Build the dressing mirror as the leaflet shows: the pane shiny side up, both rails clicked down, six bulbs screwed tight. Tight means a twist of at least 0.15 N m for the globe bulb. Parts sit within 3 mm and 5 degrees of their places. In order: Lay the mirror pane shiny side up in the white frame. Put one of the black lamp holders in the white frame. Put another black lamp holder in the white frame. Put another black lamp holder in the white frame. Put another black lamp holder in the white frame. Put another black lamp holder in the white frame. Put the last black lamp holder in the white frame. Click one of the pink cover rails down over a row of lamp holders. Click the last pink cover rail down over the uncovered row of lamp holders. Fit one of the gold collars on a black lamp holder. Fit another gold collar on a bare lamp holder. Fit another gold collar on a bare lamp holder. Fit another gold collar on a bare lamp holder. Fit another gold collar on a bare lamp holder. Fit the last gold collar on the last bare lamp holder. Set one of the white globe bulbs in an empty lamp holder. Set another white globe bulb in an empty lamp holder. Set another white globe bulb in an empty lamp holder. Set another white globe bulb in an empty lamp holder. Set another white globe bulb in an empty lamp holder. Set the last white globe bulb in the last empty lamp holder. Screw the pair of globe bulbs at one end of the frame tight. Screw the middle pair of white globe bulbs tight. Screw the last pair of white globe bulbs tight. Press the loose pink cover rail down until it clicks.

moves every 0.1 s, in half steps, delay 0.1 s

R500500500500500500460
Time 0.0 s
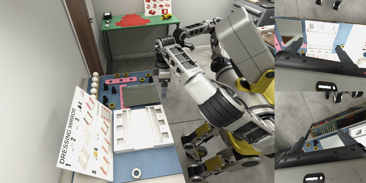C544 R553647456500600500499500400110e617596490 L520620377500600499499499400110e548578311

R494506508502496502460
R487516518504490506460
R475530537502478508460
R464542555500460510460
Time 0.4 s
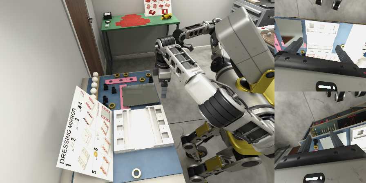C544 R551649459497600502505502400047e617598490 L520620377500600500499500400110e548578311

R452542567501454520483
R442534574503456532500
R432526576505458542500
R422526576505462550500
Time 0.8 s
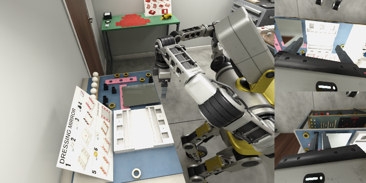C544 R539658474479598499536507407016e620602491 L520620377500600500499500400110e548578311

R420532566501460548500
R424540552499454542500
R437544530503454542500
R456542505509458546500
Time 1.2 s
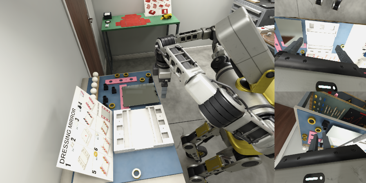C544 R523666487450586487559523423016e622607492 L520620377500600500499500400110e548578311

R475532483518468551500
R493524468526478553500
R503514468523488543500
R505506476515494528500
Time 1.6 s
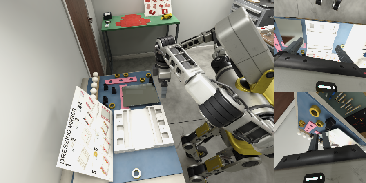C544 R519673483426565485560556443016e625609492 L520620377500600500499500400110e548578311

R506502484508498516500e494468494
R506502488506500512500e474444491
R504504484506498512500e460438489
R501504482508496512500
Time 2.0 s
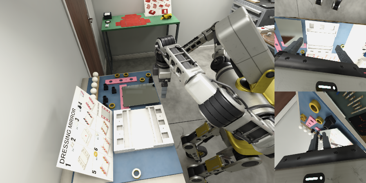C544 R520674479418556488553567448016e624601490 L520620377500600499499499400110e548578311

R504502484508498512500
R504502488508498512500
R504504486508498512500
R509510464517496524500
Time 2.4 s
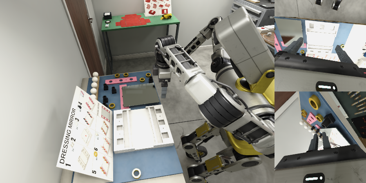C544 R520674476413549490548575454016e618595489 L520620377500600499499499400110e548578311

R516518439529494539500
R518532423537494547500
R511542414541494549500
R509548408539490543500
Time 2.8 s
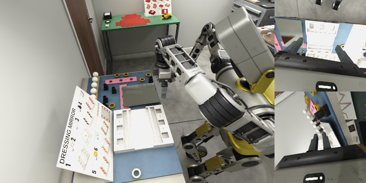C544 R524680462403524494525594475016e611605493 L520620377500600500499500400110e548578311

R509548408533488537500
R510538424525488527500
R510524448514490516500
R507510474508492508500
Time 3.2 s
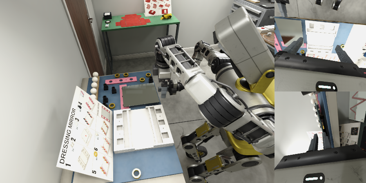C544 R526689444401502489502600498016e606635494 L520620377500600500499500400110e548578311

R504504492
hold
hold
hold
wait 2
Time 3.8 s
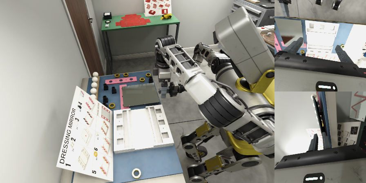C544 R526690442401500487500600500016e606639494 L520620377500600500499500400110e548578311

R490500498
R480502497
R476502497
R474502497
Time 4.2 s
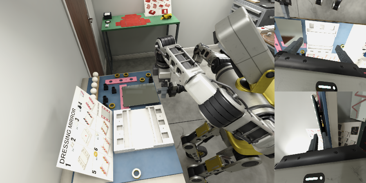C544 R523690442401500487500600500016e606640493 L520620377500600500499500400110e548578311

R474500497
R474500497
R476500497498502500500
R482500497
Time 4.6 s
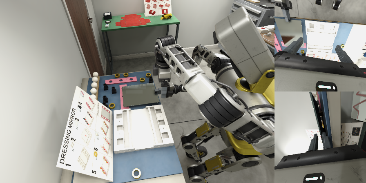C544 R518690441401500487500600500016e604642493 L520620377500600499499499400110e548578311

R490500498
hold
hold
R500500500500500500484
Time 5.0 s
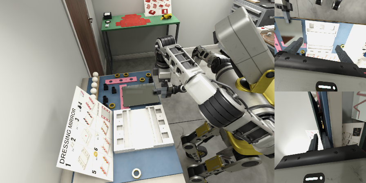C544 R516690441401500487500600499016e604644492 L520620377500600499499499400110e548578311

hold
hold
hold
hold
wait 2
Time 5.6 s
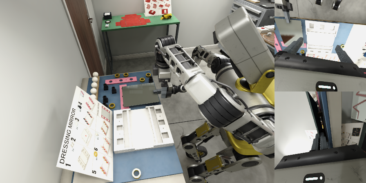C544 R516690441401501487501600500004e604644492 L520620377500600499499499400110e548578311

hold
R500496500
hold
R500496500500500502500
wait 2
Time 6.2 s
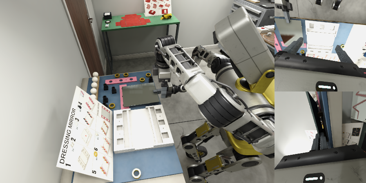C544 R516690441401501487501600500004e604644492 L520620377500600499499499400110e548578311

R500488500
R500478498500498502500
R496464492500494504500
R494456484498486504500
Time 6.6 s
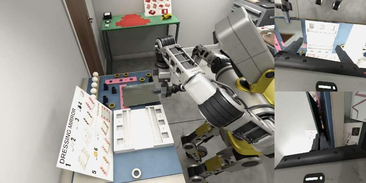C544 R516688441401503487503600500004e604641493 L520620377500600499499499400110e548578311

R489458472498476504500
R485462460498466504500
R483466454498460504500
R483472454500460502500
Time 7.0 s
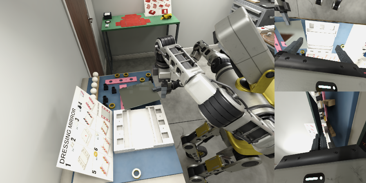C544 R514680434405503468503600500004e604635494 L520620377500600499499499400110e548578311

R483472456500462500500
R483472458498462500500
R481474461498464502500
R481480463498466502500
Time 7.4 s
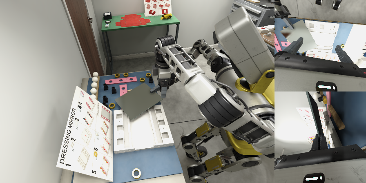C544 R510675425421506439506600503004e603633494 L520620377500600499499499400110e548578311

R479484463498466500500
R477488461498464500500
R471490457498464500500e437518484
R469490455498462500500
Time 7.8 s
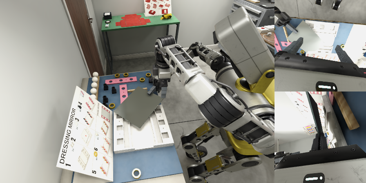C544 R505672416441509419507600506004e595637493 L520620377500600499499499400110e548578311

R467490455498462502500
R467494455498462500500
R469496457498462500500
R471498459498462500500
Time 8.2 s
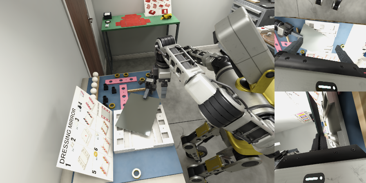C544 R499672406470512405507599510004e577641486 L520620377500600499499499400110e548578311

R473502461498462500500
R475506463500462500500
R479506469498470502500
R485502478496480500500
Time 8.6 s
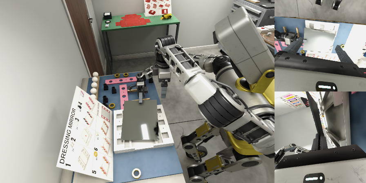C544 R493673398501515401504599515004e558643472 L520620377500600499499499400110e548578311

R492500488496490500500
hold
R500496500496500500500
R502496502494500498500
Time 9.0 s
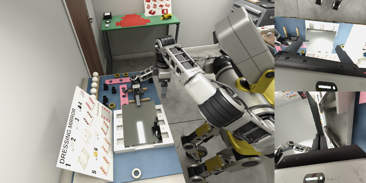C544 R490674395511515402502599516004e551644464 L520620377500600499499499400110e548578311

hold
hold
hold
hold
R502498502496498498500
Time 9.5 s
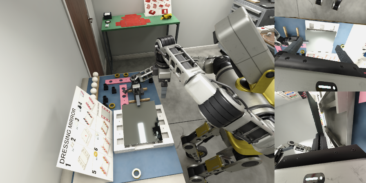C544 R490674395511515402502599515004e551644464 L520620377500600500499500400110e548578311

R504502502496496498500
R504506500
R504508500
R502508500
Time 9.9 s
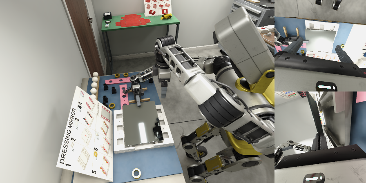C544 R491676395513515402503599515004e551645463 L520620377500600500499500400110e548578311

R500506500
R496502498
R492500498
R492498498
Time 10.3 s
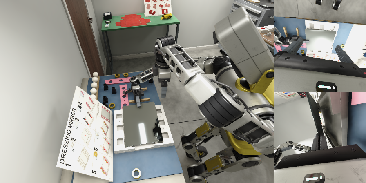C544 R490677395513515402503599515004e551646462 L520620377500600499499499400110e548578311

R492496498
R496498498494500502500
R498502500494500504500
R498504500494502506500
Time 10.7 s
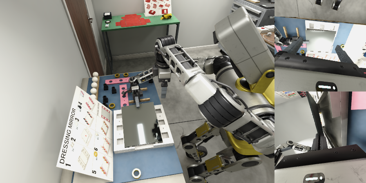C544 R489678395513514402502599515004e549646460 L520620377500600500499500400110e548578311

R500504498
R502500494496502502500
R506498490
R506496490
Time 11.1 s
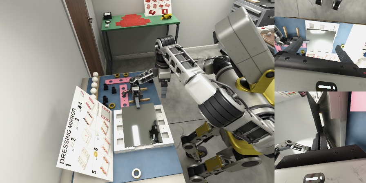C544 R489679394513514402499599514004e549647460 L520620377500600499499499400110e548578311

R506496492
R504496492
hold
hold
R502498494500498500510
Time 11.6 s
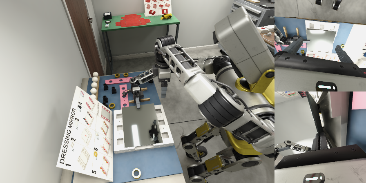C544 R490679394512515402499599514004e550647461 L520620377500600499499499400110e548578311

R502498496500498500525
hold
R502502496498500500515
hold
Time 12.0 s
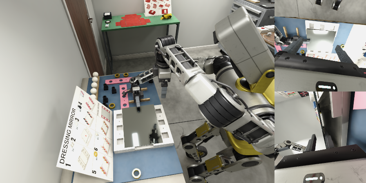C544 R490678393513515402498599515029e550647461 L520620377500600499499499400110e548578311

R502500496498500498513
R502500494
R502500494500498500510
R502500492
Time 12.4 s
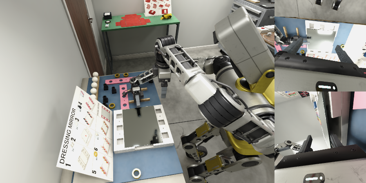C544 R490679393512514402499599514058e550647461 L520620377500600499499499400110e548578311

R502500492500500500508
hold
R502500494
hold
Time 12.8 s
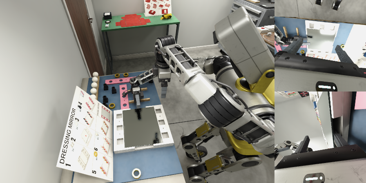C544 R490679392512515402498599515077e550647461 L520620377500600499499499400110e548578311

hold
hold
R502498500500500500503
hold
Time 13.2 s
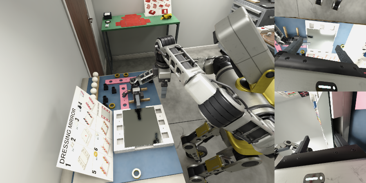C544 R490679392513515402498599515079e550647461 L520620377500600499499499400110e548578311

R500498502
R498498510
R498498516
R499496522
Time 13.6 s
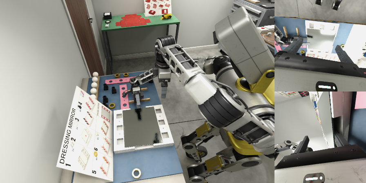C544 R490678393513515402498599514081e550647461 L520620377500600500499500400110e548578311

R497496524500500500504
R495494526
R497496528
R495496534
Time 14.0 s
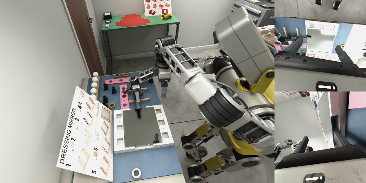C544 R490678398513514402498599514085e550647461 L520620377500600500499500400110e548578311

R497496530
R498498514
hold
hold
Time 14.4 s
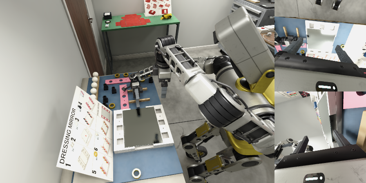C544 R489677403512514402498599514085e550646462 L520620377500600499499500400110e548578311

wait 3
R500502500
hold
R502502500
hold
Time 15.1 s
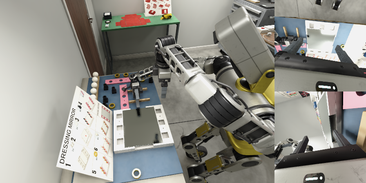C544 R489677403513514402498599514085e550646462 L520620377500600500499500400110e548578311

hold
hold
R500496500e496490500 L500496500
R500484500e496478498 L500484500e500484500
R500468500e498466498 L500468500e500468500
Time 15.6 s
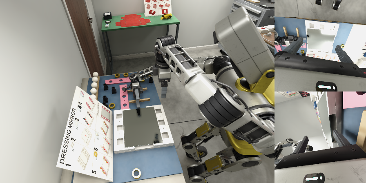C544 R489677403513514402498599514085e550645462 L520620377500600499499499400110e548578311

R500456500e500458500 L500456500e500458500
R500446500e500452504 L500448500e502454502
R500448500e500452504 L500448500e502454502
R500454500e500456500 L500454500e500456500
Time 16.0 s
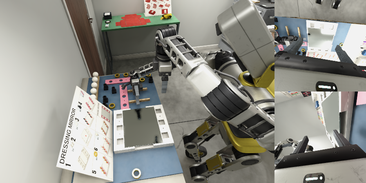C544 R489668402513514402498599514085e550636462 L520611377500600500499500400110e548569312

R500456500e500458500 L500456500e500456500
R500458500e498458498 L500458500e500458500
R500466500e498460496 L500466500e500460498
R500480500e498472494 L500480500e498470496
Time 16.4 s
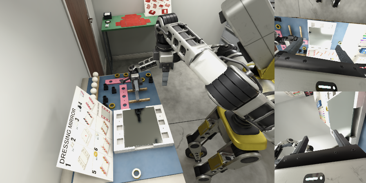C544 R489658403513515402498599514085e550627462 L520601377500600500499500400110e548559312

L500494500
hold
hold
hold
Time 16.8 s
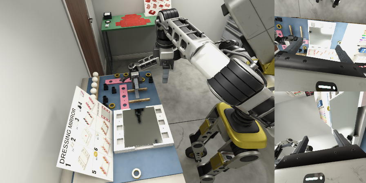C544 R489655403513514402498599514085e550623462 L520598377500600499499499400110e548556311

hold
R498500508498506494500 L500502490500510500500
R499504518498516486500 L499506480500524500500
R499506530499526478500 L499508470500534500500
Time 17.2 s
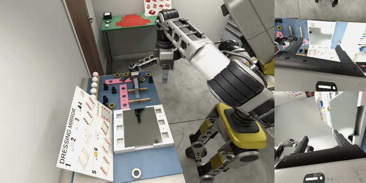C544 R489655404510513401502599514085e551623462 L520599375500600499493500400110e548556310

R501506538501536472460 L501508464500540500500
R507506546503544468460 L501510460500544500500
R516504552503550466466 L501512460500544500500
R522502559501552468500 L501512460500544500500e499512460
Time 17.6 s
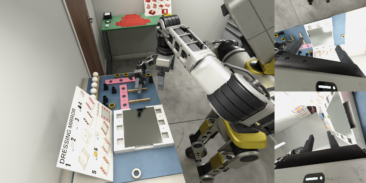C544 R490657413484515402527596510045e562622476 L520601367500600500463500407110e546559302

R530500565499554470500 L501512460500544500500e501512462
R534500569495556470500 L499510460500544500500e499514464
R536500569493554470500 L499510460500544500500
R536502569491552470500 L499510462500544500500
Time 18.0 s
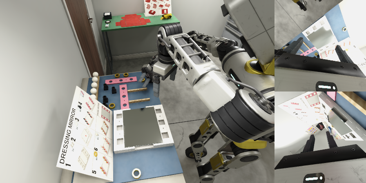C544 R497657427449521416550586492039e584615490 L520603359500600500434500425110e546562293

R538506569489552470500 L501512462500544500500
R538512569489552468500 L501512462498546500500
R536514567487550466500 L499512460498546500500
R536518565485548466500 L499510460500544500500
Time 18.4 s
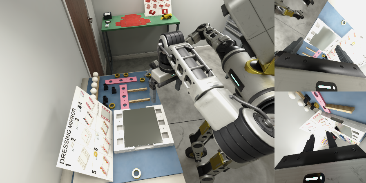C544 R505659442426531440560571463039e603606495 L520606350500600500412500452110e546567285

R534520561485546466500 L499510462500540500500e509514466
R525514547489536474500 L499508474500528500500
R519510531491524482500 L500504486500516500500
R515510524494518484500 L500502492500510500500
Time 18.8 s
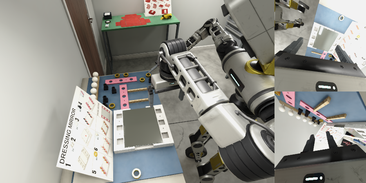C544 R512662454419543460558553438039e613599495 L520608343500600500403500476110e547570278

R513510522494518486500 L500502492500508500500
R513508524494518486500e530518497 L502502492500510500500e500502498
R517508526494520486500e540528495 L500502494e502498498
R521510527491522482500e542528493 L500500498500502500500e502498498
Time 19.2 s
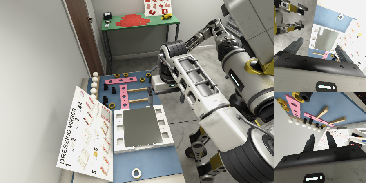C544 R515664459419550469554543428039e618600495 L520608341500600500401500483110e547571277

R521510529491526480500e536522493 Le500498502
R523510531491528480500e534514493
R533512543489536476500e538516489
R544514551487544470500
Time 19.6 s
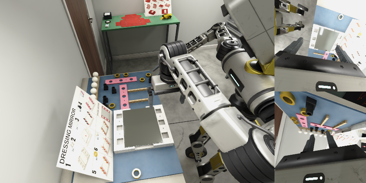C544 R520667466422560482544530415039e626605493 L520608341500600500401500484110e547571277

R552514554485550468500
R556510554485552470500
R560504554485554472500
R564500552485556476500e538508483
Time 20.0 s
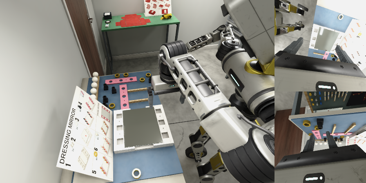C544 R532669478435576501513513402039e635607490 L520608341500600500401500483110e547571277

R570498550483556478500e539512479
R573494548481556479500
R579490548481554477500
R583490548479552477500
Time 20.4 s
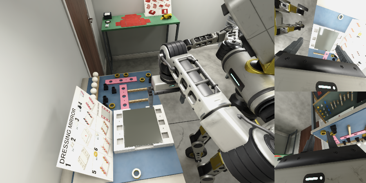C544 R548668489452587515471501404039e644609486 L520608341500600500401500483110e547571277

R592490549477548471500e528494483
R599488547473540463500e516492490
R597488539473532461500e508482496
R591488533477526461500e504480500
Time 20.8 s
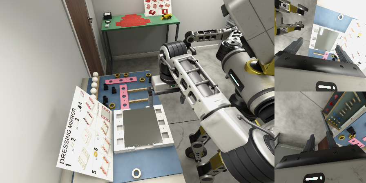C544 R569665499479597510440495420039e651607482 L520608341500600500401500483110e547571277

R573490524483520468500
R550492514489514480500
R526496507496508490500
hold
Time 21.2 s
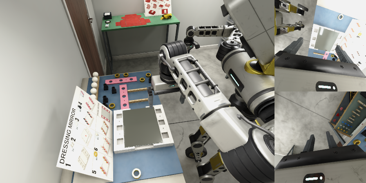C544 R583663503499600500429499430039e652603481 L520608341500600500401500483110e547571277

R500502500500500498500
R500502500
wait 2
B500500501
B500500505
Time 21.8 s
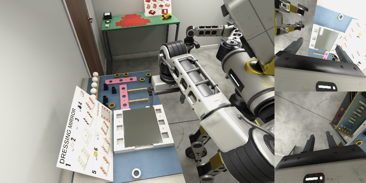C544 R583663503500600500429500430039e652603481 L520608341500600500401500483110e547571277

B500500511
B500500517
B500500523
B500500528
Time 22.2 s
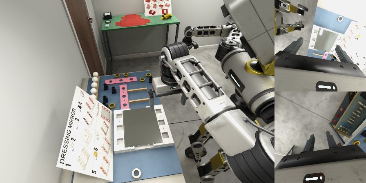C544 R579663502500600500431500428039e648603482 L521608338500600500402500480110e550571274

R498500500 L500500498 B500500534
B500500539
B500500545
B500500550
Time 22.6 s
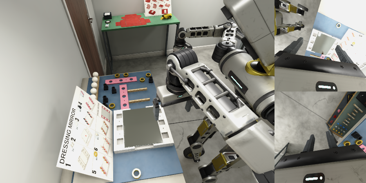C544 R565663497500600500439500421039e636603485 L524608328500600500404500471110e560571268

B500500555
R500498498 B499500559
B499500563
R500500500 L502500500 B500500566
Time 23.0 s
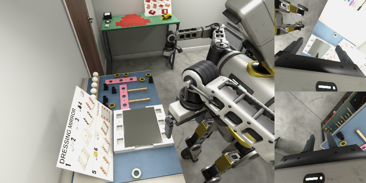C544 R544663486500600500452500412039e616603486 L531608313500600500411500455110e577571259

B500500570
B500500574
R500500498 B500500577
B500500578
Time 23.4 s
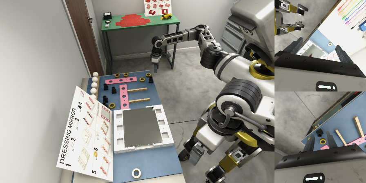C544 R520663467500600500472500404039e590603482 L545608295500600500422500437110e601571252

L500500498 B500500580
B500500582
B499500584
B499500584
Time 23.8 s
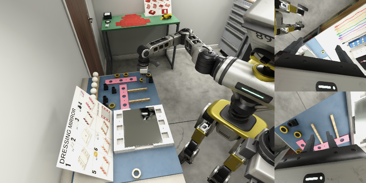C544 R498663439501600500497500400039e562603471 L564608278500600500440500420110e629571251

B500500584
B500500584
B500500584
B500500583
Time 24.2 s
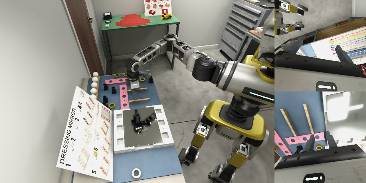C544 R483663405501600500523500403039e537603453 L589608267500600500463500407110e658571257

B500500581
B500500580
B500500578
B499500575
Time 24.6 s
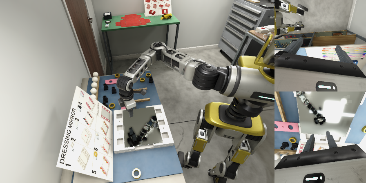C544 R478663370500600500546500411039e518603429 L614608262500600500487500401110e684571270

B499500571
B500500568
B500500564
B500500560
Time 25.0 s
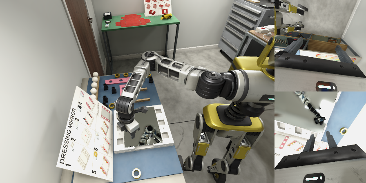C544 R480663338500600500565500424039e507603405 L637608264500600500509500400110e704571286

B500500556
R498500502 L498500502 B500500552
L498500500 B500500547
B500500541
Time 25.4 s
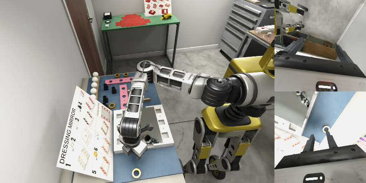C544 R487663314500600500577500436039e501603385 L655608268500600500527500404110e716571302

B500500536
B500500531
R500500502 B500500525
B500500519
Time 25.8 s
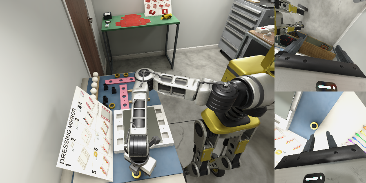C544 R494663299500600500584500445039e500603371 L666608273500600500537500407110e723571313

L498500500 B500500513
B500500507
B497500502
B489500500
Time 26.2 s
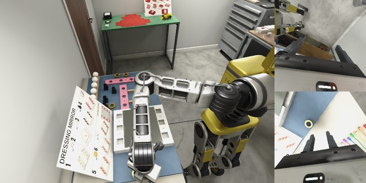C544 R497663294500600500586500449039e500603366 L669608275500600500541500409110e725571318

B477500499
R498498504 B465500499
B454500499
B446500499
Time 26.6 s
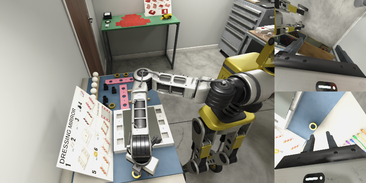C544 R494663303500600501586500449039e498603375 L667608283500600500541500409110e722571326

B440500498
B437500498
B437500498
B440500498
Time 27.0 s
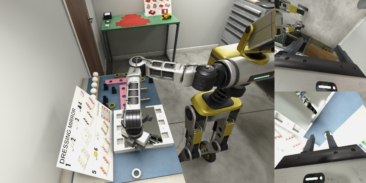C544 R487663329500600500586500448039e492603401 L660608308500600500541500409110e716571351

B445500499
B452500499
B462500499
B473500499
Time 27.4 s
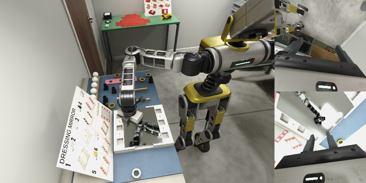C544 R481663354500600500585500448039e486603425 L654608332500600500540500408110e710571374

B485500499
B495500497
B501500490
B501500477
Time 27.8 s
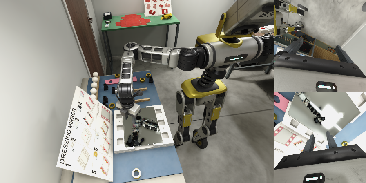C544 R479663362500600500585500448039e484603434 L652608340500600500540500408110e708571382

R498500502 L498500498 B500500464
B499500452
B499500443
R500502502 B500500435
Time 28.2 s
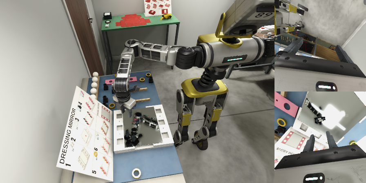C544 R473663375500600500579500439039e485603446 L642608335500600500530500405110e702571371

L498500500 B500500429
L498500500500502500500 B500500426
B500500426
B500500427
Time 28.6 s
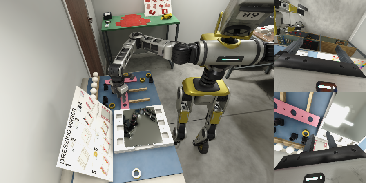C544 R464663404500600500565500424039e491603471 L621608329500600500509500400110e687571351

B500500431
B500500437
B500500445
B500500455
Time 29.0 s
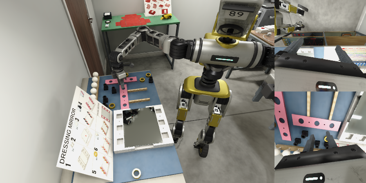C544 R462664435500600500547500412039e502603494 L599608328500600500487500401110e668571336

R500498498 L502500500 B500500467
B500500479
R500500498 L502500500500498500500
R500500498 L502500500
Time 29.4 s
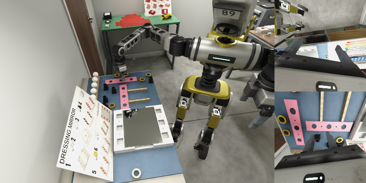C544 R463663450500600500537500407039e510603505 L588608329500600500477500403110e658571329

R500500498
hold
hold
R488506492
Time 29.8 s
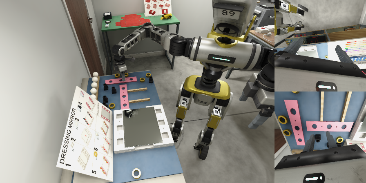C544 R463663450500600500537500407039e509603504 L588608329500600500477500403110e658571329

R473514481
R451526465
R431536452
R416544442
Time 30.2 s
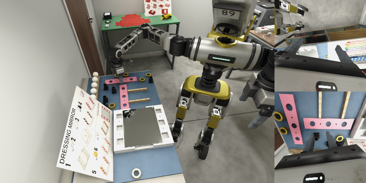C544 R457666446500600500537500407039e503603500 L588608329500600500477500403110e658571329

R410546439500498500500
R412544441
R420540446
R443528462
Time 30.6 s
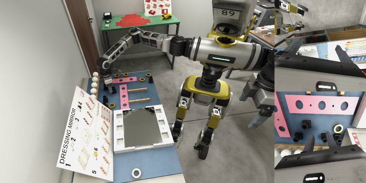C544 R438676433501600500538500407039e487603482 L588608329500600500477500403110e658571329

R465518477
R484508490
hold
hold
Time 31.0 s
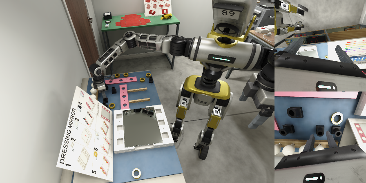C544 R429681427501600500538500408039e481603472 L588608329500600500477500403110e658571329

R500500500500500502500
hold
hold
hold
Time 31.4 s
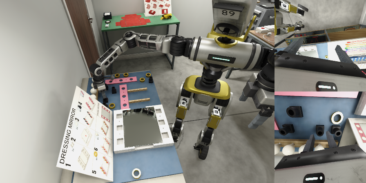C544 R429681427500600500538500408039e481603472 L588608329500600500477500403110e658571329

R500512502
R502524502
R500534500498498500500
R500540500
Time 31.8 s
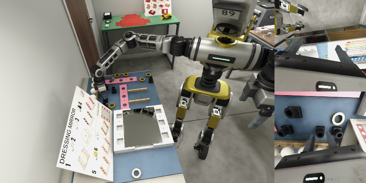C544 R429684427500600500538500408039e480603471 L588608329500600500477500403110e658571329

R500534500
R500520500
R500510500
hold
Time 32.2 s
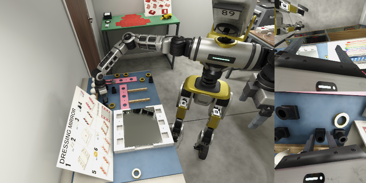C544 R429690427500600499539499408039e479604469 L588608329500600500477500403110e658571329

R500500500
R500498500500500500461
hold
R500500500
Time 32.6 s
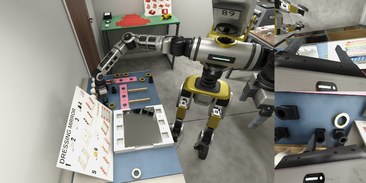C544 R429691427500600499539499408025e479604469 L588608329500600500477500403110e658571329

hold
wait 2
R500494500
R502486498
R514476490
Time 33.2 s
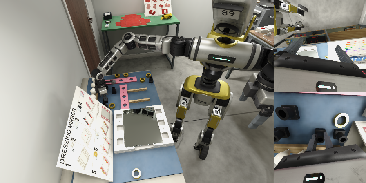C544 R429690427500600499539499408025e479604469 L588608329500600500477500403110e658571329

R531470479
R557464456
R578460432
R577464410
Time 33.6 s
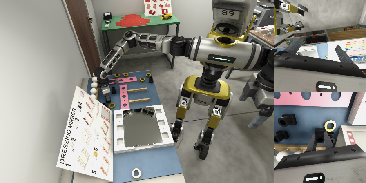C544 R439683420500600499539500408025e481603473 L588608329500600500477500403110e658571329

R565474394
R544488379
R528496371500502498500e471496395 Le500500500
R522500369
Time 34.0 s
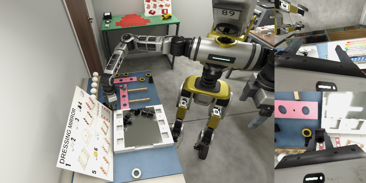C544 R451678396500600500539500408025e477603463 L588608329500600500477500403110e658571329

R524496369
R534500373
R538498373
R538496379
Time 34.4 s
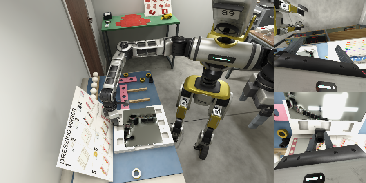C544 R457678367501600500538500407025e474602437 L588608329500600500477500403110e658571329

R535494391e523498397
R526496421
R515496452
R505498478
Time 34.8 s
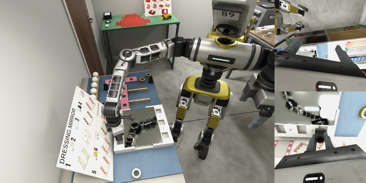C544 R464677346500600500538500407025e479603415 L588608329500600500477500403110e658572330

R502500494
hold
hold
hold
hold
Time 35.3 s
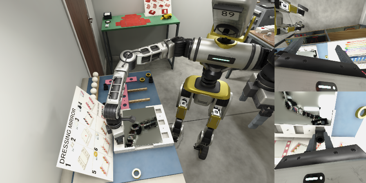C544 R464677345500600499538499407025e480603413 L588608329500600500477500403110e658571330

hold
R498512502
R498524502
R500530502
R500528500
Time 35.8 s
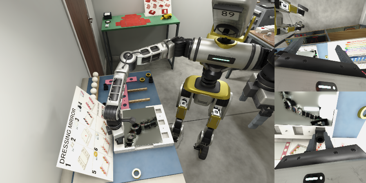C544 R464680345501600500538499407025e480605413 L588608329500600500477500403110e658571330

R500526500
R500526500
R500516500502500502500
hold
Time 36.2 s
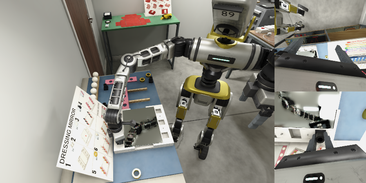C544 R464686345500600500538499407025e480607412 L588608329500600500477500403110e658571330

hold
hold
R498500500500500500514
hold
hold
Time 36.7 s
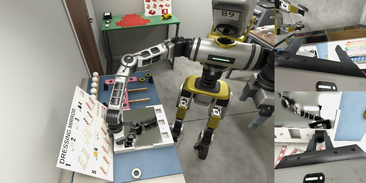C544 R464686345500600500538500407030e481608411 L588608329500600500477500403110e658571330

hold
R502498500
R502492500
R500484500
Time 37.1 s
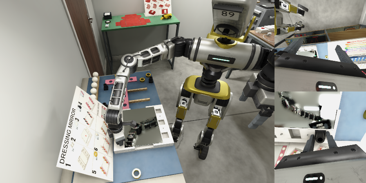C544 R464686345500600500538500407039e481608411 L588608329500600500477500403110e658571330

R500476500
R498470506
R496462512500496500500
R491462532498490502500
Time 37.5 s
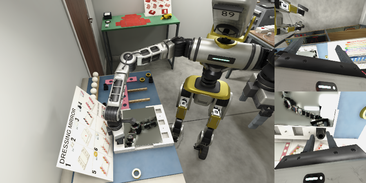C544 R464680346500600500538500408039e480606413 L588608329500600500477500403110e658571330

R484470561498480504500
R475482589498472504500e475482597
R469488607496468504500e481488613
R467494615496466506500e492496622
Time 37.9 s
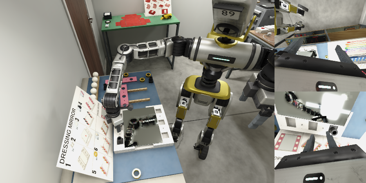C544 R460674361497600498553500415039e475602427 L588608329500600500477500403110e658571329

R467498615496464506500e500504622
R467498615496464504500e512506620
R465498615496466504500
R459502609494466504500
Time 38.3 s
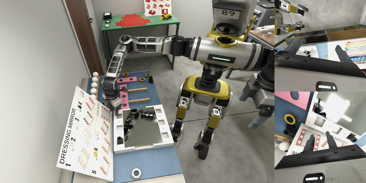C544 R452673386494600493574500433039e475602455 L588608329500600500477500403110e658571329

R449510602494464504500
R438520584494466504500
R428528560496470504500
R433528536496476502500
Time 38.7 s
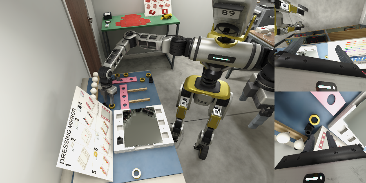C544 R440676407493599486589500454039e481603473 L588608329500600500477500403110e658571329

R452520515498486502500
R472512505500494502500
hold
hold
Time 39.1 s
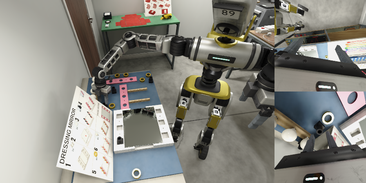C544 R431680410494599484593500462039e480603471 L588608329500600500477500403110e658571329

hold
hold
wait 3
R500512500
R500526500
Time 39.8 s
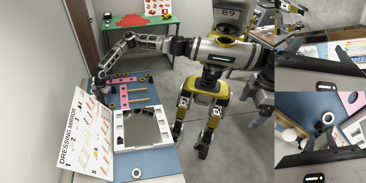C544 R431680410493599484593500462039e480603470 L588608329500600500477500403110e658571329

R500536500
R500540502
R500532502
R500522500
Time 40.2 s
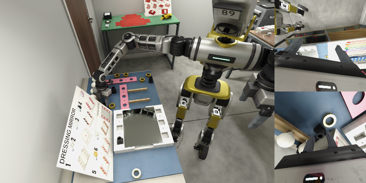C544 R431687410493599484593500462039e479603468 L588608329500600500477500403110e658571329

hold
R500502500
hold
R500500500500502500461
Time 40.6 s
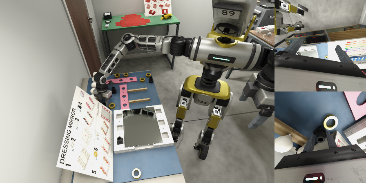C544 R431690410493599484593500462039e479604467 L588608329500600500477500403110e658571329

hold
hold
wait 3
R500494500
R502486500
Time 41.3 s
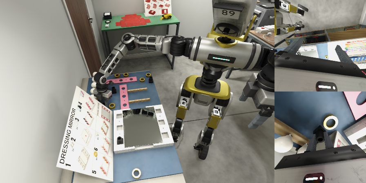C544 R431690410493599484592500461025e479604467 L588608329500600500477500403110e658571329

R508472502
R520462503
R550460505500502500500e521502547
R582464504500504500500e532506559
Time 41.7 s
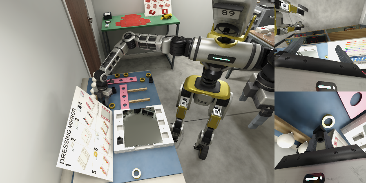C544 R433685411493599484592500461025e480603471 L588608329500600500477500403110e658571329

R602472487500504500500e527508547
R611482463
R608490437500502498500
R604494423500500498500
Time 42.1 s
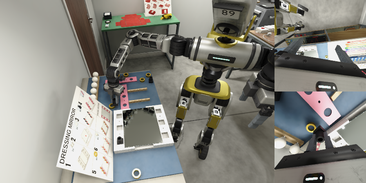C544 R454678407492598484591501459025e485604480 L588608329500600500477500403110e658571329

R599496415
R599498415
R602498417
R602498417
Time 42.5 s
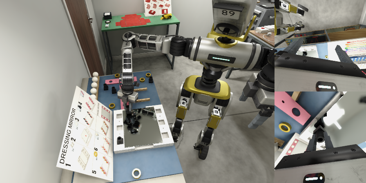C544 R476677389492599485591501459025e479603467 L588608329500600500477500403110e658571329

R600498417500498498500e479494389
R602500419e486492378
R604498421e498494376
R604498425498498500500e512498376
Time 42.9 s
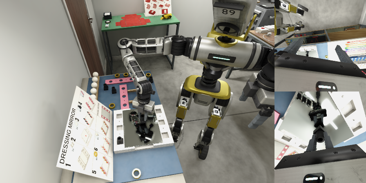C544 R499677371493599485592500460025e474602443 L588608329500600500477500403110e658571329

R600498431
R592498441
R567498456
R541498473
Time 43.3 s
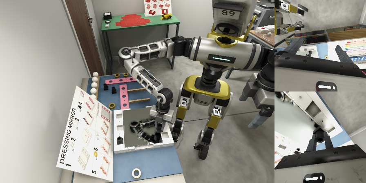C544 R520677356493598484592500461025e478602417 L588608329500600500477500403110e658571329

R520500487
hold
hold
hold
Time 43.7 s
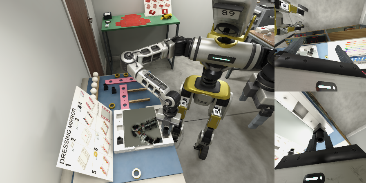C544 R526677352493598484592500461025e481603410 L588608329500600500477500403110e658571329

hold
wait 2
R498512500
R498524500
R500528500
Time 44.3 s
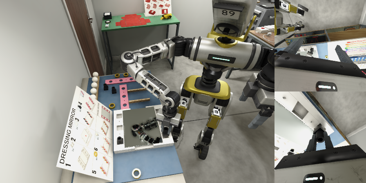C544 R526678352493598484592500461025e481604410 L588608329500600500477500403110e658571329

R500526500
R500526500
R500526502
R500516502
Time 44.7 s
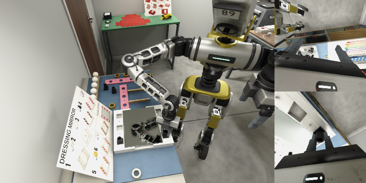C544 R526684352493598483592500461025e481607410 L588608329500600500477500403110e658571329

R500506502
hold
hold
R500500502502500500514
hold
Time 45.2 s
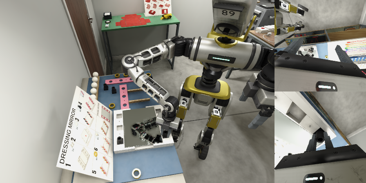C544 R526686352493598483592500461025e481608409 L588608329500600500477500403110e658571329

R500500500
hold
R500496498
R500490498e500488498
R500484500
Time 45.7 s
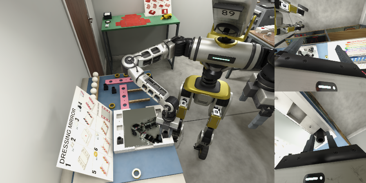C544 R526685352493599484592500461039e481608409 L588608329500600500477500403110e658571329

R500478500
R496472504
R490464510
R471466527504498498500
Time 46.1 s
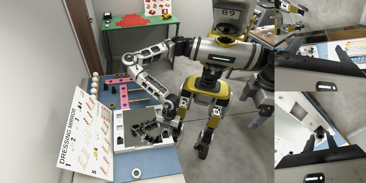C544 R525681352493598484592500461039e481605410 L588608329500600500477500403110e658571329

R448478552508496498500
R426492570508496496500
R414502583510496496500
R409506587510496498500
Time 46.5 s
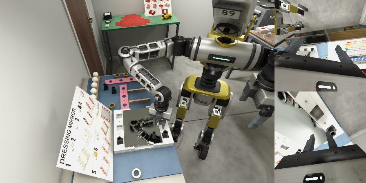C544 R515676363496599488593500463039e476602425 L588608329500600500477500403110e658571329

R409506589510496498500
R411506593508498498500
R415506597506498498500
R417506599
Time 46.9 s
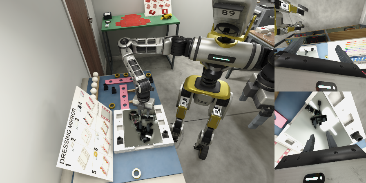C544 R495677382498600494594500465039e475603452 L588608329500600500477500403110e658571329

R419506598504500500500
R421506600504500500500e543506595
R421506600504498500500e547510587
R421506600e544510571
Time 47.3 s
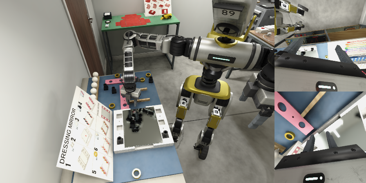C544 R477678404499600497594499466039e482603476 L588608329500600500477500403110e658571329

R421506600e542504559
R421506600504500500500e537504549
R421506598
R423506594502498500500
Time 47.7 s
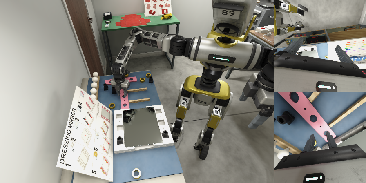C544 R460679427500600498594499466039e492605489 L588608329500600500477500403110e658571329

R429504590
R442504574
R462502551502500502500
R479502527e498506498
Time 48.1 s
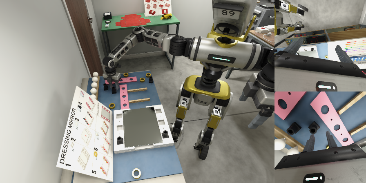C544 R445680446501600499594499467039e495604493 L588608329500600500477500403110e658571329

R490500508e498506498
Re498504498
hold
hold
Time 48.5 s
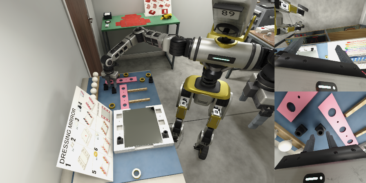C544 R442681450500600500594500467039e496605493 L588608329500600500477500403110e658571329

hold
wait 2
R502512502500504500500
R502526504500506500500
R500536502500504500500
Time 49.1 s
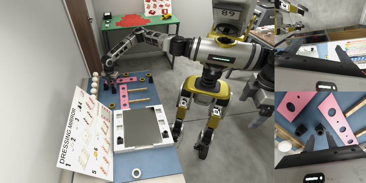C544 R442682450500600500594500466039e496605493 L588608329500600500477500403110e658571329

R500538500500502500500
R500532500500502500500
R500522502
hold
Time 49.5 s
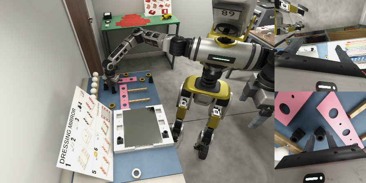C544 R442689450500600500593500464039e494605491 L588608329500600500477500403110e658571329

R502502500
hold
R500500500500500500461
hold
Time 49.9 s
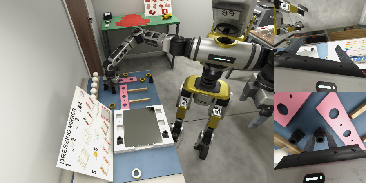C544 R442691450500600500593500463039e493605491 L588608329500600500477500403110e658571329

hold
hold
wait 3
R500494500
R500488496
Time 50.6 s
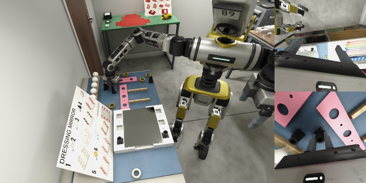C544 R442691450500600500593500464025e493605491 L588608329500600500477500403110e658571329

R504482484
R509478466
R516476433
R521474405
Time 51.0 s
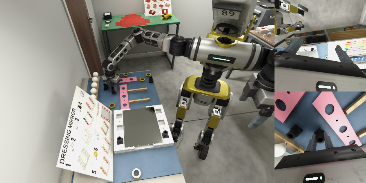C544 R444686445500600500593500463025e493605491 L588608329500600500477500403110e658571329

R525474387500502498500
R528476381
R528480381
R528482381
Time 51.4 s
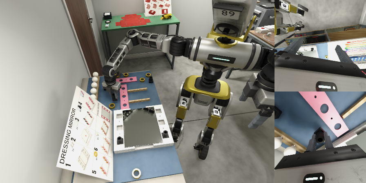C544 R449681420501600500593500463025e485604480 L588608329500600500477500403110e658571329

R528484379500502500500
R528488379
R526490379e471490401
R526492381e481486395 Le502496500
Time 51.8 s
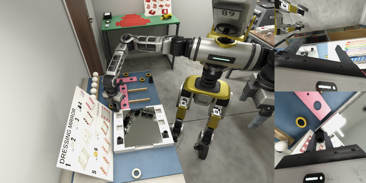C544 R455678393501600501592500462025e477603462 L588608329500600500477500403110e658571329

R527496387e491490396
R523498399e497496408
R516498427498502500500e502496434
R511500456
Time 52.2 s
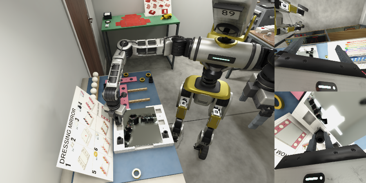C544 R460677370501600500592500462025e474601439 L588608329500600500477500403110e658571330

R505500480
hold
hold
hold
hold
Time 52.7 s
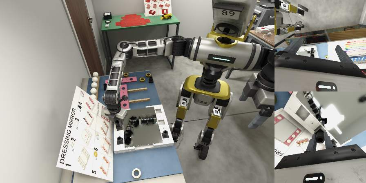C544 R461677366501600500592499461025e474601434 L588608329500600500477500403110e658571330

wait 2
R500512500
R500524500
R500528500
R500526500
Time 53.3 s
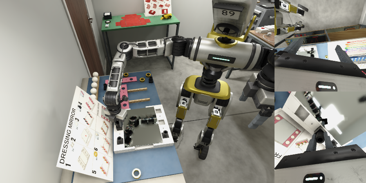C544 R461680366501600500592499461025e474602433 L588608329500600500477500403110e658571330

R500526502
R500526502
R498516500
R500506500
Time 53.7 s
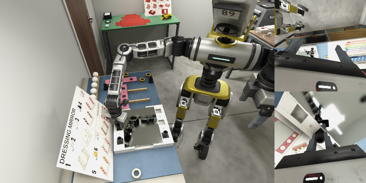C544 R461685366501600500592499461025e475604432 L588608329500600500477500403110e658571330

hold
hold
R500502500500500500514
hold
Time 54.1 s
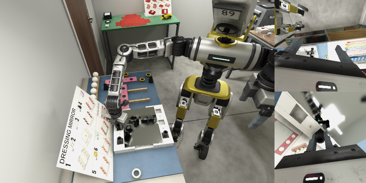C544 R461686366500600500592500461025e475604432 L588608329500600500477500403110e658571330

hold
hold
R500496500
R500490500
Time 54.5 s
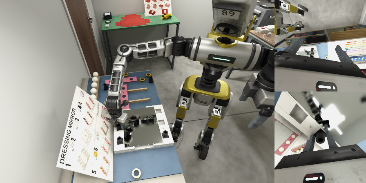C544 R461686366500600500592500461039e475604432 L588608329500600500477500403110e658571330

R500482500
R500476500
R498470504
R494464514
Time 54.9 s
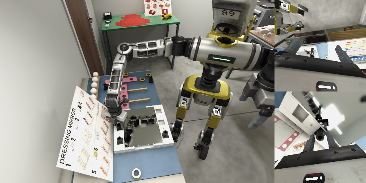C544 R461682366500600500592500461039e475603433 L588608329500600500477500403110e658571330

R489466538
R480476571
R469488597500498500500
R459498613
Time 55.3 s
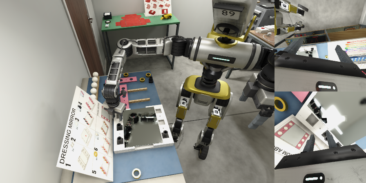C544 R458676377500600500592500461039e474601443 L588608329500600500477500403110e658571330

R455504617
R454506619
R452506620
R452508620502498500500
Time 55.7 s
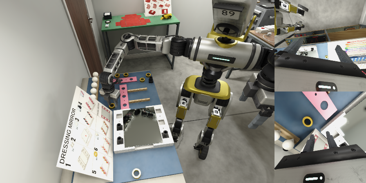C544 R448676403500600499592500462039e478603464 L588608329500600500477500403110e658571330

R451510618e532510563
R449510618e530510555
R449510618e527512545
R449510618
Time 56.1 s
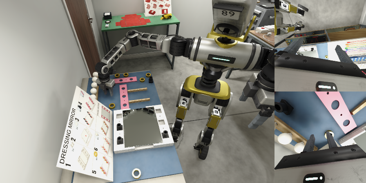C544 R437678430500600500593500463039e484605479 L588608329500600500477500403110e658571330

R451508614500498500500
R455508605
R465506585
R476504559
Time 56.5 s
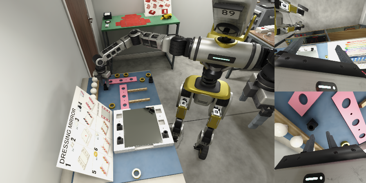C544 R427680454501600499593499463039e489606485 L588608329500600500477500403110e658571329

R485502532
hold
hold
hold
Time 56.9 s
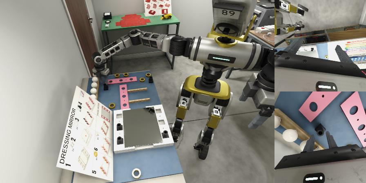C544 R425681460501600500593499463039e489606486 L588608329500600500477500403110e658571330

R500500500
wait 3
R500512502500502500500
R500526502500506500500
R500536500
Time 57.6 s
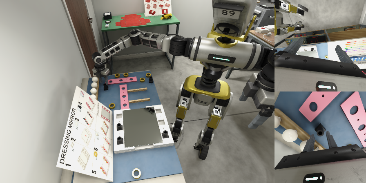C544 R425682460500600500593500463039e489606485 L588608329500600500477500403110e658571330

R500538500
R500532500500502502500
R500522500
hold
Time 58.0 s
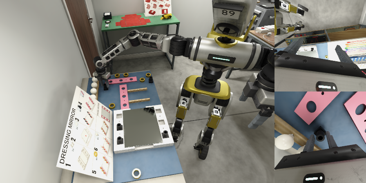C544 R425689460500600500592500460039e487606483 L588608329500600500477500403110e658571330

R500502500
hold
R500500500500500500461
R500500500
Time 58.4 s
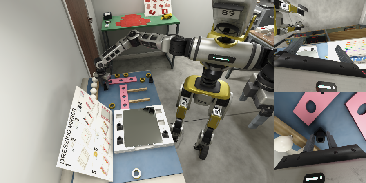C544 R425691460500600500592500460039e487606483 L588608329500600500477500403110e658571330

hold
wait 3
R500494500
R504488498
R516484488500500498500
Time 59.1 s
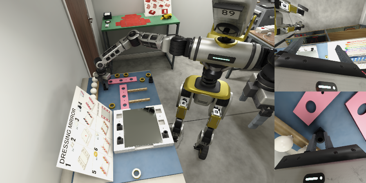C544 R425690460500600500592500460025e487606483 L588608329500600500477500403110e658571330

R529482473
R555480452e521502529
R576480434e527504533
R588482421
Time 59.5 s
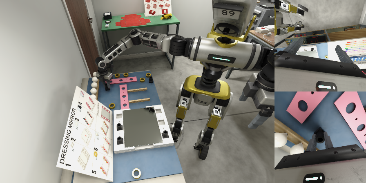C544 R432686454500600500592500460025e490606487 L588608329500600500477500403110e658571330

R594484415
R596484415
R596484415e494502492
R595486413
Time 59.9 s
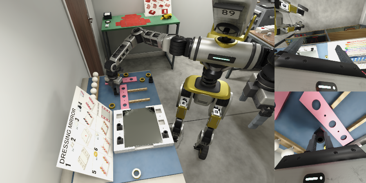C544 R452682436500600500592500460025e493605491 L588608329500600500477500403110e658571329

R593488413
R594488415
R593490413
R591492411500498500500
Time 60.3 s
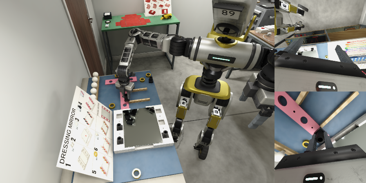C544 R472679417500600500592500460025e488604484 L588608329500600500477500403110e658571330

R589492409
R587492407
R589494409
R593496413e474490375 Le498500500
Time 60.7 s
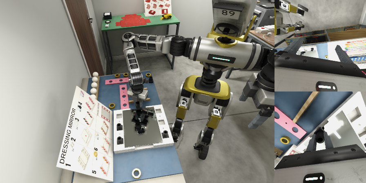C544 R492678397499600501592501461025e478603465 L588608329500600500477500403110e658571330

R598498421e486486370
R596498431
R590498443
R569498462
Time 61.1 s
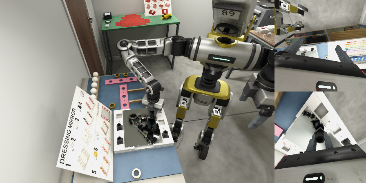C544 R513677379499600501592501461025e474601436 L588608329500600500477500403110e658571330

R543500479
R520500489
hold
hold
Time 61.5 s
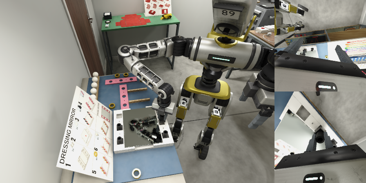C544 R524677373500600500592500461025e476602424 L588608329500600500477500403110e658571330

hold
hold
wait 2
R500512500
R500524500
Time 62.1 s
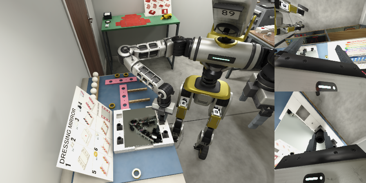C544 R523677373500600500592500461025e476602424 L588608329500600500477500403110e658571330

R500528500
R498526500
R500526500
R500526500
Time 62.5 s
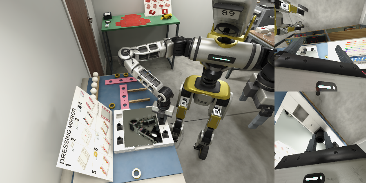C544 R523683374500600500592500461025e476604423 L588608329500600500477500403110e658571330

R500516502
hold
R500500500
hold
R500500500500500500514
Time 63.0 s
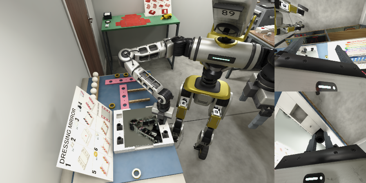C544 R523686374500600500592500461025e477606422 L588608329500600500477500403110e658571330

hold
hold
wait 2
R500494500
R500488500e500486498
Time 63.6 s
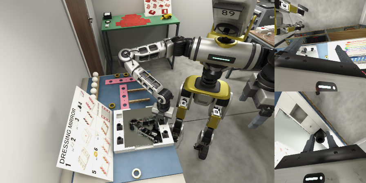C544 R523686374500600500592500461039e477606422 L588608329500600500477500403110e658571330

R500480500e498482502
R500474502
R496466508500496500500
R489460520500490500500
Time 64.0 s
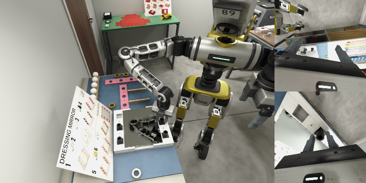C544 R523682374500600500592500461039e476603423 L588608329500600500477500403110e658570329

R471468547498478500500
R454484573496464500500
R439496592494456500500
R427504598494452502500
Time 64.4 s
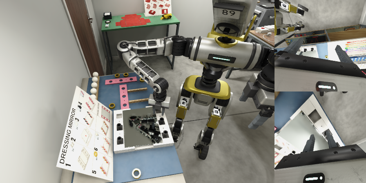C544 R517676384500600498597500477039e474601439 L588608329500600500477500403110e658571329

R423506602494450502500
R425506604496450500500e569516672
R437506612496450500500e593518659
R451508618496450500500
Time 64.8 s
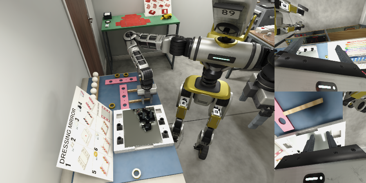C544 R501676406501600493599500513039e484604478 L588608329500600500477500403110e658571329

R470508625496450498500
R488506628496450498500e627476600
R508506628496452498500e632468580
R522506623496456498500e616438551
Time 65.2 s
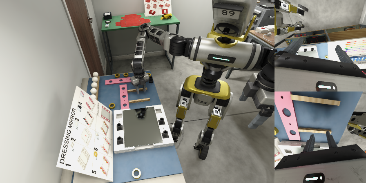C544 R495678433506599490587499549039e510603505 L588608329500600500477500403110e658571330

R529506601498464498500e581416524
R530504575498472498500e548414503
R532504563498474498500e517398481
R536504565498474498500e491374456
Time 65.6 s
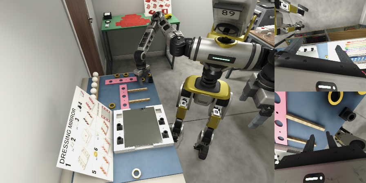C544 R500679455510599490571500571039e529587512 L588608329500600500477500403110e658571330

R544504571498474498500e474376437
R548504575498474498500e474404437
R540502561500478498500e483442454
R527500541500484500500e491470474
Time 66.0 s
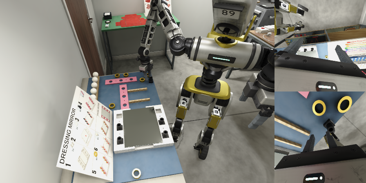C544 R510680470514599490555500583039e525562500 L588608329500600500477500403110e658571330

R515500522500490500500e496488488
hold
hold
hold
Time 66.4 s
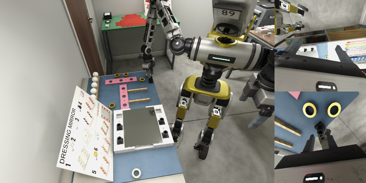C544 R514680476515599492548500587039e524558497 L588608329500600500477500403110e658571330

hold
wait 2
R502512500500502500500e480506495
R504526502e458512487
R504536502500502500500e437520480
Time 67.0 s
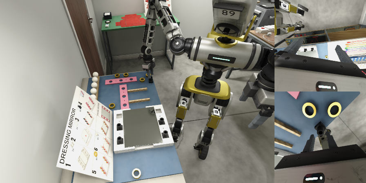C544 R514682476515599492549500587039e523559496 L588608329500600500477500403110e658571330

R502540502e433526478
R502532500e447524482
R500522500e466518487
Re482508493
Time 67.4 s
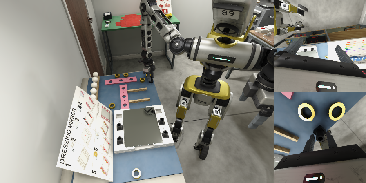C544 R514689476515599491550500587039e510564492 L588608329500600500477500403110e658571330

hold
R500500500
R500500500500500500461
hold
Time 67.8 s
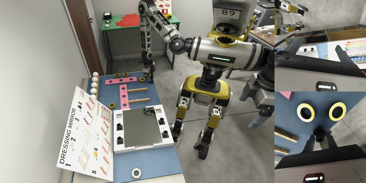C544 R514690476515599491550500587034e507565491 L588608329500600500477500403110e658571329

hold
hold
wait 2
R500494500
R500488496
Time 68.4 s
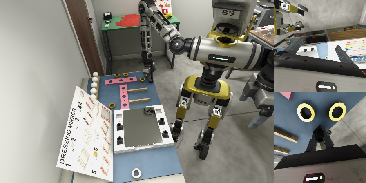C544 R514690476515599492550500587025e507565491 L588608329500600500477500403110e658571329

R494480484
R483476466500498498500
R470474437500496498500
R459476407500494500500
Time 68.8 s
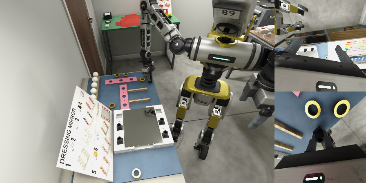C544 R512685471515598492549500587025e510561491 L588608329500600500477500403110e658571330

R457482389500494500500
R462486379498494500500
R476488375498494500500
R490490374498494500500
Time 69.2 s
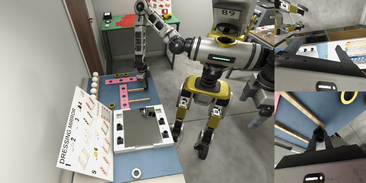C544 R503681446516598493545499589025e502563485 L588608329500600500477500403110e658571330

R506490374498494500500e445570482
R522488375498494502500
R538488379500496502500
R551488384500498500500
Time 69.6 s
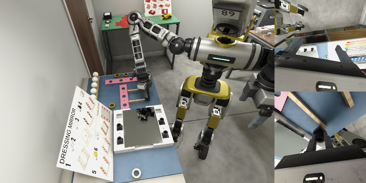C544 R506679419516599493540500592025e490578480 L588608329500600500477500403110e658571330

R559490398
R563492414
R550494438
R531496463500498500500
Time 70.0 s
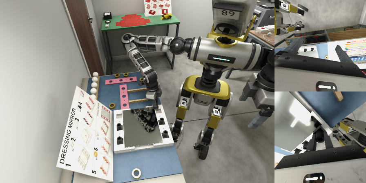C544 R519677398516598493540500592025e478604466 L588608329500600500477500403110e658571330

R516500484
hold
hold
hold
hold
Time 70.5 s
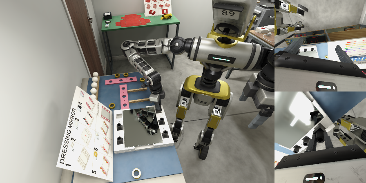C544 R521677394516598494539500592025e477612460 L588608329500600500477500403110e658571330

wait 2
R500512500
R500524500
R502528500
R502526500
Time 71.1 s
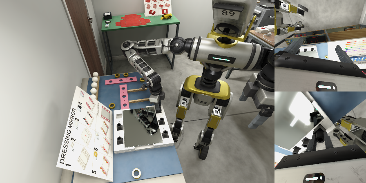C544 R521679394516599494539500592025e477613460 L588608329500600500477500403110e658571330

R500526500
R500526502
R500516502
R500504502500500500500
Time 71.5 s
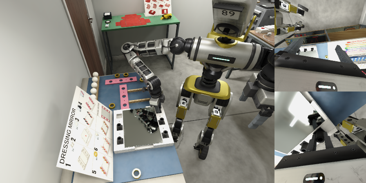C544 R521685394516598493539500592025e478616459 L588608329500600500477500403110e658571330

hold
hold
R500500500500500500514
hold
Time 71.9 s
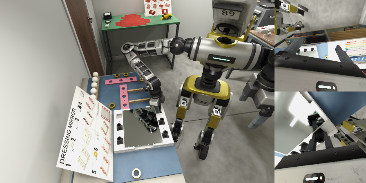C544 R521686394516598493539500592026e478616459 L588608329500600500477500403110e658571330

R500500500
hold
R500496500
R498490500
R498484500
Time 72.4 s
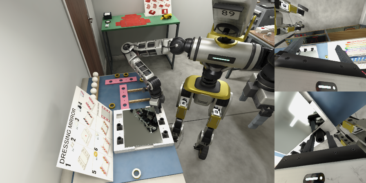C544 R521685395516598493539500592039e478615460 L588608329500600500477500403110e658571330

R500478500
R496470500500504500500
R486464504500510500500
R464468509500524498509
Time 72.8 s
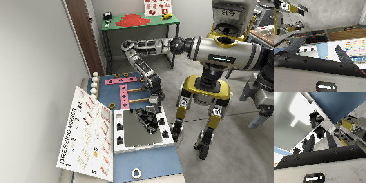C544 R520680395516598492541500591039e477613460 L588608329500600500477500403110e658571330

R439478518500540496500
R419488524498552496500
R405494529496558496500
R399494531496560496500e533424547
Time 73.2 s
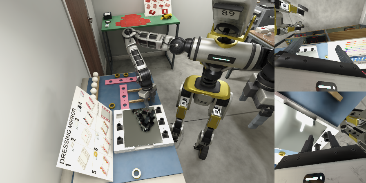C544 R506675399515598486568500573048e480597470 L588608329500600500477500403110e658571330

R393492531496562496500
R389490523496562498500
R384492515496562498500
R380498506496562498500
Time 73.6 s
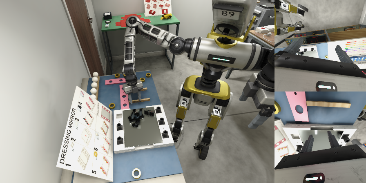C544 R482673405509597478594500534048e487584478 L588608329500600500477500403110e658571330

R378502498496562500500
R376506498494562502500
R372506504494562502500
R370502518496560502500
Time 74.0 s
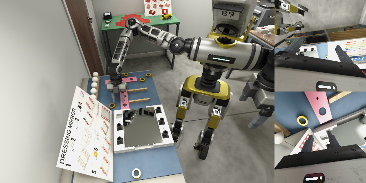C544 R455674405497596472599500487048e486585477 L588608329500600500477500403110e658571330

R373496536496556502500
R375492546496556502500
R377492542496558504500
R381496526496560504500
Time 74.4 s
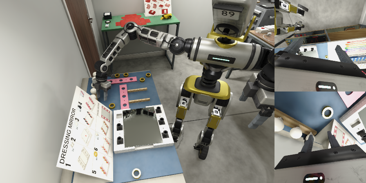C544 R427673413484595473584499446048e483590475 L588608329500600500477500403110e658571330

R386500507498562504500
R394508493498562504500
R401518483498558506500
R421526480500546506500
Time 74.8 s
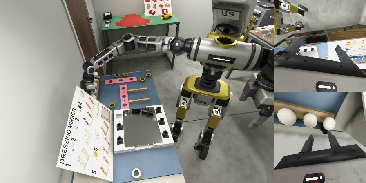C544 R402673415471594482551499414048e478604466 L588608329500600500477500403110e658571330

R449526480500532504500e492544420
R474516485500518502500
R490506490
R500504496502500502500
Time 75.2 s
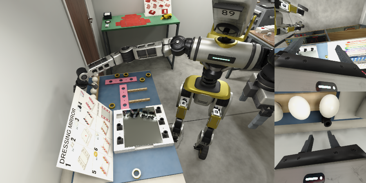C544 R392678412466593488532499405048e476615449 L588608329500600500477500403110e658571330

hold
R500500500
hold
Re498490500
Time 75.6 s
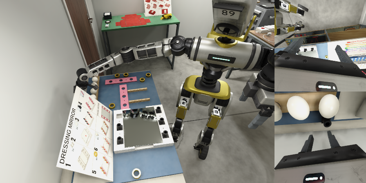C544 R392678411465593488532500405048e476616449 L588608329500600500477500403110e658571330

hold
Re498484500
hold
Re498484498
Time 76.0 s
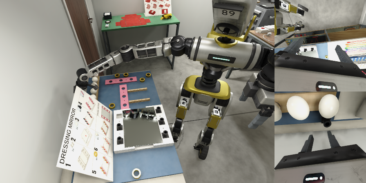C544 R392678411465593488532500405048e475614449 L588608329500600500477500403110e658571330

hold
Re498486498
hold
Re498488498
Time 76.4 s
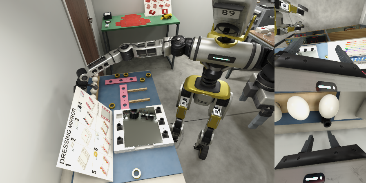C544 R392678411465593488532500405048e475611448 L588608329500600500477500403110e658571329

Re496486494
hold
Re498484494
hold
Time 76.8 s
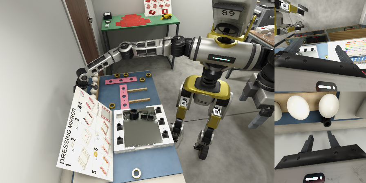C544 R392678411465593488532500405048e475608447 L588608329500600500477500403110e658571330

Re498486494
hold
Re498486492
hold
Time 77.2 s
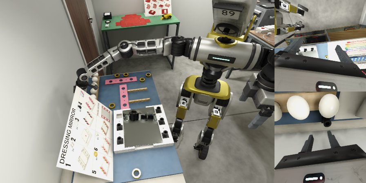C544 R392678411465593488532500405048e474605446 L588608329500600500477500403110e658571330

hold
hold
hold
R502506492
R504512484
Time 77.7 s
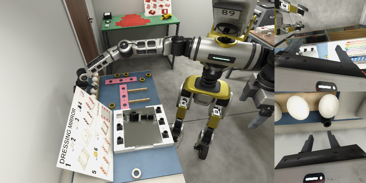C544 R392678411465593488532500405048e474604445 L588608329500600500477500403110e658571329

R503514476
R503516474
R507518478
R510520486
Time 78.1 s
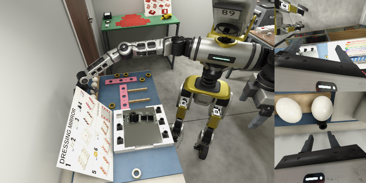C544 R393681407465593488532500405048e474606441 L588608329500600500477500403110e658571329

R510520494
R512522500
R514522502
R512520502
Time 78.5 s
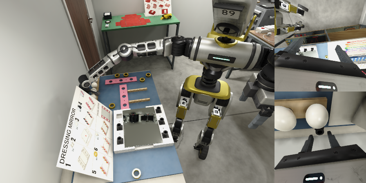C544 R395686405465593488532500405048e474607441 L588608329500600500477500403110e658571329

R512518502
R510514502
R506508500
hold
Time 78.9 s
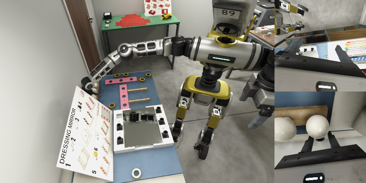C544 R398689405465593488532500405048e474607443 L588608329500600500477500403110e658571329

hold
R500500500500500500460
R500500500500500500460
R500500500500500500460
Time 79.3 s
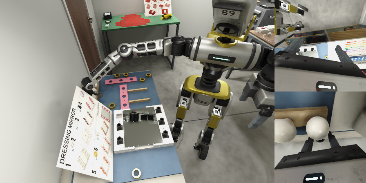C544 R398690405465593488532500405043e474607443 L588608329500600500477500403110e658571329

R500500500500500500490
R500500500500500500490
R500500500500500500490
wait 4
R496492504
R490482510
R488474516
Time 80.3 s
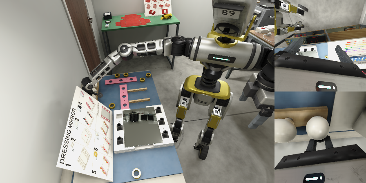C544 R398689405465593488532500405025e474607443 L588608329500600500477500403110e658571329

R489470520
R491460524
R495448528
R503436528
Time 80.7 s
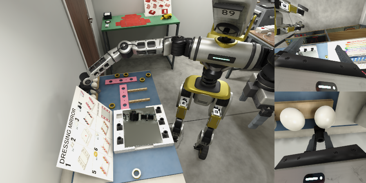C544 R395682410465593488532500405025e474605447 L588608329500600500477500403110e658571329

R511432526
R529446519
R546466515
R560484508
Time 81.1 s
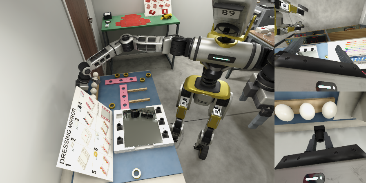C544 R398669415465593488532500405025e476601460 L588608329500600500477500403110e658571329

R568494504
R572500498
R576502494e523518545
R586504489500498498500e523520541
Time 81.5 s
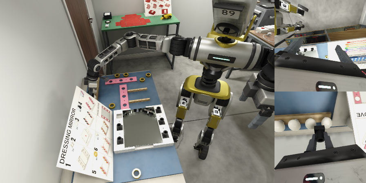C544 R413666416465593488532500405025e482604474 L588608329500600500477500403110e658571329

R594506483
R587506481
R573508478
R561510472
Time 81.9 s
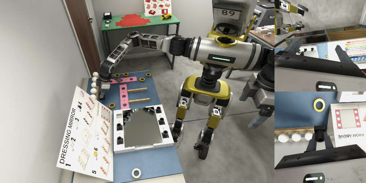C544 R432667413465593488533500405025e486607482 L588608329500600500477500403110e658571330

R555512462
R556518446
R560524432
R560526422
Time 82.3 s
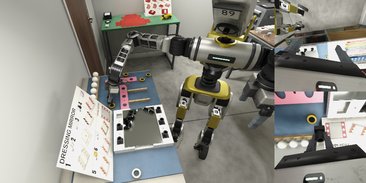C544 R445670404465593488533500405025e484606479 L588608329500600500477500403110e658571330

R558526424
R542520443
R527514463
R512506484
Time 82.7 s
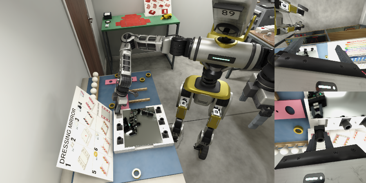C544 R456675389465593488533500405025e478603464 L588608329500600500477500403110e658571330

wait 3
R500500500
hold
hold
R500512498
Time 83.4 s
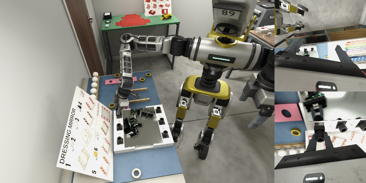C544 R458676387465593488533500405025e477602462 L588608329500600500477500403110e658571330

R500524498
R500528498
R500526500
R500526500
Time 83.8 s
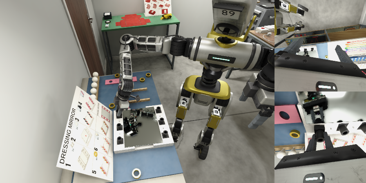C544 R458680386465593488533500406025e477603460 L588608329500600500477500403110e658571330

R500526500
R502516500
hold
hold
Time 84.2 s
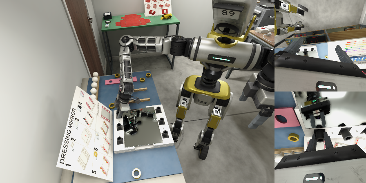C544 R458685386465593488533500405025e476603458 L588608329500600500477500403110e658571330

R500500502500500498514
hold
hold
hold
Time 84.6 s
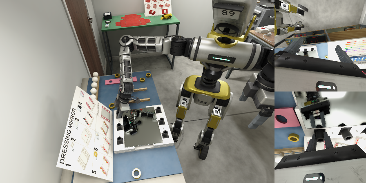C544 R458685387466593488533500405025e476603459 L588608329500600500477500403110e658571330

hold
hold
hold
R500500498
R500498498
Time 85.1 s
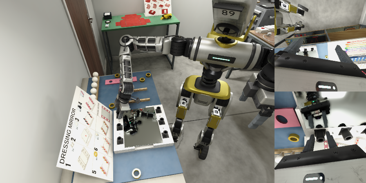C544 R458685387466593488533500405039e476603459 L588608329500600500477500403110e658571330

R500492500
R500482500
R500476500
R500474506500494500500
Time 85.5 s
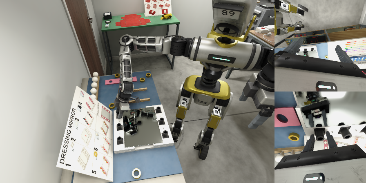C544 R458683387466593488533500405039e476603459 L588608329500600500477500403110e658571330

R500474514502486498500
R503476530504474494530
R505480546506460490500
R506484558506452488500e536516577
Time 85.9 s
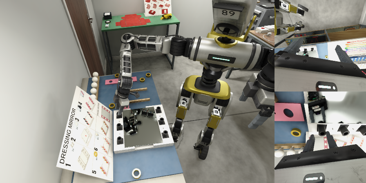C544 R458678390469594486543500410044e478603466 L588608329500600500477500403110e658571330

R506488566508446488500
R508494568512444490500
R508500570514444492500
R506506572514442492500
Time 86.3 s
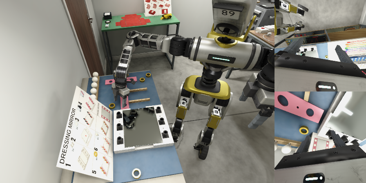C544 R460675404484597482574500433069e486606482 L588608329500600500477500403110e658571330

R504514574514442492500e529508537
R504522572514444494500
R504528570516444496500
R504534570516446498500
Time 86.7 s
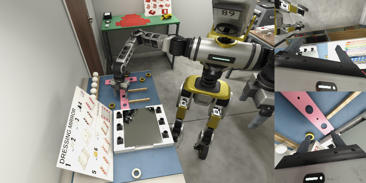C544 R461678420497599488595499470069e493608490 L588608329500600500477500403110e658571330

R504538566514450500500
R502534552512458502500e512498514
R499524534508472502500
R501514518504486500500
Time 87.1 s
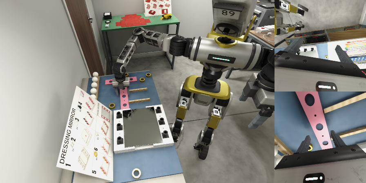C544 R462685434500600498600500507069e496606494 L588608329500600500477500403110e658571330

R500506508502494500500
R500500502
hold
hold
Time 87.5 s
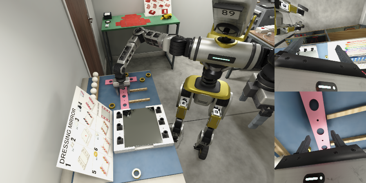C544 R462687436500600500599500514069e496606494 L588608329500600500477500403110e658571330

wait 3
R500510500
R500522502
R500532502
R500534502
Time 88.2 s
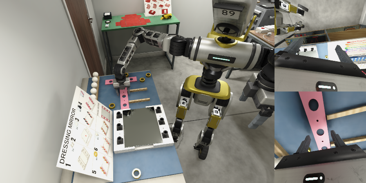C544 R462689436500600500599500514069e496606493 L588608329500600500477500403110e658571330

R502528500
R502518500
R500510500
hold
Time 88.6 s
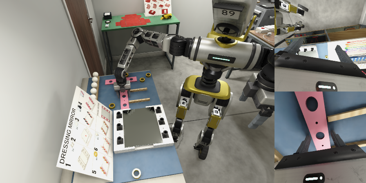C544 R462695436500600500599500514069e494606491 L588608329500600500477500403110e658571330

hold
R500500500500502500460
R500500500500502500460
R500500500500500500460
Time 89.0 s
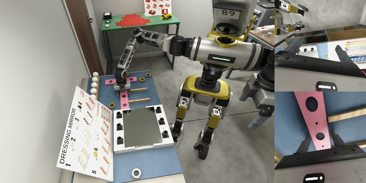C544 R462696436500600500599500513057e493606491 L588608329500600500477500403110e658571330

R500500500500500500490
R500500500500500500490
R500500500500500500490
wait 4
R500490500e506508506
R500478498
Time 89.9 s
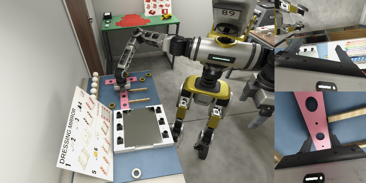C544 R462696436500600500599500513055e493606491 L588608329500600500477500403110e658571330

R500462492
R501446480
R501430450
R500424422
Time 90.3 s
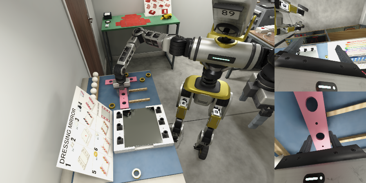C544 R462686433500600500599500513055e495606493 L588608329500600500477500403110e658571330

R499436396
R498456382
R498480374
R498498372
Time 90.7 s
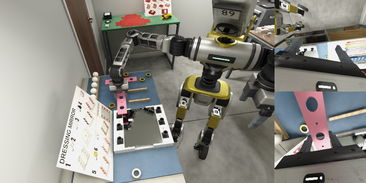C544 R462674410500600500599500513055e485604480 L588608329500600500477500403110e658571330

R500508372
R500508372e470484375 Le500500500
R498510378
R497508388498502502500
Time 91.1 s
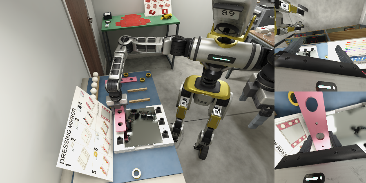C544 R461675381500600501599500513055e475601453 L588608329500600500477500403110e658571330

R502510420
R501506452
R499502480
hold
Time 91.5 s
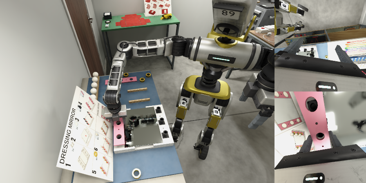C544 R461677366500600500599500512055e474601434 L588608329500600500477500403110e658571330

hold
R500500500
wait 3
R500508500
R500514500
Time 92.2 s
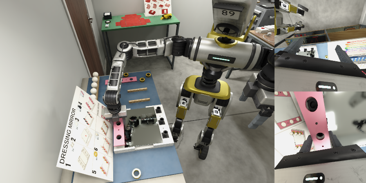C544 R461677366500600500599500512055e474601434 L588608329500600500477500403110e658571330

R500518500
R500516500
hold
hold
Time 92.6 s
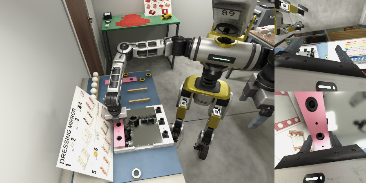C544 R461680365500600499599500512055e474602433 L588608329500600500477500403110e658571330

R500504502
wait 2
R500496502
R500490502
R500484500
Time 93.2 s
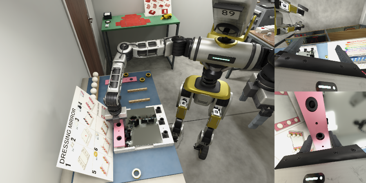C544 R461680366500600500599500512055e474602433 L588608329500600500477500403110e658571330

R500482500
R500488500
hold
hold
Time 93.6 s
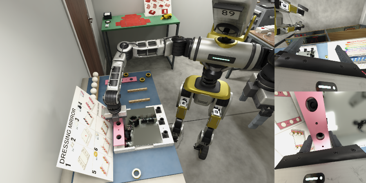C544 R461677366500600500599500512055e474601434 L588608329500600500477500403110e658571330

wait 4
R500506500502500500500
R500512500
R500512500502500500500
R500506500
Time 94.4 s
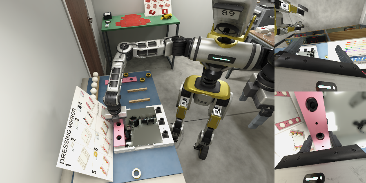C544 R461679366500600501599500512055e474602433 L588608329500600500477500403110e658571330

R500504500
R500504500
R500504500
hold
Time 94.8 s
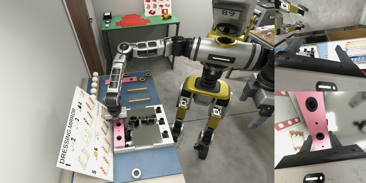C544 R461680366500600501599500512055e475602432 L588608329500600500477500403110e658571330

R500500498
hold
R502500500
hold
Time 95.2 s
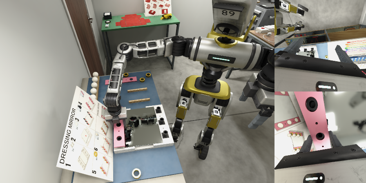C544 R461680365500600501599500512055e475602432 L588608329500600500477500403110e658571330

R502500502
R500500504
hold
R496500500
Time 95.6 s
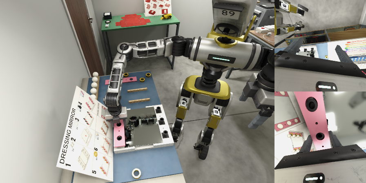C544 R462680366500600501599500512055e475602432 L588608329500600500477500403110e658571330

hold
R498498498
R500498498
R502500498
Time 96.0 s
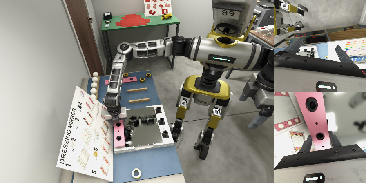C544 R461680366500600501599500512055e475602432 L588608329500600500477500403110e658571330

R502502500
R502504500
hold
hold
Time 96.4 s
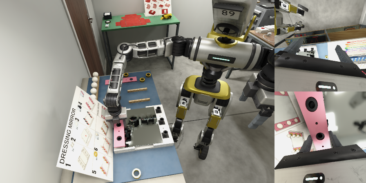C544 R461681366500600501599500512055e475602432 L588608329500600500477500403110e658571330

hold
R500512500e500496496
R500522502
R498526500
R500526500
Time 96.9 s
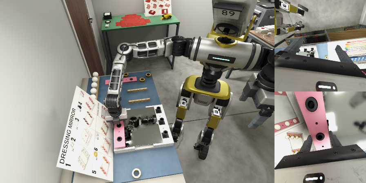C544 R461683366500600501599500512055e475602431 L588608329500600500477500403110e658571330

R500522500
R500518500
R500522500
R500526502
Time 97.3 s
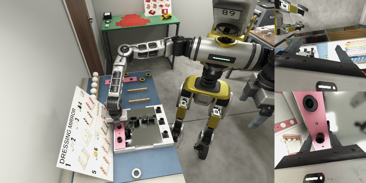C544 R461687366500600501599500512055e475604430 L588608329500600500477500403110e658571330

R500528500
R500526500502500498500
hold
hold
R500518500
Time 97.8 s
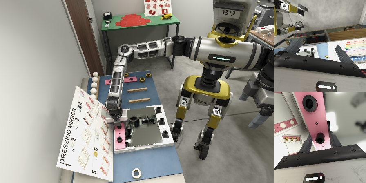C544 R461687366499600501599501512055e475604430 L588608329500600500477500403110e658571330

R500510500
R500502500
R500496500
R500494500
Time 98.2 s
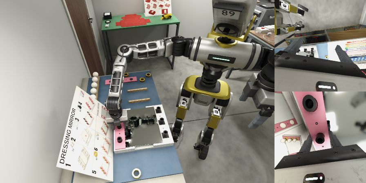C544 R461687366499600501599501512055e475604431 L588608329500600500477500403110e658571330

hold
R500498500
hold
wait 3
R500496500
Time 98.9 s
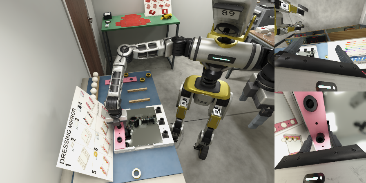C544 R461686366500600502599500512055e475604430 L588608329500600500477500403110e658571330

R500490500
R500488500
R500490500
R500500500
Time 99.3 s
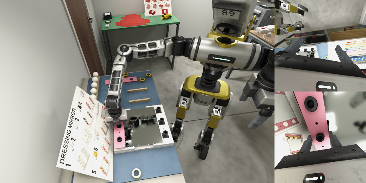C544 R461684366500600502599500512055e475603431 L588608329500600500477500403110e658571330

R500510500
R500514500
R500514500500500500510
R500508500500500500509
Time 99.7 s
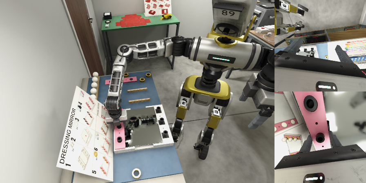C544 R461686366500600502599500512056e475604430 L588608329500600500477500403110e658571330

hold
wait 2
R500494500
R500488500
R500486500498500500500
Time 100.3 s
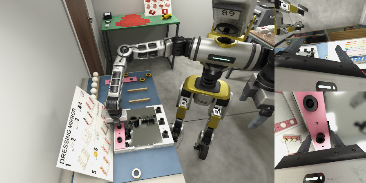C544 R461686366500600502599500512064e475604430 L588608329500600500477500403110e658571330

R500486500496500500500
hold
R500498500
hold
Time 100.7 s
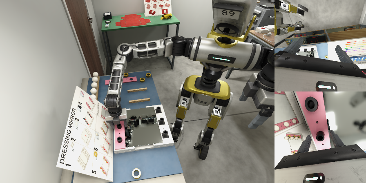C544 R461684366500600500599500512064e475603432 L588608329500600500477500403110e658571330

R500500500500500500470
hold
hold
hold
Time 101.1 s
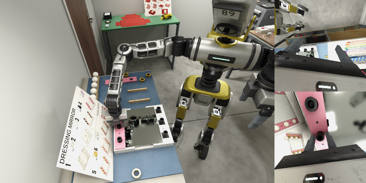C544 R461684366500600500599500512034e475603432 L588608329500600500477500403110e658571330

R500506500
R500514500
R500520500
R500526500
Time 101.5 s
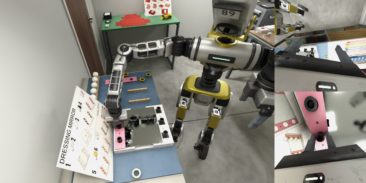C544 R461685366500600500599500512034e475604432 L588608329500600500477500403110e658571330

R500530502
hold
R500524502
R500516502e500496498
R500506500
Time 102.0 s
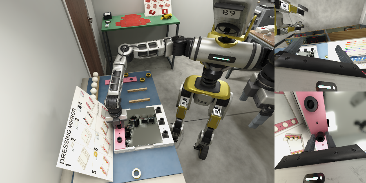C544 R461685366500600500599500512034e475604431 L588608329500600500477500403110e658571330

R500498500
R500494500500500500530
hold
R500496500
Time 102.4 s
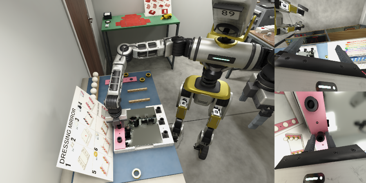C544 R461684366500600500599500512046e475603432 L588608329500600500477500403110e658571330

R500498500
R500502500
R500508500
R500512500
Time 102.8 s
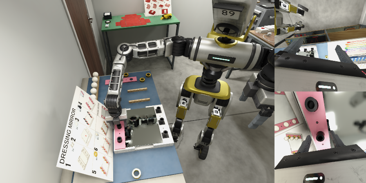C544 R461684366500600500599500512064e475603432 L588608329500600500477500403110e658571330

R500514500
R500510500
hold
hold
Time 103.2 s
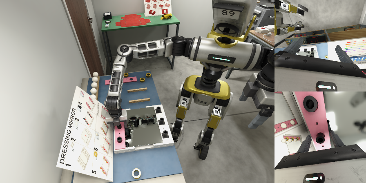C544 R461686366500600500599500512064e475604431 L588608329500600500477500403110e658571330

R500500500500500500460
R500500500500500500460
R500500500500500500460
R500500500500500500490
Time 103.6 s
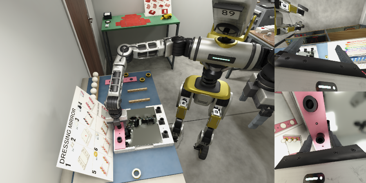C544 R461686366500600500599500512055e475604431 L588608329500600500477500403110e658571330

R500500500500500500490
R500500500500500500490
hold
hold
hold
hold
R500498500
R500494500
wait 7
R500494500500500500514
hold
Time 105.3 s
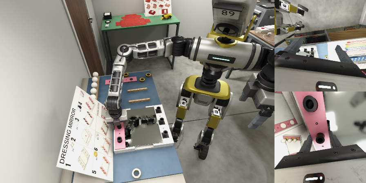C544 R461686366500600500599500512055e475604431 L588608329500600500477500403110e658571330

hold
hold
R500498502
R500488502
R500480510500504500500
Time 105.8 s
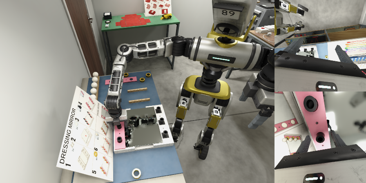C544 R461685366500600500599500512069e475603431 L588608329500600500477500403110e658571330

R499482526500510500500
R494488556500522500500
R491496588500534500500
R491500612500542500500
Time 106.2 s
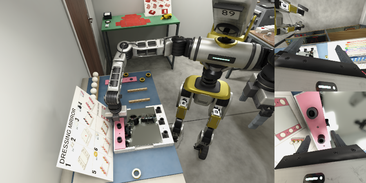C544 R461682372500600500600500503069e474602439 L588608329500600500477500403110e658571330

R492500622500548500500
R490500624500550498500
R490502624500548498500
R490504626502548500500e547510605
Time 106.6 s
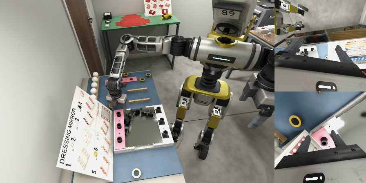C544 R459682398500600499595500468069e478603464 L588608329500600500477500403110e658571330

R490504626502550500500e555510602
R490504624500548500500e561512592
R490506624500548500500
R490508624502548498500
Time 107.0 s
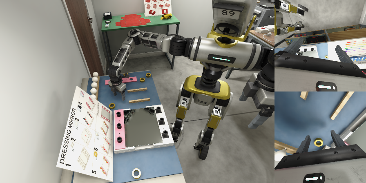C544 R457682426500600499577500436069e490605487 L588608329500600500477500403110e658571330

R490508626502548498500
R490510624500550500500e564504554
R490512624500550500500e561508546
R490512620500546500500e555508536
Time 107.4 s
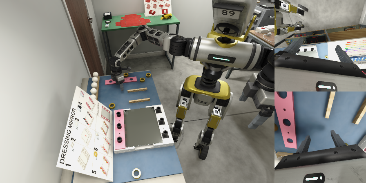C544 R455684454500600500548499412069e504605501 L588608329500600500477500403110e658571330

R491510612502542500500
R493510590502536500500
R494508560502524500500
R497504532500512500500
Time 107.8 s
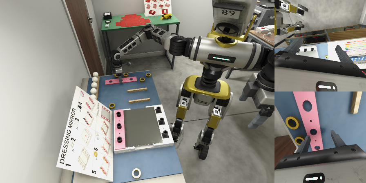C544 R453687478500600500517500402069e514606507 L588608329500600500477500403110e658571329

R500500514
hold
hold
hold
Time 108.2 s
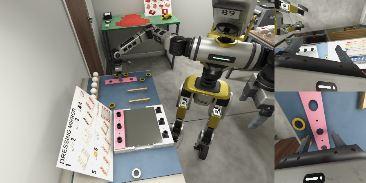C544 R453687482500600499512499401069e515606507 L588608329500600500477500403110e658571329

hold
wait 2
R500510500
R500522502
R500530502
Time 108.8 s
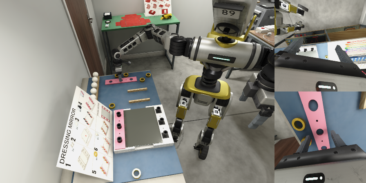C544 R453688482501600500512500401069e515607507 L588608329500600500477500403110e658571329

R500534500
R500528500
R500518500
R500508500
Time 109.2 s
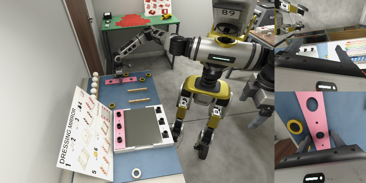C544 R453695482501600500512500401069e513609506 L588608329500600500477500403110e658571329

hold
hold
R500500500500500500460
R500500500500500500460
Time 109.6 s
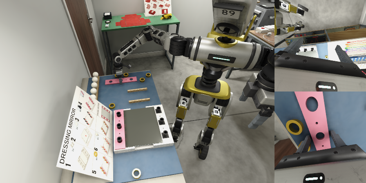C544 R453695482500600500512500401064e513609506 L588608329500600500477500403110e658571329

R500500500500500500460
R500500500500500500490
R500500500500500500490
R500500500500500500490
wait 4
R500490500
R502480496e510498506
R509476482500490500500
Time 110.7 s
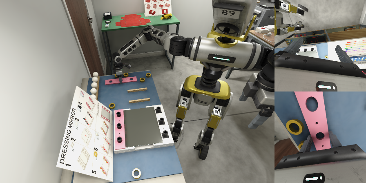C544 R453695482500600500512500401055e513609506 L588608329500600500477500403110e658571329

R517478463500478500500
R530478435502462500500
R543478409500448500500
R555478394500442500500e488488494
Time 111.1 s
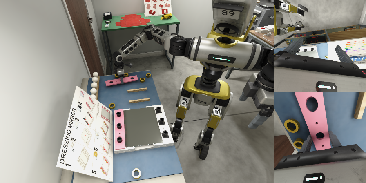C544 R456690474500600500528500404055e514607507 L588608329500600500477500403110e658571330

R559478390500440500500e480496489
R557476386500438500500
R553478384498440498500
R549480382498442498500
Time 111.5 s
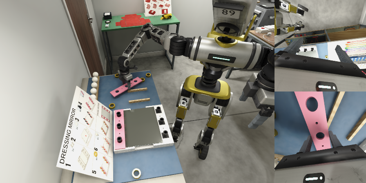C544 R469685450499600500568501427055e509604504 L588608329500600500477500403110e658570329

R546482379500446498500e426504438
R546484379500452500500e424510424
R548486378498456500500
R553488382500462500500
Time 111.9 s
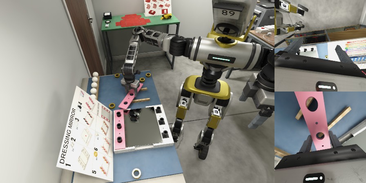C544 R479681423500600500592500461055e493605491 L588608329500600500477500403110e658571330

R559488384500468500500
R569488390498470498500
R577488398498472498500
R589488409500474500500
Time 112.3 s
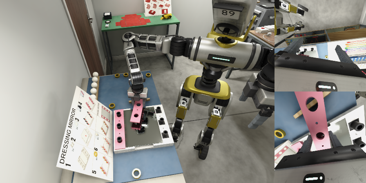C544 R492678398500600500599500486055e478603466 L588608329500600500477500403110e658571330

R598488419500476500500e482490370
R600494431498478500500e494492376
R594498443498482498500e507494390
R571502460500486498500
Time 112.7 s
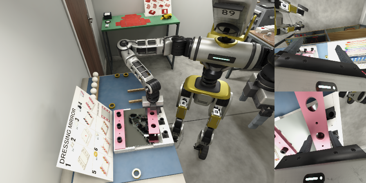C544 R512676380499600500600501505055e474601437 L588608329500600500477500403110e658571330

R543502475500490500500
R520502489
hold
hold
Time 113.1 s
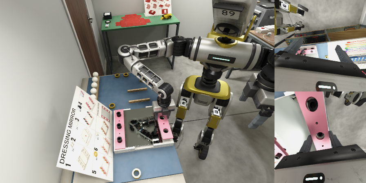C544 R524677373500600500599500512055e476601424 L588608329500600500477500403110e658571330

hold
hold
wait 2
R500508500
R498514500
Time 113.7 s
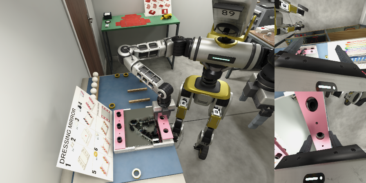C544 R523677373500600500599500512055e476602424 L588608329500600500477500403110e658571330

R498516500
R500514500
R500508498
hold
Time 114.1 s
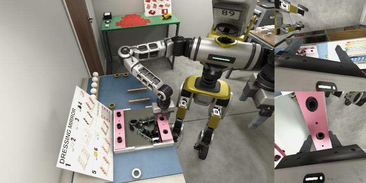C544 R523680374500600500599500512055e476603424 L588608329500600500477500403110e658571330

R500500500
hold
hold
R500510500
R500522500
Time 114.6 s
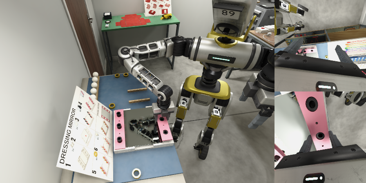C544 R523680373500600500599500512055e476603423 L588608329500600500477500403110e658571330

R500528500
R500526500500498500500
R502522502
R500516500500500500500
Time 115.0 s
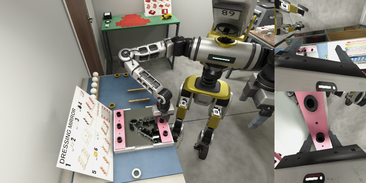C544 R523686373500600500599500513055e477606422 L588608329500600500477500403110e658571330

R500520500
R500526500
R498526500
hold
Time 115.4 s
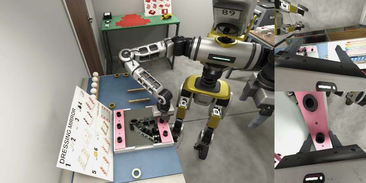C544 R523687373500600500599500513056e477606422 L588608329500600500477500403110e658571330

hold
R498516502
R498508502
R498502502
R498494502
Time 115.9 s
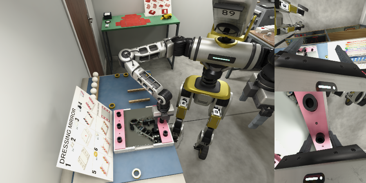C544 R523687373500600500599500513055e477606422 L588608329500600500477500403110e658571330

hold
hold
hold
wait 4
R498494500500500500514
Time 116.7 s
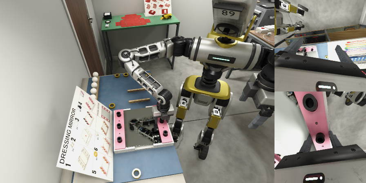C544 R523687373500600500599500513055e477606422 L588608329500600500477500403110e658571330

hold
hold
hold
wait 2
R500494500
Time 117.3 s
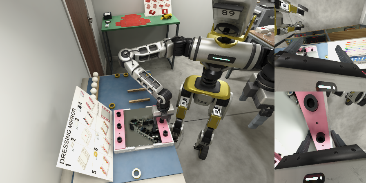C544 R523686373500600500599500513069e477606423 L588608329500600500477500403110e658571330

R500486500
R496474504e498480506
R486462508e495476520
R463460521500502500484
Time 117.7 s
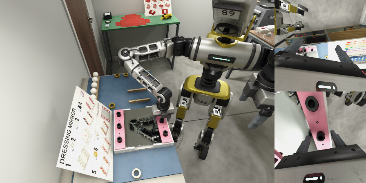C544 R523683374500600500599500513069e476604423 L588608329500600500477500403110e658571330

R431470538500506500500
R403486551500506500500
R390504557500506500500
R384514558502508500500
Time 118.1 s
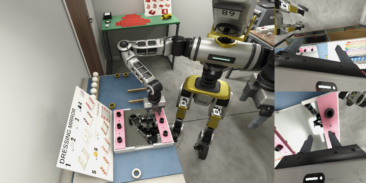C544 R509676381500600500600500510053e474602441 L588608329500600500477500403110e658571330

R384518560502508500500
R382518560500506502500
R382518562500506502500
R384518560500506502500
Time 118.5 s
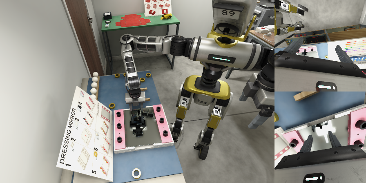C544 R483680394501600500600499504053e477603463 L588608329500600500477500403110e658571330

R384520558500506502500
R386520553500506500500
R389518547500506500500
R409516537
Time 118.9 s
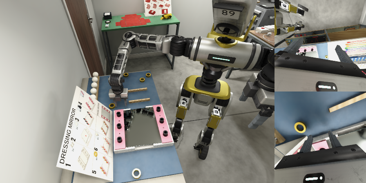C544 R458684407501600500600499500053e480603471 L588608329500600500477500403110e658571330

R439512522500502502500
R466506511
hold
R498500500
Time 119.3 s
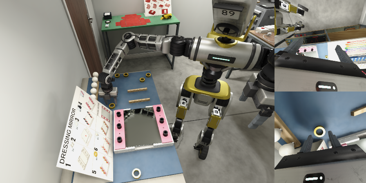C544 R443687413501600500600499497053e479603469 L588608329500600500477500403110e658571330

hold
hold
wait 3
R502510500
R502522502
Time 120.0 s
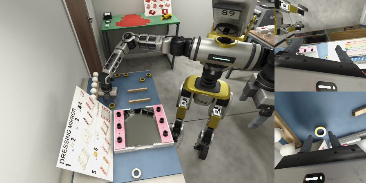C544 R443687413500600500600500498053e479603469 L588608329500600500477500403110e658571330

R500532502
R500534500
R500528500
R500520500
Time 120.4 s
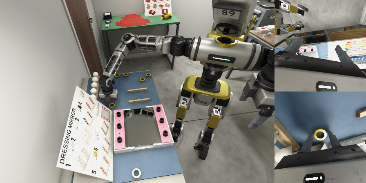C544 R443693413500600500600500497053e478604466 L588608329500600500477500403110e658571330

hold
hold
R500500500
R500500500500500500460
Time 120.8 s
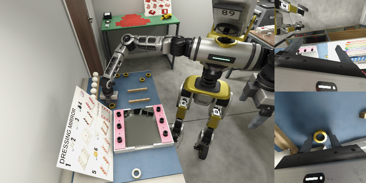C544 R443696413500600500600500497053e478604465 L588608329500600500477500403110e658571330

R500500500500500500460
R500500500500500500460
R500500500500500500490
R500500500500500500490
R500500500500500500490
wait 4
R500494500
R502486500
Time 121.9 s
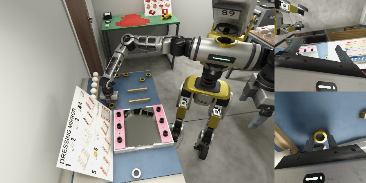C544 R443696413500600500600500497041e478604465 L588608329500600500477500403110e658571330

R508470496
R518454485
R539438463
R554430438
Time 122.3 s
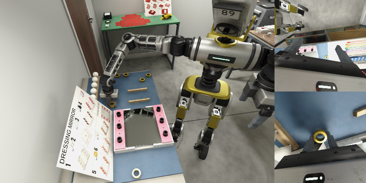C544 R445689412500600500600500498041e479603468 L588608329500600500477500403110e658571330

R547440411
R535458391
R528480377
R526496369e481498385
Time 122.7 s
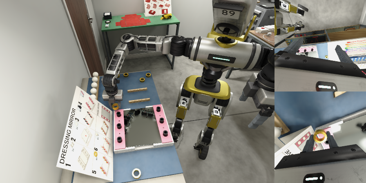C544 R455677394500600500600500497041e476603460 L588608329500600500477500403110e658571330

R526500367
R524496367
R524496373
R523496385
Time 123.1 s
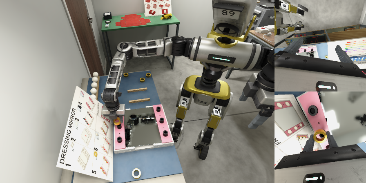C544 R460676365500600500600500497041e474603433 L588608329500600500477500403110e658571330

R515496415
R508498450
R503500478
R502500494
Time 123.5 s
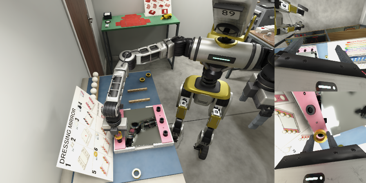C544 R464675346500600500600500497041e479605415 L588608329500600500477500403110e658571330

hold
hold
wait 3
R498512500
R498526498
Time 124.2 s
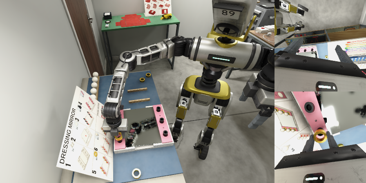C544 R464675345500600500600500497041e479605414 L588608329500600500477500403110e658571330

R500530498e504506490
R502528500
R500528500
R500528500
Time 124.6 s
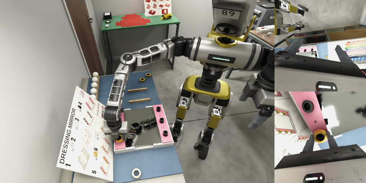C544 R464681345500600500600500498041e480607413 L588608329500600500477500403110e658571330

R500516500
R500504500
hold
hold
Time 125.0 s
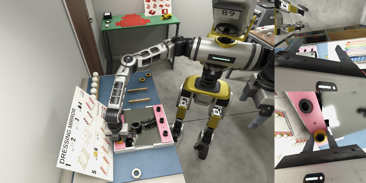C544 R464684345500600500600500497041e480609412 L588608329500600500477500403110e658571330

R500502500502500500512
hold
R500500500500500500500
hold
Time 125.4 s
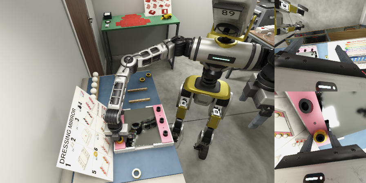C544 R464685345500600501600500497053e481609411 L588608329500600500477500403110e658571330

R500494500
R500484500
R502474492498500500500
R507468476494500500500
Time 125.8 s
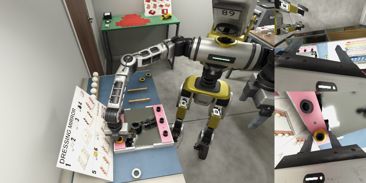C544 R464682345500600500600500497053e480608412 L588608329500600500477500403110e658571330

R519476453488500500500
R536492429482500501500
R551510408476500501500
R561522398472500501500e527516455
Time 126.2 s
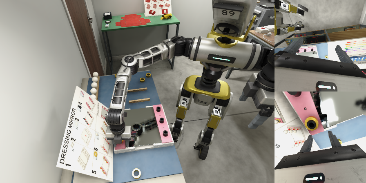C544 R470679332500599489600500497053e482607408 L588608329500600500477500403110e658571330

R563528400474500501500e534518447
R561526406476500501500
R550522422478500501500
R532516449484500500500
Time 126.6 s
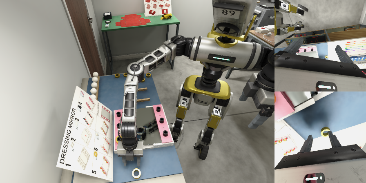C544 R483684311499596471600500498053e489612397 L588608329500600500477500403110e658570330

R517508471492500500500
hold
hold
hold
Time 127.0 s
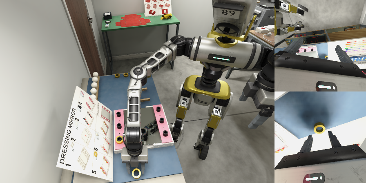C544 R486686306499594466600500497053e493614393 L588608329500600500477500403110e658571329

hold
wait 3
R500510500
R500522500
R502532500
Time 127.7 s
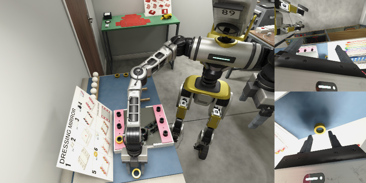C544 R486687306499594466600500497053e493615394 L588608329500600500477500403110e658571329

R502534500
R500530500
R500518500
R500510502
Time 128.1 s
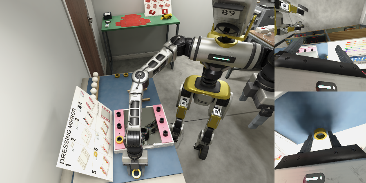C544 R486694306499594466600500497053e495619392 L588608329500600500477500403110e658571329

hold
hold
R500498500500500500460
R500500500500500500460
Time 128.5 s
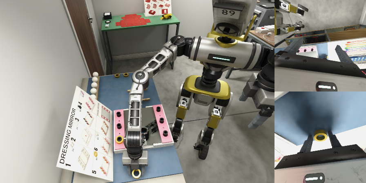C544 R486695306499594466600500498053e495620392 L588608329500600500477500403110e658571329

R500500500500500500460
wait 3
R500494498
R502486500
R510476512
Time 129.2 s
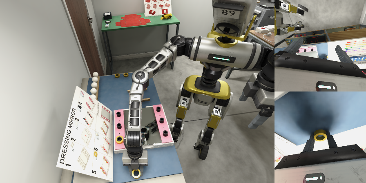C544 R486694306499594466600500497039e495619392 L588608329500600500477500403110e658571329

R521470527e465468531
R539464549
R556460566
R568458580
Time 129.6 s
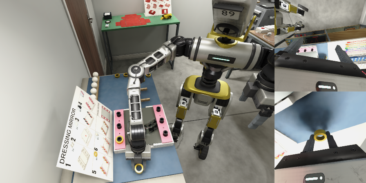C544 R491688312499594466600500497039e488613399 L588608329500600500477500403110e658571330

R577458590
R581464596e470472559
R583468598e478478551
R581474594e483482541
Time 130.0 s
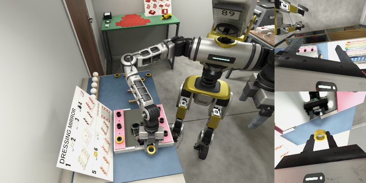C544 R507679331499594466600500497039e480606413 L588608329500600500477500403110e658571330

R577482588
R558488568
R537492545
R521498523
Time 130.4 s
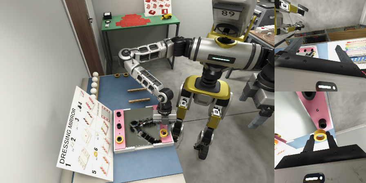C544 R523674349499594466600500497039e477604420 L588608329500600500477500403110e658571330

R508500508
hold
hold
hold
hold
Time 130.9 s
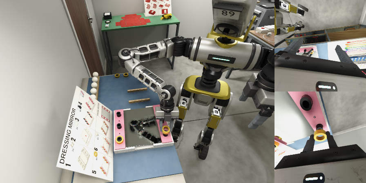C544 R526674352499594466600500497039e477604420 L588608329500600500477500403110e658571330

hold
R500512500
R500526502
R500530502
R500528500
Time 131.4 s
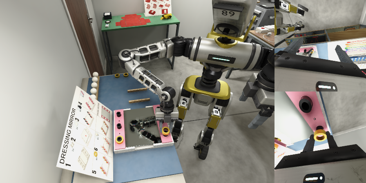C544 R526678352499594466600500497039e477606420 L588608329500600500477500403110e658571330

R500528500
R498528500
R500518500
hold
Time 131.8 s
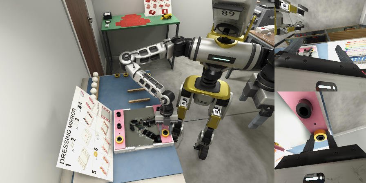C544 R526684352499594466600500497039e478609419 L588608329500600500477500403110e658571330

hold
R500500500500500500514
hold
hold
hold
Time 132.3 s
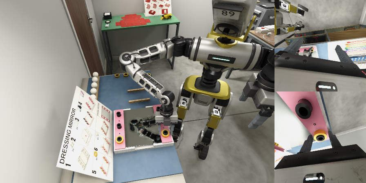C544 R526684352499594466600500498053e478609419 L588608329500600500477500403110e658571330

R500496500
R500486500
R492474506502500500500
R481468519504500500500e491476526
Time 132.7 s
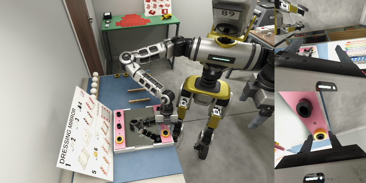C544 R526682352499594466600500498053e478609419 L588608329500600500477500403110e658571330

R457474539510500500500e486474550
R430486564516500500500e482476581
R412496583520500499500
R405502593520500499500
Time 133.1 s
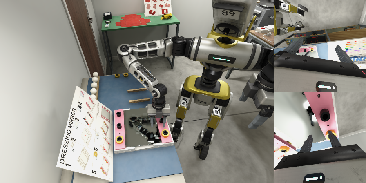C544 R514677363499597475600500498053e475604431 L588608329500600500477500403110e658571330

R407508599518500499500
R411510603514500500500
R417510609512500500500
R425510612510500502500
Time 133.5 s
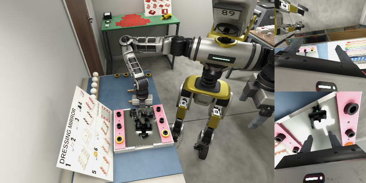C544 R494678385500599486600499497053e476603456 L588608329500600500477500403110e658571330

R433510614508500502500
R440510618506500502500e559506606
R444510622506500500500e565506602
R450510624e569494590
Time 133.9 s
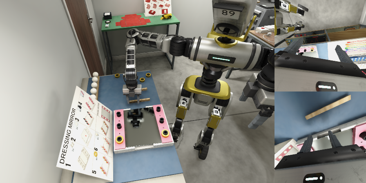C544 R480680411500600491600500497053e486603481 L588608329500600500477500403110e658571330

R450510624504500500500e568492574
R450508624504500502500
R448508622504500502500
R446510622504500500500e547494537
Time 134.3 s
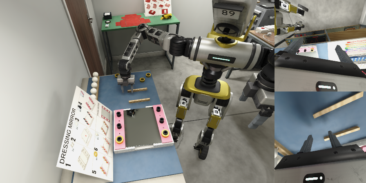C544 R469682439500600494600500497053e501602499 L588608329500600500477500403110e658571330

R444510622504500500500e539500527
R446510622504500500500e531500519
R446510622504498502500e520500513
R446510622506498502500e508504506
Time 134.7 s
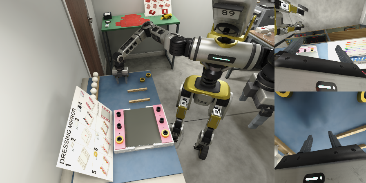C544 R457685466501600496600499497053e511601505 L588608329500600500477500403110e658571330

R447508618e502512500
R449508612504500500500e496514496
R459506591e488516492
R472504561
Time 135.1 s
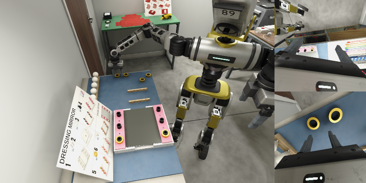C544 R446686491501600499600499497053e511604506 L588608329500600500477500403110e658571330

R485502532
R494502512502500502500
hold
R500500500502500500500
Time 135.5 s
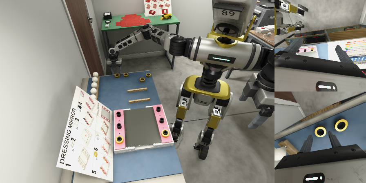C544 R443687497500600499600500498053e510606505 L588608329500600500477500403110e658571330

hold
hold
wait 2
R500510500
R500522500
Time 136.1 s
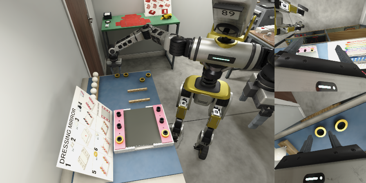C544 R443687497500600500600500498053e510605505 L588608329500600500477500403110e658571330

R500530500
R500534500
R502528500
R500518500
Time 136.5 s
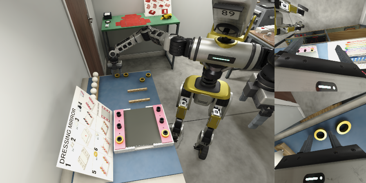C544 R443693497500600500600500497053e508608504 L588608329500600500477500403110e658571330

R500510500
hold
hold
R500498500500500500460
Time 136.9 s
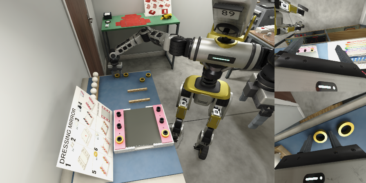C544 R443696497500600500600500498053e508609503 L588608329500600500477500403110e658571330

R500498500500500500460
R500500500500500500461
hold
hold
hold
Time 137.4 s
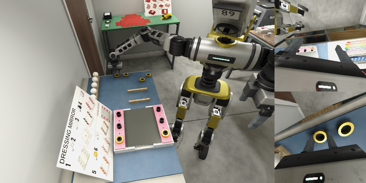C544 R443696497500600500600500498038e508609503 L588608329500600500477500403110e658571330

R500494500
R500488498
R504480484
R507476462
R510474428
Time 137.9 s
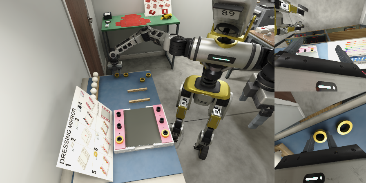C544 R443693496500600500600500498038e508608504 L588608329500600500477500403110e658571330

R513472398
R516474381
R518476375e475492483
R518476373e471498479
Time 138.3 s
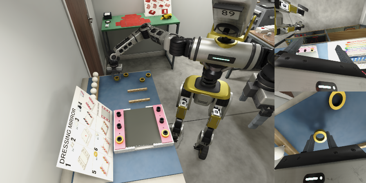C544 R446687476500600500600500498038e506603502 L588608329500600500477500403110e658571330

R518474373e461498469
R518478373e453498459
R518480373e449500452
R518480373e446504442
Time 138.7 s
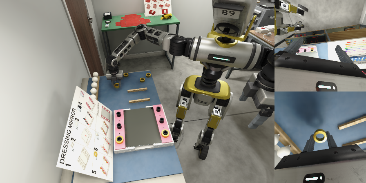C544 R450682448500600500600500498038e498602496 L588608329500600500477500403110e658571330

R518482373e446504434
R516484373e446502426
R518488373
R518488373
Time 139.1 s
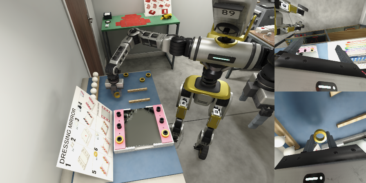C544 R454678420500600500600500498038e486603481 L588608329500600500477500403110e658571330

R518490373
R518492373
R518494373
R516494379
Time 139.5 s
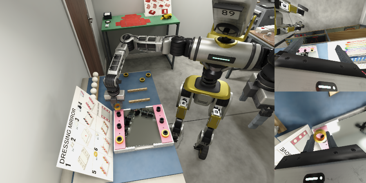C544 R458676392500600500600500498038e476603459 L588608329500600500477500403110e658571330

R515496392e493496400
R512496422e500496424
R507496452e501494454
R503500478e501496478
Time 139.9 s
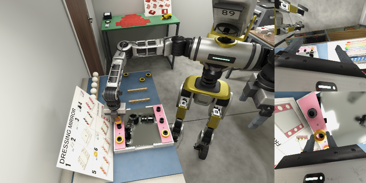C544 R461675368500600500600500498038e474603437 L588608329500600500477500403110e658571330

Re502502494
hold
hold
hold
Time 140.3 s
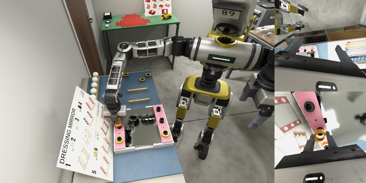C544 R461675366500600500600500498038e474602434 L588608329500600500477500403110e658571330

hold
hold
R500512500
R500524500
R500530500
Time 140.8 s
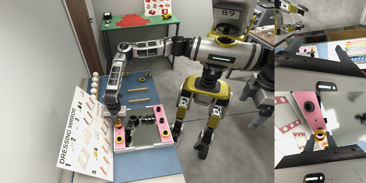C544 R461677366500600500600500498038e474603434 L588608329500600500477500403110e658571330

R500528498
R500528500
R500528500
R500518500
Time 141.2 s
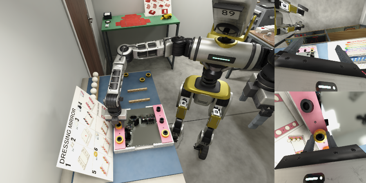C544 R461683366500600500600500498038e475605433 L588608329500600500477500403110e658571330

hold
hold
R500500500500500500515
hold
hold
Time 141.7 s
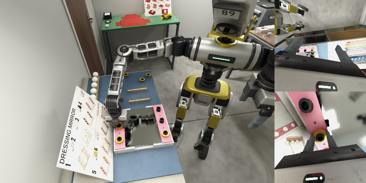C544 R461684365500600500600500498040e475606432 L588608329500600500477500403110e658571330

hold
R500498500
R500490500
R500480504
R501474518
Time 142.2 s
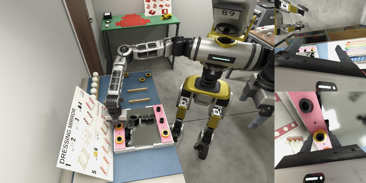C544 R461684365500600500600500498053e475606433 L588608329500600500477500403110e658571330

R499472540
R498476576
R497482606
R500488622
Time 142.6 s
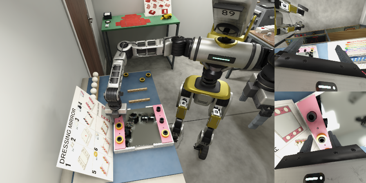C544 R461678375500600500600500498053e474604443 L588608329500600500477500403110e658571330

R500494628
R500498630
R500500628e549500611
R500504628e557502604
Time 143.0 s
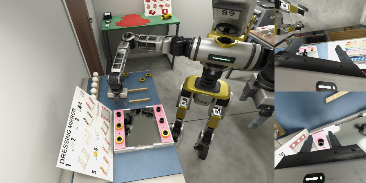C544 R461676403500600499600500498053e480603470 L588608329500600500477500403110e658571330

R500506628e567502598
R500506628e573500590
R502508628e574498578
R500512628e576490570
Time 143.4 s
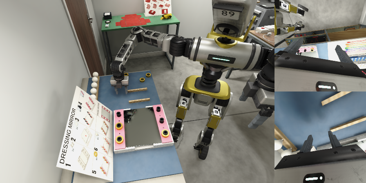C544 R461677431500600500600500498053e494603492 L588608329500600500477500403110e658571330

R500514628e576492558
R500514628e574494550
R500516628e569494540
R500520628e559498530
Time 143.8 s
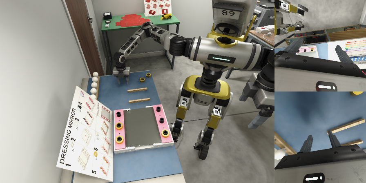C544 R462680459500600500600500498053e511601506 L588608329500600500477500403110e658571330

R500522626e553502524
R499522616e536492515
R501520606e516474506
R500514578e504466500
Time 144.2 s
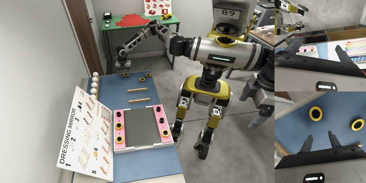C544 R462685486500600499600500498053e523601511 L588608329500600500477500403110e658571330

R499508548e498482498
R499504522e500498500
hold
hold
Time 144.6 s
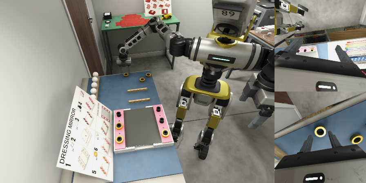C544 R462687499500600500600500498053e524597511 L588608329500600500477500403110e658571330

hold
hold
hold
hold
R500510500
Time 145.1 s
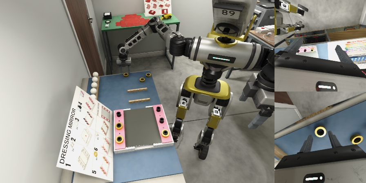C544 R462687499500600500600500498053e524597511 L588608329500600500477500403110e658571330

R502522500e486496494
R502530500e482494493
R500534502e482502493
R500528502e490510496
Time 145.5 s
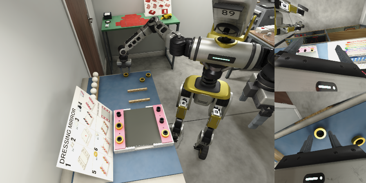C544 R462691499500600500600500498053e521596510 L588608329500600500477500403110e658571330

R500518500
R500510500
hold
hold
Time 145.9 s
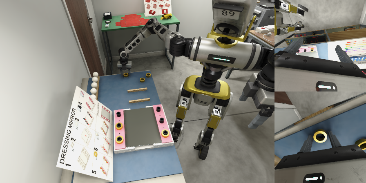C544 R462695499500600500600500498053e519598510 L588608329500600500477500403110e658571330

R500498500500500500460
R500498500500500500460
R500500500500500500460
R500500500500500500462
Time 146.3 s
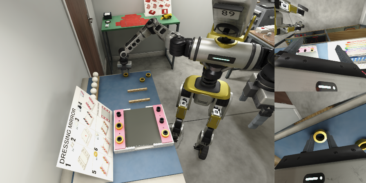C544 R462695499500600500600500498038e519598510 L588608329500600500477500403110e658571330

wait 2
R500494500
R500488496
R499484482
R499482462
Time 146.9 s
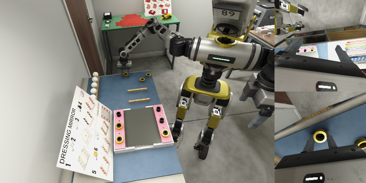C544 R462694498500600500600500498038e520597510 L588608329500600500477500403110e658571330

R498482432
R499484404
R497482386
R496482380e455498475
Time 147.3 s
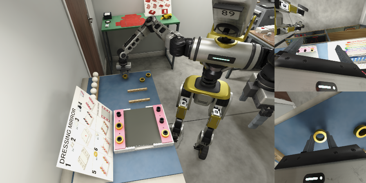C544 R462690484500600500600500498038e516594508 L588608329500600500477500403110e658571330

R498482378e449506470
R496480378e447510466
R496480378e443512458
R496480378e443516454
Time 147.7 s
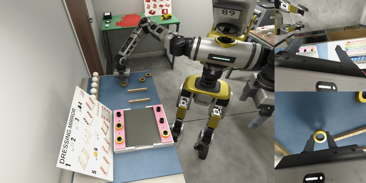C544 R461686458500600500600500498038e505594501 L588608329500600500477500403110e658570330

R498480378e440520446
R496480378
R496482378
R496482380
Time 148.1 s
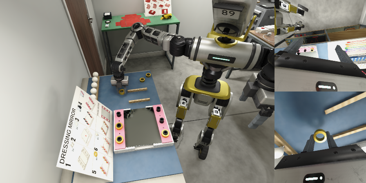C544 R460682431500600500600500498038e491598489 L588608329500600500477500403110e658571330

R498480380
R498480380
R497482386
R497484400
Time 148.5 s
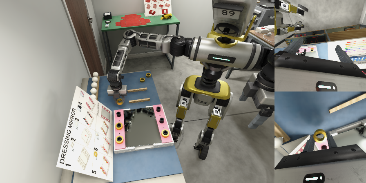C544 R459677404500600500600500497038e480602470 L588608329500600500477500403110e658571330

R498488428
R499492456
R499498480
hold
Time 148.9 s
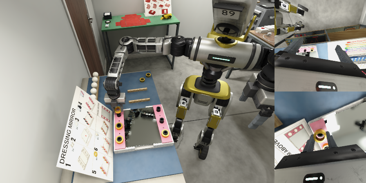C544 R459675387500600500600500498038e476604456 L588608329500600500477500403110e658571330

hold
hold
hold
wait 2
R500512500
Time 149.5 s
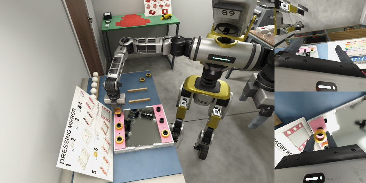C544 R459675387500600500600500498038e475605455 L588608329500600500477500403110e658571330

R500524500
R500528500
R500528500
R500528500
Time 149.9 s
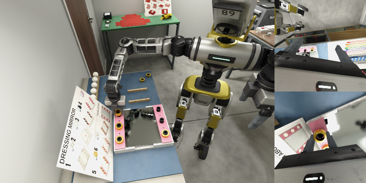C544 R459680387500600500600500498038e475605455 L588608329500600500477500403110e658571330

R498526498
R500518500
hold
hold
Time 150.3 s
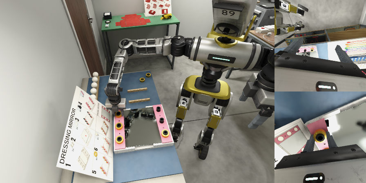C544 R459684387500600500600500498038e475607453 L588608329500600500477500403110e658571330

R500502500500500500515
hold
R500500500
hold
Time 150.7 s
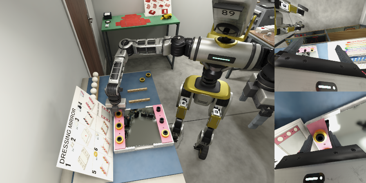C544 R459685387500600500600500498053e475607453 L588608329500600500477500403110e658571330

R500492500
R500484500
R502476508
R507470522
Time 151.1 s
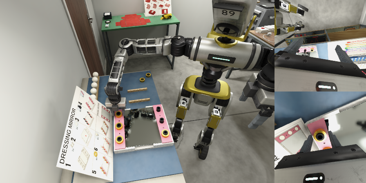C544 R459682387500600500600500498053e475606454 L588608329500600500477500403110e658571330

R517474549
R528486579
R537496603
R541506615e545480603
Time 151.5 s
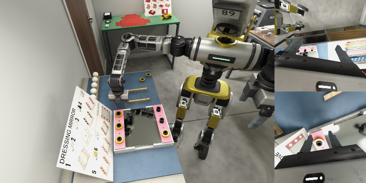C544 R463678400500600499600500498053e478603465 L588608329500600500477500403110e658571330

R544512617e555482602
R545514615e565480596
R545514615500500498500e573474588
R546514619
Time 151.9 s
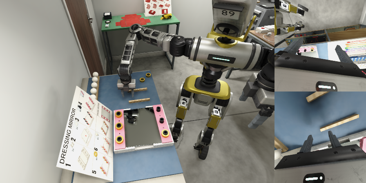C544 R473680426500600499600500497053e490598487 L588608329500600500477500403110e658571330

R544512617
R546514617e592464561
R546514617e598464555
R547514615e583444530
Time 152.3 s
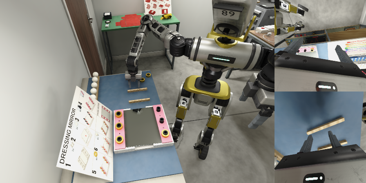C544 R483683451500600499600500497053e510590504 L588608329500600500477500403110e658571330

R547514611e556418502
R545512601e532414483
R535510583e511432478
R524506555e497456478
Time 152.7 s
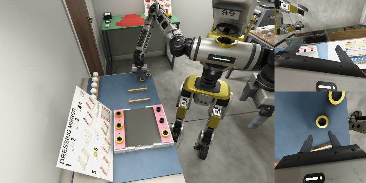C544 R494686475500600499600500498053e523575506 L588608329500600500477500403110e658571330

R513502530e492474484
R506502512502500500500
hold
R500500500
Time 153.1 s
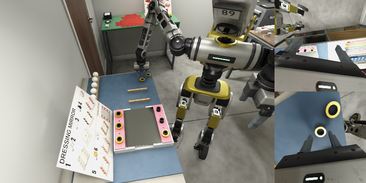C544 R496687480500600500600500498053e523568503 L588608329500600500477500403110e658571330

hold
hold
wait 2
R500510500e488504496
R500522500e474508493
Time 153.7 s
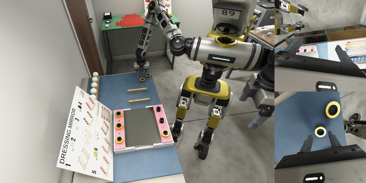C544 R496687480500600500600500498053e523568503 L588608329500600500477500403110e658571330

R500532502e466514491
R502534502e462518489
R500528500e468516491
R500520500e480512495
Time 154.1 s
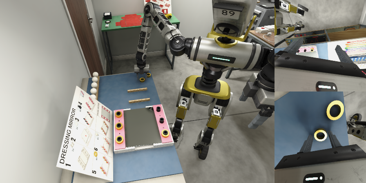C544 R496694481501600500600499498053e516571501 L588608329500600500477500403110e658571330

R500510500e490506496
Re496500498
hold
R500500500500500500460
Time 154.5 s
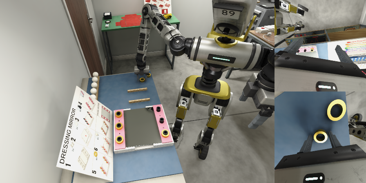C544 R496695481500600500600500498053e513573500 L588608329500600500477500403110e658571330

R500500500500500500460
R500500500500500500461
hold
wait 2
R500494500e498490494
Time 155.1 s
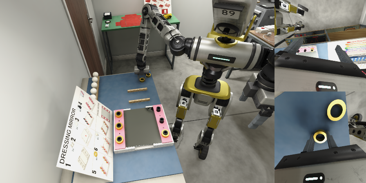C544 R496696481500600500600500498038e513573500 L588608329500600500477500403110e658571330

R498488496e492482486
R491482482e485478478
R481480463e483484480
R466478431
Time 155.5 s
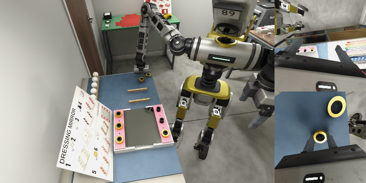C544 R495692478500600500600500498038e511570497 L588608329500600500477500403110e658571330

R455478403
R456480383e462530487
R466482375e456542485
R480480371e449546476
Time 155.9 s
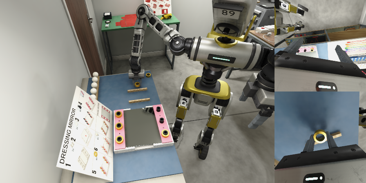C544 R486688456501600500600499497038e504572494 L588608329500600500477500403110e658571330

R494482370e445552468
R508482370e443562462
R522482371e440566448
R538482375
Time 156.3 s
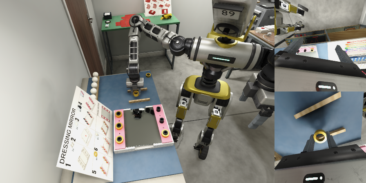C544 R486684427500600500600500497038e492584487 L588608329500600500477500403110e658571330

R552484380
R565482386
R575482392
R583484397
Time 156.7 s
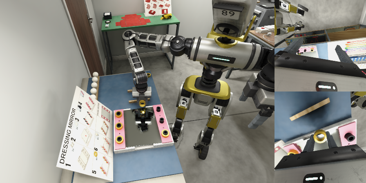C544 R498680401500600500600500498038e480601470 L588608329500600500477500403110e658571330

R587484403e482570374
R587484411e496558372
R580484422e508546380
R560490442
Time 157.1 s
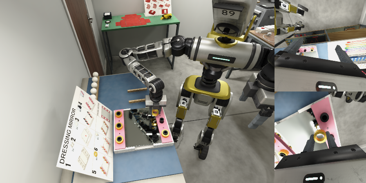C544 R517676381500600500600500497038e476616443 L588608329500600500477500403110e658571330

R537494463
R518496483
hold
R500500500
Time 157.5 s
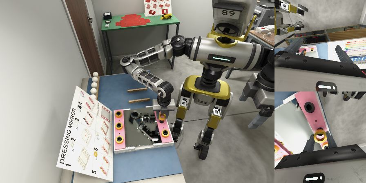C544 R524675374500600500600500497038e478621429 L588608329500600500477500403110e658571330

hold
hold
Re496482496
Re494466492
Re494462492
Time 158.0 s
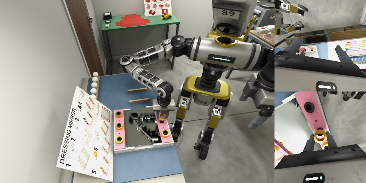C544 R523675374500600500600500497038e477620429 L588608329500600500477500403110e658571330

Re496460490
Re496458490
Re498462490
R500500500e498464492
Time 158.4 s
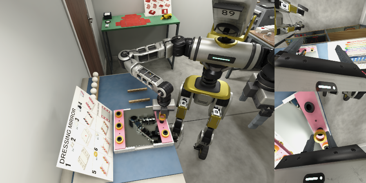C544 R523675374500600500600500497038e476611427 L588608329500600500477500403110e658571330

Re500464490
Re502460486
hold
Re500488496
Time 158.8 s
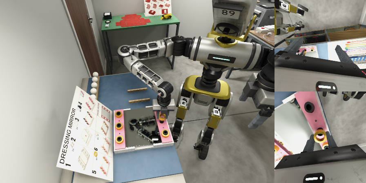C544 R523675374500600500600500497038e476602425 L588608329500600500477500403110e658571330

hold
hold
hold
R500512500
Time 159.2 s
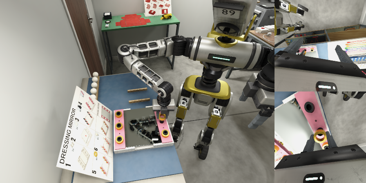C544 R523675374500600500600500497038e476601425 L588608329500600500477500403110e658570329

R500526500
R498530500
R500528500
R500528500
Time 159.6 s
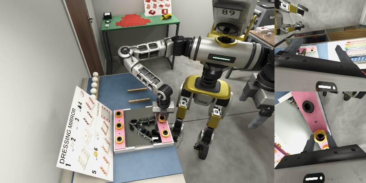C544 R523680374500600500600500498038e476603424 L588608329500600500477500403110e658570329

R500526500
R500516500
hold
hold
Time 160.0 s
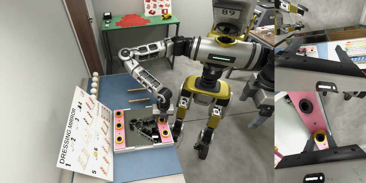C544 R523684374500600500600500497038e476605423 L588608329500600500477500403110e658570329

R500500500500500500515
hold
hold
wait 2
R500490500
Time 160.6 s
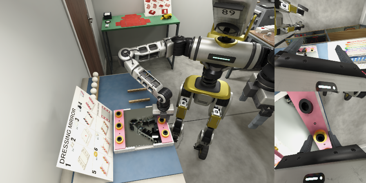C544 R523684374500600500600500497053e476605423 L588608329500600500477500403110e658570329

R498478502
R492468504500496500500
R480464509498492500500
R451476521498480500500
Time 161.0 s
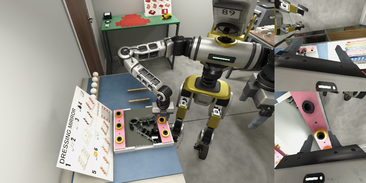C544 R523680374500600500600500499053e476604425 L588608329500600500477500403110e658570329

R423494536496470500500
R406512555496464500500
R400522571496462500500
R404524585496464498500
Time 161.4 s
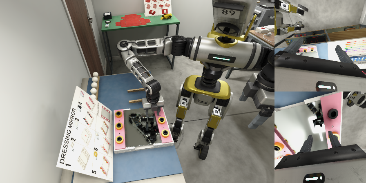C544 R508678382501600497598500519053e474602444 L588608329500600500477500403110e658570329

R413520597496466498500
R425516606496466500500e552506633
R439512616496466500500e564508626
R456508621496466498500e576502620
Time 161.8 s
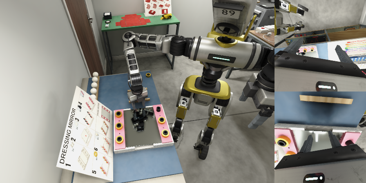C544 R488683403503600494590500544053e482603474 L588608329500600500477500403110e658571329

R468506627496466498500e587498609
R484506631498468498500e595494599
R498504632498468498500
R512502632498468498500
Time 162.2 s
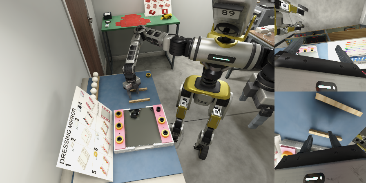C544 R481684431507599492577500564053e501603498 L588608329500600500477500403110e658571330

R526504631498468498500
R542506627498468498500e591442537
R552506623498470496500e566410514
R562504618498468496500e548396495
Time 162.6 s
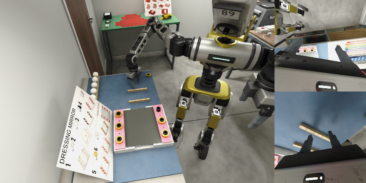C544 R487685459510599492559501581053e522594510 L588608329500600500477500403110e658571330

R569504612500468496500e525394477
R571504604500468496500e503404466
R567502594498472498500e489426462
R548502573500480498500e491456474
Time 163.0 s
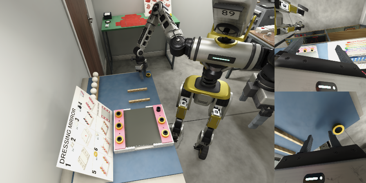C544 R502686484515599494539500592053e529572506 L588608329500600500477500403110e658571330

R529502545500486498500e494480486
R515502520
R504500506
hold
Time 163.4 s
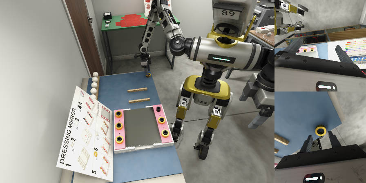C544 R509686495516598495529500596053e528565503 L588608329500600500477500403110e658571330

hold
hold
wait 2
R502510500e484504496
R502522500e470510495
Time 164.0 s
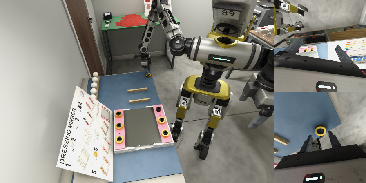C544 R510687495517598495529500596053e528566503 L588608329500600500477500403110e658571330

R500532502e462516495
R500534502
R500528500
R500518500
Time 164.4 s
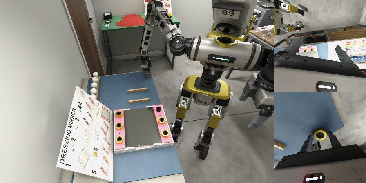C544 R510693495517598495529500596053e521569502 L588608329500600500477500403110e658571330

R500510500
hold
hold
R500498500500498500460
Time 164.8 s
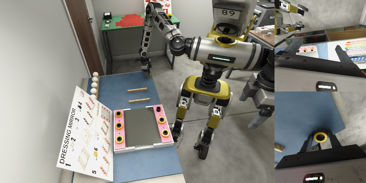C544 R510695495517598495529500596053e519571502 L588608329500600500477500403110e658571330

R500500500500498500460
R500500500500500500462
hold
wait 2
R500494500
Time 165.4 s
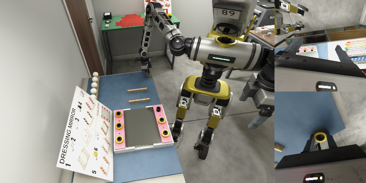C544 R510695495517598495528500596038e519571502 L588608329500600500477500403110e658571330

R500488496
R497482482
R493480460
R486480424
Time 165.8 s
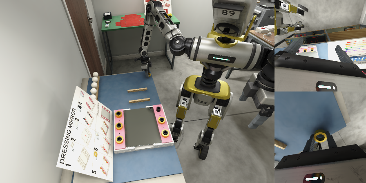C544 R509692492517598495528500596038e519569501 L588608329500600500477500403110e658571330

R481482395e416472424
R478482379500500500500e409476407
R480482371e427484414
R484480368e452492435
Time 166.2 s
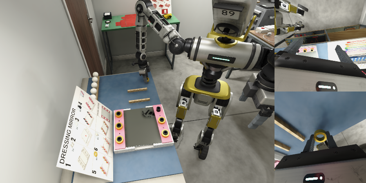C544 R505688469517598496528500596038e503563486 L588608329500600500477500403110e658571330

R484480368
R486478370
R494478370
R508478370
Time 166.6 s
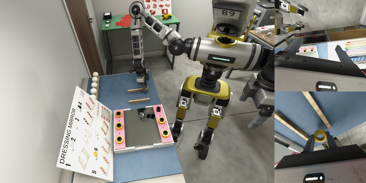C544 R502683441517599496528500596038e495564476 L588608329500600500477500403110e658571330

R520478371
R536478377
R553478382
R561480396
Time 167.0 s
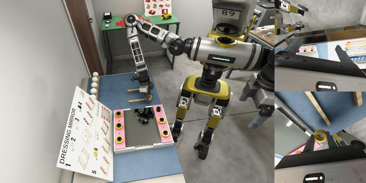C544 R508678413516599496528500596038e485578473 L588608329500600500477500403110e658571330

R561480412
R548484437
R533490459
R517496481
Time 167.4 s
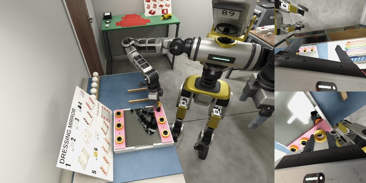C544 R519674396516599495528500596038e478610464 L588608329500600500477500403110e658571330

R508500496
R502502500
hold
hold
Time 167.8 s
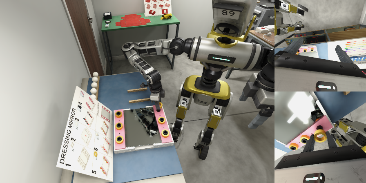C544 R521674394516599495528500596038e478616461 L588608329500600500477500403110e658571330

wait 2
R498512502
R498526502
R500530500
R500528500
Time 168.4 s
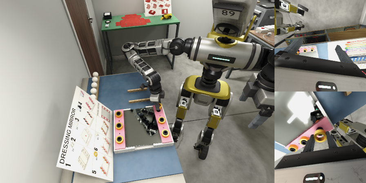C544 R521677395516599495528500596038e478616461 L588608329500600500477500403110e658571330

R500528500
R500526500
R500516500
hold
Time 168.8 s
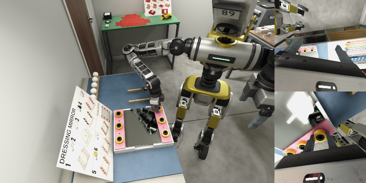C544 R521683395516599495528500596038e479619461 L588608329500600500477500403110e658571330

hold
hold
R500500500500500500515
hold
hold
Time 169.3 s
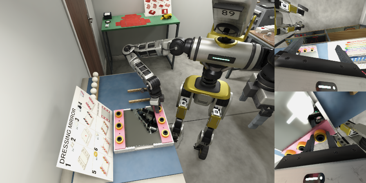C544 R521684395516599495528500596043e479620461 L588608329500600500477500403110e658571330

hold
R500494500
R500484500
R490478502500504500500
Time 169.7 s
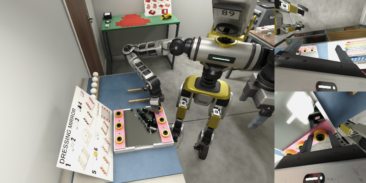C544 R521683395516599495528500596053e479619461 L588608329500600500477500403110e658571330

R474476507500510500500
R446476514500522500503
R415478523502534500500
R395478527500544500500e517374538
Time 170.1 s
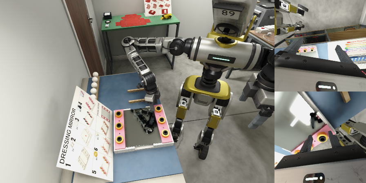C544 R512678397516599493540500592056e478609465 L588608329500600500477500403110e658571330

R385480527500548500500e523388533
R379482528500548500500e525414523
R379484530500548500500e523442519
R379486530500548500500
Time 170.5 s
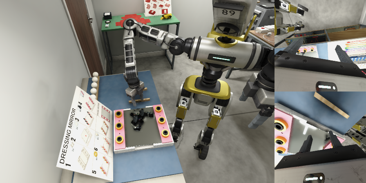C544 R487674403512599488570500572056e483585471 L588608329500600500477500403110e658570330

R379488530500548500500
R379494532500548500500
R379496532500550500500
R379498532500550502500
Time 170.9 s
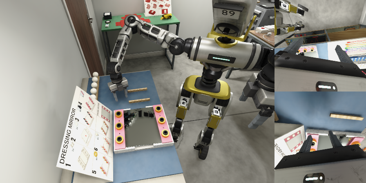C544 R460671410508598484591499541056e485581474 L588608329500600500477500403110e658571330

R379500532500548502500
R379504532500548500500
R377508530500548500500
R381510530502546502500
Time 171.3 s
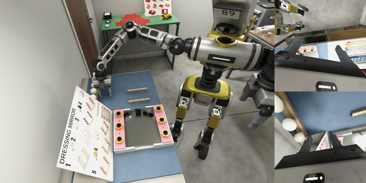C544 R433672417502598482600499505056e482588472 L588608329500600500477500403110e658571330

R391512527502544502500
R415512523500536502500
R444510516500524502500
R468504509502514502500
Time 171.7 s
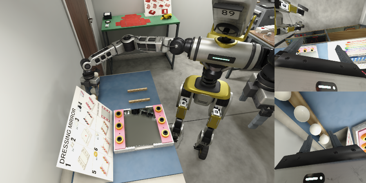C544 R412674423496598482597499476056e478605465 L588608329500600500477500403110e658571330

R488502502
hold
hold
hold
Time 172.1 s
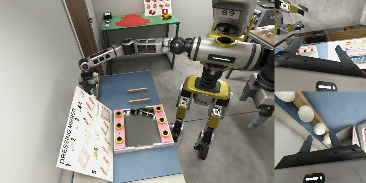C544 R409674424495598483596500472056e477610462 L588608329500600500477500403110e658571330

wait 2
Re496492498
hold
R498498500e496488498
Re496490496
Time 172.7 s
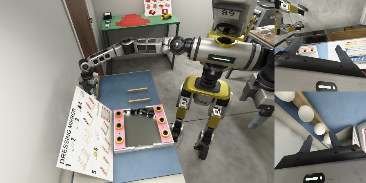C544 R409674424495598483596500472056e477608461 L588608329500600500477500403110e658571330

hold
hold
Re498494500
hold
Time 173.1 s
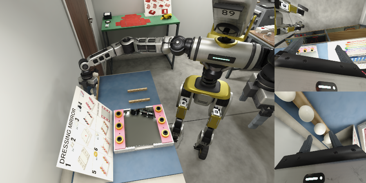C544 R409674424495598483596500472056e477607461 L588608329500600500477500403110e658571330

Re498490498 Le500502500
hold
hold
Re498492498 Le498500500
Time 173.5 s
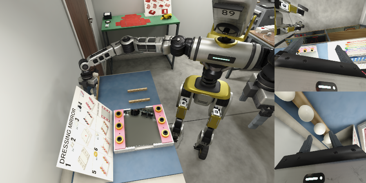C544 R409674423495598483596500472056e477605461 L588608329500600500477500403110e658571329

hold
hold
hold
hold
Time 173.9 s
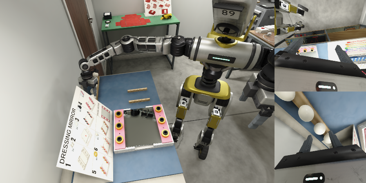C544 R409674424495598483596500472056e477604461 L588608329500600500477500403110e658571329

R502514504
R502528504
R502540504
R500546502
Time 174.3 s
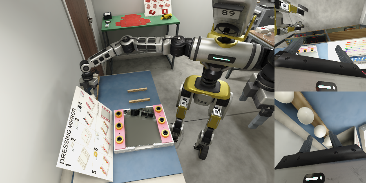C544 R409678424495598483596500472056e477605460 L588608329500600500477500403110e658571329

R500538500
R500524500
R500512500
hold
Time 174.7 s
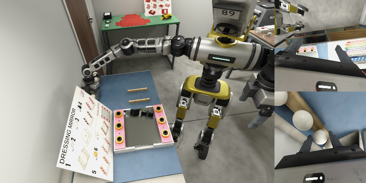C544 R410685424495598483596500472056e476607458 L588608329500600500477500403110e658571329

hold
R500498500500500500495
hold
R500500500500500500495
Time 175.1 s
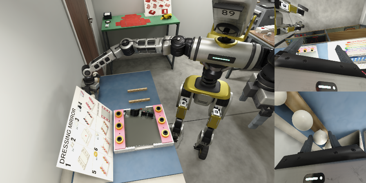C544 R410685424495598483596500472051e476608457 L588608329500600500477500403110e658571329

hold
R500500500500500500495
hold
hold
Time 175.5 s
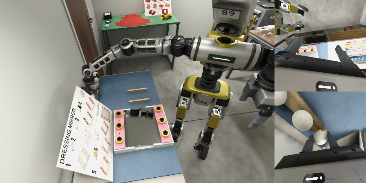C544 R410686424495598483596500472044e476608457 L588608329500600500477500403110e658571329

hold
R500492500500500500495
R500482500
R500472500
R504466498
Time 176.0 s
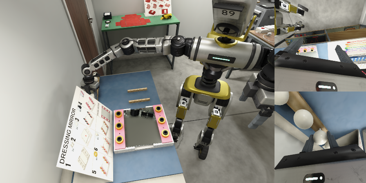C544 R409683424495598483596500472043e476607458 L588608329500600500477500403110e658571329

R518464491
R537466481
R565464468
R589462453
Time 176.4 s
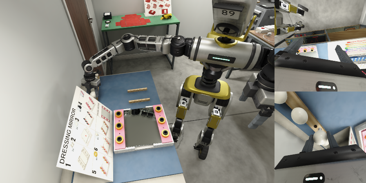C544 R415675421495598484596501472043e478604465 L588608329500600500477500403110e658571329

R600460445
R602462437e511494528
R592470421e498504500
R579480406
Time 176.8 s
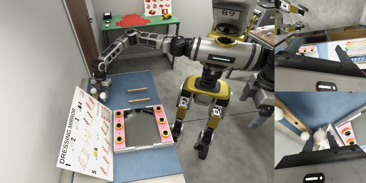C544 R437667409494598483596501472043e482600475 L588608329500600500477500403110e658571329

R565490392
R553498384500500498500
R546502381
R542502381e477510403
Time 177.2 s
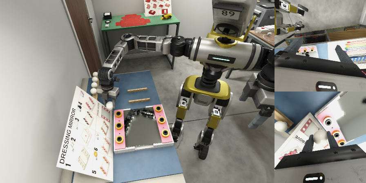C544 R450665384495599484596500472043e478603464 L588608329500600500477500403110e658571330

R540502381e485504396
R540502381
R539504389
R535502401
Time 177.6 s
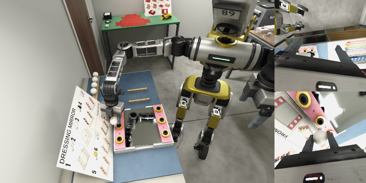C544 R459665358495599484596500472043e474605441 L588608329500600500477500403110e658571329

R526500429
R515500456
R505500480
hold
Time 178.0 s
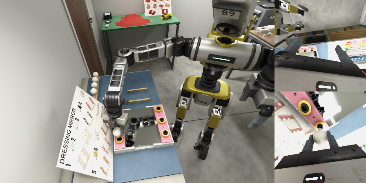C544 R464666344495599484596500472043e476606425 L588608329500600500477500403110e658571329

hold
hold
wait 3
R500510500
R500518500
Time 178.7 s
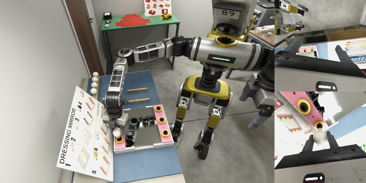C544 R464666344495598483596500472043e476607425 L588608329500600500477500403110e658571329

R500522500
R500522500
R500522502
R500518500
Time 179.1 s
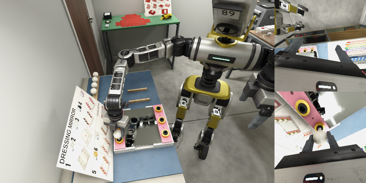C544 R464671344495599484596500472043e476608424 L588608329500600500477500403110e658571329

R500510500
hold
hold
R500504500500500500512
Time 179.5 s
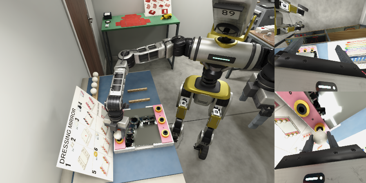C544 R464672344495598483596500472043e476609424 L588608329500600500477500403110e658571329

hold
hold
hold
R500498500
R500492500
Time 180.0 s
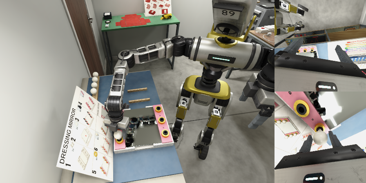C544 R464673344495598483596500472055e476609425 L588608329500600500477500403110e658571329

R500484500
R500478500
R498472502
R494464510500504500500
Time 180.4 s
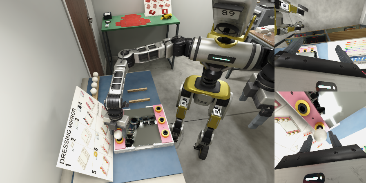C544 R464669344495598483596500472055e476608425 L588608329500600500477500403110e658571329

R487460522500512500500
R472468551500526500500
R456480579500540500500
R445494600500548498500
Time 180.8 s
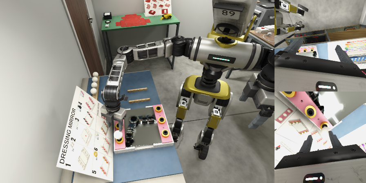C544 R459662353492598484591500458055e475606431 L588608329500600500477500403110e658571329

R443504610500552498500
R445510616502552500500
R447510616502552500500
R451508618500552500500
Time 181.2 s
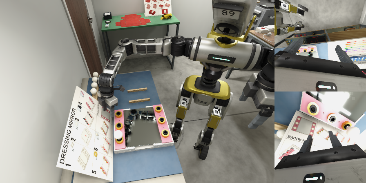C544 R447663377487598488568500427055e475604450 L588608329500600500477500403110e658571329

R456506619500552500500
R458506621500552500500
R458506619500554500500
R449510616502554498500
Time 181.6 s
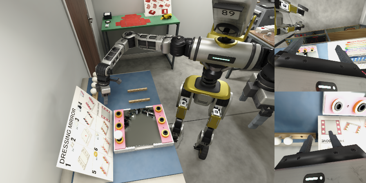C544 R437664404483598494533500406055e479601468 L588608329500600500477500403110e658571329

R439516612502552498500e517498538
R433522606500550500500e511502524
R429524602500548500500e504500510
R427524602500548500500e498500498
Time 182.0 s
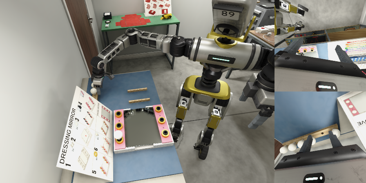C544 R424668428483599500494499400055e483600477 L588608329500600500477500403110e658571330

R431524602502550500500e494504492
R437522598502548502500
R443518586500542502500
R458512563500530502500
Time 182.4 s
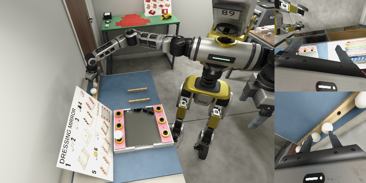C544 R409673450485599507458500409055e482601475 L588608329500600500477500403110e658571329

R475508537500518500500
R488504516502508500500
hold
hold
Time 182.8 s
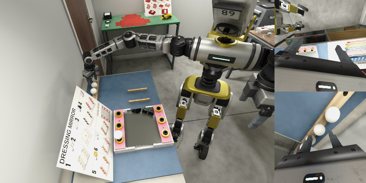C544 R405674457486599509448500415055e480602470 L588608329500600500477500403110e658571329

hold
hold
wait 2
R500514502
R500528504
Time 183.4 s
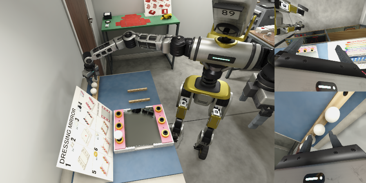C544 R405675457485598509448500415055e480602470 L588608329500600500477500403110e658571329

R500540502
R500544502
R500538502
R500524500
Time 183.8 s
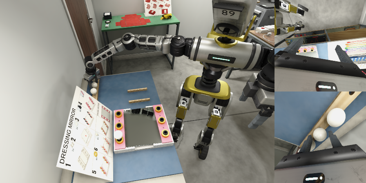C544 R405683458486598509448500415055e479604467 L588608329500600500477500403110e658571329

R500510498
R502504500
hold
R500500502500500500495
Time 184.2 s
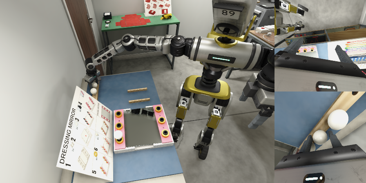C544 R405686458485598509448500415055e478605466 L588608329500600500477500403110e658571329

hold
R500500500500500500495
hold
R500500500500500500495
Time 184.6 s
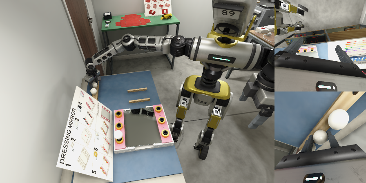C544 R405686458485598509448500415047e478605466 L588608329500600500477500403110e658571329

hold
R500500500500500500495
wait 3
R500490500
R500482500
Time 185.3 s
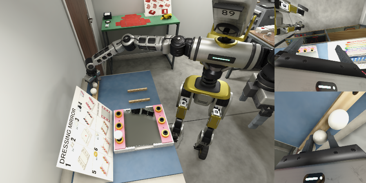C544 R405685458485598509448500415044e478605466 L588608329500600500477500403110e658571329

R500472500
R502466496
R516464488500498500500
R533466473500496500500
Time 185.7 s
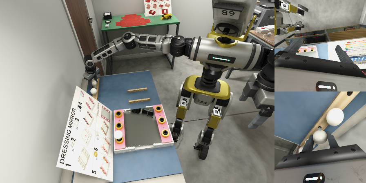C544 R405679457485598509448500415044e479603469 L588608329500600500477500403110e658571329

R557468452500494500500
R580470432500490500500e528488553
R592474421500488498500e525494541
R596480419498488498500
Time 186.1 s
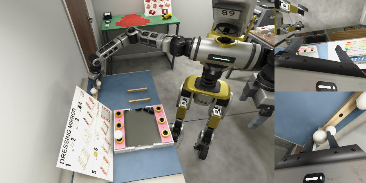C544 R419672445484598509453500411044e485600479 L588608329500600500477500403110e658571329

R596482417500488498500
R598482417500488498500
R598484415500488498500
R598486415500488498500
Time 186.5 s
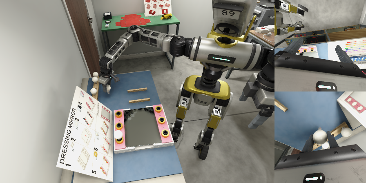C544 R440667427483598507462500408044e487598483 L588608329500600500477500403110e658571329

R598488415500488498500
R598490415500488498500
R598492415500488498500
R598492417500488498500
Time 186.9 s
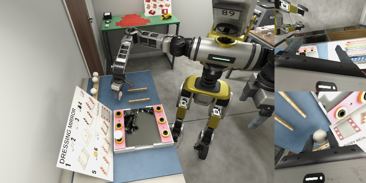C544 R461665408483598505470500405044e483599477 L588608329500600500477500403110e658571329

R598494417500488498500
R598496417500488498500
R596496417500488498500e473516401
R596498417500488500500e481512391
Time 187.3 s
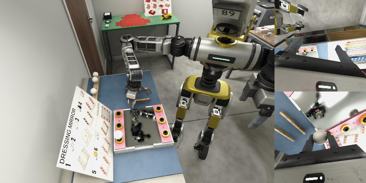C544 R483663390483598504479500402044e477603461 L588608329500600500477500403110e658571329

R596500415500488500500e490510378
R598504415500488498500
R598504417498488498500
R596506419498488500500
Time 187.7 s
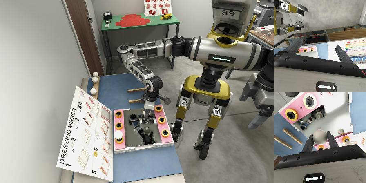C544 R504664371483599503488501401044e474606435 L588608329500600500477500403110e658571329

R590508423500488500500
R582510430500490500500
R558508448498492500500
R535504469
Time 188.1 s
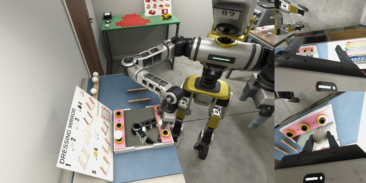C544 R522665355482598501496501400044e482610409 L588608329500600500477500403110e658571329

R516502488
hold
R500500500
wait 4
R498510500
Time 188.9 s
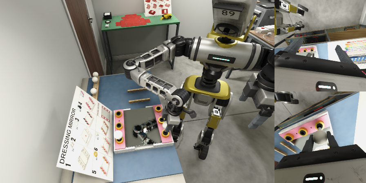C544 R525666353483598500497500400044e485611404 L588608329500600500477500403110e658571329

R496520500e498502504
R498524502e498504504
R498522500e500508502
R498522500e500510502
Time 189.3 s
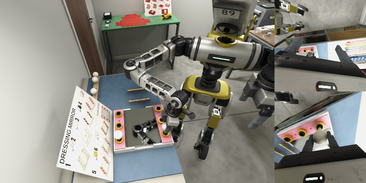C544 R525669353483598500497500400044e485612404 L588608329500600500477500403110e658571329

R500518500e500508502
R500510500e500502500
R500504500
hold
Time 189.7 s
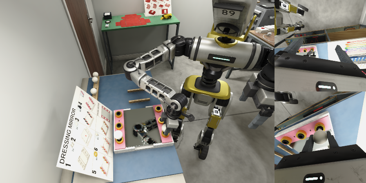C544 R525672353482598500497500400044e485613404 L588608329500600500477500403110e658571329

hold
R500504500500498498512
hold
R498502500500500500500
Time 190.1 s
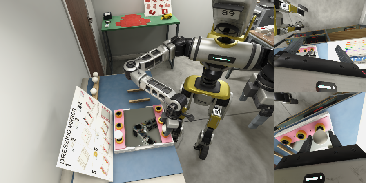C544 R525673353483599500498500400055e485613404 L588608329500600500477500403110e658571329

hold
R500496500
R500488500
R500480500
R500476500
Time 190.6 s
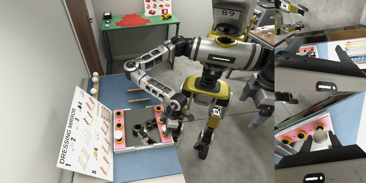C544 R525672353483599500498500400056e485613405 L588608329500600500477500403110e658571329

R494470504
R484462508
R461464521
R427476540
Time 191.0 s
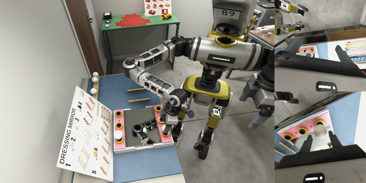C544 R523665354483599500498500400056e483610406 L588608329500600500477500403110e658571329

R404492557500500498500
R396504567
R394508573
R396512579
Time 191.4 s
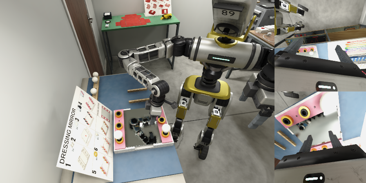C544 R504663365484599500498499400056e476608427 L588608329500600500477500403110e658571329

R398512581
R398512581500500502500
R396512579
R396514579
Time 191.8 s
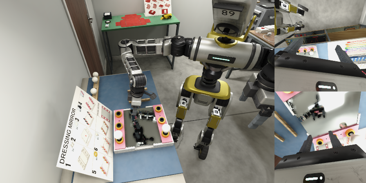C544 R482665383484599500498499400056e475605453 L588608329500600500477500403110e658571329

R396512579
R396512579
R396512577
R396514577e517494540
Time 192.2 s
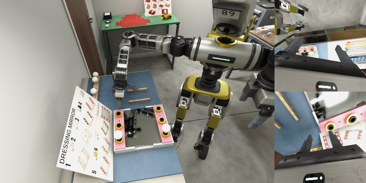C544 R459668400483599500498499400056e480601470 L588608329500600500477500403110e658571329

R396512579e513498528
R398512579e507500520
R398512579
R396512579
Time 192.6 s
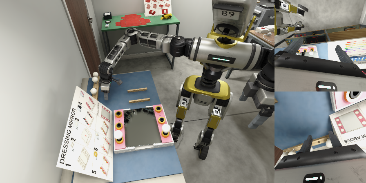C544 R436671418484599500497499400056e483600477 L588608329500600500477500403110e658571330

R400512577502500502500
R406512571
R424510556
R449508538
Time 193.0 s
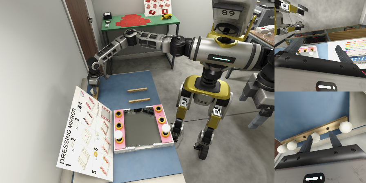C544 R414673435483599500497500400056e481601474 L588608329500600500477500403110e658571329

R473504519
hold
R498500500
hold
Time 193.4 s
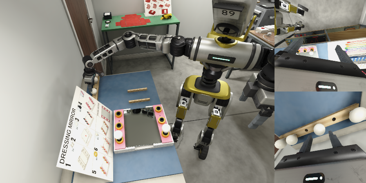C544 R407674441483599500498500400056e480602470 L588608329500600500477500403110e658571329

hold
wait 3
R500514502
R500528502
R500540502
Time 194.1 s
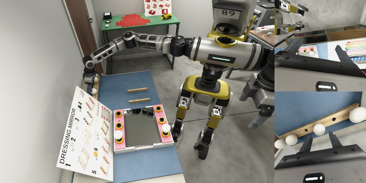C544 R407675441483599500497500400056e480602469 L588608329500600500477500403110e658571329

R500544500
R502538500
R502524500
R500512500
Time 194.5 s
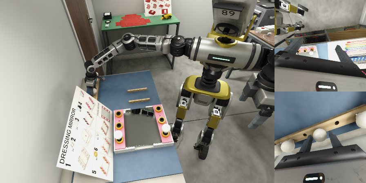C544 R407684441483599501498500400056e478604466 L588608329500600500477500403110e658571329

hold
hold
R500498500500500500495
hold
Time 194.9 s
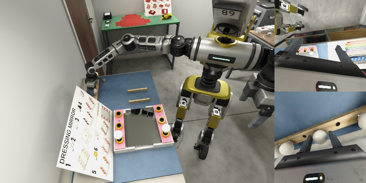C544 R407686441483599500498500400056e478604466 L588608329500600500477500403110e658571329

R500500500500500500495
hold
R500500500500500500495
hold
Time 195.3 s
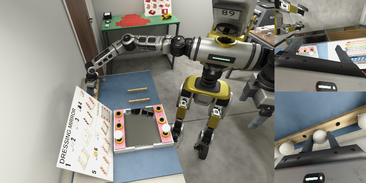C544 R407686441483599500497500400046e478604466 L588608329500600500477500403110e658571329

hold
hold
R500492500500500500495
R500482500
R500472500
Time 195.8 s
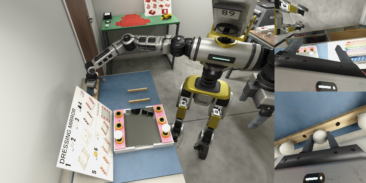C544 R407685441483599500498500400043e478604466 L588608329500600500477500403110e658571329

R504466498
R516468486
R533472469
R558472446
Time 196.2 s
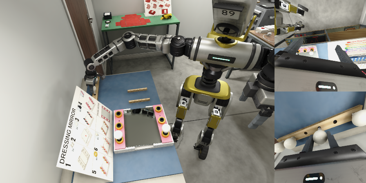C544 R408678440483599500497500400043e480602469 L588608329500600500477500403110e658571329

R582472428
R592472417
R593472413e500502506
R591476407e494508488
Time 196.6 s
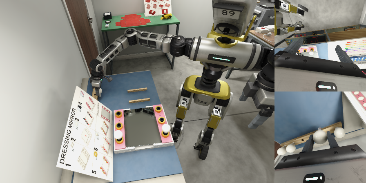C544 R424672425482598501498500400043e482600475 L588608329500600500477500403110e658571329

R585478399
R577484392
R569492386
R560496382
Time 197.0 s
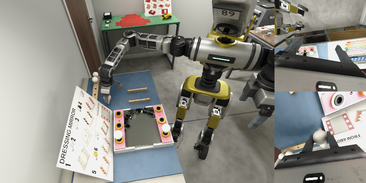C544 R443667403482598501497500400043e479602469 L588608329500600500477500403110e658571330

R557496382e475510403
R553496386
R547496397
R536500425
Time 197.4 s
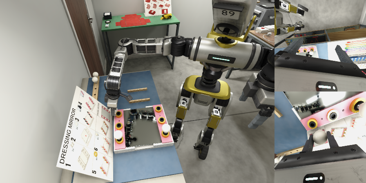C544 R455666377483598501497500400043e474604448 L588608329500600500477500403110e658571329

R523498453
R511498480
hold
hold
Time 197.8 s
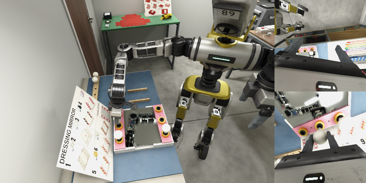C544 R461666366483599501497500400043e474606437 L588608329500600500477500403110e658571329

hold
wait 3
R498508500
R498518500
R498522500
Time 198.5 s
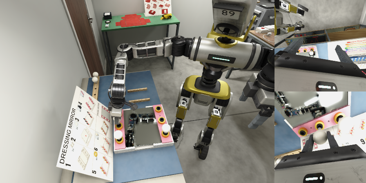C544 R461666366483599500497500400043e474606437 L588608329500600500477500403110e658571329

R500522500
R500520500502500500500
R500518500
R500512498
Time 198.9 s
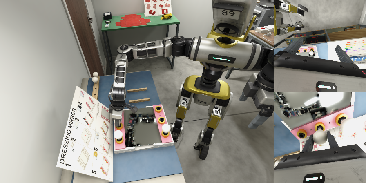C544 R461671366483599501497501400043e474607437 L588608329500600500477500403110e658571329

hold
hold
hold
R500502500500500498512
hold
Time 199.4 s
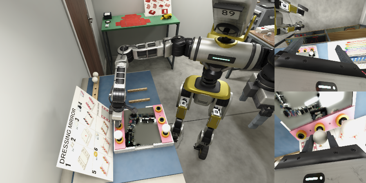C544 R461672366483598501497501400043e474608436 L588608329500600500477500403110e658571329

hold
hold
R500496500
R500490500
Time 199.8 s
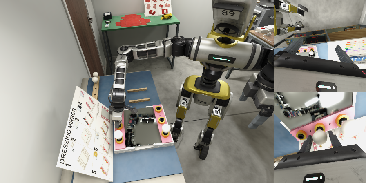C544 R461673366484599501497501400055e474608436 L588608329500600500477500403110e658571329

R500482500
R500474500
R500466506
R498458516500502502500
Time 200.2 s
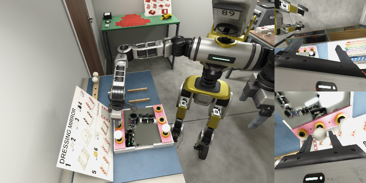C544 R461668366484599501497501400055e474607437 L588608329500600500477500403110e658571329

R495454544500506502500
R488456578500510502500
R481466605500514504500
R475478617500516504500
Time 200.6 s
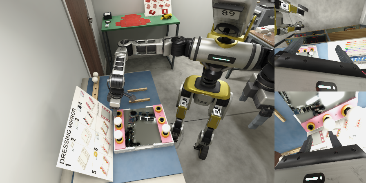C544 R459659379482598502492501400055e474604447 L588608329500600500477500403110e658571329

R470486619500516504500
R464492619502516504500
R456498619502516504500
R449502618502516504500
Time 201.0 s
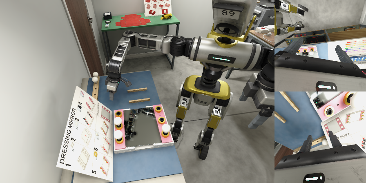C544 R452656405479598505480500402055e480601470 L588608329500600500477500403110e658571329

R445508614502516504500e540496571
R439512612502516504500e538498557
R435516608502516504500e531498543
R433520606502516504500
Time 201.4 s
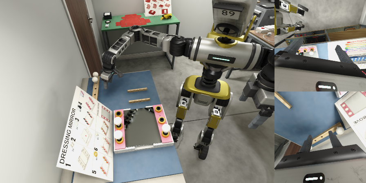C544 R439658430477597508468500405055e489599486 L588608329500600500477500403110e658571329

R427524600500514504500
R423530598502514504500
R421534592502514504500
R419536586502512504500
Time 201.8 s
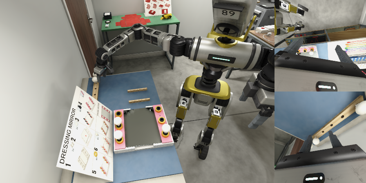C544 R423664452476596512457500410055e493598490 L588608329500600500477500403110e658571329

R420538580502512504500
R424540574502512504500
R436532558502508504500
R457522535500506504500
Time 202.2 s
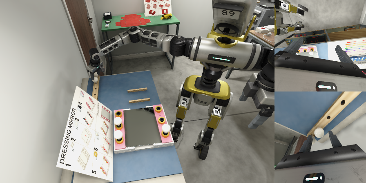C544 R406672470475596515449501414055e488600484 L588608329500600500477500403110e658571329

R476512517
R490504504
hold
hold
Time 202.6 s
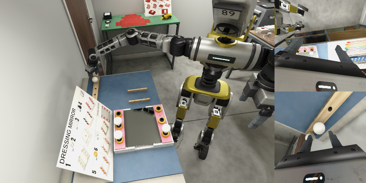C544 R402674474474595516448500415055e484601479 L588608329500600500477500403110e658571329

hold
hold
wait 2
R500514502
R500528502
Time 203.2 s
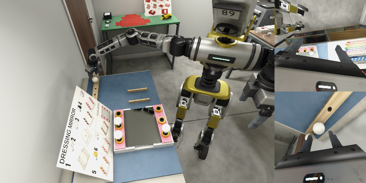C544 R402674474474595516448500415055e484601479 L588608329500600500477500403110e658571329

R500540502
R500544502
R500536500
R500524500
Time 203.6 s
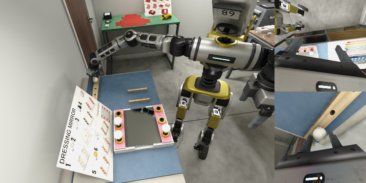C544 R402683474474595516448500415055e482603475 L588608329500600500477500403110e658571329

R500512500
hold
hold
R500500500502500500495
hold
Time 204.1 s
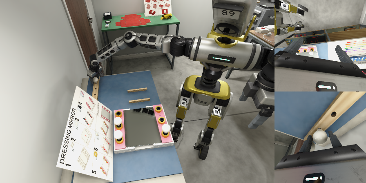C544 R402685474474595516448500415055e482603474 L588608329500600500477500403110e658571329

R500500498500500500495
hold
R500500500500500500495
hold
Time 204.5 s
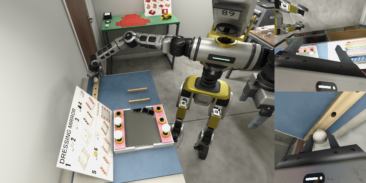C544 R402686474474595516448500415045e481603474 L588608329500600500477500403110e658571329

hold
hold
R500492500500500500495
R500482500
R500472500
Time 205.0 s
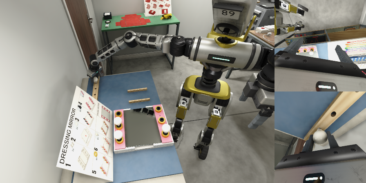C544 R402684474474595516448500415043e482603474 L588608329500600500477500403110e658571329

R504466500
R516470488500498500500e519496531
R531478473500494500500e521496541
R555486450500490500500e531492547
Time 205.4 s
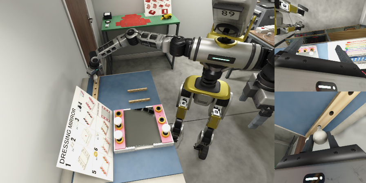C544 R404678472473595516449500414043e484602479 L588608329500600500477500403110e658571329

R576490432500486500500e533488547
R588492421500484500500e531490541
R594494417498482498500
R595494413498482498500
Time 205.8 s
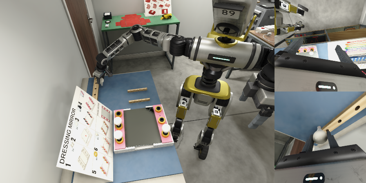C544 R421675457471595513459500409043e491600489 L588608329500600500477500403110e658571329

R596494415500484498500
R594492415500484498500
R594492415500482498500e496502496
R596492417500482498500e490506488
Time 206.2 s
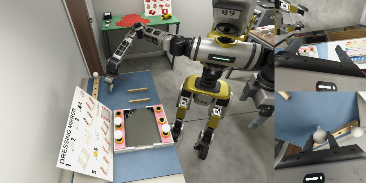C544 R441673438470595509471500404043e494598492 L588608329500600500477500403110e658571329

R598492417500482498500e481506479
R596492417500482498500e473506467
R594492415500484498500e465508455
R592492415500484498500e458512439
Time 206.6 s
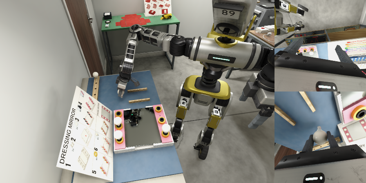C544 R462671420469595505484500401043e490599487 L588608329500600500477500403110e658571329

R591492413500482498500
R589490411500482500500
R587490411500484500500
R589490413500484498500
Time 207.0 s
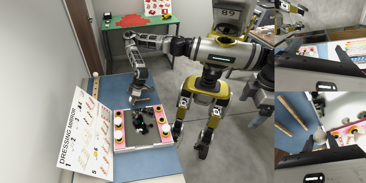C544 R482669400469595501497500400043e480602471 L588608329500600500477500403110e658571329

R594490415500482498500
R600490423500480500500e486510366
R602490431500480500500
R600492443500480500500
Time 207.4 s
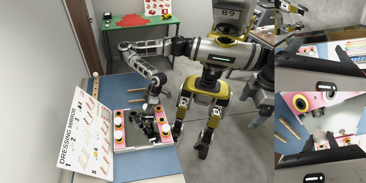C544 R503667383469595497511500401043e474606443 L588608329500600500477500403110e658571329

R595494455500482498500
R571496470500486498500
R544498483500492500500
R520500493
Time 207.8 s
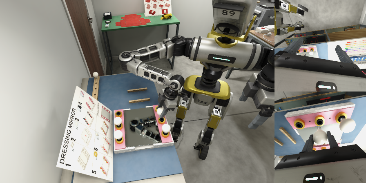C544 R521666374470595493522500403043e478608419 L588608329500600500477500403110e658571329

hold
hold
hold
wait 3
R498508498498498500500
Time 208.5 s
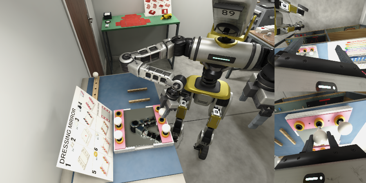C544 R522666373470595493523500403043e479609416 L588608329500600500477500403110e658571329

R498518498e498502504
R498524500e500506502
R498524500e500508502
R500522500e498508502
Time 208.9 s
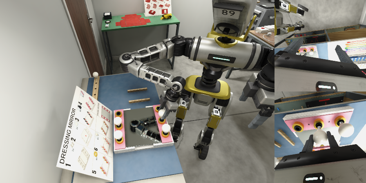C544 R522669373470595492524499403043e479609417 L588608329500600500477500403110e658571329

R500518500
R500510500
R500504500
hold
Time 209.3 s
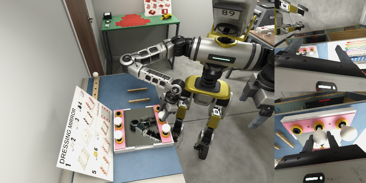C544 R522672373470595492524499403043e479611417 L588608329500600500477500403110e658571329

R500504500500500498500
hold
hold
R500504500500500500512
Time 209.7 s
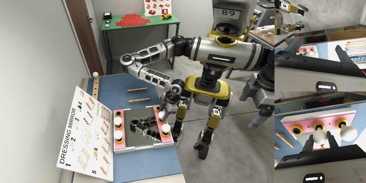C544 R522672373470595492524499403043e479611417 L588608329500600500477500403110e658571329

hold
hold
hold
R500498500
R500492500
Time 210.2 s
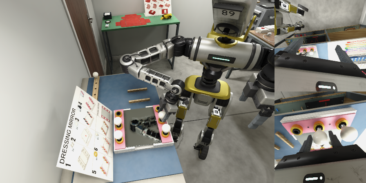C544 R522673373470595492524499403055e479611417 L588608329500600500477500403110e658571329

R500486500
R500478500
R496472500
R484466500500496500500
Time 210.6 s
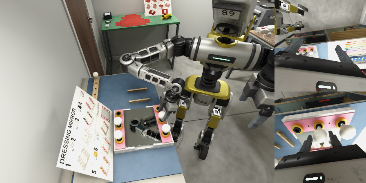C544 R522670373470595492524499403055e478610417 L588608329500600500477500403110e658571329

R466464505500492500500
R430472514500482502500
R397486523498472504500
R381498536498468504500
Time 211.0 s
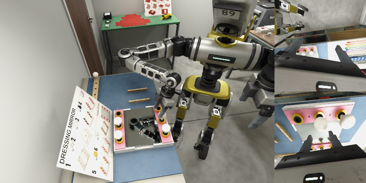C544 R514663375471595490531499405055e475606428 L588608329500600500477500403110e658571329

R379506548498466504500
R382512556498466504500
R382514560498468504500
R382514560498466504500
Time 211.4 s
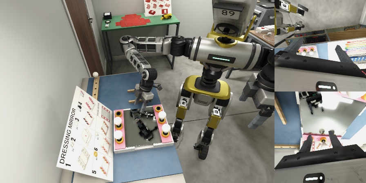C544 R488664384472594481553499415055e477603462 L588608329500600500477500403110e658571329

R382512556498466504500e543492589
R382512556498466504500e536496565
R382512556498466504500e527500545
R382512558498466504500
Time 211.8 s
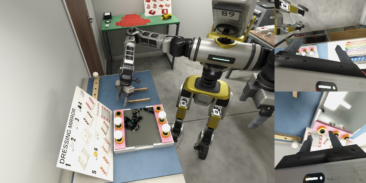C544 R462667397476593473573499431055e486601482 L588608329500600500477500403110e658571330

R382514558496466504500
R379516550496466504500
R379518536498466504500
R388518509498468504500
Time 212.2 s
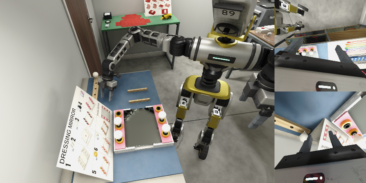C544 R435670409482592464588499452055e488601484 L588608329500600500477500403110e658571329

R400518487498474504500
R427514476498482502500
R455508473500488502500
R479504483
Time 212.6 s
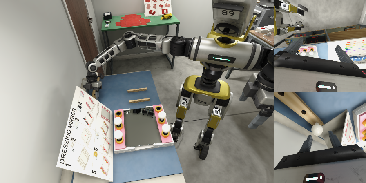C544 R414673409488591459595499469055e479603468 L588608329500600500477500403110e658571329

hold
hold
hold
R500500498
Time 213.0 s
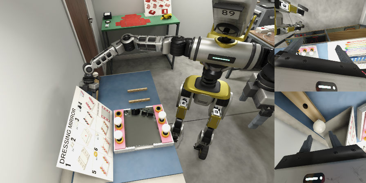C544 R411674407488591460596500472055e478603464 L588608329500600500477500403110e658571329

hold
hold
hold
R502514500
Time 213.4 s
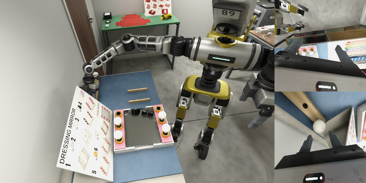C544 R411674407488591460596500472055e477603463 L588608329500600500477500403110e658571329

R502530502
R500542502
R500544500
R502536500
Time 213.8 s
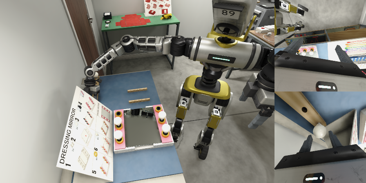C544 R411681407488591460596500472055e477604462 L588608329500600500477500403110e658571329

R500524502
R500512500
hold
hold
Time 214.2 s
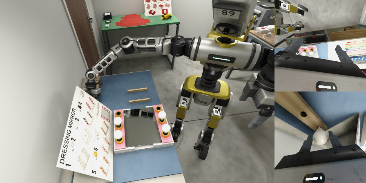C544 R411685407488591460596500472055e476606459 L588608329500600500477500403110e658571329

R500500500500500500495
hold
R500500500500500500495
hold
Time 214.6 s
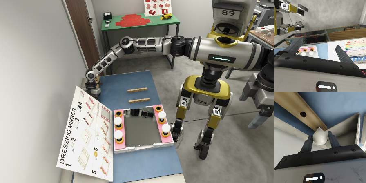C544 R411685407488591460596500472045e476606459 L588608329500600500477500403110e658571329

R500500500500500500495
hold
hold
hold
R500490500500500500495
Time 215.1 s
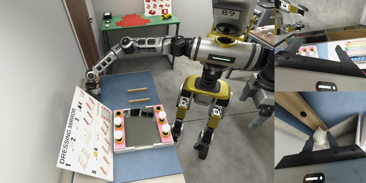C544 R411685407488591460596500472044e476606459 L588608329500600500477500403110e658571329

R500482500
R500472500
R504466500500498500500
R522470507500492500500
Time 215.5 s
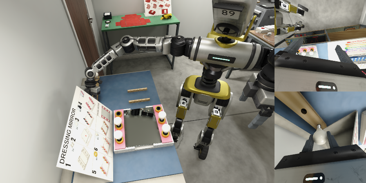C544 R411681407488591460596500472043e477605461 L588608329500600500477500403110e658571329

R546476515500484500500
R583482520500470500500
R613486519498460498500e538494581 Le500500500
R628486504500456498500e538500573
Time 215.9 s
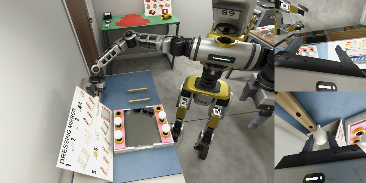C544 R425676410494591458599501488043e481602472 L588608329500600500477500403110e658571329

R636486486500454498500
R635488474500454498500
R635488470500456498500
R635484472500456498500
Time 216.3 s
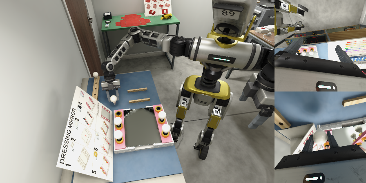C544 R454673406509591459598501522043e488602485 L588608329500600500477500403110e658571329

R637484478500454498500e510498516
R637486478500452498500e504502504
R635486476500454498500e494502492
R635484474500454498500e485502480
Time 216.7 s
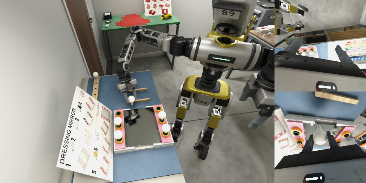C544 R484669401522591464585500553043e491601488 L588608329500600500477500403110e658571329

R633484474500454498500e477502469
R625486476500456500500e469504455
R613490479500460500500e466506447
R584494485500470498500
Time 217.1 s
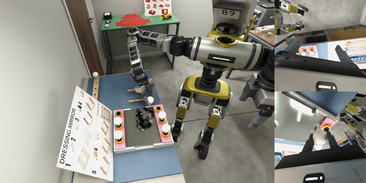C544 R512666396533591474562500578043e486601482 L588608329500600500477500403110e658571329

R552496492500482498500
R524498497
R508500498500498500500
hold
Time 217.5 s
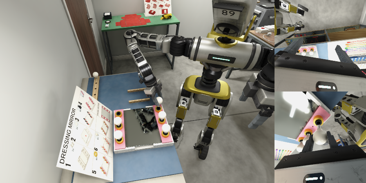C544 R522666394536591478552500585043e482602474 L588608329500600500477500403110e658571329

R498500500
hold
hold
hold
R500510500
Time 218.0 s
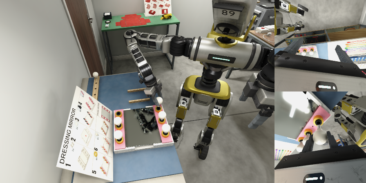C544 R522666394536591478552500585043e482602474 L588608329500600500477500403110e658571329

R502520500
R502522500502500500500
R500522500
R500522500
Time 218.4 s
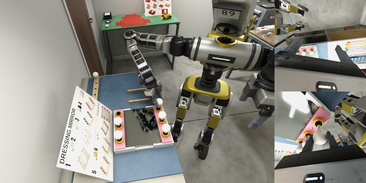C544 R522669394536591478552500585043e481602473 L588608329500600500477500403110e658571329

R500518500
R500510500
hold
hold
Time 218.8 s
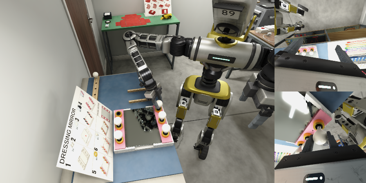C544 R522672394536591478552500585043e481602472 L588608329500600500477500403110e658571329

R500504500500500500512
hold
R500500500
R500492500
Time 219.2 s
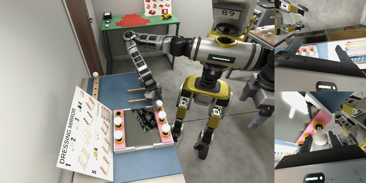C544 R522673394536591478552500585055e480602471 L588608329500600500477500403110e658571329

R500484500
R500478500
R496474502
R484474508500508500500
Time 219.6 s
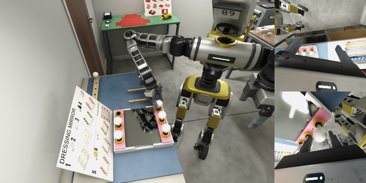C544 R522669394536591478552500585055e481602472 L588608329500600500477500403110e658571329

R469480521500520498500
R445490540500536498500
R422498554500548500500e567494594
R408502563500556500500
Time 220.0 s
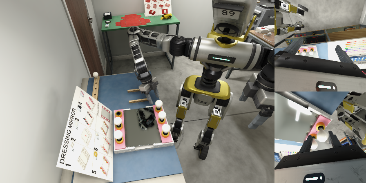C544 R513666400531591472568499573055e487600483 L588608329500600500477500403110e658571329

R404504567500558500500
R402508571502560500500e576490566
R400508571502560500500e568498552
R400506573500560502500
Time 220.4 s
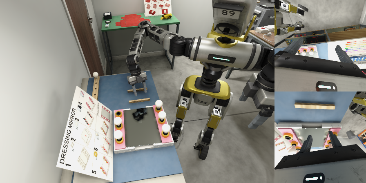C544 R491667415516591461593499536055e505599501 L588608329500600500477500403110e658571329

R400506575500560502500
R400508575500560500500
R400508575500560500500e522500511
R400508575502560500500e516504510
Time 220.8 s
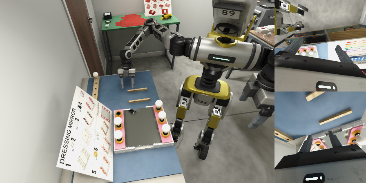C544 R469668432497591458600499491055e515597508 L588608329500600500477500403110e658571329

R400508577502560502500e504502502
R400508577502560502500e496500498
R400508577500560500500
R400508577500558500500
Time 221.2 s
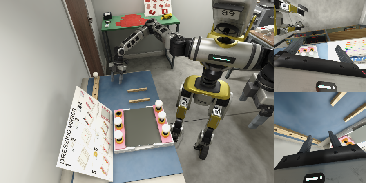C544 R447670449478591464585499447055e516598508 L588608329500600500477500403110e658571329

R400508579502558502500
R402508579502560502500
R402508579500560502500
R402510579500560500500
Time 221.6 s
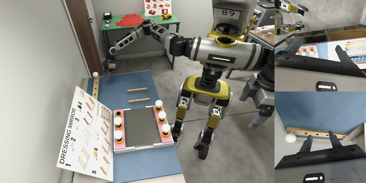C544 R426672467465591477553499415055e510598505 L588608329500600500477500403110e658571329

R404510577502560500500
R410508573502556502500
R422508564502550502500
R441504546502536502500
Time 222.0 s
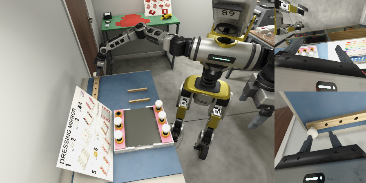C544 R406674484458591494512499401055e498600496 L588608329500600500477500403110e658571329

R463502527500522500500
R482502513500510500500
hold
hold
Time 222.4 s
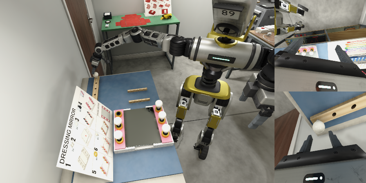C544 R399674490458591501498500400055e491603489 L588608329500600500477500403110e658571329

hold
hold
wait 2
R500514500
R500528502
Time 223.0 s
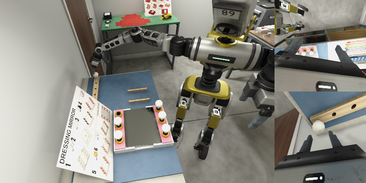C544 R399674490458591501498500400055e491602489 L588608329500600500477500403110e658571329

R500540500
R500544500
R500536500
R500524500
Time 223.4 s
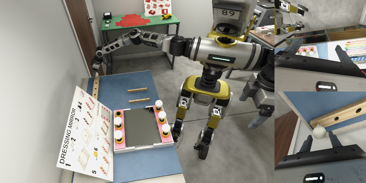C544 R399682490458591501498500400055e489606486 L588608329500600500477500403110e658571329

hold
R500502500
hold
R500500500500502500495
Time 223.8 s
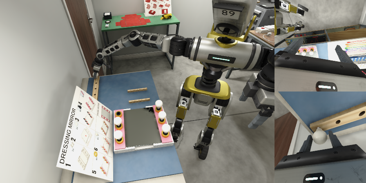C544 R399685490458591501498500400055e489607485 L588608329500600500477500403110e658571329

hold
R500500500500500500495
hold
R500500500500500500495
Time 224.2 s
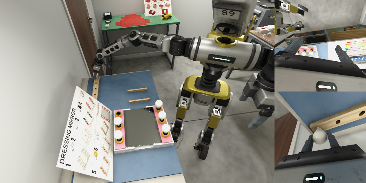C544 R399685490458591501497500400047e489607485 L588608329500600500477500403110e658571329

hold
R500500500500500500496
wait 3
R500492500500500500505
R500482500
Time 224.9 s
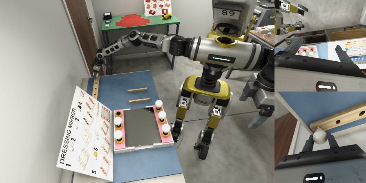C544 R399685490458591501497500400043e489607485 L588608329500600500477500403110e658571329

R500472500
R502468498
R510470484
R521476463
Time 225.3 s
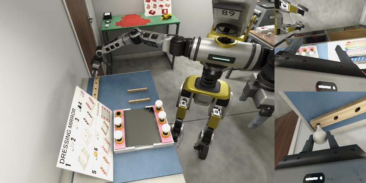C544 R400679489458591501497500400043e490604487 L588608329500600500477500403110e658571329

R538482435e523472527
R551488408e525470525
R559488394e516470516
R563490390e508472506
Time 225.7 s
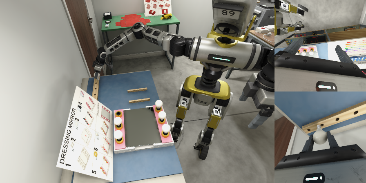C544 R409675473458591501497500400043e495598493 L588608329500600500477500403110e658571329

R565490388e502484500
R563488388500500498500e494492492
R563486388e486500484
R563488388e479506479
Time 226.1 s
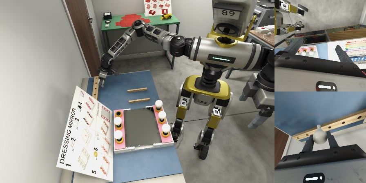C544 R422672449458591502497500400043e495594493 L588608329500600500477500403110e658571329

R563488390e475512473
R563486390
R563488390
R563488390
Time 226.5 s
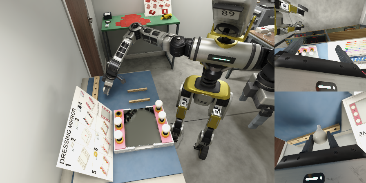C544 R436669424458591501497500400043e490596487 L588608329500600500477500403110e658571329

R563488390
R563488390
R559488396
R551490406
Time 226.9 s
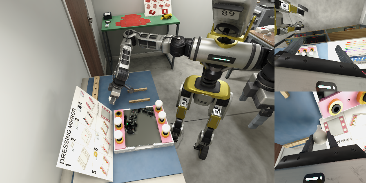C544 R450667400458591501497500400043e481601472 L588608329500600500477500403110e658571330

R538496433
R523498459
R511498482
R504500494
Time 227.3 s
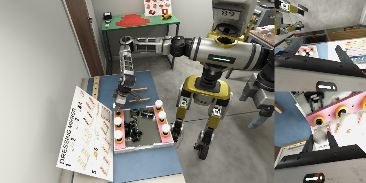C544 R457666387458591501497500400043e476605458 L588608329500600500477500403110e658571329

hold
hold
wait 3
R498508500
R498518500498500500500
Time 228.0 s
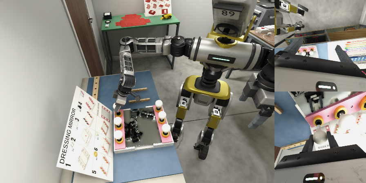C544 R457666387458591501497500400043e476605458 L588608329500600500477500403110e658571329

R500524500
R500522500
R500520500
R500518500
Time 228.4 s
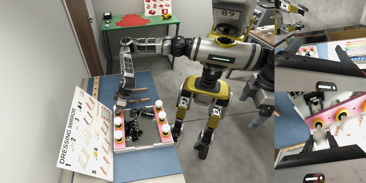C544 R457670387458591501497499400043e476606457 L588608329500600500477500403110e658571329

R500512500
hold
hold
R500504500500500500512 L492506502500492500500
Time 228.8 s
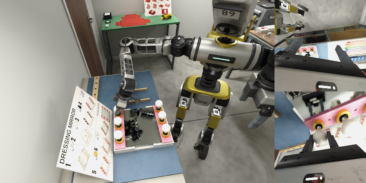C544 R457672387458591501497499400043e476606457 L588608329500600500477500403110e658571329

L482514505500482500500
R498496500 L470526507500466500500
R498484500 L458536509500452500460
R500476500 L450544513500444500460e456496499
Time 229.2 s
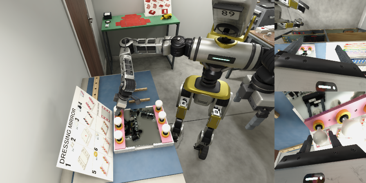C544 R457672387458591501497499400055e476606457 L584611330500600500492500400110e655571329

R500472498500498498500 L446548514500440500460e452496501
R502466492500490498500 L444548514500438500500e450500501
R504462484500478498500 L444548514500438500500
R509464474500462496500 L444546514500438502500
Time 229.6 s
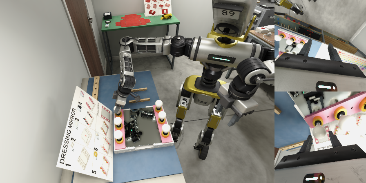C544 R457666386458591499501499400055e476605458 L573622333500600500536500407055e645571329

R511468464502450494500 L446546516500438502500
R513472460502442492500 L446548516500438500500
R515478458502440492500 L444548514500436500500e442510512
R515480458504438494500 L444548514500436502500e444508516
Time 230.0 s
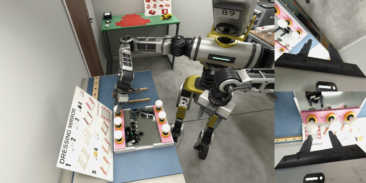C544 R459659379465593486535499406055e476604459 L561632336501600500574500433055e632574330

R515482458506438494500e495494482 L446548514500438502500e444512516
R517482459506438494500 L446548514500438500500
R517482459506438496500 L446546514500438500500
R517484461506438496500 L448544514500442502500
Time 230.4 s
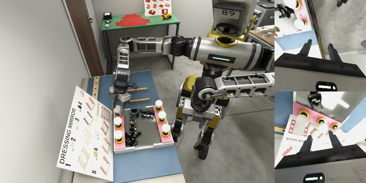C544 R463654370479595476574499433055e475603455 L549643339501600500597499476055e619576334

R515484462506438496500 L452540511500448502500
R515484462506438498500 L466530509500462500500
R515486462508438500500 L480518507500476500500
R517488463508438500500 L490508502
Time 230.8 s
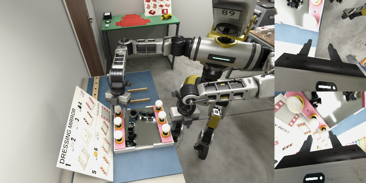C544 R466651361494596474596499474055e474603447 L539651342501600500599499514055e609582338

R517490463508438500500 L496502500498496502500
R513492466508438502500 L500500500
R513492466508438502500e504492444 L502498500500500500500
R513492464506438504500 Le498496502
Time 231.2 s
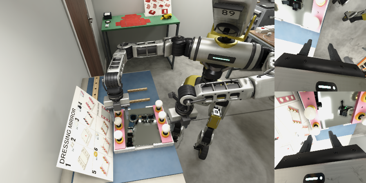C544 R469649353505598480598499521055e474604435 L537652342500600500598500519055e608582339

R513494464506438504500
R511498466506440506500
R511498466506440506500
R511500466504438506500
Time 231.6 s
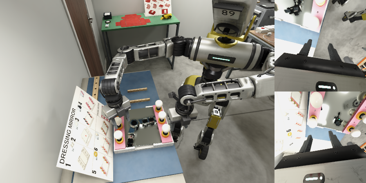C544 R472647345510599489578499563055e476602422 L538652342500600500598500519055e608582339

R511502464504438508500
R509504464502438508500
R509506464502438508500
R509508464502438508500e523492453
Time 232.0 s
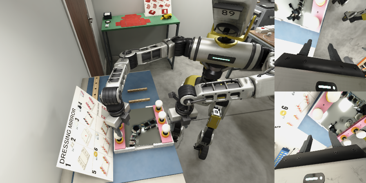C544 R474648337508600497541500591055e481602410 L538652342500600500598500519055e608582339

R509510464500440508500e525494459
R507514466498442508500e521500463
R507518468498448508500e519504469
R505514476498462506500e515504480
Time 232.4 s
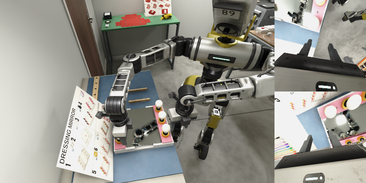C544 R476650330503600500496500600055e486601400 L538652342500600500598500519055e608582339

R504508486500476504500e510500488
R502504494500488502500
hold
hold
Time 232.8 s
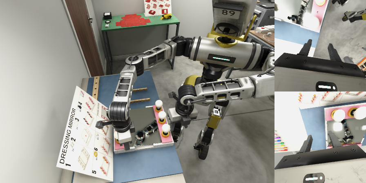C544 R477652326500600501475499597055e489601397 L538652342500600500598500519055e608582339

hold
B500500499
B500500489
B500500472
R496500502 L496500502 B500500458
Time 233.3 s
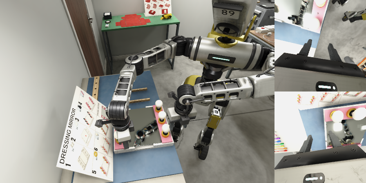C544 R475652329500600500478499597055e488602398 L536652344500600500599500517055e607582339

B500500455
B500500464
B500500483
R504500496 L504500496
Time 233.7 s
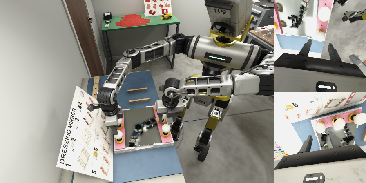C544 R463652345500600500489500599055e485602413 L525652353500600500600500505055e595582340

R504500496500500500500
hold
L498500502
hold
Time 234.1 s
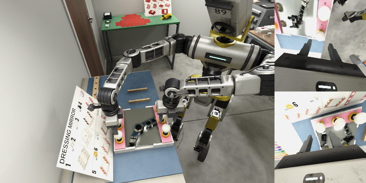C544 R464652344500600500489500599055e485602413 L526652352500600500600500505055e595582339

hold
hold
R500516502500492500500 L500516500500492500500
R500534502500482500500 L500534502500482500500
R500544502500470500500 L500542502500470500500
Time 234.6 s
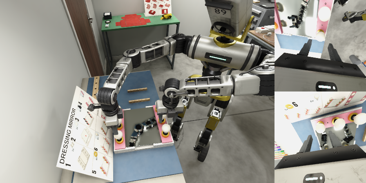C544 R464654345500600500487500599055e485602414 L526654352500600500600500508055e595582339

R498544502500462500500 L500542502500462500500
R498542502500460500500 L502544500500460500500
R500542500500460500500 L500544500500460500500
R502540500500458500500 L500540500500460500500e494512504
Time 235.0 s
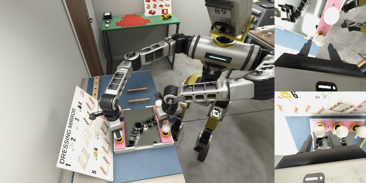C544 R464663345500600500461500592055e485607414 L526663353500600500594500533055e594587339

R500534498500460500500 L500534500500462500500e492508506
R500528500500468500500 L500526500500468500500
R500522500500478500494 L500520500500478500494
R500512500500488500500 L500512500500488500500
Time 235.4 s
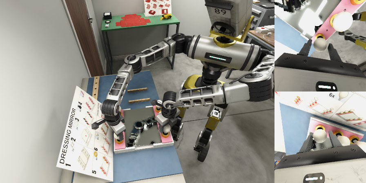C544 R464671345500600500437500577055e486610413 L526671353500600500581500558055e592589341

R500504500500496500494 L500504500500496500494
hold
R500500500500502500495 L500500500500502500495
hold
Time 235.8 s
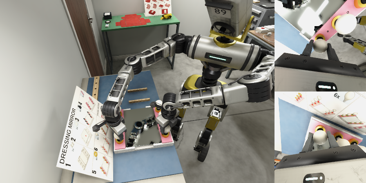C544 R464672345500600500432500574044e486611413 L526672353500600500578500563044e592590341

L500500500500500500500
hold
hold
R500500500500522500500 L500500500500522500500
R500500500500548500500 L500500500500548500500
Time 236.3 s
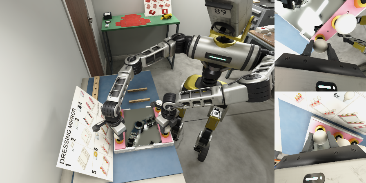C544 R464672345500600500435500576044e486611413 L526672353500600500580500561044e592590341

R500500502500574500500e498496502 L500500500500576500500e504506496
R500500502500596500500 L500500500500596500500
R498500500500606500500 L500500500500604500500
R498500500502606500500 L500500500500606502500e504508494
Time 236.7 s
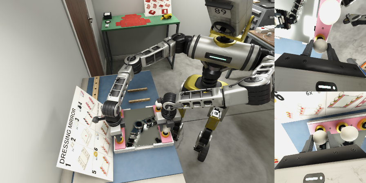C544 R464672345500600500490500599044e486611414 L526672353501600500600499504044e592592340

R500500500502606500500 L498500500500606502500
R500500500500608500500 L498500500500606500500
R500500500500608500500e498496502 L498500502500608500500e502512496
R500500500500606500500 L500500500500608500500
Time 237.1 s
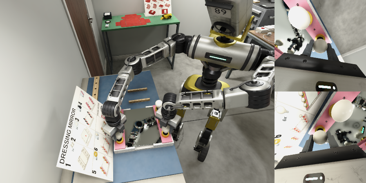C544 R464672345501600500565500576044e486612413 L526672353501600500572499430044e593595338

R500500500500606500500 L500502500500606500500e500508498
R500500500500606500500 L500502500502606500500
R498500500500606500500 L500500502502608500500
R498500500502608500500 L500500502500608500500e502508498
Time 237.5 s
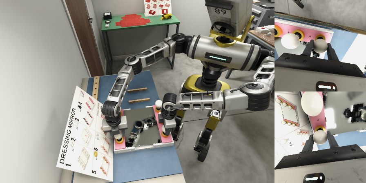C544 R464673345501600500600499506044e486612414 L526673353500600500499500400044e593597338

R498500500500608502500 L500502502500606500500
R500500500500606502500e498498502 L500502502500606500500e498504498
R498500502500606500500 L500500500500606500500
R498500502500608500500 L500500500500608500500
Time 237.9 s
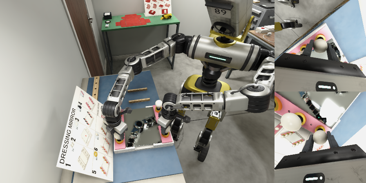C544 R464673345500600500573500432044e486612413 L526673353500600500427500432044e594599337

R498502502502608500500 L500502500500608500500e502508498
R498502502502606500500 L500502500500606500500
R500500502502606500500 L500502500500606500500
R500500502502608500500 L498502500500606500500e502504498
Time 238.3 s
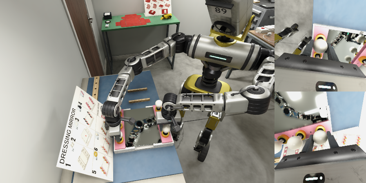C544 R464673345501600500501500400044e486613413 L526673353500600500400500506044e594600337

R500500500502608500500e500496500 L500502500500608500500
R500500500502606500500 L500502502500608500500
R500500500500606500500 L500502502500606500500
R502500500500604500500 L500502500500602500500e500500498
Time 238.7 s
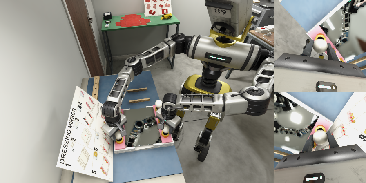C544 R464673345501600500428501431044e486613413 L526673353500600499436501577044e594602337

R500500502500584500500 L500502500502584500500
R500500500500556500510 L500502502502558500510
R500500500500510500508 L500500502500510500508
R500500500500464500500 L500500500500462500500
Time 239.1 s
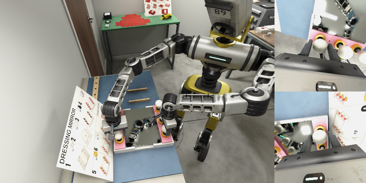C544 R464673345500600500403500477054e486614414 L526673353500600500483500599054e595602337

R500500500500424500500e500492498 L500500500500424500500e500494500
R500502500500400500500 L500500498500402500500
R500500500500392500500 L498500500500394500500
R500500500500392500500 L500500500500390500500e498494500
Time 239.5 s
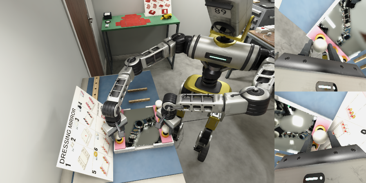C544 R464673345500600500433500426052e486613413 L526673353500600500431500572052e594602337

R500500500500390500500 L500500500500390500500
R500500500500390500500 L500500500500390500500e498490502
R500500500500390500500 L500500500500390500500
R500498500500390500500 L500498500500390500500
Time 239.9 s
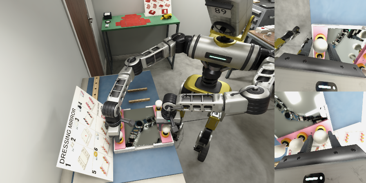C544 R464673345500600500510500400052e486613413 L526673353500600500400500497052e594601337

R500500500500390500500e498494500 L500500500500390500500e496492500
R500500500500392500500 L500500500500392500500
R500500500500392500500 L500498500500392500500
R500500500500390500500 L500500500500390500500e498494502
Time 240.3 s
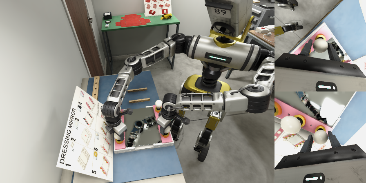C544 R464673345500600500580500440052e486612413 L526673353500600500435500424052e594599337

R500500500500390500500 L500500500500390500500
R500500500500390500500e500492500 L500500500500390500500e498488506
R500500500500390500500 L500500500502390500500
R500500500500392500500 L500500500500390500500
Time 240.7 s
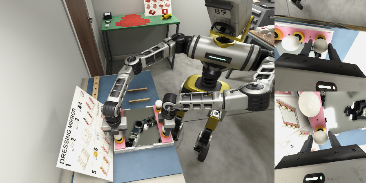C544 R464673345500600500598500519052e486612413 L526673353500600500513500401052e594597338

R500500500500392500500 L500500500500390500500e496490504
R500500500500390500500 L500500500500392500500
R500498500500390500500 L500498500500392500500e496490504
R500500500500390500500 L500500500500390500500
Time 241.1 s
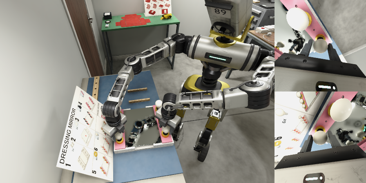C544 R464673345500600500552500585052e486612413 L526673353500600500582499442052e593596338

R500500500500390500500e500494500 L500500500500390500500e496488506
R500500500500394500494 L500500500500394500494
R500500500500414500500 L500498500500414502500
R500502500500442500494 L500500500500442502494e498492502
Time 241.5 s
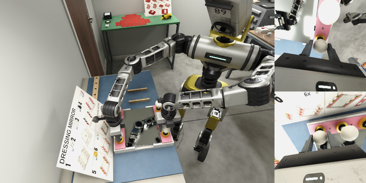C544 R464673345500600500475500597046e486611413 L526673353500600500598500519046e592593339

R500500500500490500500 L500500498500490500495
R500502500500536500500 L500500500500538500500
R500502500500576500500 L500502500500574500500e502510496
R500502500500600500496 L500502500500598500496
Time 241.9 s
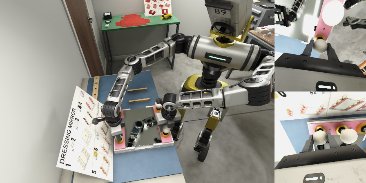C544 R464673345500600500479500598044e486611413 L526673353500600500599500514044e592593339

R500502500500608500500e500496500 L498502500500608500500e504512496
R500502500500608500500 L498502500500610500500
R500502500500610500500 L498502500500610500500e502508498
R500502498500610500500 L498502500500610500500
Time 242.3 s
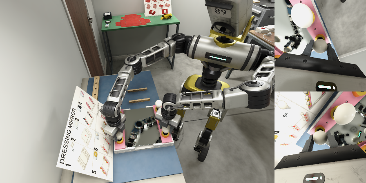C544 R464673345500600500557500582044e486611413 L526673353500600500578499438044e593595338

R498502498500610500500 L500502500500610500500
R498502500500610500500 L500502500502610500500e506506496
R498502500498610502500 L500502500502610500500
R498502500500610502500e498496502 L498502500500610500500
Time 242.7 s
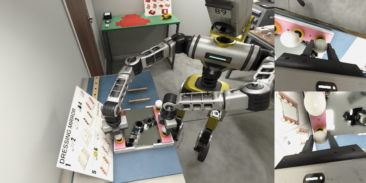C544 R464673345501600500599499513044e486612413 L526673353500600500507500400044e594597338

R498502500500610500500 L498502500500610500500
R496502500500610502500 L500502500500610500500e502508498
R496502500502610502500 L500502500500610500500
R498502500502610500500 L498502502500608500500e502506500
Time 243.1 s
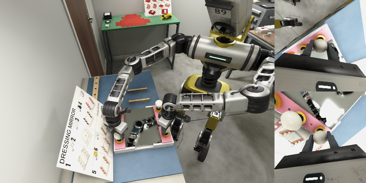C544 R464673345500600500577499436044e486612414 L526673353500600500431500428044e594599337

R498502502500610500500 L498502500500608500500
R498502502500610502500 L498502502500610500500e502504498
R498502502502610500500 L500502500500610502500
R500502502502610500500 L500502500500610502500
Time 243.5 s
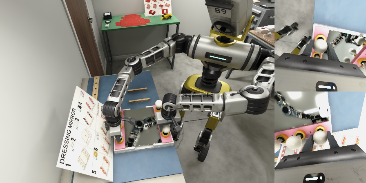C544 R464673345500600499504499400044e486613414 L526673353501600500400501502044e594601337

R500502502502610500500 L498502500500610500500e500504500
R500502502502610498500e500496496 L498502502500610500500
R500502502502610498500 L498502502500610502500
R500502502502606500500 L500502502502606502500e504504496
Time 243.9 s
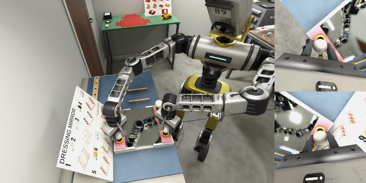C544 R464673345500600500429500430044e486613413 L526673353501600499434501575044e594602337

R500502502500586500500 L500502502502586500500
R500502502500562500500 L500502502500562500500
R500502502500534498500 L500502502500534500500
L500502500502512500500
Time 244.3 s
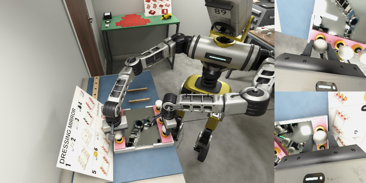C544 R464673345500600500402500480044e486614414 L526673353500600499486501599044e594602337

hold
hold
R500502500502476500510 L500502502500476500510
R500502500502450500508 L500502502500448500508
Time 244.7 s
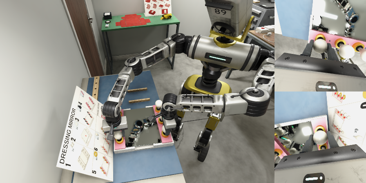C544 R464673345500600500402500480044e486614414 L526673353500600500487500599049e595603337

R502500500500422498500 L500500498500422500500e500496500
R502498500500402498500 L500498498502402500500
R500498500500392500500 L500498500500392500500e496488502
R500498498500390500500 L500500500500390500500
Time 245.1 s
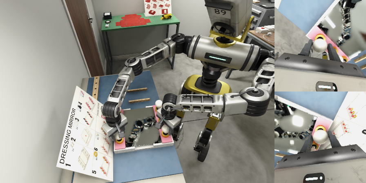C544 R464674345500600500433500426052e486614413 L526673353500600500431500572052e595603337

R500500500500390500500 L500500500500390500500
R500500500500390500500e498494502 L500500500500390500500e500496500
R500500500500390500500 L500500500500390500500
R500498500500392498500 L500500500500390500500e498490502
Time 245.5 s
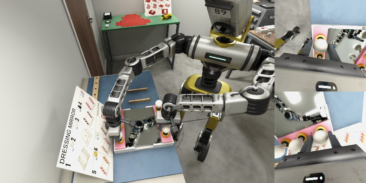C544 R464673345500600500510500400052e486613413 L526673353500600500400500497052e594601337

R500500500500392498500 L500500500500390500500
R500502500500390500500 L498500500500392500500
R500502500500390500500 L500500500500392500500e498494502
R500500500500390500500 L500500500500390500500
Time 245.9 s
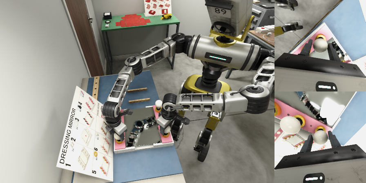C544 R464674345500600500580500440052e486613413 L526674353500600500435500424052e594600337

R500498500498390500500 L500500500500390500500e500490502
R500500500500390500500 L500500500502390500500
R500500500500390500500e500494500 L500498500500390500500e500490504
R500500498500390500500 L500500500500390500500
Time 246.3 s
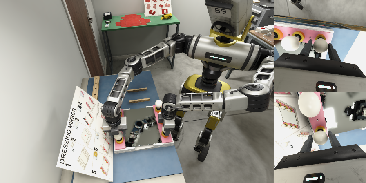C544 R464673345500600500598500519052e486613413 L526673353500600500513500401052e594598338

R500500500500392500500 L500500500500392500500e496490504
R500500500500392500500 L500500500500390500500
R500500500500390500500 L500500500500390500500e498488504
R500500500500390500500 L500500500500390500500
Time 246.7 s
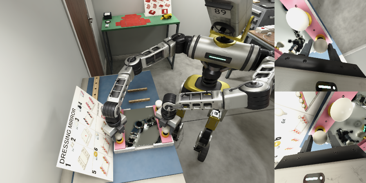C544 R464673345500600500552500585052e486612413 L526673353500600500582499443052e593596338

R500500500498390500500e496490502 L500500500500392500500
R500500500498394500494 L500500500500394500494e500486504
R500498500500414500500 L500500500500414502500
R500500500500442500494 L500500500500442500494
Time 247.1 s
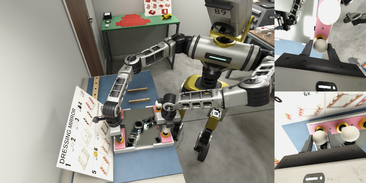C544 R464673345500600500475500597046e486611413 L526673353500600500598500519046e592594339

R500502500500490500495 L500500500500490500495
R500502500500536500500 L500500500500536500500
R500502500500576500500 L500500500500574500500e500506498
R500502500500600500496 L500502500500600500496
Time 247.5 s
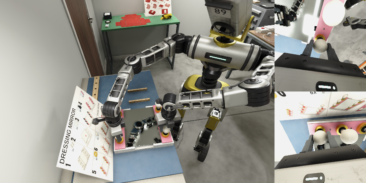C544 R464673345500600500479500598044e486611413 L526673353500600500599500515044e592594339

R500502500500608500500 L500502500500610500500
R500502500500610500500 L500500500500610500500e502510496
R500502500500610500500 L500500500500608500500
R498502500500610500500 L498502500500608500500e502508498
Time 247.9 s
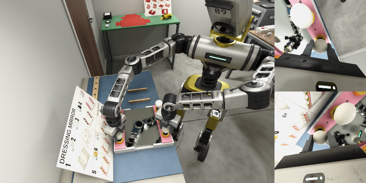C544 R464673345500600500557500582044e486612413 L526673353500600500578500438043e593596338

R498502500500610500500 L498502500500610500500
R498502500500610500500 L498502500500610500500
R498502500500608500500e500500502 L498502500500610500500e504506500
R498502500500608502500 L500502500500610500500
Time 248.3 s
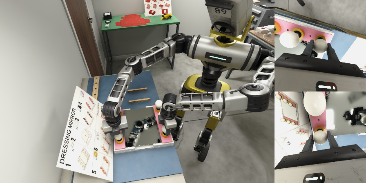C544 R464673345501600500599499513044e486613413 L526674353500600500507500400043e594598338

R498502500502610502500 L500502500500610500500
R498502500502610500500e500496496 L500502500500610500500e500506496
R498502500500610500500 L498502500500610500500
R498502502500610502500 L498502500500610500500
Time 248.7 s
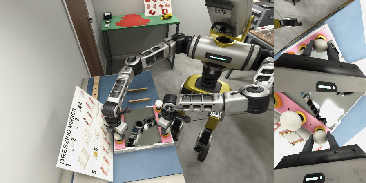C544 R464674345501600500577499436044e486612413 L526674353500600500431500428043e594600337

R498502502502610502500 L498502500500610500500e502506498
R498502500502610500500 L500502500500610500500
R498502502502610500500 L498502500500610500500e500502500
R498502502502610500500 L498502500500610502500
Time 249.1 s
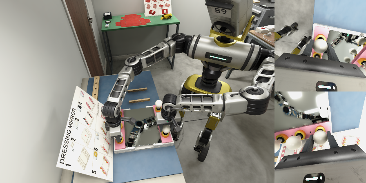C544 R464674345500600500504500400044e486613413 L526674353501600500400501503043e594601337

R500502502500610500500 L498502500500610502500
R500502502502610500500 L498502502500610502500e502504498
R500502502502610500500e502500498 L498502502500608502500
R500502502500606500500 L500502502500606500500
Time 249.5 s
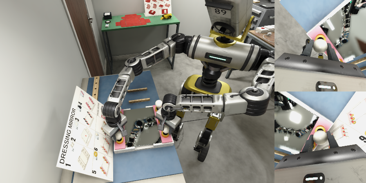C544 R464674345500600500429500430044e486614413 L526674353500600500435501576043e594602337

R500502502500586500500 L500502502500586500500
R500502500500558498510 L500502502502558500510
R500502500500510498508 L500502500502510500508
R500502500500464500500 L500500498500464500500e500494500
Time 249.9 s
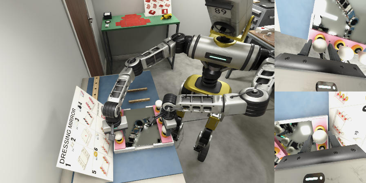C544 R464674345500600500403500477054e486615414 L526674353501600500483500599053e594603337

R500498500500426500500e498490498 L500498500500426502500
R502498498500402500500 L500498500500402502500
R500500498500392500500 L500500498500392500500e496496502
R500500500500390500500 L500502500502390500500
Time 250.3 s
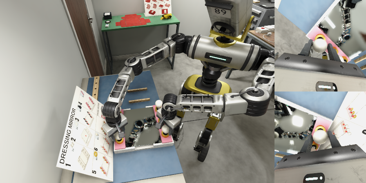C544 R464674345500600500433500426052e486614413 L526674353500600500431500572051e595602337

R500498500500390500500 L500500500502390500500
R500500500500390500500 L500500500500390500500e498492500
R500500500500390500500 L500500500500390500500
R500500500500390500500 L500500500500390500500
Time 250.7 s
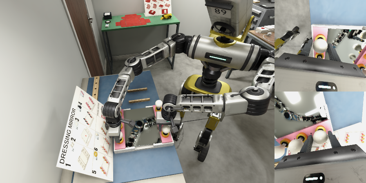C544 R464674345500600500510500400052e486614413 L526674353500600500400500497051e594602337

R500500500500390500500e498492500 L500500500500390498500e496492504
R500500500500392500500 L500500500500390498500
R500498500500392500500 L500498500500392500500
R502500500500390500500 L500500500500392500500e498492502
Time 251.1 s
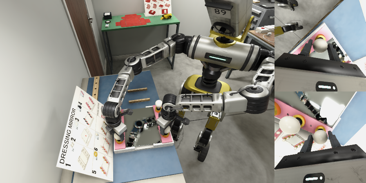C544 R464674345500600500580500440052e486613413 L526674353500600500435500424051e594600337

R500502500500390500500 L500500500500390500500
R498502500500390500500 L500500502500390500500e498492502
R500502500500390500500 L500500500500390500500
R502498500500390500500 L500500500500390500500e496488504
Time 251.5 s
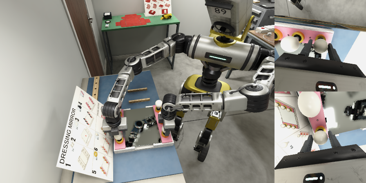C544 R464674345500600500598500519052e486612413 L526674353500600500513500401051e593599338

R500500500500390500500 L500500500500390500500
R500500500500392500500 L500500500500392502500
R500500500500392500500e498492500 L500500500500392500500e496488502
R500500500500390500500 L500500498500390500500
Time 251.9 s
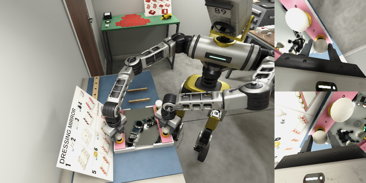C544 R464674345501600500552500585052e486613413 L526674353500600500582500442051e593597338

R498498500500390500500 L498498500500390500500
R500500500500394500494 L500500500500394500494e500486504
R500500500498414500500 L500500500500414500500
R500500500498438500500 L500500500500438500500
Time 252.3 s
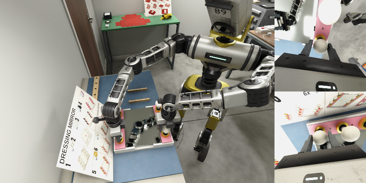C544 R464674345500600500475500597046e486612413 L526674353500600500598500519045e592594339

R500500500500466500495 L500500500500466500495
hold
hold
hold
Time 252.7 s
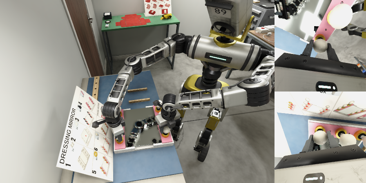C544 R464674345500600500455500589044e486612413 L526674353501600500592500539044e592594340

R500500500500500500496 L500500500500500502496
hold
hold
hold
R500500500500524500500 L498500500500524500500
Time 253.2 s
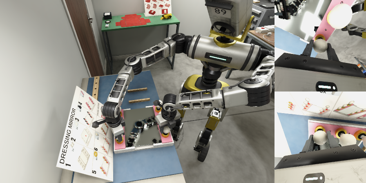C544 R464674345500600500455500589044e486612413 L526674353500600500592500539044e592593339

R500500500500550500500 L500500500500550500500
R500502500500578500500e498496500 L500500500500576500500e502504496
R500502500500598500500 L500500500500598500500
R500502500500606500500 L498500500500608500500
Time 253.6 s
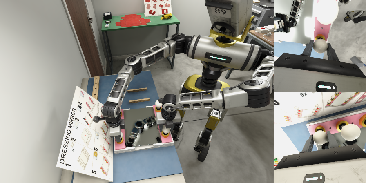C544 R464674345500600500499500600044e486611413 L526674353500600500600500496044e593595339

R500500500500610500500 L498500500500610500500e502508498
R500500500500610500500 L498500500500610500500
R500502500500610500500 L500500500500610500500
R498502500500610500500e500498498 L500500500500610502500e504508496
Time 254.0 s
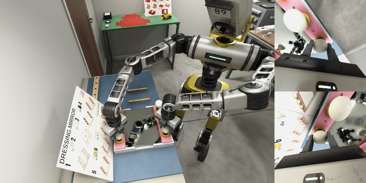C544 R464674345501600500572500569044e486612413 L526674353501600500564499423044e593597338

R498500500500610500500 L500502500502610502500
R498500500500610502500 L500502502500610500500
R498500498500610502500 L500500502500610500500e498506500
R498500500500610502500 L500500502500610500500
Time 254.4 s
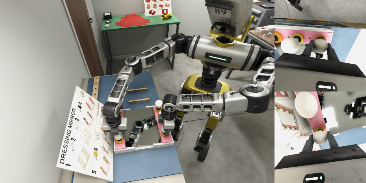C544 R464674345501600500600499493044e486612413 L526674353500600500486500401044e594599337

R498502500500610500500 L500500500500610500500
R498502500500610500500e500498500 L500500500500610500500e500504500
R498500500502610500500 L500500500500608500500
R498500502502610500500 L498500500500608500500
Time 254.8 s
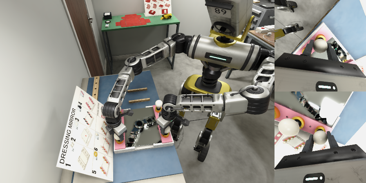C544 R464674345501600500562499421044e486613413 L526674353500600500417500444044e594600337

R498502502502610502500 L498502500500610500500e500506500
R498502502502608502500 L500502500500610500500
R500502502502610500500e500496498 L500500500500610500500
R500502502500610500500 L500500500500610502500
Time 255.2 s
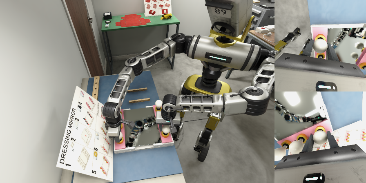C544 R464674345500600500484500401044e486614413 L526674353501600500403501523044e594602337

R500500502502610500500 L498500500500610502500e504500498
R500500502502612500500 L498500502500610500500
R500500502500608500500 L500500500500608500504
R500502500500588500504 L500502502500590502500
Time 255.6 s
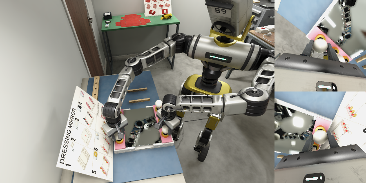C544 R464674345500600500417500445044e486613413 L526674353501600500450500586044e594603337

R500502500500566500500 L500502500500566502500e502498498
R500502498500536500500 L500500500500538500500
R500500500500514500500
hold
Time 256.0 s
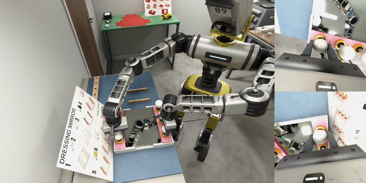C544 R464674345500600500402500480044e487614413 L526674353500600500487500599044e595603337

hold
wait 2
R500500500500502500512 L500500500500502500512
hold
hold
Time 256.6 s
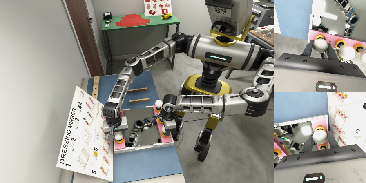C544 R464674345500600500402500481055e486614413 L526674353500600500487500599045e595603337

hold
hold
hold
R500498498500478498500 L500500500500478500500
R500496498500450498500 L500496500500452500500
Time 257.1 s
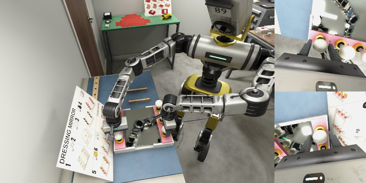C544 R464674345500600500402500480055e486614413 L526674353500600500486500599055e595603337

R500492500498424500500 L500494500500428500500
R500488502498402500500 L500490500500408500500e498488500
R500482500500394500500e496486502 L500488500500398500500e498484502
R500480500500392500500e496480498 L500484500500396500500e498486500
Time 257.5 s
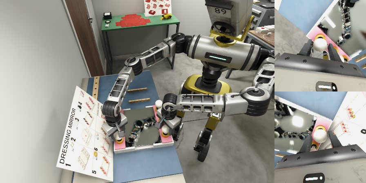C544 R464672345500600500433500426055e486614414 L526673353500600500433500574055e595602337

R498474500500392500500 L500480500500396500500e500486500
R500472502500392500500 L500478500500396500500e500484500
R500470500500392500500 L500476502502396500500e500482500
R500468498500390500500 L500474500500396500500e498478502
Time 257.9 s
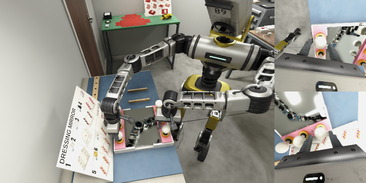C544 R464666345500600500508500400055e485610414 L526668353500600500400500504055e595599336

R502468498500390500500 L500474498500396500500e498478502
R504470498500392500500 L500474500500398500500e500478502
R510476494500392500500 L502472500502398500500e502480500
R518482489500392500500 L504474502502396500500e504476500
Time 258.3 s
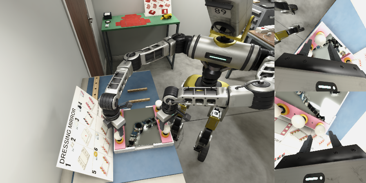C544 R464660345500600500579500438055e485606414 L526663353500600500426500433055e595594337

R524488485500392500500 L510478504500396500500e508474498
R526492483500392500500 L516482504500396500500e510474496
R525494481500392500500 L520486505502396500500e514474494
R525494481500392500500 L524490505500396500500
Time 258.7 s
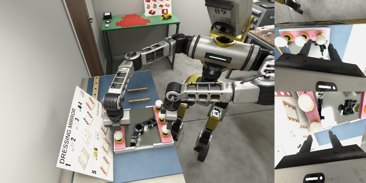C544 R469657341500600500599500516055e486605412 L529658353500600500496500400055e597588336

R526494483500392500500 L526492505500396500500
R526496483500392500500 L526494505502396500500e514474496
R526496483498392500500 L524494505502396500500
R524496483498392500500 L522494505500398498500
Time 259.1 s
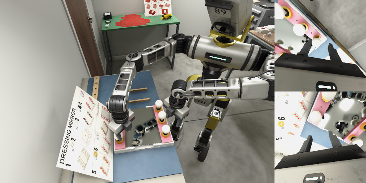C544 R475656337500600500555499583055e488604408 L534656355500600500568500427055e601582335

R522496485500392500500 L518494505500396498500e510474504
R518496487500392500500e508492488 L514494504500396500500e508470506
R514496490500392500500e506490492 L512496504500396500500e506472508
R512496492500394500500 L510498502502400500500e504476508
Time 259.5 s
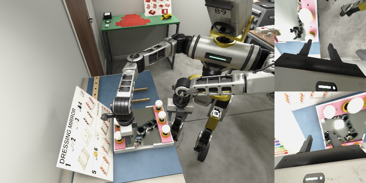C544 R479655334500600500477500597055e490604406 L538655356500600500600500497055e603577335

R508498496500414500500 L506500502502418500500
R504500498500440500500 L504498500500442500500
R502500500500468500500 L502500502500470500500
R500500500 L500500500500490500500
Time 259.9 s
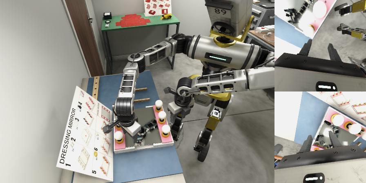C544 R481655333500600501428500569055e491603404 L539655356500600500587500549055e603572337

R500500500500498500500
hold
hold
B500500499
B500500490
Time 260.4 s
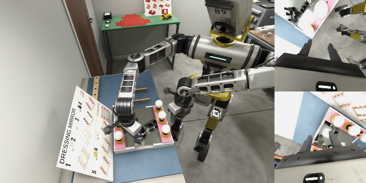C544 R481655333500600501426500567055e491603404 L539655356500600500586500551055e603572337

B500500473
R496500502 B500500455
L498500504 B500500444
B500500442
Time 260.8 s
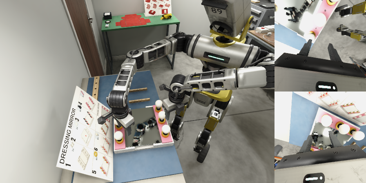C544 R472655346500600501433500575055e489603413 L532655363500600500591500542055e596572337

R500500502 B500500448
R502500500 B500500460
B500500477
R502500496
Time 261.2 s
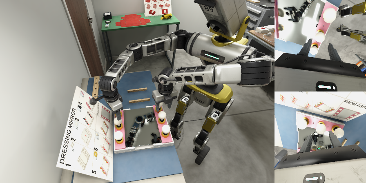C544 R461655366500600500445500583055e487603432 L523655374500600500596500528055e582572340

R502500496500500500500 L502500496
hold
hold
hold
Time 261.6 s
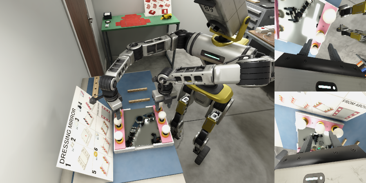C544 R461655366500600500445500583055e488603433 L523655374500600500596500528055e581572340

R502522496500498500500 L502522496
R504542494 L504542494500498500500
R504550494500496500500 L504548496500496500500
R502544498500494500500 L502544498500494500500
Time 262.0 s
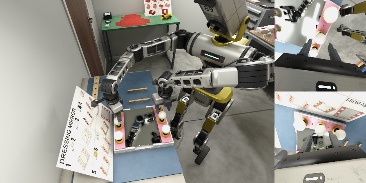C544 R462661365500600500444500583055e488605432 L524661373500600500596500529055e580575339

R500538500500492500500 L500540500500494500500
R500536500500494500500 L500534500500496500500
R500532498500494500500 L500532500500496500500
R500530500 L500530500
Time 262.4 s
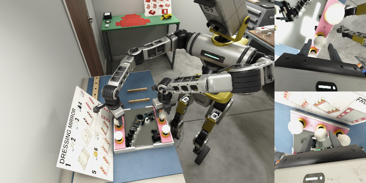C544 R462669365501600500440500580055e489610432 L524669373501600500595499533055e578579339

R500518500 L500518500
hold
hold
R500498500498500500494 L500500500500498500494
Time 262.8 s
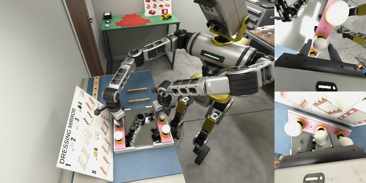C544 R462672365501600500439500579055e489612431 L524672373500600500594500533055e577582339

hold
R500500500500500500494 L500500500500500500494
hold
R502502500500500500495 L500500500500500500495
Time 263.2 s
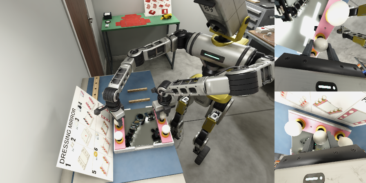C544 R462672365500600500439500579044e489612432 L524672373500600500594500534044e577582339

Le498492506
hold
hold
hold
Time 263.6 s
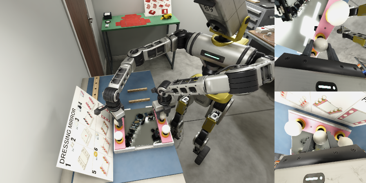C544 R462672365500600500439500579043e489612432 L524672373500600500594500534044e577581340

R500502500500522500500 L500500500500524500500
R500502500500548500500 L500500500500550500500
R500502500502576500500 L500500500500576500500
R502502500502598500500e502496496 L500500500500596500500e504516490
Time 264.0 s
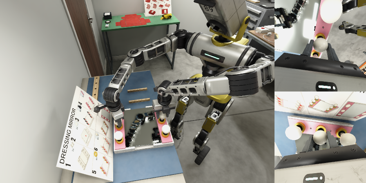C544 R462672365500600500460500592043e489612432 L524672373500600500600500509044e577582339

R502502500500606500500 L502500500500606500500
R502502500500608498500 L502500500500608500500
R502502498500608498500 L502500500500608498500e500516494
R502502498500608500500 L502500500500606498500
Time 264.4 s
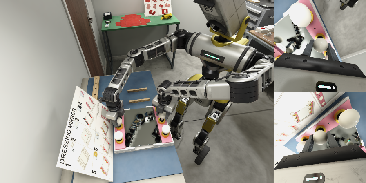C544 R462672365500600500538500592043e489612432 L524672373499600500576500435044e578586336

R502502498500608500500 L504500498500606498500
R502502498500608498500e502498496 L504500498500608500500e504512494
R502502498500608498500 L504500498500608500500
R502502500502608498500 L504502498500608500500
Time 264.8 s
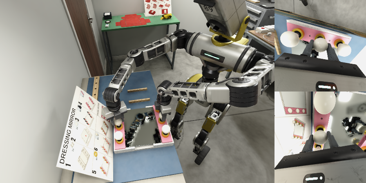C544 R461672365499600500594501535043e489612432 L524672373500600500505500400044e578589335

R502502498502608498500 L500502498500608500500e502510496
R502502498500608498500 L500502498500608500500
R502502498498608498500 L502502498498608500500
R502502498498608498500e500500500 L502502498498608500500e500510500
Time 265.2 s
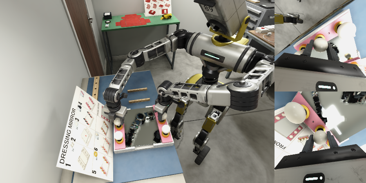C544 R461673366499600501590501456043e489613432 L524672373500600500430500428044e579592334

R502502496498606498500 L500502500500608498500
R502502496498608498500 L500502500500608498500e498512500
R502502496498608498500 L502502500500608500500
R502502496498608498500 L504502500500608500500e500508498
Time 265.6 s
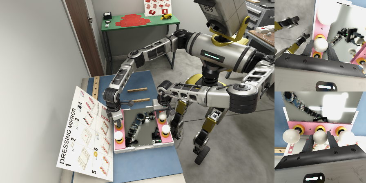C544 R461673366499600501529501404043e489613431 L524672373500600500400500502044e579594333

R502502496498608500500 L504502498500608498500
R502502496498608500500 L502502498500608496500e500506500
R500502496496608500500 L502502498498606498500
R500502496498608500500e500504504 L502502496498608500500
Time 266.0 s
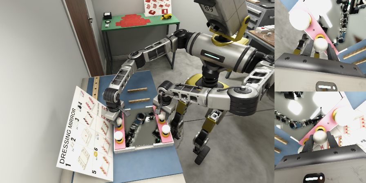C544 R462673366501600501450501413043e490615431 L524673373500600501433499574044e580596332

R500502496498608500500 L500502496498608500500
R500502496500604502500 L500502496498604498500e498504502
R498502498500584502500 L500502496498584498500
R498502500500556500510 L500502496498556500510
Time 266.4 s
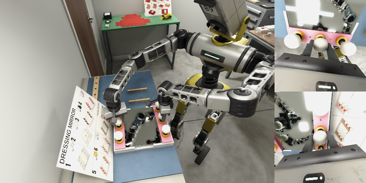C544 R462673365500600500403500474043e490616431 L524673373500600500505500600044e580598332

R500502500500510500508 L500502498500510500508
R500500498500464500500e498490502 L498500500500464500500e496494500
R500498500498426500500 L498498500500426500500
R498498500498402500500 L500498502500402500500
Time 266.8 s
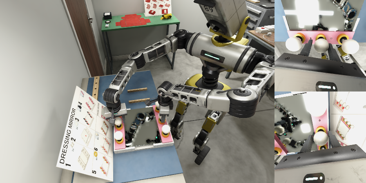C544 R462673365500600500405501470051e490616431 L524673373500600500501500600052e580598332

R500500500500392500500 L500500502500392500500e500488502
R500500500500392500500 L500500500500390500500
R500500500500392500500 L500500500500390500500
R498500500500390500500e500492500 L500500500500390500500e496492500
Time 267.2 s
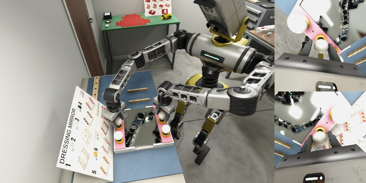C544 R462673365501600500456500410051e490615431 L524673373500600500428500569052e580596332

R500500500500390500500 L500500500500392498500
R500498500498390500500 L500500500500392498500
R500500500500390500500 L500502500500390500500e498488504
R498500500500392500500 L500500500500390500500
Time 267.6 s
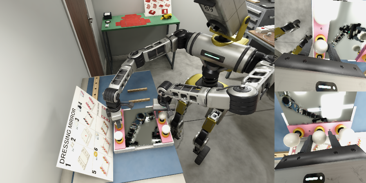C544 R462673365500600500537500407051e490614432 L524673373500600500400500494052e579595333

R500500500500392500500e498490498 L500498500500392500500
R500500500500390500500 L500500500500392500500
R500500500500390500500 L500500500500390500500e496488506
R500500500500392500500 L500500500500390498500
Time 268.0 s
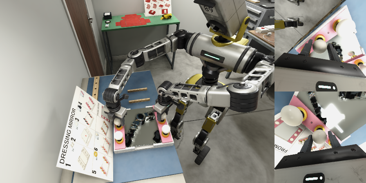C544 R462673365500600500594500465051e489613431 L524673373500600500437500422052e579593333

R500500500498392500500 L500500500500392500500e496488506
R500500500498390500500 L500500500500392500500
R500500500500390500500 L500500500500390500500e498486506
R500500500500392500500 L500500500500390500500
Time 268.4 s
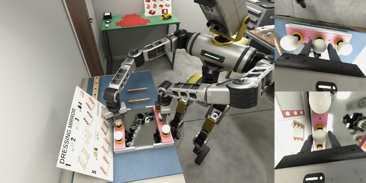C544 R462673365500600500589500545051e489613432 L524673373500600500515500401052e578590335

R500500500500392500500 L500498500500392500500e498486506
R500500500500390502500 L500500500500392500500e496480510
R500500500500390502500 L500500500500390500500
R500500500500394500494 L500500500500394500494
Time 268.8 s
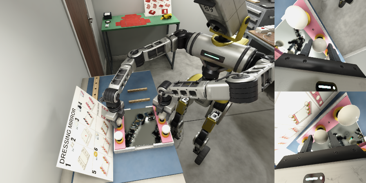C544 R462673365500600500527500596051e489612431 L524673373500600499583499444052e578586337

R500500500500414500500e498492500 L500500500500414500500
R500500500500442500500 L500500500500442500495
R498498500498490500495 L500500500502490500500e500494502
R500500498498538500500 L500500500502536500500
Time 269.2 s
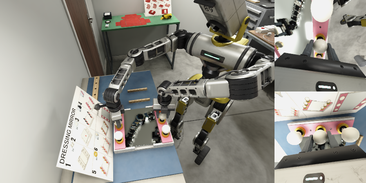C544 R462673365500600500474500596044e489611431 L524673373500600500600500495044e577585338

R500500498500576500500 L500500500500576500500
R500500498500598500500 L500500500500600500496
R500500498500608500496 L500500498500608500500e504512492
R500500500500610500500 L502502498500608500500
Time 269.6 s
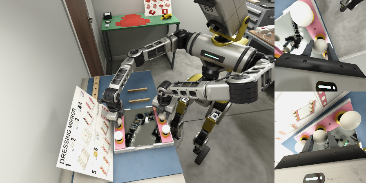C544 R462673365500600500533500595044e489612432 L524673373500600500580500439044e578587336

R500500500500608500500 L502502500500608500500
R500500500500608498500e500498500 L502500500498610500500e502514494
R502500500500610498500 L500500498498610500500
R502500500500610498500 L500500498500608500500e502508496
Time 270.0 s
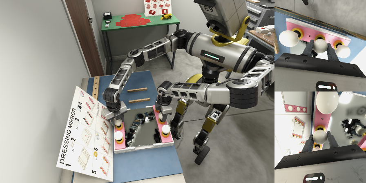C544 R461673365500600500592500540044e489613432 L524673373500600500509500400044e578590335

R502500500502610498500 L500500498500608500500
R504502500502610498500 L500500500500610500500
R504502500500608498500 L500500500500610500500e500510498
R504502500498608498500 L500500502500610500500
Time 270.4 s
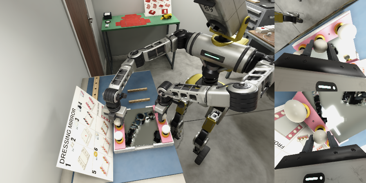C544 R461673365499600501591501459044e489613431 L524673373500600500433500426044e579593333

R504502498498610498500e500502502 L502502502500610500500
R504500498498610498500 L504502502500610500500e502504498
R504500496498608498500 L504500500500608498500
R502500496498608498500 L504500500500608498500
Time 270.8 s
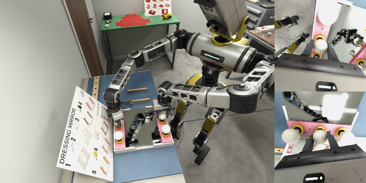C544 R461673366499600501531501405044e489614432 L524673373499600500400499500044e579594333

R502500496498610498500e500500500 L504502500500610498500e498510496
R502502496498610500500 L504502500500610498500
R502502496498610500500 L502502498498610498500
R502502496498610502500 L502502496498608498500e500504500
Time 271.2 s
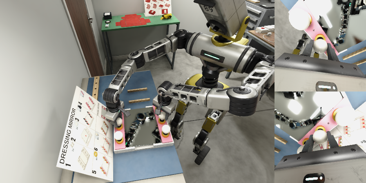C544 R462673366501600501451501413044e490614431 L524673373500600500432499573044e580596332

R502502496498608502500 L502502496498608500500
R500502496498604500500 L502502496498606500500
R500502496498586500500e500502500 L502500496500586500500e502500502
R500502496500562500500 L500500496500562498500
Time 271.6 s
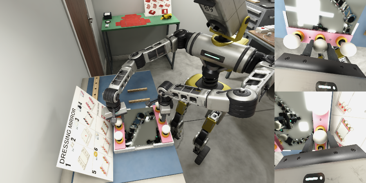C544 R462673366501600500404501474044e490616431 L524673373500600500505500600044e580598332

R500500496500534502500 L500502496498534500500
hold
hold
hold
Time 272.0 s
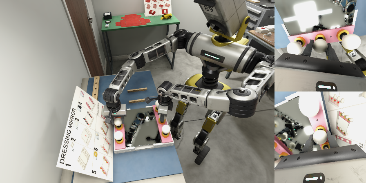C544 R462673366500600501400500495044e490616431 L524673373500600500526500597044e580598332

R500500496498476500510 L500502498498476500510
R500500496498448500508 L500502498498450500508
R500500496500420500500 L500500498500422500500e498494502
R500500500500402500500 L500498500500402500500
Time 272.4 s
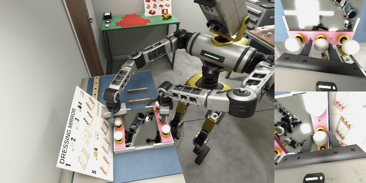C544 R462673365501600500405501470052e490616431 L524674373500600500501500600052e580598332

R500500502498394500500 L498498500500392500500
R500502502498390500500e496492504 L498500500500390500500e498492506
R500500500500390500500 L500502500500390500500
R498498500500392502500 L500500502500392500500
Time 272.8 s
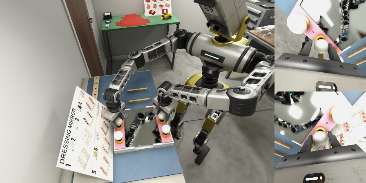C544 R462674365501600500457500410052e490615432 L524673373500600500428500569052e580597332

R500500500500392500500 L500500500500392500500e500490502
R500502500500390500500 L500500500500390500500
R500500500500390500500e500494500 L500500500500390500500
R500500500500392500500 L500500500500392500500
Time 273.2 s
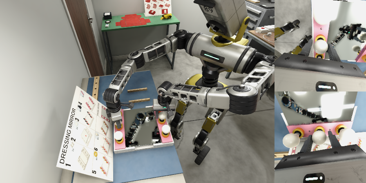C544 R462674365500600500537500407052e490615432 L524674373500600500400500493052e579595333

R500498500500392500500 L500500500500392500500e498488504
R500500500500390500500 L500500500500390498500
R500500500500390500500 L500498500500390500500
R500500500500392500500e498492500 L500500500500392500500e496488504
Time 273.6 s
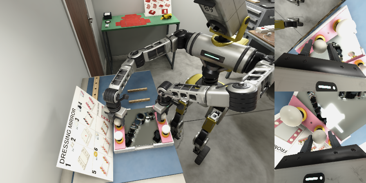C544 R462673365500600500593500464052e489614431 L524673373500600500437500422052e579593334

R500500500500392500500 L500500500502392500500
R498500500500390500500 L500500500500390500500e500484504
R500502500500390500500 L502500500500390500500
R500500500498390500500 L500500500500392500500
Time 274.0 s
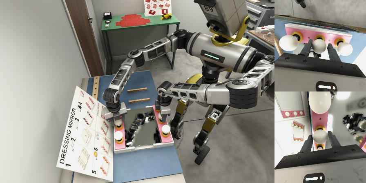C544 R462674365500600500589499545052e489613431 L524673373500600500515500401052e578590335

R500500500498392500500 L500500500500392500500e496486508
R500500500500392500500 L500500500500390500500
R500500500500390500500e500492498 L500498500500390500500e496482510
R500498500500394500494 L500500500500394500494
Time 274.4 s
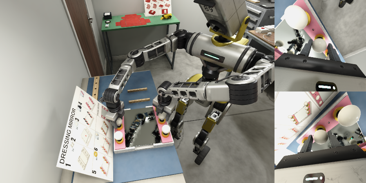C544 R462674365501600500527500596052e489613432 L524673373500600500583500444052e578588336

R500498500500414500500 L498500500500414500500
R500500500500442500494 L500500500500442500500
R500502498500490500495 L500500500500490500495
R500502498500536500500 L500500500500538500500e502500498
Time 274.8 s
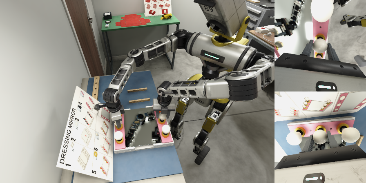C544 R462673365501600500474500596044e489612431 L524673373500600500600500495044e577585338

R500502498500576500500 L500500500500576500500
R500502500500600502496 L502500500500598500500
R500502500500610502500e498498502 L502502500500608500496e502518492
R500502500500610500500 L502502498500610498500
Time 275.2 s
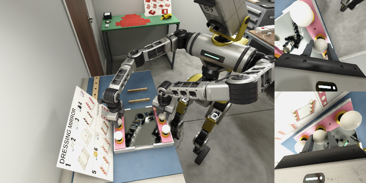C544 R462673365500600500532500595044e489613432 L524673373500600500580500440044e578587336

R500502500500610498500 L502500498500608498500e502514494
R500502500500610498500 L500500498500608500500
R502502500502608498500 L500502498498610500500e500510498
R502502500502608498500 L500502498498610500500
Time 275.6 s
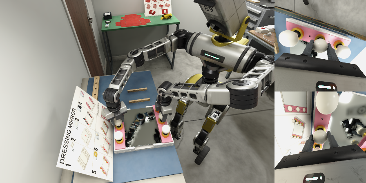C544 R461673365500600500592501540044e489613432 L524673373500600501510501400044e579591334

R502502500500610498500 L500502498498610500500
R504502500500610498500e500498500 L502502498500608500500e500508498
R504502500500610498500 L502502498500608500500
R504502498500608498500 L500502500498610500500
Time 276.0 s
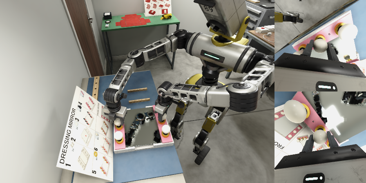C544 R461674365499600500591501459044e489613432 L524674373500600500433500426044e579593333

R504502498498608498500 L500502500498610500500e500506500
R504502498498610498500 L500502500500610500500
R502502496498610498500e502500500 L502502500500610498500
R502502496498608498500 L502502500500610498500
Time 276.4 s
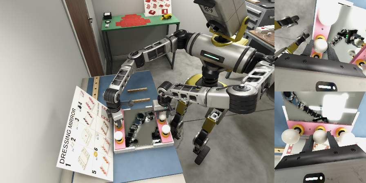C544 R461674366499600501531501405044e489615432 L524674373499600500400499499044e579595333

R502502496496608500500 L502502500500610498500e502506498
R502502496496610500500 L504502500500608498500
R502502496498610500500 L504502498500608498500
R500502496498610500500e502504502 L502502498500610498500e502504502
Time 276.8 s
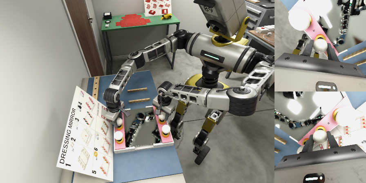C544 R462674366500600501451501413044e490615432 L524674373500600500432499573044e580597332

R500502496498608500500 L502502498498610500500
R500502496498604500500 L502502498498606500500
R500502496500586502500e500500500 L502502496498586500500
R500502496500558502510 L500502496500558500510
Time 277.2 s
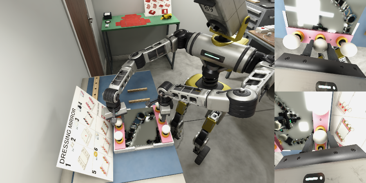C544 R462674366501600500404501473044e490616431 L524674373500600500505500600044e580598332

R500502496498510500508 L500502496500510498508e496494504
R500502498498464500500 L498500498498464500500
R498498500500426500500 L498498502498426500500
R500498500500402502500 L500500502500402500500
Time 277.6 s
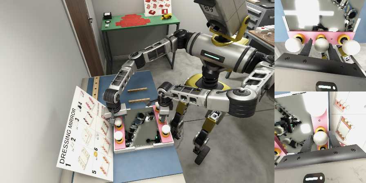C544 R462674365501600500405501470052e490616431 L524674373500600500501500600052e580598332

R500500498500392500500 L500500500500392500500e498496502
R500502500500392500500 L500500500500390500500
R500498500498392500500 L500500500500390500500e500488502
R500500500500390500500e498492500 L500500500500390500500
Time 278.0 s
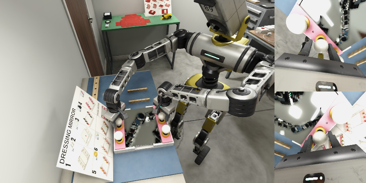C544 R462674365500600500456500410052e490615431 L524674373500600500428500569052e579597332

R498500500500390500500 L500498500500392500500
R500498500500392500500 L500500500500392500500
R500500502500392500500 L500502500500390500500
R500500500500390500500 L500500500500390500500e498488504
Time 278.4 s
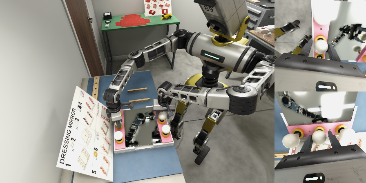C544 R462674365500600500537500407052e490614431 L524674373500600500400500494052e579595333

R500500500500390500500 L500500500500390500500
R500500500500390500500e500494500 L500500502500392500500
R500500500500392500500 L500500500500392500500
R500500500500392500500 L500500500502390500500e498488504
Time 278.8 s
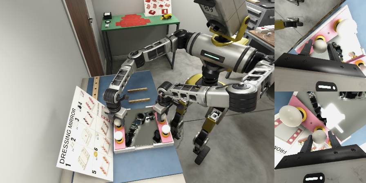C544 R462674365500600500594500465052e490614431 L524674373500600499437500422052e579593334

R500500500500390500500 L500500500502390500500
R500500500500390500500e498490498 L500498500500392500500
R500500500500392500500 L500500500500392500500
R500500500500392500500 L500500500500390500500e496490506
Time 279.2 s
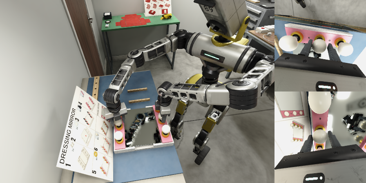C544 R462674365500600500589500545052e489613431 L524674373500600500515500401052e578591334

R500500500500390500500 L500500500500390498500
R500500500498390500500 L500500500500392500500e496484508
R500500500500392500500 L500500500500392500500
R500500500500396500494 L500498500500394500494e498482508
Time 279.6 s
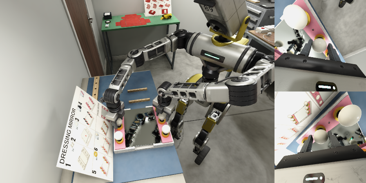C544 R462674365500600500527500596052e489612432 L524674373500600500583500444052e578589336

R500500500500414500500 L500500500500414500500
R498500500500438500494 L500500500500438500495
R498500498500466500500 L500500500500466500500
R500500498
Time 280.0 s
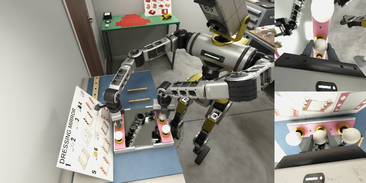C544 R462674365500600500471500596044e489612431 L524674373500600500600500499044e577586337

hold
R500500498498500500496 L500500500500500500496
hold
hold
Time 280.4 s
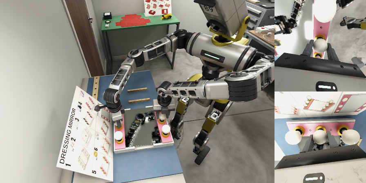C544 R462674365500600500468500595044e489612432 L524674373500600500600500501044e577586337

R500500498500524500500 L500500498500524500500
R500500498500552500500 L500500498500550500500e502506496
R500500498500578500500e500496498 L500502500500578500500
R500500498500598500500 L502502500500598500500
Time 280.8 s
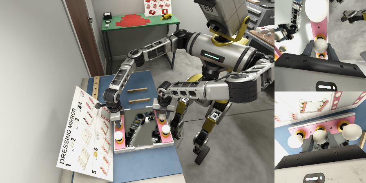C544 R462674365500600500494500600044e489613432 L524674373500600500597500475044e577587337

R500500498500608500500 L502500500500606500500e504514492
R500500500500610500500 L502500500500608498500
R500500500500610500500 L502500500500610498500e500514496
R500500500500610498500 L500502498500610500500
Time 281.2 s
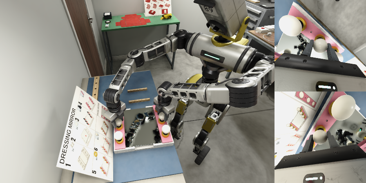C544 R462674365500600500568500573044e489613432 L524674373500600500549500413044e578590335

R502500500502608498500e502498496 L500502498500610500500e502510496
R502500500502608498500 L500500498498608500500
R502500500500610498500 L502502498498608500500
R504500500500610498500 L502502498500610500500e502508496
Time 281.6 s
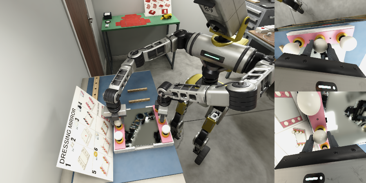C544 R461674365499600500600501500044e489613432 L524674373500600500469500405044e579592334

R504500500500610498500 L500502500500610500500
R504500498500610498500 L500502500500610500500
R504500498498608498500e500500498 L502502500500610500500e504508500
R504500498498608498500 L502502500500610500500
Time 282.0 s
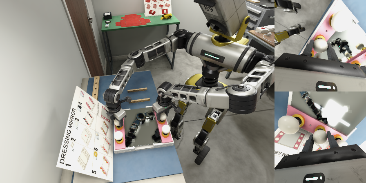C544 R461674365499600501567501426044e490614431 L524674373500600500409500459044e579595333

R504500496498610498500 L502502502500608500500
R502500496498610498500 L502502500500608498500e502508498
R502500496498608500500 L504502500500610498500
R502500496498608500500e500502504 L504502500500610498500e498504498
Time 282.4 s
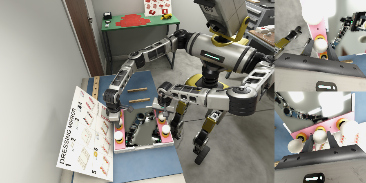C544 R462674366500600501490501400044e490615431 L524674373499600500408499540044e579596332

R502500496498610500500 L504502498498610498500
R502500496498610500500 L502502496498610498500
R502500496498610502500e500504504 L502502498498610498500e502504502
R500500496498606502500 L502502498500606500505
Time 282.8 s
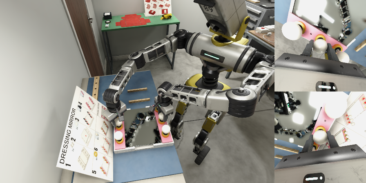C544 R462674366501600501421501439044e490616431 L524674373500600500466500594045e580598332

R500500498500588500500 L502500498500588500500
R500500498500566500505 L500500498500564500500
R500500500500536500500 L500500498500538500500
R500500502500514500500
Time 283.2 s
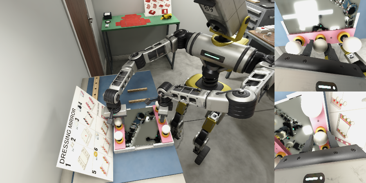C544 R462674365500600500400500492044e490617431 L524674373501600500523500597044e580599332

hold
hold
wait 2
R500500500500502500511 L500500498500502500512
hold
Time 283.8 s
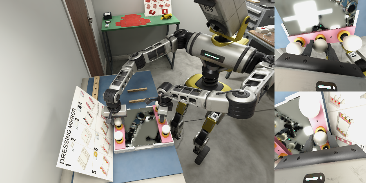C544 R462674365500600500400500494046e490617431 L524674373501600500525499597044e580599332

hold
L500500502
hold
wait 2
R500496502500476500500 L500496504500478500500e496492504
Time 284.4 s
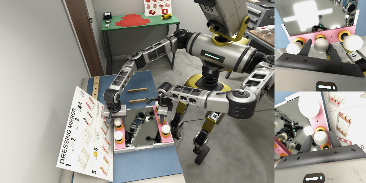C544 R462674365500600500400500495055e490617432 L524674373501600500526500597055e580599332

R498492504500450500500 L498492506498452500500
R496484506500424500500e494484508 L498482504498426500500
R498476504500402500500e492476504 L498476502500406500500
R500470502500394500500 L500472502500398500500e500476502
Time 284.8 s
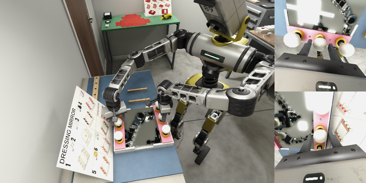C544 R461672366500600500412500452055e489615432 L524672374500600500483500599055e579597333

R500472500500392500500 L500472500500396500500e502472502
R500472500500392500500 L498472500500394500500e502476502
R500472500500392500500 L500472500500394500500e502478502
R498472504500392500500 L500472504500396500500e500476504
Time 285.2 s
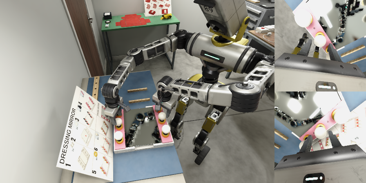C544 R461665366500600500475500403055e488611433 L524666374500600500418500557055e580592333

R498476510500390500500 L498476510500396500500e498476508
R497484522500390500500 L497484522500396500500e490480516
R495492536500392500500 L495492534500396500500e485480524
R493496544500392500500 L493496544500394500500
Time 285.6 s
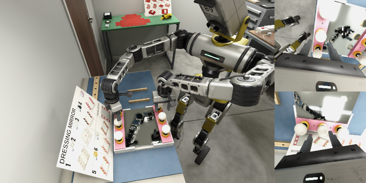C544 R461661370500600500555500416055e487608436 L523661377500600500402500482055e579587335

R493498546500392500500 L493498546500394498500
R495500546500392500500 L493500546502396500500e479486535
R495502544500392500500 L493500546500396500500e481482537
R495502542500392500500 L495502542500394500500e481484537
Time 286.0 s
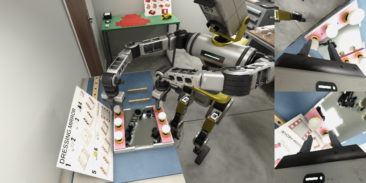C544 R460661380500600500599500483055e484608447 L522661387500600500444500417055e574584342

R495504536500390500500 L495504536500394500500e485486532
R497510526500390500500 L497510524500396500500e489488528
R498518516502392500500 L498516516502396500500e493488522
R498522508502392500500 L500520508502396500500
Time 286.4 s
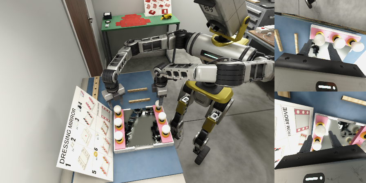C544 R459662387500600500579500561055e483608455 L521662394500600500520499402055e571580350

R500522500500392500500 L500522502500396500500e494504508
R500524498498392500500 L500524500500394500500e494514502
R500524500500392500500 L500524500500394500500e496524494
R500524502500392500500 L500524500500396500500e496524494
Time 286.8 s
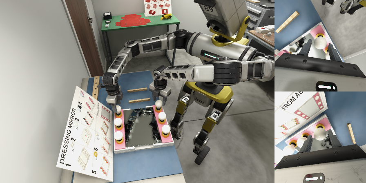C544 R459668387501600500509500600055e483610455 L521667395500600500584500446055e570581352

R500522500498394500500 L500522498500400500500e498520494
R500516500498414500500 L500518500500418500500e498514498
R500512500500438500494 L500512500500440500494
R500506500500466502500 L500506500500468500500
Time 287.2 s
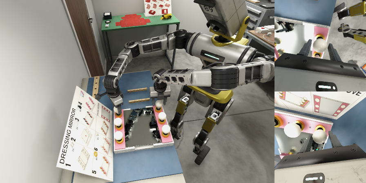C544 R459672387501600500443501582054e483611455 L521672395500600500599500511055e569585351

R500502500500490502494 L500502500500490500500
R500500500500500500500
R500500500500500498495
R500500500500500500500
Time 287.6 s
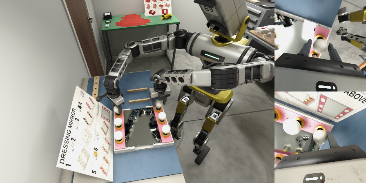C544 R459672387500600500435500576044e483611455 L521672395500600500598500520050e569586351

L500500500500500500494
hold
L500500500500500500495
hold
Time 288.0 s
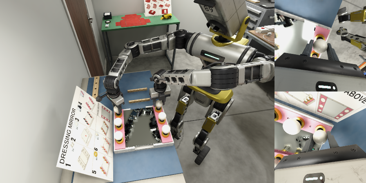C544 R459672387500600500435500576044e483611455 L521672395500600500598500520044e569586351

hold
R500500500500524500500 L500500500500522500500
R500500500500550500500 L500500500500550500500
R500502500500576500500e500498500 L500500500500576500500
R498502500500596500500 L500500500500596500500
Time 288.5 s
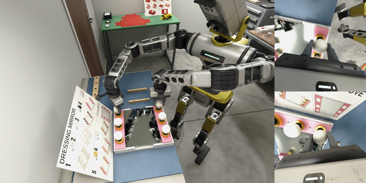C544 R459672387500600500450500587044e483612455 L521672395500600500600500502044e569587351

R498502500500606500500 L500500500500606500500e502514492
R500502500502608500500 L498500500502608500500
R500502500502608500500e500500498 L498500502502608500500e502512492
R500502502500608500500 L498500502500608502500
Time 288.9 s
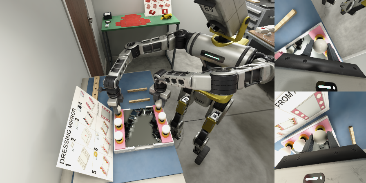C544 R459672387500600500524500597044e483612455 L521672395501600500573499432044e569590349

R500502502500608500500 L500500502500608502500
R500502502500608500500 L500500502502608500500e502510494
R500502500500608498500 L500500502502608500500
R498502500500608498500e500500496 L500500502500608500500
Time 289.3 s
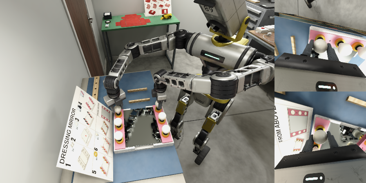C544 R459672387500600500587500549044e483613455 L521672395500600500500500400044e569593347

R500502500500608500500 L500502502500608500500
R500502500500608500500 L500502502502608500500e502508496
R500502502500608500500 L500500502502608500500
R498502502500608500500 L500500502500608500500
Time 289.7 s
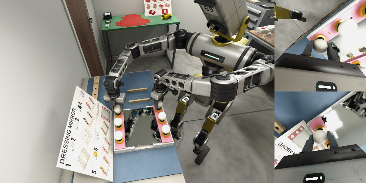C544 R459672387500600500595500469044e483614455 L521673395500600500427500431044e570595347

R498502502502608500500e500500498 L500502500500608500500e498510496
R498502502502608500500 L500502500500608498500
R500502502502608500500 L500502500500608500500
R500502502502608500500 L500502500500608500500e500502500
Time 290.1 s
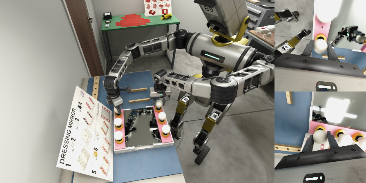C544 R459673387501600500543499410044e484615455 L521673395500600500400500506044e570597346

R500502502502608500500 L500502500500608500500
R500502502502608500500 L500502500500610502500
R500502502502608500500e500500500 L500502500500610502500
R500502502502608500500 L498502502500608502500
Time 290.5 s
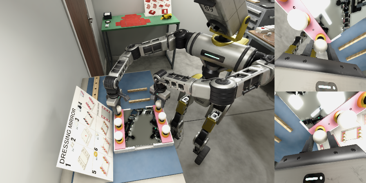C544 R459673387500600500463500407044e484616455 L521673395501600500437501578044e570599346

R500502502502608500500e500502498 L498502502500608500500e500502500
R500502500502606500500 L500502502502604500500
R500502500500586500500 L500500502502586500500
R500502500500558500510 L500500502502558500510
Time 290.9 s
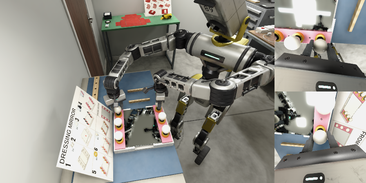C544 R459673387500600500407500463044e484616455 L521673395500600499512501599044e570600345

R500502500500510500508 L500500502502510500508
R500500500500464500500 L500500500502462500500e500492500
R500498498498424500500 L500500498500424500500
R500498498498400500500 L500500500500402500500
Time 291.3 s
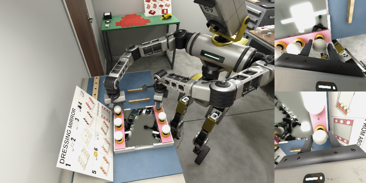C544 R459673387500600501403500474052e484617455 L521673395500600500523500597052e570600345

R500500500500392500500 L500500500500394500500
R500500500500392500500e498488500 L500500500500392500500e500492504
R500498500500392500500 L500500500500390500500
R498498502500392500500 L500500500500390500500
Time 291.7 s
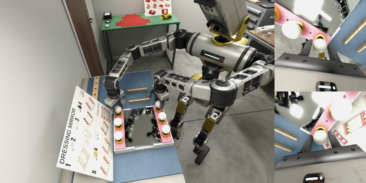C544 R459673387500600500450500413052e484616455 L521673395500600500448500586052e570599345

R500500500500390500500 L500500500500390498500e498492504
R500500500500390500500 L498500500500392498500
R500500500500392500500 L500500500500392500500
R500500500500392500500 L502500500500390500500e500494500
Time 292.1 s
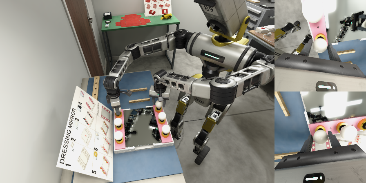C544 R459673387500600500530500405052e484615455 L521673395500600500402500520052e570597346

R500500498500390500500 L500500498500390500500
R500500500500390500500 L498500500500392500500e498486506
R500502500500392500500e498492502 L500500500500392500500
R500500500500392500500 L500498500500390498500
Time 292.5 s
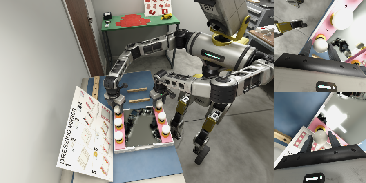C544 R459673387500600500591500458052e484614455 L521673395500600500419500441052e570596346

R500498500500390500500 L500500502500390500500
R500500500500390500500 L500500500500392500500
R500500500500392500500 L500500500500392500500e500486504
R500500500500392500500 L500500500500390500500
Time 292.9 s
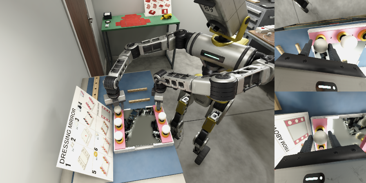C544 R459673387500600500592500538052e483613455 L521673395500600500489500401052e569594347

R500500500500390500500e500492502 L500500500500390500500
R500500500500390500500 L500500500500392500500
R500500500498392500500 L500500500500392500500e498484508
R500500500498396500494 L500500500500394500494
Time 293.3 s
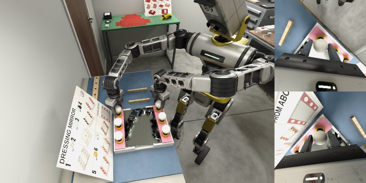C544 R459673387500600500534499594052e483612455 L521673395500600500566500425052e569591348

R500500500500414500500 L500498500500414500500
R500500500500442500500 L502500500502442500495
R500500500500490500495 L500502500502490500500e500496502
R500500500500536500500e500496502 L500502500500538500500
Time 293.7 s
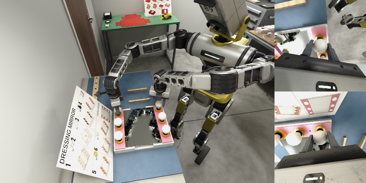C544 R459673387501600500472500596046e483612455 L521673395500600500598500479044e569589349

R500500500500574500500 L500502500498576500500
R500500500500598500500 L500502500500598500496
R500500500502608500496 L500502500500608500500
R500500500502610500500e500500498 L500502502500610500500e502512494
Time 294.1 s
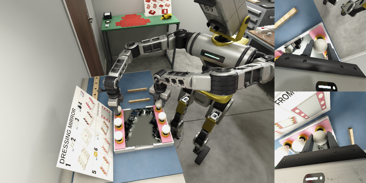C544 R459673387500600500520500598044e483612455 L521673395500600500577500436044e569590349

R500502500500610500500 L500502502500610500500
R500500502500608500500 L500502502502610500500
R500500500500608500500 L498502500502610500500e502512494
R500502500500610500500 L498502502502610500500
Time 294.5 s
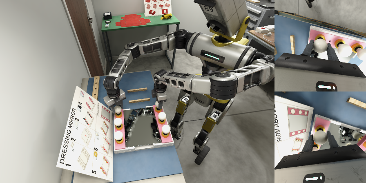C544 R459673387500600500585500552044e483613455 L521673395500600499504499400044e569594347

R500502500500610500500e500498500 L500502502500608500500
R498500500500610500500 L500502502500608500500
R498500500500610500500 L500502502502610500500e502508496
R498500500500608500500 L500502502502610500500
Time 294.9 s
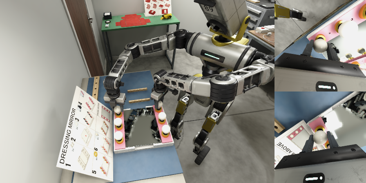C544 R459673387501600500596499472044e483613455 L521673395500600499429500429044e569596347

R498500500500608500500 L500502502500610500500
R498502500502610500500 L500502500500610500500e500504500
R500502502502610500500e500500500 L500502500500608500500
R500502502502610500500 L500502500500608502500
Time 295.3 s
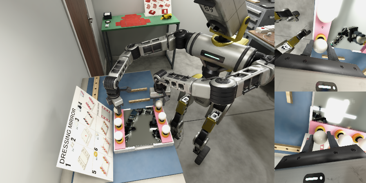C544 R459673387501600500544499410044e484615455 L521673395501600500400501505044e570597346

R498502502502608500500 L498502500500610502500
R500502502502608500500 L498502500500610500500
R500502502500610500500e500502502 L498502502502608500500e500506498
R500502502500610500500 L498502502502610502500
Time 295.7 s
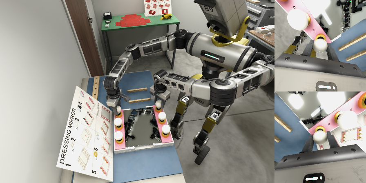C544 R459673387501600500464500407044e484616455 L521673395501600499436501577044e570599346

R500502502502610500500 L498502502502610502500
R500502502502606500500e502508496 L500502502502606500500e502504498
R500502502502586500500 L500502502502586500500
R500502502500562500500 L500502502502562500500
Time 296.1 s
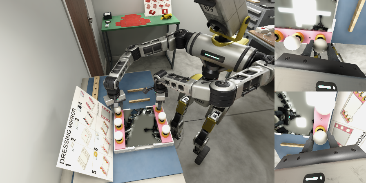C544 R459673387500600500407500463044e484617455 L521673395500600499512501599044e570600345

R500502502500534498500 L500502502502534500500
hold
hold
R500500500500476500510 L500502502502476500510
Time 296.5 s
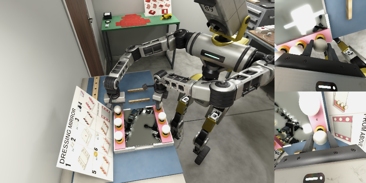C544 R459673387500600500400500492044e484618455 L521673395500600499541501591044e570600345

R500500500500450500508 L500502502502450500508
R500500500500422500500e498492502 L500500500500422500500e498494502
R500500500500400500500 L500498500500400500500
R500500500500392500500 L500500500500392500500e498490504
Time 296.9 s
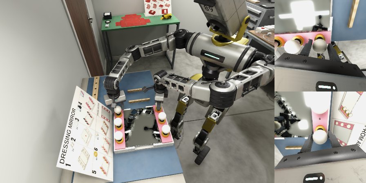C544 R459674387500600500409500458052e484617455 L521674395500600500507500600052e570600345

R500498498500392498500e498488498 L500500500500392498500
R500498500500392500500 L500498500500392500500
R500498500500390500500 L500500500500390500500
R502502500500390500500 L502502500500390500500
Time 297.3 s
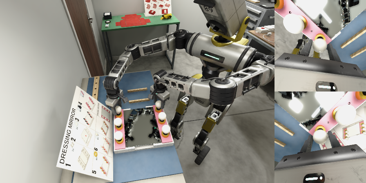C544 R459673387500600500469500405052e484615455 L521673395500600500432500573052e570598346

R500500498500392500500 L500500498500390500500
R500500500500392500500 L500500498500392500500e500494500
R500500500500390500500 L500500500500392500500
R500500500500390500500 L500500500500390500500e498490504
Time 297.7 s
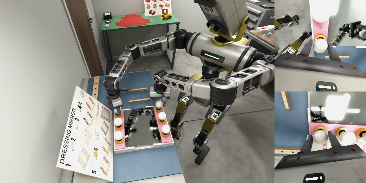C544 R459673387500600500549500413052e484615455 L521673395500600500400500499052e570598346

R500502500500392500500 L500500500500390500500
R498500500500392500500e498492500 L498498500500392500500e498488504
R500500500500390500500 L500500502502392500500
R500498500500390500500 L500500500502390500500e498490504
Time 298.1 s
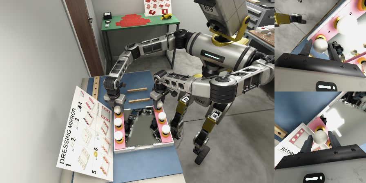C544 R459674387500600500597500477052e483614455 L521673395500600500433500426052e569596347

R500500500500392500500 L500500500500390498500
R500500500500392500500 L500500500500392498500
R500500500500390500500e498492500 L500500500500392500500e498486504
R500500500500390500500 L500500500500390500500
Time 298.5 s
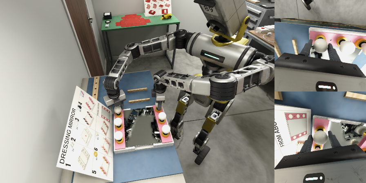C544 R459673387500600500583500556052e483613455 L521673395501600500510500400052e569594347

R500500500500392500500 L500500502500390500500
R500500500500392500500 L500500500500392500500e498482508
R500500500498394500494 L500500498500396500494
R500500500498414500500 L500500500500414500500
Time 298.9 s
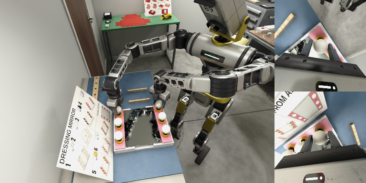C544 R459673387500600500514500599052e483612455 L521673395500600500580500440052e569591349

R500500500500442500500 L500500500500442500495
R500500500500490500495 L500500500500490500500
R500500500500536500500e500496502 L500500502500536500500
R500500500500574500500 L500500500500574500500
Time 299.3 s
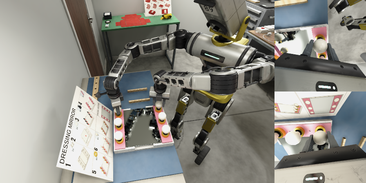C544 R459673387500600500473500596044e483612455 L521673395500600500597500477044e569590349

R500500500502598500500 L500500500500598500496e502510494
R500500500502608500496 L500500500500608500500
R500500500500610500500 L500500500500610500500
R500500500500610500500e500500502 L500500500502610500500e502510494
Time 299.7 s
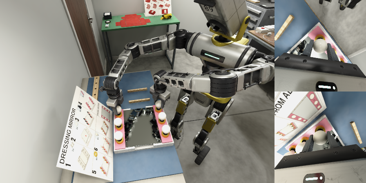C544 R459673387500600500539500592043e483613454 L521673395501600500562499421043e569592348

R500500500500610500500 L498500502502608500500
R500500500500610500500 L498500502500608502500
R498502500500608500500 L500502502502610502500e502506496
R498502500500608500500e500500500 L500502502502610500500
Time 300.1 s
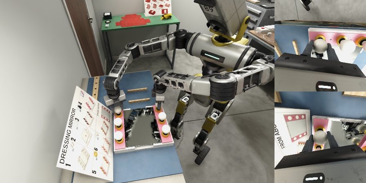C544 R459673387500600500594500533043e483614455 L521673395500600499484499401043e569595347

R498500500500610500500 L500500502500610500500
R498500500500610502500 L500500502500610500500
R500500502502610502500 L500502502500610500500
R500500500500608500500e500500500 L500502500500608500500e502508498
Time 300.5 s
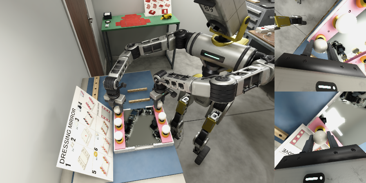C544 R459674387500600500588500453043e484614455 L521674395500600500416500446043e569596346

R498502502500608500500 L500502500500608500500
R498500502500610500500 L500502500500610500500
R500500502502610500500 L500502500500610500500e502502498
R500500502502610500500e500502498 L498502500502608500500
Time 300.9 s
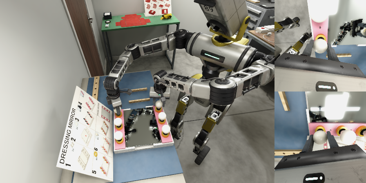C544 R459674387500600499525499403043e484615455 L521674395501600500403501525043e570599346

R500500502502610500500 L498502500502610502500
R500500502500608500500 L498502502502610502500
R500502502500608500500 L500500502500610502500
R500500502502610498500e500500496 L500500502500610502500e498502496
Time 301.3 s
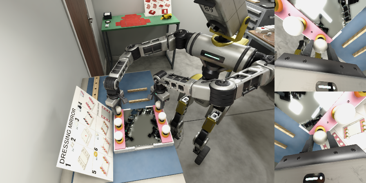C544 R459674387500600500446500416043e484616455 L521674395501600500453501588043e570600346

R500500500502606498500 L500502502502604500500
R500500502502586500500 L498502502502586500500
R500500502500558500510 L500500502502558500510
R500500502500510500508 L500500502502510500508e500498500
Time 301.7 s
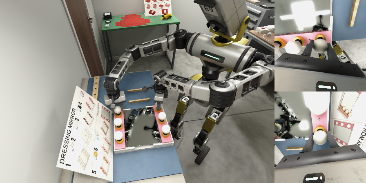C544 R459674387500600500403500476043e484617455 L521674395500600499526501596043e570601345

R500500500500464500500 L500500500502464500500
R500500498500426500500 L500500500500426500500
R500500498500402500500 L500500500500402500500e500496500
R500500500500392500500 L500500500500392500500
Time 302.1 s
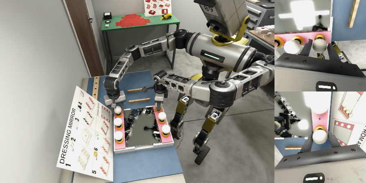C544 R459674387500600500409500458051e484617455 L521674395500600500507500600051e570601345

R500500500500390500500 L500500500500390500500e498488504
R500500500500390500500e498492502 L500500500500390500500
R500500500500392500500 L500500500500392500500
R500498500500392500500 L500500500500392500500
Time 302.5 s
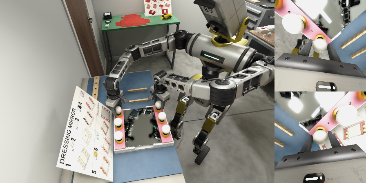C544 R459674387500600500469500405051e484616455 L521674395500600500432500573051e570598346

R502502500500390500500 L500502500500390498500
R500500500500390500500 L500498500500390498500
R500500500500392500500e498490500 L500500500500392500500e500492502
R500500500500392500500 L500500500500392500500
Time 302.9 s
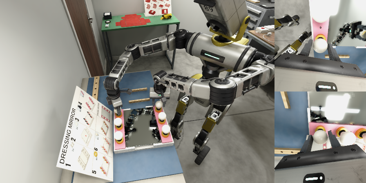C544 R459674387500600500549500413051e484615455 L521674395501600500400501499051e570598346

R500498500500392500500 L500500500500390500500
R500500500500390500500 L500500500500390500500e498490504
R500500500500390500500 L500500500500392500500
R500500500500392500500 L500500500500392500500
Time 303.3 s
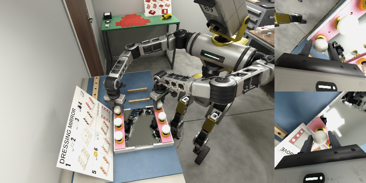C544 R459674387500600500597500477051e483614455 L521674395500600500433500425051e569596346

R500500500500392500500e498492498 L500500500500392500500e498490504
R500500500500390500500 L500500500500390500500
R500500500500390500500 L500500500500390500500
R500500500500392500500 L500500500500392500500e500486504
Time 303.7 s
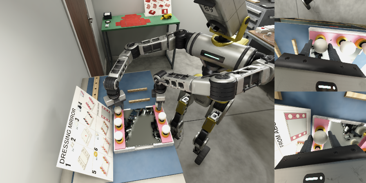C544 R459674387500600500582500557051e483613455 L521674395500600500510500400051e569594347

R500500500500392500500 L500498500500392500500
R500500500500390500500 L500498500502390500500e498486506
R500500500500394500494 L500500500502394500494
R500500500498414500500e498492502 L500500500500414500500
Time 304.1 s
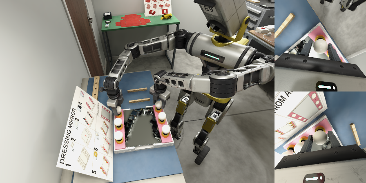C544 R459674387500600500514500599051e483613454 L521674395500600500580500440051e569592348

R500500500498438500495 L500500500500438500495
R500500500500468500500 L500500500500468500500
R500500500500490500500 L500500500500490500500
hold
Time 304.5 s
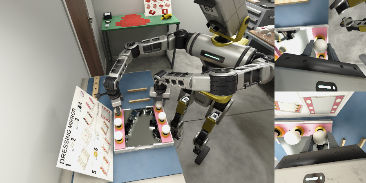C544 R459674387500600500467500594044e483612455 L521674395500600500599500484044e569590349

R500500500500500500496 L500500500500500500496
hold
hold
R500500500500524500500 L500500500500524500500
R500500500500550500500 L500500500500550500500e500504498
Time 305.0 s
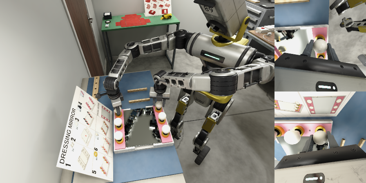C544 R459674387500600500468500595043e483612455 L521674395500600500598500482043e569590349

R500500500500576500500 L500500500500576500500
R500500500500598500500 L500500500500598500500e500512496
R500500500502608500500 L498500500500608500500
R500500500502608500500 L498500500500608500500e502508496
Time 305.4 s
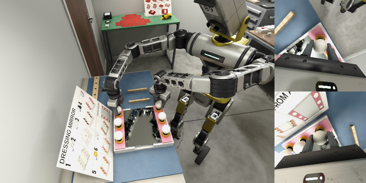C544 R459674387500600500530500595043e483613455 L521674395501600500569499428043e569592348

R500500500500608500500 L498500500502608502500
R500500502500610500500e500498504 L500500502502610502500
R498500502500610500500 L500502502500610500500
R498500500500610500500 L500502502500610500500e500510498
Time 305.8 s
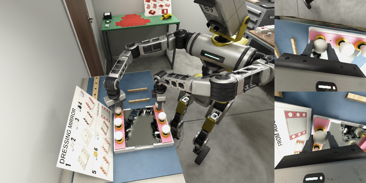C544 R459674387500600500590500543043e483613455 L521674395500600500494500400043e569595347

R500500500500610500500 L500502502500610500500
R500500500502608500500 L500502502502608500500
R498500500502608500500 L500502502502608500500e502508496
R498500500500610500500 L500502502500610500500
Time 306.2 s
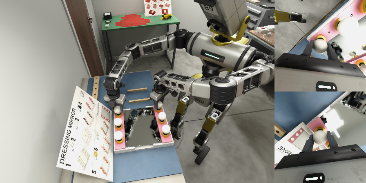C544 R459674387501600500593499462043e484614455 L521674395500600500422500437043e569597346

R498500502500610502500 L500502502500610500500
R498500502500610502500e498500502 L500502502500610500500e500504500
R498500502500610500500 L500502500500608500500
R498500502500608500500 L500502500500608500500
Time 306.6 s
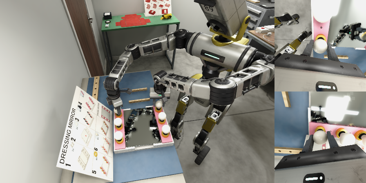C544 R459674387500600500534500406043e484615455 L521674395500600500401501515043e570598346

R500500500502608500500 L500502500500610500500e502504498
R500500500502610500500e500500496 L498502500502610502500
R500500502502610500500 L498502500502610502500
R500500502500610500500 L498502502500610502500
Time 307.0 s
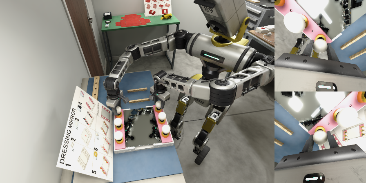C544 R459674387500600500455500411043e484616455 L521674395501600500444501583043e570599346

R500500502500610500500 L500502502500610502500
R500500502500608500500 L500502502502606500500e500504496
R500500500500590500500 L500500500502588500500
R500500500500564500496 L500500500500566500500
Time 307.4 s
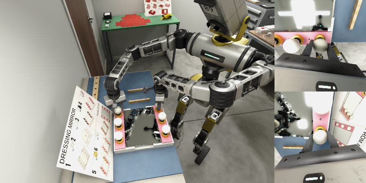C544 R459674387500600500405500469044e484617455 L521674395500600500519500598044e570601345

R500502500500536500504 L500500500500536500500
L500500500500514500500
hold
hold
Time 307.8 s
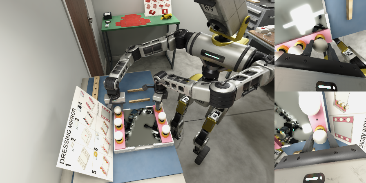C544 R459674387500600500400500490044e484618455 L521674395500600500540500592044e570601345

R500500500500502500506
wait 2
R500500498500502498511 L500500500500502500511
hold
R500500500
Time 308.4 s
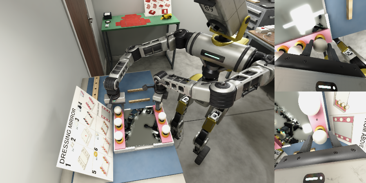C544 R459674387501600500400501491055e484618455 L521674395500600500540500592055e570601345

hold
hold
hold
R500486500 L500484500
R500468500 L500466502
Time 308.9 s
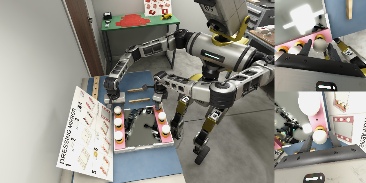C544 R459674387501600500400501491055e484618455 L521674395500600500541500591055e570601345

R500444500e494472502 L500442500e504464498
R500428500 L500422498e506454496
R504420504 L506414490e512452490
R510418508 L517416479
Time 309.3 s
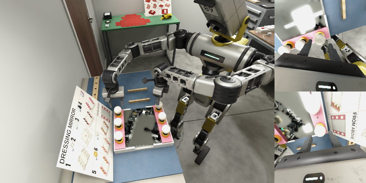C544 R459661387500600500400500491055e483613455 L521660395500600500541500591055e571594344

R523418519 L531422463
R531424527 L541430451
R527442525 L535448457
R516464516 L521468473
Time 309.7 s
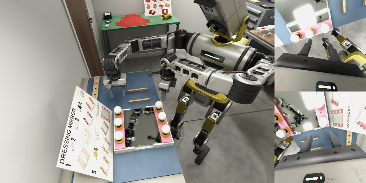C544 R464644392500600500400500491055e482607459 L528643386500600500541500591055e578585336

R506486508 L510486488
hold
R500500500
L500500500
L500502498500498500508
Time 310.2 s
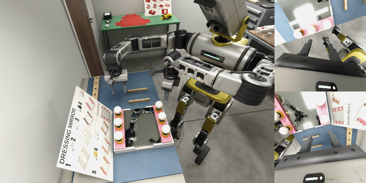C544 R465641393501600500400501491055e482606461 L530641384500600500541500591055e582584333

L496514492500488500500e500498500
L490530484500474500500
L481548473500458500500
L477564463500446500500
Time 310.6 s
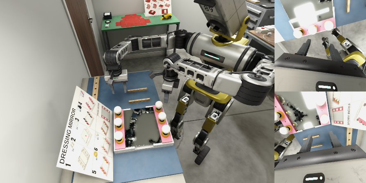C544 R465641393501600500400501491055e482605461 L529644382500600500531500595063e582584333

L479570463500446500500
L481568469500452500500
L487564480498470500500e496524500
L496562492498488500500
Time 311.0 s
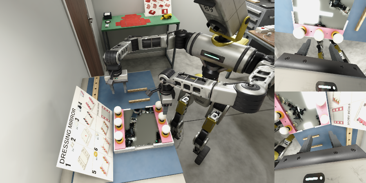C544 R465641393501600500400501491055e482605461 L524658374501600500493500600063e581592331

L500560498
L500560500
L500562500
L500560500
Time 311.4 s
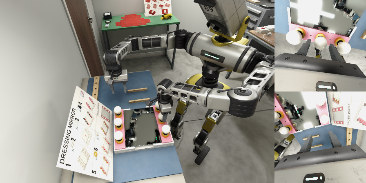C544 R465641393501600500400501491055e482605461 L524672373501600500487501599063e580598332

L500550500
L500538500
L500530500e500510502
L500524500e500506502
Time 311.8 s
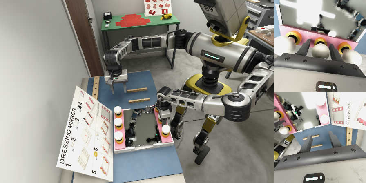C544 R465641393501600500400501491055e482605461 L524683373501600500487501599063e579605333

L500522500
L500528500
L500528500
hold
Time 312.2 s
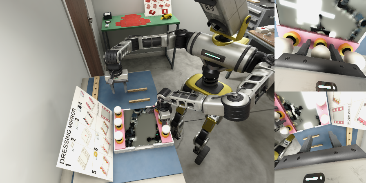C544 R466640393500600500400500491055e482605461 L524685373500600500487500599062e578605334

hold
L500516500500500500500
L500504500
L500486500
L500464500
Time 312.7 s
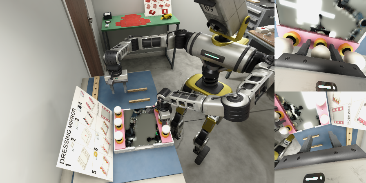C544 R465641393501600500400501491055e482605461 L524684373500600500488500599063e579606333

L500438500
L500426500e504454496
L498422500
L500420500
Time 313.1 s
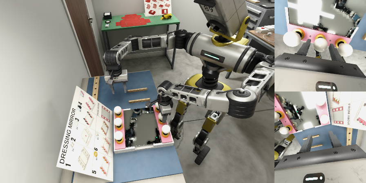C544 R465641393501600500400501491055e482605461 L524671373500600500488500599063e580599332

L506418500
L514418502
L526418503e520450491
L532420507e524448491
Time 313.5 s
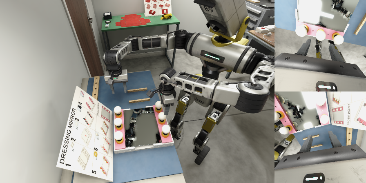C544 R465641393501600500400501491055e482606460 L526653374500600500488500599063e582590330

L528440505
L518464503
R500500500 L508484500
hold
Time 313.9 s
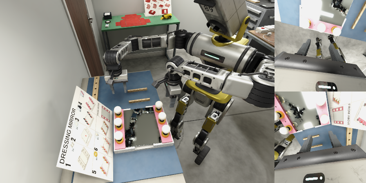C544 R465641393501600500400501491055e482605461 L531641374500600500488500599063e587582329

hold
hold
hold
hold
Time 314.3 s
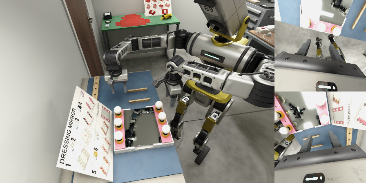C544 R465641393501600500400501491055e482605461 L531641374500600500487500599063e587581329

hold
hold
hold
hold
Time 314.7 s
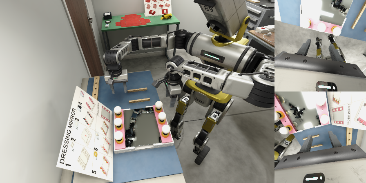C544 R465641393501600500400501491055e482605461 L531641374500600500488500599063e587581329

done
